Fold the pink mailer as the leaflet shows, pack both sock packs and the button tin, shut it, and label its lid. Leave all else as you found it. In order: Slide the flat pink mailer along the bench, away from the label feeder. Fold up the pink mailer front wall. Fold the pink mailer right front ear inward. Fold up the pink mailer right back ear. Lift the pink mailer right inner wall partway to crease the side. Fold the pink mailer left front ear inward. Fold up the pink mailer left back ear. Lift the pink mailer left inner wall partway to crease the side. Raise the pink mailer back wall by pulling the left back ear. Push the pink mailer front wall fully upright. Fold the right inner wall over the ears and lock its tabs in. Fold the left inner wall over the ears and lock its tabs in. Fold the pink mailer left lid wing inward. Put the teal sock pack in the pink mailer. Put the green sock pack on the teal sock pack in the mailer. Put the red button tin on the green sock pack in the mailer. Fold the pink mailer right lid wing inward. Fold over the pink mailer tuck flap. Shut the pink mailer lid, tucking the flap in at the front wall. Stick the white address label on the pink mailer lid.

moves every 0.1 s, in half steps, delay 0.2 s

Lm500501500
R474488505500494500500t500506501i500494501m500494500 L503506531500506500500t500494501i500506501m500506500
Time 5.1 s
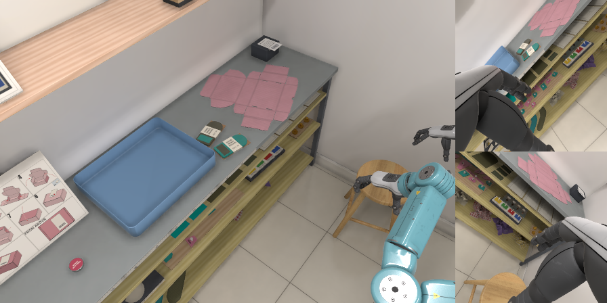C548 R675756477500600500432500573096t515488623i521606624m504606625e755723428 L596719401500600500568500427096t515512623i521394624m504394625e577689321

R433472514500484500500t500511501i500489501m500488500 L507516576500516500500t500489501i500511501m500512500
R403460520500476500500t500511501i500488501m500488500 L510524609500522500500t500492501i500509501m500512500
R396456523500474500500t500512500i500488500m500488500 L512528619500524500500t500494500i500505500m500505500
R397454521500474500500t500512500i500489500m500488500 L512528619500524500500t500499500i500501500
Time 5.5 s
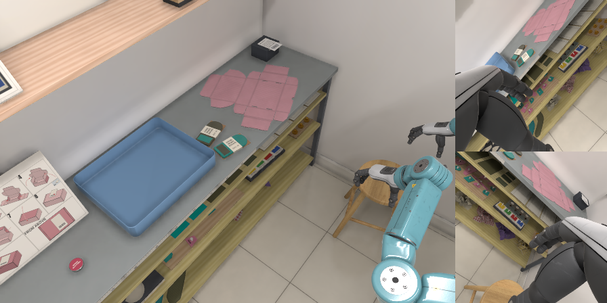C548 R663751480500600500425500566083t515498624i521595626m504596625e744721434 L598722414500600499561499421084t515503624i521404626m504404625e580690330

R399452520501474502500t500511501i500494501m500497500 L511524617503524501500t500489501i500506501m500502500
R397452521501474502500t500502500i500500499m500499500 L508518586503518501500t500498500i500502500
R397454521501476502500t500502500i500499500m500499500 L504510541t500493500i500504500
R396454519500476500500t501514498i500490499m500493499 Lt500486500i500509500m500506500
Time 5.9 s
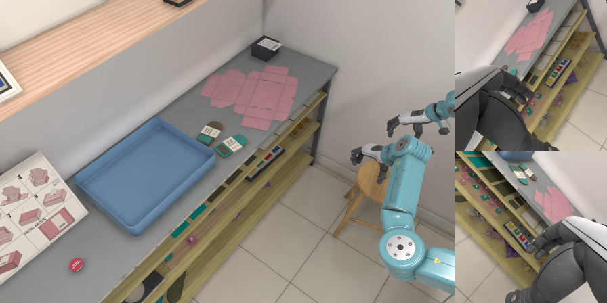C548 R639740485500600500413500549064t515509625i521586626m504588625e724714441 L600727437500600499547499412074t515497625i521409626m504407625e589689346

R398454518500474500500t500501500i500498500m500497500 L500500500t500499500i500500499m500501500
R407460519501476502500t500507500i500495500m500496500 Lt500506500i500496500m500499500
R423468517501482502500t499493500i500504500m500501500
R433472516501484502500 Li500497500
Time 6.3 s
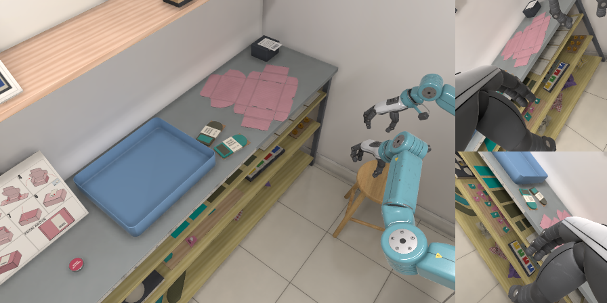C548 R620732488500600499406501534054t515514625i521582625m504584625e702698444 L600727438500600500547500412068t515493625i521410625m504409625e590689347

R448478510501488502500m500501500
R474488505
hold
R503502501502500499500
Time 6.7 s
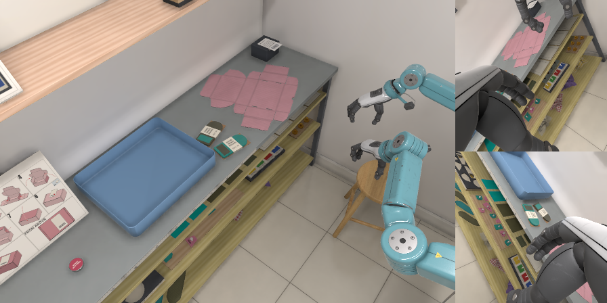C548 R609727490500600500403500526059t515510624i521584625m504584625e689684442 L600727438500600500547500412076t515498625i521408626m504408625e590689347

hold
R500502500
hold
hold
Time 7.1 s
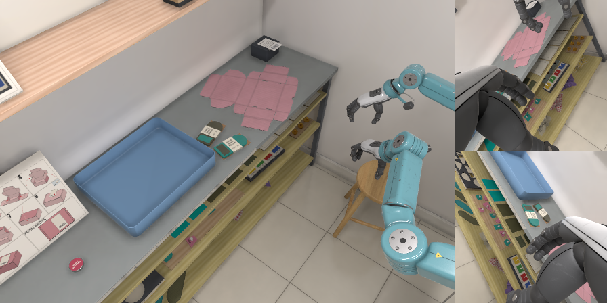C548 R610727491500600500403500526060t515510624i521584625m504584625e689684442 L600727438500600500547500412076t515498625i521407626m504408625e590689347

hold
B503500499
B508501498
B515502496
B522502495
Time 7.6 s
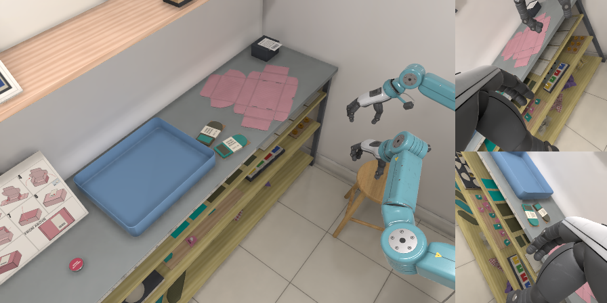C548 R609727492500600501403500526060t515510624i521584625m504584625e688684443 L600727439500600500547500412076t515498625i521407626m504408625e589689348

B528503493
B533503491
B539504490
B544504489
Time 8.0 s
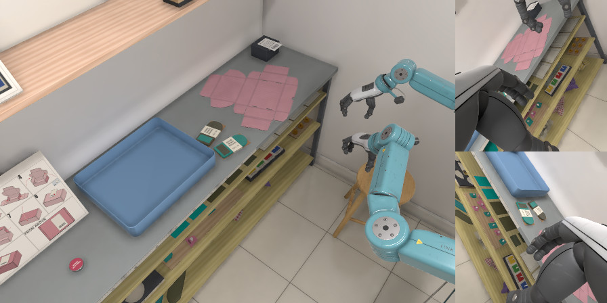C548 R604727502500600500404500528060t515510624i521584625m504584625e682684451 L593727449500600500545500411076t515498625i521407626m504408625e580689358

B549505488
B554505486
B558506485
B561506485
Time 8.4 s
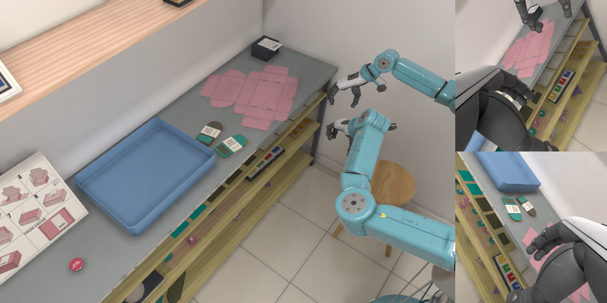C548 R594727519500600500405500532060t515510624i521584625m504584625e670684466 L581727467500600500542500409076t515498625i521407626m504408625e565689377

B564506484
B566506483
B568506482
B570506482
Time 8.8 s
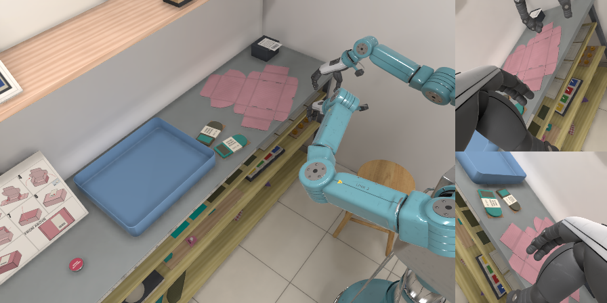C548 R582727543500600500407500536060t515510624i521584625m504584625e655684486 L567727492500600500537500407076t515498625i521407626m504408625e546689403

B571507482
B571507482
B571506482
B570506482
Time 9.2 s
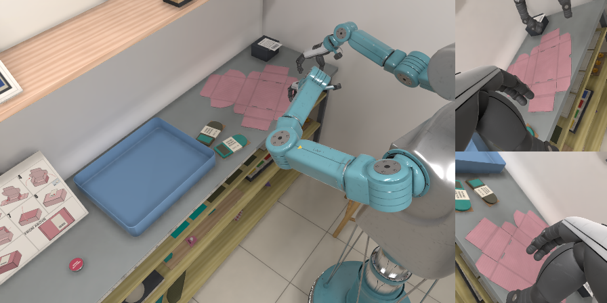C548 R570727571500600500409500542060t515510624i521584625m504584625e640684510 L552728520500600500532500405076t515498625i521407626m504408625e527689432

B568506483
B566506483
B564506484
B561506485
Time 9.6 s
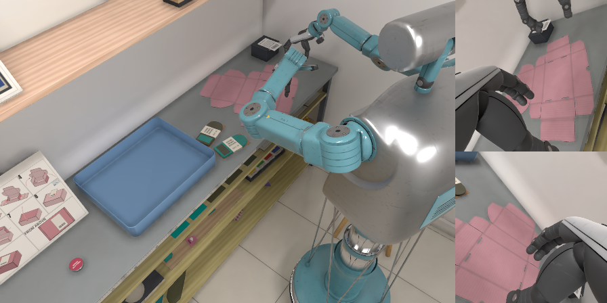C548 R561728598500600500411500546060t515510624i521584625m504584625e627684533 L540728549500600500527500404076t515498625i521407626m504408625e509689462

B557506486
B552505486
B548504487
B543504489
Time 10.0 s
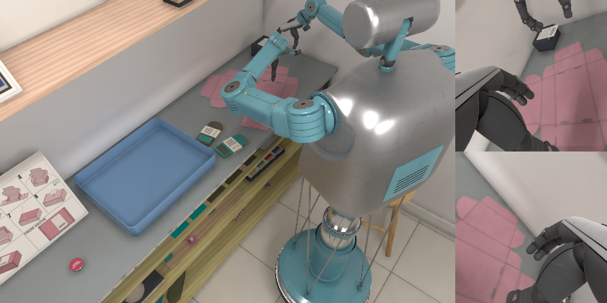C548 R553728622500600500414500550060t515510624i521584625m504584625e617684554 L530728573500600500522500403076t515498625i521407626m504408625e496689488

B538504491
B532504492
B526503493
L501498497 B520502495
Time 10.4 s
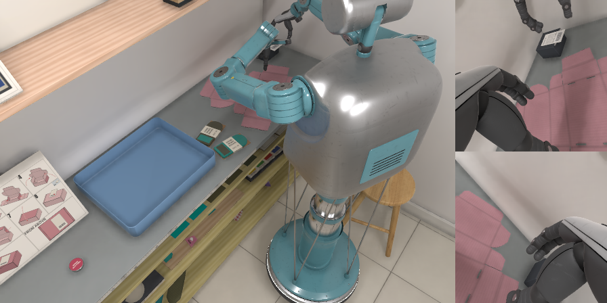C548 R549728637500600500415500553060t515510624i521584625m504584625e611684567 L525728590500600500519500402076t515498625i521407626m504408625e488689505

B514501496
B508501498
hold
hold
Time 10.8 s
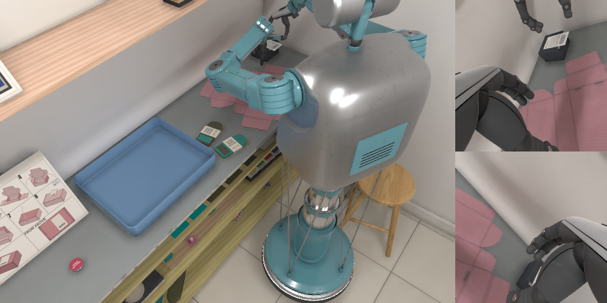C548 R548728644500600500416500554060t515510624i521584625m504584625e609684573 L523728596500600500518500402076t515498625i521407626m504408625e485689512

hold
hold
hold
hold
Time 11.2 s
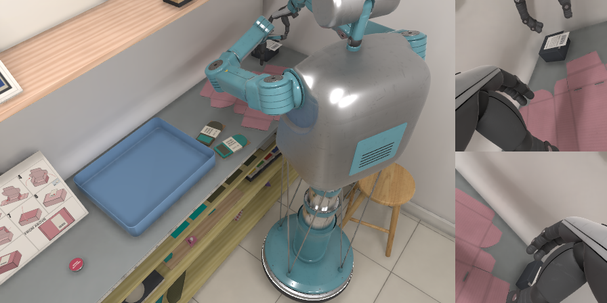C548 R548727643500600500416500554060t515510624i521584625m504584625e609684573 L523727596500600500518500402076t515498625i521407626m504408625e485689512

hold
hold
R500506500 L500506500e502514499
R500518500e498522501 L500516500e506534500
R500532500e498538501 L500530500e509552501
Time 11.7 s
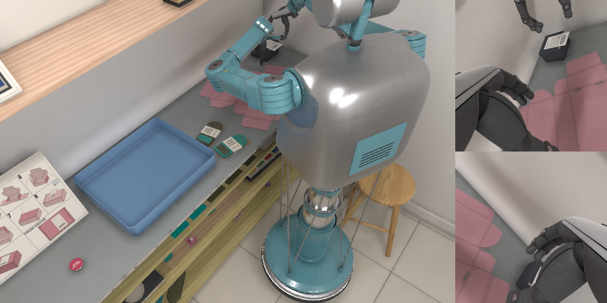C548 R548727643500600500416500554060t515510624i521584625m504584625e609685573 L523727596500600500518500402076t515498625i521407626m504408625e485690512

R498540501e499548503 L501540502e509562501
R500550500e501556504 L501552502e509568501
R501550502e501556504 L501550502e507564502
R501546502e501556504 L500546500e504560501
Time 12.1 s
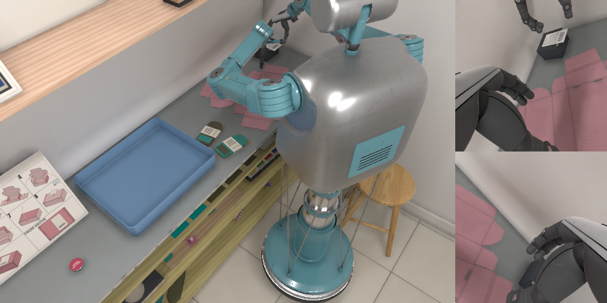C548 R548735643500600500416500554060t515510624i521584625m504584625e609694573 L523735596500600500518500402076t515498625i521407626m504408625e487703512

R500542500e501554504 L500540500e503556503
R500540500e502552506 L500542500e503554503
R500538500e502550506 L500538500e501552504
R500538500e502552506 L500538500e499550504
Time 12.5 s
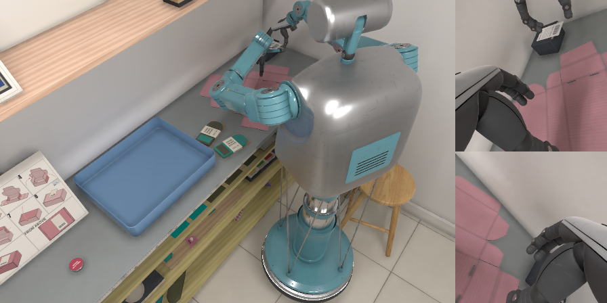C548 R548745643500600500416500554060t515510624i521584625m504584625e609706574 L523744596500600500518500402076t515498625i521407626m504408625e488715512

R500538500e502552506 L500536500e500550506
R500540500e502552506 L500540500e501552504
R500540500e502552506 L500540500e501552504
R500538500e503552508 L500538500e502552506
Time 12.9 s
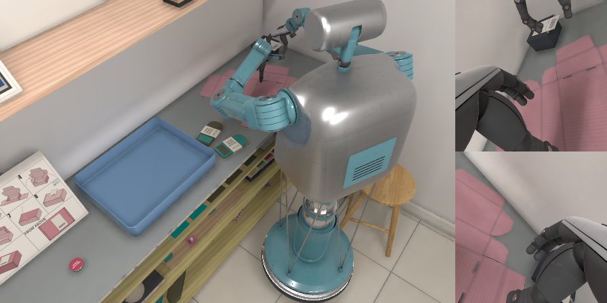C548 R548753643500600500416500554060t515510624i521584625m504584625e610717575 L523752596500600500518500402076t515498625i521407626m504408625e488725513

R500538500e503552508 L500538500e502552506
R500538500e503552508 L500538500e502552506
R500540500e502552506 L500540500e502554506
R500538500e501552508 L500538500e502552506
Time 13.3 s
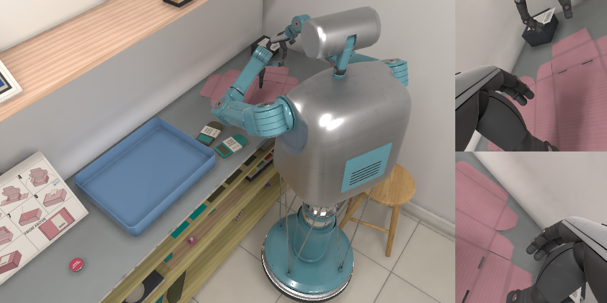C548 R548761644500600500416500554060t515510624i521584625m504584625e610728576 L523761596500600500518500402076t515498625i521407626m504408625e488736514

R500536500e501552508 L500536500e503554508
R500536500e503554508 L500536500e505556507
R502532499e503554508 L500534500e507556508
R502522499e502546510 L500522500e508550510
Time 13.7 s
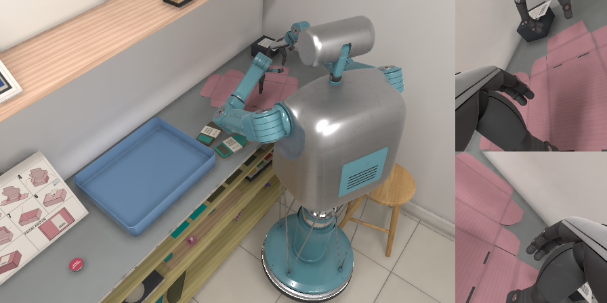C548 R548770644500600500416500554060t515510624i521584625m504584625e611739577 L523770596500600500518500402076t515498625i521407626m504408625e489748515

Le508532505
hold
R499496498 L501500497
R499502498
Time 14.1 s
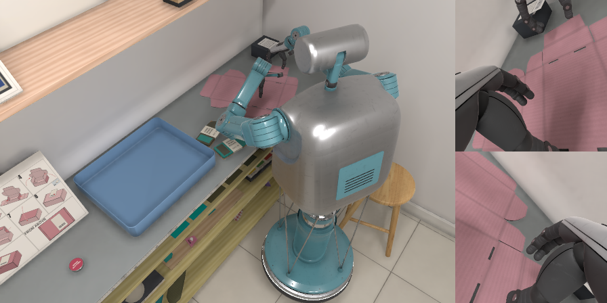C548 R548773644500600500416500554060t515510624i521584625m504584625e611746579 L523772596500600500518500402076t515498625i521407626m504408625e490755516

hold
hold
hold
L500500500e475478503
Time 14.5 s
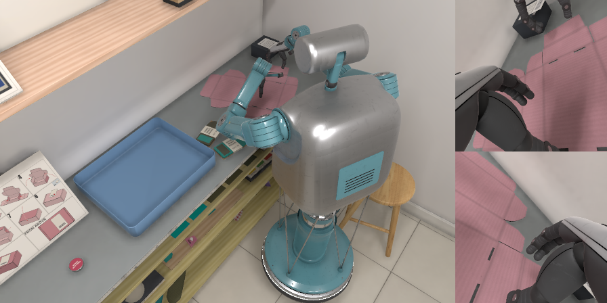C548 R548773643500600500416500554060t515510624i521584625m504584625e611745579 L523773596500600500518500402076t515498625i521407626m504408625e490755516

Le458456507
Le451446507
Le456444508
Le460442508
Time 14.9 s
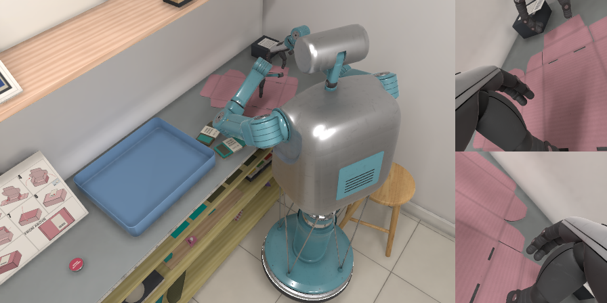C548 R548773643500600500416500554060t515510624i521584625m504584625e611745579 L523773596500600500518500402076t515498625i521407626m504408625e484748517

Le467442508
Le479458506
L500500500
hold
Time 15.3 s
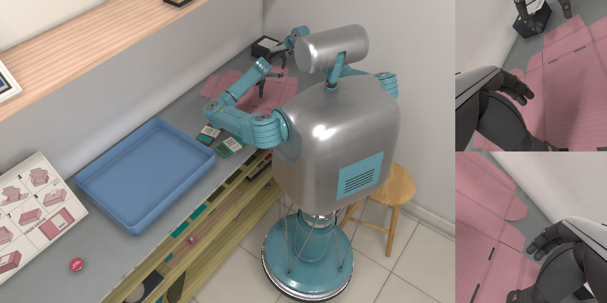C548 R548773643500600500416500554060t515510624i521584625m504584625e611746579 L523773596500600500518500402076t515498625i521407626m504408625e477737519

hold
Re508496504
Re522488513
R500500500e532480518
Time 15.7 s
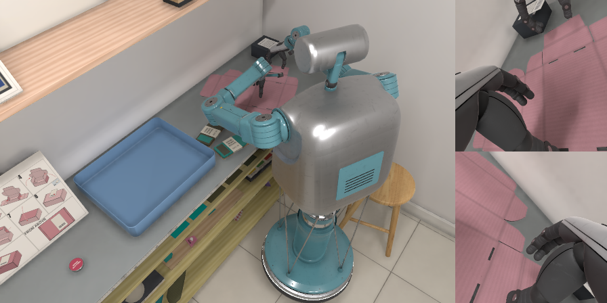C548 R548773643500600500416500554060t515510624i521584625m504584625e612745579 L523773596500600500518500402076t515498625i521407626m504408625e477736519

Re535474519
Re532470518
Re530470517
Re528468518 L500502500
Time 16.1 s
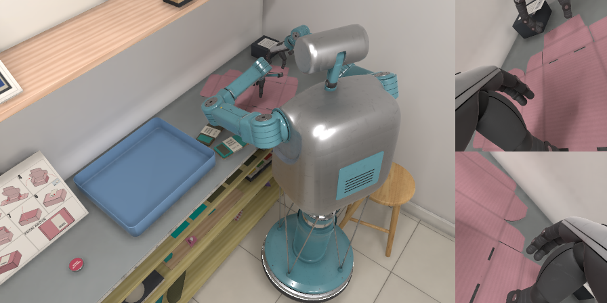C548 R548773643500600501416500554060t515510624i521584625m504584625e618740583 L523772596500600500518500402076t515498625i521407626m504408625e477736519

Re525466516
Re523464515
Re517462513
Re515462512
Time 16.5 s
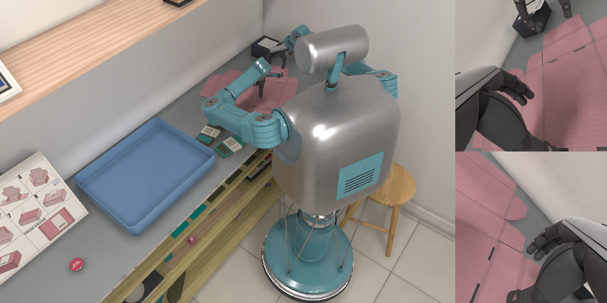C548 R548773643500600500416500554060t515510624i521584625m504584625e624733586 L523773596500600500518500402076t515498625i521407626m504408625e477736519

Re512466509
hold
hold
hold
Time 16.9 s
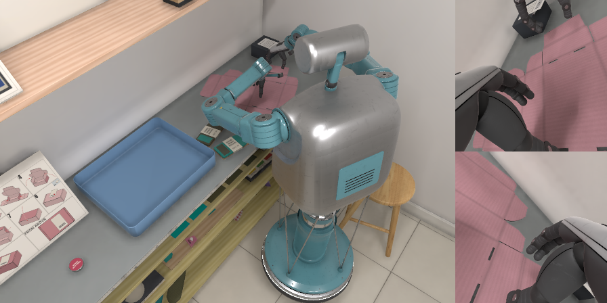C548 R548773643500600500416500554060t515510624i521584625m504584625e626727588 L523773596500600500518500402076t515498625i521407626m504408625e477736519

R478540516 L491542510
R458578530498498501500 L483582519500498500500
R458592530 L483592519
R471576521500498500500 L490572512
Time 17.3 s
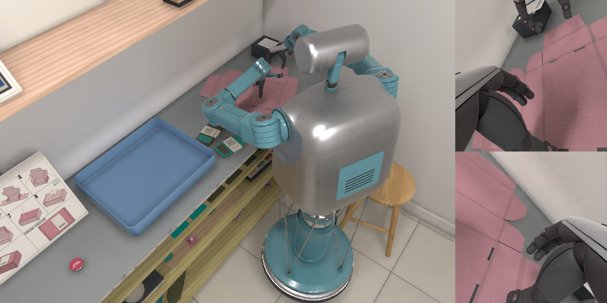C548 R545778645500600500416500554060t515510624i521584625m504584625e617729586 L522778597500600500518500402076t515498625i521407626m504408625e478740518

R488550509 L499546504
R496528501 L500524500
R501516502 L500514500
R500516500 L499518498
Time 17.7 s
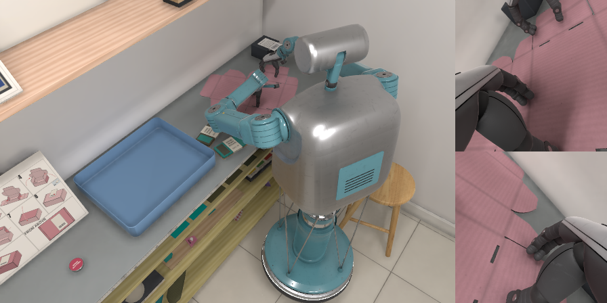C548 R540791649500600499415500553060t515510624i521584625m504584625e604731582 L520791599500600500519500402076t515498625i521407626m504408625e480745517

R500522500 L499524498
R502526499 L499528498
R503528501t501500501i500501500m500502501 L499530498m500498501
Lt500499500
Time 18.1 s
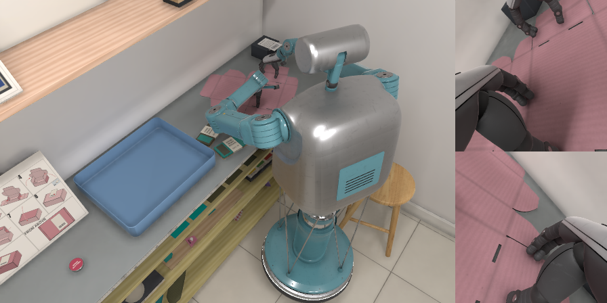C548 R540791649499600500415499553059t514509624i521583625m504583625e602730581 L520791600500600501519501402076t515499625i521407626m504409625e480745517

Lt500499499
Rt501501501m500503501 Lm501497501
Ri500502500
R507526502500504500500t502501500 L499528496497504499500m501496502
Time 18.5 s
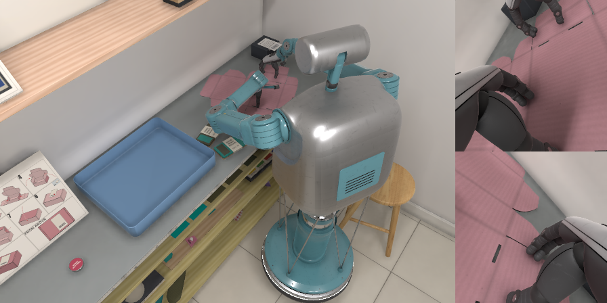C548 R540791649500600500415500553059t514509624i521583625m504583625e600730581 L520791600500600501519501402077t515500624i521408626m504409625e480745517

R518526496500508500500m500503501 L499528496497508499500t501498501e491502493
R529528487500514500500m500503501 L501528496498514501500i500501500
R537528480498518501500i500499500e593524517 L502530493496518501500t499498501
R544528475497520499500t502494500m499498500 L501530491496522499500m502496501
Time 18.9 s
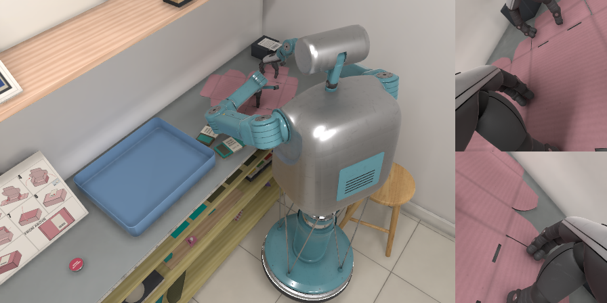C548 R541791648500600501417499556058t514513624i521585625m505587626e610733584 L520791600500600502516502401077t517500624i521407625m503409625e479744516

R547528472497522499500t502490501m499497500 L501530491497524499500t496498500
R550528469497524499500t502488501m499496500 L505530492497526499500t494499500
R553528466497526499500t501485501m500496500 L503530490498528501500t493500500m503499501
R553528464497528497500t500483501m500496500 L503530490498528501500t493500500
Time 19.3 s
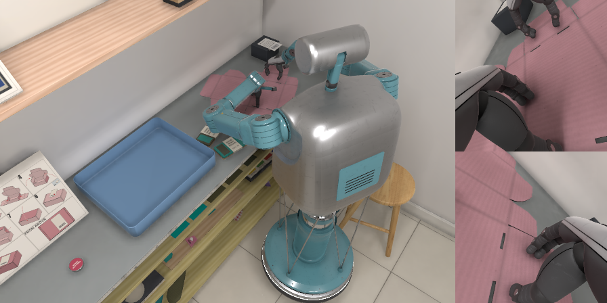C548 R548791644499600501426498567052t516519624i521584625m504588626e627735586 L521791599500600501501501400076t519497624i521408625m503406625e477743515

R554528461497528497500t499481500 L501530491496528501500t493501500
R551528460497526497500t498480500m500498500 L501530491498528501500t493501500m502501501
R551528458497526499500t497480500 L504530492498530501500t492500500m501501501
R549528459499526498500t496480499 L504530494496528501500
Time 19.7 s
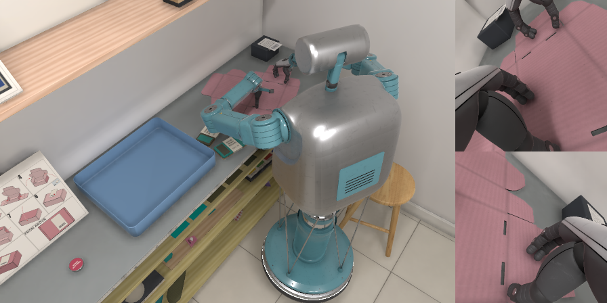C548 R559791636499600500442499582053t518515624i521584625m504582625e639736585 L522791598500600501481502402077t517499624i521408625m505406625e475742514

R549528459499526498500t496481499m500501500e545510488 L504530494496526501500
R545528460499524498500t495483498m500501500 L504530494496524501500m500499501
R541528462499522498500t496488499i500499500 L502530493496524501500t499497500i500502500m499500500
R536528464499518498500t498504500i500495500m500499500 L504530494496522499500t500492500i500505500m499502500
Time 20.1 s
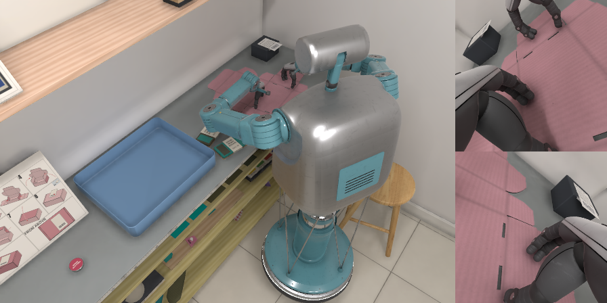C548 R567791628499600500458499591062t517507625i521584625m504583625e647737583 L524791598500600501463501407078t515501624i521408625m505409625e474740515

R531526469499516496500t499515500i500490500m500494500 L502530495496518499500t501488501i500507500m500502500
R525526476499512496500t500520498i500487499m500491499 L502528495498512501500t500489501i500505501
Rt499508499i500494499m500493499 L502528495498508501500t499490501i501503501m501500501
R512526498499504498500t498497501i500501500m500499500 Lt499492501i501501501
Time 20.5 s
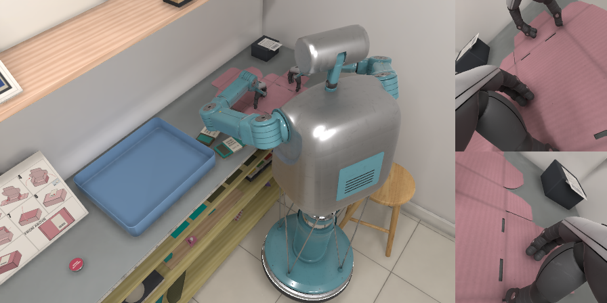C548 R571791623499600500467499594048t518517624i521578625m504582625e651738581 L525791597501600501453501411077t517501624i520410625m503410624e475740515

Rt497491501i500504500m500503500 Lt498494501i501500500
Rm500503501 Lt498495501m500499501
R505522502499498496500t497490501i500505500 Li501499499m500498500
R494504513499484496500t496489501m500502501 Lt499496500i501498500
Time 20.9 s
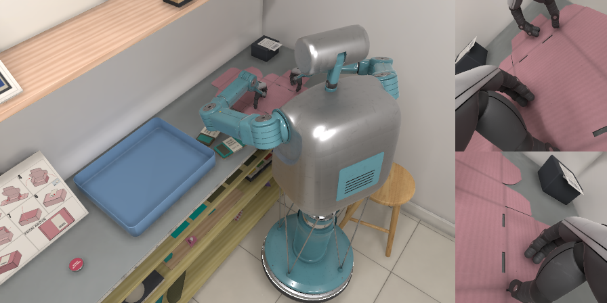C548 R572792622499600500469499595041t519521623i521577625m504579624e652738581 L525791597501600501452501412076t517501624i520410626m504410625e475740515

R481484528499470498500t496488501i500504501m500503501
R460476549500464500500t497494501i500504501m500505501 Lt499496500
R447480560501464502500t499500500i500501500m500502500
R456502550500472500500t499499500i500502500m500503500
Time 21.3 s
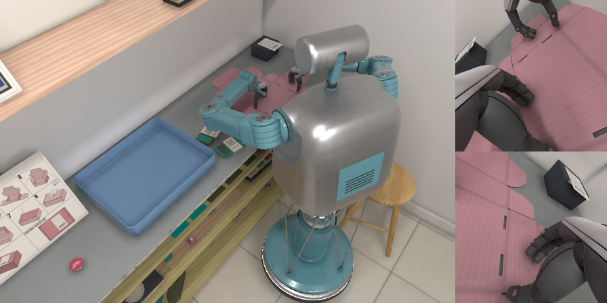C548 R568789627500600499453501588056t516510625i521582625m504581625e649736583 L525791597501600501452502412077t516502624i520411625m504410625e474740515

R476514532502484499500i500502500
R492514514
hold
hold
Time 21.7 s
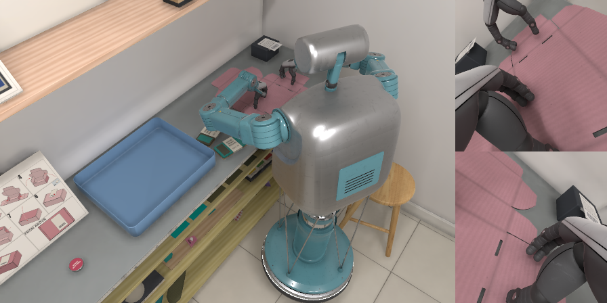C548 R562789634500600500441500581059t515510625i521584625m504584625e643735584 L525791597501600501452502413077t516502624i520411626m504410625e474740515

R499502503 L499502503500500500500
hold
hold
Li500501500m500502501
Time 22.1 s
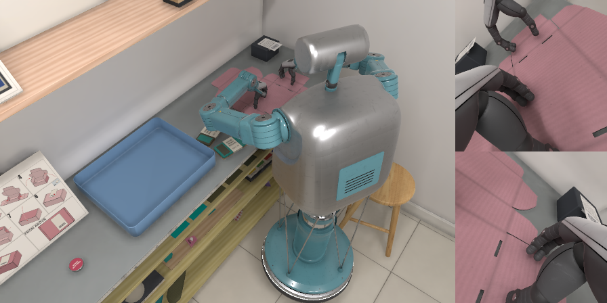C548 R562790634500600500442500581059t515510625i521584625m504584625e643736584 L525791597501600501452501412076t516500624i521409626m504409625e474740515

hold
R501506502 L502506499
R499514503500498500500 L502520495496500501500
R497520503 L501530491494502502500
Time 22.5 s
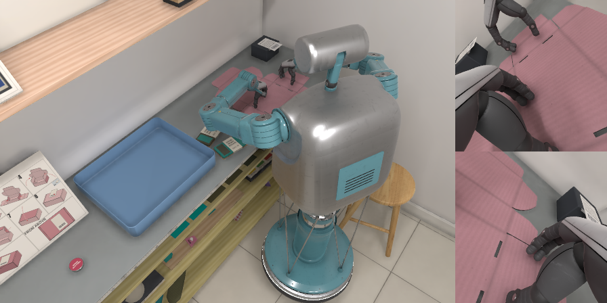C548 R562789634500600500442500581059t515510625i521584625m504584625e643735584 L525791598501600502452502413075t515499624i521410626m504409625e474740515

R499522503 L501530491
R499520503
R500524500m500501500
R500528500
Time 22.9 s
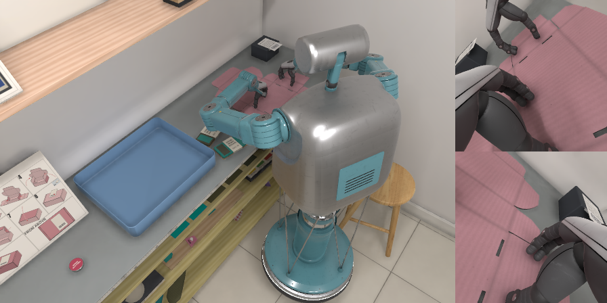C548 R562791635500600501441499581060t515508624i521584625m504584625e642736584 L525791598500600502451502413075t515499624i520409625m503409625e475740515

Rt501502500
R502528499
Rt501503500i500501500m500502500
Rt501504500
Rm501503501
R510528492499504498500i501502500 L499530492494506500500
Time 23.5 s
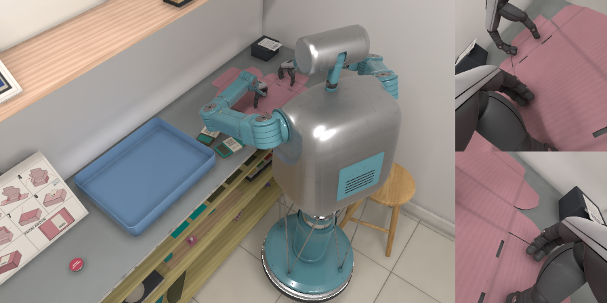C548 R561792635499600500441499581061t514507624i521584625m504584625e642737584 L525791598500600502451502413075t515499624i520409625m503409625e475740515

R519528482499512498500t502505501 L501530491494512500500
R530528470497518499500 L502530489494518502500
R537528461497522499500i500499500 L504530488494524502500
R539528454497526499500t502493501m499497500 L505530485494526502500
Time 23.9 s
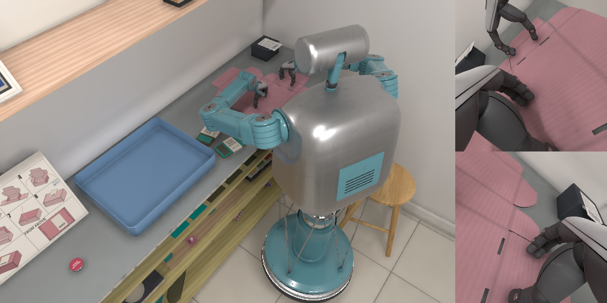C548 R564791632499600501447499585054t514518624i522585625m505588626e645737583 L526791597501600502446502416075t516499624i520409625m503409625e475740515

R540528451497526499500t502488501m499496500 L505530485494528502500
R535528455497524497500t501485501m499496500 L506530487494526502500
R529528462497520497500t501482501m499496500 L505530490494524502500
R520528474497512497500t500480500 L504530492494518502500
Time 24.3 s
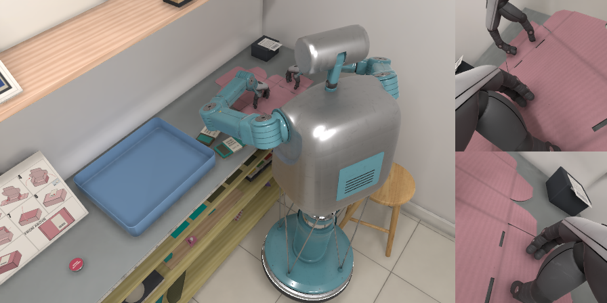C548 R570791624499600501462499592049t517521624i522584625m504586625e651739581 L527791596501600503433502426074t518500624i520410625m503411625e475740516

Rt500479500
R507528491499502496500t499479500
Rt498482499
Rt498484499
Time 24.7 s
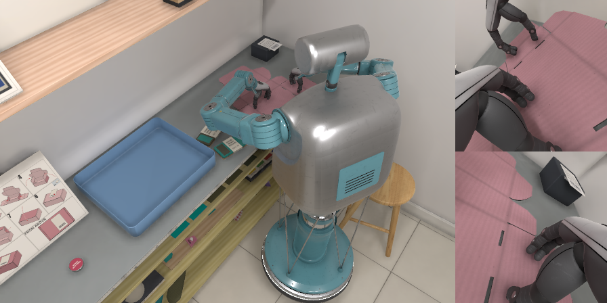C548 R572791621499600501467499594058t517511624i522584625m504584625e652740580 L527791596501600503429503430075t519501624i520411626m503411625e475740516

R507528491497502499500t497486499 L502530493492506503500
R511528483497506499500t498492500e507504495 L502530493492512503500
R515526477497510499500t498497500m501498501 L502530495494516502500
R518526474497512497500t499500500 L502530495495518504500
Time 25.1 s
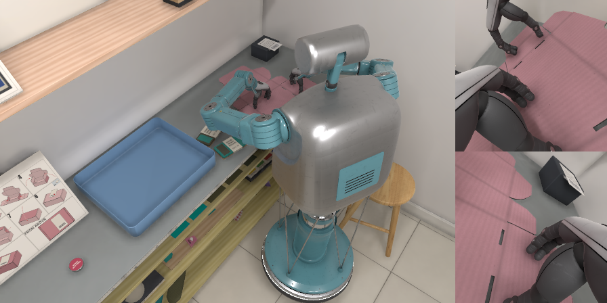C548 R573792620499600501470499595071t515499624i522585625m504586625e653740580 L527791596501600502427503432075t520501624i520411625m503411625e476740516

R516526475497512497500t499503500 L501530496495518504500
R511528483497508497500t499504500m500496501
Rt499504500m499495500 L500530494
R506528494t500504500m499494500
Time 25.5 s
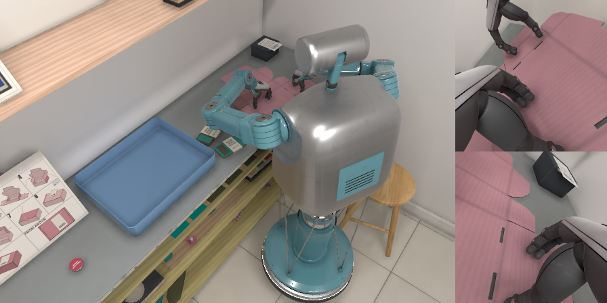C548 R575791617499600501476499597068t515503624i522584625m505587625e654740579 L527791596501600502423503436075t522501624i520410625m503412625e477740517

Rt500505500m499493500
Rt500501500i500504500m500496500
R505512496t500498501i500506500m500499501
R505490496m500500501
R504470499t500497501m499500501
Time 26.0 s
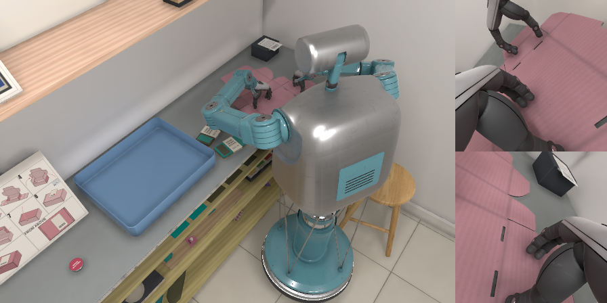C548 R575792616499600501476499597067t514505624i522586625m504587625e654740579 L527791596501600503423502436075t522501624i520410625m503412625e477740517

R501452502t501500500m500502500
R501464502m500503499
R499484503
hold
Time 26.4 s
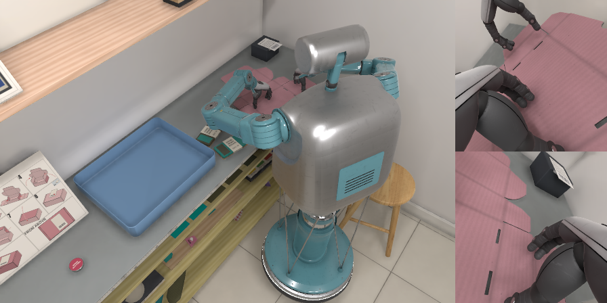C548 R576785615500600500477500597072t515503625i522590625m504588626e654737580 L527791596501600502423503436075t522501624i520411625m503412625e477740517

hold
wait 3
R498506505
hold
hold
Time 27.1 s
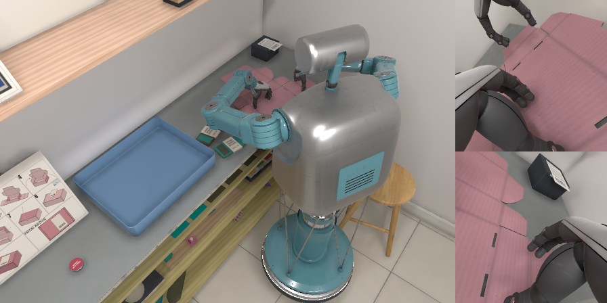C548 R575783615500600500477500597072t515503625i522590625m504590625e654737580 L527791596501600502423502436075t522501624i520411625m503412625e477740517

hold
R501502502
R506502500500502500500 L504530494 B501499503
R515502499500504500500 L511530496495510504500 B502498508
R521504499500506500500 L518530496495512504500 B502497512
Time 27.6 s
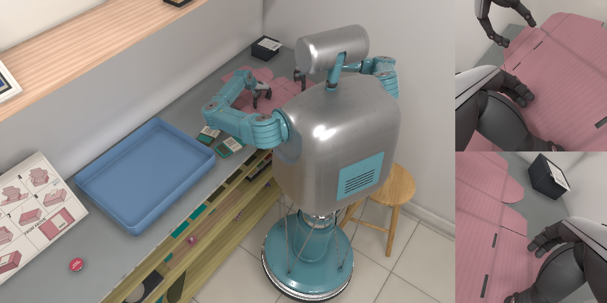C548 R575784616500600500477500597072t515503625i522590625m504590625e654737581 L527791596501600502423502436075t522501624i520411625m503412625e477740517

R526504497500506500500 L522530496494514502500 B503496515
R531502493498506501500 L526530497492514503500 B504495518
R532502495498508501500 L527530499495514504500 B504495519
R530502495500508500500e523492494 L525530497495514504500 B503495518
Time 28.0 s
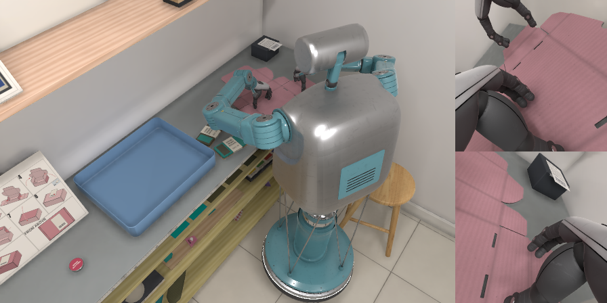C548 R575784616500600500476500597072t515503625i522590625m504590625e655737584 L527791596502600502423502436075t521501624i520410625m503412625e479740516

R526502495499506498500e520490497 L522530496495514504500 B503496515
R520502497499504498500 L516530496 B502497511
R512504498500504500500 L509530495 B501498507
R504504501500502500500 L504530494495508504500
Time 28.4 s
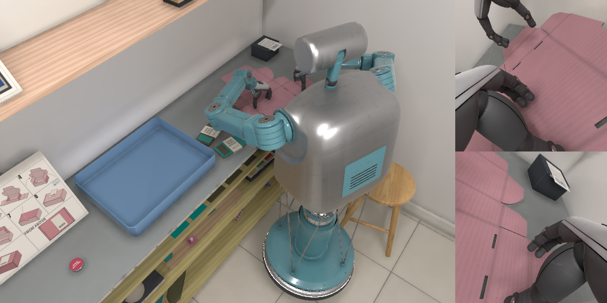C548 R575784616500600500476500597072t515503625i522590625m504590625e655735588 L527791596502600502423502436075t522501624i520411625m503412625e480740516

hold
hold
hold
L499502503500500500500
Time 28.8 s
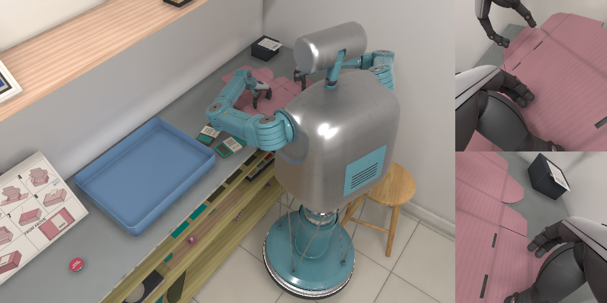C548 R575784616500600500477500597072t515503625i522590625m504590625e655735589 L528791596502600502423502436075t522501624i520411625m503412625e481740516

Rt500499500i499502500m500498500
Rt500495500i498506500m500482495
Rt500490500i496511500m501462478 Lt497498500
Rt500487499i495513499m502459460
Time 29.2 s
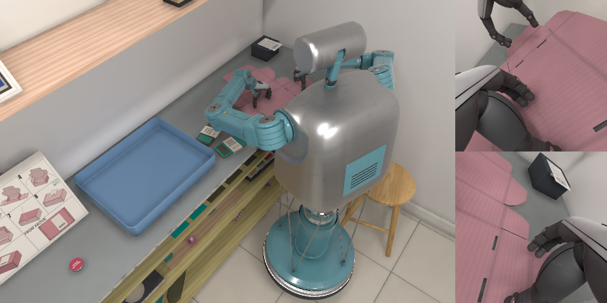C548 R575784616500600500477500597072t515502625i521592625m504585624e655735589 L527791596502600502424503436074t518500624i521410626m504411625e480740515

Rt500490498i496509498m502473457
hold
Rt500497499
Rm500499496
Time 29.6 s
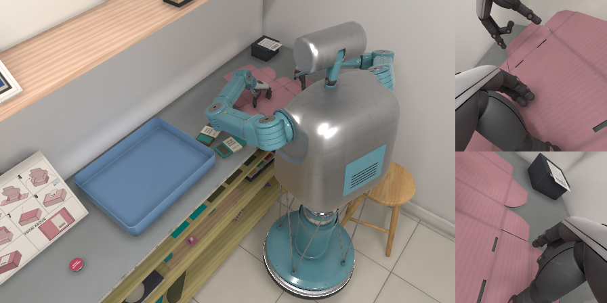C548 R575784616500600500477500597070t515490623i516604624m506545582e655735589 L527791596502600502423503436074t518499624i521410626m504410625e480740515

hold
R496504484504488505500t500511502i499493501 L502506499
R491506452512470510500t500516501i499488501 L502512499
R489508428519454517500t500516498i500488500 L501518497
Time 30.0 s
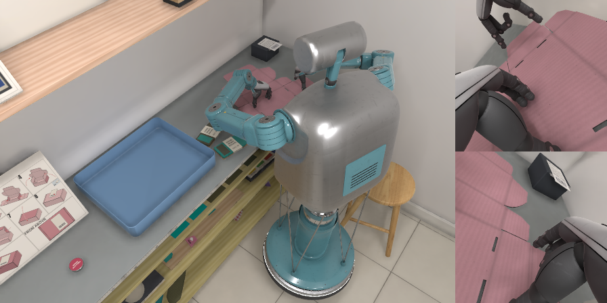C548 R575784616500600500476500597071t515488623i516604624m506543575e656735588 L527791596502600502423503436074t518500624i521410626m504410625e480740515

R486510422521448518500t500511493 L499522498
R485512423519448518500t500511486i500493490 L499526498
R483512425519450518500t501510485i501489483
R486512426519450518500t500505491i501490484
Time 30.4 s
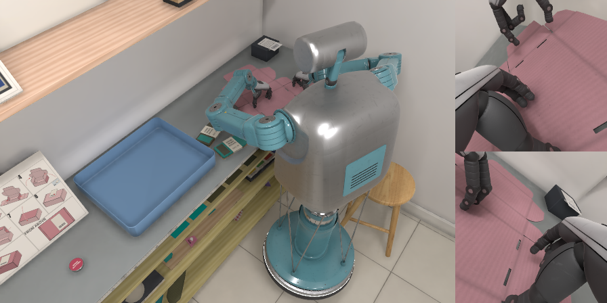C548 R572786600484598513444480580041t515509618i515588624m506543575e666736582 L528791596502600503423503436075t517501624i521410626m504412625e481740516

R486512426519448518500t500503495i500497493
R486512426519448518500t500501499i499501501
R484512427519448518500t501506498i500496501m500500498
R488510445516460515500t500501500i500499499m500500499e514500486
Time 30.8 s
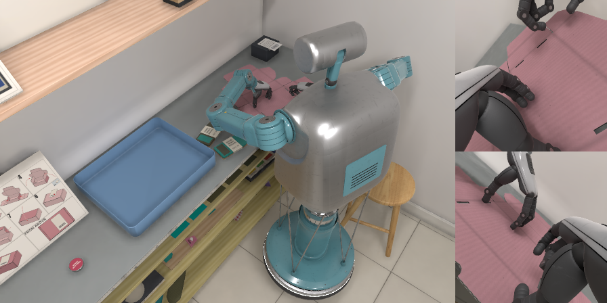C548 R568787586468593518425464555031t516515608i516579609m506543575e674737576 L528791596502600503423503436075t518501624i521410626m504412625e481740516

R495506474507480508500t500504500i501495498m500500498
Rt500498500i500501498m500500501
hold
hold
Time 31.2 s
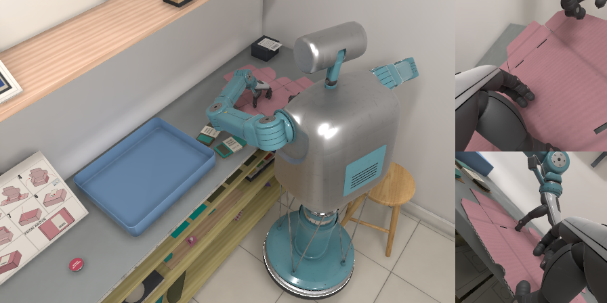C548 R566789576456588518418453533026t516519607i516576609m506543573e676737575 L528791596502600503423503436075t518501624i521410626m504412625e481740516

R499502503500500500500
R498506501
R495522498500504500500
R492538496500508500500
R489542504500510500500
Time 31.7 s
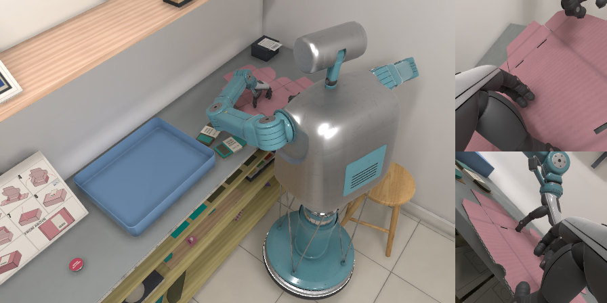C548 R566789576456588518418453533029t516516607i516577608m506543574e675738574 L528791596502600503423503436075t518501624i521410626m504412625e481740516

R484534514
R479520525
R479504529499502498500
R484478525495508493500
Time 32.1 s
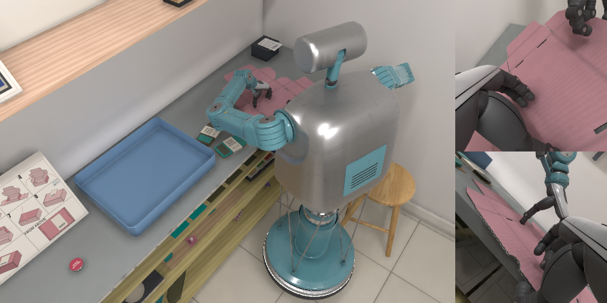C548 R563797577457588520420453537029t516516607i516577608m506543574e671745574 L528791596502600503423503436075t518501624i521410626m504412625e481740516

R490456519491514486500
R489448521488518479500t499500500
R484450527486520473500
R477456536484520474500t498502498
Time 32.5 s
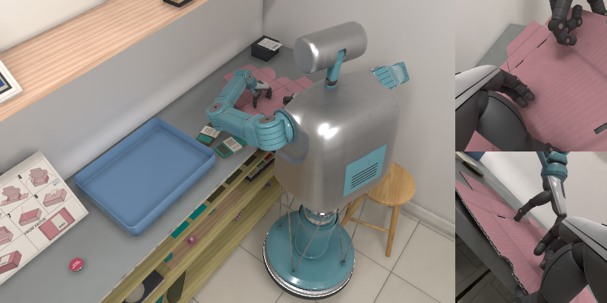C548 R561791582467593518420462547031t517514608i516577608m506543574e667742579 L528791597501600503423503436075t518501624i521410626m504412625e481740516

R473464544485518478500e437478544
R471474549489518483500t499503498e441480536
R468484552491516486500t499503498
R465494551492512490500
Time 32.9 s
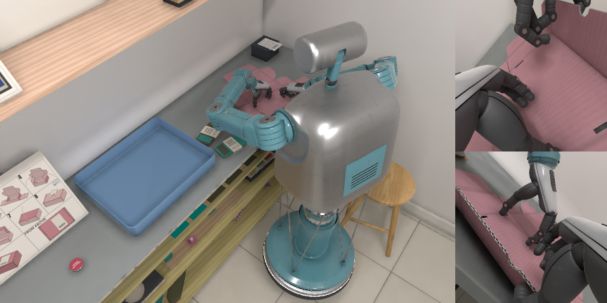C548 R558784588483598513422479559031t516515608i516577608m506543574e655739587 L528791597502600503423503436075t518501624i521410626m504412625e481740516

R467506550493506492500
R468520548493504492500t499502498
R471528544495502493500
R481520530497500497500
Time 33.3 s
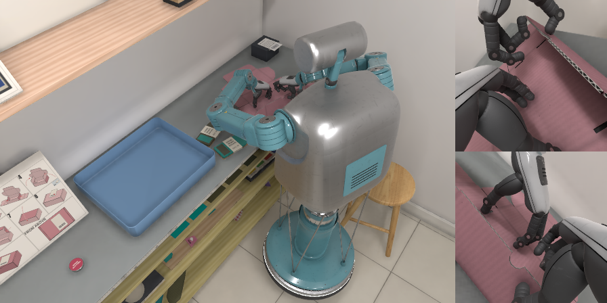C548 R551785598491599507425489565029t516516607i516577608m506543574e646738591 L528791597501600503424503436075t518501624i521410626m503412625e481740516

R495506510
R513486484504500505500
R531462461510500509500
R540446445510496509500e547482494
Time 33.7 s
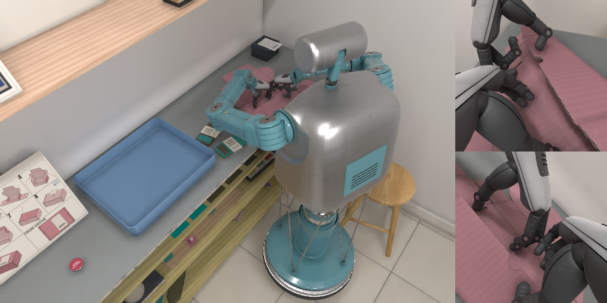C548 R549786600493600506425491565029t516517607i516577608m506543574e645738591 L528791597501600503424503435075t517501624i521410626m503412625e481740516

R538446446507492508500e543476495
R524466466504494505500t500499499
Rt500498500
R500500500t501498501
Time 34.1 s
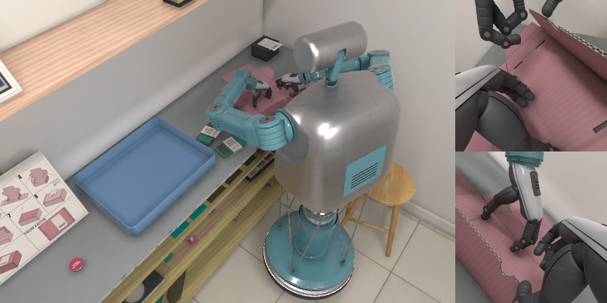C548 R556776590486598512424482562027t515518606i516577608m506543574e653735589 L528791597501600503424503435075t517501624i521410626m503412625e481740516

hold
hold
hold
hold
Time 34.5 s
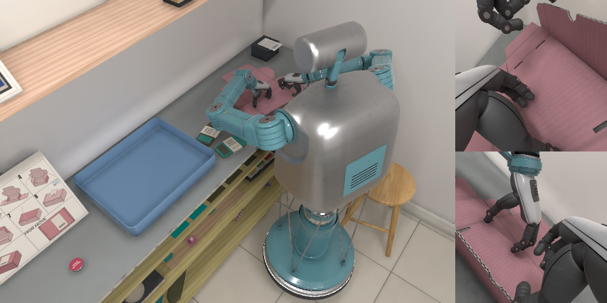C548 R557775589486598512424481562029t516516607i516577608m506543574e654735589 L528791597501600503424503435075t517501624i521410626m503412625e481740516

R499500503
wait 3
R541504519500488500500
R581506536501478502500
R604508545501474502500
R599508545501474502500
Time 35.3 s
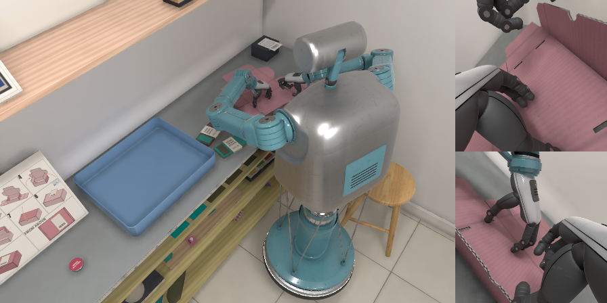C548 R562775591485598511420481557029t516516607i516577608m506543574e665730585 L528791597502600503424503435075t518501624i521410626m504412625e481740516

R590518542501476502500
R575532537499480503500
R545556524498488501500
R512570515500496500500
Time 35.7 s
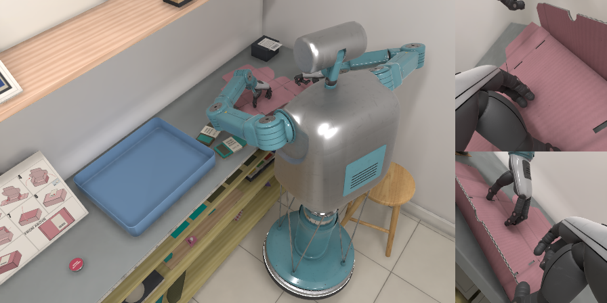C548 R584779600481598509411479541029t516516607i516577608m506543574e683718573 L528791597501600503424503435075t517501624i521410626m503412625e481740516

R483554523
R468526539500496500500
R465504538499482498500e464502535
R472496527499468496500
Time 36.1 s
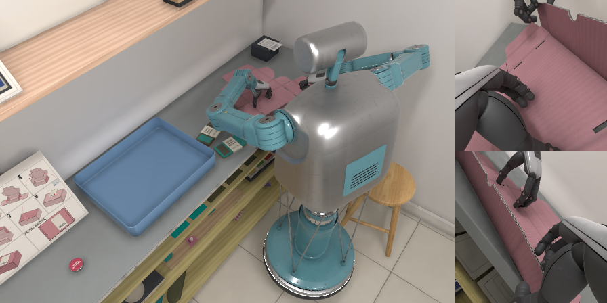C548 R584789604481598508410479539029t516516607i516577608m506543574e680723576 L528791597501600503424503435075t517501624i521410626m503412625e481740516

R471492521501458496500
R467494514500450494500t499500500
R461492510500444494500
R456492501499442496500
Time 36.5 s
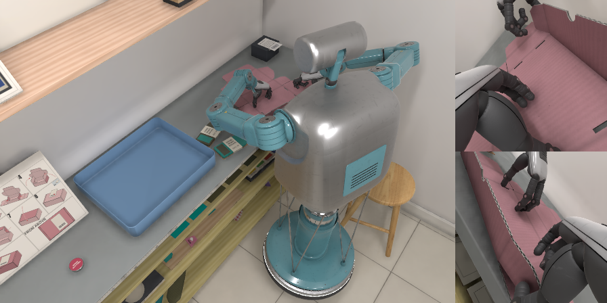C548 R578788610482598503403482517029t517516607i516577608m506543574e672722583 L528791597501600503424503435075t517501624i521410626m503412625e481740516

R456494495501440496500
R457498486501440496500
R456502480501442496500t499500499
R458506473499444496500
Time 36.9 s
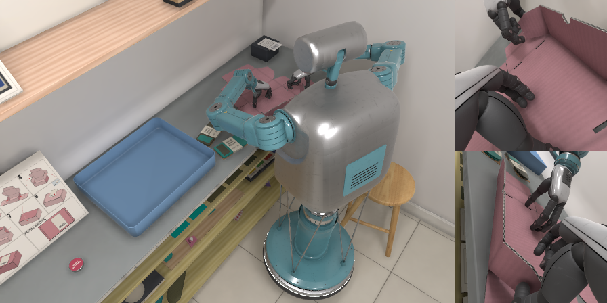C548 R569787609486599497404486475030t516516607i516577608m506543574e658726590 L528791597501600503424503435075t517501624i521410626m503412625e481740516

R460512466496452495500
R463518456494472494500e445508514
R469524450494492494500
R481526443494500496500
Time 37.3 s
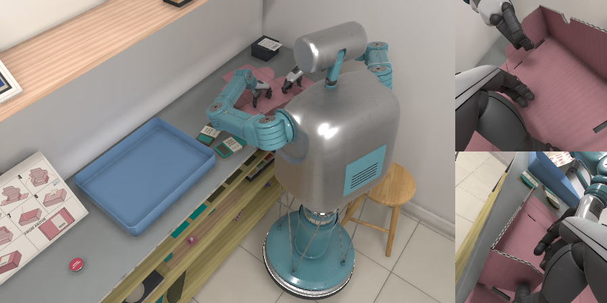C548 R561788602491599490419487442029t515516607i516577608m506543574e644729594 L528791597501600503424503435075t517501624i521410626m503412625e481740516

R495524444
R501514468
R503502503t501500500
R504486547503500501500
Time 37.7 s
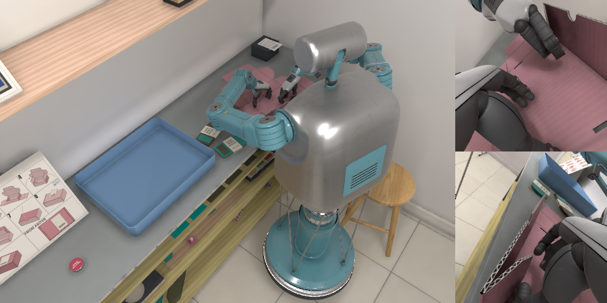C548 R558793591494599487420488442029t515516607i516577608m506543574e644731594 L528791597501600503424503435075t517501624i521410626m503412625e481740516

R516474579505506502500
R542472585508520505500e539478496
R551480581509530507500e556476490
R525490591511528507500
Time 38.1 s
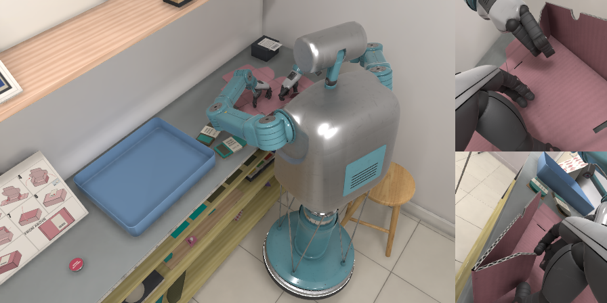C548 R561789601492599490418488444029t516516607i516577608m506543574e647728594 L528791597502600503424503435075t517501624i521410626m503412625e481740516

R492498605510520505500
R475506611512516504500
R474512610512514504500
R474520610512516504500
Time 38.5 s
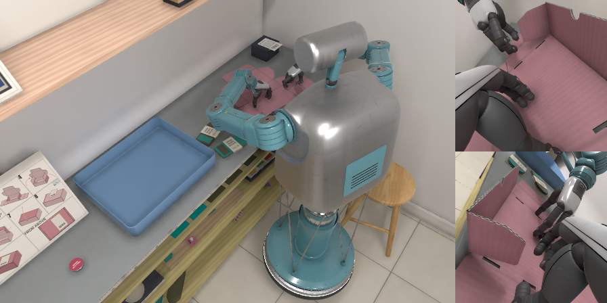C548 R564787621487599499410488459029t516516607i516577608m506543574e645728594 L528791597501600503424503435075t517501624i521410626m503412625e481740516

R475524596512514504500
R484516557
hold
hold
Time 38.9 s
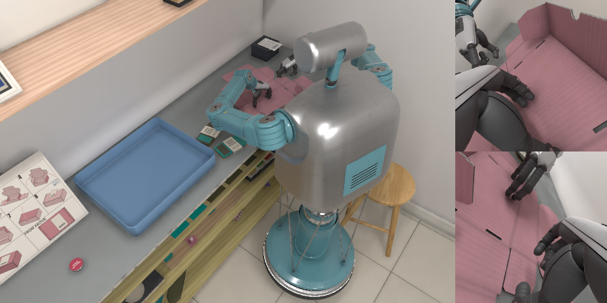C548 R559790642484598508406488467029t516516607i516577608m506543574e631731595 L528791597501600503424503435075t517501624i521410626m503412625e481740516

hold
hold
hold
R498518501
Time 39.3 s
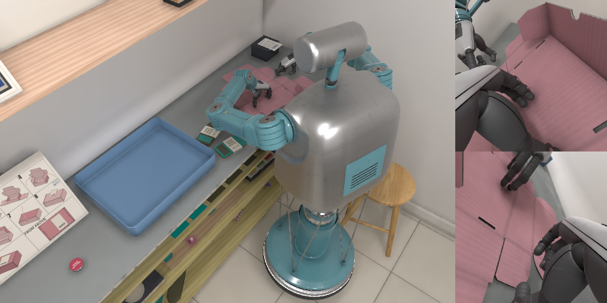C548 R559790643484598509406488467029t516516607i516577608m506543574e631731596 L528791597501600503424503435075t517501624i521410626m503412625e481740516

R497530499500502500500
R497530497e496506499
R496518499e496502499
R496510499e496502501
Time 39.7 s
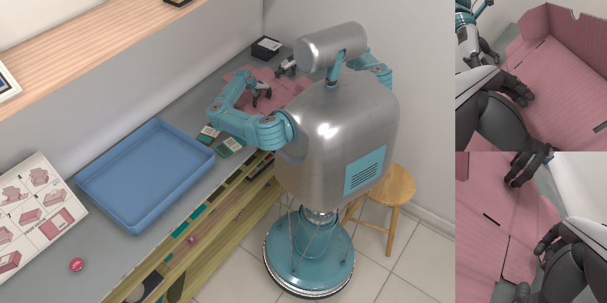C548 R559794642484598510406488468029t516516607i516577608m506543574e630733595 L528791597501600503424503435075t517501624i521410626m503412625e481740516

R493506498
R492504496
R490502495
R490502495
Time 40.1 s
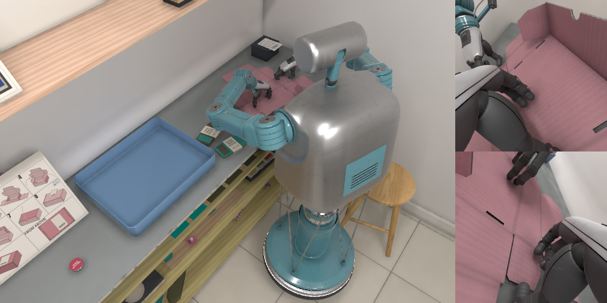C548 R558795642484598510406488468030t516515607i516577608m506543574e630733595 L528791597501600503424503435075t517501624i521410626m503412625e481740516

hold
hold
R490496495t501502499
R489488493t501503499
R489478493
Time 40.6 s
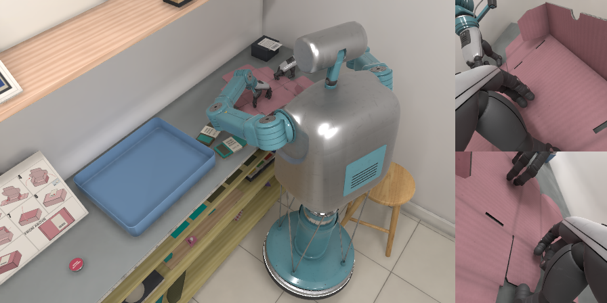C548 R558795641485598510406489468031t515514608i516577608m506543574e630733595 L528791597501600503424503435075t517502624i521410626m503412625e481740516

R487472494
R484470491t502504498
R479466489t502504498
R472464482t502505498
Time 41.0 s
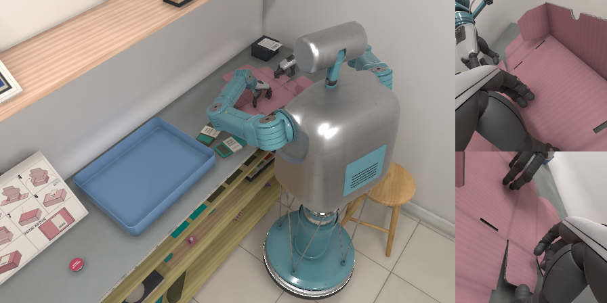C548 R557790641485598510406489468031t515514608i516577608m506543574e632730596 L528791597501600503424503435075t517502624i521410626m503412625e481740516

R464466477t502504498
R457476471
R449486465
R448498463e482492504
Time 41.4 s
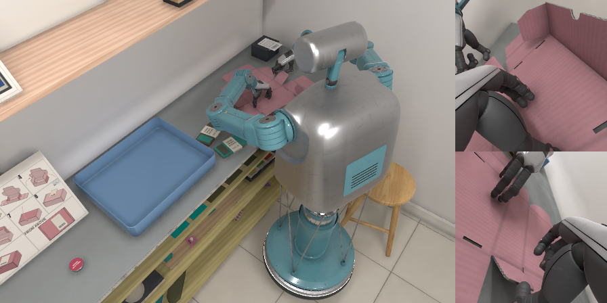C548 R553782638484598510406488468028t517518606i516577608m506543574e633726597 L528791597501600503424503435075t517501624i521410626m503412625e481740516

R449508465t500499500
R454520468t500498501
R457528469t499497501
R463538475t499496501
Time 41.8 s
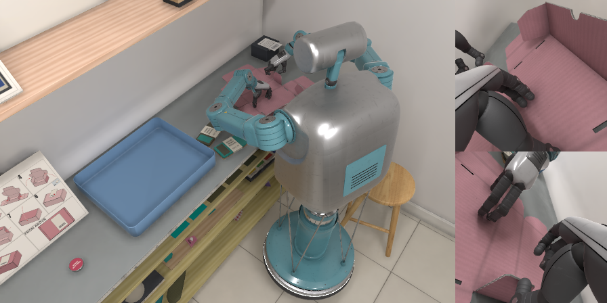C548 R543780630485598510406488468026t517520605i516577608m506543574e629725597 L528791597501600503424503435075t517501624i521410626m503412625e481740516

R469542479t499496501
R478540487t499497500
R484536491
R490530495t500498500
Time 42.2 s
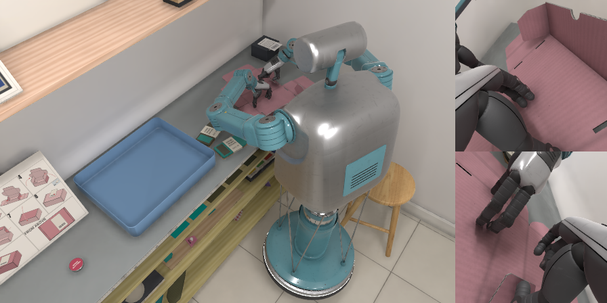C548 R536787625484598510406488467029t516516607i516577608m506543574e624729596 L528791597501600503424503435075t517501624i521410626m503412625e481740516

R493520498t500499500
hold
R501500502
R504470505e509476507
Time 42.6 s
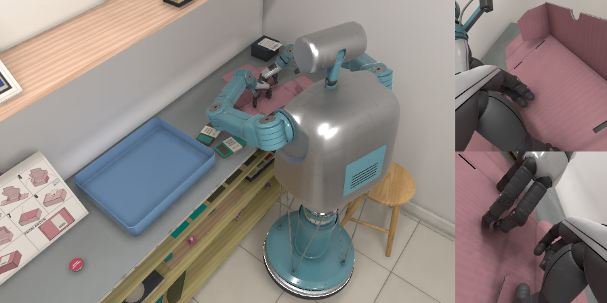C548 R534792624484598510406488468030t516515607i516577608m506543574e623732595 L528791597501600503424503435075t517501624i521410626m503412625e481740516

R508438510
R513422512t500500499
R525428516t500501500
R559448523498492501500
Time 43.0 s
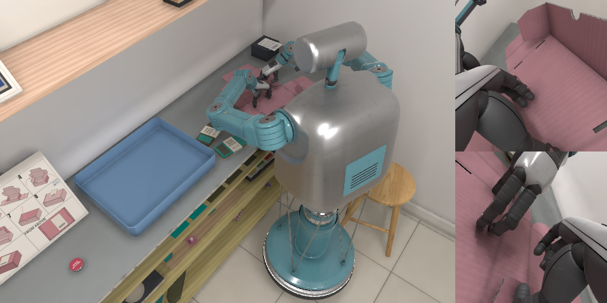C548 R535784625484598510406488468030t516515607i516577608m506543574e626726597 L528791597501600503424503435075t517501624i521410626m503412625e481740516

R596470529498486501500
R615486530499482498500e571488496
R618492527499482498500
R616506521500482500500
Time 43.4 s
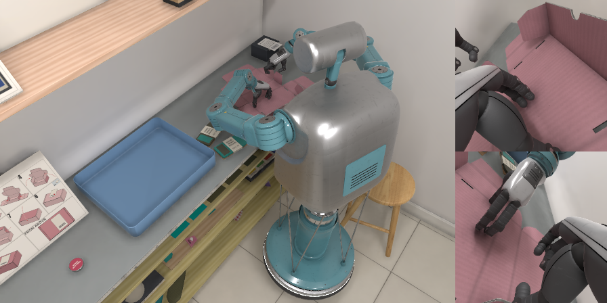C548 R550774629483598509408488462030t516516607i516577608m506543574e638722597 L528791597501600503424503435075t517501624i521410626m503412625e481740516

R616526515500482500500
R613542508497482499500
R606554504497482499500
R580568505499484498500e518516491
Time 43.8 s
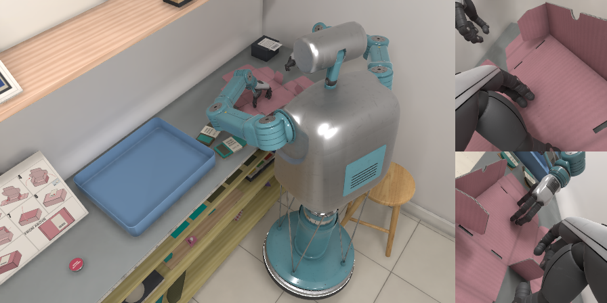C548 R575776633482598507414488450030t516516607i516577608m506543574e651724593 L528791597501600503424503435075t517501624i521410626m503412625e481740516

R551574505499486498500
R523552504499490498500
hold
hold
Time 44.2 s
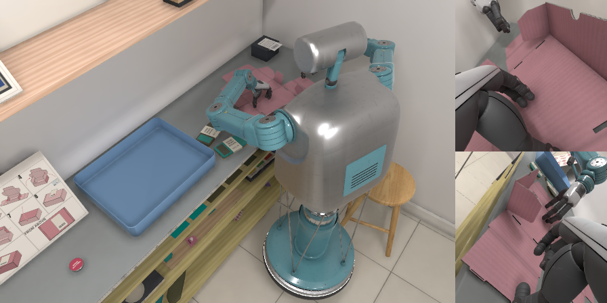C548 R590790633482598504421488440030t516516607i516577608m506543574e653728592 L528791597501600503424503435075t517501624i521410626m503412625e481740516

R499502503
hold
R499510503
R496522501
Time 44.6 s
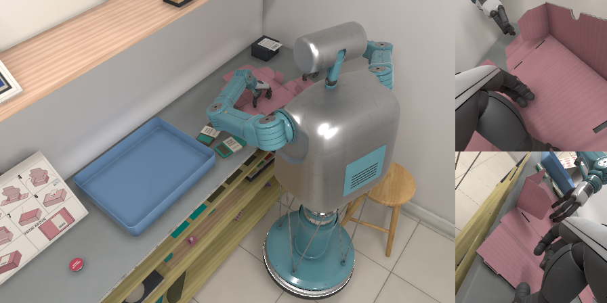C548 R590790633482598504421488440030t516516607i516577608m506543574e652728592 L528791597501600503424503435075t517501624i521410626m503412625e481740516

R496528501500498500500
R496522501
R496514499
R495508498
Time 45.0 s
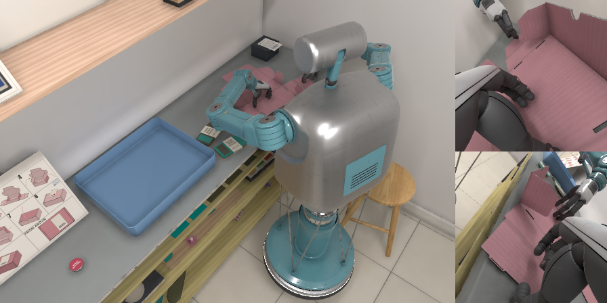C548 R590794633482598504421488439030t516516607i516577608m506543574e651730592 L528791597501600503424503435075t517501624i521410626m503412625e481740516

R492504496
R492502496
R493502498
hold
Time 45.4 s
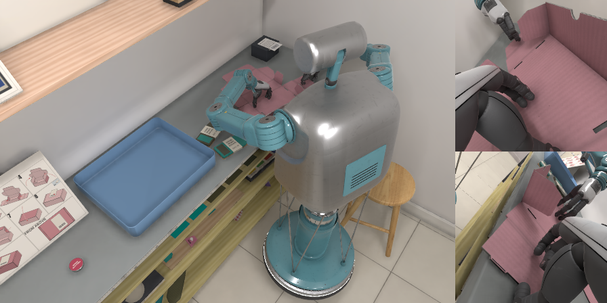C548 R589795632482598504421488439030t516515607i516577608m506543574e651731592 L528791597501600503424503435075t517501624i521410626m503412625e481740516

R496502499
Rt500501499
R496502499
Rt500502499
R493502498
R492502496t500502499
R490502495
hold
R492502496
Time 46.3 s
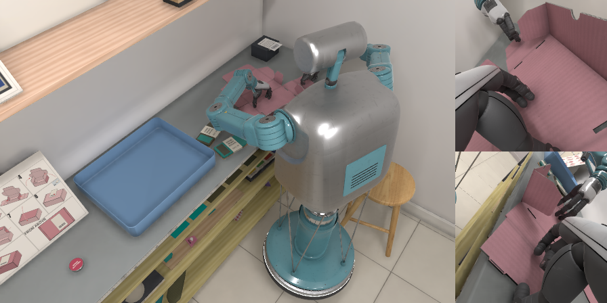C548 R588795632482598504421489440030t516515607i516577608m506543574e651731592 L528791597501600503424503436075t517502624i521410626m504412625e481740516

Rt500503498
hold
R490498497
R490492497t499503498
R490484495t499504498
R488480496t498504498
R485474493
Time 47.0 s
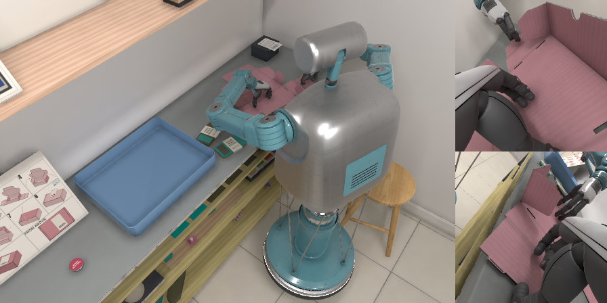C548 R588794632483598504421489440030t517515607i516577608m506543574e652730592 L528791597502600503424503436075t517502624i521410626m504412625e481740516

R481470490
R476466485
R470466481t498504498
R462468478
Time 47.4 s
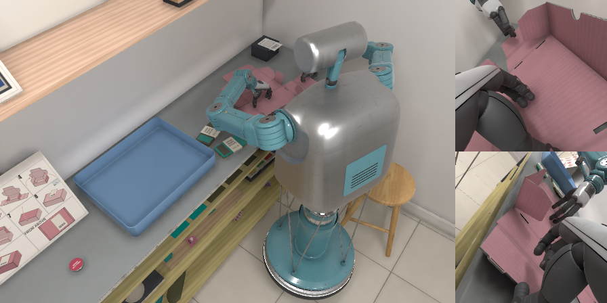C548 R587788631483598504421489440030t517516607i516577608m506543574e654727592 L528791597501600503423503436075t517502624i521410626m504412625e481740516

R456474473e499486503
R479494489496498506500
R523522522488496515500t498501499
R549552540485496516500
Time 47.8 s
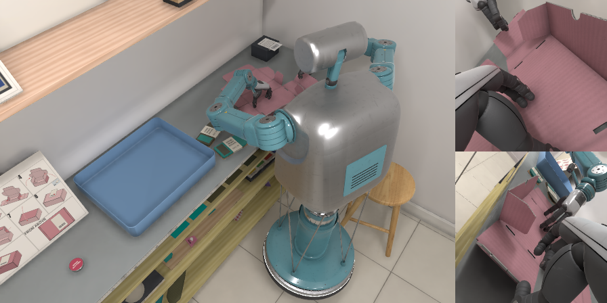C548 R581781626482598505421489440027t516519606i516577608m506543574e654725592 L528791597501600503424503436075t517502624i521410626m503412625e481740516

R543574536490498512500t500498500
R525564521496500506500t501497501
R512534509t501497501
hold
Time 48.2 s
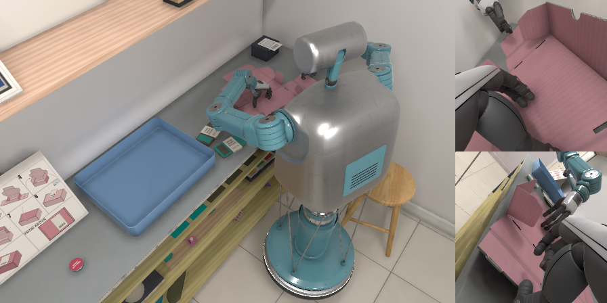C548 R589793632473596497424476440027t515518606i516577608m506543574e648732592 L528791597501600503424503436076t517501624i521410626m504412625e481740516

hold
R499502503
R496502501
R489504493
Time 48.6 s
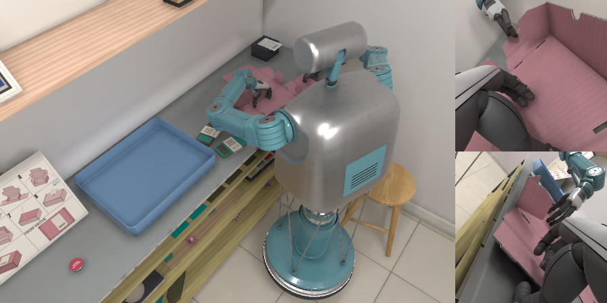C548 R590794633473596497424476440029t515517607i516577608m506543574e648733592 L528791597501600503424503436076t517501624i521410626m504412625e481740516

R480504486
R476504481
R475500479
R476472481e521478499
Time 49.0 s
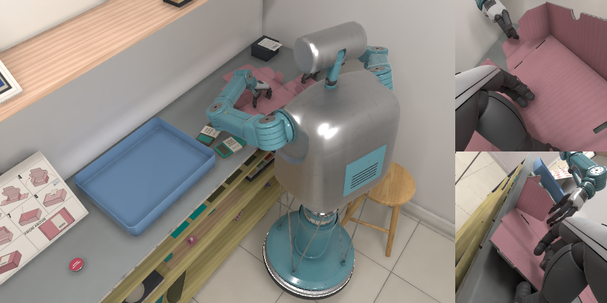C548 R587794630473596497424477440029t515517607i516577608m506543574e649733592 L528791597502600503424503436076t517502624i521410626m504412625e481740516

R474440482503502497500
R466426478505502492500
R457428471507502489500t501499500
R449436465507502491500
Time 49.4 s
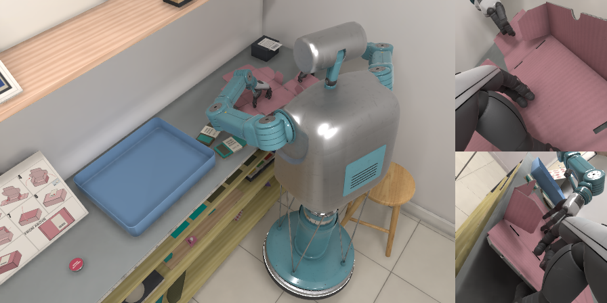C548 R581784625476597499423480440029t515516607i516577608m506543574e654727592 L528791597502600503424503436076t517502624i521410626m504412625e481741516

R443446461505502492500
R440458458502500495500
R435466456501500497500e476482511
R432478453e474488510
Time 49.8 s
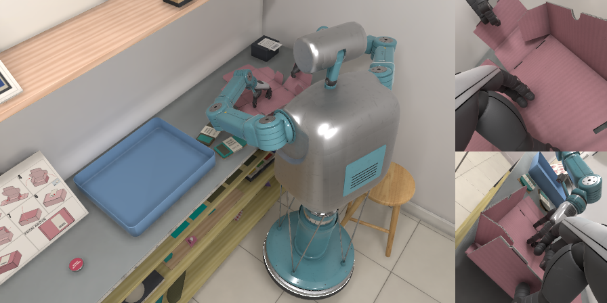C548 R570772617482598504421488440030t516515607i516577608m506543574e653722593 L528791597502600503423503436076t517502624i521410626m504412625e481741516

R437488457e470492511
R486492492t500501500
R540486534
R572486557t499501500
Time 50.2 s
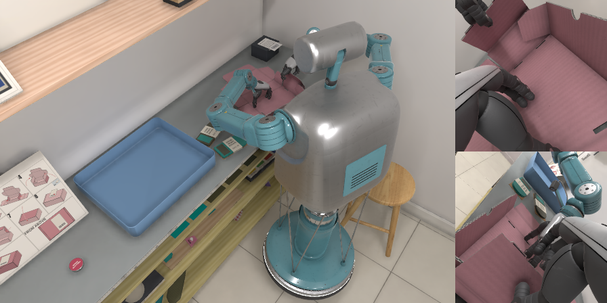C548 R560768610483598504421489440030t517516607i516577608m506543574e649720595 L528791597502600503424503436075t517501624i521410626m504412625e481740516

R574490558
R574492558
R565490555501500496500
R518474532503500484500e482474509
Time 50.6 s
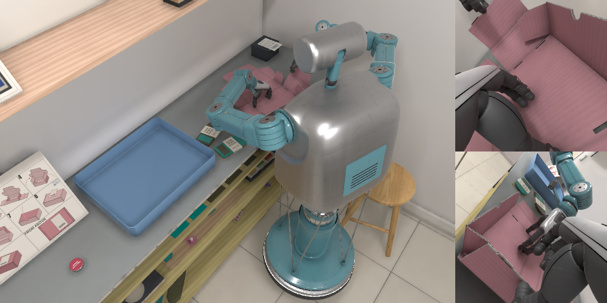C548 R575765621482598504421488440029t516516607i516577608m506543574e656719592 L528791597502600503424503436076t517502624i521410626m504412625e481740516

R473460508503502473500
R464468496503502478500
R485488499
hold
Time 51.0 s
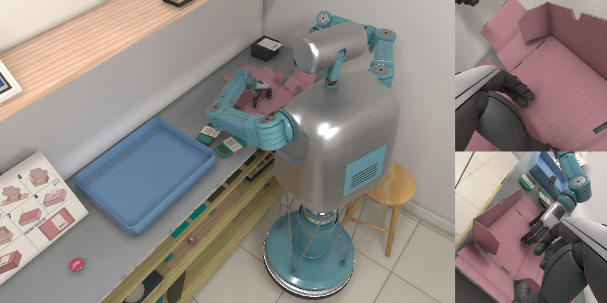C548 R575759624496600506420500441029t516516607i516577608m506543574e650714595 L528791597502600503423503436076t517501624i521410626m504412625e481740516

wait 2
Rt501499501i500501502
Rt502495508i499507510
Rt502486515i499517516
Rt498478515i499522513
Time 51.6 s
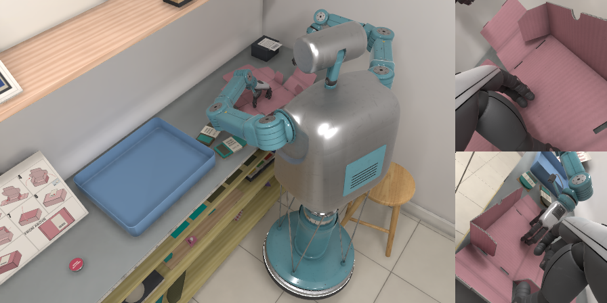C548 R575759624496600506420500441030t516516608i516578609m506543574e649714595 L528791597501600503423503436076t517502624i521410626m504412625e481740516

Rt499478508i501516506
Ri501507501
Rt500494499i501504499
Rt499497499i500503499
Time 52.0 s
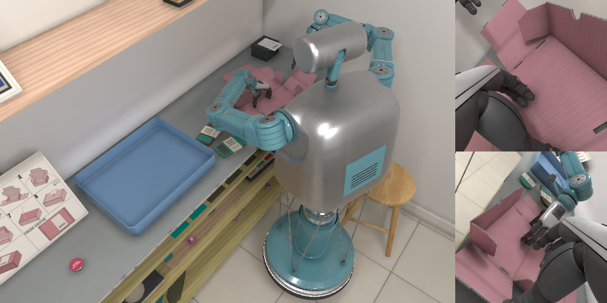C548 R575759624496600506420500441065t516492624i515602625m506543574e649714595 L528791597501600503424503436076t517502624i521410626m504412625e481740516

hold
R489504498t499508501i500496501 L497514492497496499500
R455510476503500503500t500514502i500490501 L496470484501476497500t498497501i500499500m500497501
R421516452508500505500t500516501i500488500 L497424474506452498500t499499501i500497500m500496501
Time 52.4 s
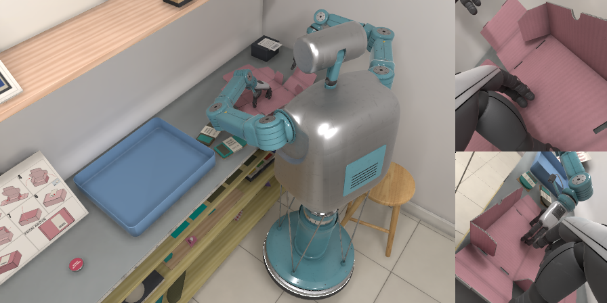C548 R575759624496600506419500441070t515489623i515603625m506543574e649714595 L528791597502600503424503435076t517501624i521410626m504412625e481740515

R408518440508500505500t500513500i500492499e469506507 L499398456511440496500t500502500i500496500m500496500
R413528442508500505500t500511500i500492499e462508507 L503414433511436494500
R430550455t500506500i500495500e466518506 L506446406511436494500
R450572467503500503500i500494500e472528504 L508472387509436495500
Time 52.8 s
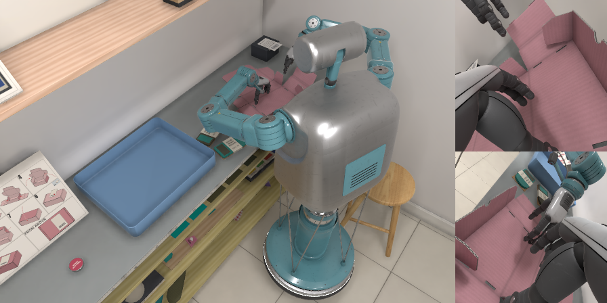C548 R559762615493599511419500441045t515506624i515590625m506543574e643716597 L527777589501600508450508414078t515500625i521407626m504407626e469736506

R469590479t500503500e478538499 L510484375509436495500
R483598489t500512499i500489500m500500498e483544495 L508486387509442495500
R496594495t500503500i500496500m500500499e489544493 L506492430505464496500
R500576500t500498500i500501500m500500501e494536494
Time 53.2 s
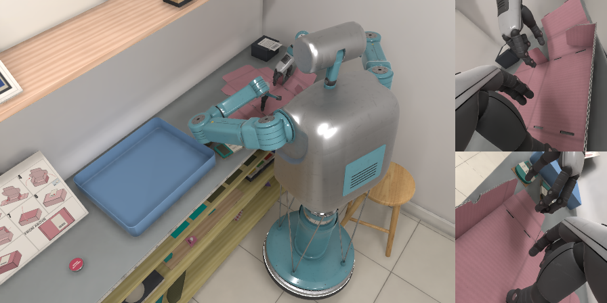C548 R550778609491599513419501441036t515512624i515583625m506543574e638723597 L528770566500599516494516402080t515501624i521406626m504406626e465743496

R500542500m500500501
R500516500
R500508500
R500514500
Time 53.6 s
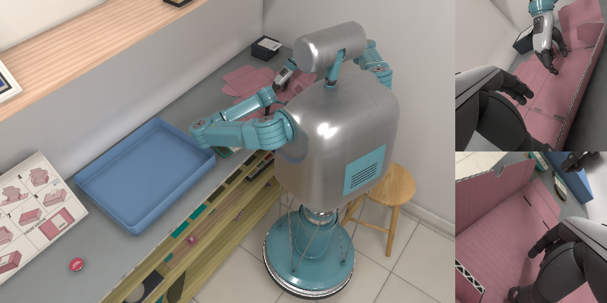C548 R549790609491599513419500441035t515513624i515582625m506543574e637728596 L529770561499598518504518402080t515501624i521406626m504406626e466744496

R500518500
R501520502
R503522501
hold
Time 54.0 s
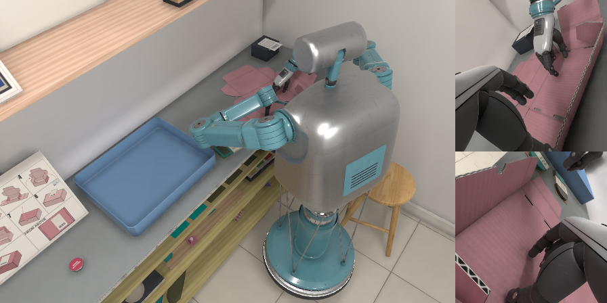C548 R549791609490599513419500441036t515511624i515581625m506543574e636729596 L529769560499598517504517402080t515501624i521406626m504406626e466744496

hold
Ri500502500
hold
hold
Ri499503501 L498502505
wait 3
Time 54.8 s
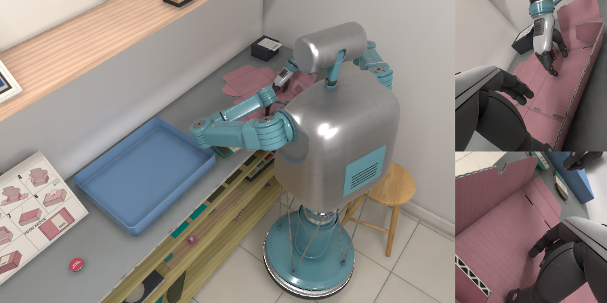C548 R549791608490599513419500441036t515511624i515581625m506543574e636729596 L529770561499598517504517402080t515501624i521406626m504406626e466744496

Li500499500m500501500
Ri500504500 Lt500503500i498496500m500516496
Lt500507500i496492499m501540479
Ri500505500 Lt500510499i495491498m502545461
Lt500508499i496493498m502532456
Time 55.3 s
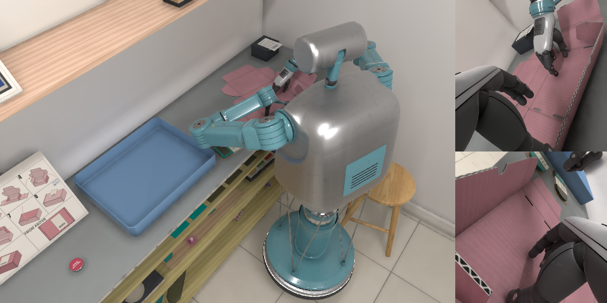C548 R549791608490599513420499441036t515511624i515581625m506543574e636729596 L529770561499598517504517402078t515503624i520403626m504416623e466744496

Rt501501501 Lm501512469
Lm501503486
hold
R501522502 Lm500500499
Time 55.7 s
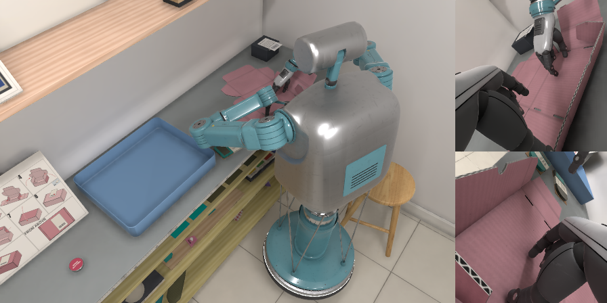C548 R549791609490599513419500441036t515512624i515582625m506543574e636729596 L529770561499598517504517402071t515512623i515394624m506456577e466744496

Ri500505500
L498504501t500492501i500510502
Rt501500500 L499514498502496499500t500486501i500516501
L499524496502494499500t500485499i500517496
L501528497504494501500t500488494i500513490
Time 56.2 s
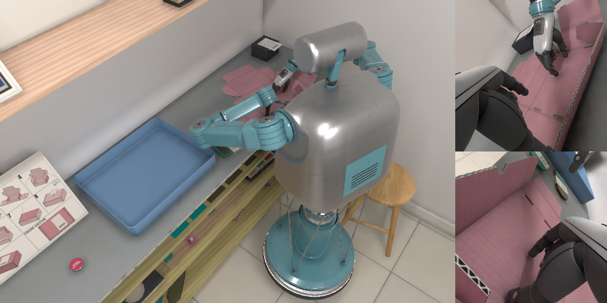C548 R549791609491599513419500441036t515512625i515582625m506543574e636728596 L529770561499598518504518402065t515508624i515400625m506456575e466745496

L499528498504494501500t500489488i501512483
Ri499506501 L501526497502494499500t501489484i500504492
Rt500499500 L499526498500496500500t500495491i500503493
L500524500t500498496i499500500
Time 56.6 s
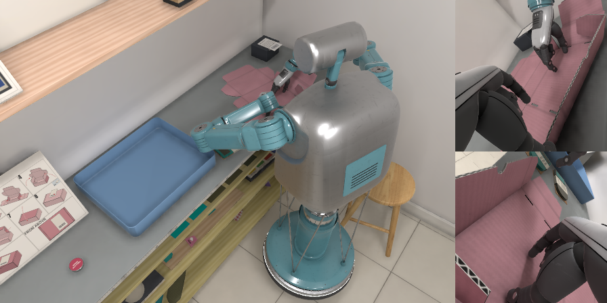C548 R549791609490599513419500441036t515512625i515582625m506543574e636728596 L529776559498598520509520402037t515490616i516421612m506456575e467749493

Ri499506500 L498524501500498500500t499496500i500505498m500500498
L498524501t500498497i500501498m500500499
Ri499507499 L498524501t500496500i501504499m500500499
L499522503t500502499i500498499
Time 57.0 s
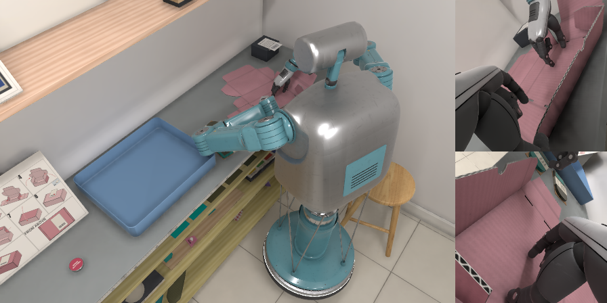C548 R549791609490599513420499441036t515511625i515581626m506543574e636729596 L529780559498598520511520403030t515485609i516423609m506456574e468751492

L499522503t500500499i500499499m500500501
Rt500502500i501500500 L499522503
Rt500508499i501492500m500500498 L499524503
Rt501514499i502486500m500500497 L499524503
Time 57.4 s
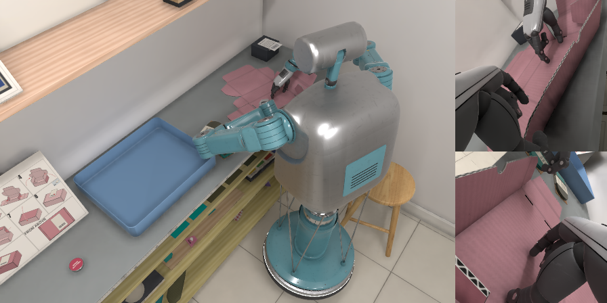C548 R549791609491599513419500441038t515511624i514585625m506543574e636728596 L529785559498598520511520403030t515484608i516422608m506456574e468753490

Rm500500497 L493520509
Rt501511499m500500497 L479514531e494490500
Rt501504500i501491500m500500497 L468508548500508500500e484476504
Rt501500500i501494499m500500497 L474500550498528501500e471458502
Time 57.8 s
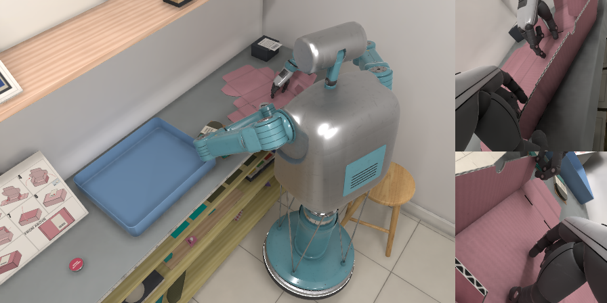C548 R549791609490599513419500441030t515518624i515581625m506543571e636729596 L528789560498598520511520403029t516484607i516422607m506456574e468754489

Rt501497501i501497500m500500497 L484492544496548499500
Rt501496501i501498500m500500497 L494488543494558500500
Rt501495501i501499500m500501499 L502490542494560500500
Ri501500500m500500501 L511492541494560500500
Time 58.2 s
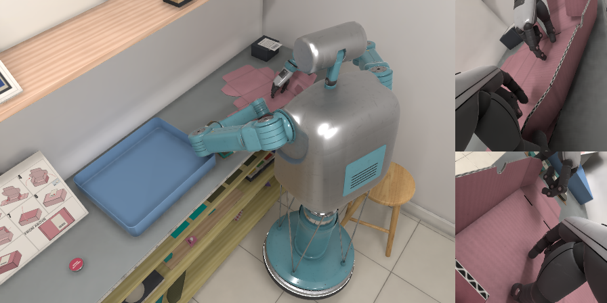C548 R548791608490599513419499441027t515519624i515580625m506543567e636729596 L524789569502598518487518402030t516484607i516422607m506456574e463744490

Rt500494500m500500503 L519492540496558501500
Rm500500503 L525496540496558501500
Rt500493501m500500503 L532500535494558502500t500501500
Ri500501501 L538504533494556500500
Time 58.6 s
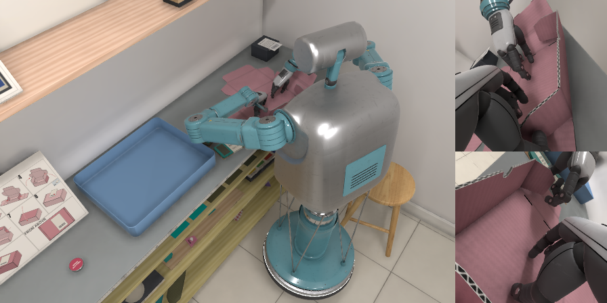C548 R548791608490599513419500441028t515519624i515580625m506544568e636729596 L527787577507599512448514416030t516484607i516422607m506456574e463732500

Rm500500502 L547510530494550496500
L556516524494530494500
L561524516494510494500t499499499
Rm500500501 L562528501494502496500
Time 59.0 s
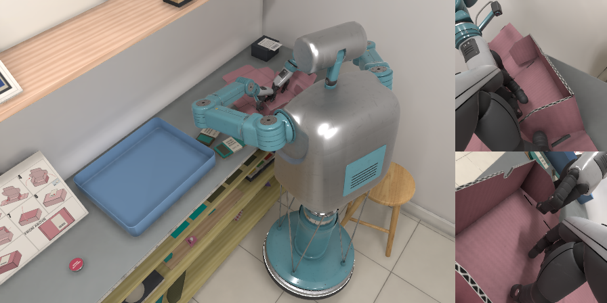C548 R549791608490599513419500441029t514518624i515580625m506544571e636729596 L535788583511599505421512440031t516485607i516422607m506456574e471731511

Rt501495500 L554526491
L531514493
L499502498t501500500e496492499
L456484508503498501500
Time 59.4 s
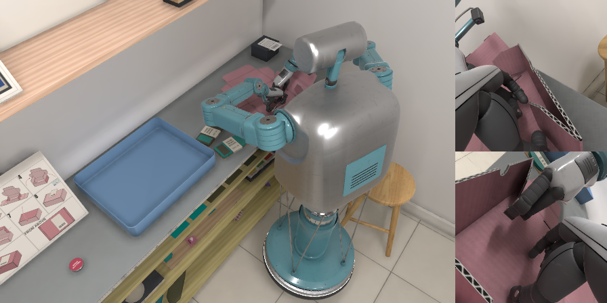C548 R549791609490599513419499441032t514516624i515581626m506544572e636729596 L547793583514599501420512441029t515484607i516422607m506456574e477734515

L422470507506494504500
L407472485506480506500
L408480476507470508500
L408490504509472507500e458474456
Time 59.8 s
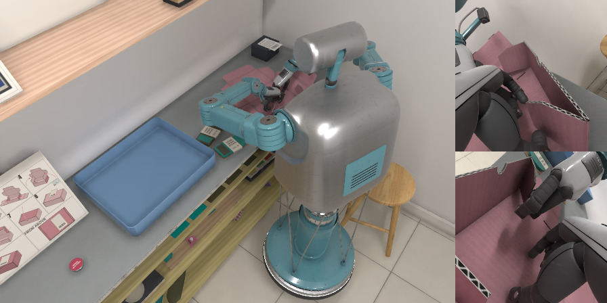C548 R549791609489599513419499441033t514515624i515581626m506544572e636729596 L537789583512599505422512439029t516484607i516422607m506456574e469730509

L404500539507480508500
L400508558508484510500
L400516560508486510500
L402522557508486510500
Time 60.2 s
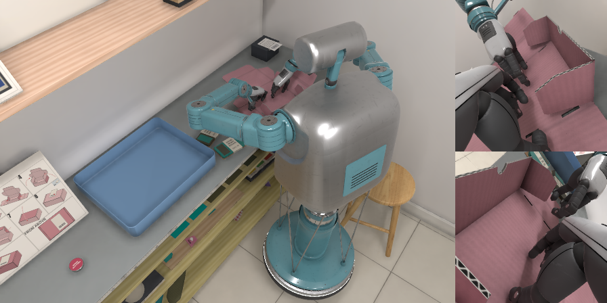C548 R549791609489599513419499441033t514515624i515581626m506544572e636729596 L517787586504599512434512426029t516484607i516422607m506456574e463727503

L414522550508486510500
L451514530
L483506512
hold
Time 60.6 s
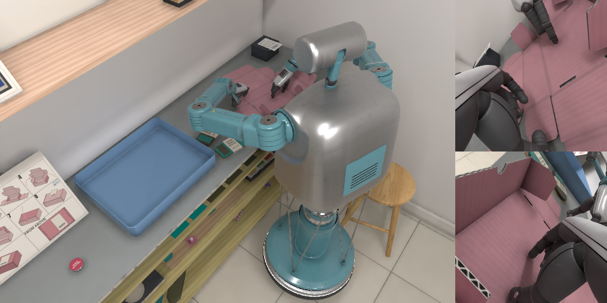C548 R549791609489599513419499441033t514514624i515581626m506544572e636729596 L498791597497598518440512421029t516484607i516422607m506456574e465729504

hold
hold
hold
R505524502 L501516502
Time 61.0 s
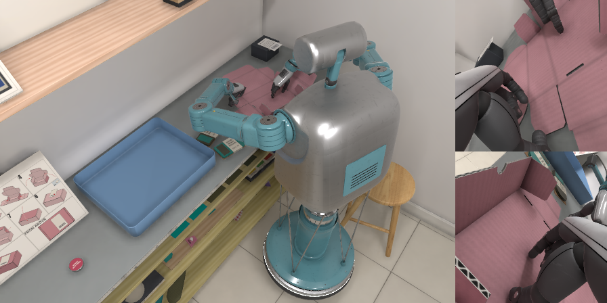C548 R549791609489599513419499441033t514514624i515581626m506544572e636729596 L497791597496598518441512421029t516484607i516422607m506456574e465729504

R505526502 L503530501e506508504
L503530503
L502520506
L504512505
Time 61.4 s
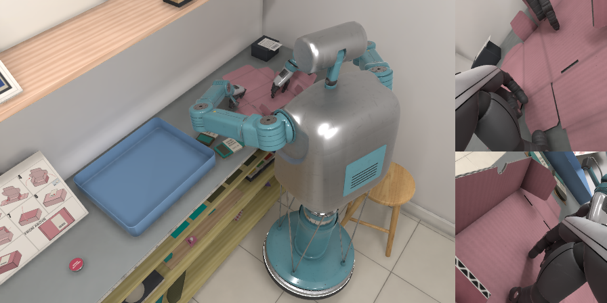C548 R549791609489599513419499441033t514514624i515581626m506544572e636729596 L498795597496598518441512421029t516484607i516422607m506456574e466731505

L506506506
L507506508t500501500
L507506508
hold
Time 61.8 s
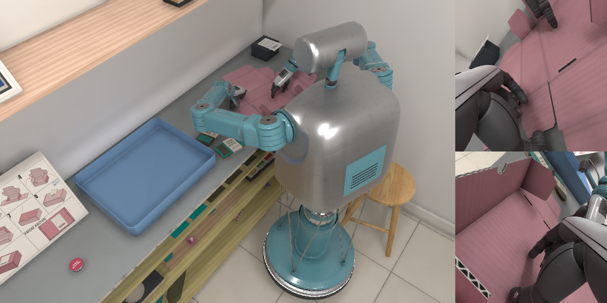C548 R549791608489599513419499441033t514514624i514580625m506544572e636729596 L498795598496598518441512420030t516484607i516422607m506456574e467731506

L506508506
hold
Lt501498499
hold
L506502506
L510494509t501497499
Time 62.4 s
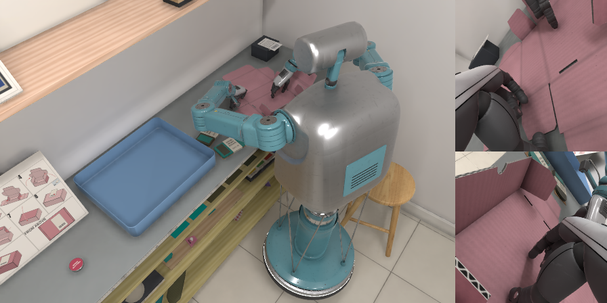C548 R549791608489599513419499441033t514514624i514580625m506544572e636729596 L499795598495598518441512420031t515485607i516422607m506456574e467731506

L512484510
L512476510
L512470510t502497499
L517466511
R504526501499500496500 L523464517t503497498
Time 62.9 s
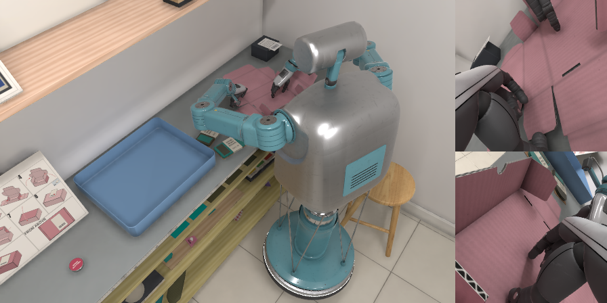C548 R549791609489599513419499441033t515513624i514579625m506544572e636729596 L499792599496598518441512420031t515485608i516422607m506456574e466729507

L529464521t503496498
L540468528
L548478533e526482535
L552492538
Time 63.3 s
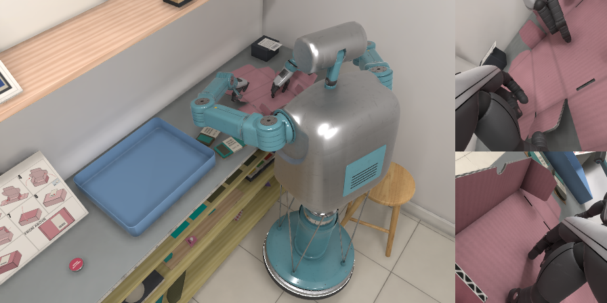C548 R549791609490599513419499441034t514512624i514579625m506544572e636729596 L503784602496598518441512420029t515483607i516422607m506456574e468725509

L552506538t503500500
L549518535t503502500
L544530533t503504501
L538536529t502505501
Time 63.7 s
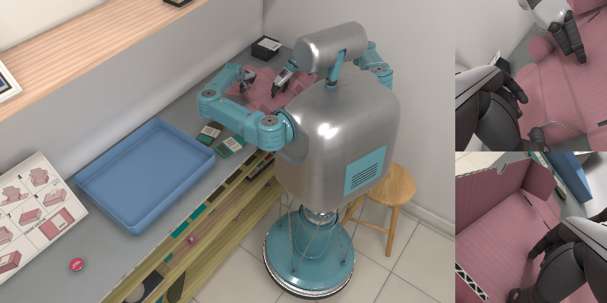C548 R549791609490599513419499441034t514513624i514579625m506544572e636729596 L513780609496598518440512421025t516479605i516422607m506456574e475724518

L533534526
L525538523t499503500
L517540517t499502500
L510534511t498502500
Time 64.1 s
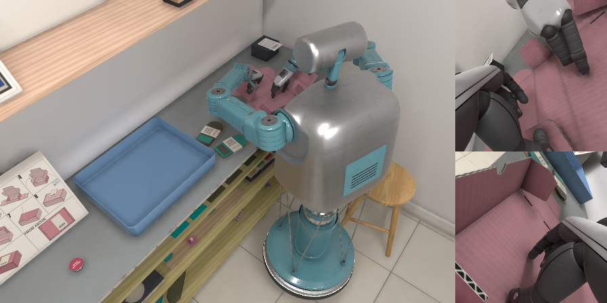C548 R549791609490599513419499441034t514513624i514579625m506544572e636729596 L521787614496598518441512420029t518484607i516422607m506456574e484728523

L505524507
L501514504
Lt499500500
L496486501
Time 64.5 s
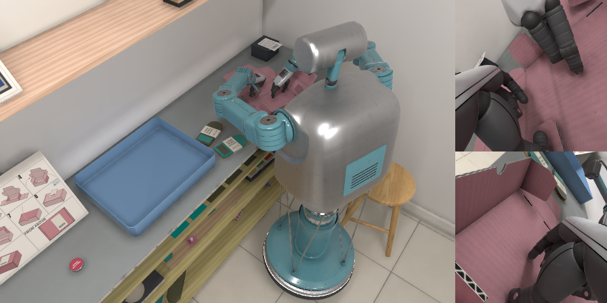C548 R549791609490599513419499441034t514513624i514579625m506544572e636729596 L523793616496598518441512420031t517485607i516422607m506456574e487731524

L493454498e478466497
L487430494e468452495
L481424490e464452488
L469436469500504500500t500499499e449462470
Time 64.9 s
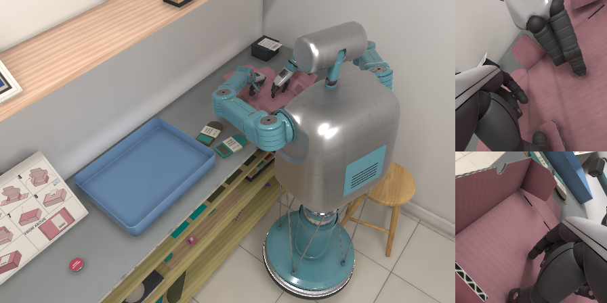C548 R549791609490599513419499441034t514513624i514579625m506544572e636729596 L522784615496598518441512420031t516485607i516422607m506456574e483726523

L453460434500512500500t500499500e426476442
L439480407497516499500e415490418
L437488397497518499500e418496409
L443500395497518499500e429500405
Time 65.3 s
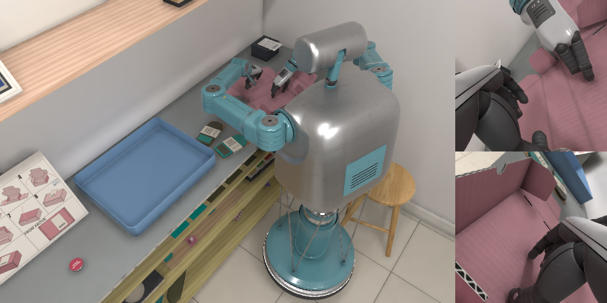C548 R549791609490599513419499441034t514513624i514579625m506544572e636729596 L515774605496598519437512424030t516484607i516422607m506456574e469720512

L448516393497520499500e441508402
L457534392497520499500
L464548394500518500500
L472564410500518500500
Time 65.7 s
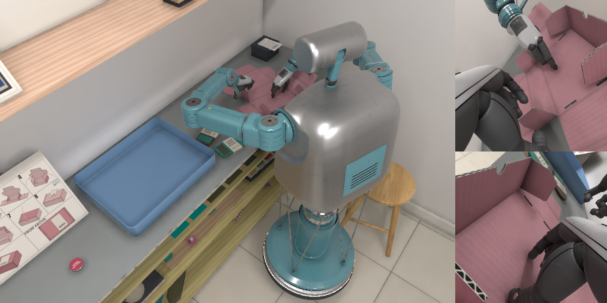C548 R549791609490599513419499441034t514513624i514579625m506544572e636729596 L503775583499598519427512433030t516484607i516422607m506456574e456721492

L477578436497516499500
L485568465497512499500
L491536488
hold
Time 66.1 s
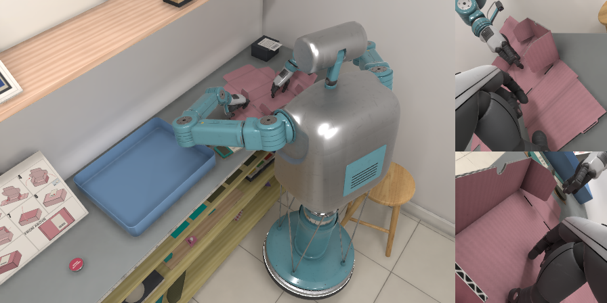C548 R549791609490599513419499441034t514513624i514579625m506544572e636729596 L498788566501598519420512442030t516484607i516422607m506456574e453728480

L499502503
hold
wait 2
L501516508500502500500
L503528514500504500500
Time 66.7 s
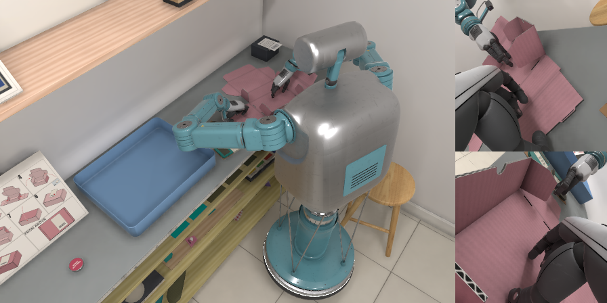C548 R549791609490599513419499441034t514513624i514579625m506544572e636729596 L497791565502598519419512443030t516484607i516422607m506456574e453729479

L502528512
L500518506
L501512504
L505508507e502496510
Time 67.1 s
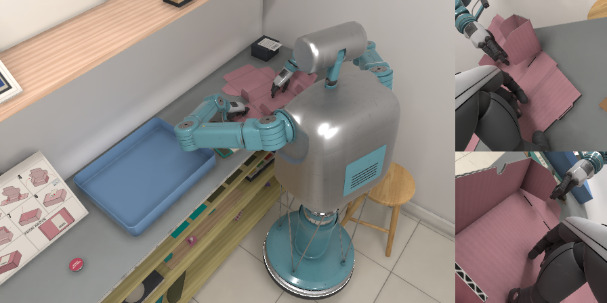C548 R549791609490599513419499441034t514513624i514579625m506544572e636729596 L498795567502598519418512444030t516484607i516422607m506456574e454732482

L507506508
L509506507
hold
hold
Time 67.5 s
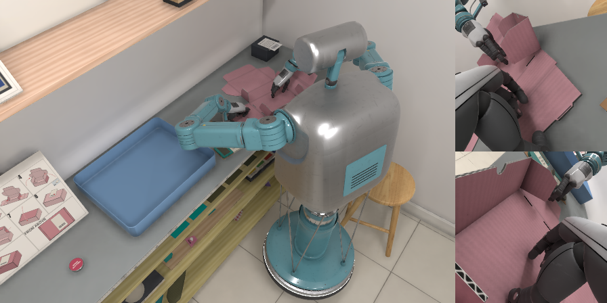C548 R549791609490599513419499441034t514513624i514579625m506544572e636729596 L498795567502598519418512444030t516485607i516422607m506456574e455731483

L506506504
Lt500498499
hold
L506502506
L509494507
L512486509t500497499
L512478509
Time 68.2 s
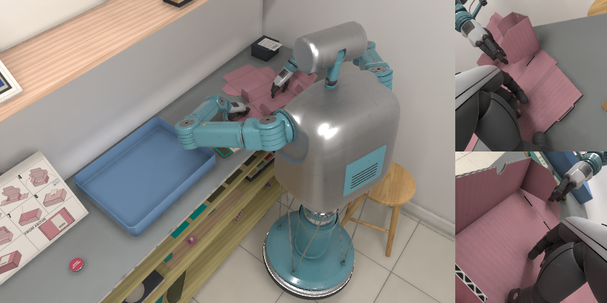C548 R549791609490599513419499441034t514512624i514578625m506544572e636729596 L499795568501598518418512444031t516486608i516422607m506456574e455731483

L514472510
L517466513
L523464517t499495497
L529462521
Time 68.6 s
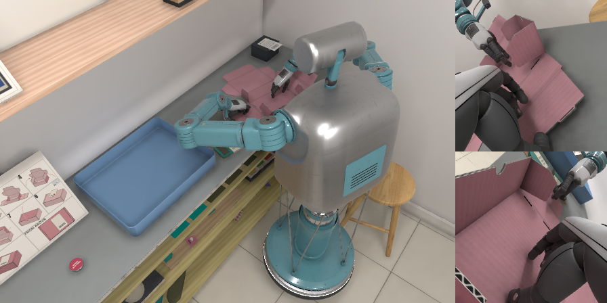C548 R549791609490599513419499441034t514511624i514578625m506544572e636729596 L500791568502598518418512444032t517486608i516422607m506456574e454728484

L536466527
L543472529t498495498
L520494514502502495500
L475522484508504486500t499498499
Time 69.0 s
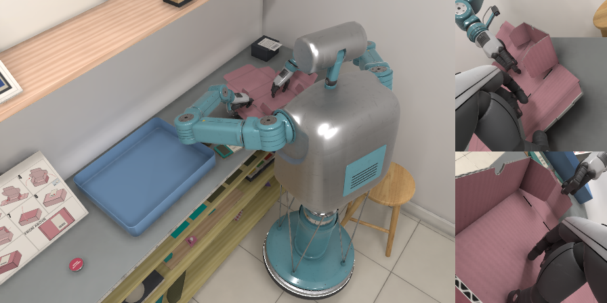C548 R549791609489599513419499441035t514510624i514576625m506544572e636729596 L504782572501598519418512444029t516483606i516422607m506456574e455725488

R504526499 L449552465510504481500
L455576470510502486500t500502500e499550449
L473568484t501503501e503536473
L487536494501500497500t501504501e503518490
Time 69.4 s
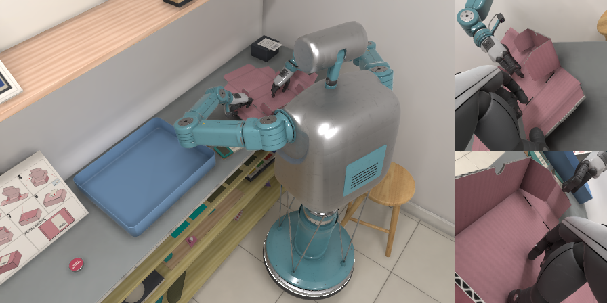C548 R549791609489599513419499441035t514511624i514577625m506544572e636729596 L500787568510597524418522446026t515480605i516422607m506456574e454732479

L496510499t501503501
hold
hold
L510502509
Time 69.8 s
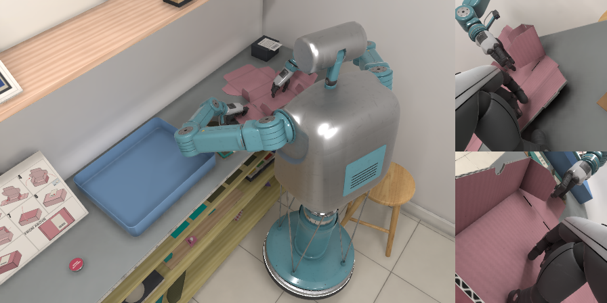C548 R549791609489599513419499441035t514511624i514577625m506544572e636729596 L498794567512596525419524447029t516484607i516422607m506456574e454735478

L519504518
L525506521
L525500521500498500500
L524470519499498503500
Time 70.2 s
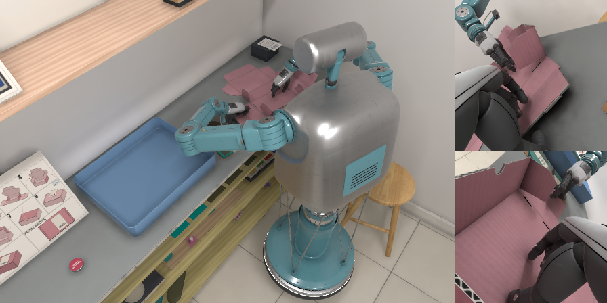C548 R549791609489599513419499441035t514511624i514577625m506544572e636729596 L501794569512596525419524447030t516484607i516422607m506456574e455735481

L525440523498498505500
L531426527495498508500e497444539
L539430532491498510500e505440554
L548436538491498510500e516448562
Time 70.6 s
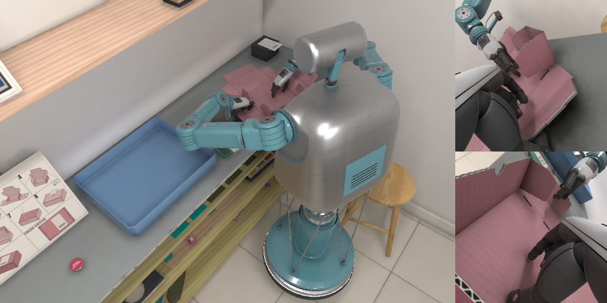C548 R549791609490599513419499441035t514511624i514577625m506544572e636729596 L506786573509597524419521445030t516484607i516422607m506456574e455729487

L554446542493500509500e524456566
L559456546e530466566
L565466549499500503500t499500500
L568478552
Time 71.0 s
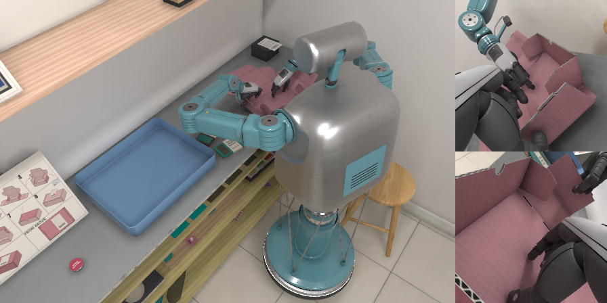C548 R549791609489599513419499441035t514511624i514577625m506544572e636729596 L516773580502598519418513444030t516484607i516422607m506456574e460719500

L559488546
L510492511
L456488473
L425486451e453492434
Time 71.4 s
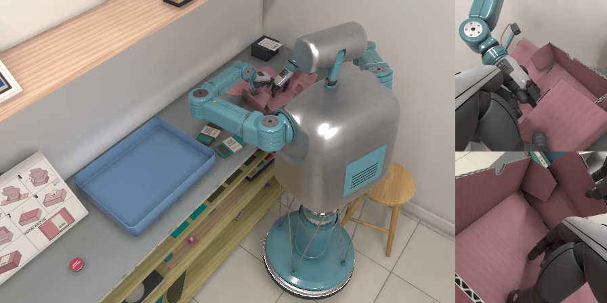C548 R549791609489599513419499441035t514511624i514577625m506544572e636729596 L529769589502598518418512444030t515485607i516422607m506456574e466717509

L423490447t500499499e455494429
L425492446e458496426
L427492458497500499500t501500500e469498437
L433486516494500502500
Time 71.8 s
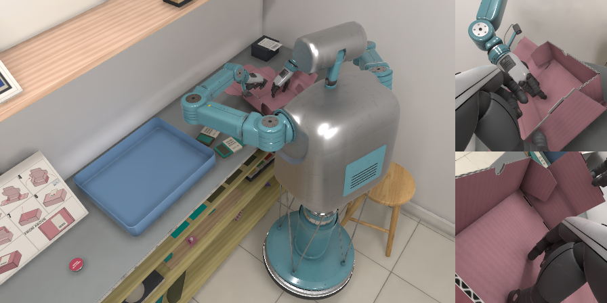C548 R549791609489599513419499441035t514511624i514577625m506544572e636729596 L515766579502598519418512444030t516484607i516422607m506456574e456716495

L443480578489500504500t500501500
L465488609487500505500
L487504609488498507500
L528534590488498507500e576502598
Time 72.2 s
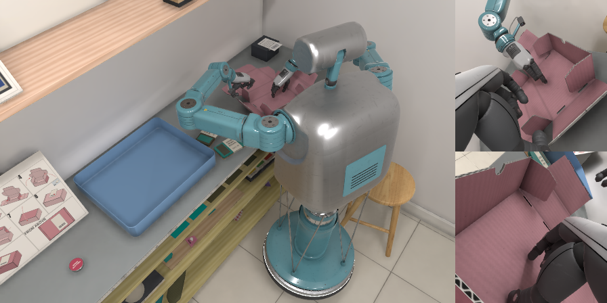C548 R549791609489599513419499441035t514511624i514577625m506544572e636729596 L502762585500599514418509443030t516484607i516422607m506456574e460715502

L560556565489500506500e574510580
L549544535493500505500
L517520513
hold
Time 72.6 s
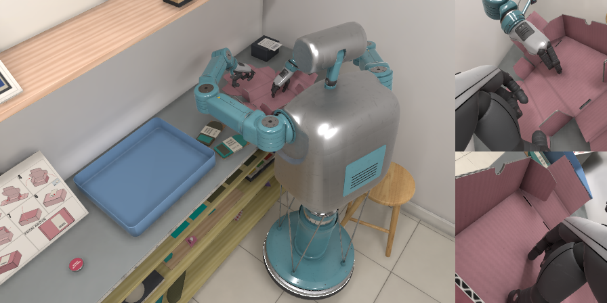C548 R549791609490599513419499441035t514511624i514577625m506544572e636729596 L509769600497600505418501443030t516484607i516422607m506456574e474717518

L499504503
hold
Lt501500501i500499502
Lt502504508i499493510
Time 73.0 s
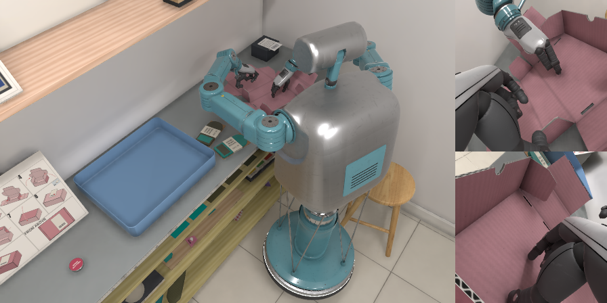C548 R549791609489599513419499441035t514511624i514577625m506544572e636729596 L510770601496600505418500443030t516484607i516422607m506456574e475717518

Lt502513515i498483516
Lt497522515i499478514
Lt498522508i501484507
Lt499515502
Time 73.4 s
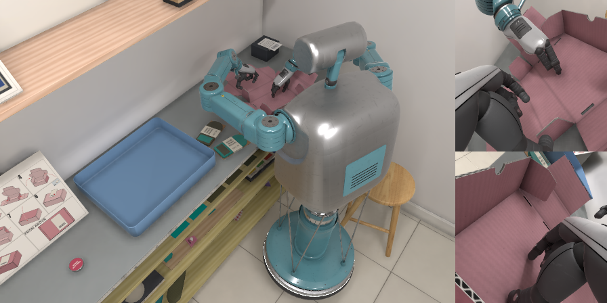C548 R549791609489599513419499441035t514511624i514577625m506544572e636729596 L510770601496600505418500442058t516501623i514400625m506456574e475717518

Lt500506500i501496499
Lt500503499i500497499
hold
Lt500494501i500504501
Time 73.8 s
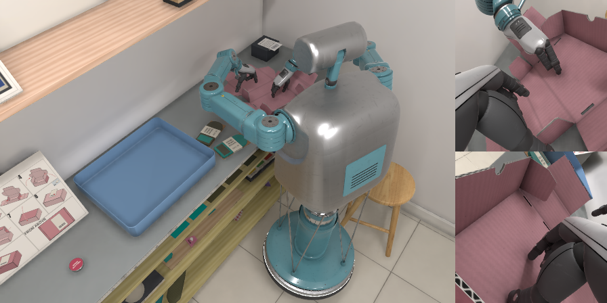C548 R549791609489599513419499441035t514511624i514577625m506544572e636729596 L510770601496600505418500442070t516511623i515395624m506456574e475717518

L499506503t500488501i500510501
L499510503t500483501i500511501
L499512503t500486500i500513500
L501510502t500488500i500513500
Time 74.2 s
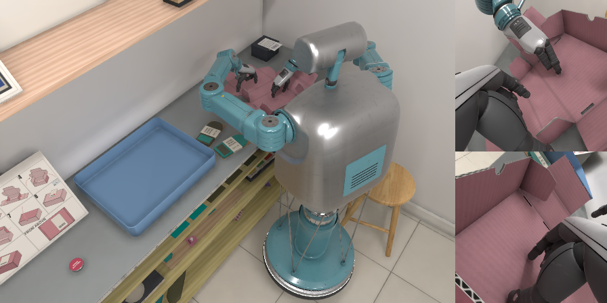C548 R549791609489599513419499441035t514511624i514577625m506544572e636729596 L510771601496600505418500442055t516500624i515404625m506456574e475718518

L501510504t500487500i500513500
L499512504500498500500t500485500i500513500
L499512503t500488500i500512500
L499510503t500491500i500512500
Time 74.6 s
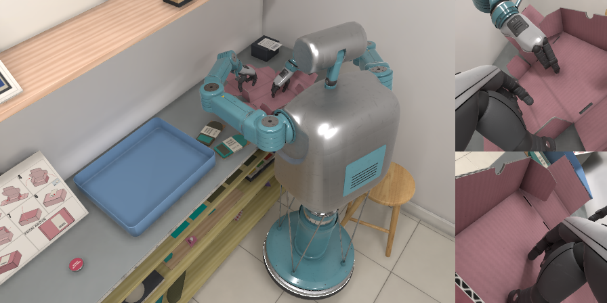C548 R549791609489599513419499441035t514511624i514577625m506544572e636729596 L510773601496600505419500442027t516482624i515422625m506456574e475719518

L499510503t500492500i500512500
L501510502t500492500i500512500
L501512502t500490500i501512500
L501512502t499491500i500505500
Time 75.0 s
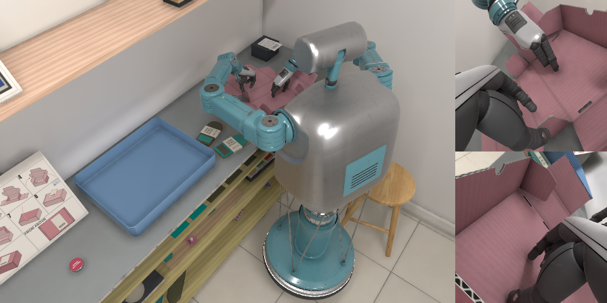C548 R549791609490599513419499441035t514511624i514577625m506544572e636729596 L510775601496600505419500442013t516473624i515435626m506456574e475720518

L499512504t499497500i500504500
L499510504t500496500i500502500
L501510502t501495498i501508498m500500499
L501510502t500498500i500501500m500501500
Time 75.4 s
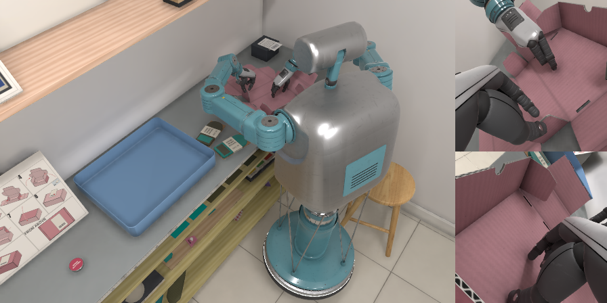C548 R549791609489599513419499441035t514511624i514577625m506544572e636729596 L510777601496600505419500442001t515465625i516442626m506456574e476721519

L501512502m500501500
L499512504i500499500
L499510503i500499500
L499510503500498500500m500499500
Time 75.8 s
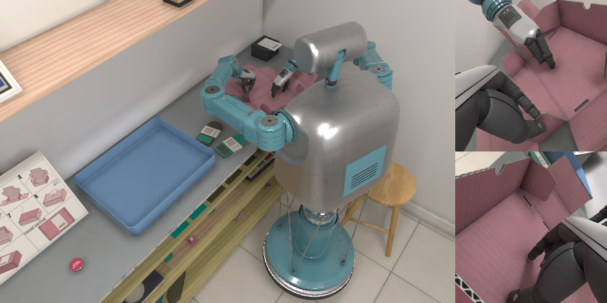C548 R549791609489599513419499441035t514511624i514577625m506544572e636729596 L510779601496600505419500442000t515464624i516444625m506457574e476722519

L501512502
L501512502
L501510502
L499510503
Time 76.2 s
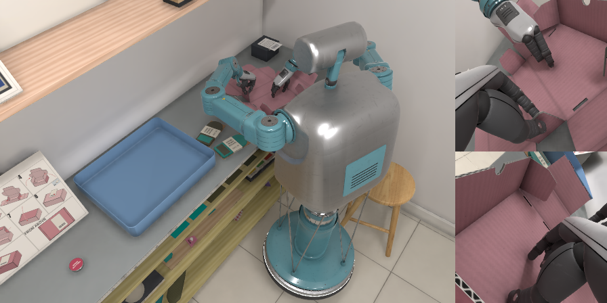C548 R549791609489599513419499441035t514511624i514577625m506544572e636729596 L511781601496600505419500441000t515464625i516443625m506456574e476723519

hold
hold
hold
hold
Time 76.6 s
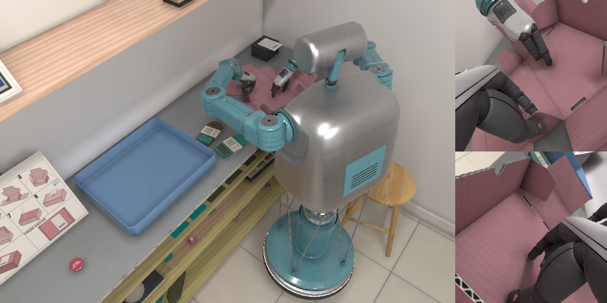C548 R549791609489599513419499441035t514511624i514577625m506544572e636729596 L511782601496600505419500441000t515464625i516443625m506456574e476724519

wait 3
R504528499 Lt500496500i500502500
R504530499 L501502502501500502500t500494500i500504501
L504502499508500510500
L510500492516498520500i500505500
L512500485520498527500t502486494i503515493m500500498e472462482
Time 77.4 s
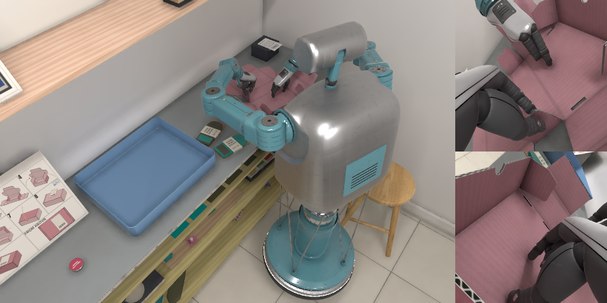C548 R549791609489599513419499441035t514511624i514577625m506544572e636729596 L511781601493599508419499441000t515461625i516445627m506456574e475723518

L515500484521498529500t504472486i505527485m500500497e481454488
L517502483523498528500t506463478i508535477m500500497
L518502481523498528500t506465480m500500497
L518504479523498528500i507535478m500500497
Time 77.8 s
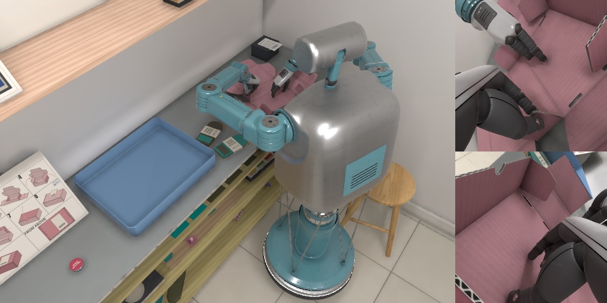C548 R549791609489599513419499441035t514511624i515577625m506544572e636729596 L513781599473593523421492439000t514458624i517447625m506456572e471715515

L519506482520496527500m500500497
L519508482512494521500m500500497
L521510482501492515500
L520514480489494504500m500500497
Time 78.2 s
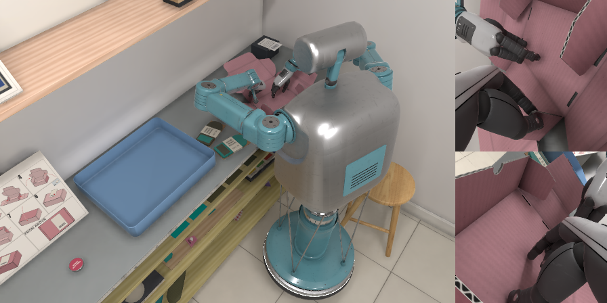C548 R549791609489599513419499441035t514511624i515577625m506544572e636729596 L516781595456583535425487435000t514458624i516447625m506456568e471714515

L518518481482496496500e510492511
L516524479479498490500m500500497e510494511
L514530480478500487500
L511534483476500485500i508535479m500499498
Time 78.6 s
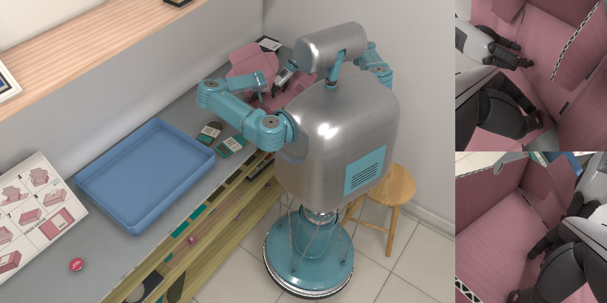C548 R549791609489599513419499441035t514511624i515577625m506544572e636729596 L519783592455585527427483434000t514458624i516447625m506456565e473713517

L509538488476500485500
L504538494484500491500
L501540496
L497538499
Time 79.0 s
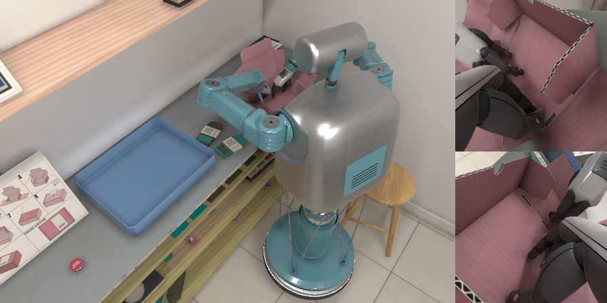C548 R549791608489599513419499441034t513511624i515577625m506544572e636729596 L521787589463591517425481436000t515459624i517448625m506454562e474714518

L494536502
L492530503t505463479i507532480
L491524503
hold
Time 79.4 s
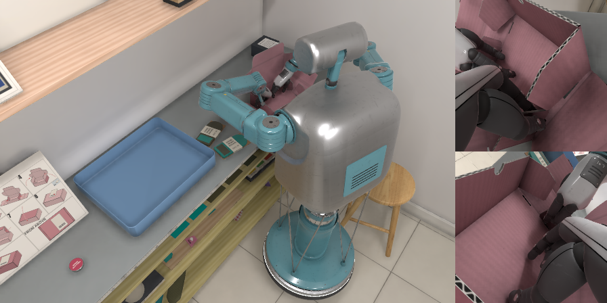C548 R549791608489599513419499441034t513511624i515577625m506544572e636729596 L522791588463591517425481436000t516461624i517450625m506454561e474717518

hold
R503480501495500493500m500500501
R505432496493500492500t502500500i500505500
R507394485494500494500t501498501i501504500m500500502e514442510
R522402462491500493500i500503500
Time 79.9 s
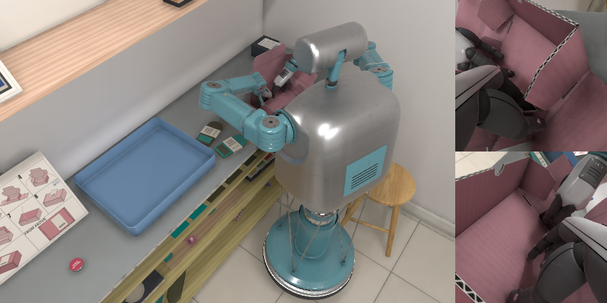C548 R550788608492599511419500441035t515512624i515580626m506544573e637726596 L522791588463591516425481437000t516461624i517450624m506454561e474717518

R537440433491500493500t500498500
R553480411491500493500
R559500398491500493500
R557508400491500493500e558492483
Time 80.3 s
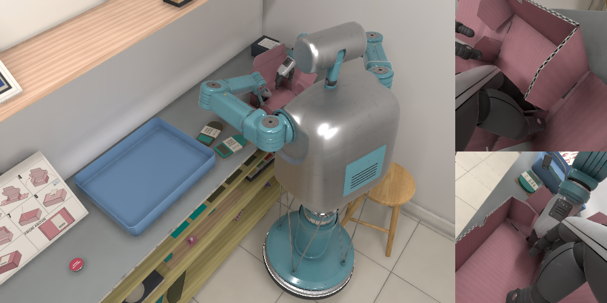C548 R556772597496600506419500441039t515510625i515584626m506544574e646719596 L522791588463591516425481437000t516461624i517450624m506454561e474717518

R540536428
R519560465495500498500
R493548505
R476518532 L491520499499500498500
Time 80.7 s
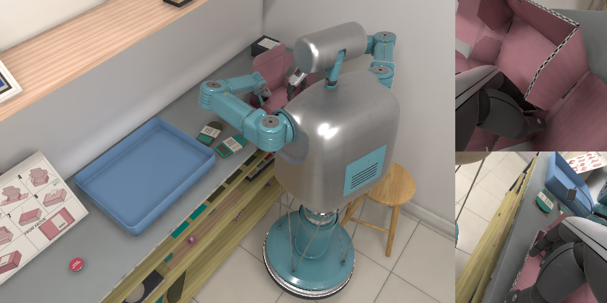C548 R566776579500600502419501441040t515509624i515584626m506544574e654720593 L522791588463591516425481437000t516461624i517450624m506454562e474717518

R468500541 L492520496515502505500
R471498538 L495522493530502512500
R481500524 L498524490538502518500
L499524492538502522500
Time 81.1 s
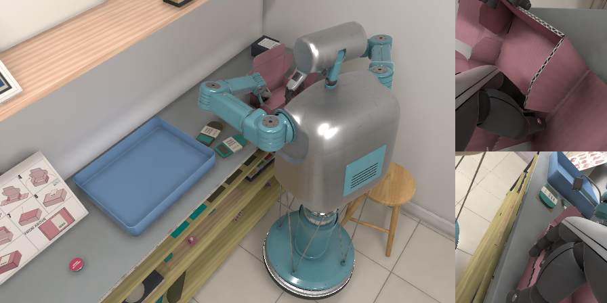C548 R562780585500600500419500441040t515509624i515584626m506544574e649722595 L522791588460589524425483436000t517461624i517450624m506453562e473719516

R498502505i500501499 L500524494530498525500
R501496504 L501524497522492524500
R518472504498510501500 L499522498512494515500
R537444508496524499500e553466487
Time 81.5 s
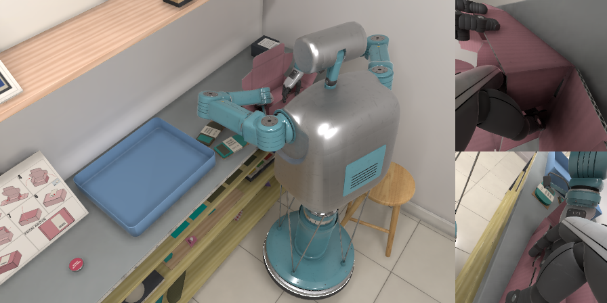C548 R560779586500600500419500441040t516509624i515584625m506544574e648722595 L522791588447572544427488432000t516461624i517450624m506453562e473727515

R551430528491540499500 L496518499501498504500
R553432553489554500500
R555444569487560500500
R555460576487562500500
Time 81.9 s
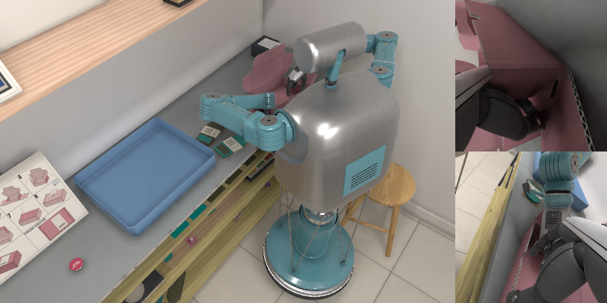C548 R568768590500600497409498459040t515509624i515585625m506544574e661715590 L522791588443568546429487430000t515461624i517450624m506454563e474728515

R553480587487562500500
R552498596489560498500
R553508598489560498500
R553512598489560500500
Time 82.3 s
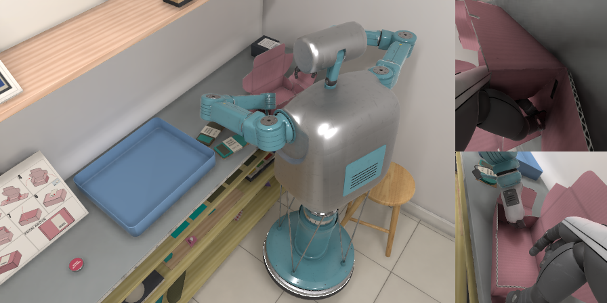C548 R581760609496599488400497509040t515509624i515585625m506544574e671713584 L522791588442568546429487430000t515461624i517450624m506454563e474729515

R553512600489562500500e517492488
R549512593491558499500
R530506559496536499500
R510504522
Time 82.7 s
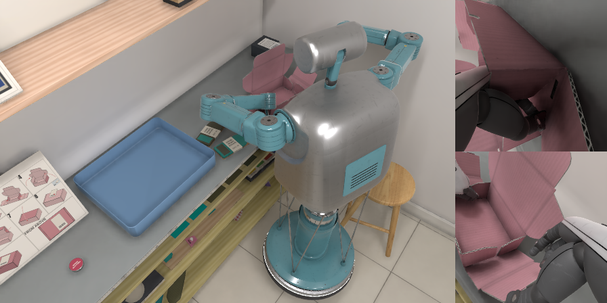C548 R591762627490598483411499546040t515509624i515585625m506544574e675712582 L522791588442568546430487430000t515461624i517450624m506454563e474729515

hold
R498502501
hold
R490498478502486499500
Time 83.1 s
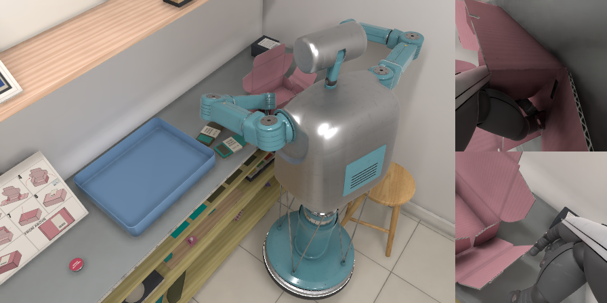C548 R594763631488598483417500555040t515509624i515585625m506544574e675712582 L522791588442568546429487430000t515461624i517450624m506454563e474729515

R475490437506462500500
R461482406511442500500
R457480394511436500500
R456488397511434500500
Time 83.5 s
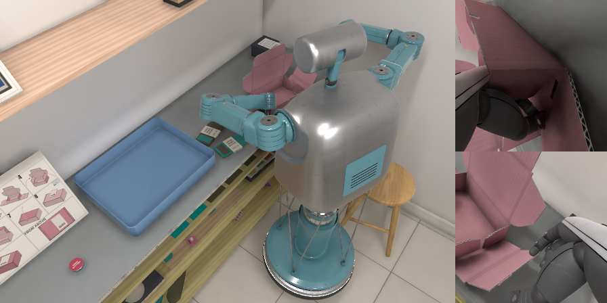C548 R589760620492599485406498534040t515509624i515585625m506544574e675712581 L522791588442568546430487430000t515461624i517450624m506454563e474729515

R453498400510434498500
R445514407510434498500
R438532416511436500500e443508538
R433548422511436500500e430514541 Le503502501
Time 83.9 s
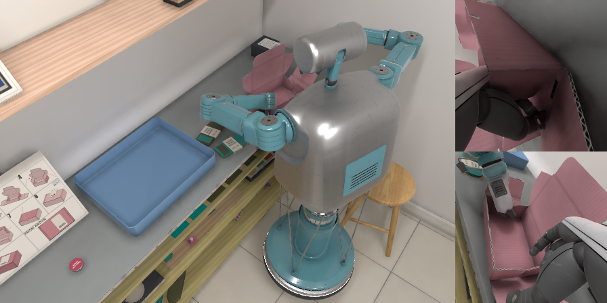C548 R581759602498600491400497493040t515509624i515585625m506544574e671713585 L522791588442568546430487430000t515461624i517450624m506454563e474729515

R430556425511436500500e417522541
R442566440507446502500e422528533
R462578465504466501500
R476568492503484501500
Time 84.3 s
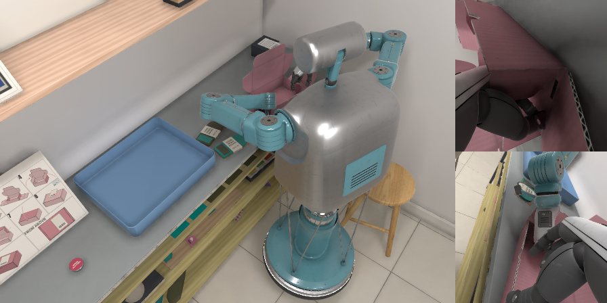C548 R567769585500600498414499449040t515509624i515585625m506544574e655717593 L522791588442568546430487430000t515461624i517450624m506454563e474728515

R478534515
R480508526
R482500526
R486500520i500499500
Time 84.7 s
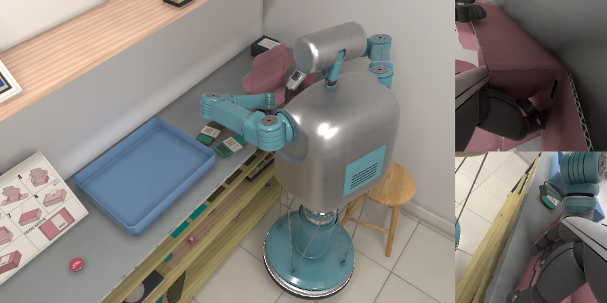C548 R562780584500600500420500440040t516509624i515585625m506544574e649721595 L522791588442568546430487430000t515461624i517450624m506454563e474728516

Ri500499501
Ri499500501
L497518499
Rt497501500
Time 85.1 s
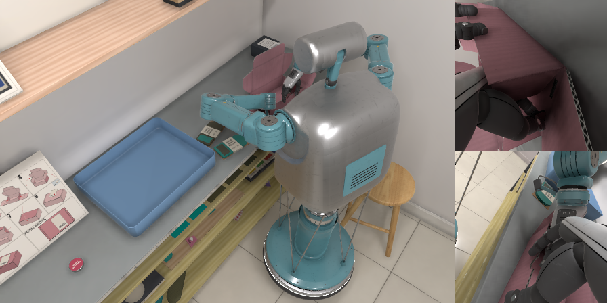C548 R560779587500600500420500439040t517508624i516584626m506544574e647722595 L522791588442568546429487430000t515461624i517450624m506454562e474728516

Ri498500500
Rt497502501 L497518499501500502500
Rt497502500 L497518499504500505500
Rt498502500 L497518499505500507500
Rt500506500i500496500m500500499 L499518498505498507500
Rt500512499i500490499m500500497 L499518498504498505500
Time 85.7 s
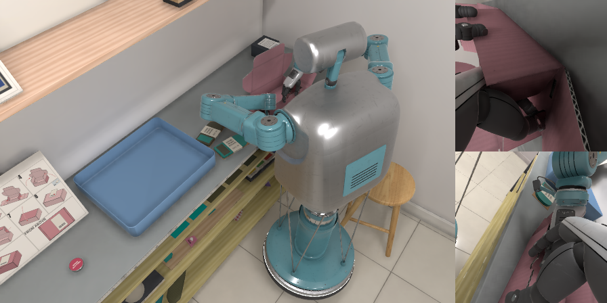C548 R560779587500600500420500439040t515508625i515583626m506544574e647722595 L522791588441566547429488430000t515461624i517450624m506454563e474729515

Rt500515499i501487499
Rt499508499i500493499m500500497
Rt499500500i499500500m500500497
Rt499495500i499504500m500500497
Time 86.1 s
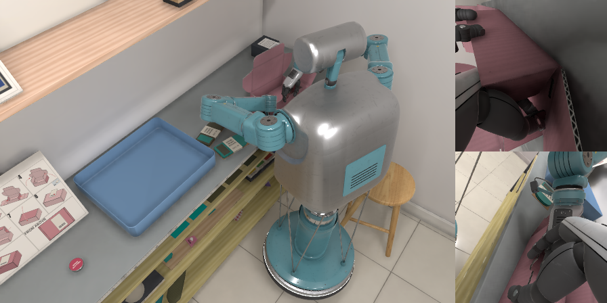C548 R560780587500600500420500439024t516520624i516574625m506544572e647722595 L522791588441564549430489430000t516461624i517450624m506454563e474730515

R508484505499506498500t499493500i499506500m500500497
R526454508497516499500t499494500i499506500
R542432521494530500500t499495500
R552428545489546500500t500496500i500503500m500500506 L497518499
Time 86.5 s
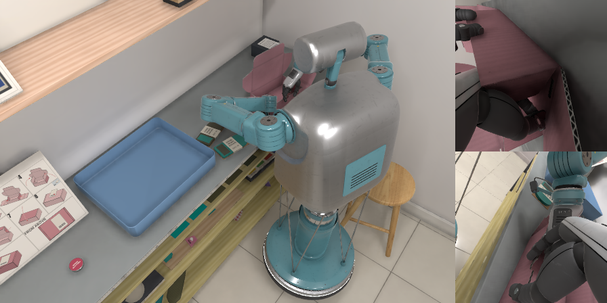C548 R561777587500600500419500442031t516516624i516578625m506544568e650720595 L522791588441564549430489430000t516461624i517450624m506455563e474730515

R553438564489556500500t500496500i500504500e569468473
R534464547494538500500e542480480
R511490519496514499500m500500502e514492493
hold
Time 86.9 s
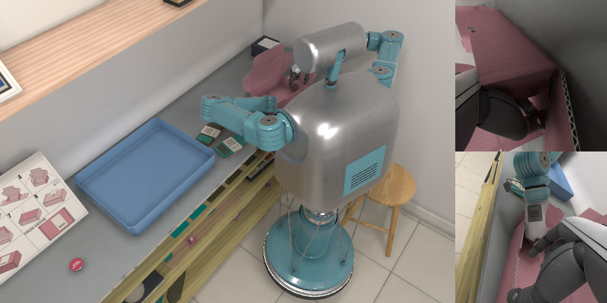C548 R571763596499600494404497471038t515511624i515583625m506544573e663714590 L522791588441564549430489430000t515461624i517450624m506455563e474730515

hold
hold
L501502502500500500500
hold
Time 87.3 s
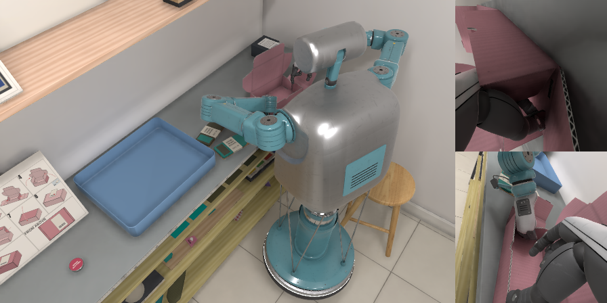C548 R572763597499600493404497473039t515510624i515584625m506543574e663714590 L522791588441564549430489430000t515461624i517450624m506455563e475730515

L499502503
hold
hold
R515490524498518501500 L495512498499498504500
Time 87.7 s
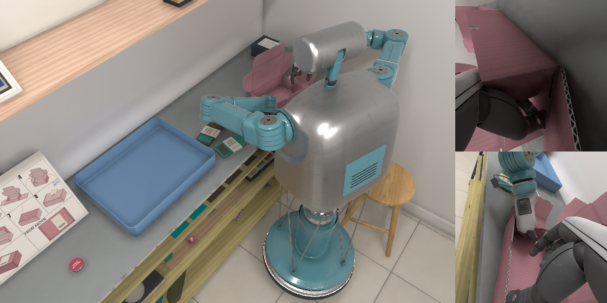C548 R572763597499600493404497473039t515510624i515584625m506543574e663714590 L523791588441564550429489430000t516461624i517450624m506455563e474730515

R532482548494538500500 L494520494498498507500
R546488573491552499500
R547502589489556500500 L494518496497498503500
R549512599489560500500
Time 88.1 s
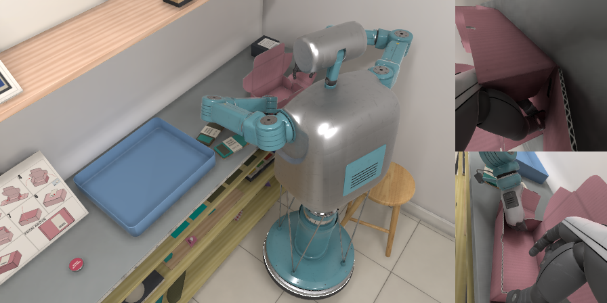C548 R577760606497599489400497495039t515510624i515584625m506543574e668713587 L522791588440563550430488430000t515460624i517449625m506455563e475730515

R551514600489562500500
R551514600489562500500
R547512594491556499500
R530506559495536498500
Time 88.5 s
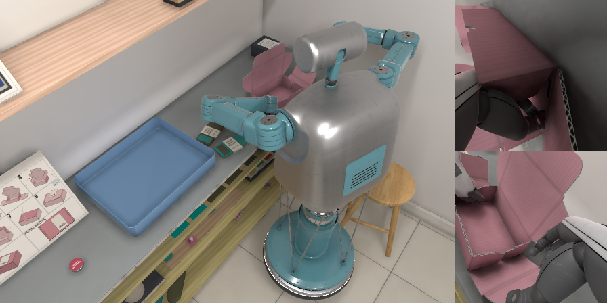C548 R589763629490598483410499544039t515510624i515584625m506543574e672713584 L522791588440563549430488430000t515460624i517449625m506455563e475730515

R511502524 L494518496
Re500492500
hold
hold
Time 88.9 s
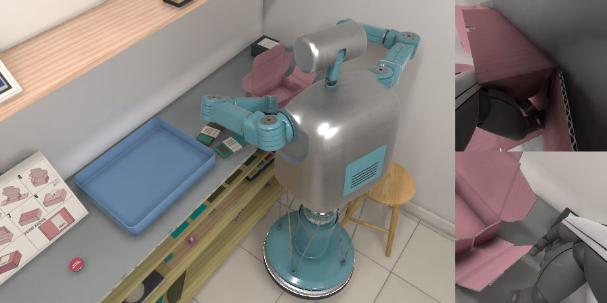C548 R592764634489598482415500553039t515510624i515584625m506543574e672713584 L522791588440563549430488430000t515460624i517449625m506455563e475730515

hold
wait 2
Re500508500
Re501522497
Re499528498
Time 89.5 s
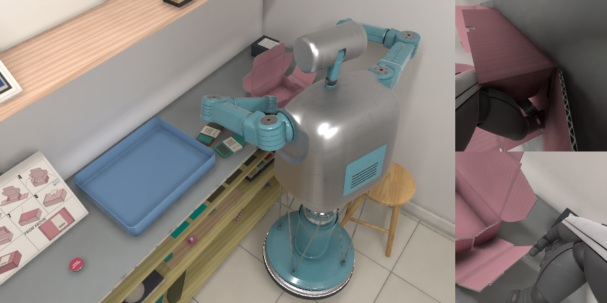C548 R592764634489598483415500553039t515510624i515584625m506543574e672713584 L522791588440563549430488430000t515460624i517449625m506455563e475730515

Re499528498
R498502501e497528499
Re496528499
Re497530497
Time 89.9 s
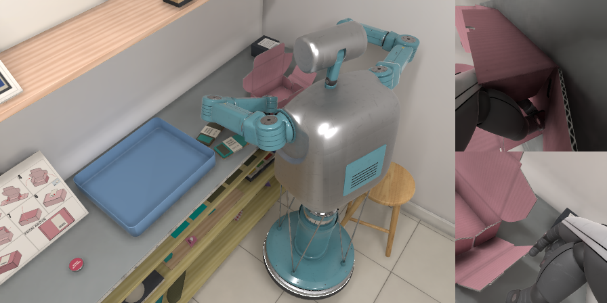C548 R592764634489598483415500553039t515510624i515584625m506543574e672719583 L522791588440563549430488430000t515460624i517449625m506455563e475730515

Re495532498
Re491534499
Re490536497
Re487538498
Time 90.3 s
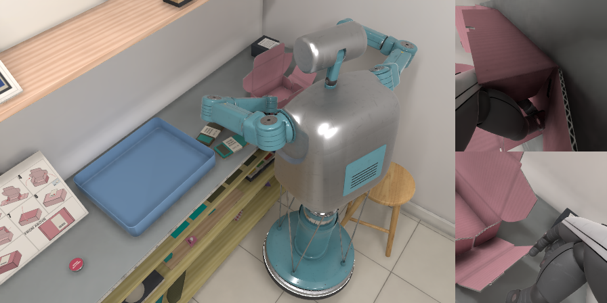C548 R592764634489598483415500553039t515510624i515584625m506543574e671725583 L522791588440563549430488430000t515460624i517449625m506455563e475730515

Re486540497
Re482544496
Re482542496
hold
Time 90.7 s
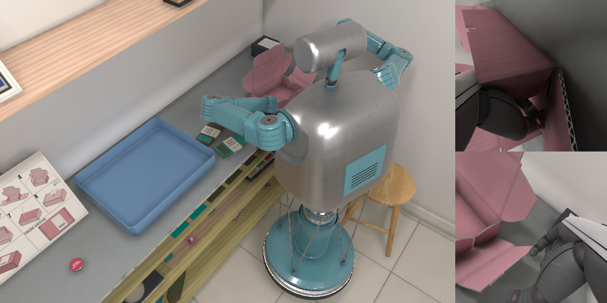C548 R592764634489598483415500553039t515510624i515584625m506543574e668734582 L522791588440563549430488430000t515460624i517449625m506455563e475730515

hold
R501500502500500500500
hold
hold
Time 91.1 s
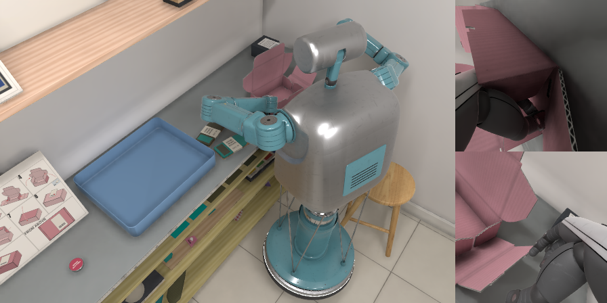C548 R592764634489598483415500553039t515510624i515584625m506543574e666737582 L522791588440563549430488430000t515460624i517449625m506455563e475730515

R502552512478504515500
R504602518459508528500
R487620500462512529500
R464598477481512524500
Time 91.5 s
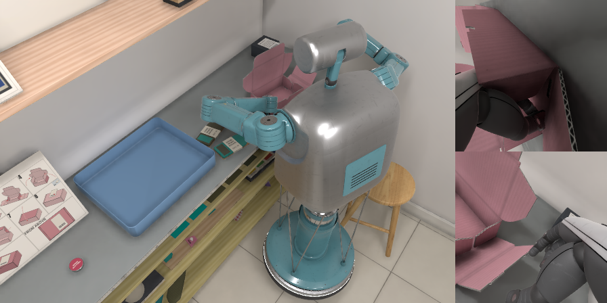C548 R592770635482595473416500554039t515510624i515584625m506543574e664742581 L522791588440563549430488430000t515460624i517449625m506455563e475730515

R450554461499508522500
R447510460514504520500
R452480462525502523500
R458466462534504524500
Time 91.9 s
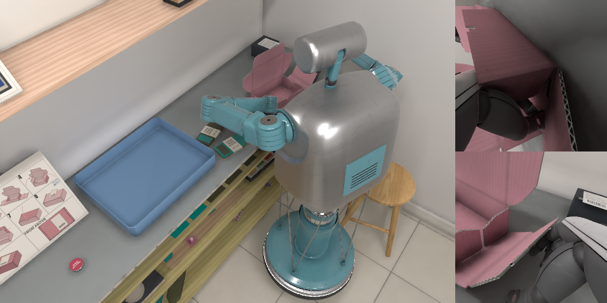C548 R584786629464586465421491560039t515510624i515584625m506543574e664751575 L522791588440563549430488430000t515460624i517449625m506455563e475730515

R463460462542506521500
R465462464549510518500
R465468464552514513500e525524451
R467474463551516507500
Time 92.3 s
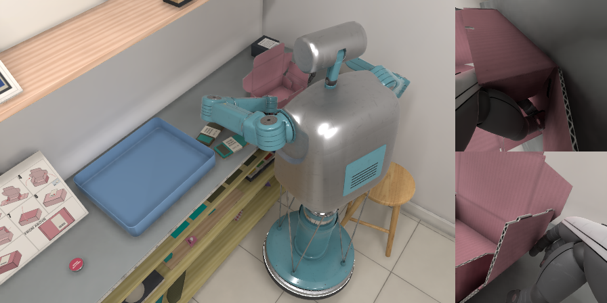C548 R575779622450586490426464557039t515510624i515584625m506543574e672753567 L522791588440563549430488430000t515460624i517449625m506455563e475730515

R470484470540506498500
R473494478528490488500
R477504485513474476500
R483510487501464468500
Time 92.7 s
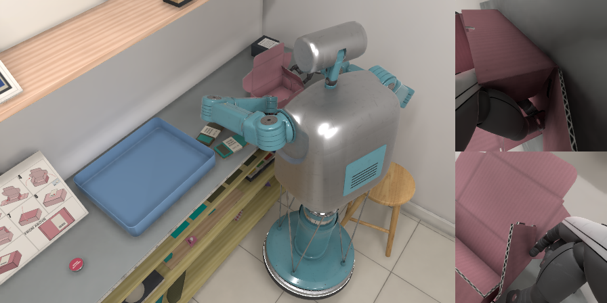C548 R569774617448583521431445546039t515510624i514584625m506543574e671759560 L522791588440563549430488430000t515460624i517449625m506455563e475730515

R486518490491462458500i502500501
R488522490486466456500t502500501
R493516492489478470500i502498501
Ri502496500
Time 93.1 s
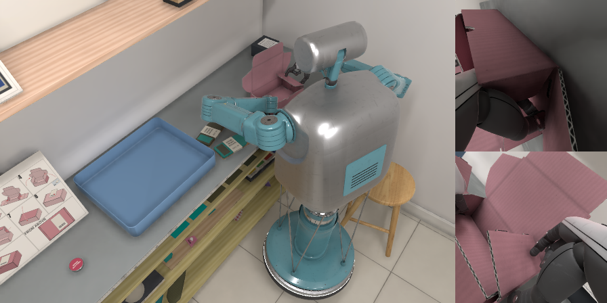C548 R566776614468594510409467525041t514509624i515587626m506543574e667750573 L522791588440563549430488430000t515460624i517449625m506455563e475730515

R499508498
Rt503501500i502495500
Ri501495500
hold
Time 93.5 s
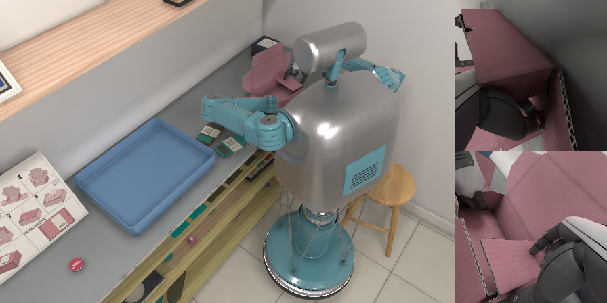C548 R566777613472596507407471522041t514509625i516587626m506543574e665750575 L522791588440563549430488430000t515460624i517449625m506455563e475730515

R500508500498490494500t504501500i500495500
R499510503497480492500i500494500
R499510503498474490500t504501500
R499510503498472490500
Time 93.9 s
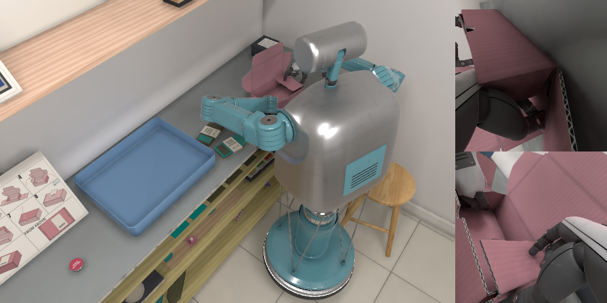C548 R566777613474596506405473517041t515509625i516585625m506543574e664749577 L522791588440563549430488430000t515460624i517449625m506455563e475730515

R498508501500480494500t500501500 L495516498
R500508500499490496500t498500500 L495514498
L495510498
Rt498500500 L495508498
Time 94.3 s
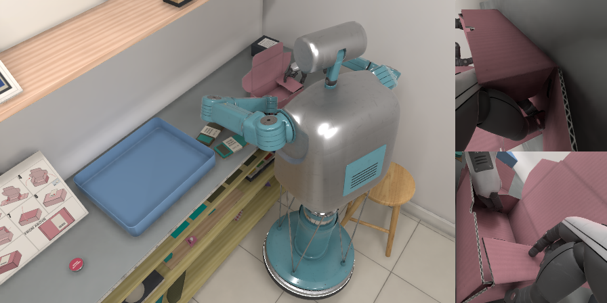C548 R566778613477597503403477502039t517510625i515583625m506543574e661749579 L522791588440563549430488430000t515460624i517449625m506455563e475730515

Ri500498500 L496506499
L496504499
hold
Ri500499500 L497504499
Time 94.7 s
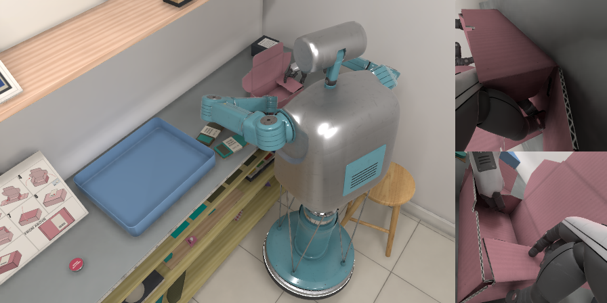C548 R566778613477597502403477502039t515510625i515583625m506543574e660749579 L522791587439563549430487430000t515460624i517449625m506455563e475730515

hold
hold
R501504502499496498500t500503500i500496500
R499504503501492497500t500504500i500495500
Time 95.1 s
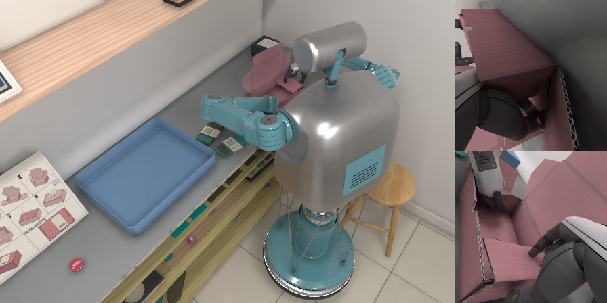C548 R566778613478597502403478502039t515510625i515583625m506543574e660749579 L522791587439563549430487430000t516460624i517449625m506455563e475730515

R498504501501490496500t500504500
R498504501501490496500t500504500i501495500
Rt500499500i501499500
Rt500508499i501490499m500500499
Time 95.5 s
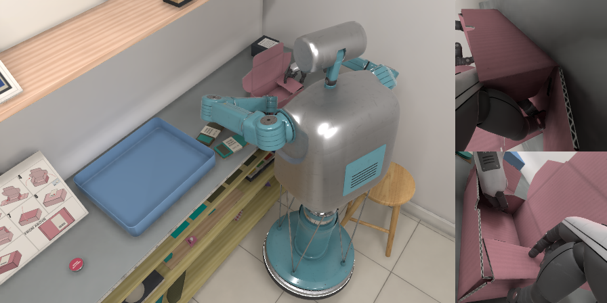C548 R566779613479598501402479496034t515513625i515581625m506543574e658749580 L522791587439563549430487430000t516460624i517449625m506455563e475730515

Rt501520497i502479497m500500497
Rt502531492i503469492
R500502500t502520496i502482496m500500497
R498504501502492499500t502513497i501493498m500500497
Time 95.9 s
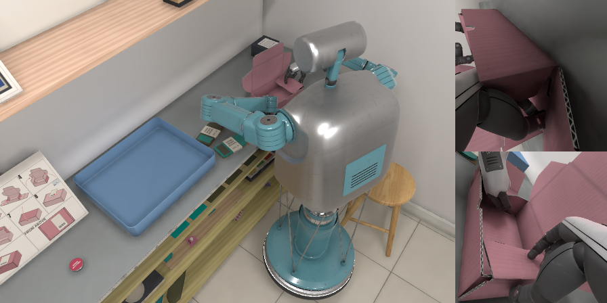C548 R566779613480598501402480494020t515521624i516569624m506543572e658749580 L522791587439563549430487430000t516460624i517449625m506455563e475730515

R496510501505478496500t503513497i500496500m500500497 Lt504463479i507532479m500500499
R494516502506464494500t503515497i500492499m500500497
R493520505506458494500t503510498i500496500m500500497
R492522503506464494500t502504500i500499501m500500497
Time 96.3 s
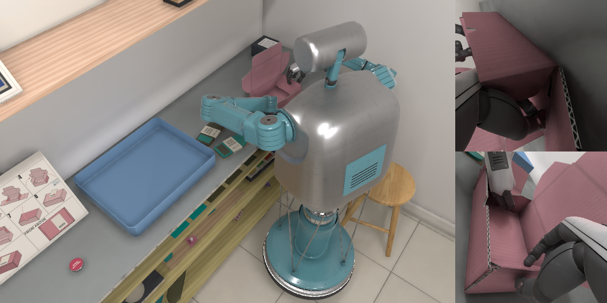C548 R566780614482598501404483480005t515532622i517559623m506543568e655749582 L522791587439563549430487429000t516460624i517449625m506455563e475730515

R494520502502480495500t501501500i499502501m500500497
Rt501499501i499504501
Rt501499501i499504501m500501499
Rt501498501i499503501m500501501
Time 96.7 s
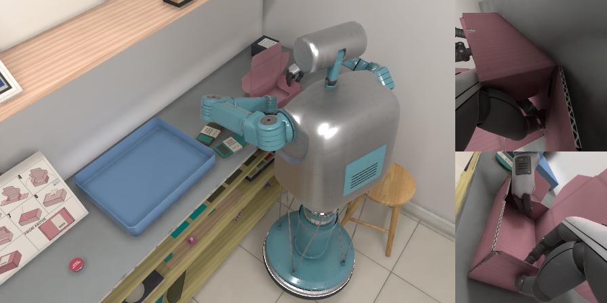C548 R565782614484599501408486464007t515531623i516561624m506544565e649749584 L522791587439563549430487429000t516460624i517449624m506455563e475730515

Rt501498501i500502501m500500503
R501506504503490501500t501508498i501491498m500500504
R505510507505472502500t501521493i503479493m500500502
R508512510505462502500t502525491i504475490m500501499
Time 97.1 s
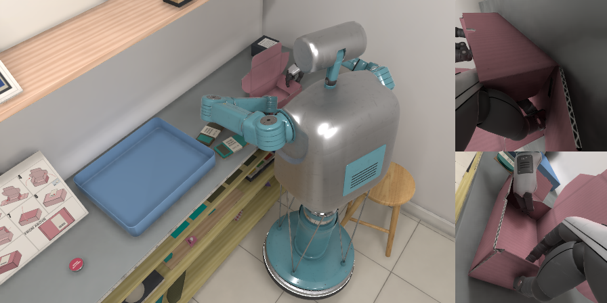C548 R565783614484599501409486461011t516529624i516565625m506544567e649749584 L522791587439563549430487429000t516460624i517449624m506455563e475730515

R509514512504458501500t502525490i505473488m500500497
R508514510503468501500t501524489i505471486m500500497 L498504501
Rt500526488i506467484
Ri507466483m500500499
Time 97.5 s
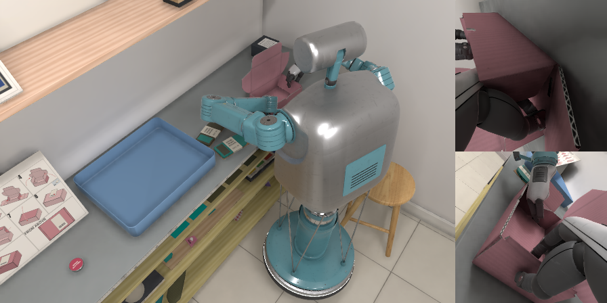C548 R566784616482598500421486440003t519536622i515563625m507545565e642748587 L522791587439563549430487429000t516460624i517449625m506455563e475730515

Rt499525488i507465482m500500499
Ri507464482
hold
Rt498522491i506468485
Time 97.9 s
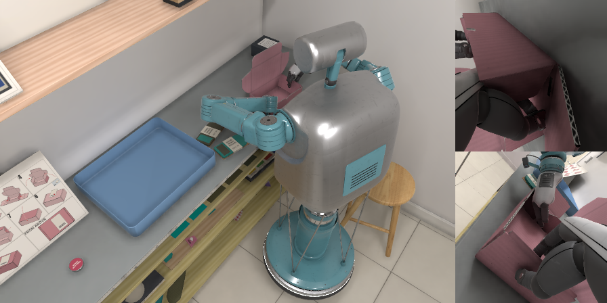C548 R566784616482598499423485437002t519538622i515563624m507545563e642748587 L522791587439563548430487429000t516460624i517449625m506455563e475730515

R498512505501496497500t499510497i503485495
R490512508501492497500t500499500i500501500 Lt503463479
R488516507502494495500
R491524503505498492500
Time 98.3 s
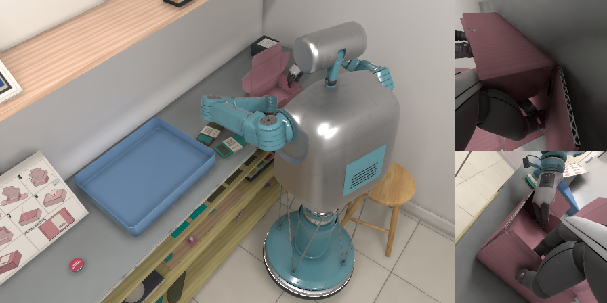C548 R566784616482598499425486436002t520537622i516563625m507545563e640747588 L522791587439563548431487429000t516460624i517449625m506455563e475730515

R494530500509502488500m500500502
R496534499509502488500m500500503
R496534501505502490500t498501500i500501500m500499505
Rt496499501i501498500m499498515
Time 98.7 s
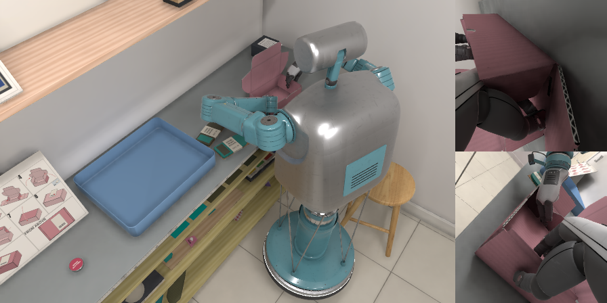C548 R564785617487599504425493434006t520534622i515564625m507545559e639747588 L522791587439563548431487429000t516460624i517449625m506455563e475730515

R501532502t496504500i501494499m499499513
Rt498510498i502489497m500500509
Rt499509498i501491498m500501505
R501528502t499511497i501492498
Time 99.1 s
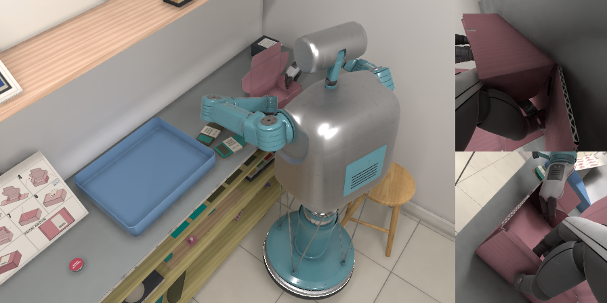C548 R564786616489599507425496434006t517531624i516562625m506544562e639747588 L522791587439563548431487429000t516460624i517449625m506455563e475730515

R501520504492500503500t501522492i503483493
R504512505488498509500t502534484i505473485m500499504
R504506505487498511500t503534484i505473485m500499503
R504502505487500511500t503536483i504474485m500499501
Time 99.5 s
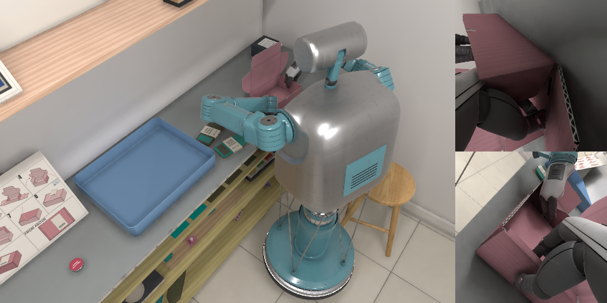C548 R564786616487599505425494434003t517532624i518556623m506546562e639747588 L522791587439563548431487429000t516460624i517449625m506455563e475730515

R504502505t503536482i504479488
hold
R501502504494500502500
hold
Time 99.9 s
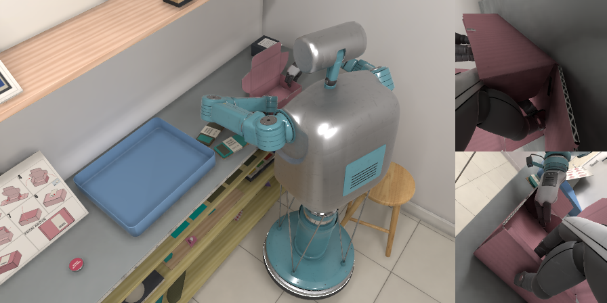C548 R564785617482598500426486434001t517533624i517552622m506547563e639748588 L522791587439563548431487429000t516460624i517449625m506455563e475730515

hold
hold
R501510502499502498500t502529487i503483491m500498500
R501516502502502495500t501525490i502488494
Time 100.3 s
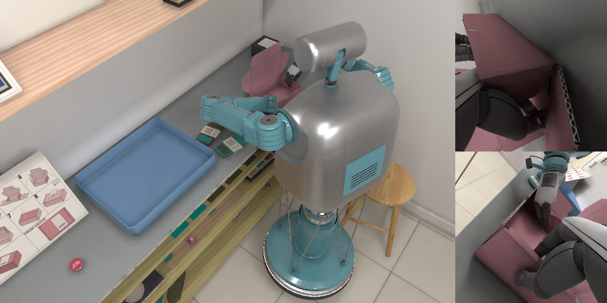C548 R564785617482598499427486434001t517533624i517552622m506547563e638748588 L522791587439563548431487429000t516460624i517449625m506455563e475730515

R500524500507504491500t500521492i501491496
R500530500509504488500t500519493i501494497
R501530502t500517494 Lt502463480
Rt500515495i501495498
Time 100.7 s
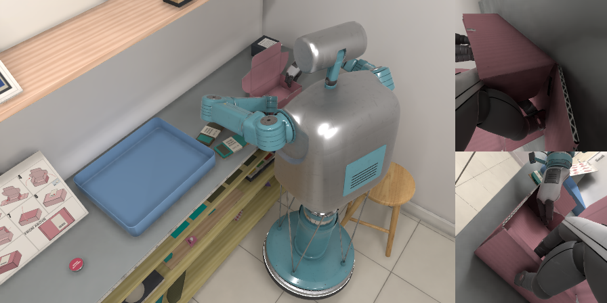C548 R564786617487599505425494434001t517533624i517552622m506546561e639747588 L522791587439563548431487429000t516460624i517449625m506455563e475730515

Rt500514496i501496499
Ri500497499
Rt499513496
R503524501496500499500t500507498i500498499m500500501 L499502503495502498500
R503518503492500503500t500500499i501500500 L499502503488502491500
R503510503489500506500t500499500i500501500 L499500503488500491500
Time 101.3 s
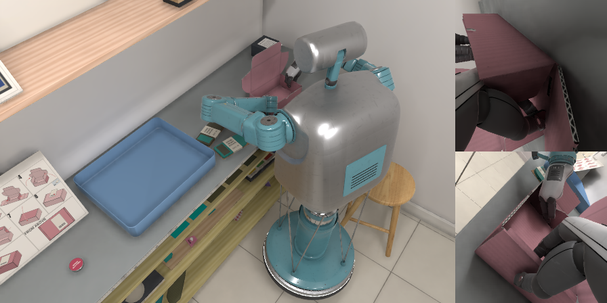C548 R564786617488599505425494434002t517532624i517552622m506546560e638747588 L522791587440565547430486430000t515460624i517449625m506455563e475729515

R504504505488500509500t500499500i500502500
R503504503t500499500i500502500 L499502503497500499500
R503512501501500497500t500499500i500503501
R500520500508502493500t500499500m500499501
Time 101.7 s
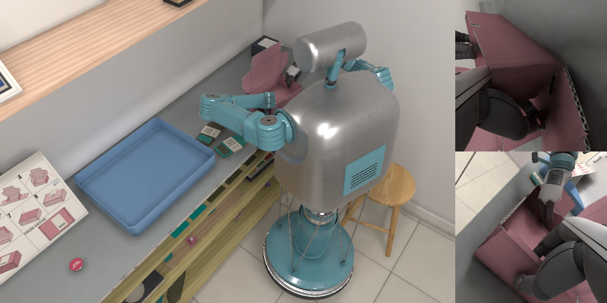C548 R564785617484599500426488434006t517529624i518554622m506547561e638748588 L522791587443569544430486430000t515461624i517449624m506455562e474728515

R499526498509502490500m500499502
R502528499505502490500
R502526499m500499503
Rm500500505
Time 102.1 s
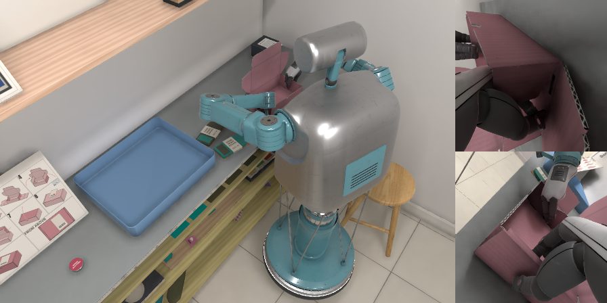C548 R564786617489599506425496434008t517528624i517556623m506546559e638747588 L522791587443569544430486430000t515461624i517449624m506455562e474728515

Rm500500506
Rt500500499m500500507
hold
Rm500501508
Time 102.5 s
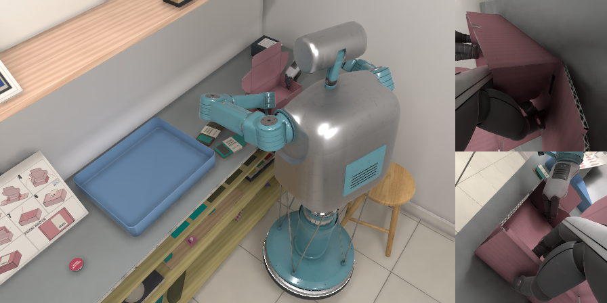C548 R564786617490599506425496434008t517528624i517556623m506545559e638747588 L522791587443569544430486430000t515461624i517449624m506455562e474728515

hold
Rm500500507
Rt500501501m500500507
Rt500497501i499504500m500500508
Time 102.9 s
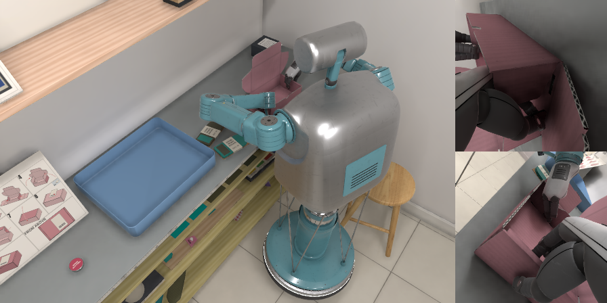C548 R564786617489599506425496434008t517528623i517556623m506545560e638747588 L522791587443569544430486430000t515461624i517449624m506455562e474728515

R505518502t499492501i498513502m500500515
R505508502t499486500i498520502m499501516
R503502503497500499500t499484500i499522501m499501520
R501498504m499503515
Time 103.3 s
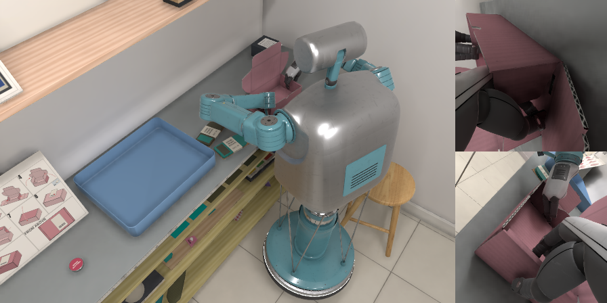C548 R564785617490599506425496434020t516521624i516568625m507544565e638747588 L522791587443569544430486430000t515461624i517449624m506455562e474728515

R501494504497498499500i500509500m499504517
R499488503m500504514
R498466501499500498500m500504511
R497438499503502497500m500498496
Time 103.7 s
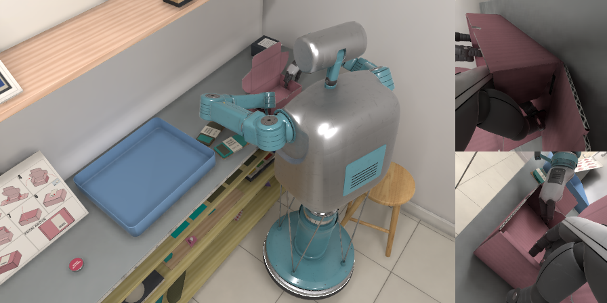C548 R565783617490599505425495434040t515510624i515584625m505547584e638746589 L522791587443569544430486430000t515461624i517449624m506455562e474728515

R484430487504502494500m500496490
R473442474504500494500m500496489
R477466478503500497500
hold
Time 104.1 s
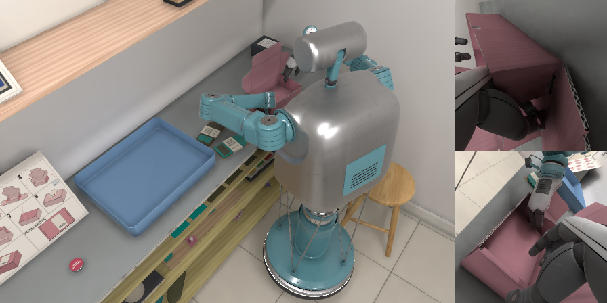C548 R562770615493599508425500434040t516509624i515584625m506544577e636741591 L522791587442569544430486430000t515461624i517449624m506455562e474728515

hold
hold
R498500501
R484506487e496498501 Lt500478491i504519491
R456518461 Lt500498499i500502499
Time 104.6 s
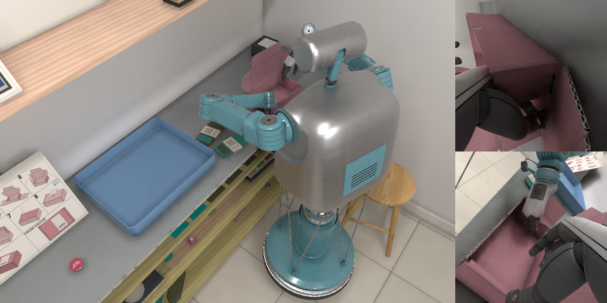C548 R561769614493599508425500434040t516509624i515584625m506544575e636741592 L522791587443569544430486430000t515461624i517449624m506455562e474728515

R446542452 Lt500501500i500499500
R462576467 Lt500501500i500499500
R484594487 L498500501t500502500i500498500
R497588497 L498496501t500502500i500498500
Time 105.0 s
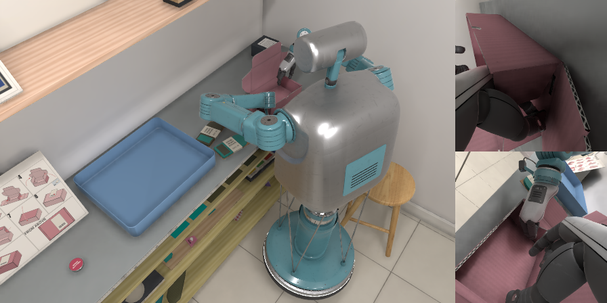C548 R553775607493599508425500434040t516509624i515584625m506544575e632745590 L522791587443569544430486430000t515463625i517447625m506455562e474728515

R499566498 L498492501t500508500i499491500m500500502
R500538500 L501488502t500513499i498485500m500501507
R501520502 L501472497495496491500t500516500i499481501m500501505e494474500
R502516499 L504436492485486471500t500517500i499481501m500501507e481452494
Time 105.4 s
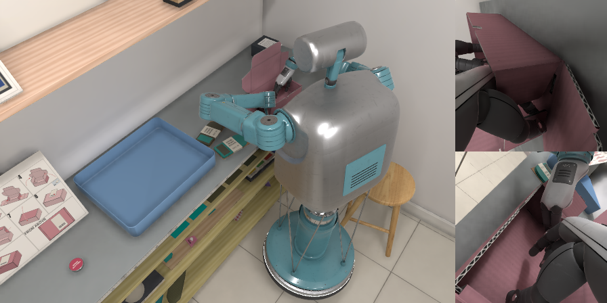C548 R552791606493599508425500434040t516509624i515584625m506544575e632751587 L521790587442569544430486430004t515467625i516442625m506455563e473727515

R502518499 L503414484480476456500t500516500i500483500m500500505e470444483
L498414477480468452500m500500505
L492428471485462454500m500500503
L486446467491456458500m500500502
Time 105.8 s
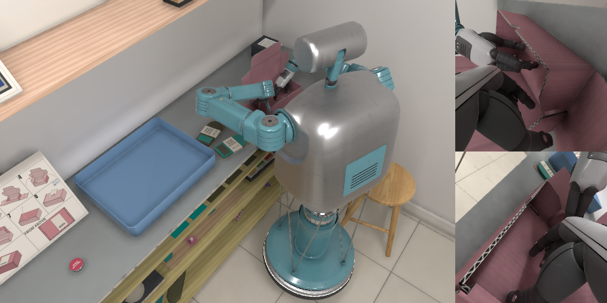C548 R551791606492599508425500434040t515509624i515584625m506544575e632751586 L523777584455584530436493423034t515487625i515419626m506456571e468717512

Rt500501501 L478460463495450462500
L471470462495448463500
L465476464498448465500e471504455
L460484466498448465500e471506451
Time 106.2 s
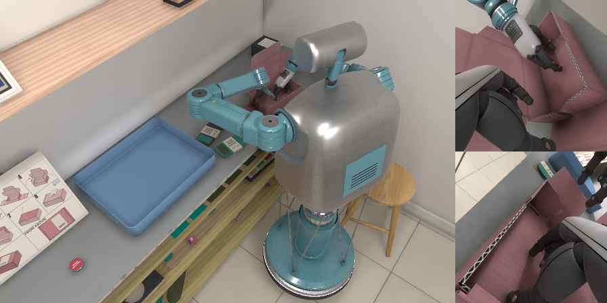C548 R551791606492599508425500434040t515509624i515584625m506544575e632751587 L520766576476596513464504407040t515491624i515416625m506456574e462717504

Ri500501501 L454492466496450465500e471512444
Ri500502501 L447498466496450465500e471514438
Rt500501500 L445502467496448465500e472514434
Rt500499500i500501500 L443504467498448465500e478512434
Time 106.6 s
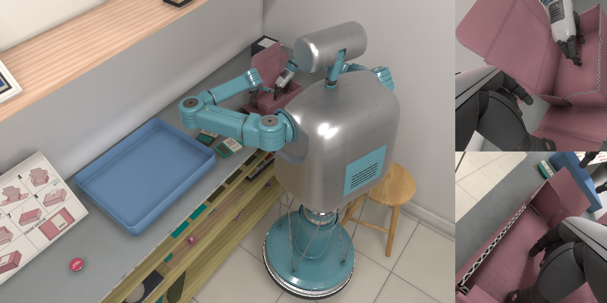C548 R551791606493599509425500434040t515509625i515584625m506544575e632751587 L512763568498600506502506400040t515491624i515416625m506456574e455719492

Rt500503500i500495500m500500498 L452504475498458471500
Rt501509499i501490499m500500497 L474502488498478484500
Rt501512499i501488499m500500497
Rt501511499i501490499m500500497
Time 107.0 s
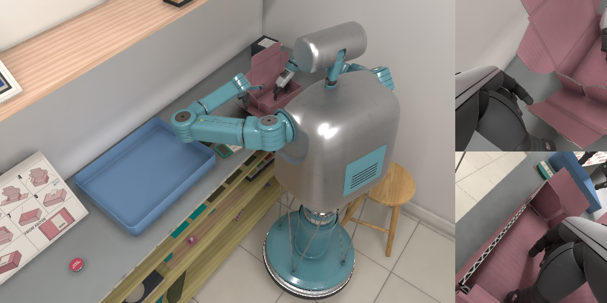C548 R551791605492599508425500434040t515509625i515583626m506544574e632751586 L502763561519598507535500406040t515491624i515416625m506456574e452721481

Rt500507500i500495500m501500497
Rt500502500i500501500m501500497 L498506501500500500500
Rt500500501i500502500m500500497 L492534496506498487500
Rt500499500i500503500 L484570491511494472500
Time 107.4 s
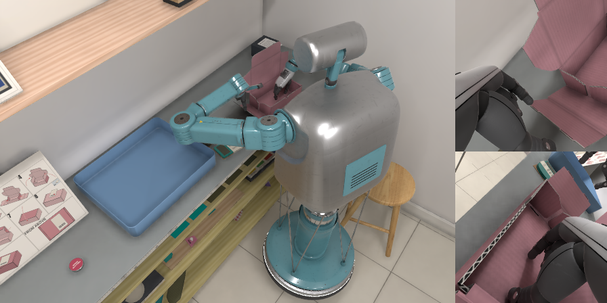C548 R551791606492599508425500434032t515514624i515578625m506544570e632751587 L502763561519598507536500407040t515491624i515416625m506456574e452721481

Rt500497500i500503500 L478590487515490465500
Rm500500501 L484592491516490467500
Ri500504501m500500503 L507582508515490476500
Rt500497501 L532568529513490489500e521556516
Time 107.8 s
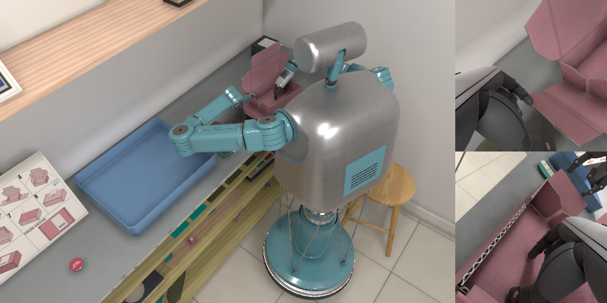C548 R551791606493599509425500434032t515514624i515578625m506544568e632751587 L500777560537592516540500408040t515491624i515416625m506456574e451731467

Ri500505501m500500503 L547536540513492500500e521548539
L553506547514496503500t508495501
Rt501502500 L551484545519498510500t513492502
Rm500500501 L548474544523498517500t516490502
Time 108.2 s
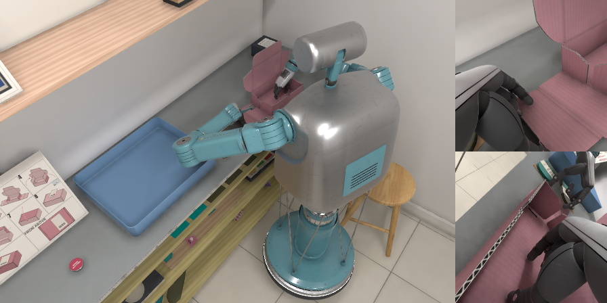C548 R552791606492599509424500435037t514508625i515575625m506544571e632751587 L505788564542587526545505411046t504497623i515416625m506456574e455740471

L547466540528496524500t517488502
L547464536528492530500t518485501
L546466534526490537500t519484501
L544470533524486542500t518485500
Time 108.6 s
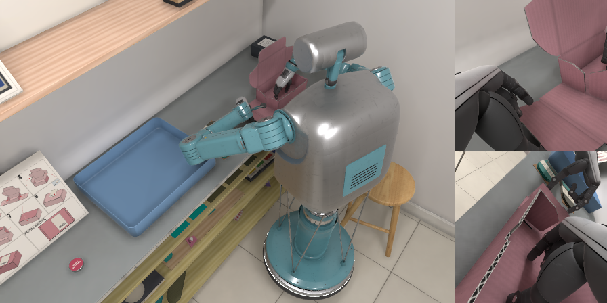C548 R552791606492599509424500435037t514507624i515575625m506544572e632751586 L513782572529587539543525413047t508498623i515416625m506456574e460747479

L541478532520482544500t516487500e558534577
Rm500500501 L539486532518482543500t513490500e563528579
L531488527507492538500t501499500
L525492521493506528500t496504501
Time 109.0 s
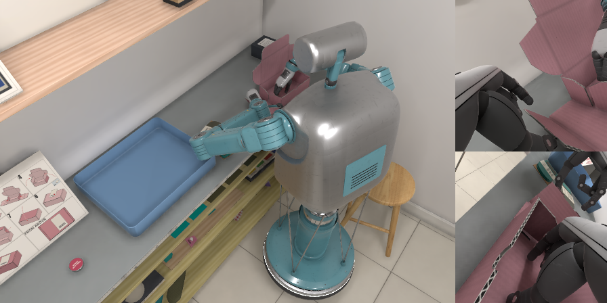C548 R552791606492599508424499435037t514508624i515575625m506544572e632751586 L521776578500585553539549422032t525483624i515416625m506456574e471753494

L518500519479522518500t496507501
L514506514469534509500t494506500
L510512511461536499500t494505500
L510516509457534494500t494503499e479446518
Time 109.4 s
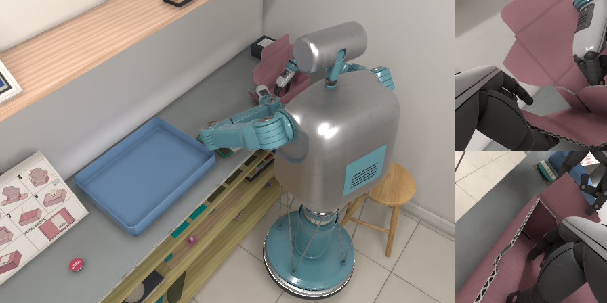C548 R552791606492599508424500434037t514508624i515576625m506543573e632751586 L525775582488587548523549416035t522487625i515416625m506456574e472749501

L507512508471522496500t495502500
L501504504
L500502500497502499500
L498500501
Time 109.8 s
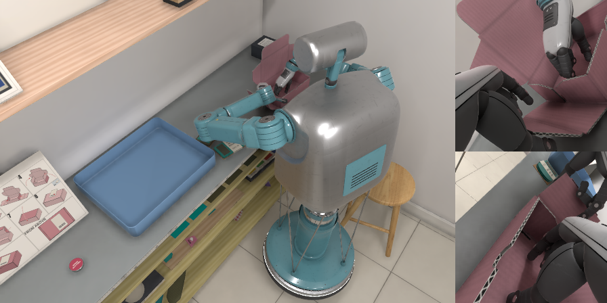C548 R552791606492599508424500434037t514508624i515576625m506543573e632751586 L527778582497596527506528404040t515491624i515416625m506456574e469741503

Lt501500500
L499500503497506499500t501496500i500505500
L497502503494520500500
L498506505491532503500t501496500i500505500
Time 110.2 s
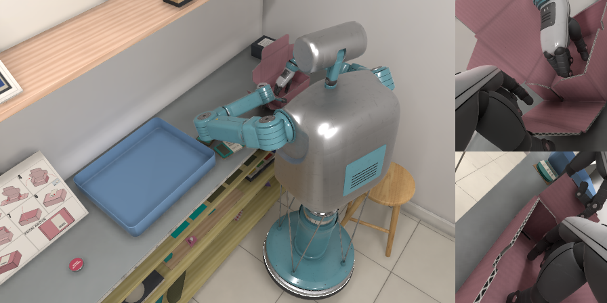C548 R552791606492599508424500434037t514508624i515576625m506543573e632751586 L528778582498596527505527404040t514491624i515416625m506456574e469741503

L498508505491536503500t501496500
L497504503492530503500t500496500
Lt500495500i500506500
L498502501t500487498i501514498m500500497
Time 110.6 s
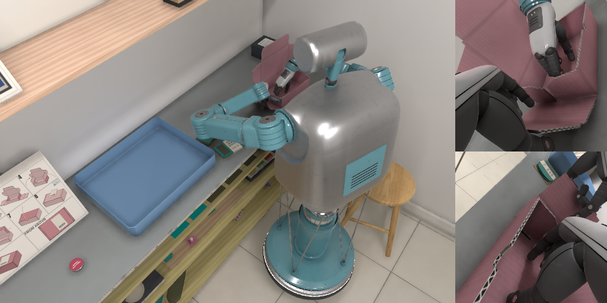C548 R552791606492599508424499434037t514508624i515576625m506543573e632751586 L527779583501598521483521404033t515487624i515421625m506456574e466736502

Lt500499500i500499500m500500501
Lt500503500m500500501
Lt500507501
hold
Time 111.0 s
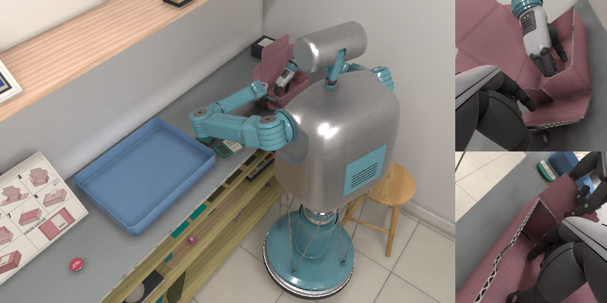C548 R552791606492599508424500434037t514508624i515575625m506543573e632751586 L527779583501598520479520404023t515480624i516427625m506456573e465735502

Lt500501500
L500504500500502500500
hold
hold
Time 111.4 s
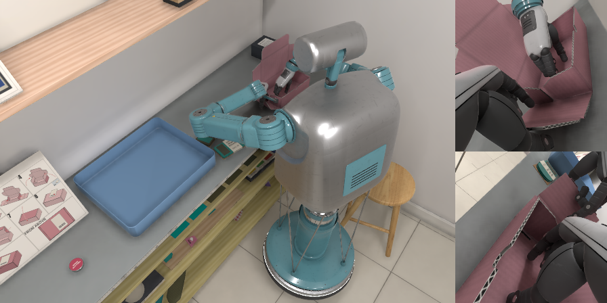C548 R552791606492599508424500434037t514508624i515576625m506543573e632751586 L527779583502598520479520404031t515485624i515422625m506456574e465735502

hold
L499506503496512501500t500495500i500505500
L497512503493524505500
L493514505494530506500t500495500
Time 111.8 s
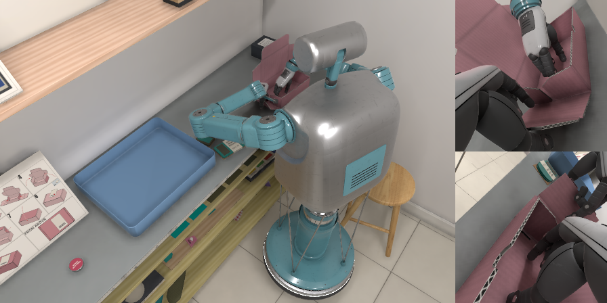C548 R552791606492599508424500434037t514508624i515576625m506543573e632751586 L527780582502598519476519405029t515484624i515423625m506456574e465735502

L494514502494528506500i500502500
L497508503497518503500t501488498i501512498m500500498
L499504503t502477494i503523494m500500497
Lt502476493i503523493m500500497
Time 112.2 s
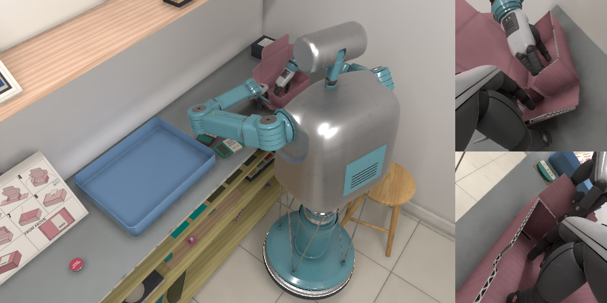C548 R552791606492599508424500434037t514508624i515575625m506543573e632751586 L527782583501599515458514410020t515478624i516429625m506456574e464731503

Lt499509502i499491502m500500502
Lt498519505i497482505m500500502
L498504501500508500500t499505502i498495502e496486501
L495512498499530504500t501483496i501516496m500500497e492472503
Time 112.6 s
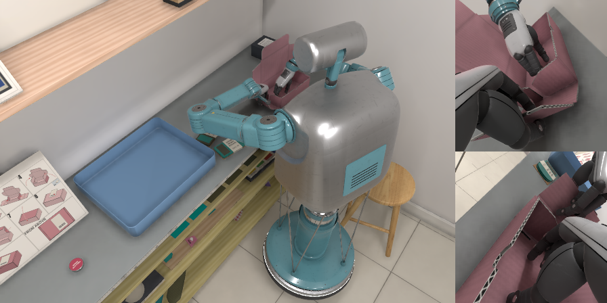C548 R552791606492599508424500434037t514508624i515575625m506543573e632751586 L527782583501599516457515411017t515476624i516431625m506456574e464731503

L489518498500548506500t503467489i504530489
L489518498503556508500t504466485i506530485m500500497
L489514500504548505500t503480490i504521489m500500497
L492508501503528503500t501482492i503520490m500500497
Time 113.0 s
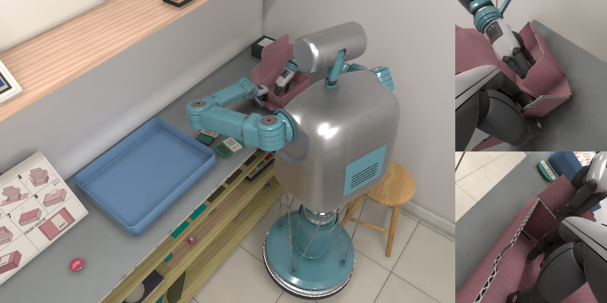C548 R552791606492599508424500434037t514508624i515576625m506543573e632751587 L525785582502599516433513427000t517459621i518446622m506456571e463724504

Lt501485494i503517493m500500497
L496504501498500501500t500488495i503514494m500500497
Lt499492497i501509497m500500497
Lt498498499i500504499m500500497
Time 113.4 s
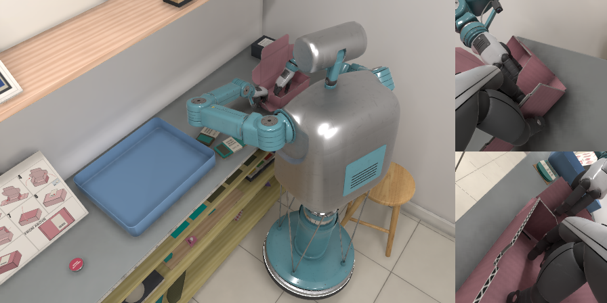C548 R552791606492599509424500435036t514509624i515576625m506543573e632751587 L525786582503598517424514436000t517460621i517446622m507456567e463723504

Lt498500500i500502500
L513502523500498500500t499499500i501501500m500500499
L533502554500496500500t501498500i501500500m500500502
L534506553497496503500t501498499i501498500m500500502
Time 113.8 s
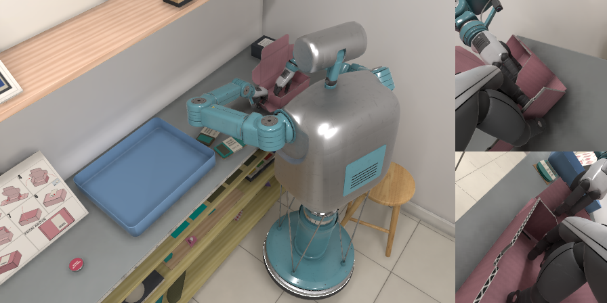C548 R551791606492599509424500435036t514508624i515576625m506543573e632751587 L525786583503598517425513435000t517463623i518447623m507456564e464724505

L522516532494496506500t501495498i500495501e533494539
L510524511491498510500t500493497
L506526504489498510500
L503524503491498510500t501489496
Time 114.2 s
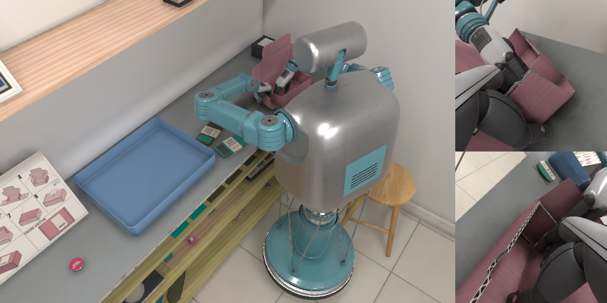C548 R551791606492599508425499434039t514508624i514581625m506544573e632751586 L529787590499599514426509433008t517472624i518442624m507456566e470723513

Lt501485496i501503499
Lt498495500i498494502m500500508
Lt497491499i498499501m500500507
Lt498484496i499506498m500500503
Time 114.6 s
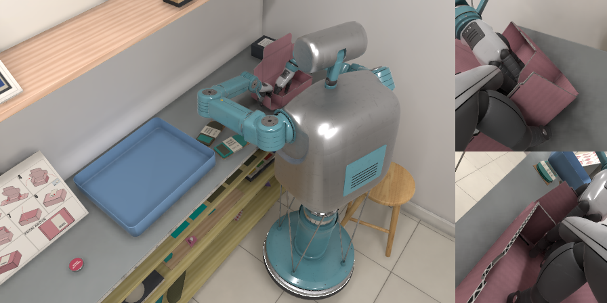C548 R551791606492599508425499434040t513508624i514582625m506544573e632751586 L530788590496599512427505432012t518475624i518440624m507456568e472722515

L501512502496500501500t500475492i501514495m500500497
L498506501501502497500t502463486i504524489
L498500501506502494500t503460483i505527487m500500497
L497496499507502491500t503462483i505528486m500500497
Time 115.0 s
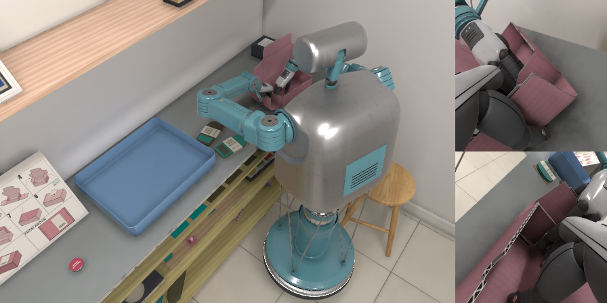C548 R551791606492599508425499434040t513508624i514582625m506544573e632751586 L530788590497599513426507433008t516472624i516441623m507456570e471723514

L497498499505502492500i505527486m500500497
L497506499502500495500t503470485m500500497
L497510499
L497512499497500503500t503473486m500500497
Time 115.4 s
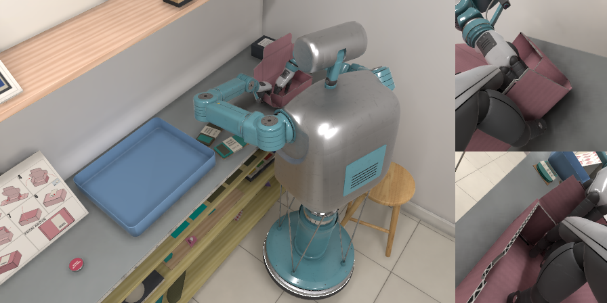C548 R551791606492599508425499434040t513508624i514582625m506544573e632751586 L530785590505598519426517434000t517462622i517443623m507456567e468724510

L497512499
hold
L497516499495500504500t502479491i504521490m500500497
L497522499492498507500t501484494i503516493
L498528501490498512500t501487495i502513495
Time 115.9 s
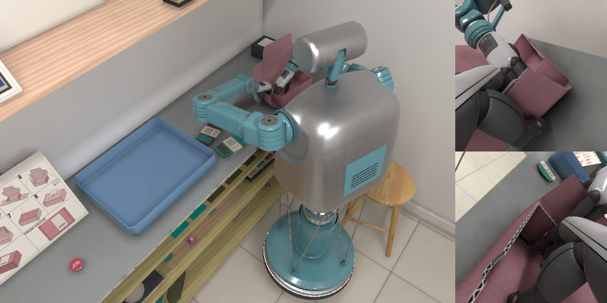C548 R551791606492599508425499434040t513508624i514582625m506544573e632751586 L530785590505598520426517435000t517462622i516443623m507455565e468724510

L501532502487498516500t501488496i502510497
L503530501486498514500t500486496i501507498
L501524502t500485495i501505499
Lt500484495i501503499
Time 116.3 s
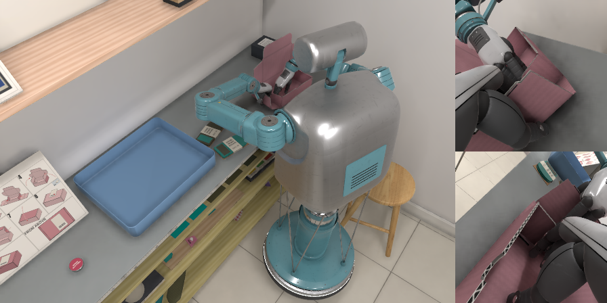C548 R551791606492599508425499434040t513508624i514582625m506544573e632751586 L530788590498599514426508433005t517471625i517446622m507455562e471723513

Li500502500
Lt499484495i500501500
L503512501
L503506501500500500500t499487497i500498502m500500502
L500498500503502497500t499494498i499493503m500501507
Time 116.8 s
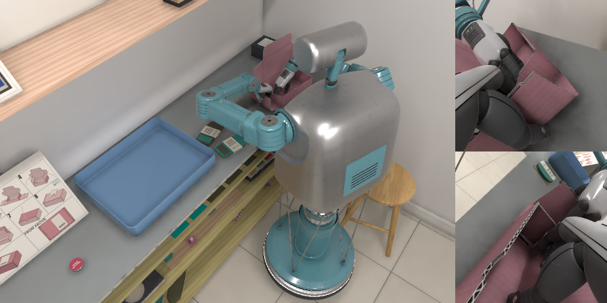C548 R551791606492599508424499434040t513508624i514582625m506544573e632751586 L530788590497599513426507433006t517472625i517447621m507455562e471723514

L500494500504502494500t498499500i498489504m499501510
L500492500504502494500i498489504
L501502502500500500500t498501500i498491502m500500505
L501512504494498506500i500498500
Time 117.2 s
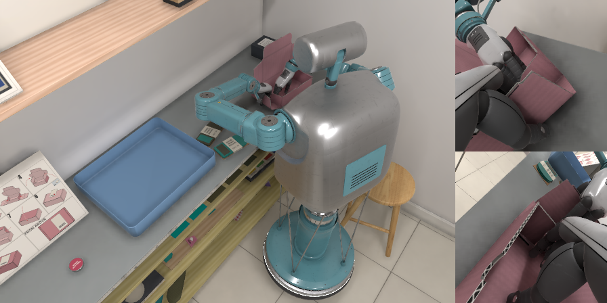C548 R551791606492599508425499434040t514508624i514582625m506544573e632751586 L530787590501599516426511434008t516470624i516439625m506457570e469724511

L503518503491498510500m500500502
L501518504491498510500
L501516502492500507500i500501500
L500514500495500504500
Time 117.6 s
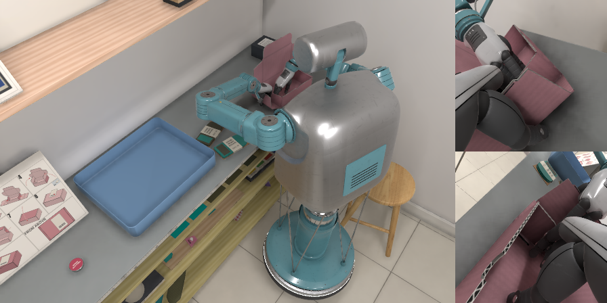C548 R551791606492599508425499434040t514508624i514582625m506544573e632751586 L530788590496599512426505433012t515473624i515435625m506457574e472723514

Lt500492498i500504499m500500499
Lt501487497i501508498m500500497
Lt502484496i502511497
L497508499500500500500t502475492i503519493m500500497
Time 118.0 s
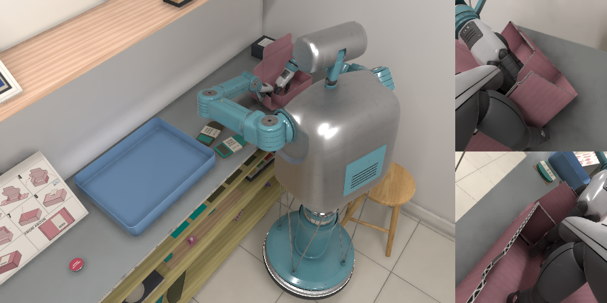C548 R551791606492599508425499434040t514508624i514582625m506544573e632751586 L530788590495599511426504433013t515474625i515436625m506457574e472723515

L497502497502502495500t504464485i506531486m500500497
L497496497505502492500t504463484i506533484m500500497
L497496497507502491500m500500497
L497500497505502492500t504471486i506530485m500500497
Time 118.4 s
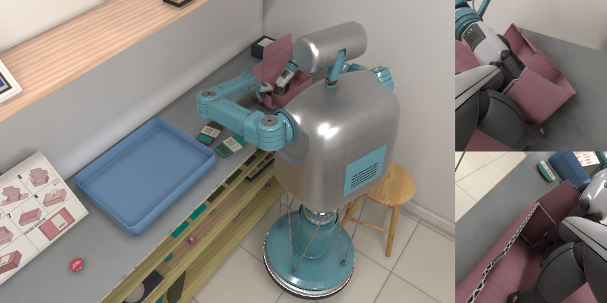C548 R551791606492599508425499434040t514508624i514582625m506544573e632751586 L530787590499599514426509433003t515466623i516439624m506456570e470724512

Lm500500497
L497510497498500501500m500500497
L497510497
Lm500500497e501492504
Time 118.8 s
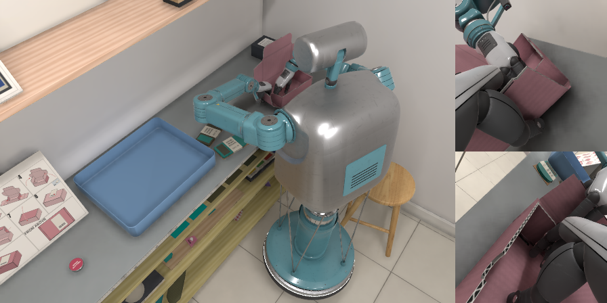C548 R551791606492599508425499434040t514508624i514582625m506544573e632751586 L530785591505598519426517435000t515461622i516442623m506455566e468725510

hold
hold
L497518497494498506500t504477489i505524488
L497524499491498510500t503483493i504519492
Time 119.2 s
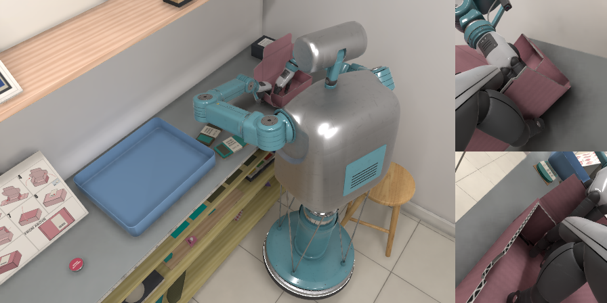C548 R551791606492599508425499434040t514508624i514582625m506544573e632751586 L530785591505598520426517435000t515461622i516442623m506454565e468724510

L497530499486498514500t503486494i503515494
L502534499484498514500t501487495i501512495m500500498
L503530497487500511500t499486495i498509497
Lt500484495i499506499
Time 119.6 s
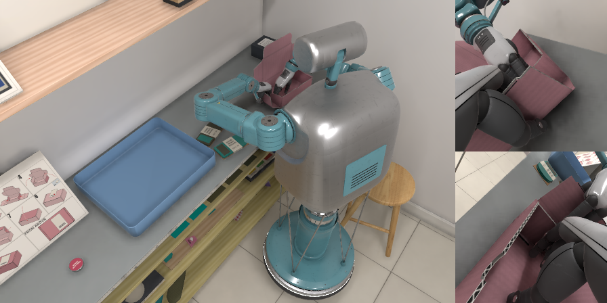C548 R551791606492599508425499434040t514508624i514582625m506544573e632751586 L530786591500599515427510433004t517468624i519444623m506455563e471723513

Lt501484495i500504500
Li500503500
Lt501484496i500502500
L498508501500500500500t501485496i500501500m500501501
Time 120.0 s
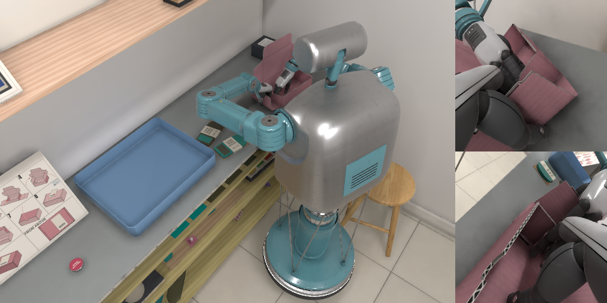C548 R551791606492599508425499434040t513508624i514582625m506544573e632751586 L530788590498599513426507433007t515472625i517446622m506455562e471723514

L497494499506502494500t500491498i499497502m500500502
L497492499t500497499i499492503m500503507
L498506501499500503500t500502500i499491503m500501510
L501516504493498509500i499492502
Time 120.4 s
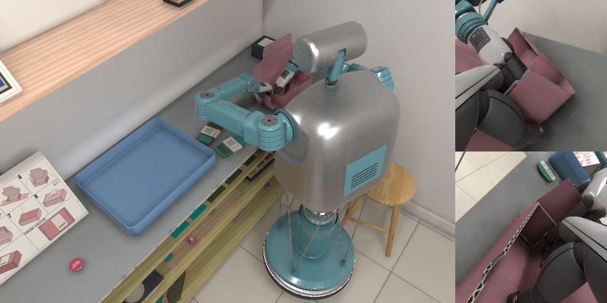C548 R551791606492599508425499434040t514508624i514582625m506544573e632751586 L530786590501599516426512434004t515468624i516442624m506456565e469724512

L501520504490498512500t500503501i499495501m500499506
L501518504491498510500
hold
Lt500497499
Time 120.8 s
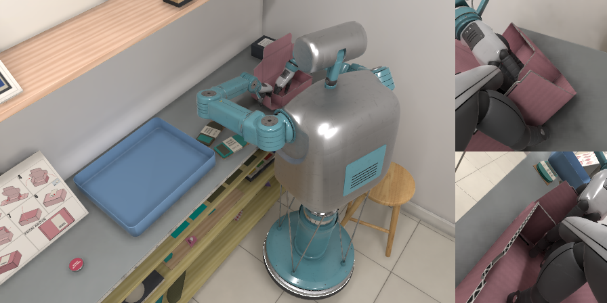C548 R551791606492599508425499434040t514508624i514582625m506544573e632751586 L530788590495599511426504432014t515475625i515435625m507456574e472723515

Lt500495499
Lt500494499
L498510501498500501500t500495499i500500501
L498504501503502497500t500496499i500503500
L498496501505502492500i500504500
L497490499509502488500i501505500
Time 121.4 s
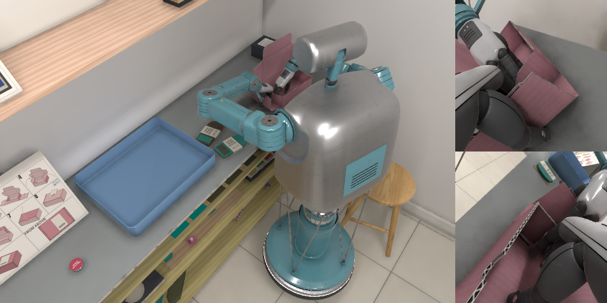C548 R551791606492599508425499434040t514508624i514582625m506544573e632751586 L530788590496599511426504433014t515475625i515436625m507456574e472723514

L497486499509500490500t500498500i501506500
L498490501506500494500i501505500
Lt501493499i501506498
L498502501t502477493i503520492m500500497
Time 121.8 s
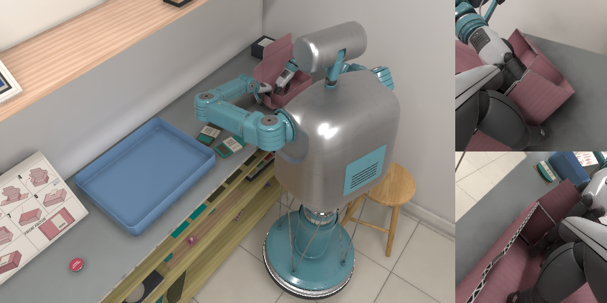C548 R551791606492599508425499434040t514508624i514582625m506544573e632751586 L530786590503598518426514434008t515472625i516442626m507456574e469725511

L498502501500500500500t504465485i506530483
Lt504465483i507531481m500500497
L498510501t503472488i506528485m500500497
L498518501496500506500t502479492i504523489m500500497
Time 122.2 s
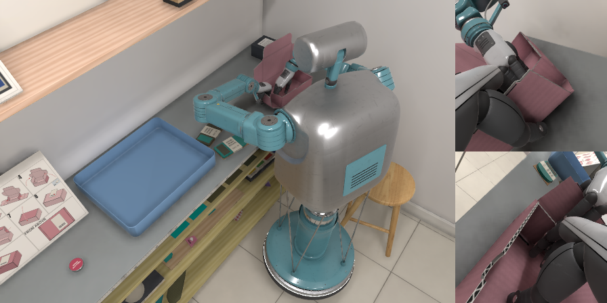C548 R551791606492599508425499434040t514508624i514582625m506544573e632751586 L530785590504598519426516434000t516465623i516445624m507456572e468725510

L498526501491498510500t502483494i504519492m500500497
L499530503486498514500t501484494i503516493m500500497
L499530503486498514500t501483494i502513494m500500497
L501524502t501481494i502510495m500500497
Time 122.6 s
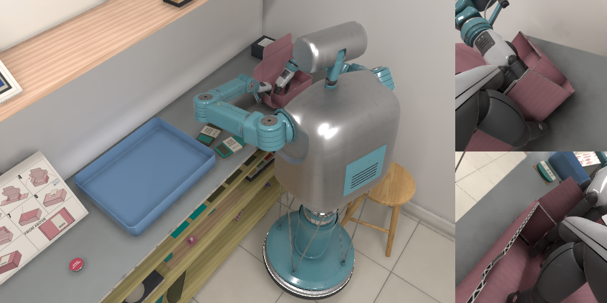C548 R551791606492599508425499434040t514508624i514582625m506544573e632751586 L530787590500599515426511433004t516471625i517448624m507456568e470724512

L500520500494500506500t501480494i502509496m500500497
Li501507497m500500497
Lt500480495i501507498
Li501506498
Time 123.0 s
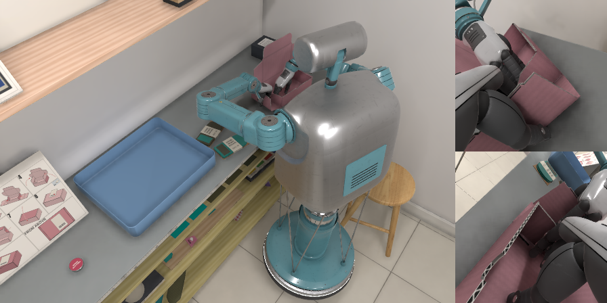C548 R551791606492599508425499434040t514508624i514582625m506544573e632751586 L530788590497599513427507432007t517475625i517449623m507456564e471724514

L497504499499502498500t500482495i501504499e497496499
L497490497507502491500t499488497i499496501m500500502
L497492499t499495498i499489502m500501508
L500508500497500503500t499500500i498488502m500501506
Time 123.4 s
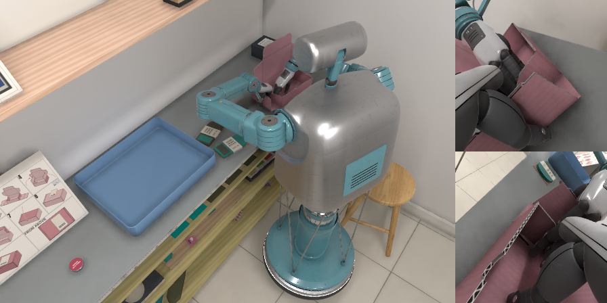C548 R551791606492599508425499434040t514508624i514582625m506544573e632751586 L530787590501599515426511433005t516471625i517447624m507456564e470724512

L501518504491500510500t499502500i498488502
L502520506490500512500i499491501m500500502
L501516504493498509500
Lm499500502
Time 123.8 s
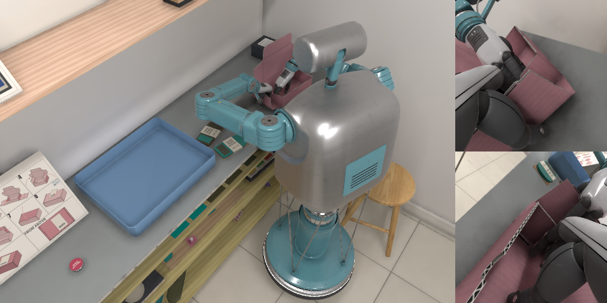C548 R551791606492599508425499434040t514508624i514582625m506544573e632751586 L530788590497599512426506433013t515474625i515435625m507457570e471723514

Lt499496499m499500502
Lm500500502
Lt500493499i500502500
Lt501486497i502510498m500500499
L498502501501502497500t502474492i503522493m500500497
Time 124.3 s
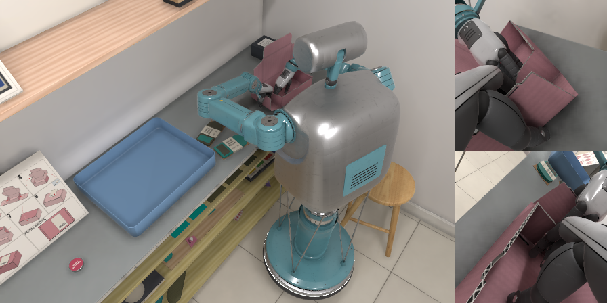C548 R551791606492599508425499434040t514508624i514582625m506544573e632751586 L530789590495599511427504432014t515474625i515434625m506457573e472723514

L497496499505502492500t504462484i506533485
L497492499509502488500t504463483i507534483m500500497
L497494499509502490500t504466484i506531484m500500497
Lm500500497
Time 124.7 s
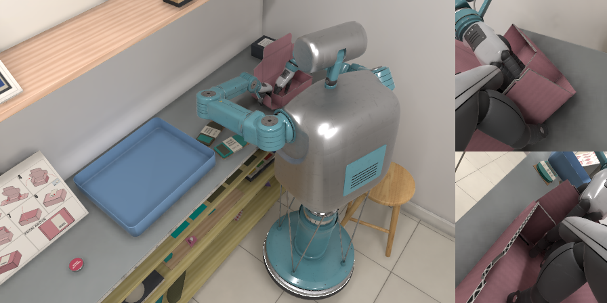C548 R551791606492599508425499434040t514508624i514582625m506544573e632751586 L530786590500599515426510433002t516466623i516441624m507457570e470724512

L497506499m500500497
L497510499496500501500m500500497
hold
Li505525486m500500497
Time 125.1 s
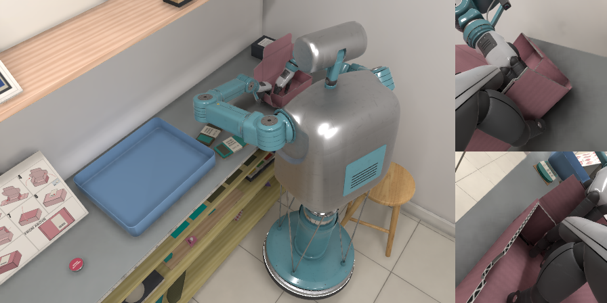C548 R551791606492599508425499434040t514508624i514582625m506544573e632751586 L530785590504598520426516434000t516462622i517444623m506455567e468725510

hold
L497516499495500504500t503477490i504519491m500500497
L497522499492498507500t502481492i503515493
L497528499490498512500t502484494i502511496
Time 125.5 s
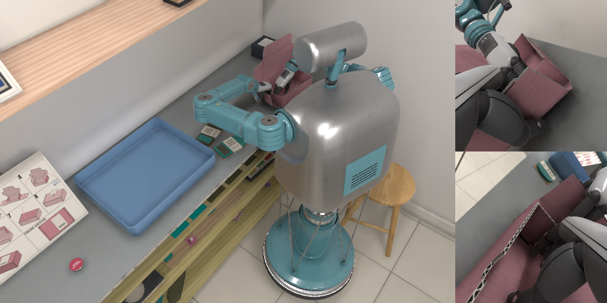C548 R551791606492599508425499434040t514508624i514582625m506544573e632751586 L530785590505598519426516434000t516463623i516444623m507455565e468725510

L501532502487498516500t501485495i502509497
L503528501488500513500t501484495i501507498
Lt501483494i501504499
L503516501495500504500t500482494
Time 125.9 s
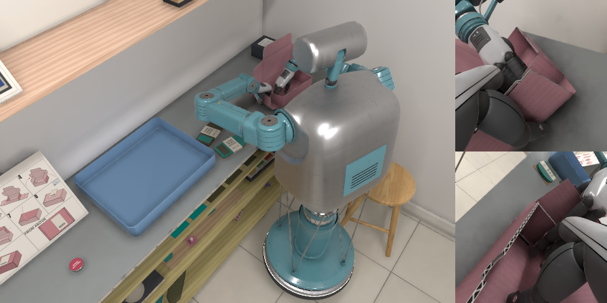C548 R551791606492599508425499434040t514508624i514582625m506544573e632751586 L530788590498599514426508433005t516471625i517447622m507455563e471724513

Lt500482494i500502500
Lt500483495i500501501
Li500500501
R503516501
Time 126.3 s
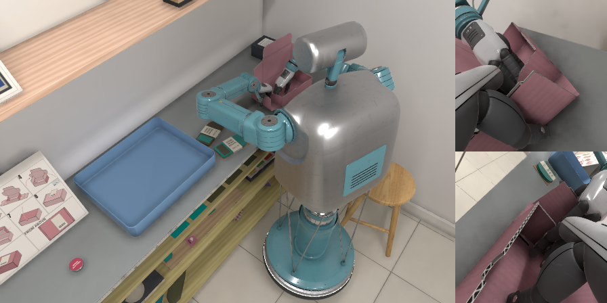C548 R551791606492599508425499434040t514508624i514582625m506544573e632751586 L530788590497599512427506432006t517473625i517448621m507455563e471724514

R503510501 L500510500t500483495
R500500500 L500506500
R498492501500500500500 L500504500499500503500
R498484501 L497502499501500502500
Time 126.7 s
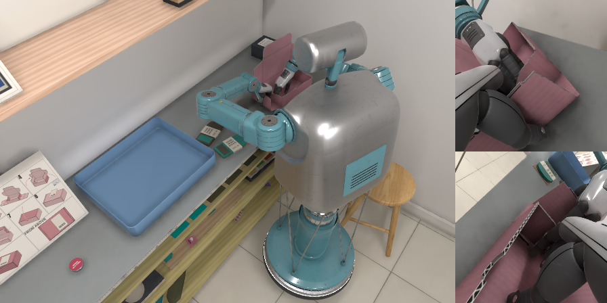C548 R551791606492599508425500434040t514508624i514582625m506544573e632751587 L530788590497599512426506432006t517473625i517448621m507455563e471724514

R498484501t501500500i501501500m500500501
Ri500501500
L497508499
R501502502
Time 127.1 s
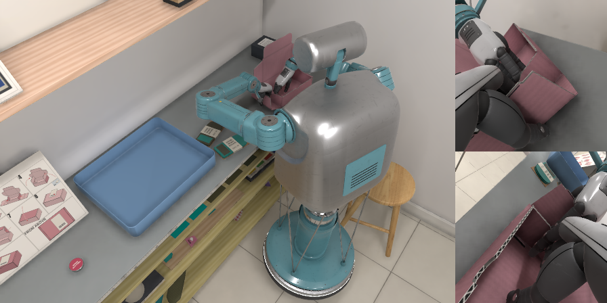C548 R551789606492599508425500434039t515510624i515584626m506543574e632750587 L530787590497599513426507433005t516470625i517446622m507455563e471723513

R500500500 L500500500500500500500
hold
hold
hold
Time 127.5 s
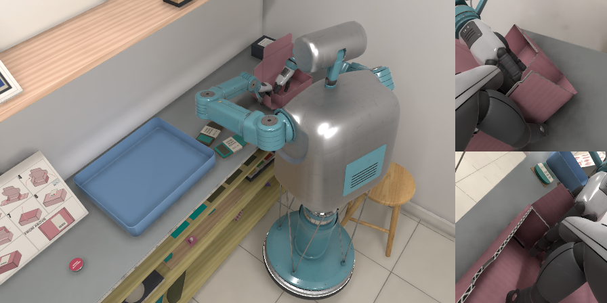C548 R551789605492599508425500434039t515510624i515584626m506543574e632750587 L530786590498599514427508433004t516469624i517445622m507455563e470723513

hold
L498508501
R501504502 L498512501497500503500
L498516501
R501504502 L491516493497500503500
R501502502 L483514483
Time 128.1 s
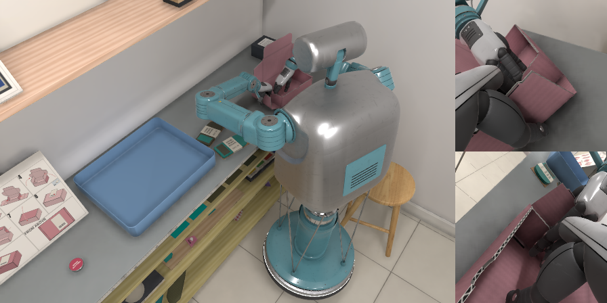C548 R551789606492599508425500434039t515510624i515584626m506543574e632750587 L529787590498599513426507433004t516470624i517445622m507455563e471723513

L472510470
L462508461
L458508454
L458508454
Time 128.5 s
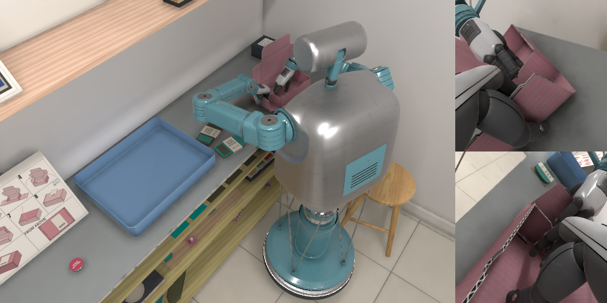C548 R551789606492599508425499434039t515510624i515584626m506543574e632750587 L525788585497599513426507433004t516467624i516441624m507455563e466723508

L458506454t500488497i501509498e470490458
L461502457
L469500467i501506498
L478500476498500501500t500493498i501507498
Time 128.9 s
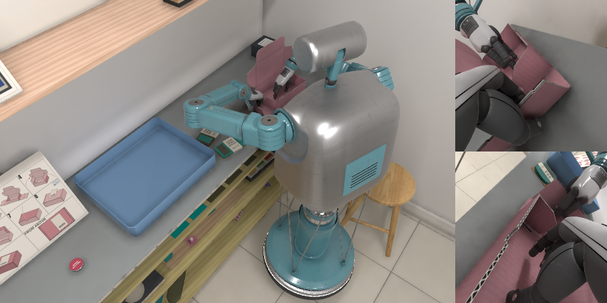C548 R551789606492599508425499434039t515510624i515584626m506543574e632750587 L516788576497599513426506433000t516460622i516444624m507455563e459722499

L489502487
hold
Lt500492497i501508497
hold
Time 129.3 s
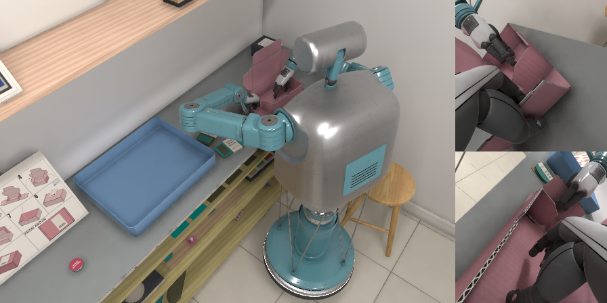C548 R551789606492599508425499434039t515510624i515584626m506543574e632750587 L513789573496599512426506433000t516460623i516445624m507455563e457722495

L500500500
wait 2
R501500497 L500498500
hold
R502500499
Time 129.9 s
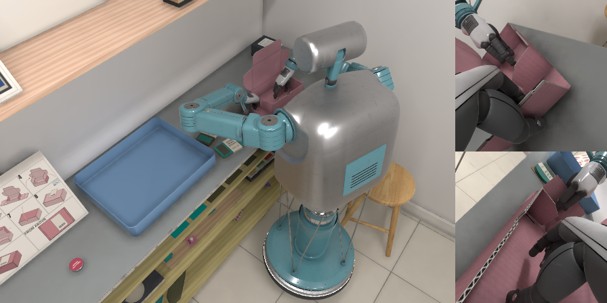C548 R551789605492599508425500434039t515510624i515584626m506543574e632750587 L513788573496599512426505432000t516460623i516445624m507455563e457722495

hold
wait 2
L494500496500502500500
L488500491500504500500
L485502488500504500500
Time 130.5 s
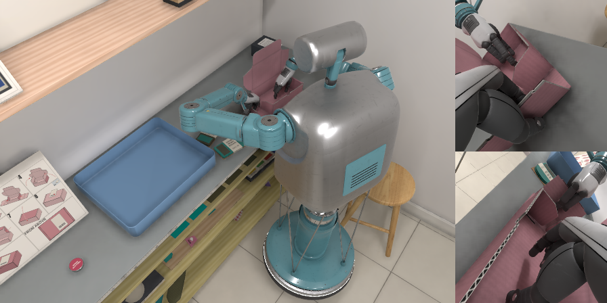C548 R552789606492599508425499434039t515510624i515584626m506543574e633750587 L513788572496599512426505433000t516460623i516445624m507455563e457721495

R498502501 L485502488500504500500
R493506505500498500500 L485500488500504500500
R488512507499494498500 L485500488500506500500
R489516506
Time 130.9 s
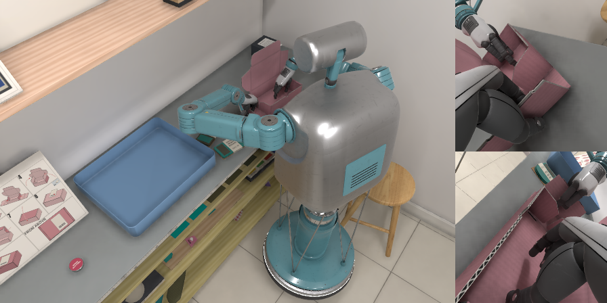C548 R551789606492599508425499434039t515510624i515584626m506543574e632750587 L510788570497599512424506435000t516460623i516445624m507455563e456721492

R495518504
R499518503
R501524502
Lt501492497
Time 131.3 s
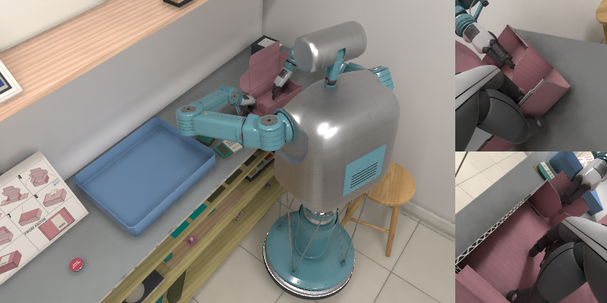C548 R550791607492599508426500432039t516510624i515584626m506543574e629750587 L509788569497599513423506436000t516460623i516445624m507455563e455722491

Rt499500500i500501500
L500502500
hold
hold
L510474511494500506500
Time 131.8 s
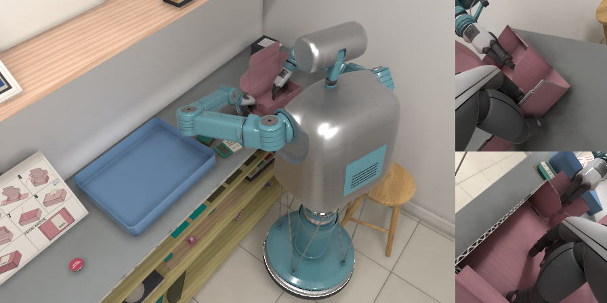C548 R549791607492599508426500432040t516509624i515584625m506543574e629750587 L509788569497599513423506436000t516460623i516445624m507455563e455722491

L525448523488500513500
L541440536487500516500e528448566
Rt498501500i499502500 L548450544486500514500t502491497e541452577
L555464550486500514500i501505498e553462581
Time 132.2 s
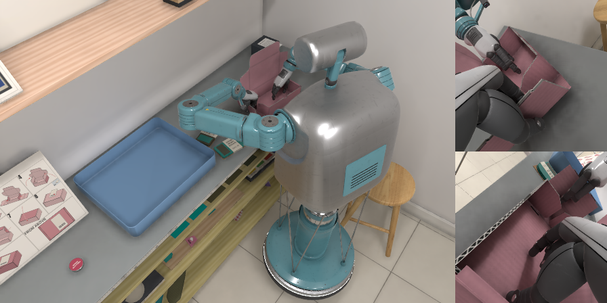C548 R549791607492599508426500432040t516509624i515584625m506543574e629750587 L513780572490599507423496436000t516461623i517447623m507455562e458715498

L557476552488500513500t502489497e557472575
R501524502t498501501 L540490534493500509500t502488496i501503499
Ri500502500
L504502505
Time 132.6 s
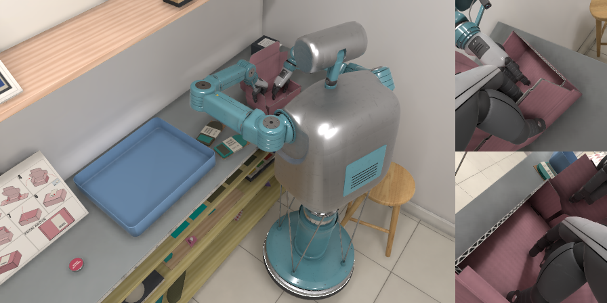C548 R550791607492599508426500432040t515509624i515584625m506543574e629751587 L522774581481598498424484437000t516461623i517447623m507455563e469709513

hold
hold
Rt498501500
Ri500503501 Lt502492497i500504499
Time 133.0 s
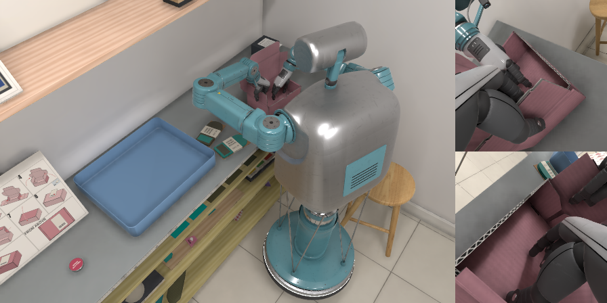C548 R549791606493599508426500432040t515509625i515584625m506543574e629750587 L523774581481598498424484437000t516461623i517447623m507455563e469709513

Lt501497499i500501499
Lt500501500i500499500
Rt498501499 Lt500501500
Lt500501500i500498500
Lt501501499i500497500
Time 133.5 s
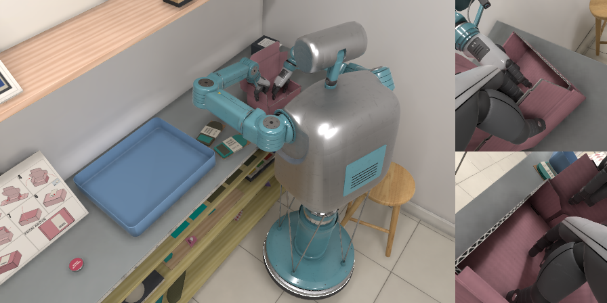C548 R549791607492599508426500432039t515509625i515584626m506543574e629751587 L523774581481598498424484437000t516463624i517446623m507455563e469709513

Lt501504500i500494501m500500501
Lt500512500i499486502m500502504
Lt500520500i498480502m500501505
Ri500504499 Lt500526499i498478501m500501508
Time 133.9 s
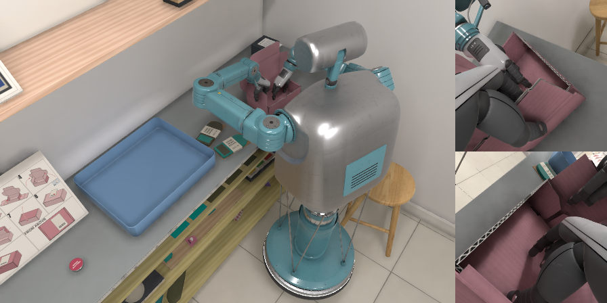C548 R549791607492599507426499432040t515509624i515584626m506543574e629751587 L523774581481598498424484437005t516469624i517442624m507455563e469709513

Lt500524498i499484500m500500507
Rt498501501 Lt500516498m500500506
Lt499500500
Lt500493501
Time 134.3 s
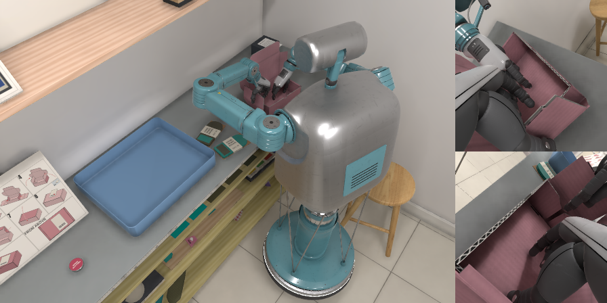C548 R550791607492599508426500433040t515509624i515585625m506543574e629751587 L523774581481598499424484437044t516497623i515418625m507457572e469709513

Lt500492502
Rt497501500 Lt500495501
Ri499503501
Li500499500
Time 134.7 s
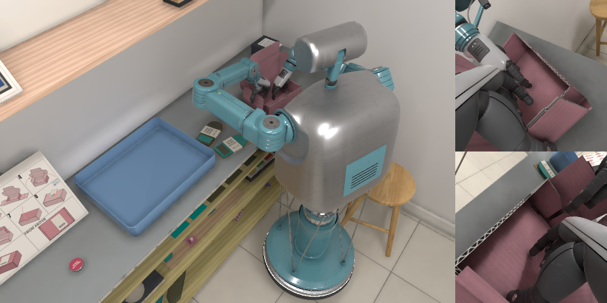C548 R549791607493599508426500433039t515510624i515585625m506543574e629750587 L523774581481598499424484437041t515493624i515416625m507456574e469709513

L496502501t500499500
L486500492506500494500t500499500
Ri500503500 L476496481513500484500
Rt498500500 L469492473517500481500
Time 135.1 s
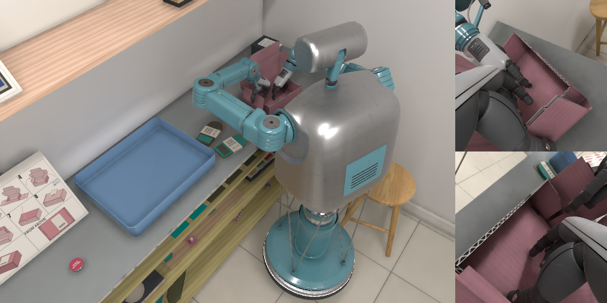C548 R550791607492599508426500432039t515510624i515584626m506543574e629751587 L523774581481598499424485437040t515491624i515416625m507456574e467710511

L469490473515500482500
Rt499500500 L471484474513500483500
L472474476512500485500
Ri500503500 L472456476
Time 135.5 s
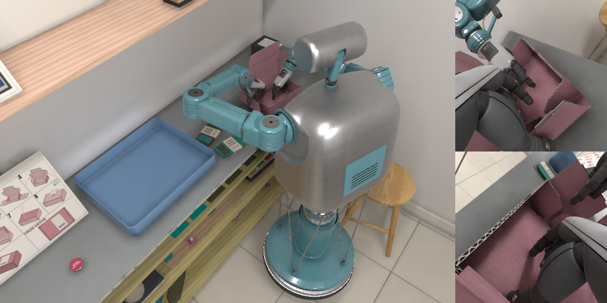C548 R550791607492599508426499432039t515509624i515584626m506543574e629751587 L517772575494599510423502436039t515490624i515416625m507456574e458713498

Rt499500500 L472442476501498496500
L479456482495480493500e485470465
Rt500500501 L483484489492460490500
L485500493491448486500
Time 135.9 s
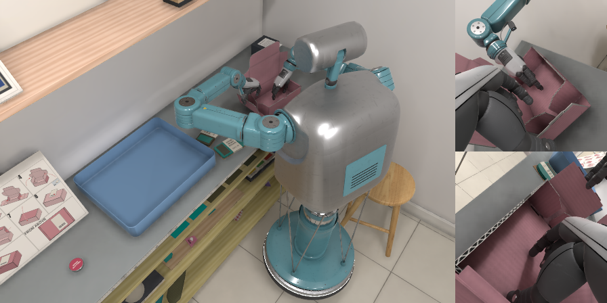C548 R549791607492599508426499432040t515509624i515584625m506543574e629751587 L512762570500599515425509435039t515490624i515416625m507456574e453709488

Ri500504500 L485502493491444486500
L485502495491444486500
Rt501500500 L485502495491444486500
L487502494492444484500
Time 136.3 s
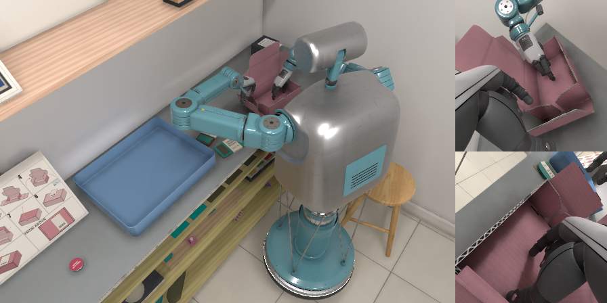C548 R549791607492599508426500432039t516509625i515584625m506543574e629750587 L509761567504599509455510411039t515490624i515416625m507456574e452708484

L486502492492444484500
L485502493491444486500
L485502493491444486500e501500504
L486502492491444486500
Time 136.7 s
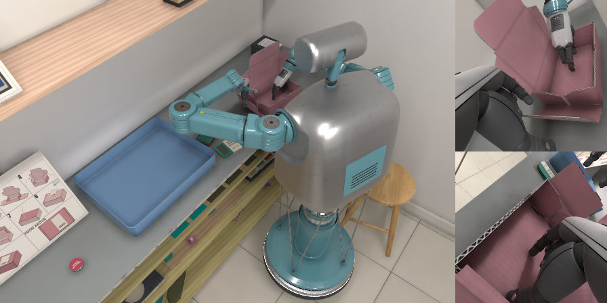C548 R549791607492599508426500432039t516509625i515584625m506543574e629750587 L507761565512599507494507400039t515490624i515416625m507456574e451710483

L486502492491446486500
Ri499504500 L490502497495464491500
Rt501499500
L499502503
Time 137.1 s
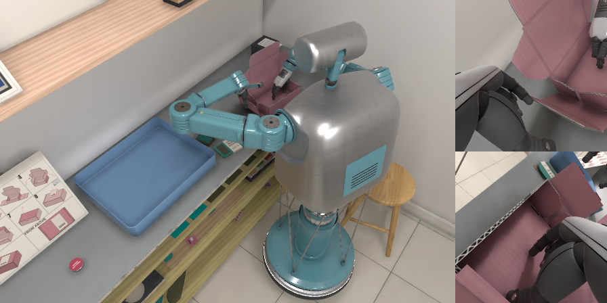C548 R549791607492599508426500432039t516509625i515584625m506543574e629751587 L504761563519598507534500406039t515490624i515416625m507456574e452711484

hold
R503524501499500498500t502499500
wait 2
Rt502499500 L499504504
hold
L499504504499498498500
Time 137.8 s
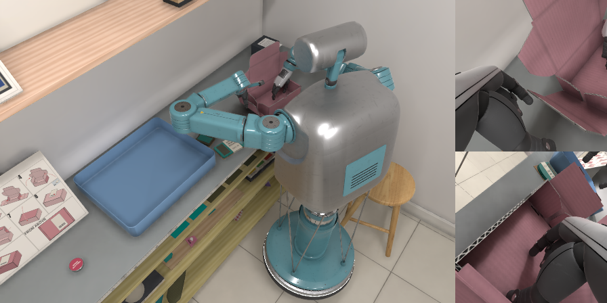C548 R549791607492599508427500432039t516510624i515584625m506543574e629751587 L504761563519598507535500406039t515490624i515416625m507456574e452711484

L499502503
hold
hold
hold
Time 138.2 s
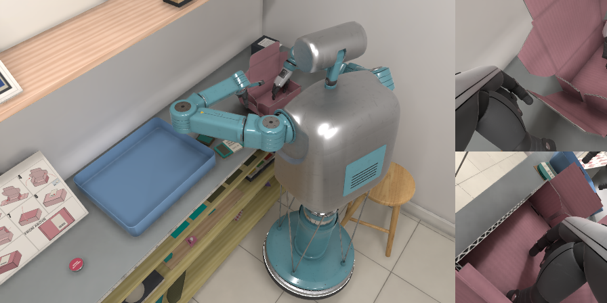C548 R549791607492599508427500432040t516510624i515585625m506543574e629751587 L504761563520598507536499407039t515490624i515416625m507456574e452711484

Rt502500501i499503500 Le503522501
Le502540499
R500524500 Le504546499
Le504542499
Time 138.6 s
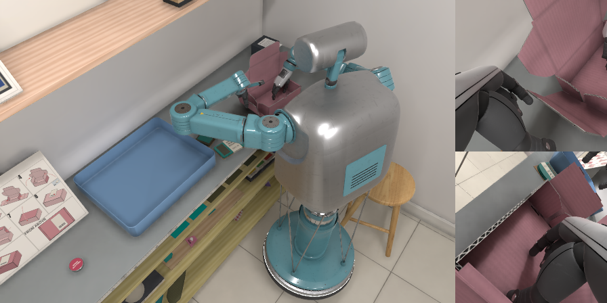C548 R549791607492599508427500432040t516510624i515585625m506543574e629750587 L504761563520598507536499407039t515490624i515416625m507456574e452715484

Rt502500500
hold
Ri500502500
Rt502500500
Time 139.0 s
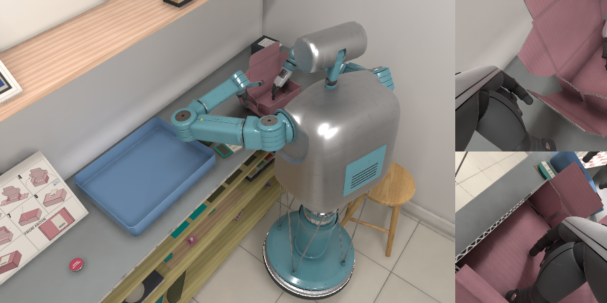C548 R549791607492599508427500432040t517509624i515585625m506543574e629750587 L504761563520598507536499407039t515490624i515416625m507456574e452720484

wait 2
L494546502511496477500
L493592505520490456500
R502524499t502500500i500501500 L504614511524486459500
Ri500501500 L524606525518484474500
L538578535510480488500
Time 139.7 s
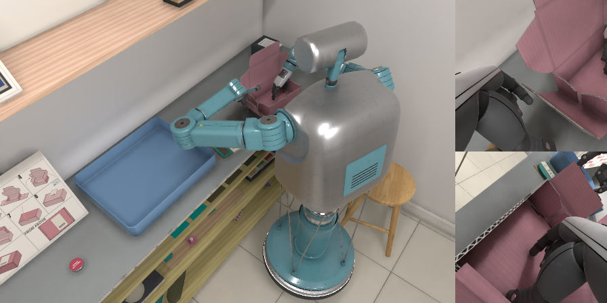C548 R549791607492599508427500432040t517509624i515585625m506543574e629750587 L504773564537591517540500408039t515490624i515416625m507456574e452732474

Rt502501500 L537544538506474498500
Rt502501501 L536506536508480510500
Rt502502501i500500501 L535480532514492520500
L533468526520502531500
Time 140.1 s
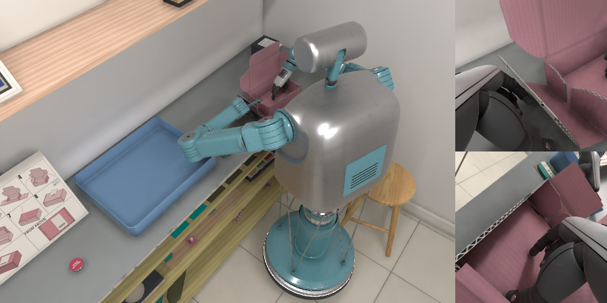C548 R549791607492599508427500432040t517509624i515585625m506543574e629750587 L511786571539587529554504416039t515490624i515416625m507456574e460745481

L528468519523504539500e521508541
L524472515523502545500
L522476513523500545500i500500501
L524478513523498545500
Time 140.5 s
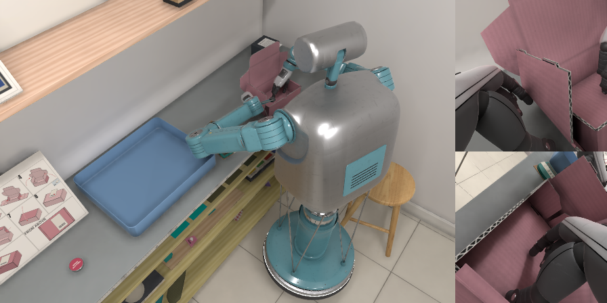C548 R549791607492599508427500432040t517509625i515585626m506543574e629750587 L517780576519589542550529418039t515490624i515416625m507456574e464747490

Rt502502500 L524480513521498541500
L525486516509506535500e523496540
L524496519492514526500e512478540
L519504518476526517500
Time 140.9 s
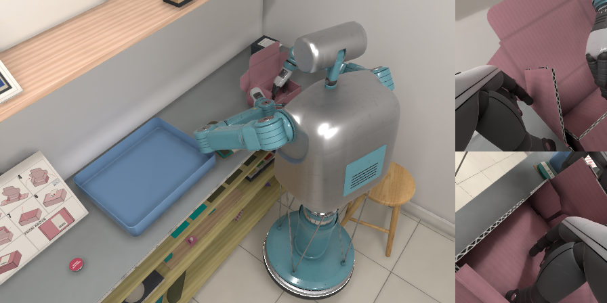C548 R549791607492599508427500432040t517509624i515585626m506543574e629750587 L521775579491583555537554425039t515490624i515415626m507456574e471750498

Ri501500499 L514512516467534508500i501501499
L509516514460538500500
Ri501499499 L510518511457534494500
L507512508470520494500
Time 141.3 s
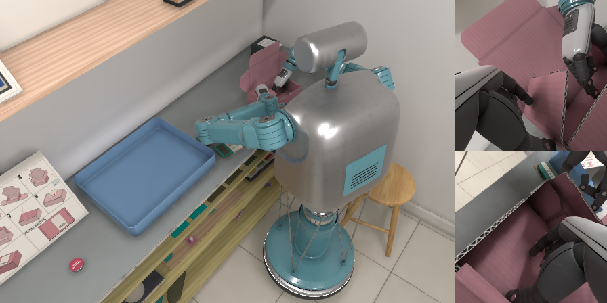C548 R549791607493599508427500432040t517509624i515585625m506543574e629750587 L525776582493592539512540409040t515490624i515415625m507456574e468741502

Rt502503500
Ri500498501 L501504502497502499500
Li501503501
hold
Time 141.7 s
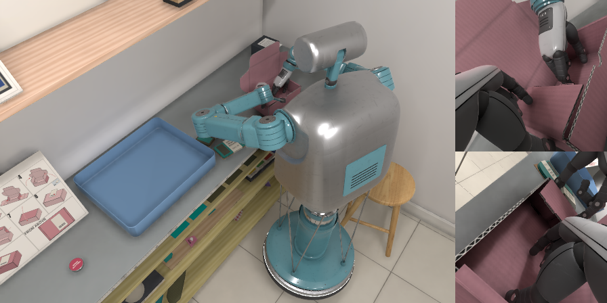C548 R549791607493599509427501432040t517509624i515585624m506543574e629750587 L526778582498596528505528404040t515490624i515415625m507456574e467737503

Ri500498501
Lt500499500
Ri500498501 L499506503496512501500t500495500i500505500
Rt502504500 L497508503491528503500e483472495
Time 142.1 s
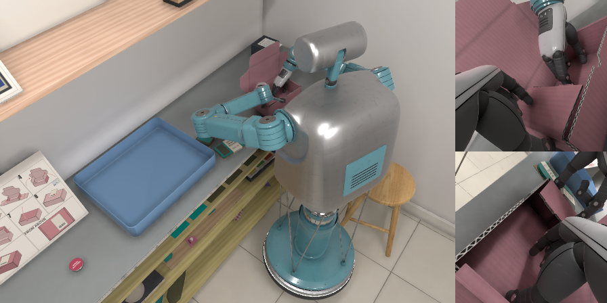C548 R549791607492599508427500432040t517509624i515585625m506543574e629750587 L526777582498596528504528404040t515490624i515415626m507456574e467737503

L496510506489536504500e482462496
L498510507488536502500t500497500i500505500
L498506505492526501500i500505500
Lt500491499i501510499m500500499
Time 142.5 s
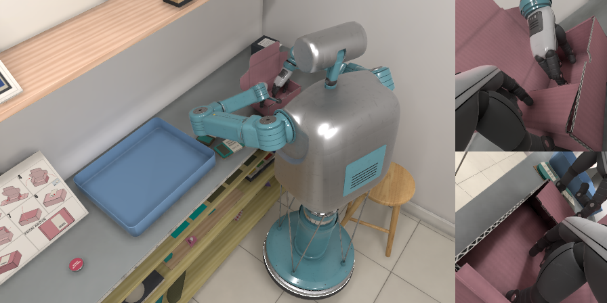C548 R549791607492599508427499432040t517509624i515585626m506543574e629750587 L526778582501597523485523404034t515486624i515418625m507456574e464731503

Lt502477495i503525495m500500497
Ri501497500 Lt503469492i504533492
Lt502479495i502521495m500500497
Rt502505501 L500504506500504500500t503478494m500500497
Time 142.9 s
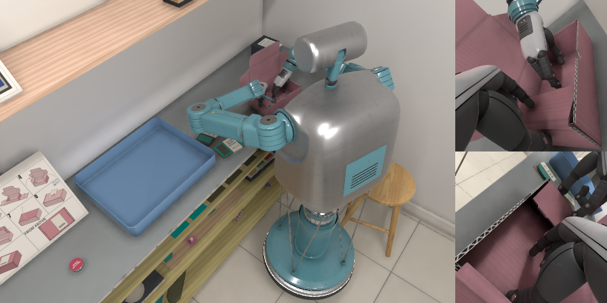C548 R549791607492599508427499432040t517509624i515585626m506543574e629750587 L526779582502598520477520405019t515478623i516431624m507456572e463730502

Ri501498500 L499512509498522505500t504478494i501505499m500500497
L495520510495542508500t504473492i501509498m500500497
L493528511493550511500t503477493m500500497
Ri501498500 L492530514495546508500t502484496i500503500m500500497
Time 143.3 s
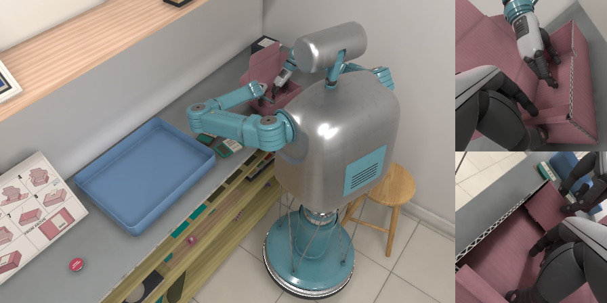C548 R549791607492599508426500432040t517509625i515584625m506543574e629750587 L526780582502598519466518408008t515472623i517442622m507456569e463726502

Rt502506500 L494524513498528505500t501491498i500500501m500500497e505472515
Lt501495500i500496502m500500497
Rt503506500 Lt500498500i499495501m500499498
Lt500500501i499495501
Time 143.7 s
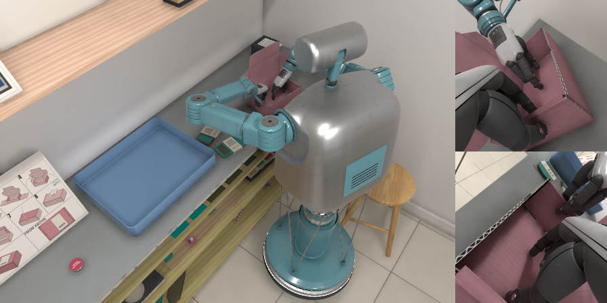C548 R549791607492599509426500432040t517509625i515585625m506543574e629750587 L525783583502599516442514419006t515470623i517442623m507456565e463719505

Lt500502501i499495501m500499501
L499508503500506500500t501495499i501505499m500500503
L496510499501518502500t502482494i503518493
Ri501496500 L492512496501530504500t504469487i505530486m500500501
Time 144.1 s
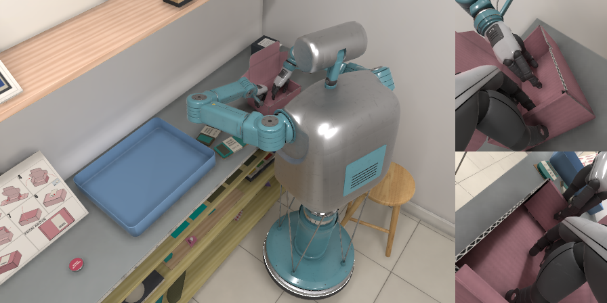C548 R549791607493599509426500432040t517509625i515585625m506543574e629750587 L525784583502599516442514420013t515472624i516434625m507455564e463720505

L490512497501534504500t503471487i504529486m500500499
Rt502505499 L491510499501528504500t503471487i505530485m500500498
L494510500501516502500i505531485m500500498
Lt500473488
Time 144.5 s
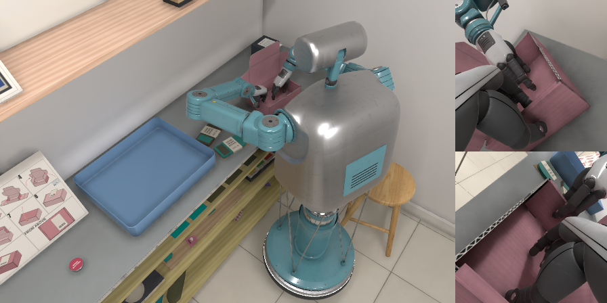C548 R549791607493599509426500432040t517510625i515585625m506543574e629750587 L524784583503598517427514433004t518466622i517439623m507455565e463716506

Rt502505500i501495501 Lm500499499
hold
Lt499476490i505527487m500500499
L496512501t499490497i502512496
Rt502506500 L499512503t500499500i500501500m500501501
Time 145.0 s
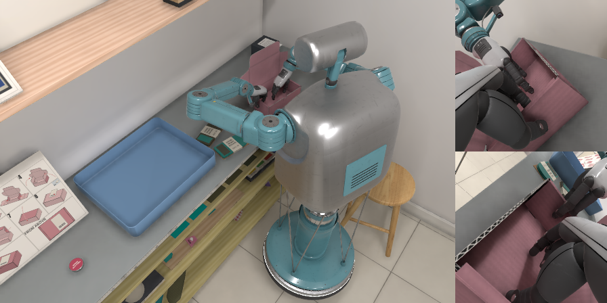C548 R549791607492599508427499432040t517509624i515585625m506543574e629750587 L524784583504598518424515437004t518466622i516439624m507455563e463717505

Ri501495500 L499518504495500504500t500499500i500501500
Rt502507500 L499526504493500509500m500500501e514494520
Rt502507501 L499528504490498512500t497501501i500498501m499501510
L499530503488498513500t498496500i501502500m499501510
L498532501t498490498i501508498m500500507
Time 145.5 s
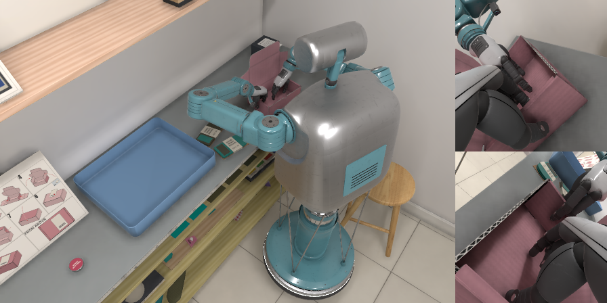C548 R549791607492599508426499432039t517510624i515584625m506543574e629751587 L524786583500599516424510436008t518469623i515437624m507455562e465715509

Ri501497500 L497532499493500505500t499487496i501510497m500499503
Lt499489497i501507498m500499502
Rt501502500 L497530499t499491498i501506499m500499501
Ri501498500 Li501505499
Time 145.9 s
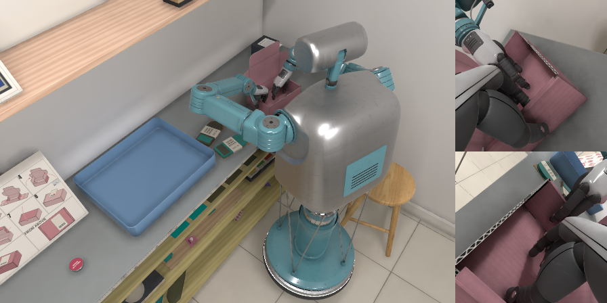C548 R549791607493599509426500432036t518513625i515583625m506543574e629750587 L524786583496599512424505436007t517469624i516437624m506456562e467714510

Rt501501500i501498501 L497526497497500499500t500484496i502512497m500500503
Rt501500500 L497518497502500493500t502472489i504523491
Rt500499500 L494512496507502489500t503464483i506531485m500501503
L494504496509502488500i505531484m500501502
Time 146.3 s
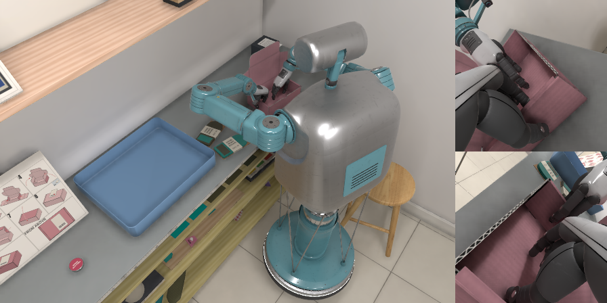C548 R549791607492599509426500432036t518513624i515583625m506543574e629750587 L524786583497599512424505436008t517469624i516438624m506454562e466714510

Rt499498500i501499500 L497502497507502489500t503464483i504531484m500501501
L497502497
Rt499497501 L497502499m500502500
Rt498496501i501500500 L497502499501500497500
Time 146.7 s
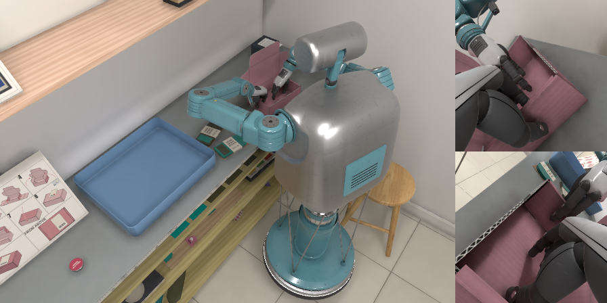C548 R549791607492599508426499432036t518513624i515583626m506543574e629751587 L524786583504598517423514437007t517468624i516439624m506453563e464717506

hold
Rt498495500
Rt497495500i500501500 Lt503466484i505530485m500501500
Rt497494500 L498508501498498501500t502472488i504524489
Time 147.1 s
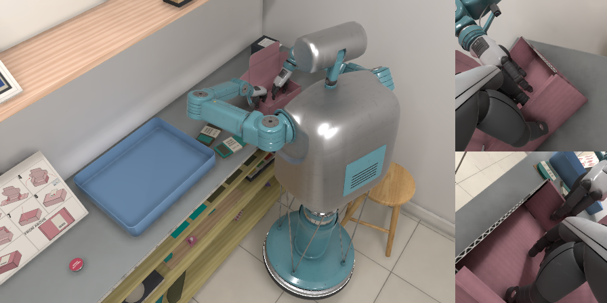C548 R549791607493599508426500432036t518512625i515583625m506543574e629750587 L524785583504598518423515437006t517467624i516438624m506454563e463717506

L498514501495498504500t501477491i503520492
Rt497493500 L500522500492498507500t500480493i503517494
Rt497493500i501502500 L500528500489498510500t500482494i503515495
Rt497492500 L498530501491498510500t500484495i502513496
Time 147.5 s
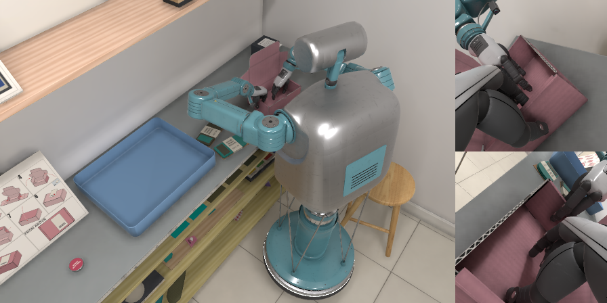C548 R549791606493599508426500432036t517512624i515582625m506543574e629750587 L524786583500599515424510436007t517468624i516438624m506454561e465716508

Rt496492500i501503500 Li502512496
Lt500485495i501511496
Rt496492500i501504501 Lt500486496i501511497
Rt496491500 Li501510497
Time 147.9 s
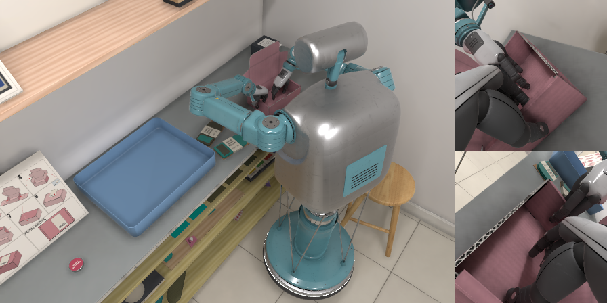C548 R549791606493599509426500433037t517511624i515582625m506543574e629751587 L524786583497599513424507435007t517468624i516438624m506454560e466715509

L497524499t500491498i501506499m500500502
Ri501504500 L495518498501502497500t500498500i500501500m500500501
Rt500498500 L495510498504502492500t500499500i501500500
L495504498505500492500t500499500i500501500
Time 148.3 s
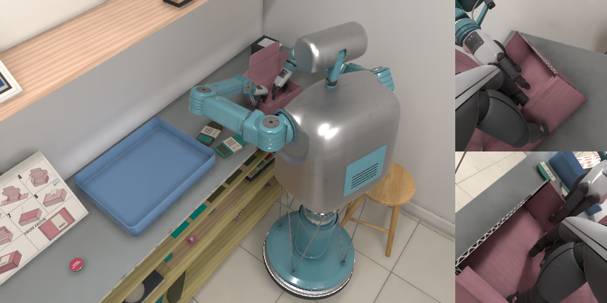C548 R549791606492599508426499432043t514506625i515583626m506543574e629751587 L524786583498599514423508436009t516469624i515437624m506454561e466715509

Rt500499499 L496502499i500501500
Rt501499499 L498510501498500501500e503496503
Rt501500499 L499518503492500507500t500499499
Rt501501500 L501526502489498510500
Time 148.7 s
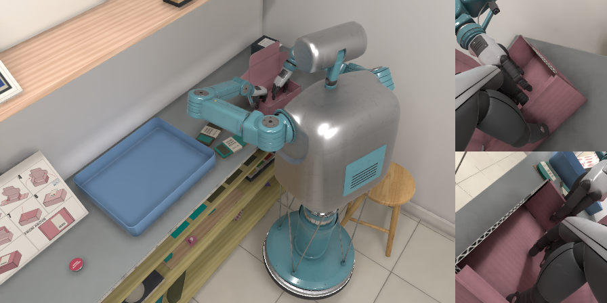C548 R549791607492599508426499432043t514506624i515584625m506543574e629751587 L524786583502599516424512436010t516470625i515436625m506454561e464716507

Rt502501501 L498528501491498510500m500501502
Rt502502501 L497526499i500503499
Rt503502501 L497526497494500502500i501503499m500501503
Rt503503501 Lt500497500m500500505
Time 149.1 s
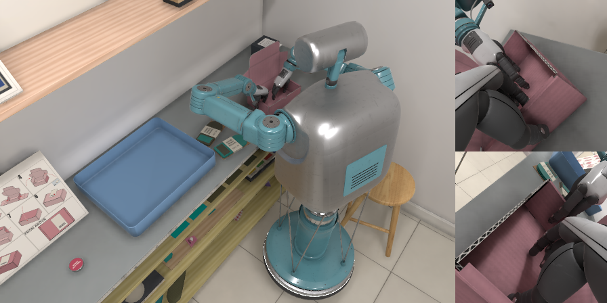C548 R549791607492599508426499432043t514506624i515585625m506543574e629750587 L524786584496599512424505436010t516471624i515436625m506455558e467714510

Rt504504501 Lt499498499i501500500m500501517
Rt504504500 L495524498t500493498i501505499m500501515
Rt504504500i500502501 L495520498501500497500t501481494i502516495m500501512
Rt504505500 L494516496504502492500t502469488i504528488m500500506
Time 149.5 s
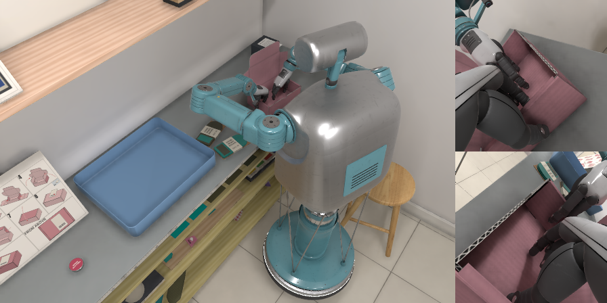C548 R549791607492599508427500432042t515507624i515585625m506543574e629750587 L524786584496599512424505436010t516471624i516436625m507457562e467714511

L494510496506502487500t504464483i506532484m500499503
Rt504505500 L494504496508502486500m500499501
Rt504505500 L494502496505500490500t504463483
Rt504506500 Lt504464483m500501500
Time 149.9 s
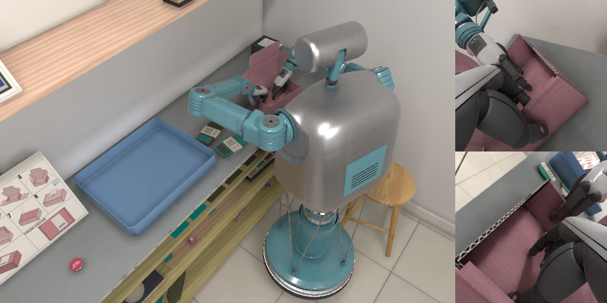C548 R550791607492599508427499432041t515508624i515586626m506543574e629750587 L524786583503598518423514437007t516469624i516440624m507454563e464716507

Ri499500499 Li506531484m500501500
L500502500501500497500
Ri500498499
hold
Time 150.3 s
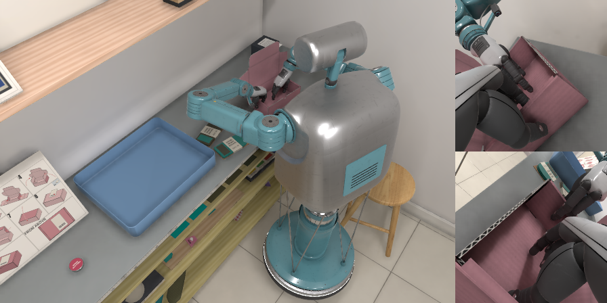C548 R549791607492599508427500432041t516509624i515587625m506543574e629750587 L524786583504598518424515437007t516469624i516440624m507454563e463717506

Ri500497500 L500504500500500500500t504469486i505526487m500501500
Ri500496501 L501510502497500503500t503475490i504521491
Rt503505500 L501518502493500505500t502479492i503517493
Ri500495501 L503524501490498508500t501481494i501515495
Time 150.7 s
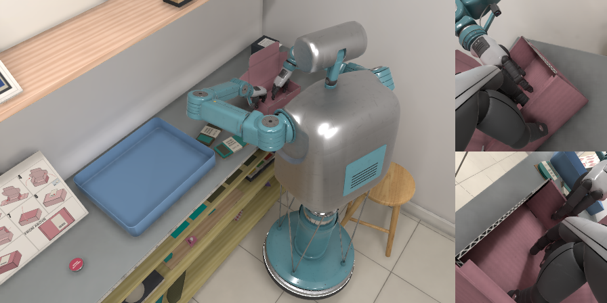C548 R549791607493599509427500432041t516509624i515587625m506543574e629750587 L524786583503598517424513437007t516469624i517439624m507454562e464717506

L504530499489498510500t500483495i498514495
Rt503506500 Lt500484495i501512496
Ri501495500 Lt501485495i502511496
Lt501485496
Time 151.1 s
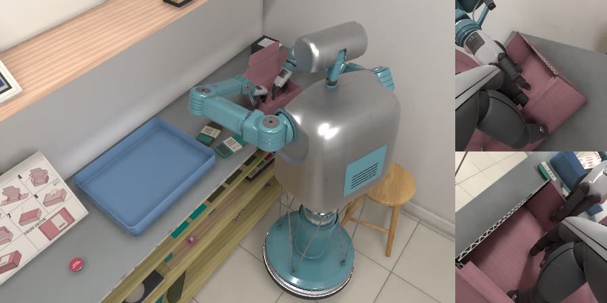C548 R549791607492599508427500432040t517510624i514586625m506543574e629750587 L524786583497599513424506435008t515470624i516439624m507454561e466715509

Lt501486496i501510497
L497526499t501488497i501508498
Rt501504501i501495501 L496508499499502498500t501495499i501503499m500500501
L496488499502502493500t500501500i501500500
Rt501503501i501494501 L496478501497500499500i500499500e497480499
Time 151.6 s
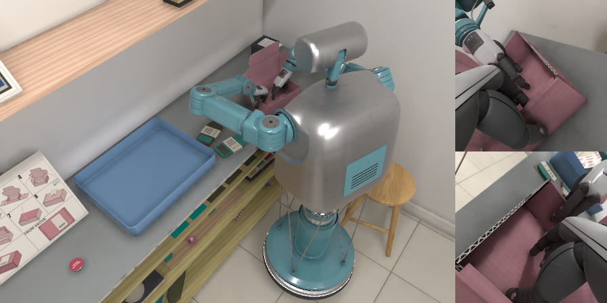C548 R549791606492599508427500432038t518512624i515585625m506543574e629750587 L524786583497599513424507436009t515470624i516439624m507454561e466715509

Ri501494500 L499474504490498512500t500502500i500499500
Rt500502500 L505484507482498521500t500502500
Rt500501500 L505496509479496525500t500503500
Ri501494500 L506502511477496525500t500502500
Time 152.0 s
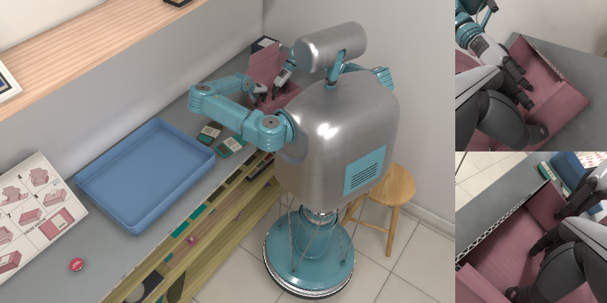C548 R549791607492599508427500432037t519512625i515585626m506543574e629750587 L524782583494599509424501435012t515472624i516435625m507454562e468709512

Rt499500500 L508508510477496525500i500502499
Rt499500500 L505516507485498518500i500502499
L501524504
Rt498499500 L499530503498500501500
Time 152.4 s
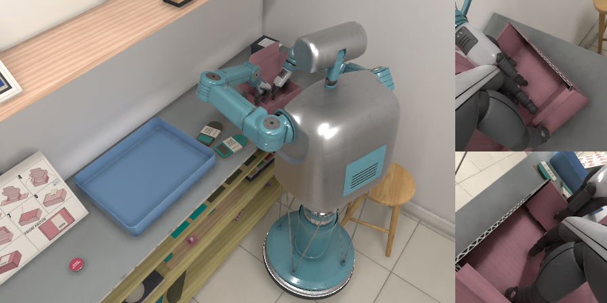C548 R549791607492599508426500432037t519512624i515584626m506543574e628750587 L525782584476597494427478435015t515475624i516436624m507454562e477705520

L498530501t500498500
Rt498499500 L498520501
Rt497499501i501495500
L499506503
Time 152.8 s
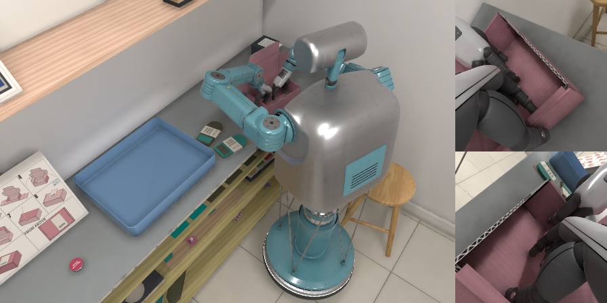C548 R549791606492599508426500432038t518511624i515584626m506543574e629750587 L525787584475596492428476435014t515475624i516436624m507454562e478708521

Rt497498500 Lt500498499
Rt497498500
Ri501496500 Lt501489498i501504500m500502512
Rt496498500 L498506501t502475493i502517495m500502509
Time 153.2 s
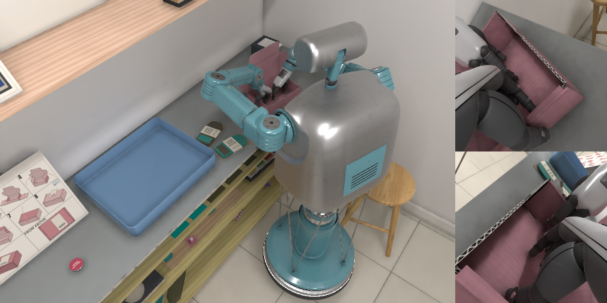C548 R549791606493599508426500432038t518511624i515583625m506543574e629750587 L525787584475597493428476435014t515474624i516436624m507454562e478708521

Rt496497500 L498508501t504463485i505529487m500501504
Ri501497500 L498510501i505530485m500500497
L496512501t504463484i506531485
Rt496497500i501498500 Li505526487m500500497
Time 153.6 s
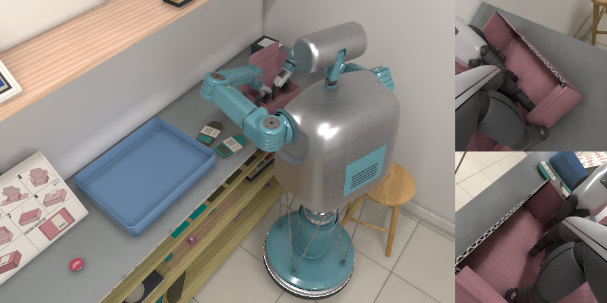C548 R549791606492599508426500432038t518510624i515583625m506543574e629750587 L524787584475597493428476435008t515471624i516439623m507457569e477709521

Rt496498500i501499500 L503510501t504467485i503518492m500500497
Ri501499500
Ri501499500
Ri501500500 Li504518490m500500497
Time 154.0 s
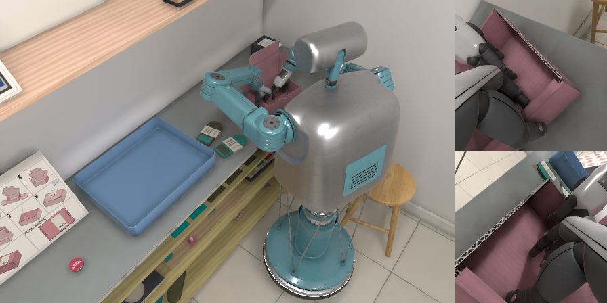C548 R549791606492599508426500432040t515508624i515583625m506543574e629750587 L524788583474596492428476435000t515466623i517448621m507456566e477708520

Ri501500501
Rt500500501 L501510504t504471487i503516492m500500498
Rt501501501 L501502504t501487496i501507497m500501500
L503492503t500501500i500499500m500501501e503488501
Rt502501500i501501500 L503482503502500495500
Rt502501500 L501474504507500491500
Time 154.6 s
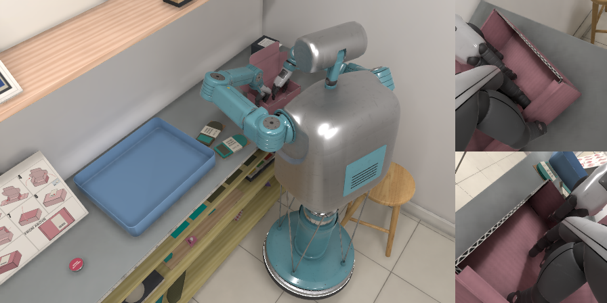C548 R549791607492599508426500432040t514508625i515583625m506543574e629750587 L524787583474596492428475435000t515467623i517448622m507455565e477708521

L496478501515502484500
Rt503500500 L493486498521504475500
L494496496525504470500
L494504496527504469500t500498500i498491503m499501509
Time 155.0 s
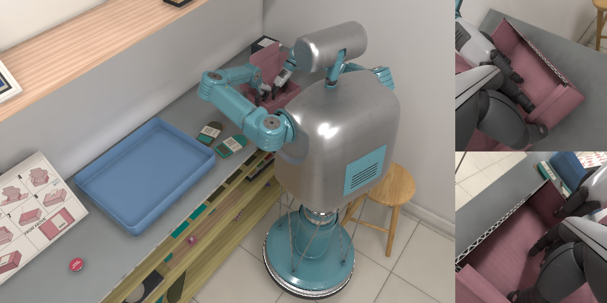C548 R549791607492599508426500432040t514509624i515584625m506543574e629750587 L524783583483598499425486435003t515470624i517447621m507456565e471708515

Rt504501500 L495506498518502479500t500495499i499495502m499501507
L496506501507500491500t501491498i500500501m500500502
Lt501491498i501505499m500500497
Ri500501501 Lt500503501i499495502m500500502
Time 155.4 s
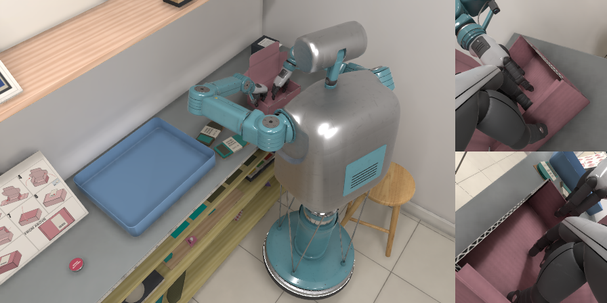C548 R549791607492599508427500432040t515509624i516584625m506543574e629750587 L523783583501599515424510436003t515467623i516442624m506457572e464714507

Lm500500502
Lt499509501i498488502
Rt504502500 L501502502498500501500t499514500i499488500m500500502
L498500501497500503500t500517500i500485500m500500502
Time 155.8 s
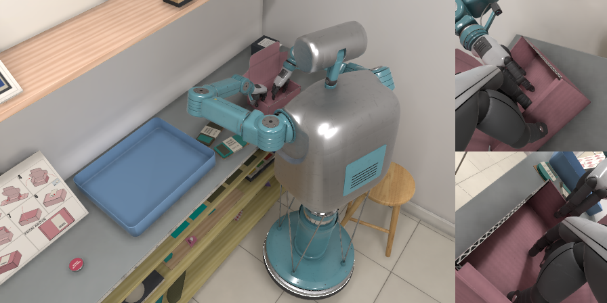C548 R549791607492599508427499432040t515509624i515584626m506543574e629750587 L524783583501599515424510436007t515470624i516438625m506457572e464714507

Ri500501500 L499498503495500504500t500512500i500488500
L499500503495500504500t500505500
Rt504502501 L499500503497500503500
L496486501497492497500
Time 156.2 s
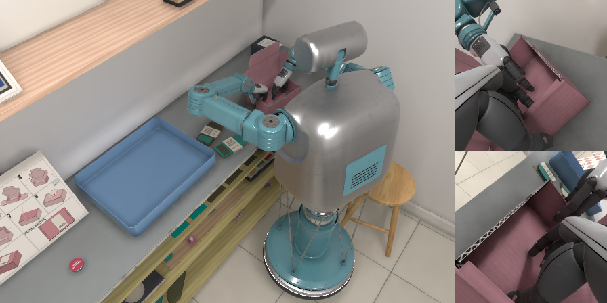C548 R549791607491599508427499432040t515509624i515584626m506543574e629750587 L524783583499599513424507436031t515486624i515422626m506457574e465713508

L494454502495472481500e485470482
Rt504502500 L487432494495454468500
L472438476495446462500
L458454462494446460500
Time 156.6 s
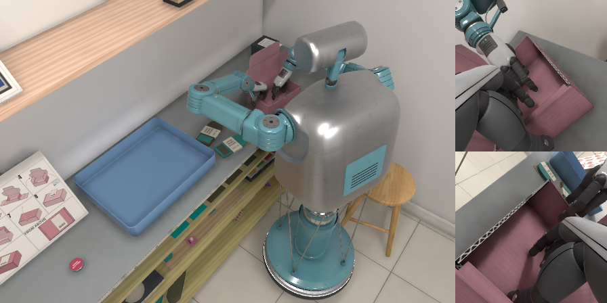C548 R549791607492599508427500432040t515509624i515584626m506543574e629750587 L523776583505599510434511426032t515486624i515421626m506457574e462708505

Rt504502500 L446470462493446458500
Ri500501500 L440482471493446458500
Ri499501500 L439490484493446458500
Rt504503501 L438496495496446459500
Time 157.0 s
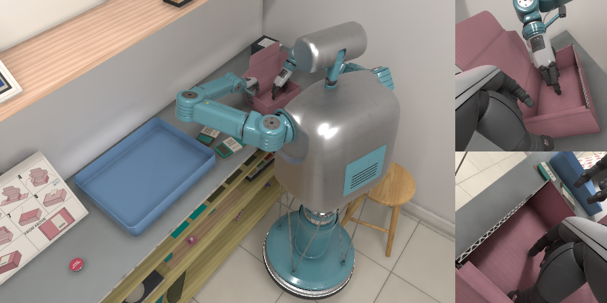C548 R549791607492599508427499432040t515509624i515584625m506543574e629750587 L515767576529595513472522406032t515486624i515421626m506457574e453710487

L437498504496446459500
L435500513496446459500
L434500530496446459500
L437502550496446459500
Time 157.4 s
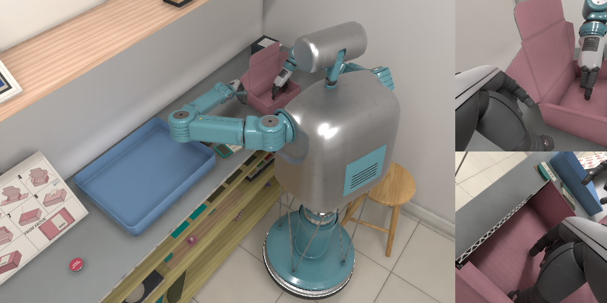C548 R549791607492599508427500432039t515510624i515584625m506543574e629750587 L502765575549584525516520403032t515486624i515421626m506457574e450719475

Rt504503500 L441502577496446459500e514536531
L461502591495452463500
L507502589497468475500
L547504564498482488500
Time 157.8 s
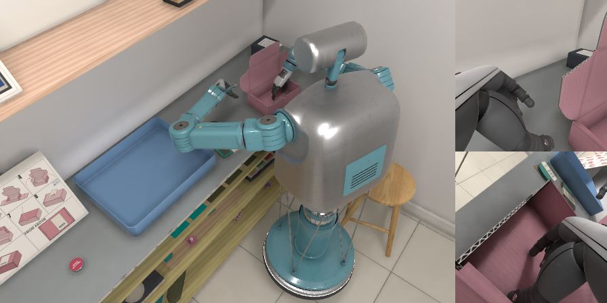C548 R549791607492599508427500432039t515510625i515584625m506543574e629750587 L490764588558569544555506417032t515486624i515421626m506457574e453727480

L560500519
L560498484
L562500477
L566502493t501501500e512516517
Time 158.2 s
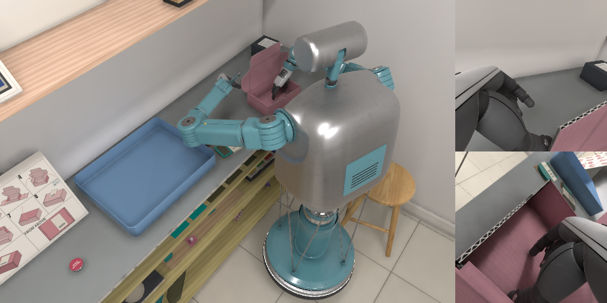C548 R549791607492599508427500432039t515510624i515585625m506543574e629750587 L498764596558565549565500424031t514485624i515421626m506457574e457733487

Ri500501500 L566500512t502503500e519514536
Rt504503500 L562502531t504505501e527512550
L550502550t505506501e531510557
L531502561t505505501e533502556
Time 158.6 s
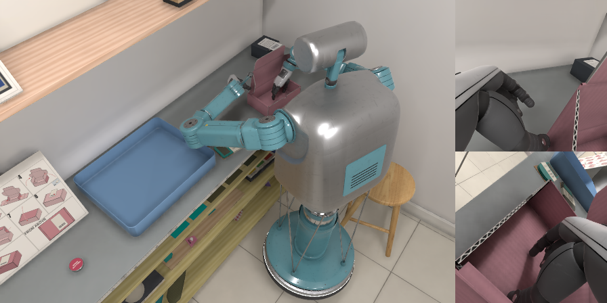C548 R549791607492599508427500432040t515509624i515584625m506543574e629750587 L511764595558565550565500424028t512482624i515421626m506457574e460736493

L508502567t505503500e529494551
L491502558e523490539
Ri500500501 L491504533t503499500e511496519
L497502499t502497500e499502496
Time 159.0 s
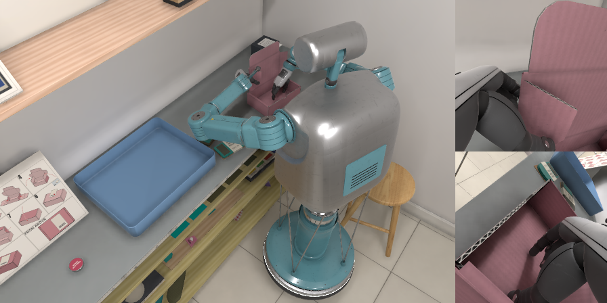C548 R549791607492599508427500432039t515510624i515585625m506543574e629750587 L516764607558565549565500424036t516490625i515421626m506457574e466736503

L504502454t501495500e481510466
L493500424e465508438
L463502416t499495500e454498421
L448502434e460490425
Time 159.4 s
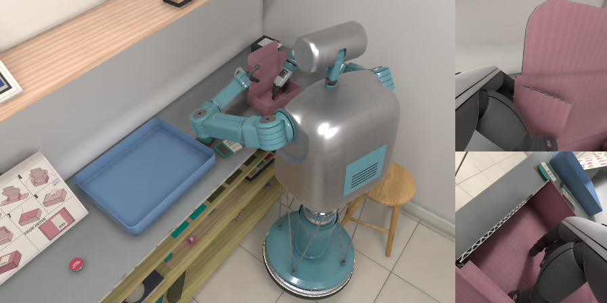C548 R549791607492599508427499432039t515510624i515584626m506543574e629750587 L516764603558565549565500424035t518488624i515421626m506457574e463737497

L464502464t498499500e477492455
Le493496486
hold
Lt499501500
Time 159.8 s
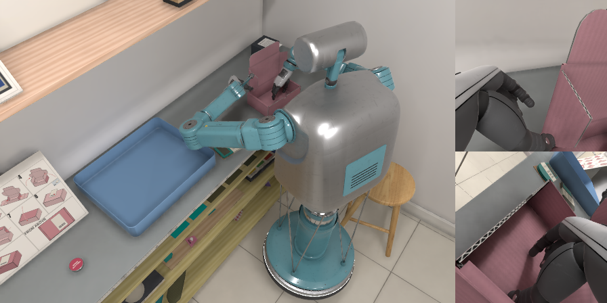C548 R549791607491599508427499432039t515509624i515584626m506543574e629750587 L508764592558565550565500424031t516485624i515421626m506457574e458736487

Ri500500499
Rt504504500
R502510499t504501501i500503500 L494502494501508502500
R502462499i500503500 L476504470499530509500
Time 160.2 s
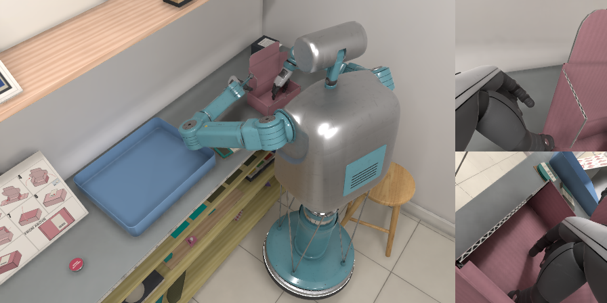C548 R549791607492599508427499432039t515510624i515584625m506543574e629750587 L508764592558565550565500424032t515486624i515421626m506457574e458735487

R504418499499504498500 L464502449499548515500
R511402502500510500500t499498500i501500500 L467496446503548514500
R520420503498514501500t497497499i500499500 L483498453502542512500e480420475
R527434505496518501500 L493504458500540511500e488420490
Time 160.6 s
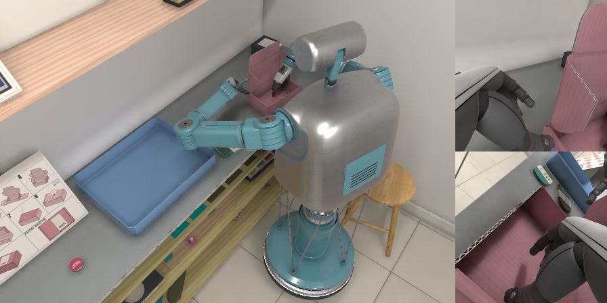C548 R550781607493599508426501433040t518510625i515587625m506543574e630746590 L503764584563569535545504411032t515486624i515421626m506457574e452725479

R548452504496530499500 L501504457500540513500e493440492
R570472500495542498500t499499500 L513506453501542515500e495480487
R588484496495550498500 L526508448501546515500e497510486
R604488494494556500500 L533510439501554515500
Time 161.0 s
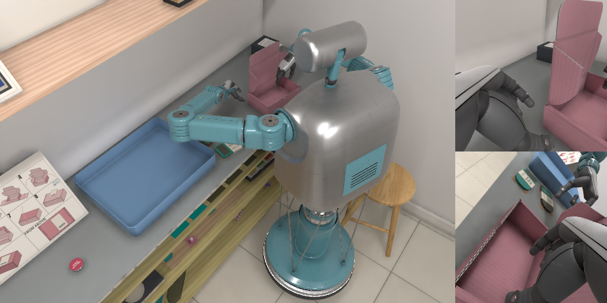C548 R558768608495600507415499448042t516508624i515586625m506543574e642743589 L502765574564574518518508402032t515486624i515421626m506457574e450713476

R618490491494562500500 L537510431502560516500
R624490491491566499500e653432436 L542508427501564519500
R620490490491564499500 L539510431501560519500
R605492491493556498500 L532510442501552515500
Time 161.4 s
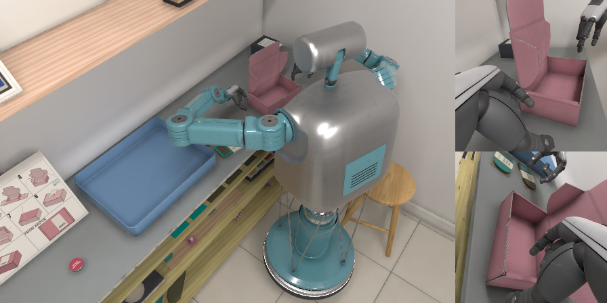C548 R581765606498600505401498488043t515507624i515586625m506543574e671736579 L509767560558582495478509403032t515486624i515421626m506457574e450718474

R588492491495548498500 L525508451502546512500
R573492495495538498500e546338445 L520506456504546511500
R542494499497522499500e519402465 L514508457506552511500
R516498503e504470488 L508508457509558512500
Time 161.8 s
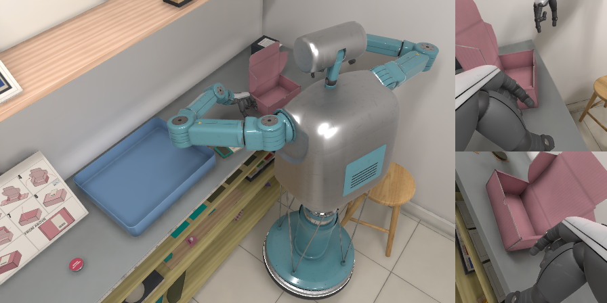C548 R602764604500600501404500527043t515507624i515586625m506543574e690704565 L514769548543588478444507418032t515486624i515421626m506457574e450719475

Re500500500 L499504462512560509500
L490500467515562505500
L483502472517562505500
L478502476516562503500e506500523
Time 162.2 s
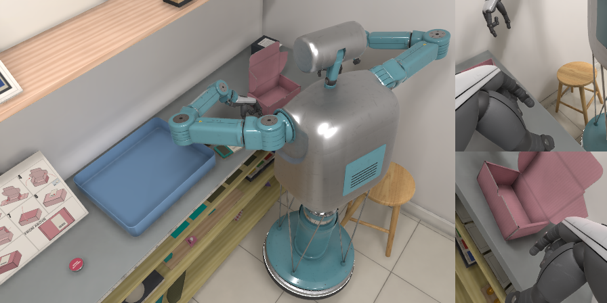C548 R605763604500600500406500533043t515507624i515586625m506543574e690700564 L515770539525592470415507448032t515486624i515421626m506457574e451720479

L475500479515562501500e506496523
L470498481517562500500e506496521
L467498484519560499500e504498518
L467498484519560499500e504496516
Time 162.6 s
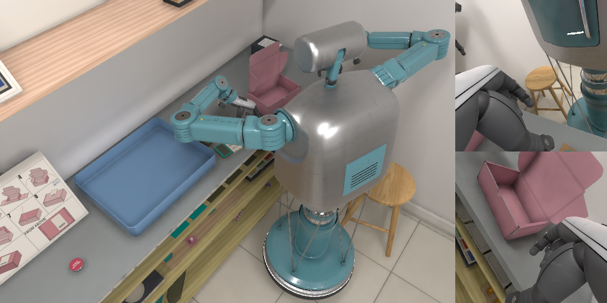C548 R605763604500600500405500533043t515507624i515586625m506543574e690700564 L509770534511596474401509492032t515486624i515421626m506457574e452720484

L465498485519560499500
L465498485519562499500
L465498485518562498500
L465498485518562498500
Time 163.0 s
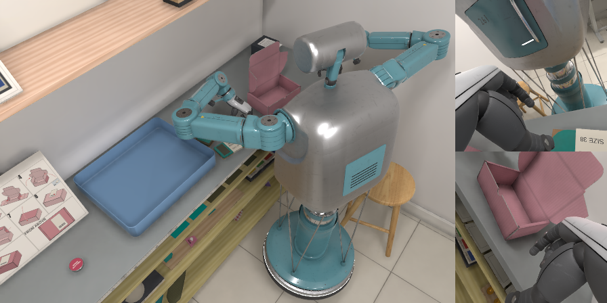C548 R605763604500600500405500533043t515507624i515586625m506543574e690700564 L501770531502599486409507541032t515486624i515421626m506457574e453719486

L463500486519560499500e499490498
L467500486517552500500e499490496
L482500492508532499500e499494498
L495500498
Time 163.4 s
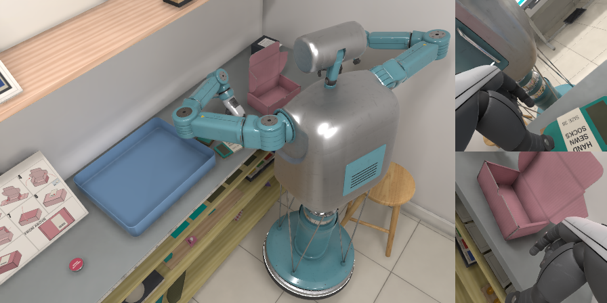C548 R605763604500600500405500533043t515507624i515586625m506543574e690700564 L494770528500600498431501573032t515486624i515421626m506457574e453718486

hold
hold
hold
hold
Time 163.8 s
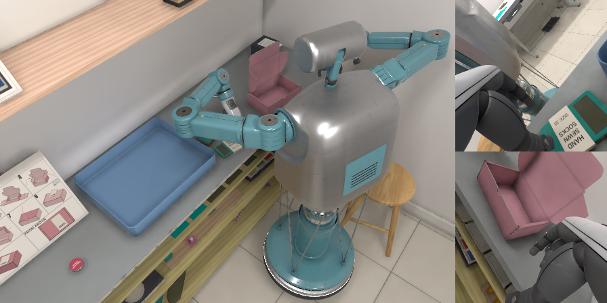C548 R605763604500600500405500533043t515507624i515586625m506543574e690700564 L493770528500600500438500579032t515486624i515421626m506457574e453718486

L500500500
L501498497
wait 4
Lt500504501i501494501m500500507
Lt500513501i503485501m499492528
Lt500521500i505479500m498465546
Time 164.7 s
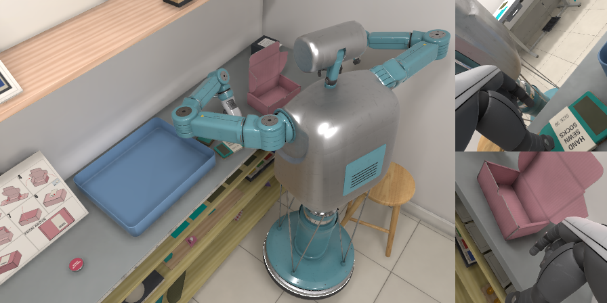C548 R605763604500600500405500533043t515507624i515586625m506543574e690700564 L493769527500600500438500579033t515487625i515420626m506457575e453718485

Lt500521498i505481498m498441542
Lt500514497i502488497m499446522
Lt500507498i502495498m499470504
Lm500488499
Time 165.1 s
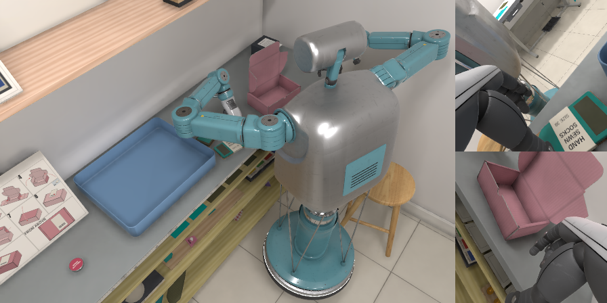C548 R605763604500600500405500533043t515507624i515586625m506543574e690700564 L493769527500600500438500579093t515509624i520396625m504406626e453718485

Li501497499m500495500
L500502500t500497501i500499500m500501500
L497530497t500496501
L491572493m500503500
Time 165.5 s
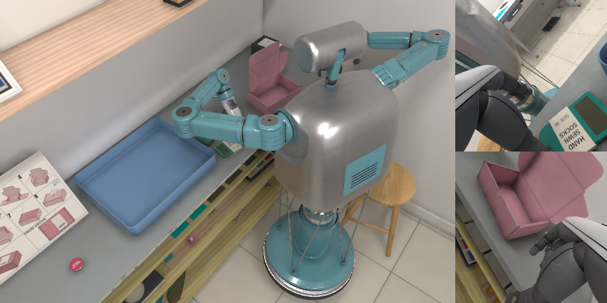C548 R605763604500600500405500533043t515507624i515586625m506543574e690700564 L493769527500600500438500579096t515512623i521398625m504395625e453718485

L490590491
L494584494
L499564498e505522502
L500544500
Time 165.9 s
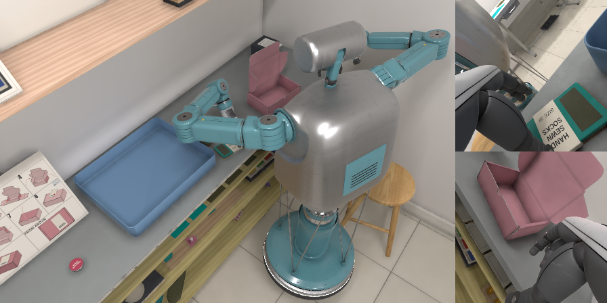C548 R605763604500600500405500533043t515507624i515586625m506543574e690700564 L491785526501600500438500579096t515508624i521397625m504398625e454725484

L500522500
hold
hold
hold
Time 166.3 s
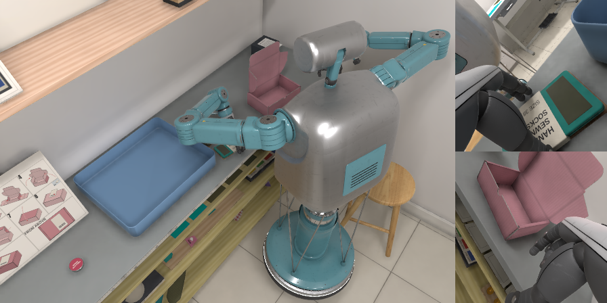C548 R605763604500600500405500533043t515507624i515586625m506543574e690700564 L491791526500600500438500579096t515508624i521397625m504398625e454727485

Lt500495500i500503500m500504500
Lt500489500i500508500m500510500
Lt500487500i500512500m500513500
Lt500488500i500511500m500512500
Lt500499500i500506500m500500501
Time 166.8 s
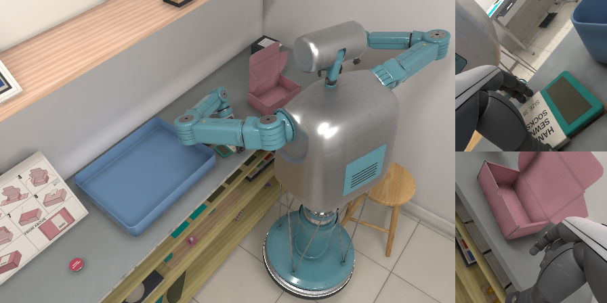C548 R605763604500600500405500533043t515507624i515586625m506543574e690700564 L491791526500600500438500579078t515499624i521406626m504406625e454727485

Lt500493501i500500501m500501500
Lt500487501i500502501m500502500
Lt500482501i500506501m500504500
L500496500t500485500i500508501m500506500
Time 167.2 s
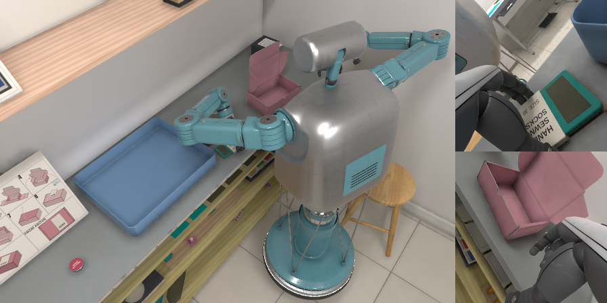C548 R605763604500600500405500533043t515507624i515586625m506543574e690700564 L491791526500600500438500579076t515497624i521406626m504407625e454727485

L500482500t500487500i500509501
L500462500
L500438500
L500418500
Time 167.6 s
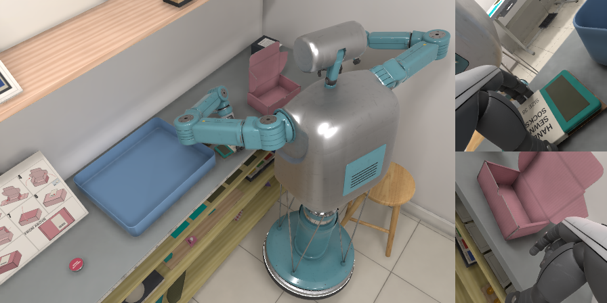C548 R605763604500600500405500533043t515507624i515586625m506543574e690700564 L491786526500600500438500579074t515496625i521407626m504406626e454726484

L500410500
L500420500e494462500
L500454500
hold
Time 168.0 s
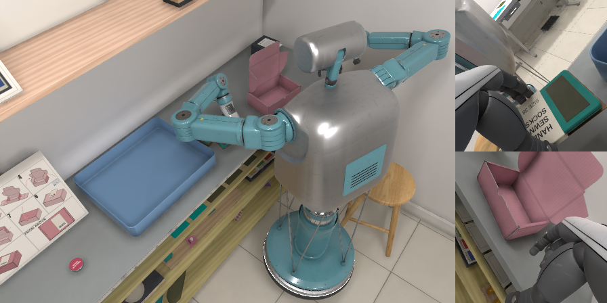C548 R605763604500600500405500533043t515507624i515586625m506543574e690700564 L491770526500600500438500579074t515496625i521407626m504407626e452718484

L500500500500500500500
hold
L501500502
L519500523500482500500
L544500552500456500500
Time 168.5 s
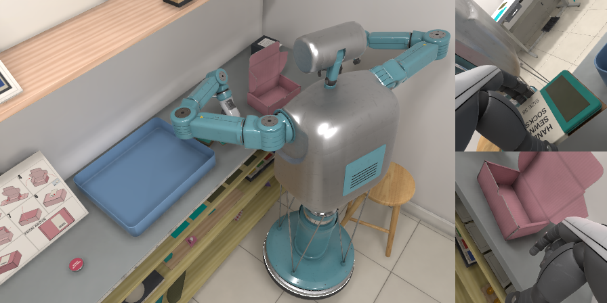C548 R605763604500600500405500533043t515507624i515586625m506543574e690700564 L491768526500600500438500579074t515496625i521407626m504407626e452717484

L561500569500440500500
L563500573500434500500e514502533
L563500573500434500500e513500529
L563500575502434499500e513500529
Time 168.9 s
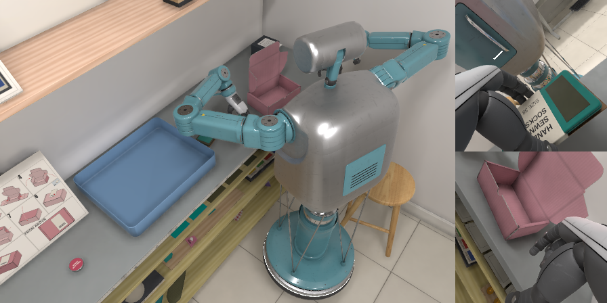C548 R605763604500600500405500533043t515507624i515586625m506543574e690700564 L504768540500600500411500545074t515496625i521407626m504407626e455719490

L563500575502434499500e512500528
L563500575502434499500
L565500574502434499500
L565500574502434499500
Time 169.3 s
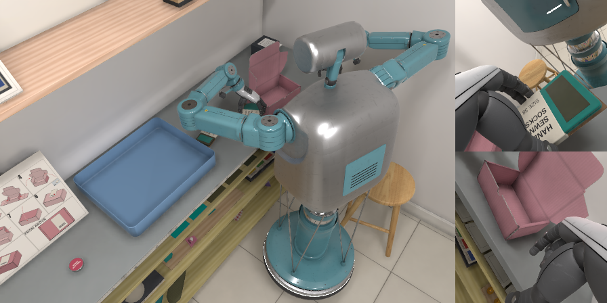C548 R605763604500600500405500533043t515507624i515586625m506543574e690701564 L515769554500600500400500505074t515496625i521407626m504407626e458718497

L563498573502434499500
L560500572502434499500e526474542
L554500566503434501500e528468541
L544500556503434501500e526468535
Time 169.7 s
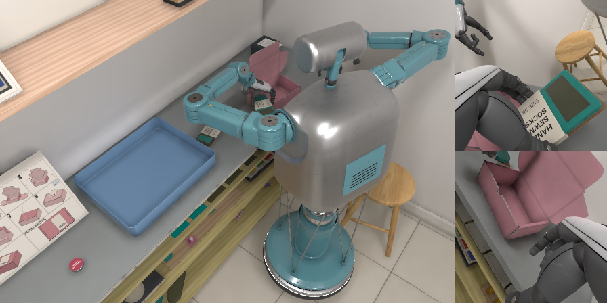C548 R605763604500600500405500533043t515507624i515586625m506543574e690700564 L529769569500600499409500459074t515496625i521407626m504407626e463716505

L534498547502434499500
L527498544502434499500
R500500500 L521498539502434499500
L517500536502434499500
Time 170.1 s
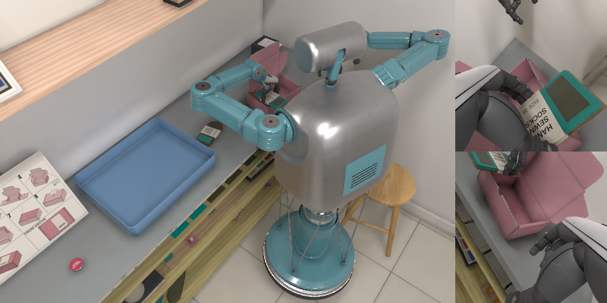C548 R605763604500600500405500533043t515507624i515586625m506543574e690700564 L536769580500600499438499422074t515496625i521407626m504407626e469710513

L515500535502434499500t502487500i499508500
L514500533501434502500
L512498532501434502500
L511498530502434499500e552498538
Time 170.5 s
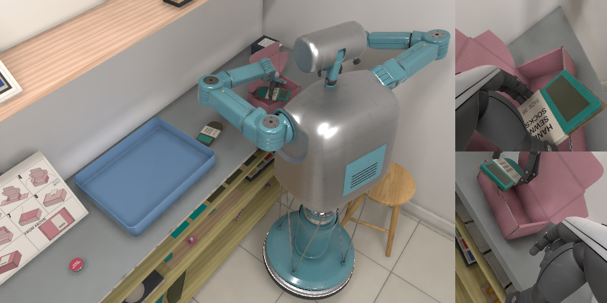C548 R605763604500600500405500533043t515507624i515586625m506543574e690700564 L540769587500600499480499402074t516496625i521407626m504407626e476710520

L511500530502434499500e559498538
L511502530500436500500t499487500e565500538
L512504532500436500500e571514538
L512508532501436502500e574540533
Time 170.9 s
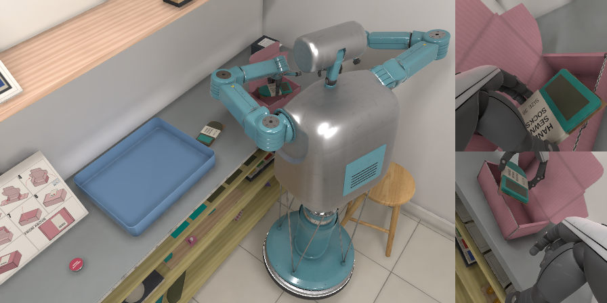C548 R605763604500600500405500533043t515507624i515586625m506543574e690700564 L542769593500600499527499404074t517496625i520407626m504407626e489710528

L510532526501446502500e568564522
L505560519500460500500e553564511
L500580511500478500500e536568500
L498586507e523568492
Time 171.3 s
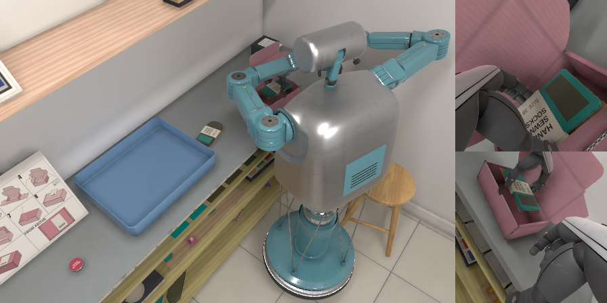C548 R605763604500600500405500533043t515507624i515586625m506543574e690700564 L544775599500600499562499422074t516496625i520407626m504407626e503721533

L499572503e511554490
L500548500e505534492
L500522500e502518495
L500508500502500499500
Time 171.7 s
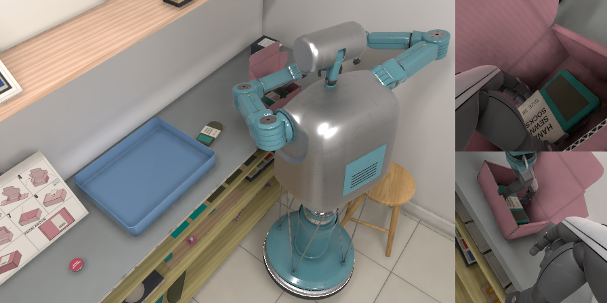C548 R605763604500600500405500533043t515507624i515586625m506543574e690700564 L543790600500600499565499424074t516496625i520407626m504407626e506732531

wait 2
Lt499491500i500505501m500504500
Lt500498500i500501500m500501500
Lt500501500i500499500m500499500
Lt500501500i500499500m500498500
Lt500502500i500498500m500498500
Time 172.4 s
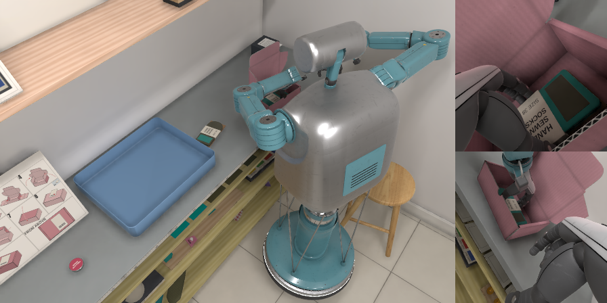C548 R605763604500600500405500533043t515507624i515586625m506543574e690700564 L544791600500600500565500424078t516498625i521405625m504405626e506733531

Lt500502500i500498500m500497500
Lt500503500i500497500
Lt500503500i500499500m500499500
Lt500503500
hold
L500486500
L500444500
L502408493
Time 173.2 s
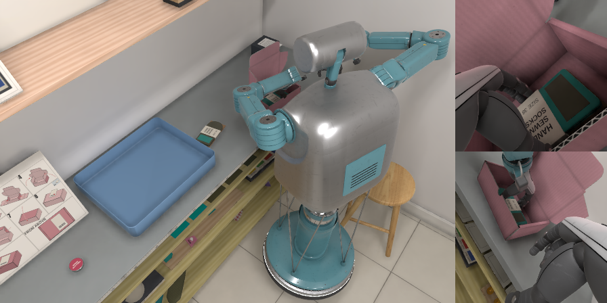C548 R605763604500600500405500533043t515507624i515586625m506543574e690700564 L544790600500600500565500424085t516503624i521403625m504403626e506733531

L508404469500496500500
L509424442500492500500e474450503
L498450418498490501500e460450495
L475472407498488501500e444448486
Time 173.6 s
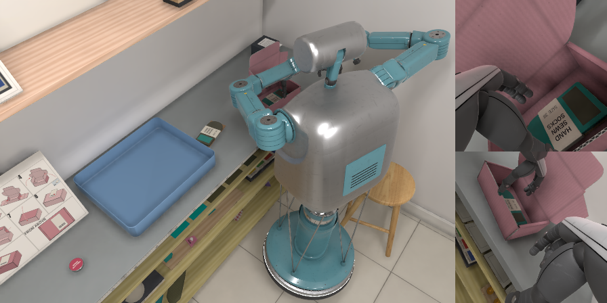C548 R605763604500600500405500533043t515507624i515586625m506543574e690700564 L545772594500600500567500426085t516503624i521403625m504403626e501724532

L447488408498488501500e429442475
L424496415498486501500e421440465
L414498421498486501500e417460454
L408498429498486501500e419464447
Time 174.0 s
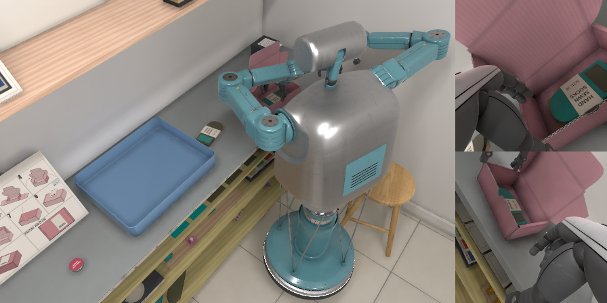C548 R605763604500600500405500533043t515507624i515586625m506543574e690700564 L535768575500600501573501431085t516503624i521403625m504403626e487713527

L399496445497488499500e420464438
L391496459497488499500e420474427
L387498469498486501500e428488424
L388500473498486501500e438494423
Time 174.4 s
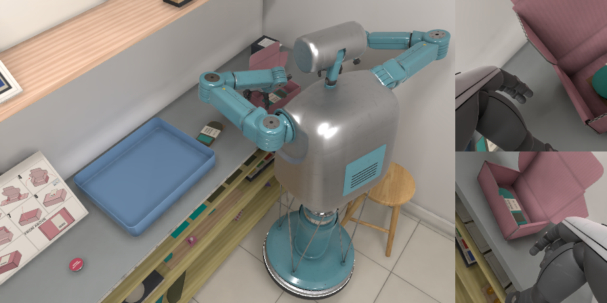C548 R605763604500600500405500533043t515507624i515586625m506543574e690700564 L514767563500600500579500438085t516503624i521403625m504403626e470707514

L389504470498488501500e442498417
L391506465500488500500e446500411
L391508459500488500500e454502408
L393508458500488500500e462510407
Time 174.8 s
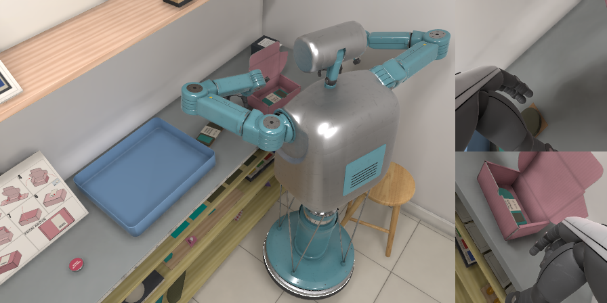C548 R605763604500600500405500533043t515507624i515586625m506543574e690700564 L491768557500600500584500446085t516503624i521403625m504403626e457706496

L393508458498488501500e468514405
L405508462499490503500e477512419
L445506477501494502500
hold
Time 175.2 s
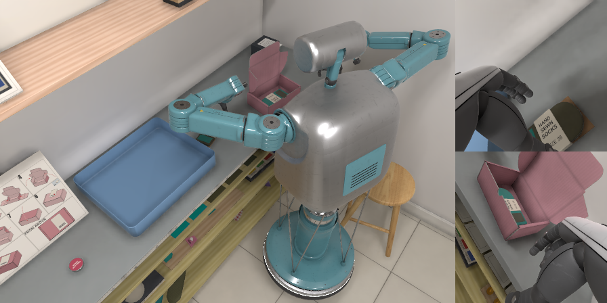C548 R605763604500600500405500533043t515507624i515586625m506543574e690700564 L469769548500600499588500453085t516503624i521403625m504403626e450708477

hold
hold
L496542499t500502500i500499500m500499500
L493584498500502500500t500505500i500495500m500495500
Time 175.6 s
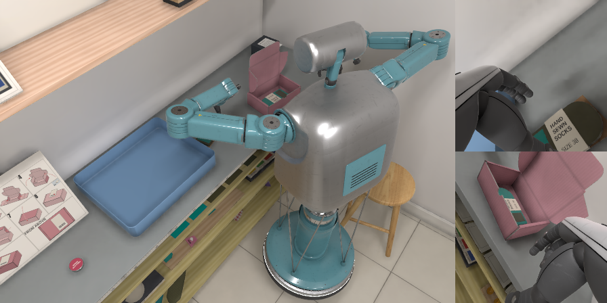C548 R605763604500600500405500533043t515507624i515586625m506543574e690700564 L467769548500600500589500454085t516503624i521403625m504403626e450708475

L493594498
L496578499500502500500e503530508
L499556498e503520508
L502536499e502514506
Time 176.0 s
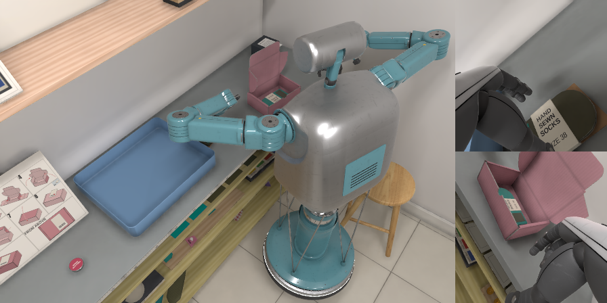C548 R605763604500600500405500533043t515507624i515586625m506543574e690700564 L466786547500600499588500453095t515508624i521398625m504398626e450716477

L500520500
hold
hold
hold
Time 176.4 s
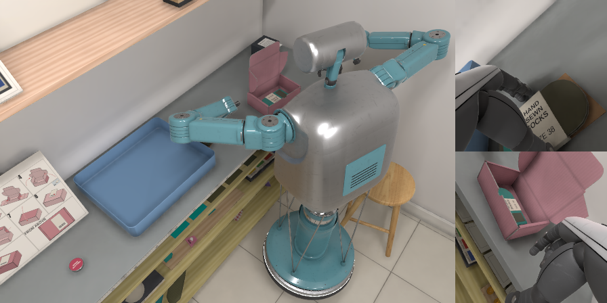C548 R605763604500600500405500533043t515507624i515586625m506543574e690700564 L466792547500600499588500452095t515508624i521398625m504398626e450718478

Lt500494500i500503500m500505500
Lt500489500i500509500m500510500
Lt500489500i500511500m500511500
Lt499490500i501510500m500511500
Lt499500500i500499500m500503500
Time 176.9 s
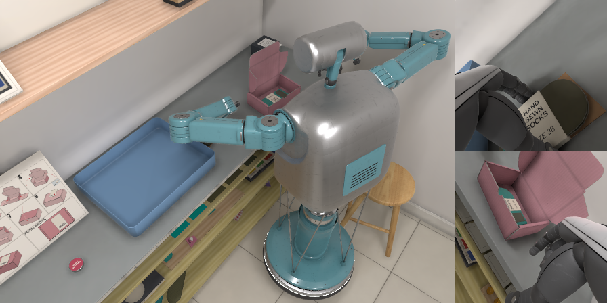C548 R605763604500600500405500533043t515507624i515586625m506543574e690700564 L466792547500600499588500452077t516499624i521407626m504407626e450718478

Lt500494500i500500501m500500499
Lt501488501i500503501m500501500
Lt501484501i500508501m500503500
L500492500t500487501i500508500m500505500
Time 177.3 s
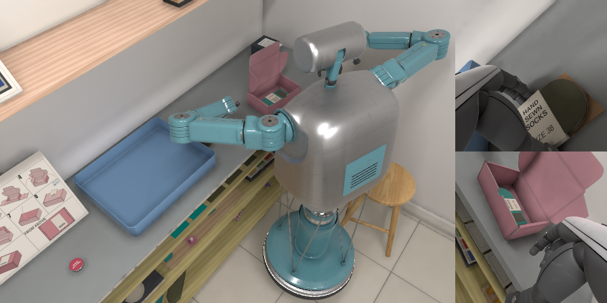C548 R605763604500600500405500533043t515507624i515586625m506543574e690700564 L466792547500600499588500452076t516498624i521407626m504407625e450718478

L500476500t500488500i500509500m500506500
L500454500
L500430500
L500414500i500507501e495456485
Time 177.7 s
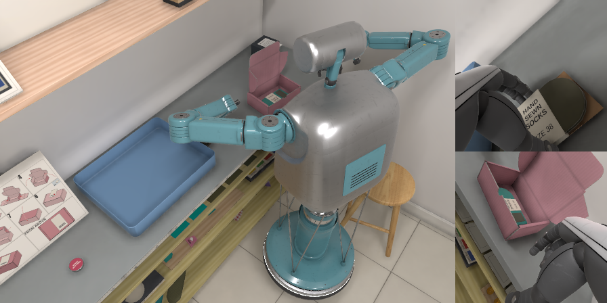C548 R605763604500600500405500533043t515507624i515586625m506543574e690700564 L466787547500600499588500452074t516497625i521408626m504407625e450716476

L500408500
L500428500
L500464500
hold
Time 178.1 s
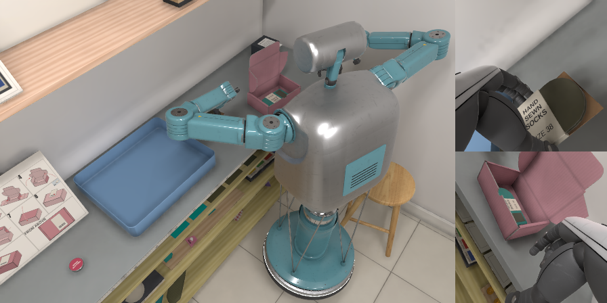C548 R605763604500600500405500533043t515507624i515586625m506543574e690700564 L466769547500600500588500452074t516497625i521407626m504407626e449708474

hold
L547498513500506500500
L594496525500510500500
L615496530500512500500e524494589
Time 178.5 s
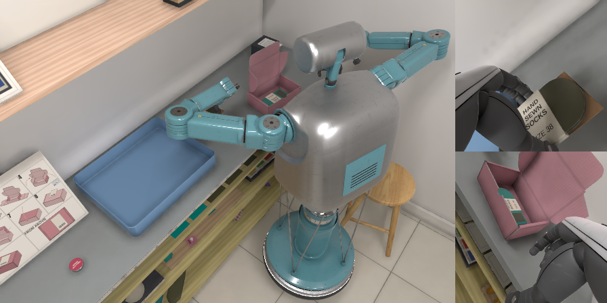C548 R605763603500600500405500533043t515507624i515586625m506543574e690700564 L469768548500600500587500451074t516497625i521407626m504407626e450708476

L615496528500514500500e534492594
L614496527500514500500e541496594
L616498526500512500500e550502597
L617500528500512500500e558506594
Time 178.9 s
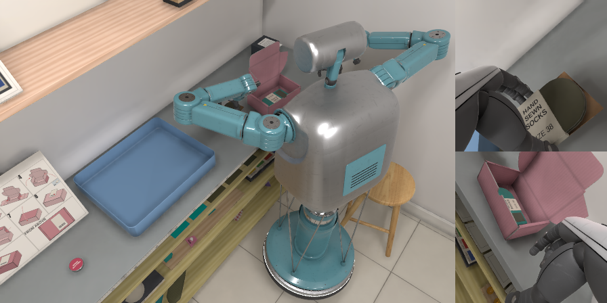C548 R605763604500600500405500533043t515507624i515586625m506543574e690700564 L493767554499600500582500443074t516497625i521407626m504407626e457707496

L613502531499514498500e566508589
L607502542499514498500e573506582
L600502557499514498500e577506576
L592502571502514499500e580506567
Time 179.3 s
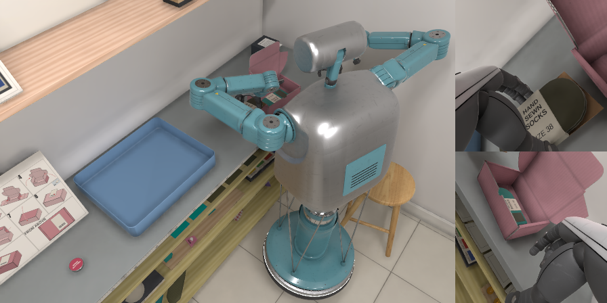C548 R605763604500600500405500533043t515507624i515586625m506543574e690700564 L520768562500600499576500435074t516497625i521407626m504407626e471708515

L588504579502514499500e581506560
L584502580502512499500e585504552
L583504582502512499500e582520545
L569506590502512499500e576534534
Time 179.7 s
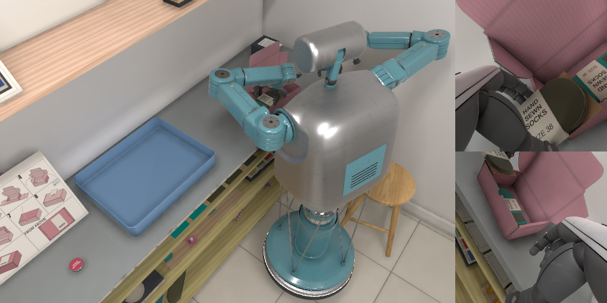C548 R605763604500600500405500533043t515507624i515586625m506543574e690700564 L536768576500600499570500429074t516497625i521407626m504407626e488709528

L547514594502512499500e569548526
L511528588e547546513
L482548573e526554501
L476568545502500499500e513556495
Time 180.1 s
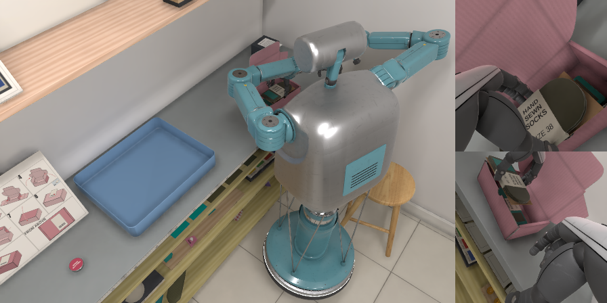C548 R605763604500600500405500533043t515507624i515586625m506543574e690700564 L547771594500600499565499424074t516497625i521407626m504407626e503718533

L485580516e507560491
L494564502e505552490
L497540499e504536492
L498518501e501518496
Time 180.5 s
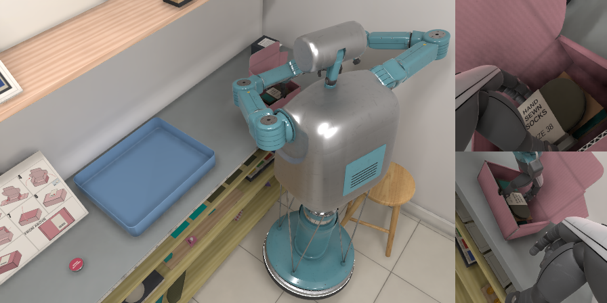C548 R605763604500600500405500533043t515507624i515586625m506543574e690700564 L544785600500600499565499424074t516497625i521407626m504407626e506729532

hold
hold
hold
Lt501491500i499506500m501504500
Lt500497500i500502500m500501500
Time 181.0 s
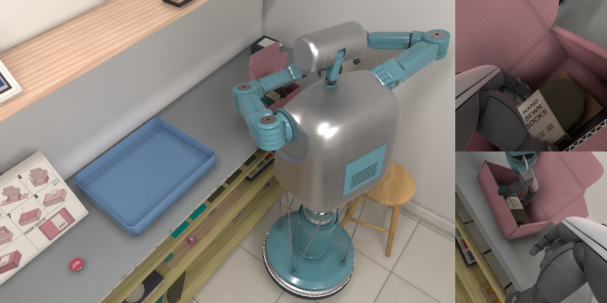C548 R605763604500600500405500533043t515507624i515586625m506543574e690700564 L544788600500600500565500424075t516497625i521408626m504407626e506731532

Lt500501500i500499500m500499500
Lt500501500i500498500m500498500
Lt500501500i500498500m500498500
Lt500502500i500498500m500498500
Lt500502500i500498500m500497500
Lt500502500m500498500
Lt500503500
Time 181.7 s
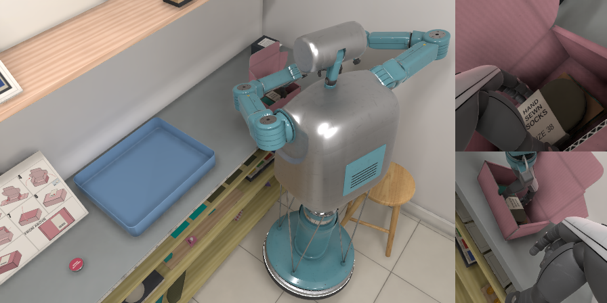C548 R605763604500600500405500533043t515507624i515586625m506543574e690700564 L544788600500600500565500424083t516501624i521403626m504403626e506731532

hold
L500492500
L500452500
L502412493
L509410461500494500500
L511436424500486500500e474462499
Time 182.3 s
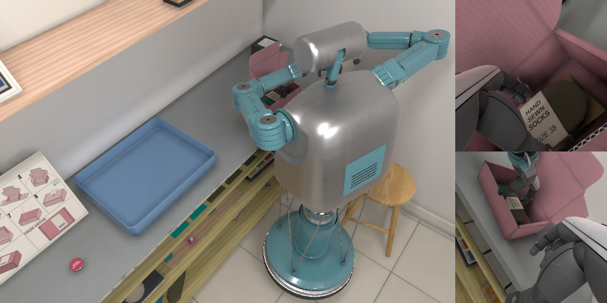C548 R605763604500600500405500533043t515507624i515586625m506543574e690700564 L544781600500600500565500424085t516504624i521403626m504403626e504727532

L489462406500482500500e454462491
L458478402498480501500e436456483
L432492408498480501500e424448472
L416496416498480501500e421436463
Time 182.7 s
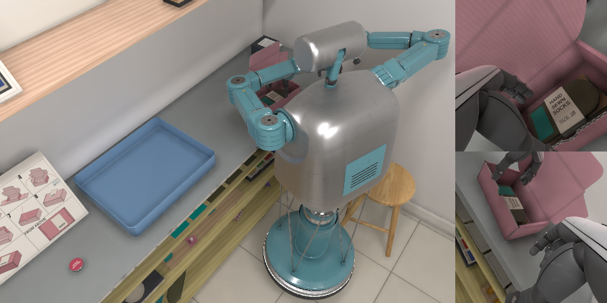C548 R605763604500600500405500533043t515507624i515586625m506543574e690700564 L543769585500600501572500430085t516504624i521403626m504403626e495719530

L405498422496480501500e419434453
L396500429496480501500e420438444
L385502446497480499500e420452433
L375502460497478499500e421472424
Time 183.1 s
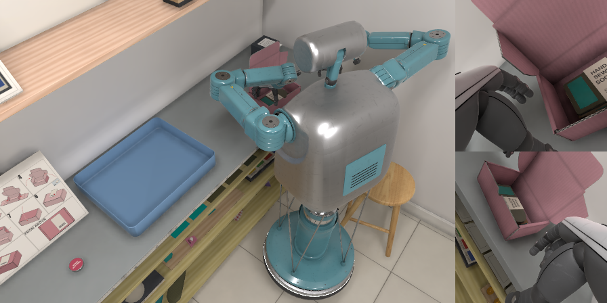C548 R605763604500600500405500533043t515507624i515586625m506543574e690700564 L525767568500600501581501441085t516504624i521403626m504403626e478706521

L371502466498478501500e425488417
L371502468498478501500e432498414
L373502466500478500500e439500409
L373502461500476500500e447502407
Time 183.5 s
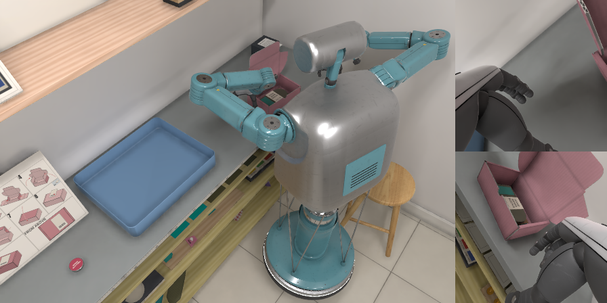C548 R605763604500600500405500533043t515507624i515586625m506543574e690700564 L499768559500600500589500454085t516504624i521403626m504403626e462703504

L377500453500474500500e458500409
L380500446499472503500e465502409
L386502437499470503500e471504408
L389502430500468500500e480506409
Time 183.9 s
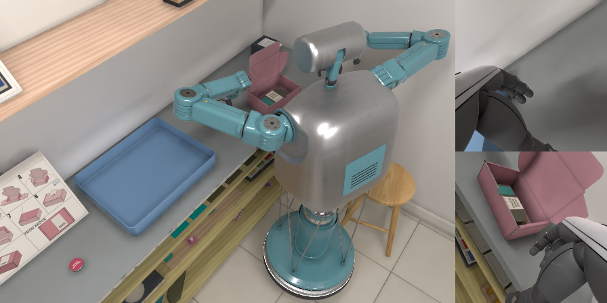C548 R605763604500600500405500533043t515507624i515586625m506543574e690700564 L473768551501600500596499471085t516504624i521403626m504403626e452703484

L393502424500466500500e484508408
L399502415501466502500e491508412
L404502412499466503500
L408498410498466501500
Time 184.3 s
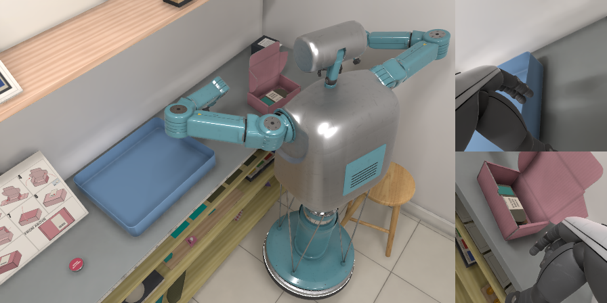C548 R605763603500600500405500533043t515507624i515586625m506543574e690700564 L450769535501600500600499494085t516504624i521403626m504403626e449705465

L416502405500466500500
L420502404500466500500
L426502401498466501500
L431500399498468501500
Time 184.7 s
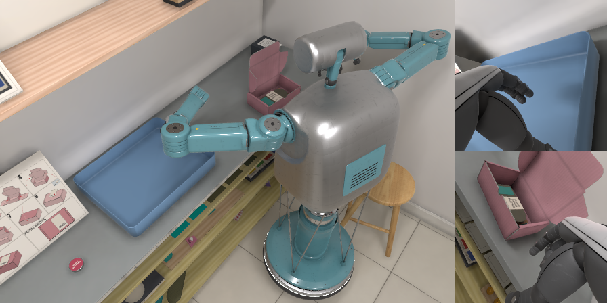C548 R605763604500600500405500533043t515507624i515586625m506543574e690700564 L431769516501600500598499518085t516504624i521403626m504403626e450708447

L437500397501468502500
L441502396501468502500
L445502396498470501500
L449502395498472501500
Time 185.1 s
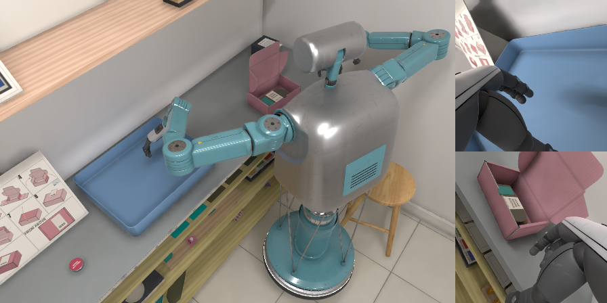C548 R605763604500600500405500533043t515507624i515586625m506543574e690700564 L416769495501600500591499541085t516504624i521403626m504403626e454711432

L450502393498470501500
L450500393500470500500
L451500394500470500500
L453502400499474503500
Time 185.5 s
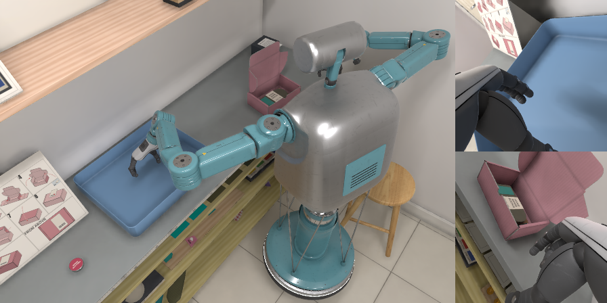C548 R605763604500600500405500533043t515507624i515586625m506543574e690700564 L405769472501600500580499560085t516504624i521403626m504403626e459713422

L470502436499484503500
L489500476
L500500500500498500500
L501500502
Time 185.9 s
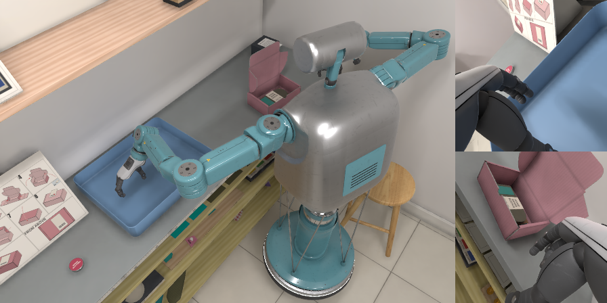C548 R605763603500600500405500533043t515507624i515586625m506543574e690700564 L397770456500600500570500571085t516504624i521403626m504403626e462713418

hold
B500503501
B499512504
B497525508
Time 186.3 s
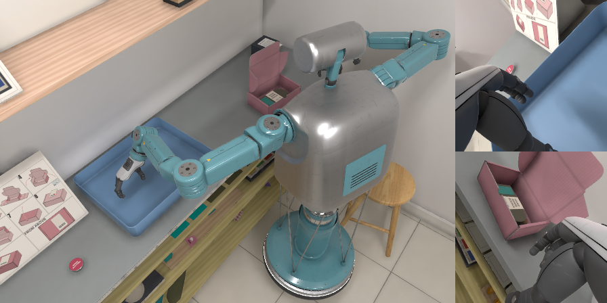C548 R605763603500600500405500532043t515507624i515586625m506543574e690700564 L397769455500600500570500572085t516504624i521403626m504403626e462713417

B495538513
B494548516
B493556519
B492560520
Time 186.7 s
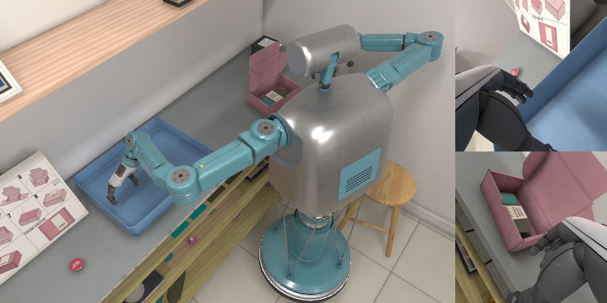C548 R591763596500600500405500530043t515507624i515586625m506543574e674700558 L388769442500600500567500574085t516504624i521403626m504403626e452713404

B492561520
B492559520
B493554518
B494546516
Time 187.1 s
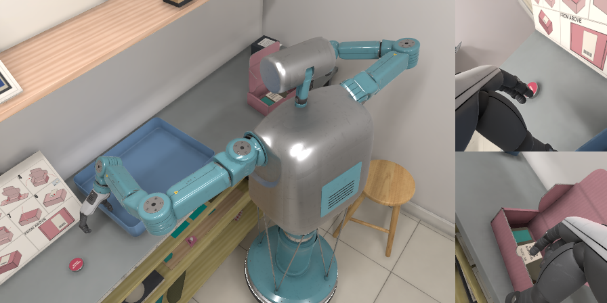C548 R563763579500600500403500524043t515507624i515586625m506543574e648700546 L369770413500600500563499578085t516504624i521403626m504403626e435713378

B495536513
B497524508
B499511504
hold
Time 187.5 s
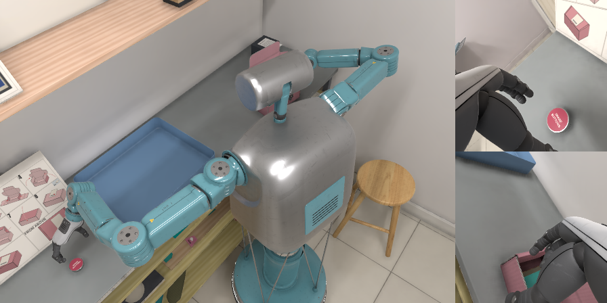C548 R542763565500600500402500519043t515507624i515586625m506543574e632700538 L357770390501600501559499581085t516504624i521403626m504403626e426713362

hold
hold
hold
hold
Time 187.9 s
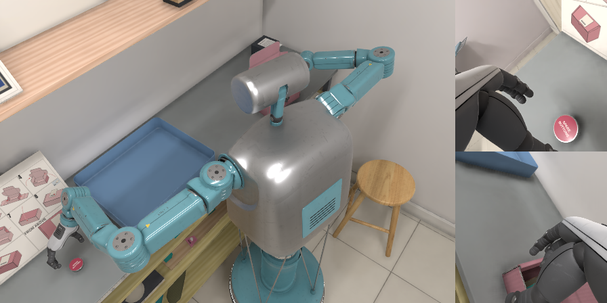C548 R542763566500600500402500519043t515507624i515586625m506543574e631700538 L357769390500600500559500581085t516504624i521403626m504403626e426713361

hold
L493542498t500498500m500501500
L486582497t500495500i500505500m500506500
L489594498500502500500t499495500i500509500m500510500
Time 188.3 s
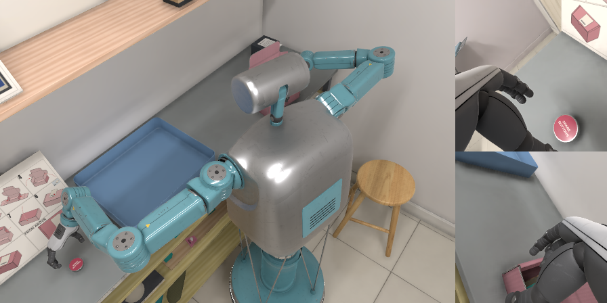C548 R542763566500600500402500519043t515507624i515586625m506543574e631700538 L357770390500600500559500581085t516504624i521403626m504403626e425713362

L496578499t499495500m500505500
L499556498t500495500i500503500m500504500
L500536500
L500518500t501486500i500507500m500506499
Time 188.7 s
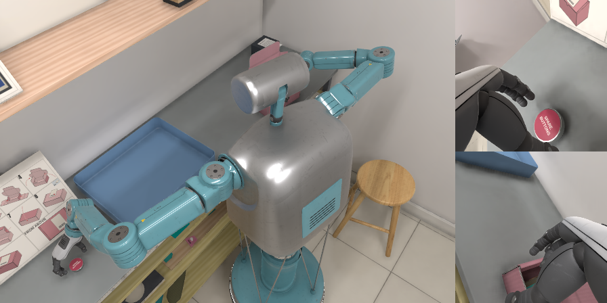C548 R542763565500600500402500519043t515507624i515586625m506543574e631700538 L355788390501600500559500580072t515498624i521412626m504411626e422713366

Lt500498500i500499500m500501500
Lt500489500i500506500m500504500
Lt499505500i500498500m500498501
Lm500498500
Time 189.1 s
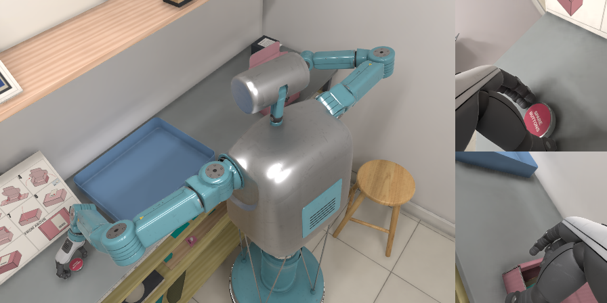C548 R542763565500600500402500519043t515507624i515586625m506543574e631700538 L355791389500600500559500580060t516489625i521414626m504414625e421713367

Lt500498500i500501500m500505500
Lt500489500i500508500m500512500
Lt500489500i500509500m500512500
Lt500489500i500510500m500512500
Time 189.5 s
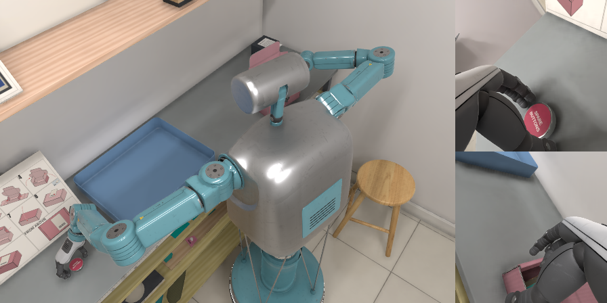C548 R542763565500600500402500519043t515507624i515586625m506543574e631700538 L355791389500600500559500580059t515489625i521415626m504416626e421713367

Lt500502499i500512499m500500499
Lt500498499i500502499m500502499
Lt500491499i500503499m500502499
Lt501483498i500503499m500504499
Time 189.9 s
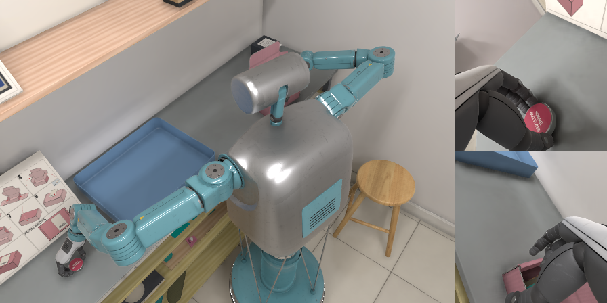C548 R542763565500600500402500519043t515507624i515586625m506543574e631700538 L355791389500600500559500580045t515485625i521425626m504425626e421713367

L500492500t501486498i500506499
L500478500t501486498i499509499m501507499
L500454500
L498430501
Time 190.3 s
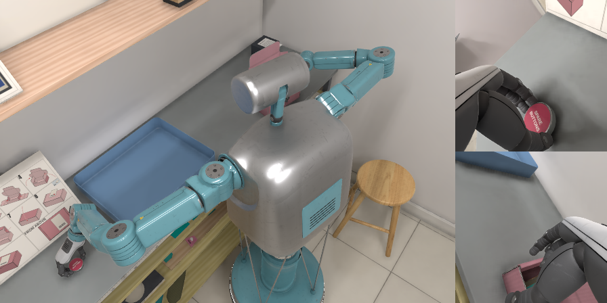C548 R542763565500600500402500519043t515507624i515586625m506543574e631700538 L355789389500600500559500580043t515482624i521424625m504424625e422713366

L500414500
L500410500
L500430500498500501500
L500466500
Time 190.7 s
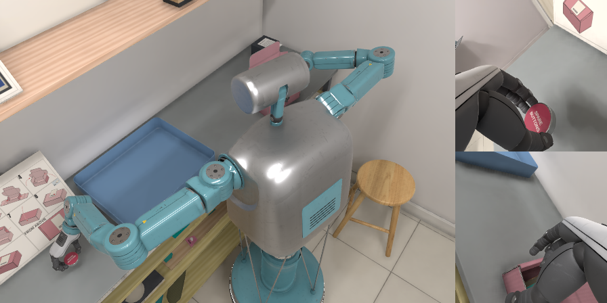C548 R542763565500600500402500519043t515507624i515586625m506543574e631700538 L355775389500600500559500580043t515482625i521424626m504425626e425712362

L500492500
hold
hold
B501496498
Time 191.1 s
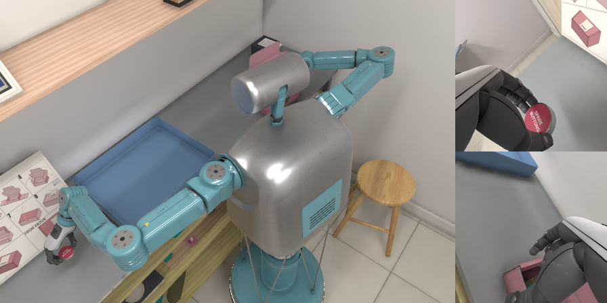C548 R542763565500600500402500519043t515507624i515586625m506543574e631700538 L355768389500600500559500580043t515482625i521424626m504425626e425712362

B504487493
B507475486
B510463479
B513453473
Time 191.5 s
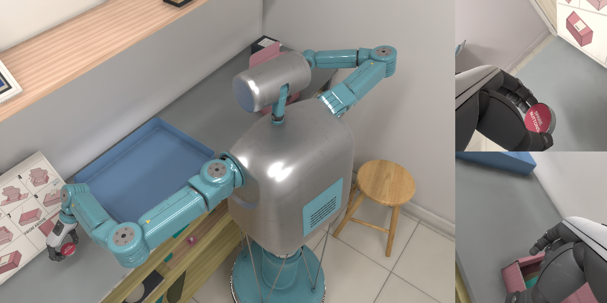C548 R547763570500600500402500521043t515507624i515586625m506543574e637700541 L357769398500600500561500579043t515482625i521424626m504425626e427712369

B515446469
B516442468
B516441467
B515444468
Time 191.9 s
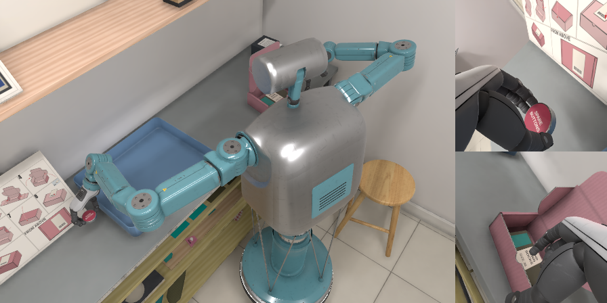C548 R574763588500600500405500530043t515507624i515586625m506543574e660700551 L368768434500600500568500573043t515482625i521424626m504425626e436712399

B513450472
B511459477
B508470482
L497502497502500499500 B505482489
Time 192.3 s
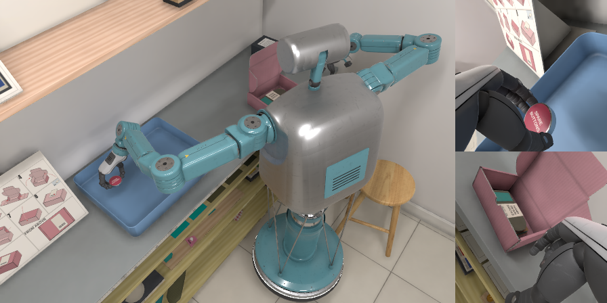C548 R602763603500600500408500538043t515507624i515586625m506543574e684700558 L383768468500600499574501567043t515482625i521424626m504425626e447712427

hold
hold
hold
hold
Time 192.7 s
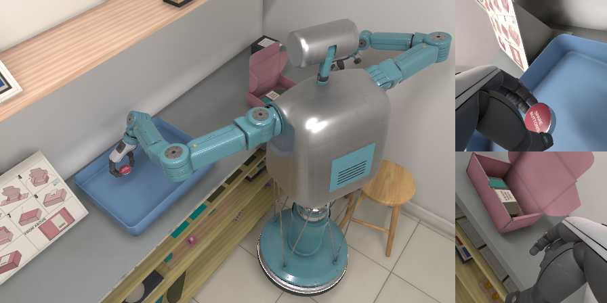C548 R608763606500600500408500540043t515507624i515586625m506543574e689700559 L386768475500600500576500566043t515482625i521424626m504425626e450712433

hold
hold
hold
hold
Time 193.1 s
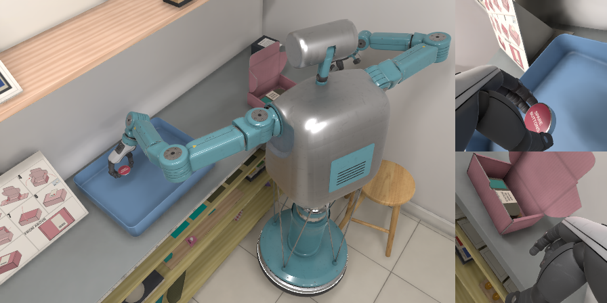C548 R607763606500600500408500540043t515507624i515586625m506543574e689700559 L386768475500600500576500566043t515482625i521424626m504425626e449712432

hold
Re498500501 Le498488501
Li500508499m500507498
Re498500501 Le499484503
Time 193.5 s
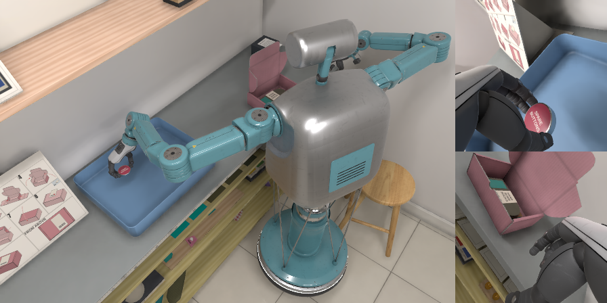C548 R607763606500600500408500540043t515507624i515586625m506543574e689700559 L386768475500600500576500566043t515482625i521424626m504425626e449711433

hold
Re498500501 Le499486503
hold
Le501484504
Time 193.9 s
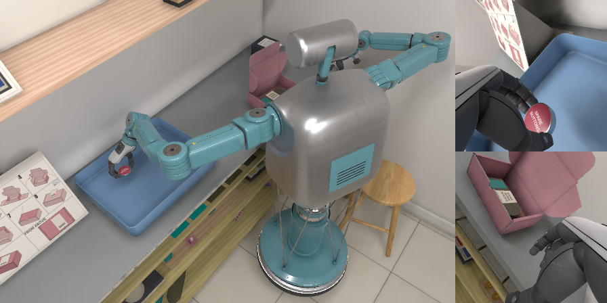C548 R607763606500600500408500540043t515507624i515586625m506543574e689700559 L386768475500600500576500565043t515482625i521424626m504425626e449709433

hold
Le499484504
hold
hold
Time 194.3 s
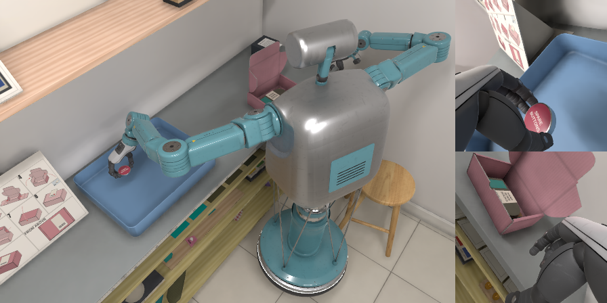C548 R607763606500600500408500540043t515507624i515586625m506543574e689700559 L386768475500600500576500566043t515482625i521424626m504425626e449706433

hold
R476502532488504509500t500503500i500496500 L526500542500524500500
R451502565476510517500t500505500i500494500e466658557 L552498583500548500500
R438506582468514524500i500494500e434672569 L566498610500560500500
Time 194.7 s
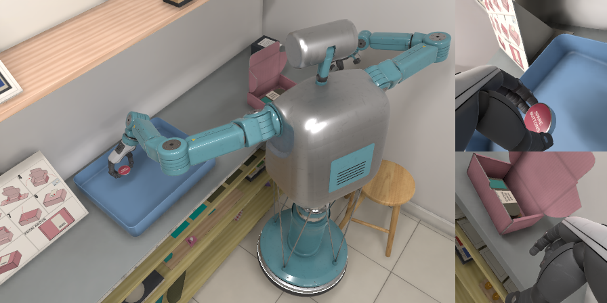C548 R606763608498600497409499541042t515507624i515586625m506543574e688706562 L388768477500600500579500561043t515482625i521424626m504425626e449705433

R431504585468514524500t500504500e409632571 L570498615500564500500
R426504584467512525500t500504500i500496500e399594569 L570500617502566499500
R427504586467512525500t500499500i500499500e394564564 L573498618502566499500
R429506585468514524500t500502500i500497500 L575500618501566497500
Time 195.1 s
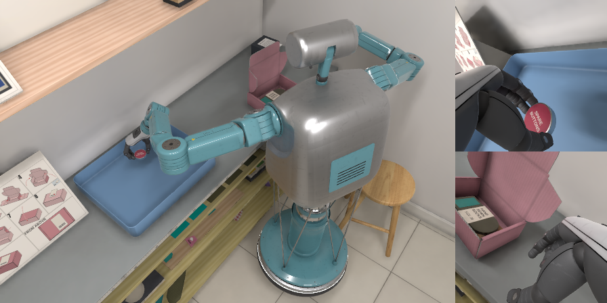C548 R591764624479595475413494550034t515513624i515579625m506543574e671735576 L402768501499600500598501520043t515482625i521424626m504425626e448707436

R426506584468516524500t500501500i500501500 L577500612499566498500
R423506581468522522500 L583500604500564500500
R422504579469526520500 L591498597502560499500
R422504579470530517500 L599498585502556499500
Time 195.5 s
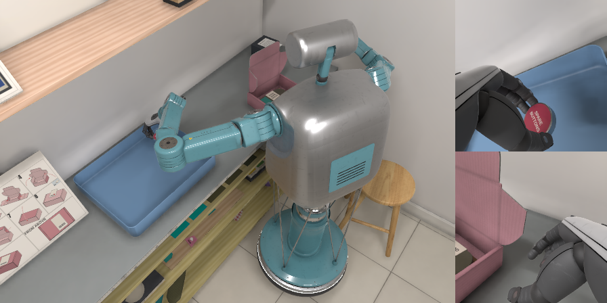C548 R573764643458578455422494563032t515514624i515579625m506543574e648742588 L421768527500600500594500467043t515482625i521424626m504425626e444712444

R424502577469532515500 L604498575502554499500
R443502553478524510500 L609500560500550500500
R475502524491512505500 L614500550499544498500
L619498540499540498500e493522550
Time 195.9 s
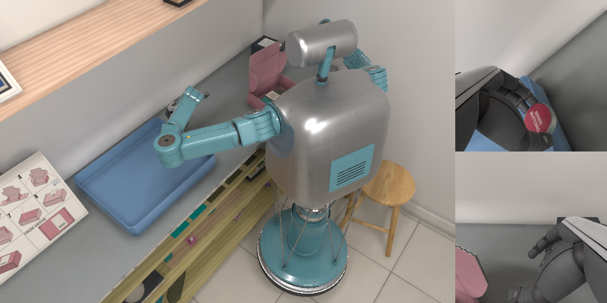C548 R559764655443565449433500575032t515514624i515579625m506543574e626736594 L441767540500600500578500437043t515482625i521424626m504425626e442718453

L619498535500538500500
L620500531502536499500
R501500502 L619500529501536497500
L620500526499536498500
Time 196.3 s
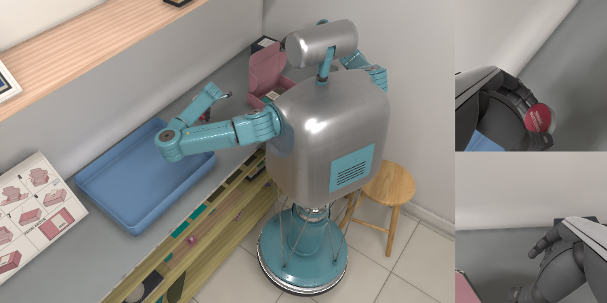C548 R559764656442564450435500576032t515514624i515579625m506543574e626736595 L466767548499600500557501418043t515482625i521424626m504425626e441724465

L619498529500536500500t502486498
L619500533500534500500e522530601
L618500538499534498500e530524606
L615500541499536498500
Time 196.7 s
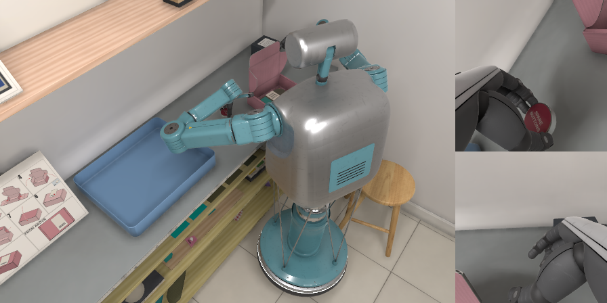C548 R559764656442564450435500576032t515514624i515579625m506543574e626736595 L491767554500600500534501406043t516482625i521424626m504425626e444732484

L615502546500536500500
L610502556500536500500
L605502566500536500500
L594504576500536500500e557498581
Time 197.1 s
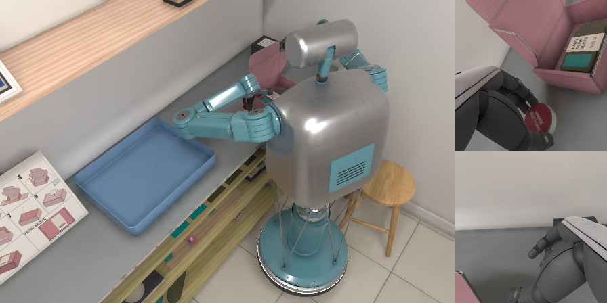C548 R559764656442564450435500576032t515514624i515579625m506543574e626736595 L515767564500600500509500400043t516482625i521424626m504426625e454736506

L583504589501536497500e556492571
L568514592501532497500
L552530590502528499500
L523552570502520499500
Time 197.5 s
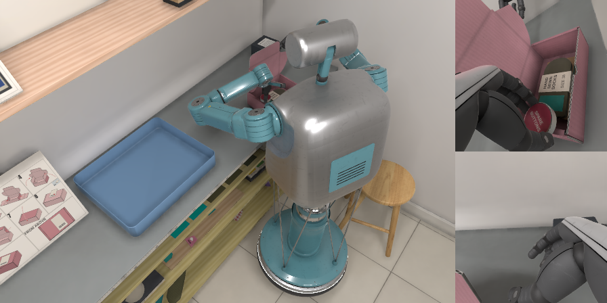C548 R559764656442564450435500576032t515514624i515579625m506543574e626736595 L534769581500600499484499401043t516482625i521424626m504426625e467736522

L496574546
L484570525t500486498m500507498
L488550509
L496524501
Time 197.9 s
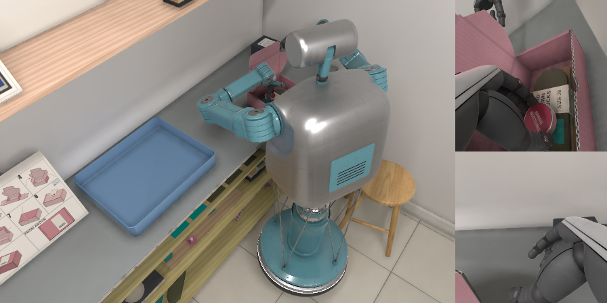C548 R559764656442564450435500576032t515514624i515579625m506543574e626736595 L536782592500600499475499403043t516482625i521424626m504426625e472741524

hold
L498502501
hold
hold
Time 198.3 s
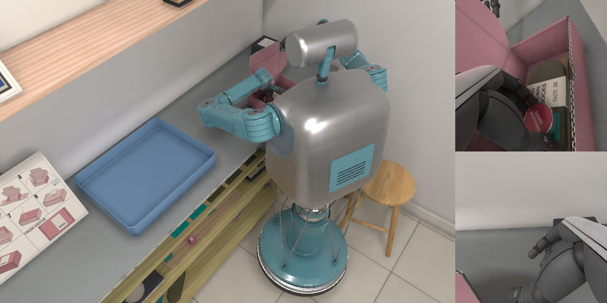C548 R559764656442564450435500576032t515514624i515579625m506543574e626736595 L535785593500600500475500403043t516483625i521424626m504426625e472743523

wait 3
L497502499t499486498m501507498
hold
hold
Lt499488498i500507499m500506498
Lt500494499i500503499m500503499
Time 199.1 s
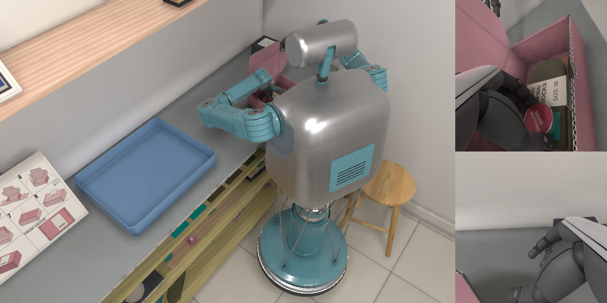C548 R559764656442564450435500576032t515514624i515579625m506543574e626736595 L535785592500600500475500403043t515483625i521424626m504426625e472743523

Lt501500500i500499500m500499500
Lt500501500
L500500500t500502500i500498500m500498500
Lt500502500i500498500m500498500
Lt500504500i500496500m500496500
Lt500504500i500495500m500494500
hold
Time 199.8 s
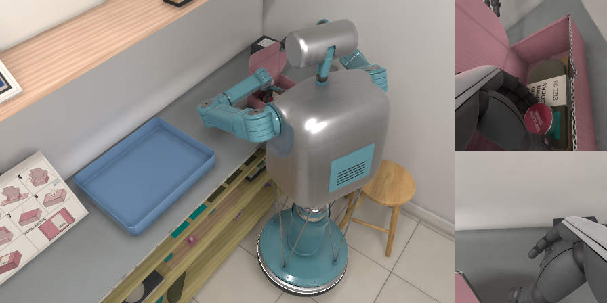C548 R559764656442564450435500576032t515514624i515579625m506543574e626736595 L535785592500600500475500403049t516486625i522421626m504422625e472743523

Li499498500
hold
L500504500
L500508500
L500512500
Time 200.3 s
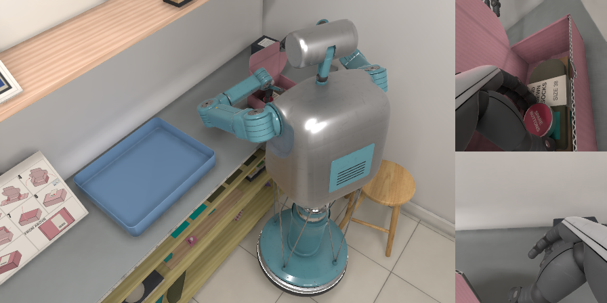C548 R559764656442564450435500576032t515514624i515579625m506543574e626736595 L535785592500600500475500403057t515489625i521417626m504417625e472743523

L500516500
L497516499t500499500i501500500
hold
hold
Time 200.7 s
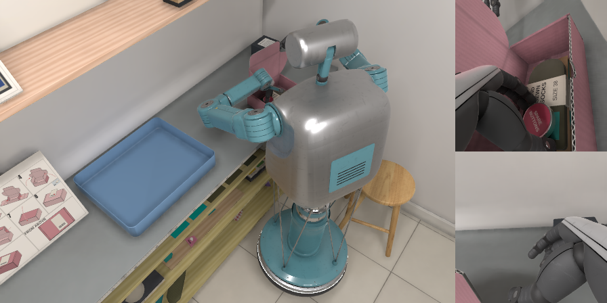C548 R559764656442564450435500576032t515514624i515579625m506543574e626736595 L535785593501600500475500403057t516490624i521418625m504417625e472743523

L499516498t499498500
hold
R491500493
R469500467 Lt499497500
R458502443 Lm500500501
R482500434
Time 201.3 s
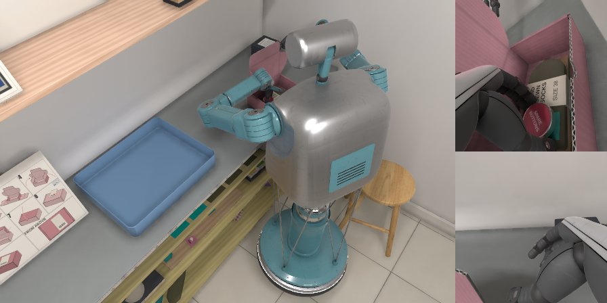C548 R556764653442565450435500576032t515514624i515579625m506543574e628739593 L535785593500600500475500403057t515490624i521418625m504418625e472743523

R512498438e573532473
R515498437e571522472
R502500435498500501500 Lt499496500
R482500438
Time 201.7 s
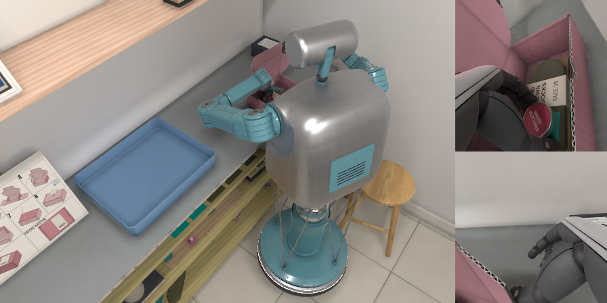C548 R555764639442565451435500576030t514516624i515579625m506543574e641747588 L535785593500600501475501403057t515490624i522418625m504418625e472743523

R462500448t503496501 Lm501500500
R446500462t504496501 Lt499495499i500500499
R436502481t505496501
R433502503t505497500 Li499500500
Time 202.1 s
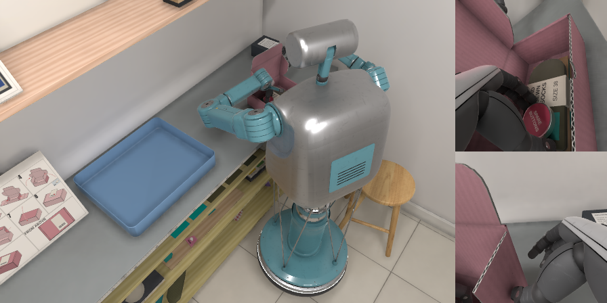C548 R549764629442564451435500576032t513515624i515579625m506543574e644749585 L535785593500600501475501403057t515490624i522418625m504418625e472743523

R440500517t505499500 Lt499494500
R463500516 Lm500500501
R498500505t503503500
R543500491t501504500
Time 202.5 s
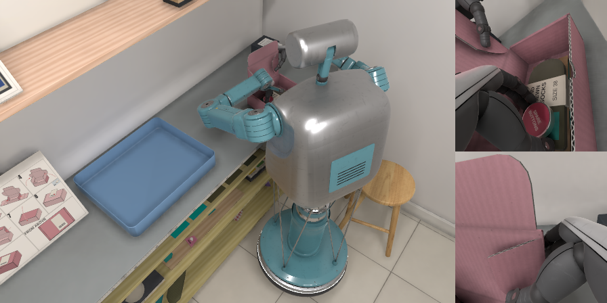C548 R538764630442564450435500576037t517510625i515579625m506543574e634749587 L535785593500600501475501403055t514488624i521418625m504418625e472743523

R578500493t500505500 Lt501498501
R590500520t499505500
R577500542t498503500 L497516499t501499501
R542502534t498501500
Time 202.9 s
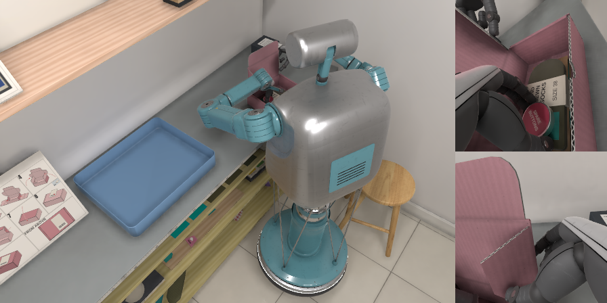C548 R552764630441564451436500576032t518514625i515579625m506543574e644749585 L535785593500600501475501403054t514486624i521418625m504418625e472743523

R513500512t498499500 Lt502500500m500500501
Lt502500500
Lt502501500
hold
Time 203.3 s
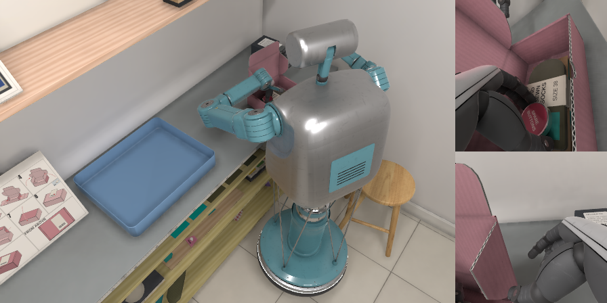C548 R557764634441564450435500576032t515515625i515579625m506543574e646748585 L535785593500600500475500403054t514487624i521418625m504418625e472743523

Lt502501500m500499501
R499502503
Lt502501500
R498502501 Lt502502501m500498501
R498502501
Lm499498501
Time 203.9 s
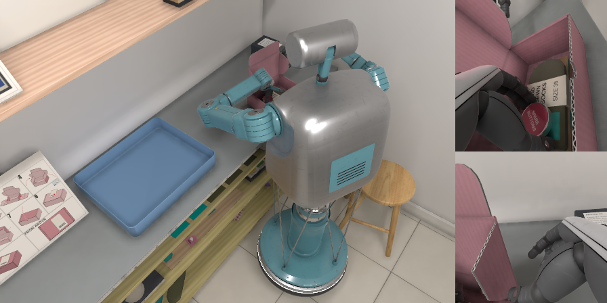C548 R557764634442564450435500576032t515514625i515579625m506543574e645748585 L535785593500600501475501403054t515487625i521418625m505418626e472743523

Lt502503500
Rt500501500i500499500 Lm499497500
R503476503515502488500t500507500i500494500
R508442504536504470500t500512500i500488500 Lt503503500
R510420503547504459500t500507499i500494500 Lt503504500
R507418502550504456500t500500499i500499500 Li501500500
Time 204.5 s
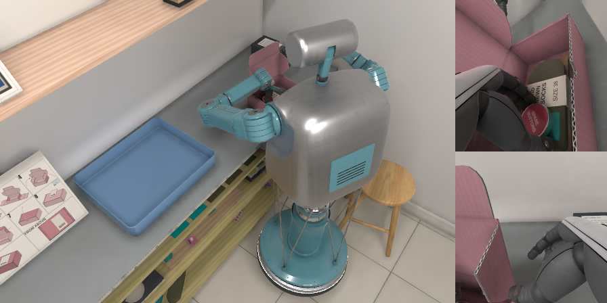C548 R558759635448575459436497577024t515520625i515574625m506543574e648744587 L535785593500600500475500403055t515487624i521418625m504418625e472743523

R496420501550504456500t500502500i500497500
R483422500550504456500t500509498i501490498m500500499
R462432490543504461500t500499500i499500500m500500501 Lm500498501
R447446477537504467500t500501500i500499500m500500501 Lt502504501
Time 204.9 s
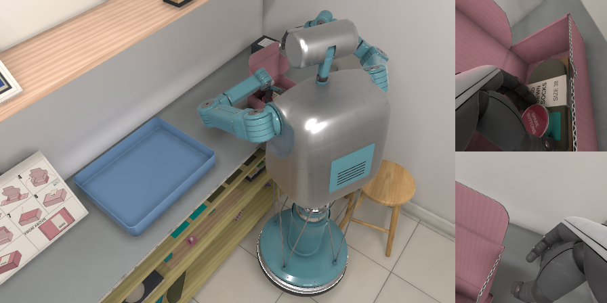C548 R558743636475596492436490576016t515525624i515568625m506543574e645731593 L535785593500600501475501403055t515488624i521418625m504417625e472743523

R439468462524502478500t501509498i501491498m500500499
R439490454t500498501i500501501m500500499
R455502465t500501500i500499500m500501500 Lt502505500m500499501
R479502484500500500500t499496501i499505501m500500501e488496502
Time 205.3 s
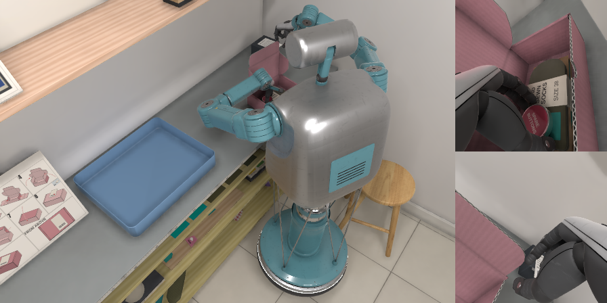C548 R546735629491599511436486575011t516528623i516565625m506543573e631725597 L535785593500600500475500403055t515488625i522418625m504417625e472743523

hold
hold
hold
Rt500503500i500497500
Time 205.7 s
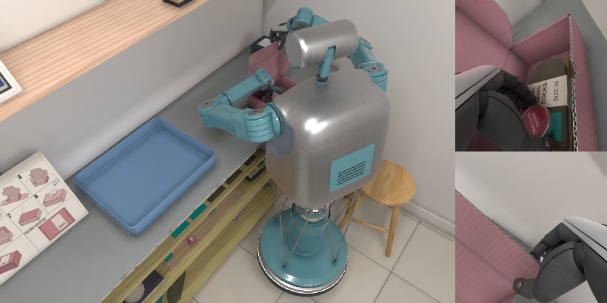C548 R545735628491599511436486575014t515526624i515567625m506544574e629725597 L535785593500600501475501403056t516488624i522418625m504418625e472743523

Rt500504500i500496500 Lt501505500
hold
Rt500503500i500496500
Rt500503500i500496500
Ri500496500
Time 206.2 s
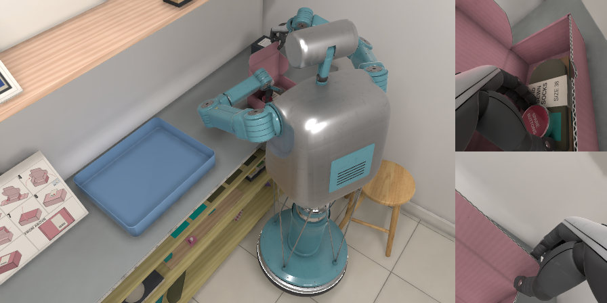C548 R545735628491599511436486575007t515531624i515562625m506543574e629725597 L535785593500600501475501403056t515489624i522418625m504418625e472743523

Rt500503500i501496500
Rt500503500i501496500
Rt500503500i501496500
Rt500503500i500496500 Lm500498500
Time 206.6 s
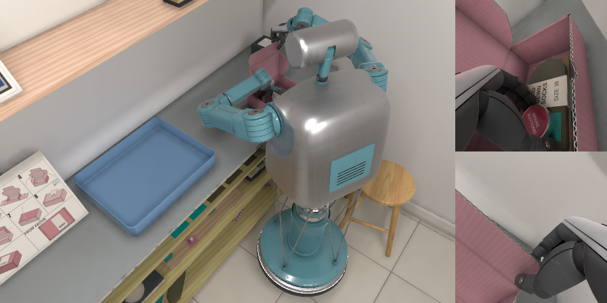C548 R545735628491599511436486575002t515534624i516558625m506543574e629725597 L535785593500600501475501403056t515489624i522418625m504418625e472743523

Rt500503500i500496500
Rt499503500i500496500
Rt499503501i500496500
Rt500504501 Lt500505501i499500500
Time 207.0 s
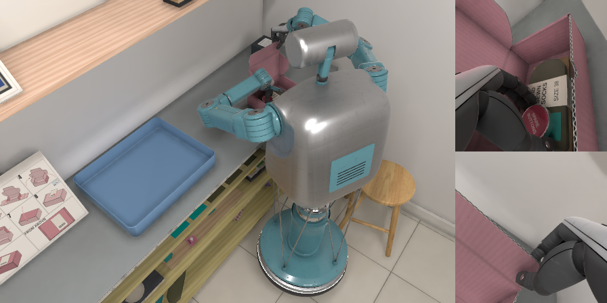C548 R545735628491599511436486575000t515537624i516554626m506543574e629725597 L535785593500600501475501403056t515488624i522418625m504417625e472743523

Rt501504499i501495498 Lm500499501
Rt501510495i502488495m500500497
Rt502516492i504482491
Rt502517493m500500497
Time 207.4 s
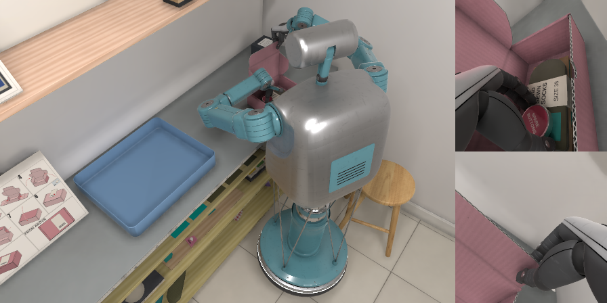C548 R545735628491599511436486575000t515538624i517551625m506543573e629725597 L535785593500600500475500403056t515488625i521418625m504418625e472743523

R500502500506500504500t502518493i503484493m500500497
R503502497519500517500m500500497
R506504494531500527500m500500497
R508508493538500533500t502516494i503483493m500500497 Lt500506499
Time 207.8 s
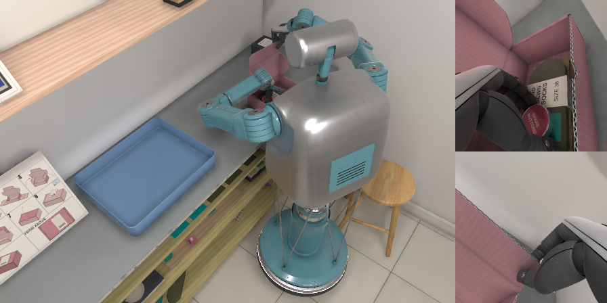C548 R545736628486598517437479574000t516539624i517552625m506544569e632727597 L535785593500600500475500403056t515488625i521418625m504418625e472743523

R506510494538500533500
R506514494538500533500m500500497
R505518496539500532500
R504524499540500534500m500500497
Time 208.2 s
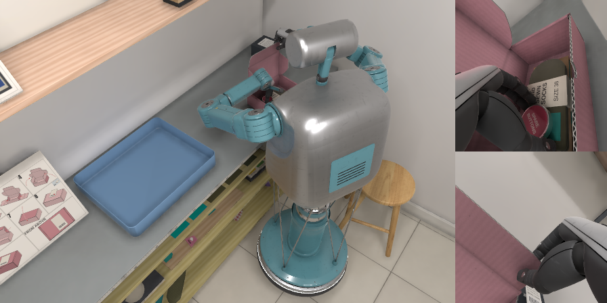C548 R546736626463581544448442562000t515539624i517552625m506544566e644737591 L535785593500600501475501403060t515492624i521418625m504417625e472743523

R501532502540500534500e535570449 Lt500495500i500503500m500501500
R499538503539500532500 Lt500489500i500505500m500503500
R498542505539500532500m500501499 Lt501485500i500508500m500505500
R495546508538500533500 Li500506500
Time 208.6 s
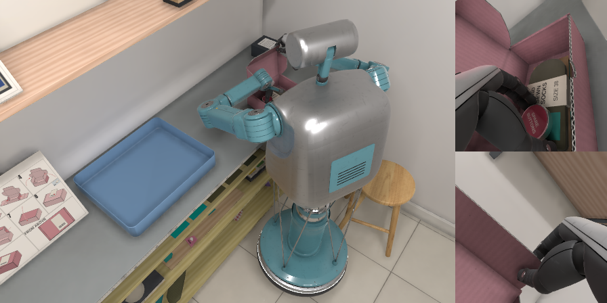C548 R546739627446554564465416541000t515541623i516553626m506544563e651750581 L535785593500600501475501403056t515490624i521420625m504417625e472743523

R493546509535500532500 Lt501492500i500502500m500502500
R491548512530502525500 Lt500497500i500499500
R492548514524502519500t502512495i504480491e455564434 Lt500497500i500503500m500503500
R492544514521502516500e470528470 Lt500499500i500502500
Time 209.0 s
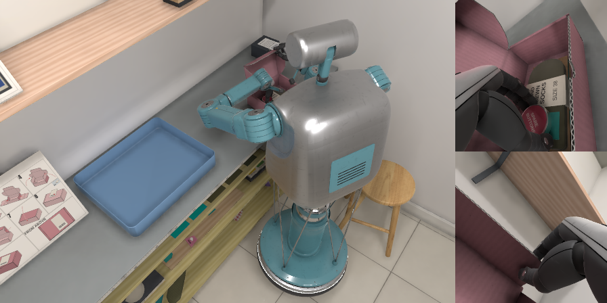C548 R544744628437524574485403519000t515542623i516554626m506545563e646770564 L535785592500600500475501403046t515483624i521423625m504421625e472743523

R493530509514500510500e485508495
R496518506506498504500
Lt500499500m500501500
hold
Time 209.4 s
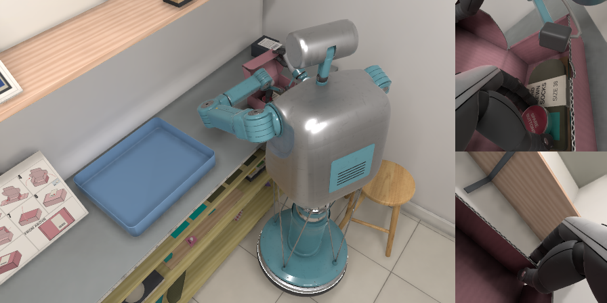C548 R544747629436513576492401510000t516540623i516553626m506545563e642773561 L535785593501600501475501403046t515484624i521424625m504423625e472743523

Lt500499500
R501508502492502495500t501508497i502489496
R508498497484502487500t500501500i500499500
R513486489479502482500t500499500i500501500e521496494
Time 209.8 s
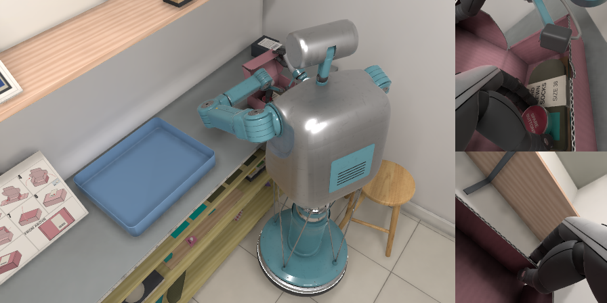C548 R544747629436514576491401511000t516540623i516553626m506545563e642774561 L535785593501600501475501403046t515484624i521424625m504423625e472743523

R515480484475500479500t500498500i500501500
R513480484473500478500t500497500i500501499 Lt500500501
R513482484472500476500t500497500i500501499
R515480484471500474500t500492501i499509499m500500502
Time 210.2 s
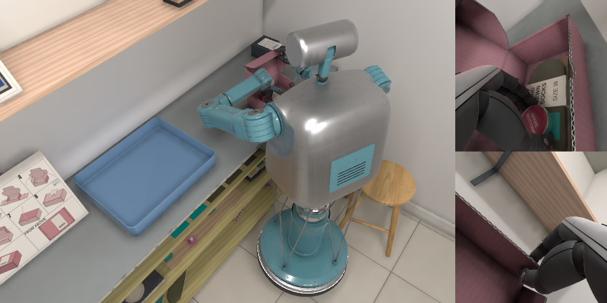C548 R547743625440535572478406527000t516538623i516556626m506545563e649769564 L535785593501600501475501403046t515484624i521424625m504423625e472743523

R515478482472498476500t500486501i499515499m500499508 Li501500500
R518474479473498478500t500485501i499515500m500500506
R528458466476500481500t500490500m500500503
R526442461476500481500m500499504e509426548
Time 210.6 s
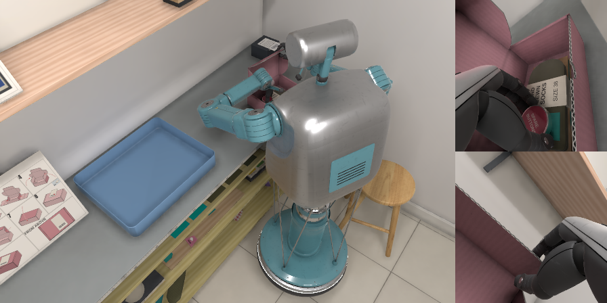C548 R551739621447558562463418544015t515526625i515569625m506544569e655755576 L535785593500600500475500403045t516484625i521424625m504423625e472743523

R497438480467500474500i500501500e458418573
R462444507457500463500m500500505e401416585 Le497502497
R439462524450500456500m500500502e372420576
R433480531448498455500m500501502
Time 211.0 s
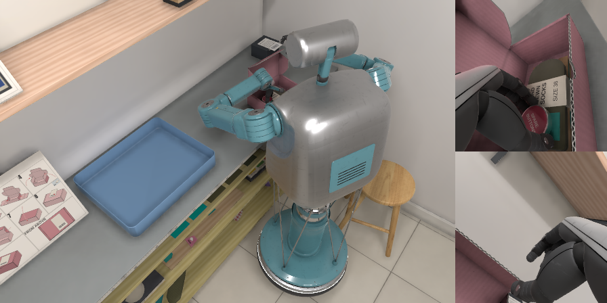C548 R551728616461579547449439561021t515522624i515573625m506543573e647739589 L535785593500600500475500403045t515484625i521424625m504423625e472743523

R431508538448498455500
R435526538451500460500
R458524526470500475500
hold
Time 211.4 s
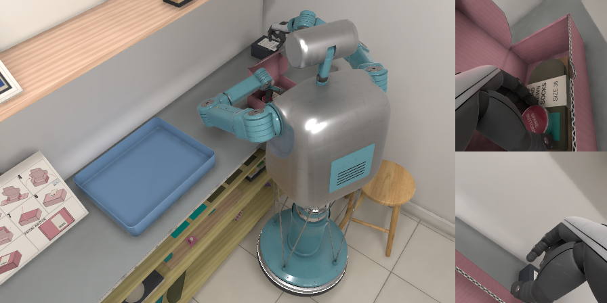C548 R538729622489599513436483575022t515521624i515573625m506544574e621725598 L535785593500600500475500403045t516484625i522424625m504423625e472742523

R499502504
hold
hold
L497514497
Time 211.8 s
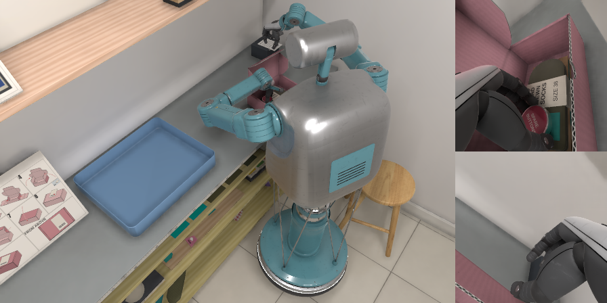C548 R537730623493599508435489576022t515521624i515573625m506544574e617724598 L535785593500600500475500403045t516484625i522424625m504423625e472742523

L497512497
L497508499t500501500i500499500m500499500
L497506499t500503500i500498500m500498500
L497502499t500504500i500497500m500497500
L499498498t500505500i500496500m500496500
L499482498t500509500i500491500m500492500
L500464500t500506500i500493500m500494500
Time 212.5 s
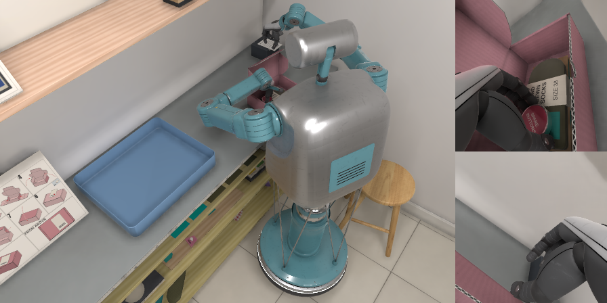C548 R537730623493599508436489576022t515521624i515573625m506544574e618724598 L535785592500600500475500403051t516487625i522421625m504420625e471742523

L500446500m500497500
L500440500
R500502500 L500458500t499500500
L500484500
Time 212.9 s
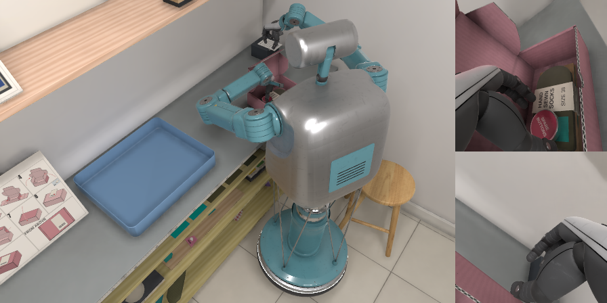C548 R537730623493599508436489576022t515521624i515573625m506544574e618724598 L535775592500600500475500403063t516492625i522415625m504414625e471738525

Lt500499500
hold
hold
L507486455500502500500t500501500i499501500
L506474411500504500500t500493500i499506500m500503500e464494473
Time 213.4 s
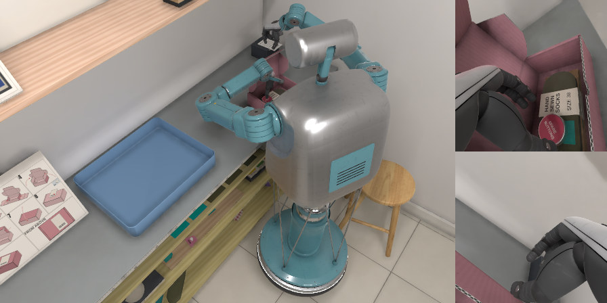C548 R537730623493599508436489576022t515521624i515573625m506544574e618724598 L535773592500600500475500403062t515492625i522415625m504414625e471737525

L472476400500504500500t500499500i500503500m500502500e443490448
L434488411498504501500t500495500i500504500m500502500
L408496423497504499500t501484498i500510499m500507499
L398500437499504498500t500500499i500499500m500501500
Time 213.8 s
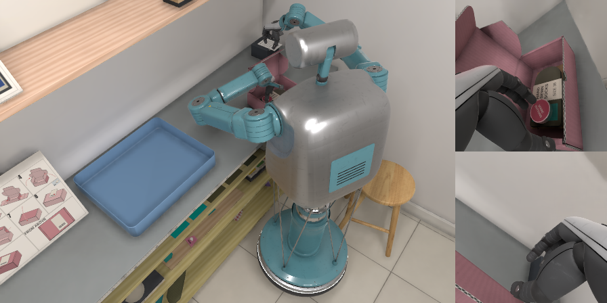C548 R537730623493599508436489576022t515521624i515573625m506544574e618724598 L529769574500600500473500404056t515489625i521419625m504416625e460735515

L395508474498504501500t500504500
L397514516498504501500
L405518556498504501500
R502504499 L414518580500504500500
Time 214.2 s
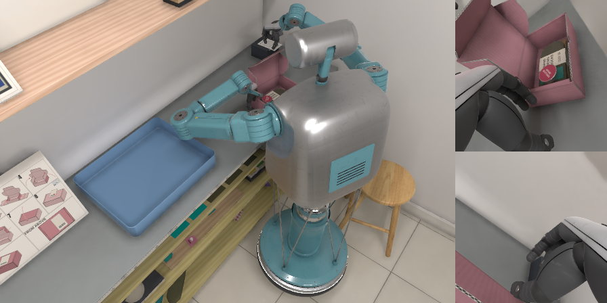C548 R537730623493599508436489576022t515521624i515573625m506544574e618724598 L508770568500600500470500405054t515488624i521418625m504418625e448733496

R509514488 L423520592500506500500e509492531
R518528479497500499500 L435522596500510500500
R522532473494500496500 L479526595501530502500
R524532472493500492500 L524528585503546501500
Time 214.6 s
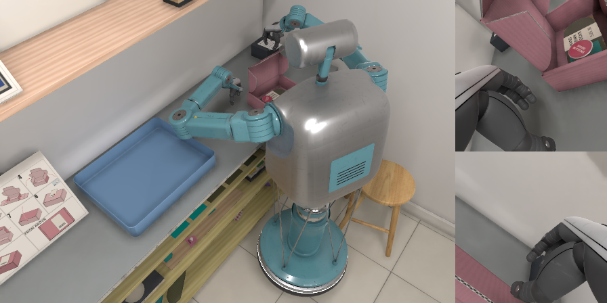C548 R538733621493599508436490576022t515521624i515573625m506544574e620726597 L492774586501600499465499406056t515489625i521418625m504418625e449732500

R524532472490500491500 L532520552503536501500
R524534472488500490500 L515508518
R522534473485500488500t499499500 L503502501
R522534473484500487500 L506502504500502500500
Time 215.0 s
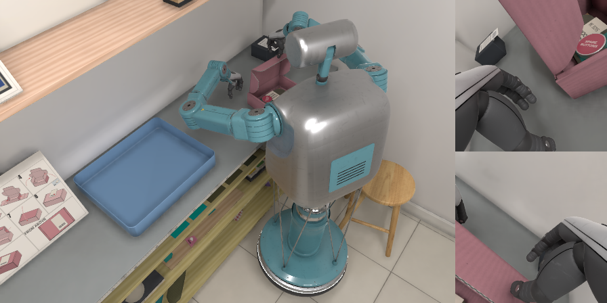C548 R544740615499600501435499576021t516522624i515573625m506544574e623729597 L495778598500600500445500417056t515489625i521418625m504418625e456733512

R523534475484500487500 L536504529500508500500
R523534475484500487500e515498501 L569504556500512500500
R525536474492500495500t500499501e532494501 L591506569500514500500
R524536472501500502500t500499501e543508495 L592506571501516502500
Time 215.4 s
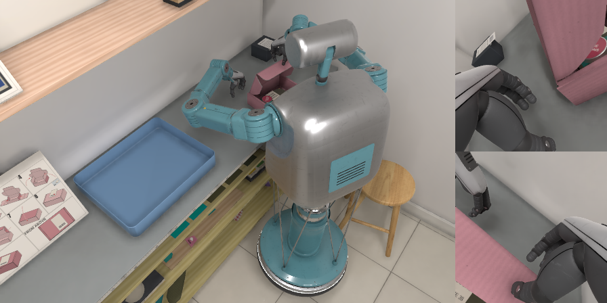C548 R549747609509599490436513576022t515522624i515573625m506544574e624731596 L502779604501600500441500419056t515489625i521418625m504418625e462734519

R526538471508500505500 L592506571501516502500
R523536475510500509500 L590504567502516499500
R513524484506500506500 L586506549502512499500
R504510494503500503500 L575510530e565486534
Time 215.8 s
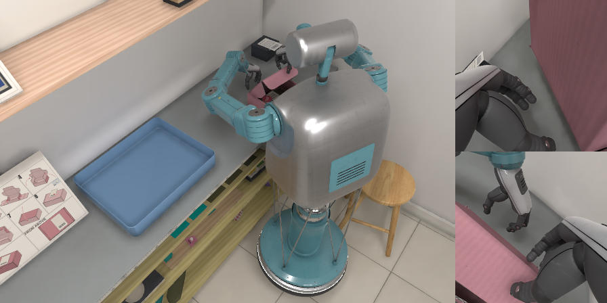C548 R554754603506600493436509576023t515520625i515573625m506544574e633734595 L522780618500600499432500427056t515489625i521418625m504418625e482732535

L548506508e527488516
Rt500501499 L525502493e496494501
Le489498498
hold
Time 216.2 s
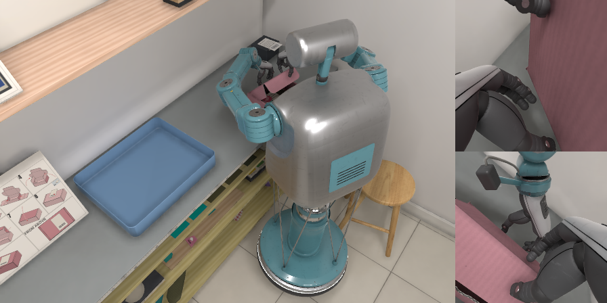C548 R554755602505600495436507576023t515520625i515573625m506544574e635734594 L533781621500600500430500429056t515489625i521418625m504418625e490730539

Rt500502500 L500500500
Rt500504500i500497500m500500499
Rt501507499i501494499m500500498
R502510499506500504500m500500497
R504526499515500512500t501507499i501494499m500500497
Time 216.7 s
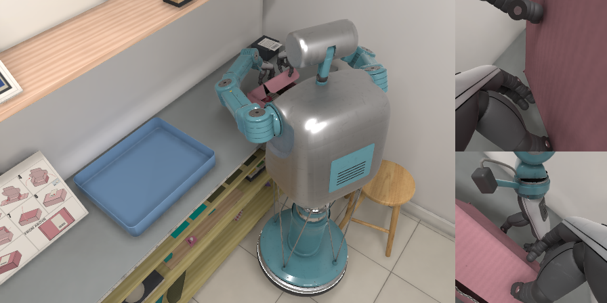C548 R554755602505600495436507576022t515521624i515571625m507544574e634735594 L534781621500600500430500428056t515489625i521418625m504418625e490729539

R506540498522500520500m500500497
R502546499526500525500i500497500m500500497
R504546499525500523500t500506499i499501500m500500497
R506546494522500520500t500505500i499503501m500500497
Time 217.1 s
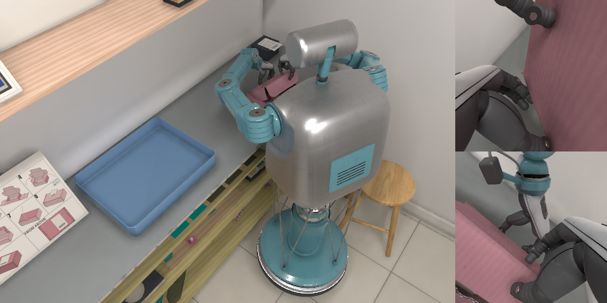C548 R554761602492599509436488576020t515520624i516567624m507544570e643740590 L533781621500600500430500428056t515489625i521418625m504418625e490729539

R512542487519500517500t501504500m500500499
R517538483517500513500i500502501m500500501
R520530478512500509500t501504499i500502500m500500502 L502500499500502500500
R524520472503500503500m500500503 Li501500500
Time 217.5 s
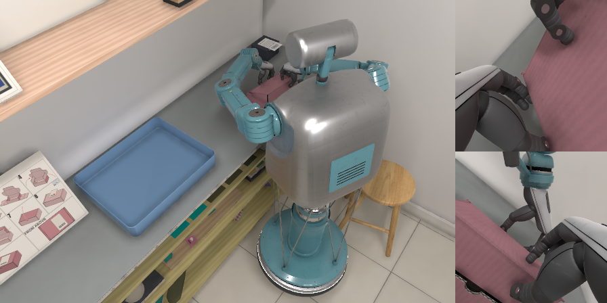C548 R556769600481596523438470573024t515519625i515571625m507544568e652746583 L533781621500600500430500428056t515489624i520418625m504418625e489729539

R523518475494500496500
R513526484490500491500t500502500i501495500m500500502
R506532494488500490500t500506499i501491499m499500500
R503530497488500491500m500500498
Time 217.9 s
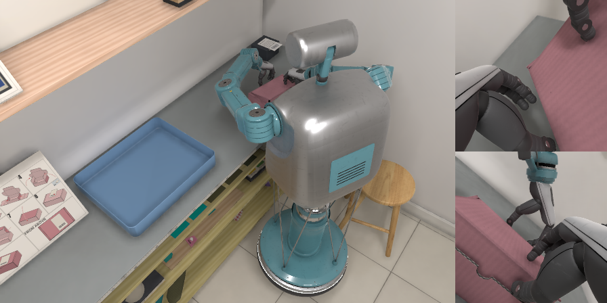C548 R560773595482596522438472573022t516523624i515574625m507544571e656748581 L534781621500600500430500429056t515489625i521418625m504418625e490729539

R502520499494500494500t500507499i501491498m500500497
R500516500496500495500t500504500i501493499m500500497e498496505
Rt500501500i500496499m500500497
Rt500499501
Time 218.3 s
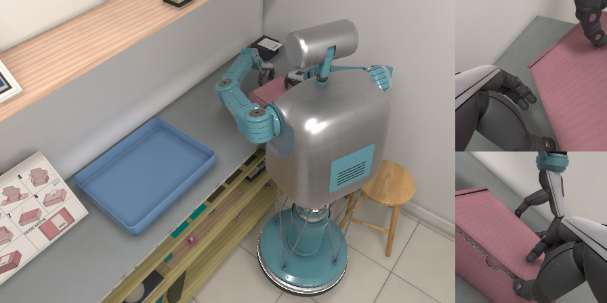C548 R561775595486598517437478574016t515526623i515571625m506544568e655747581 L534781620500600500430500429056t515489625i521418625m504418625e490729539

Ri500498500m500500501
R501506504t500499501 L498494501t500497500i500503500m500503500
R508468510t501498500i501500500m500500503 L491456503t500492500i500508500m500508500
R513426525501500502500t500496500i500502500m500501503 L481416501t500496500i500505500m500505500
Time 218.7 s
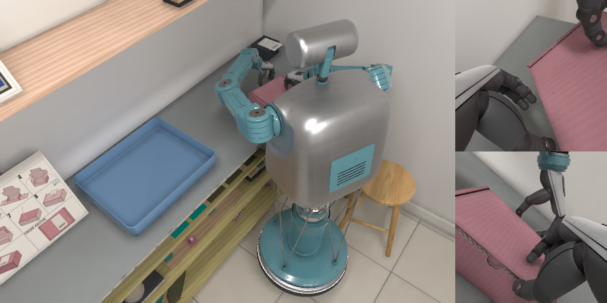C548 R561776595486598516437479574019t515524624i515571625m506544568e655747582 L534781620500600500430500429055t515489625i521418625m504418625e489729539

R510426556504496505500t500495500i500505500m500501504 L469412473500502500500t500490499i500506500
R504456588509494507500t500495500 L458438439500504500500t500499500i500502500m500502500
R501478608510494509500m500500502 L451470413498506501500t500496500i500505500m500505500
R501486613510494509500m500499503 L453490400498508501500t500497500i500504500e404504431
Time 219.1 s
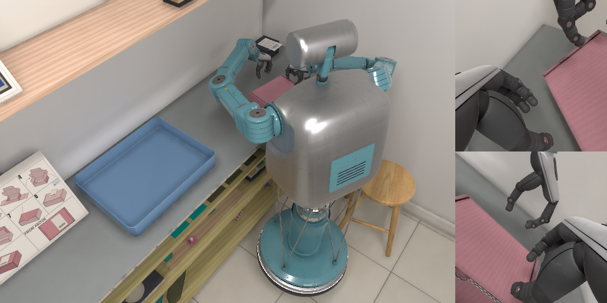C548 R563764606483597518436475572025t515520624i515574625m506545572e658739584 L528765615500600500429500430041t515480624i521425625m504424625e479723535

R501490613510494509500 L455498393497510499500t500498500i500501500m500502500e411506424
R499490613510494511500 L454500391499510498500t501485497i499509498m500504499e419506419
R499492613510494511500 L452502392497508499500t500499500i500501500m500502500
R499492613510494511500 L457502401497508499500t500493498i500505499m500503499
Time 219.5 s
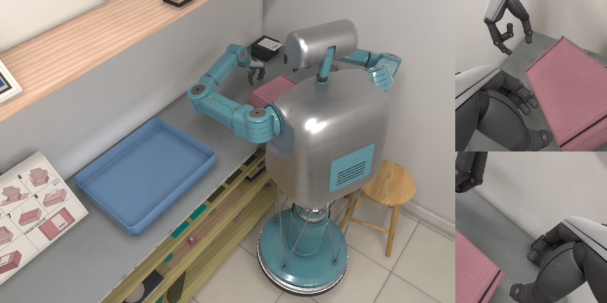C548 R562761633475594524434465567026t515518624i515575625m506544574e660736584 L516763591500600501424500435027t516473623i521432624m504429625e460724520

R499492613510494511500 L472500436t499505501i500497501m500500501
R499492613510494509500
R499494613510494509500 Li500497501
R498494611512494509500
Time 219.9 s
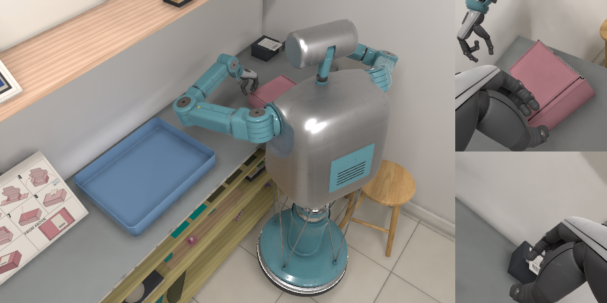C548 R562759654468590528434457562026t515518624i515575625m506544574e655735587 L511763580500600500423500437029t515474624i521431625m504430625e452725508

R497492610512494509500
R497492603510494509500
R497498569506496506500 L500502500
hold
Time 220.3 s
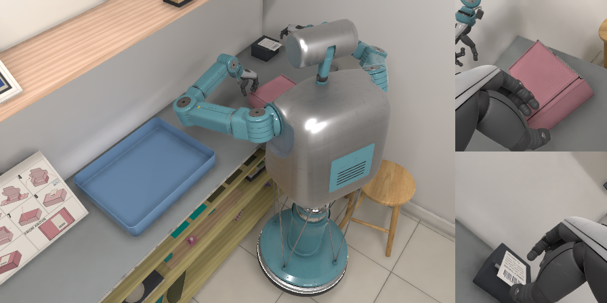C548 R562757677461586533435449556026t515518624i515575625m506544574e642733593 L511763580500600500422500437031t515476624i521430625m504430626e452725508

hold
hold
hold
hold
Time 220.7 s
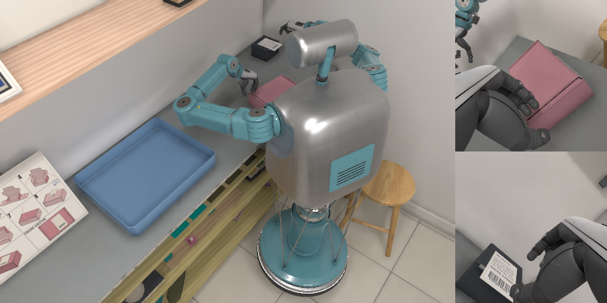C548 R562757680460585534435447554026t515518624i515575625m506544574e639733594 L512763580500600500422500437031t515476624i521430625m504430626e452725508

hold
R499500498
hold
hold
hold
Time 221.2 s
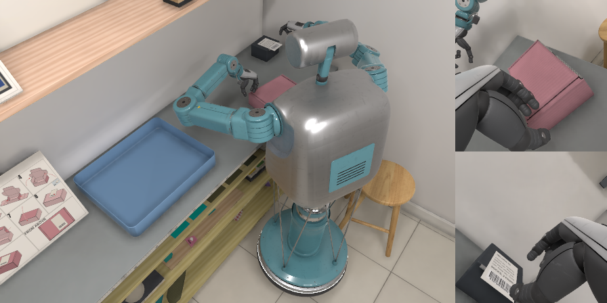C548 R561757680460585534435447554026t515518624i515575625m506544574e639733594 L511763580500600500422500437031t515476624i521430625m504430626e452725508

Rt500497501i500504501m500500503
Rt500489502i502514502m499504520
Rt500478501i504520501m498525542
Rt500475498i505525498m498549545
Rt500480497i504518497m499557529
Rm500536509
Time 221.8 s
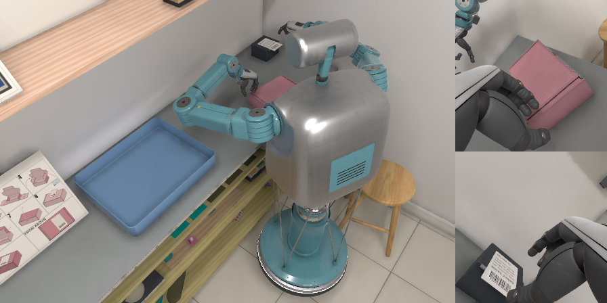C548 R561757680460585534435447554056t515503626i518592627m505554607e639733594 L511763580500600500422500437031t515476624i521430625m504430626e452725508

Rm500520500
Rm500508500
Rt500502501i500498501m500497500
R500510500503500503500t500508501i500492501m500488500
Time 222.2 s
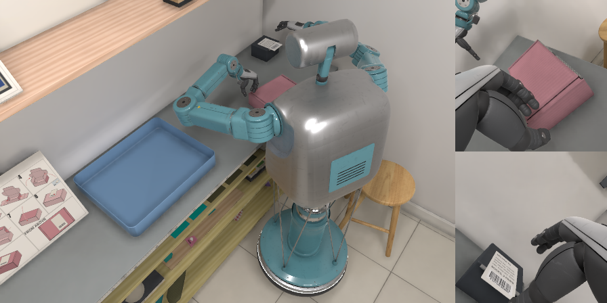C548 R561757680460585534435447554096t515488623i521605624m504603625e639733594 L511763580500600500422500437031t515476624i521430625m504430626e452725508

R501520502505500509500t500512502i500488501
R499526503508500510500t500513501i501488500m500488500
R499526503507500508500t500510500i501490499m500488500
R501526502507500508500t500505499i500490500m500488500
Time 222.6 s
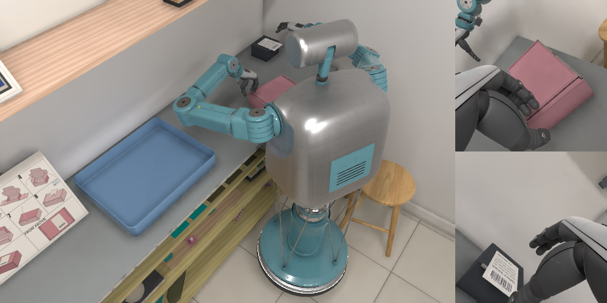C548 R561760681456582537437442553079t515498626i521593626m504592625e639737593 L512763580500600500422500437031t515476624i521430625m504430626e452725508

R501528502508500510500t500504498i500488500m500488500
R499528503508500510500t500508499i500487500m500488500
R499528504507500508500t500511500i500488500m500489500
R499526504507500508500t500512500i500495500m500495500
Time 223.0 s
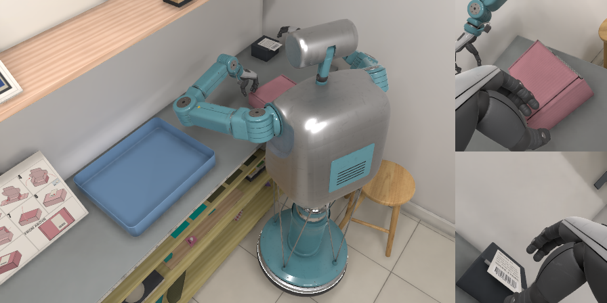C548 R561765681451577541441437550060t515505624i521581626m504579625e637743590 L512763580500600500422500437031t515476624i521430625m504430626e452725508

R501526502507500508500t500512500i500495500m500496500
R501526502507500508500t500510500
R499526504507500508500t501506499i500493499m500496499
R496524506507500508500t500499500i500498500m500499500
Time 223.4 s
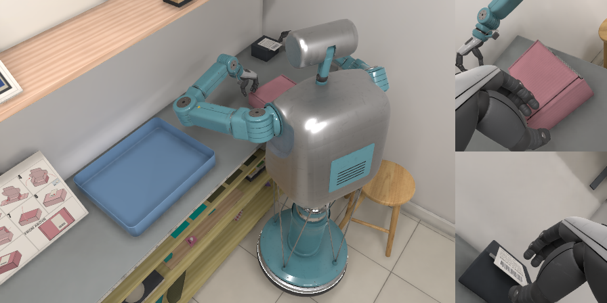C548 R561770682447572544445431546037t515519624i521572625m504570625e632750587 L511763580500600500422500437031t515476624i521430625m504430626e452725508

R492520507506500506500t500501500i500499500
R489514510t501513497i500493498m500496499
R487508511t500501500i500501500m500501500
R486504514t500500501
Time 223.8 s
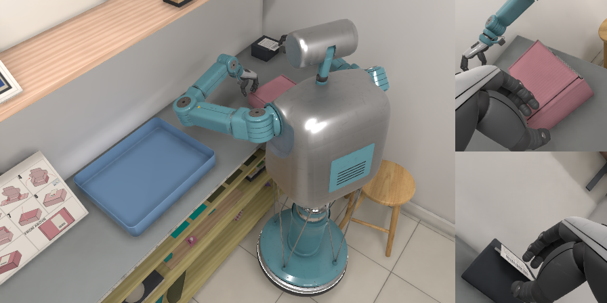C548 R560775683443567547448426543031t515522624i521568625m504569625e625752586 L511763580500600500422500437031t515476624i521430625m504430626e452725508

R485506512
R487502511
R488502509
R492500507
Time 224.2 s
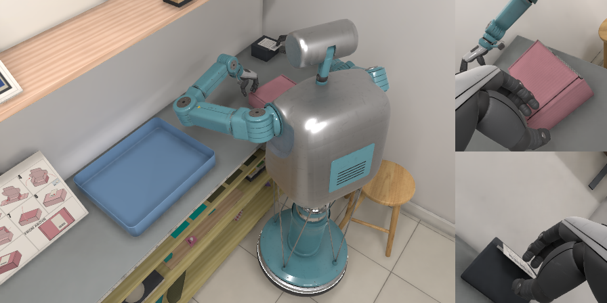C548 R557776686443567548448426543029t515525625i521569625m504569625e618748589 L511763580500600500422500437031t515476624i521430625m504430626e452725508

R492500507
R494500506
R494500506
R494500506500502500500
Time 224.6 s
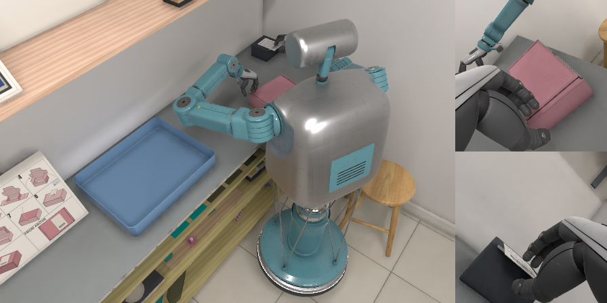C548 R555776687443567548448426543029t515525625i521569625m504569625e614744591 L512763580500600500422500437031t515476624i521430625m504430626e452725508

R491500503e475460513
R494500502500500500500e479464512
R496498499e489480506
hold
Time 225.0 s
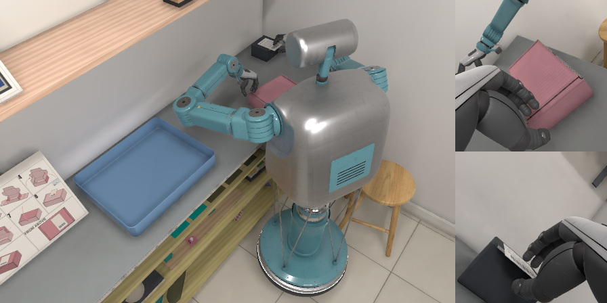C548 R553776688443567548449426543029t515525625i521569625m504569625e609737593 L512763580500600500422500437031t515476624i521430625m504430626e452725508

hold
hold
hold
Rt500504499i500499500m500498500
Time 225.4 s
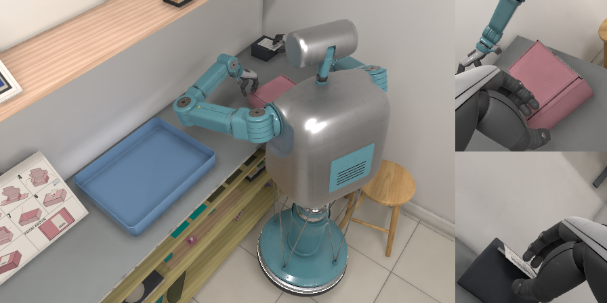C548 R553776688443567548449426543029t515525625i521569625m504569625e609736593 L511763580500600500422500437031t515476624i521430625m504430626e452725508

Rt500506499i500496500m500496500
Rt500506500m500496500
Ri500496500m500496500
Rt500503500i500496500m500496500
Rt500504500i500496500m500496500
Rt500504500i500496500m500495500
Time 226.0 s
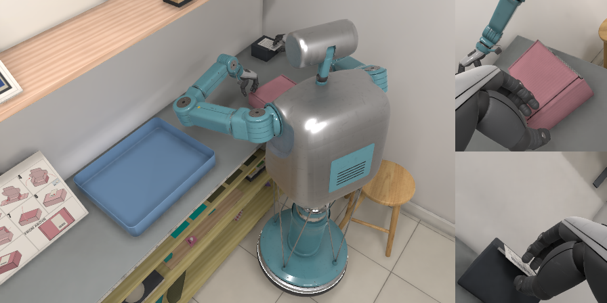C548 R553776688443567548449426543019t515531624i521565625m504565625e609736593 L511763580500600500422500437031t515476624i521430625m504430626e452725508

Rt500504500i500495500m500495500
Rt500504500i500495500m500495500
Rt499504500i500495500m500495500
Rt499504500i500495500m499500500
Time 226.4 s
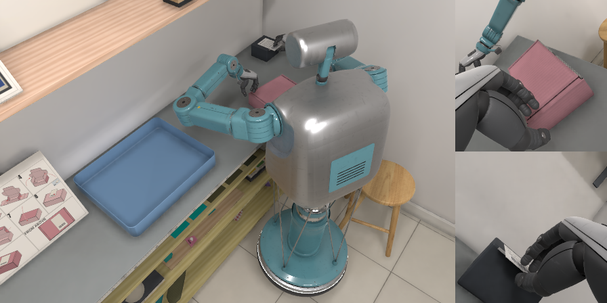C548 R553776688443567548449426543009t516535624i521559625m504559625e609736593 L511763580500600500422500437031t515476624i521430625m504430626e452725508

Rt499500500i500495500m500501500
Rt500504498i500498499m500498499
Rt501509497i499495498m501496499
R500500500t502514495i499493496m500495498
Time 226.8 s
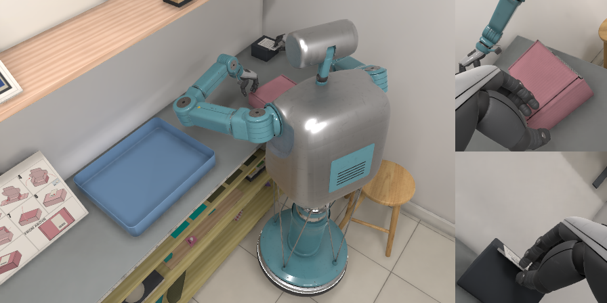C548 R553776688443567548449426543006t515536625i521556626m504558625e609736593 L512763580500600500422500437031t515476624i521430625m504430626e452725508

R504492505t501512496e517524494
R503480503i499492497m500495498e535550485
R504460501497500499500t500506498e550552484
R506436498497500499500e557528492
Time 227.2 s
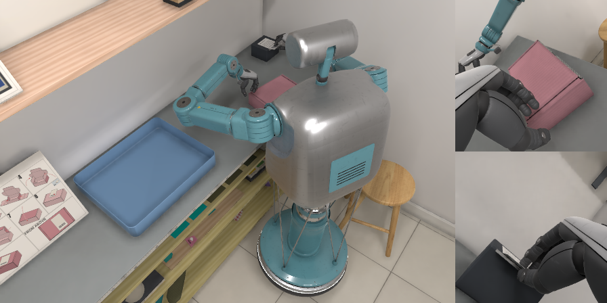C548 R553774689443567548448426543000t516542623i521555625m504556625e612741592 L511763580500600500422500437031t515476624i521430625m504430626e452725508

R504422494499500496500e558504502
R502418493499500496500e555482510
R502416495497500497500m500497499
R504420494495500498500
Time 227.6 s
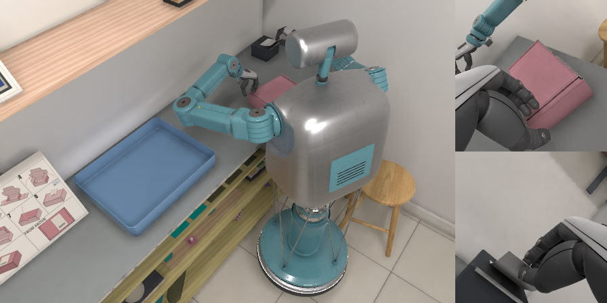C548 R554761688445569547447428544000t516542623i520553625m504554624e624743592 L512763580500600500422500437031t515476624i521430625m504430626e452725508

R503448497
R501480497
hold
hold
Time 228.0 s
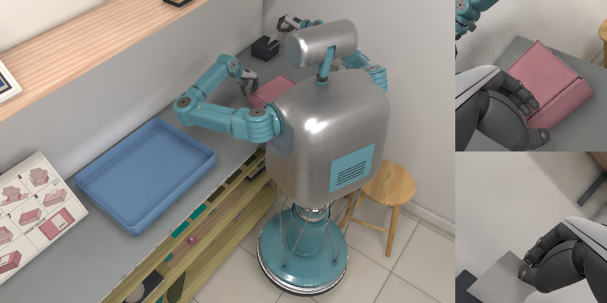C548 R555748687446571546446429546000t516542623i520553625m504554624e629737594 L512763580500600500422500437031t515476624i521430625m504430626e452725508

hold
Rt499506499i500494498
R500500487t499504499 Lt500499500i500501500m500501500
R498500458500502500500i500495498 Lt500495499i500504499m500502499
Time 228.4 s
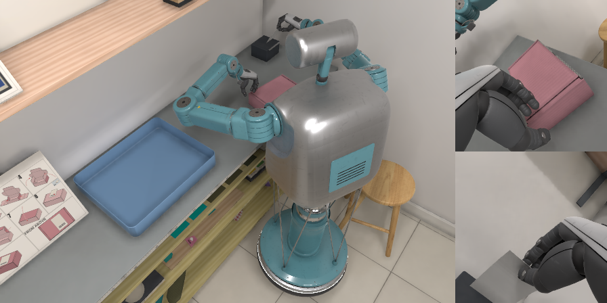C548 R555748687446571546446429546000t516542623i520553625m504554624e629737594 L512763580500600500422500437031t515476624i521430625m504430626e452725508

R494502432500504500500e575510483 Lt500499500i500501500m500501500
R491502416t499503499e565526474 Lt500496500i500503500m500502500
R489502412500502500500e543550465 Lt501494499i500504499m500502499
R491502410500504500500i500496499m500498499e528564460 Lt500501500i500501500m500501500
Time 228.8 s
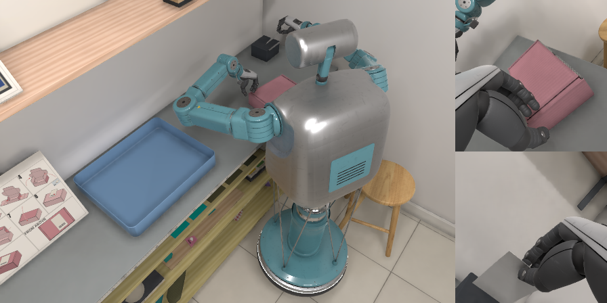C548 R554748677447571547446429546000t515542623i520553625m504554625e641740590 L512763580500600500422500437027t515474624i521432625m504431625e452725508

R490502403500506500500e519570453 Lt500502500
R491502393500508500500e511570447
R491500386501508502500t499503499e505568445 Lt500501501
R490500384501506502500e501562444
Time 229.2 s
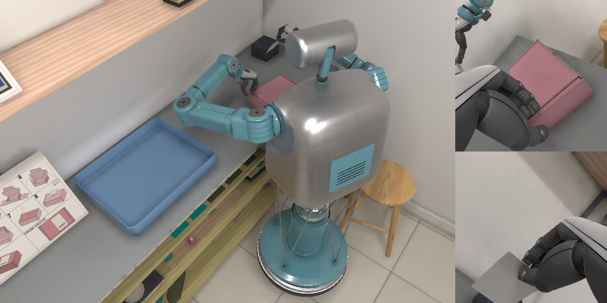C548 R552749655449571549448430549000t515541623i521553625m504554624e646755581 L511763580500600500422500437025t515473624i521433625m504432625e452725508

R488504385500506500500
R487504383499506498500
R487504383499506498500
R487504383500504500500
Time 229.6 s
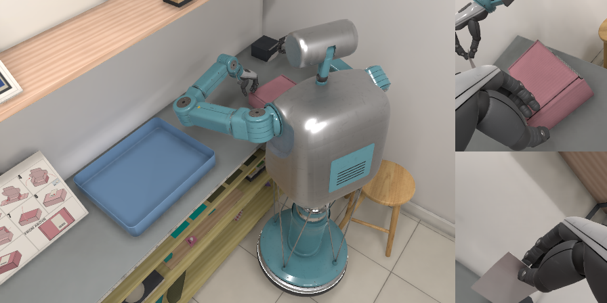C548 R550749634451570551451429551000t515541624i521553625m504554624e645767569 L511763580500600500422500437026t515473625i521433625m504432625e452725508

R487504383500504500500
R488504385500506500500
R493502422
R497500467
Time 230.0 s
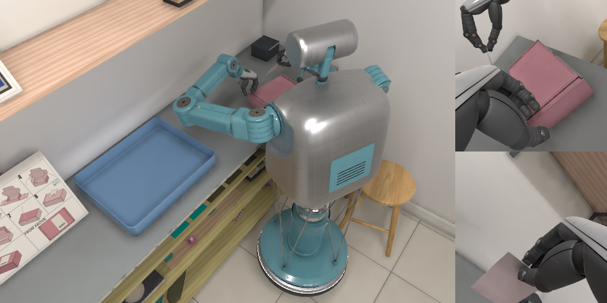C548 R548750609453570553453429553000t515541624i521553625m504554624e639777555 L512763580500600500422500437026t515473625i521433625m504432625e452725508

hold
hold
hold
hold
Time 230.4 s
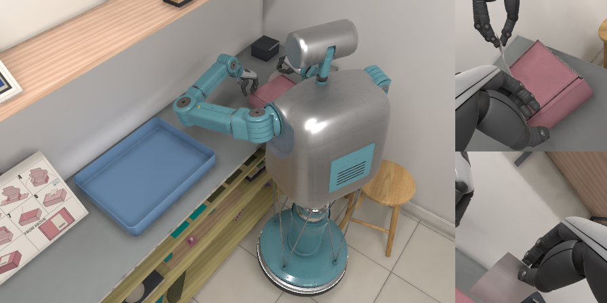C548 R548750602454570554454429553000t515541624i521553625m504554624e638779553 L512763580500600500422500437026t515473625i521433625m504432625e452725508

R501500502
hold
R501498502
hold
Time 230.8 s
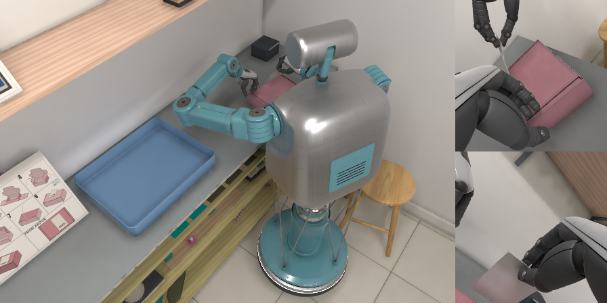C548 R548750602454571554454429553000t515541624i521553625m504554624e638779553 L512763580500600500422500437026t515473625i521433625m504432625e452725508

hold
hold
R500516500498500501500
R500532500495500504500
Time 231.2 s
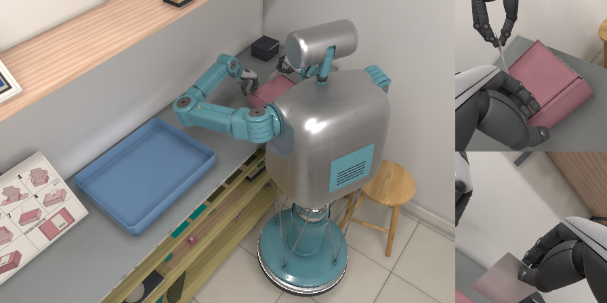C548 R548750603454571554454429553000t515541624i521553625m504554624e638779553 L511763580500600500422500437026t515473625i521433625m504432625e452725508

R506536494
R512530485501500504500 L504500505
R514526480 L528502530
R516526479503500503500 L555506557
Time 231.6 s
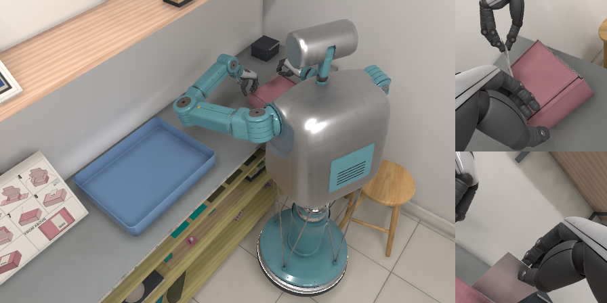C548 R548756602453571552455429555000t515541624i521553625m504554624e642780547 L512763580500600500422500437026t515473625i521433625m504432625e452725508

R517530483506500504500e537500455 L571508572
R517532483506500506500e537500448 L574508573
R513534483509500507500e528500443 L573506571
R512534485509500507500e520502437 L571508572
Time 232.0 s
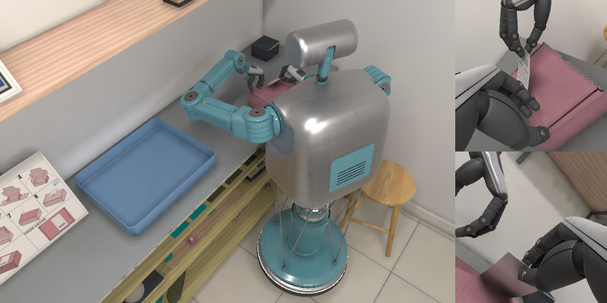C548 R552761598451567555457426552000t515541624i521553625m504554624e649780537 L523765592500600499422500437026t515473625i521433625m504432625e463726523

R510536488509500507500e513502436 L571508572
R507536491506500506500 L567506567
R504522494504500505500 L544504544
R501508497
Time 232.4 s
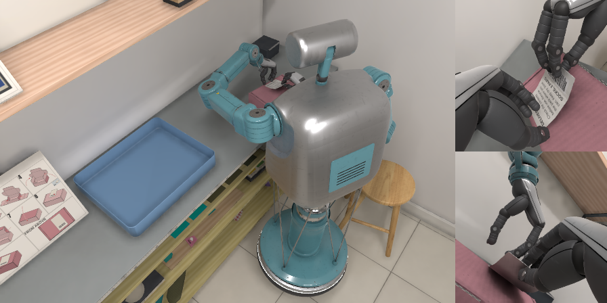C548 R554768595447561559461421547000t515541624i521553625m504554624e652781524 L538766606500600499422500437026t515473625i521433625m504432625e481725536

hold
hold
hold
L500528500
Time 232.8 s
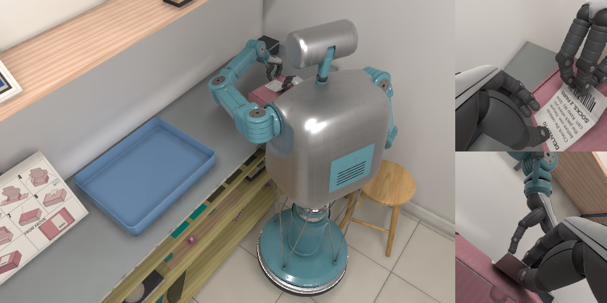C548 R554770594446560560463420546000t515541624i521553625m504554624e651781522 L542767610500600499422500437026t515473625i521433625m504432625e483725537

L500552500
L502552499e503520497
L502534499
L499518498
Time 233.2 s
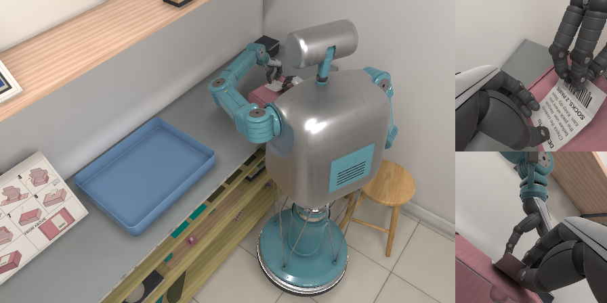C548 R554770594446560560463420547000t515541624i521553625m504554624e651781522 L542773610500600499422500437026t515473625i521433625m504432625e484729536

L499518498
hold
hold
Rt500502499i500498499m500499499
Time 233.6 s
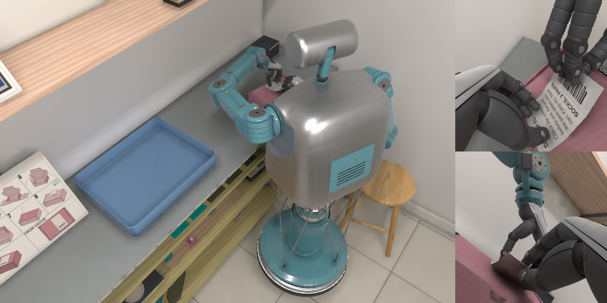C548 R554770594446560560463420546000t515541624i521553625m504554624e651781522 L542774610500600500422500437026t515474625i521433625m504432625e484728536

Rt500501500i500499500m500499500
Rt500499500i500501500m500501500
Rt500498500i500502500m500502500
Rt500497500i500503500m500503500 Lm500500501
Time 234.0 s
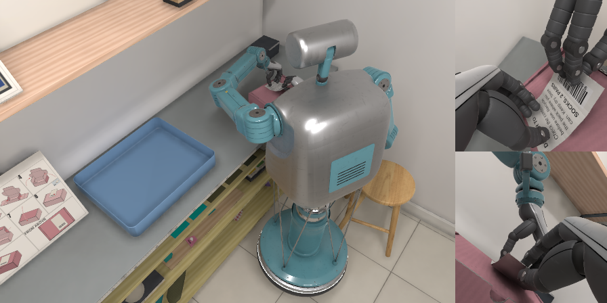C548 R554770594446560560463420547000t515540624i521553625m504554624e651781522 L542774610500600500422500437026t515474625i521433625m504432625e484728537

Rt500497500i500504500m500504500
Rt500493500i500507500m500506500
Rt501492500m500505500
Rt501492501m500504501 Lt501499499
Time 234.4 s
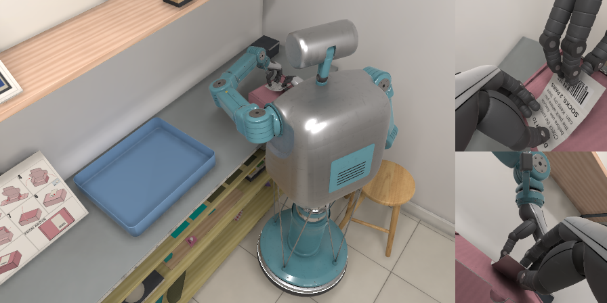C548 R554770594446560560463420547005t515537624i521556625m504557624e651781522 L542774610500600500422500437026t515474625i521433625m504433625e484728537

Rt501494501i500502501
hold
Lt501498500
Lt501497500i500501500m500501500
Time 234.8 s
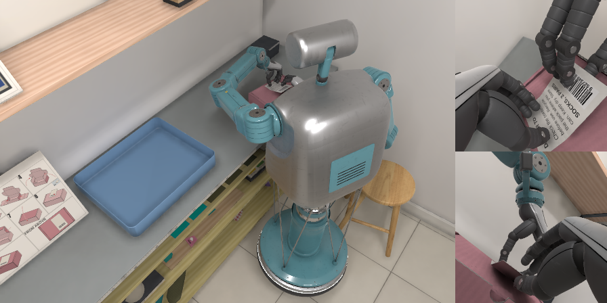C548 R554770594446560560463420546018t515528625i521562625m504562625e651781522 L542774610500600500422501437027t515475624i521433625m504433625e484728536

Rt500500499 Lt501493499i500504499m500502500
Rt500501499 Lt501492499i500505499
Rt500502499 L501500502500500500500
L501500502
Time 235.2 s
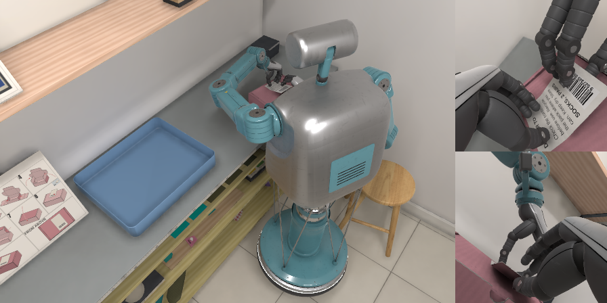C548 R554770594446560560463420546019t515528624i521562626m504562625e651781522 L542774610500600500422501437025t515474624i521435625m504434625e484728536

Rt500502500 Lt500496499m500501500
hold
Rt500502501
hold
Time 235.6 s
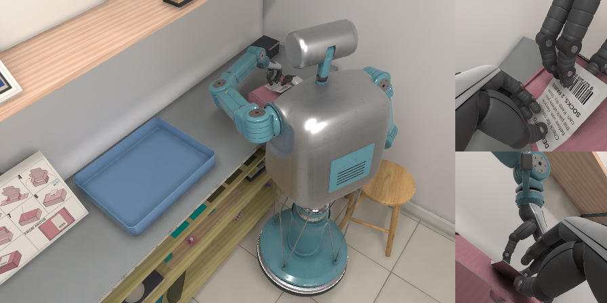C548 R554770594446560560463420547017t515530624i521562626m504562625e651781522 L542774611500600501422501437015t516467623i521438624m504435625e484729536

R502500499
R509500490 Lt500502501i500498500m500499500
R519498482499498498500 Lt499507502i500495501m500497501
R538490495492492490500 Lt499509502i500493501m500495501
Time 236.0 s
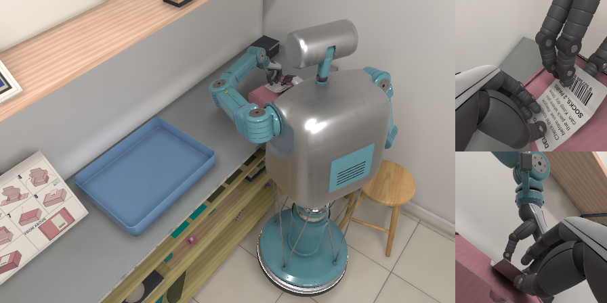C548 R554770594446560560463420547016t515531625i521562626m504562625e652781521 L542774611500600500422501437014t516466622i521438624m504435625e484729536

R553484517484482478500
R556480543478474470500 Lt500506500
R556476560475472467500 Lt500502500
R549474570476476468500
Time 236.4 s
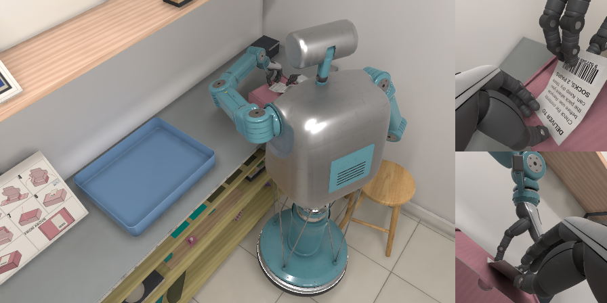C548 R563768594448569550450428548016t515531625i521562626m504562625e670767541 L542774610500600501422501437028t515474624i521432625m504431625e484728536

R540476575479478471500
R534476581482480473500t500499499
R531476586483482476500 L502494495
R528476590485484478500 L505486490498500501500
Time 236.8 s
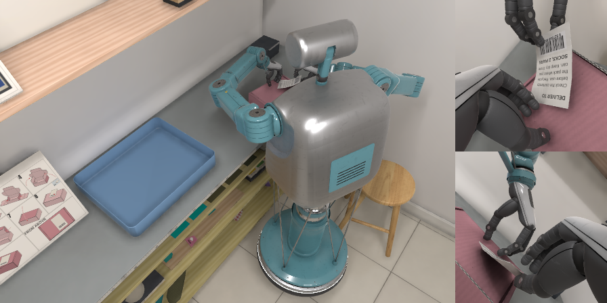C548 R574764611460588527426452547016t515531625i521562626m504562625e681735566 L542774611500600501422501437030t515476624i521431625m504430625e484728536

R521476575488484483500t499500500 L511482483
R509484542492488490500 L523490468
L531504461
L523520470
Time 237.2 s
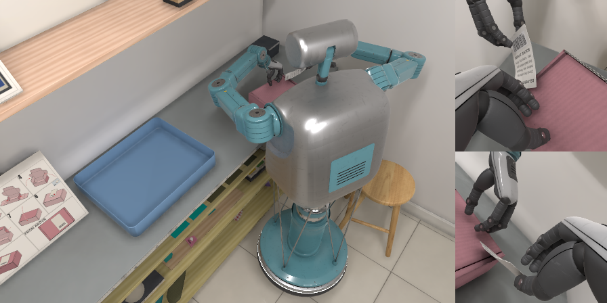C548 R579760625469594516417465543016t515531624i521562626m504562625e677729573 L544772608500600500422500437030t515476624i521431625m504430626e482728536

L510528488
L503520497
hold
Rt501500500
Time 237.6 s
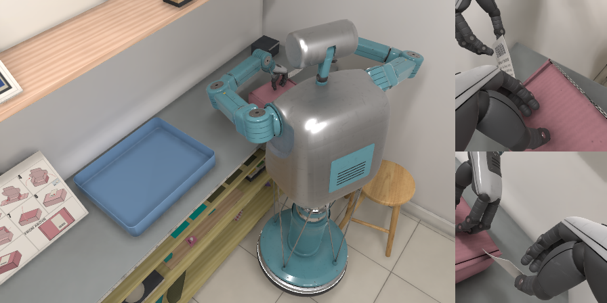C548 R579759625470594515416466542016t515531624i521562626m504562625e677729574 L548775603500600500422500437030t515476624i521431625m504431625e481730535

hold
Rt501499501i500502500m500502500 Lt501501500i500499500m500498500
Rt500492500i500507499m500507500 L502496495t501502500i500498500m500497500
Rt500485500i500512499m501513500 L509480488t501503500m500496500
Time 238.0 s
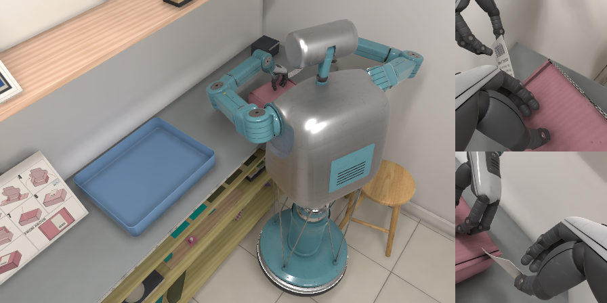C548 R579759625470594516416466542016t515531624i521562626m504562625e677729574 L548775603500600500423500437030t515476624i521431625m504431625e481730535

Rt500478499i500516500m501516500 L521476475
Rt500474498i500517500m500517500 L532488461t500501500m500500501e493492498
Rt500479498 L528512466m500501500e495502498
Rt500486498 L515528482
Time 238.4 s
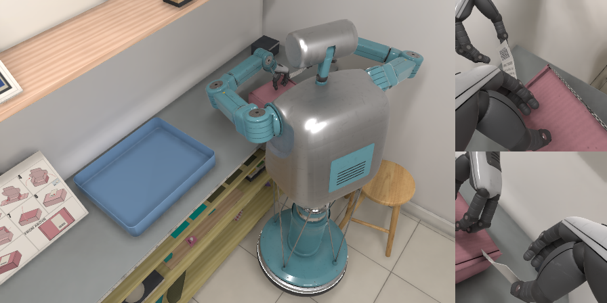C548 R579759625469594515416466542048t515514624i521576625m504577625e677729574 L551772599500600500422500437035t515478624i521429625m504427625e480728535

Rt502494499m500502500 L504526494
Rt501499500
Rt500503500 Lt500499500
Rt499506501 L500506500
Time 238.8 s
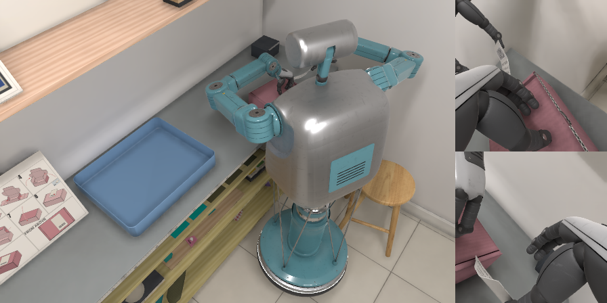C548 R579759625469594516416466542074t517496622i521585625m504585625e677729574 L554775595500600500423500437034t515478624i521429625m504429625e480730534

Rt499507501
Rt499507501 L500500500t500503500i500496500m501496501
Rt499506500 L495472498500498500500t500509500i500489500m501489501
Rt500505500 L482442492500496500500t500517500i500485500m501481501
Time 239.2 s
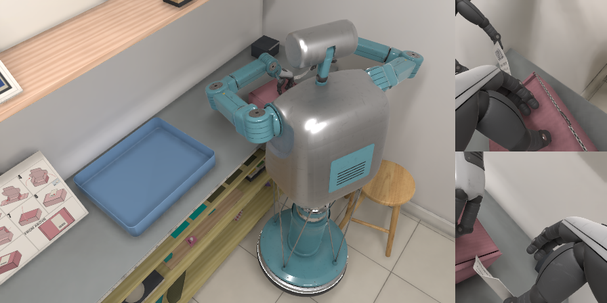C548 R579759625470594516416466542067t516503623i521585625m504585625e677729574 L554775595500600500422500437034t515478624i521429625m504429625e480730534

L451442477500488500500t500516500i500485500m500483500
Rt500502501 L420460461500482500500m499490499
L404474454500478500500m499497499
L402476453500476500500e422484431
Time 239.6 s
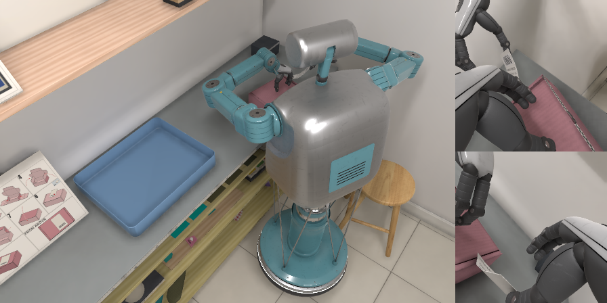C548 R579759625469594515416466542062t515508623i521585625m504585625e677729574 L547766592500600500426500432068t515494624i521413625m505410626e471725529

L402478453498476501500e426480427
L404476452497478499500
L404476452497478499500
L409478454500478500500
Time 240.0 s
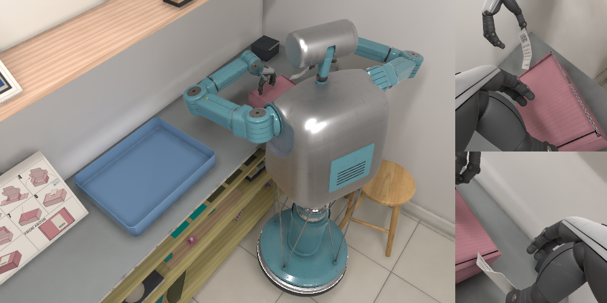C548 R579760625469594515416466542061t515509624i521585625m504585625e677729574 L524760581500600500440500420072t515497624i521410625m504409625e455722514

Rt500499500 L442486470
L479496489498496501500
hold
hold
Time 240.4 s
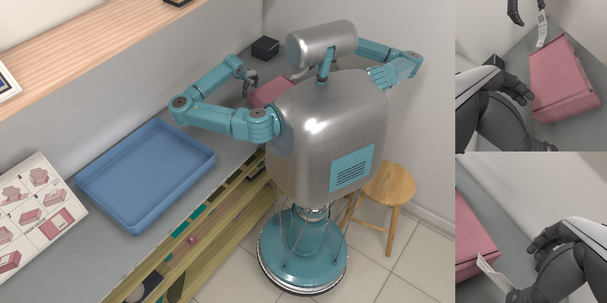C548 R579759625469594516416466542061t515509624i521585625m504585625e677729574 L511757574501600501449501414072t515497624i521410625m504409625e448721503

hold
hold
Rt499499500 L501500502
hold
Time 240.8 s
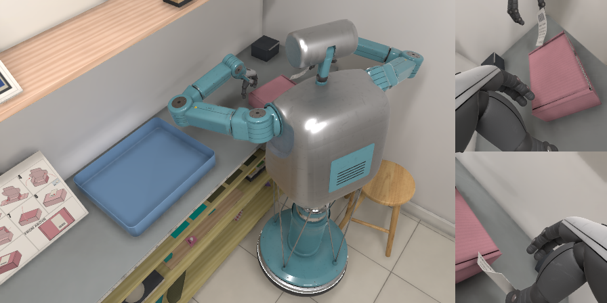C548 R579759625470594515416466542062t515508624i521585625m504585625e677729574 L511757574500600500449500414072t515497624i521410625m504409625e448721503

L501500502
Rt500499500
hold
hold
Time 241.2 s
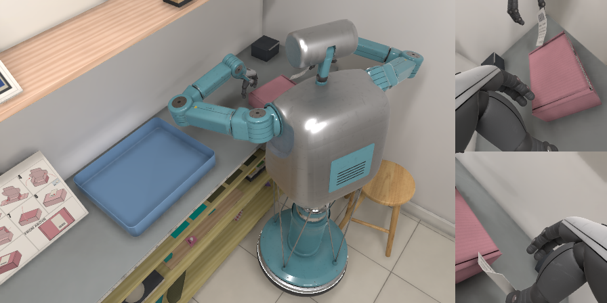C548 R579759625470594515416466542062t514508624i521585625m504585625e677729574 L511757575500600500449500414072t515497624i521410625m504409625e448721503

R504500499501500502500t501505500i500494500m500495500
R506500498
R508502497501500502500m500495500
R506502498t500504500i500495500m500495500
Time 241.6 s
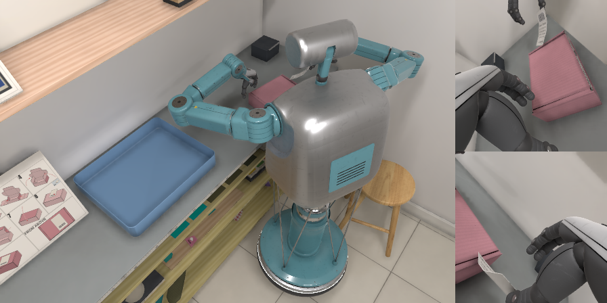C548 R579760625469594516416465542056t515511624i521581625m504582625e677728573 L511757575500600500449500414072t515497624i521410625m504409625e448721503

R506502498501500504500t500504500i500495500m500495500
R507502495t500504500m500495500
R507502495501500502500t500504500i500496500m500495500
R508500497501500502500t500504500i500496500m500495500
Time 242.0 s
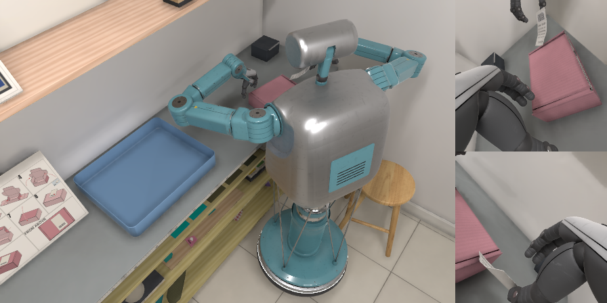C548 R580760624467593516417463542046t515515624i521575625m504576625e679727571 L511757575500600500449500414072t515497624i521410625m504409625e448721503

R506500498501500504500t500504500i500496500m500495500
R505502496t500504500i500496500m500495500
R507502495503500501500t500505500i500496500m500495500
R508502497503500501500t500505500i500496500m500495500
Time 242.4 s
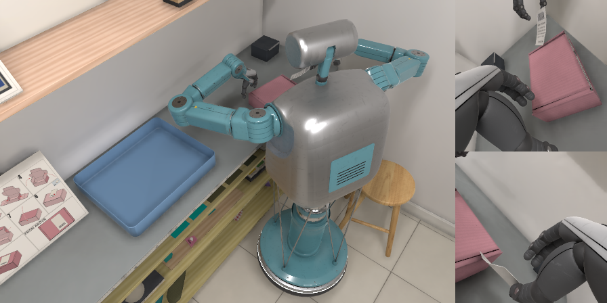C548 R582760623465592517418461541036t515519624i521570625m504570625e681725570 L511757575500600500449500414072t515497624i521410625m504409625e448721503

R506502498501500504500t500505500i500496500m500495500
R506504498t500505500i500496500m500495500
R508502497501500502500t500505500i500496500m500495500
R507502495501500502500t500505500i500496500m500495500
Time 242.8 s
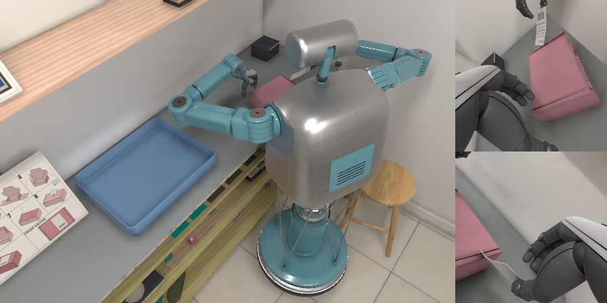C548 R583760623464591518418459541025t515525625i521566625m504564625e682724569 L511757575500600500449500414072t515497624i521410625m504409625e448721503

R505502496501500504500t500505500i500496500m500495500
R506504498t500505500i500496500m500495500
R506502498501500502500t500505500i500496500m500495500
R505502496501500502500t500505500i500496500m500495500
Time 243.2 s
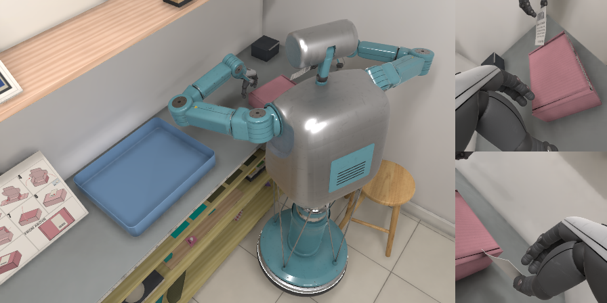C548 R584761622462590519419457541012t516532625i521560625m504557625e684722567 L511757575500600500449500414072t515497624i521410625m504409625e448721503

R507502495501500504500t499505500i500496500m500495500
R508502497t499505500i500495500m500496500
R506502498503500501500t500505500i500495500
R506502498503500501500t500505500i500495500
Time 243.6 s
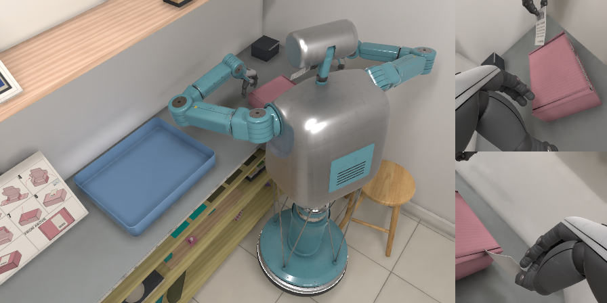C548 R586761622460590520420456540002t515537625i521556625m504552626e685719566 L511757575500600500449500414072t515497624i521410625m504409625e448721503

R504502499501500502500t500503499i500499499m500499499
Rt501506497i500497498m500497498
Rt501510496i500495497m500496498
Rt501510496i500494497
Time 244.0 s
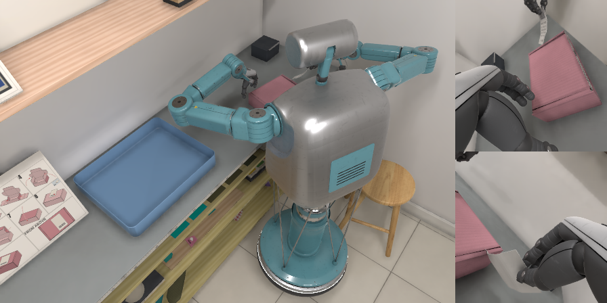C548 R586762621459589521421454540000t515540624i521553625m504551625e686718565 L511757575500600500449500414072t515497624i521410625m504409625e448721503

hold
Ri499495498m501496498
hold
R499494498 L500494500
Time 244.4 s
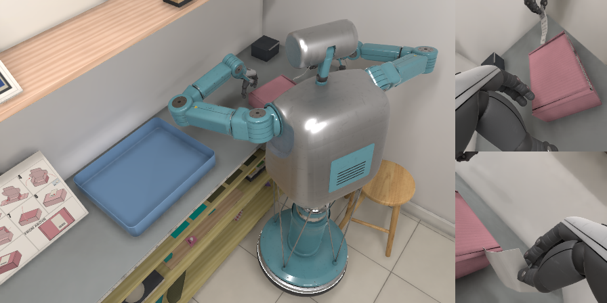C548 R586762621459589521420454540000t515541624i521553624m504551625e686718566 L511757575500600500449500414072t515497624i521410625m504409625e448721503

R499480498e501490496 L502478499e508506499
R502462499e502480493 L502462499503500501500e516504498
R502450499e501476491 L501452497e520498497
R499450498e499478492 L499450498e521492499
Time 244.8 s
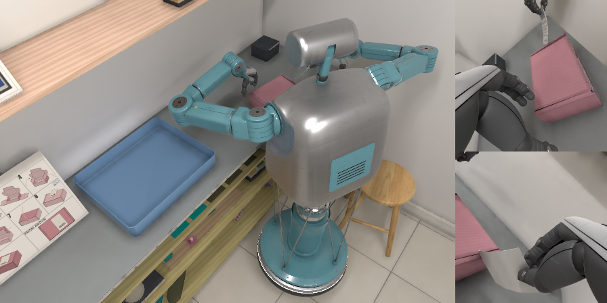C548 R586757621459589521420454540000t515541624i520553624m505551625e686716565 L511752575500600500449500414072t515497624i521410625m504409625e450721503

R498456501e497480492 L499456503e521488499
R501470502e495486493 L499470503497500499500e520490497
R501488502e496498495 Le516504498
hold
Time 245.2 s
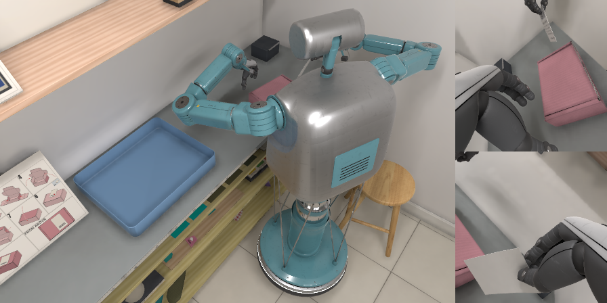C548 R586748621459589521420455540000t515541624i520553624m505551625e685712563 L511743575500600500449500414072t515497624i521410625m504409625e454719503

hold
hold
hold
hold
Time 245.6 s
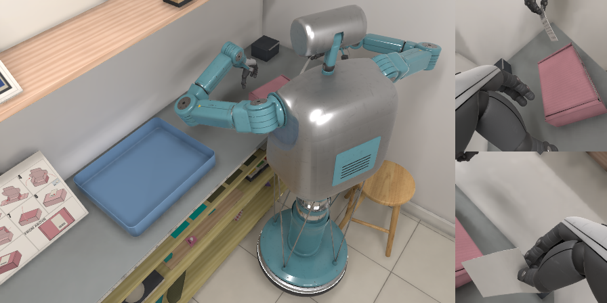C548 R586748621459589520420455540000t515541624i520553624m505551625e685713563 L511743575500600500449500414072t515497624i521410625m504409625e455720503

R479500490506506500500 L501510502500504500500t500494500i500505500m500505500
R459500481515512499500t500507498i500496499 L500520506500508500500t500488500i500511500m500511500
R449496476517516500500 L500524506500512500500t500487500i500512500m500512500
R451494477518516502500t500506498 L500522506500512500500t500488500i500512500m500512500
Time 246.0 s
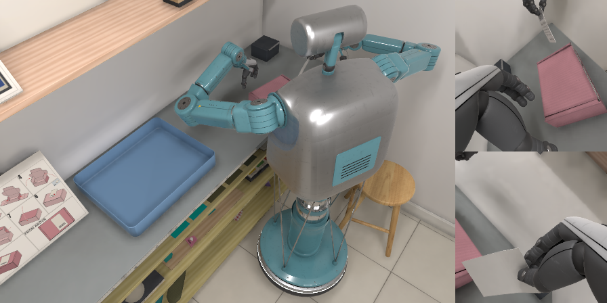C548 R582748620461588526422453541000t515541624i520553624m505550625e684716564 L511745575500600500446500416063t515492624i521415625m504414625e455721503

R454494478520516501500i500497499 L500524506500512500500t500490500i500512500m500512500
R454496478520518501500 L500524506500512500500t500491500i500510500m500511500
R451500477519518499500t500506498 L500524506501512502500t500492500i500505500m500505500
R452502475519516499500 L500524506501512502500t500497500i500503500m500503500
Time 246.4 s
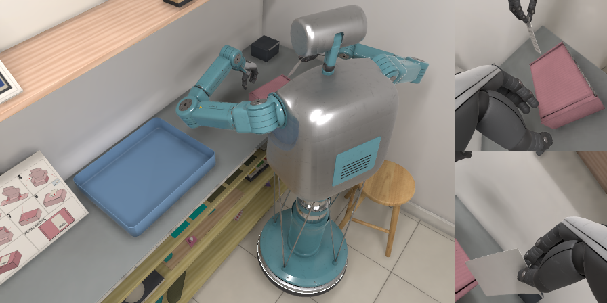C548 R572747615464583542427447544000t515540624i521553625m505550625e675734563 L511750577500600500439500421034t515479624i521430625m504429625e456723503

R454502474520516501500 L500524506502512499500t500501500i500501500m501500500
R456506471520518501500 L500522506502512499500t500498499i500504499m500502500
R455508470519518499500 L502522506500512500500t500498500i500501500m500501500
R457512469519516499500 L502524506500512500500t500497500i500502500
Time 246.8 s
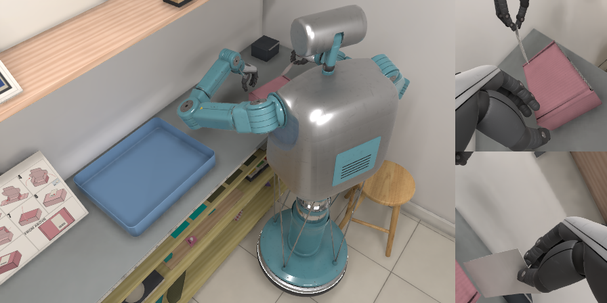C548 R563747611470577557433440545000t515540624i521553625m505550625e660751559 L511755578500600500432500426028t515476624i521433625m504432625e457725503

R459512468519516499500 L500524506500512500500t501494499i500503499m500501499
R461512468519516499500 L500524506500512500500t500500501i500499500m500500501
R459514468519516499500e437540450 L500524506500512500500t500501500
R461514469517516500500e444532452 L500522506500512500500m500500501
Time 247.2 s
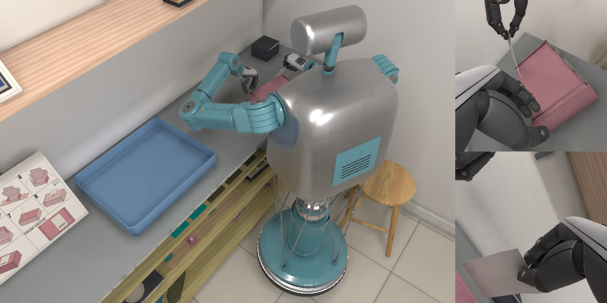C548 R554749604478568570438435544000t515540624i521553625m505550625e645764549 L512760579500600500426500433022t516471624i521436625m504433625e459727504

R475508479511510500500 L501514504500508500500
L501504502
hold
hold
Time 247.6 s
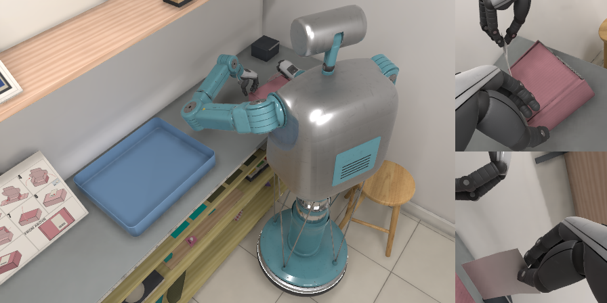C548 R549751600483562576442431543000t515540624i521553625m505550625e637768543 L512763580500600500422500437025t515473624i521433625m504433626e460728505

hold
hold
R497508503500498500500
R496516506498494501500
R496522506
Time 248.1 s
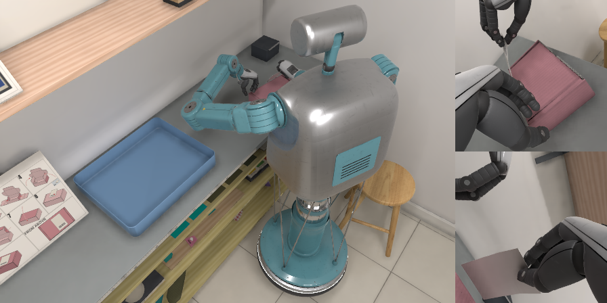C548 R549751600483562576442431543000t515540624i521553625m505550625e638768543 L512763580500600500422500437025t515473624i521433625m504433626e460728505

R501524502499496503500 L506500504
R507526491501498504500 L529504528
R515526482506500504500 L555506557
R520532478506500506500 L570506570
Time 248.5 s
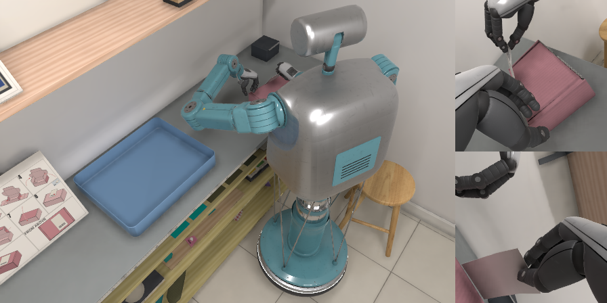C548 R548756601479563575441431542000t515540624i521553625m505550625e641768541 L513763581500600500422500437025t515473624i521433625m504433626e462728507

R520534478508500505500 L571508572
R517536481509500507500 L571508572502498499500
R513538483509500507500e523498464 L571508572
R510542488509500507500 L571506572501498502500
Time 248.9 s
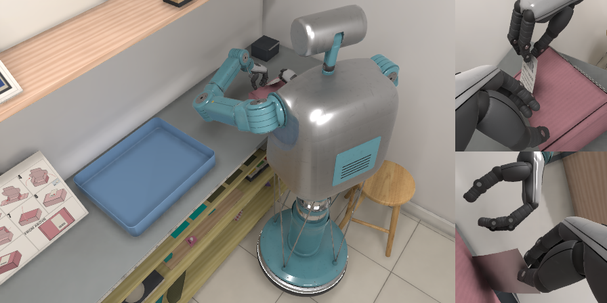C548 R552763596477557579445426537000t515540624i521553625m505550625e647768532 L529765597500600500423500437025t515473624i521433625m504433626e476728522

R505540492509500507500 L567506567
R503526497 L543504542
hold
hold
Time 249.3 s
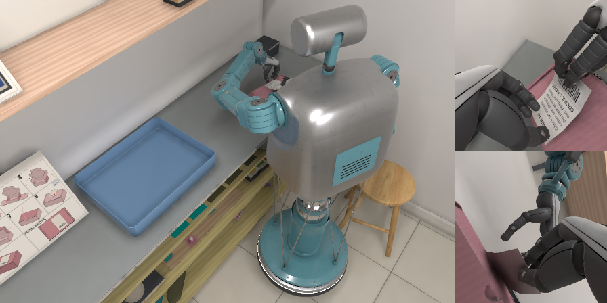C548 R554770594474551582448421533000t515540624i521553625m505550625e649768526 L541766609500600499423499436025t515473624i521433625m504433626e492724532

hold
hold
L503528503
L504552505
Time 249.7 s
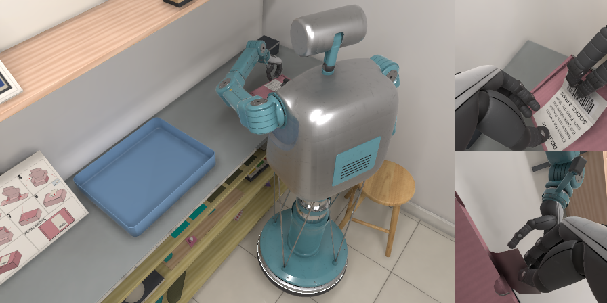C548 R554770594474551582448421533000t515540624i521553625m505550625e649768526 L542766610499600500423500436025t515473624i521433625m504433626e492724532

L504552505
L501534502
L500518500
L499516498500500500500
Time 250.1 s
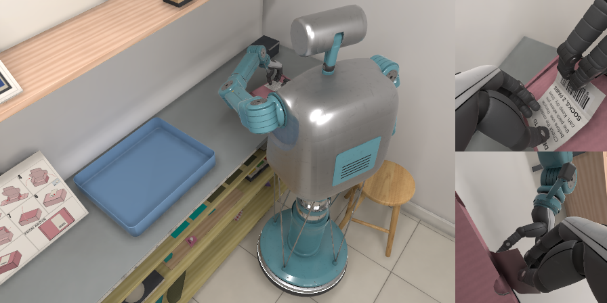C548 R554770594474551582448421533000t515540624i521553625m505550625e649768526 L542774611500600500423500436025t515474624i521434625m504434625e495727532

Li500499500m500498500
hold
Li500499501m500497501
Rt500503499i500499499m500499499 Lt500500501i500499501
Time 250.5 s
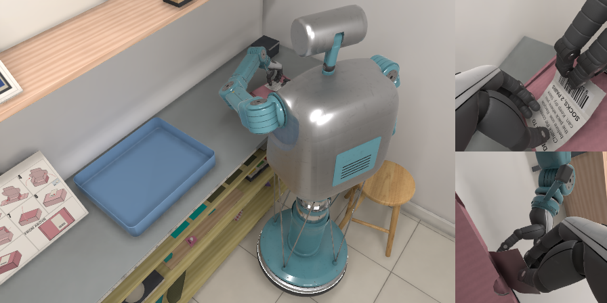C548 R554770594474551582448421533000t515540624i521553625m505550625e649768526 L543775611500600501423500436025t515474624i521433625m504434625e495727532

Rt499500500i500499500m500499500 Lt500498500i500501500m500500501
Rt500499500i500501500m500501500 Lt501493499i500503499m500502500
Rt500498500i500502500m500502500 L497516499t501494499
Rt500498500i500503500m500503500 Lt500495500i500501500m500501500
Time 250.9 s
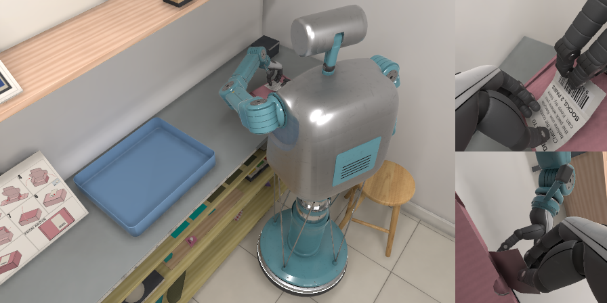C548 R554770594474551582448421533000t515539624i521553625m505550625e649768526 L543774611500600501423501436026t515474624i521434625m504433625e495727532

Rt500497500i500503500m500504500 Lt500498500i500499500
Rt500492500i500506500m500510500
Rt500491500i500506500 Li500498500
Rt499491500 Lt500499500
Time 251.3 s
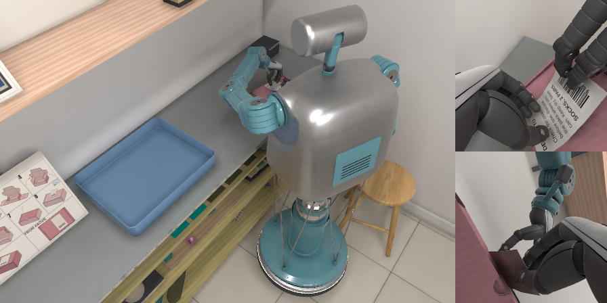C548 R554770594474551582448421533003t515537624i521556625m505554625e649768526 L542774611500600501423500436022t515472624i521435625m504434625e495727532

Rt499493500 Lt500501500m500499500
Rt498495500
Rt498497500
Lt500500501
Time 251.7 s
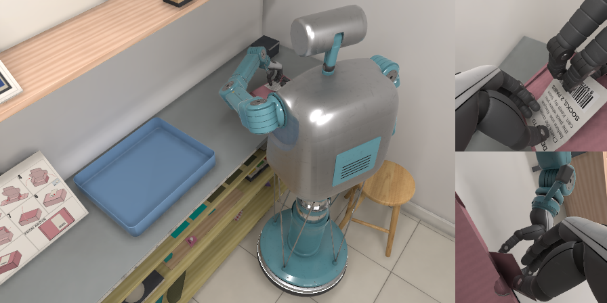C548 R554770594474551582448421533019t517528624i521562625m505562625e649768526 L543775611500600501423500436023t515472624i521434625m504434625e495727532

Rt497500500 Lt500498500i500501500m500500501
Lt500497500i500502500
R501500502497500499500t497501500 Lt500498500i500501500
R499500503490500491500t497501500 Lt500499500
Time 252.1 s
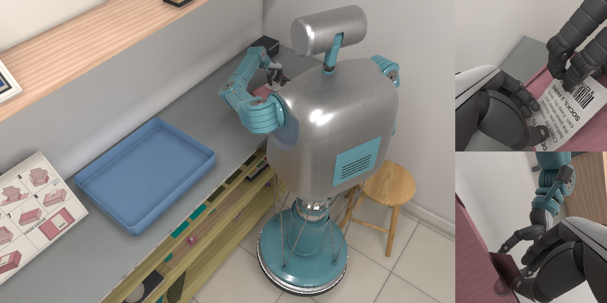C548 R554770594474551582448421533020t516527624i521562625m505562625e649768526 L543775611500600501423500436023t515472624i521435625m504434625e495727532

R498498505481500483500t498502500 Li500499500
R498498505474500480500t498501501 Lm500499500
R498498505470500477500t499501501 Lt499500500
R499498503470500475500 Li500499500
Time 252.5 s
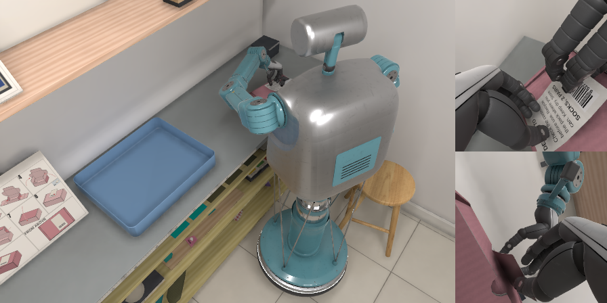C548 R554770595481565573440433544018t514529624i521562625m505562625e648768530 L543775611500600501423500436023t516472624i521434625m504434625e495727532

R498500501470500475500t501502500
R500500500470498477500
R501500497473498478500t502502499 Lt500501500
R502500495481500483500
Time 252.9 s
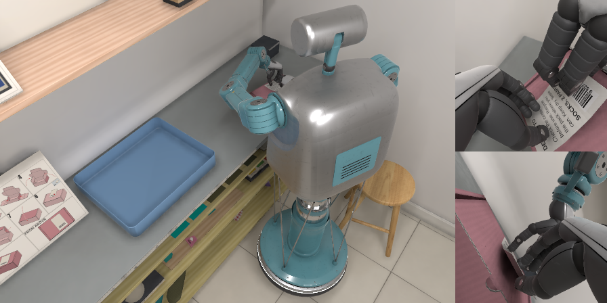C548 R554771594492580560431453554017t514530625i521562625m505562625e642768538 L543775611500600501423500436023t516472624i521434625m504434625e495727532

R504500494487500488500t501500500 Lt500499500
R506498494492500495500 Lt500497500i500502500m500500501
R508498493 Lt500495499i500503499m500501500
R508500493 Li500503500
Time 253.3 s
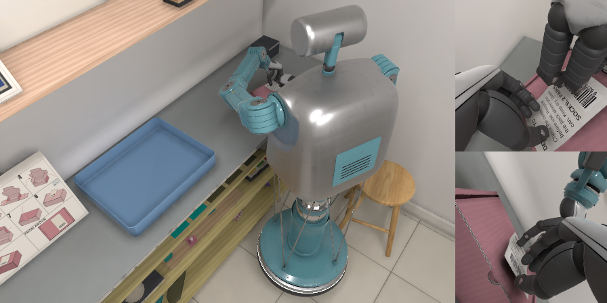C548 R555771592500586551427465558016t515531624i521562625m505562625e638768542 L543775611500600501423500436023t516472624i521435625m504434625e495727532

R508500493 Lt500497500i500501500
R506498494 Lt500498500i500499500
R505500496 Lt500499500i500498500m500500501
Lt499500500
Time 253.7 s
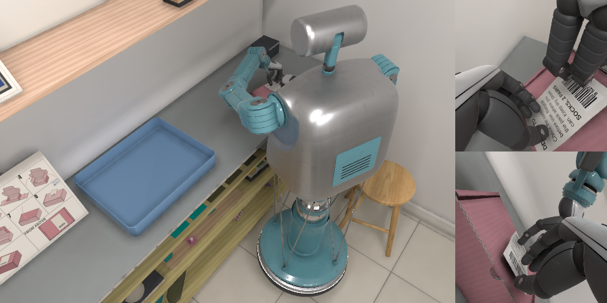C548 R557770590500586550427465559016t515531625i521562625m505562625e640768541 L542775611500600501423500436021t516471624i521436624m504434625e495727532

Lm500499501
R499500503 Lt500501501i500499501
hold
hold
Li500499500
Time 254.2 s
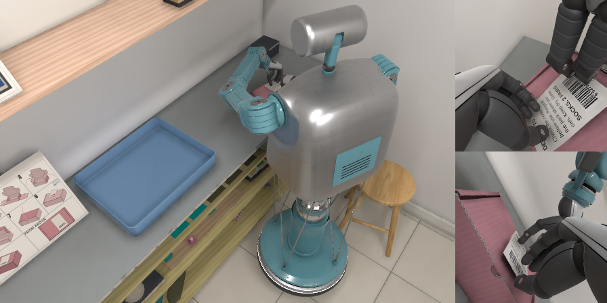C548 R557770590500586550427465559016t515531625i521562625m505562625e640768540 L543775611500600501423500436022t516471624i521435625m504435625e495727532

Lm500498500
R499502504
hold
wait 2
R513480506
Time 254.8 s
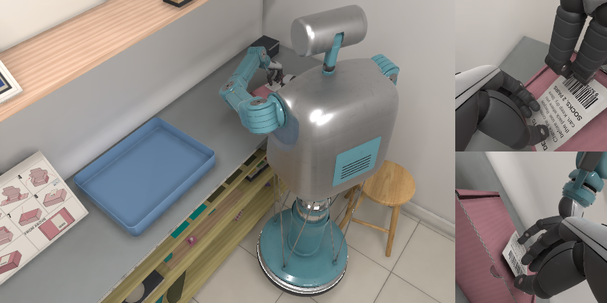C548 R557770591500586550427465559016t515531625i521562625m505562625e640768541 L543775611500600501423500436023t516471624i521434625m504433625e495727532

R528462513e513490525
R537460531497502503500e526482535
R541472549493502505500e534478534 L499512498
R543478559492502507500 L502496493
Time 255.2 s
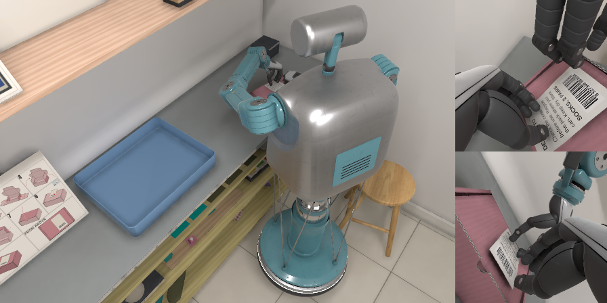C548 R562765593499587550427465559016t515531625i521562625m505562625e643766545 L543775611500600501423500436023t516471624i521434625m504433625e495727532

R544480563490502508500 L509478484
R544480563490502508500 L523478470t500502500i500499500e476500492
R543480561493502509500 L532496461
R536486551494502506500 L524514472
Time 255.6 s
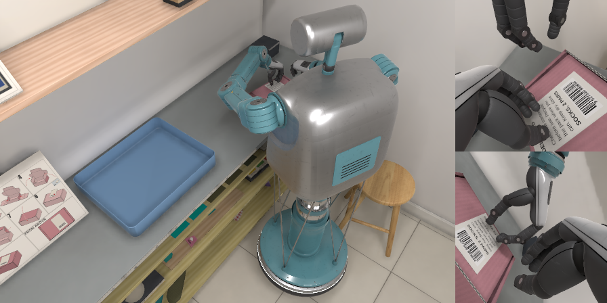C548 R571760606495590544430466562016t515531625i521562625m505562625e651760551 L545772608500600501423500436024t515472625i521434625m504433625e492727531

R520494527
L500504500
hold
R500500500
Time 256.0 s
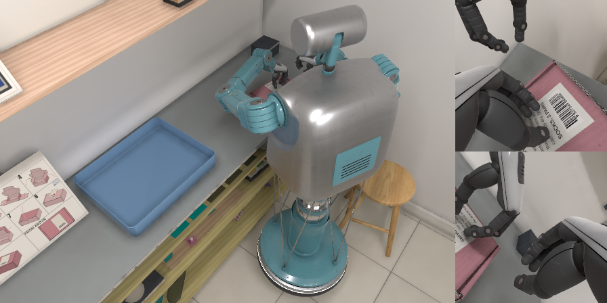C548 R576758612493591541431465564016t515531625i521562625m505562625e655757554 L548773604500600500423500436026t515474624i521433625m504433625e491729530

R509496512499500503500 L500508500
R519492529496502506500 L501520497
R518492527 L501520497
R510496516
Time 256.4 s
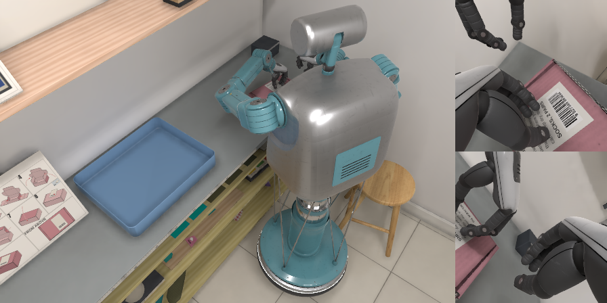C548 R577757615491591540432465565016t515531625i521562625m505562625e657756554 L548775604500600501423500436026t515474624i521433625m504433625e491730529

hold
hold
hold
Rt500496500i500504501m500505501 L504494492t501503500i500497500m500496500
Rt500491500i500510501m500510501 L512478485
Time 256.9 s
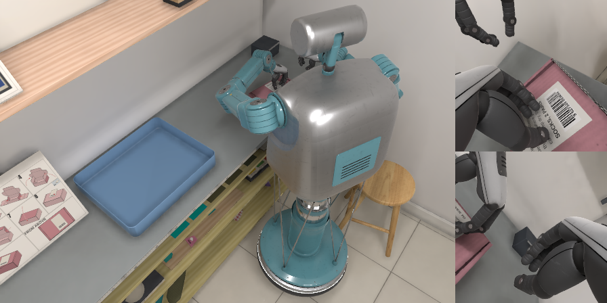C548 R579757617491591540433465565016t515531625i521562625m505562625e658755555 L548775604500600501423500436026t514474624i521433625m504433625e491730529

Rt500486500i500515500m500515500 L526478471
Rt500483500i500517500m500517500 L534496460
Rt500485500i500514500m500514500 L524520468
Ri500509500 L510532486
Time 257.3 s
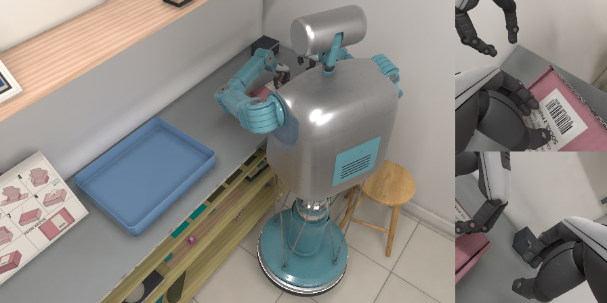C548 R579757617491591540433465565038t515521625i521574626m505574626e658755555 L552772600500600501423500436032t515477624i521430625m504429625e490731528

L503524497
hold
hold
R500502500
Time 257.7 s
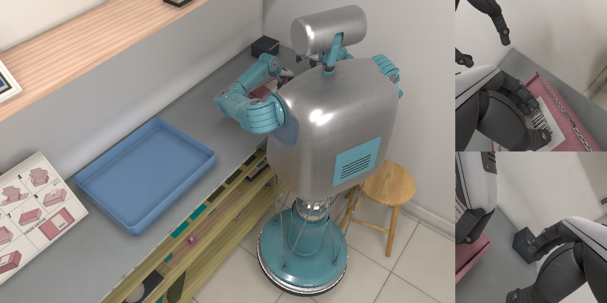C548 R579757617491591540433465565061t515509625i521585626m505585626e658755555 L554775597500600501423500436033t515477624i521430625m504429625e490733527

Lt501499500m500500501
L497492499t501506500i500492500m500493501
L492458496t501513500i500485500m500486501
L469438486499494498500t500518500i500482500m500481500
L436448466499484498500t500515500i500486500
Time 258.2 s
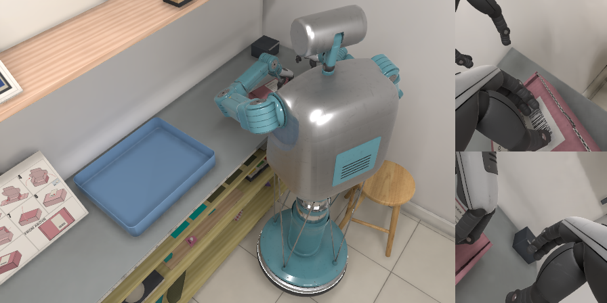C548 R579757617491591540433465565062t515508625i521585626m505585626e658755555 L554774596500600500423500436039t515480624i521426625m504426626e489732527

L410468452500478500500t500508500i500493500e416494450
R500500500 L401476449500478500500m500498500
L401476449498478501500t500501500
L402476448498476501500
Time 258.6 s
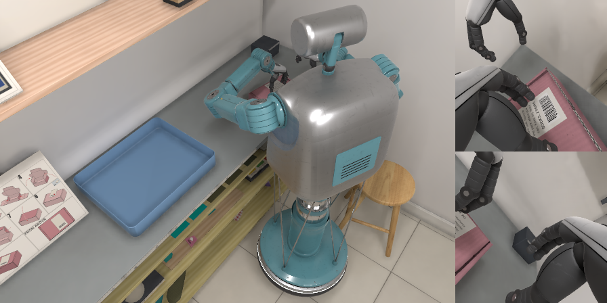C548 R578757617491591540433465565062t515508625i521585626m505585626e658755555 L540764589500600501431501428071t515496624i521410625m504410625e473730518

L402476448498476501500
L402476448498478501500
L424482460500482500500
L461492480
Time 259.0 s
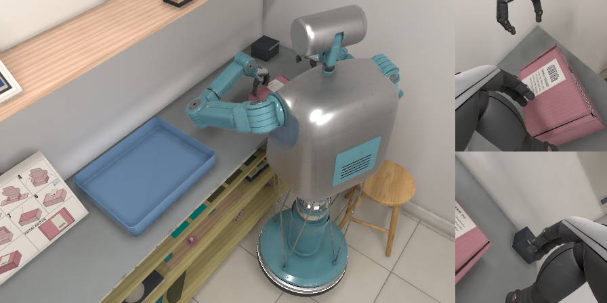C548 R579757617491591540433465565062t515508625i521585626m505585626e658755555 L519759578500600500444500417072t515497624i521410625m504410625e459728503

hold
hold
hold
hold
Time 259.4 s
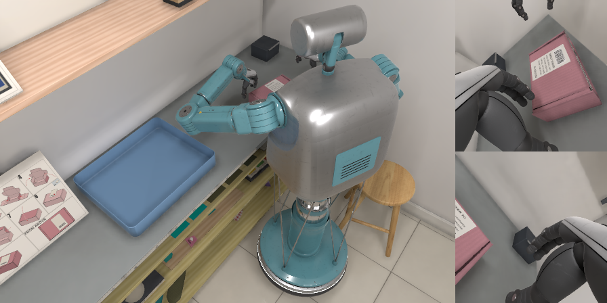C548 R579757617491591540433465565062t515508625i521585626m505585626e658755555 L511757575500600501449501414072t515497624i521410625m504410625e456727499

hold
hold
hold
hold
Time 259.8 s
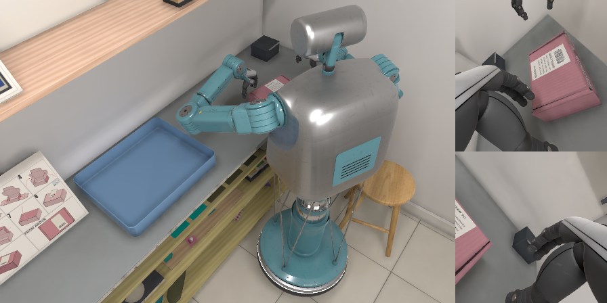C548 R579757617491591540433465565062t515508625i521585626m505585626e658755555 L511757575500600500449500414072t515497624i521410625m504410625e456727499

hold
hold
hold
hold
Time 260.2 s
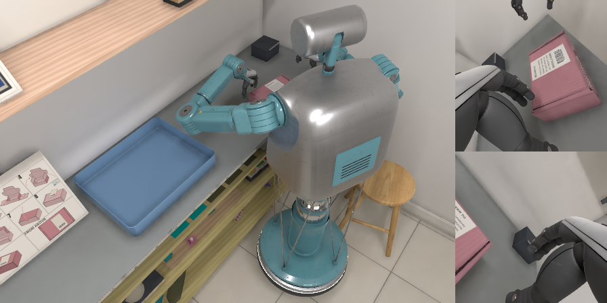C548 R579757617491591540433465565062t515508625i521585626m505585626e658755555 L511757575500600500449500414072t515497624i521410625m504410625e456727499

hold
hold
hold
hold
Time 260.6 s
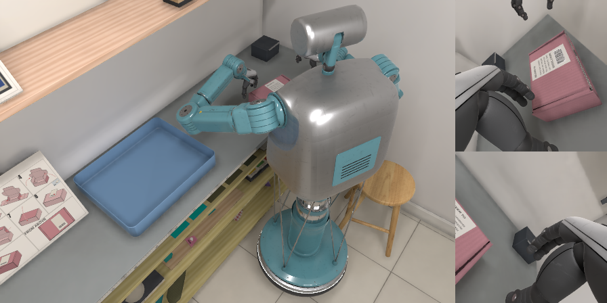C548 R579757617491591540433465565062t515508625i521585626m505585626e658755555 L511757575500600500449500414072t515497624i521410625m504410625e456727499

done
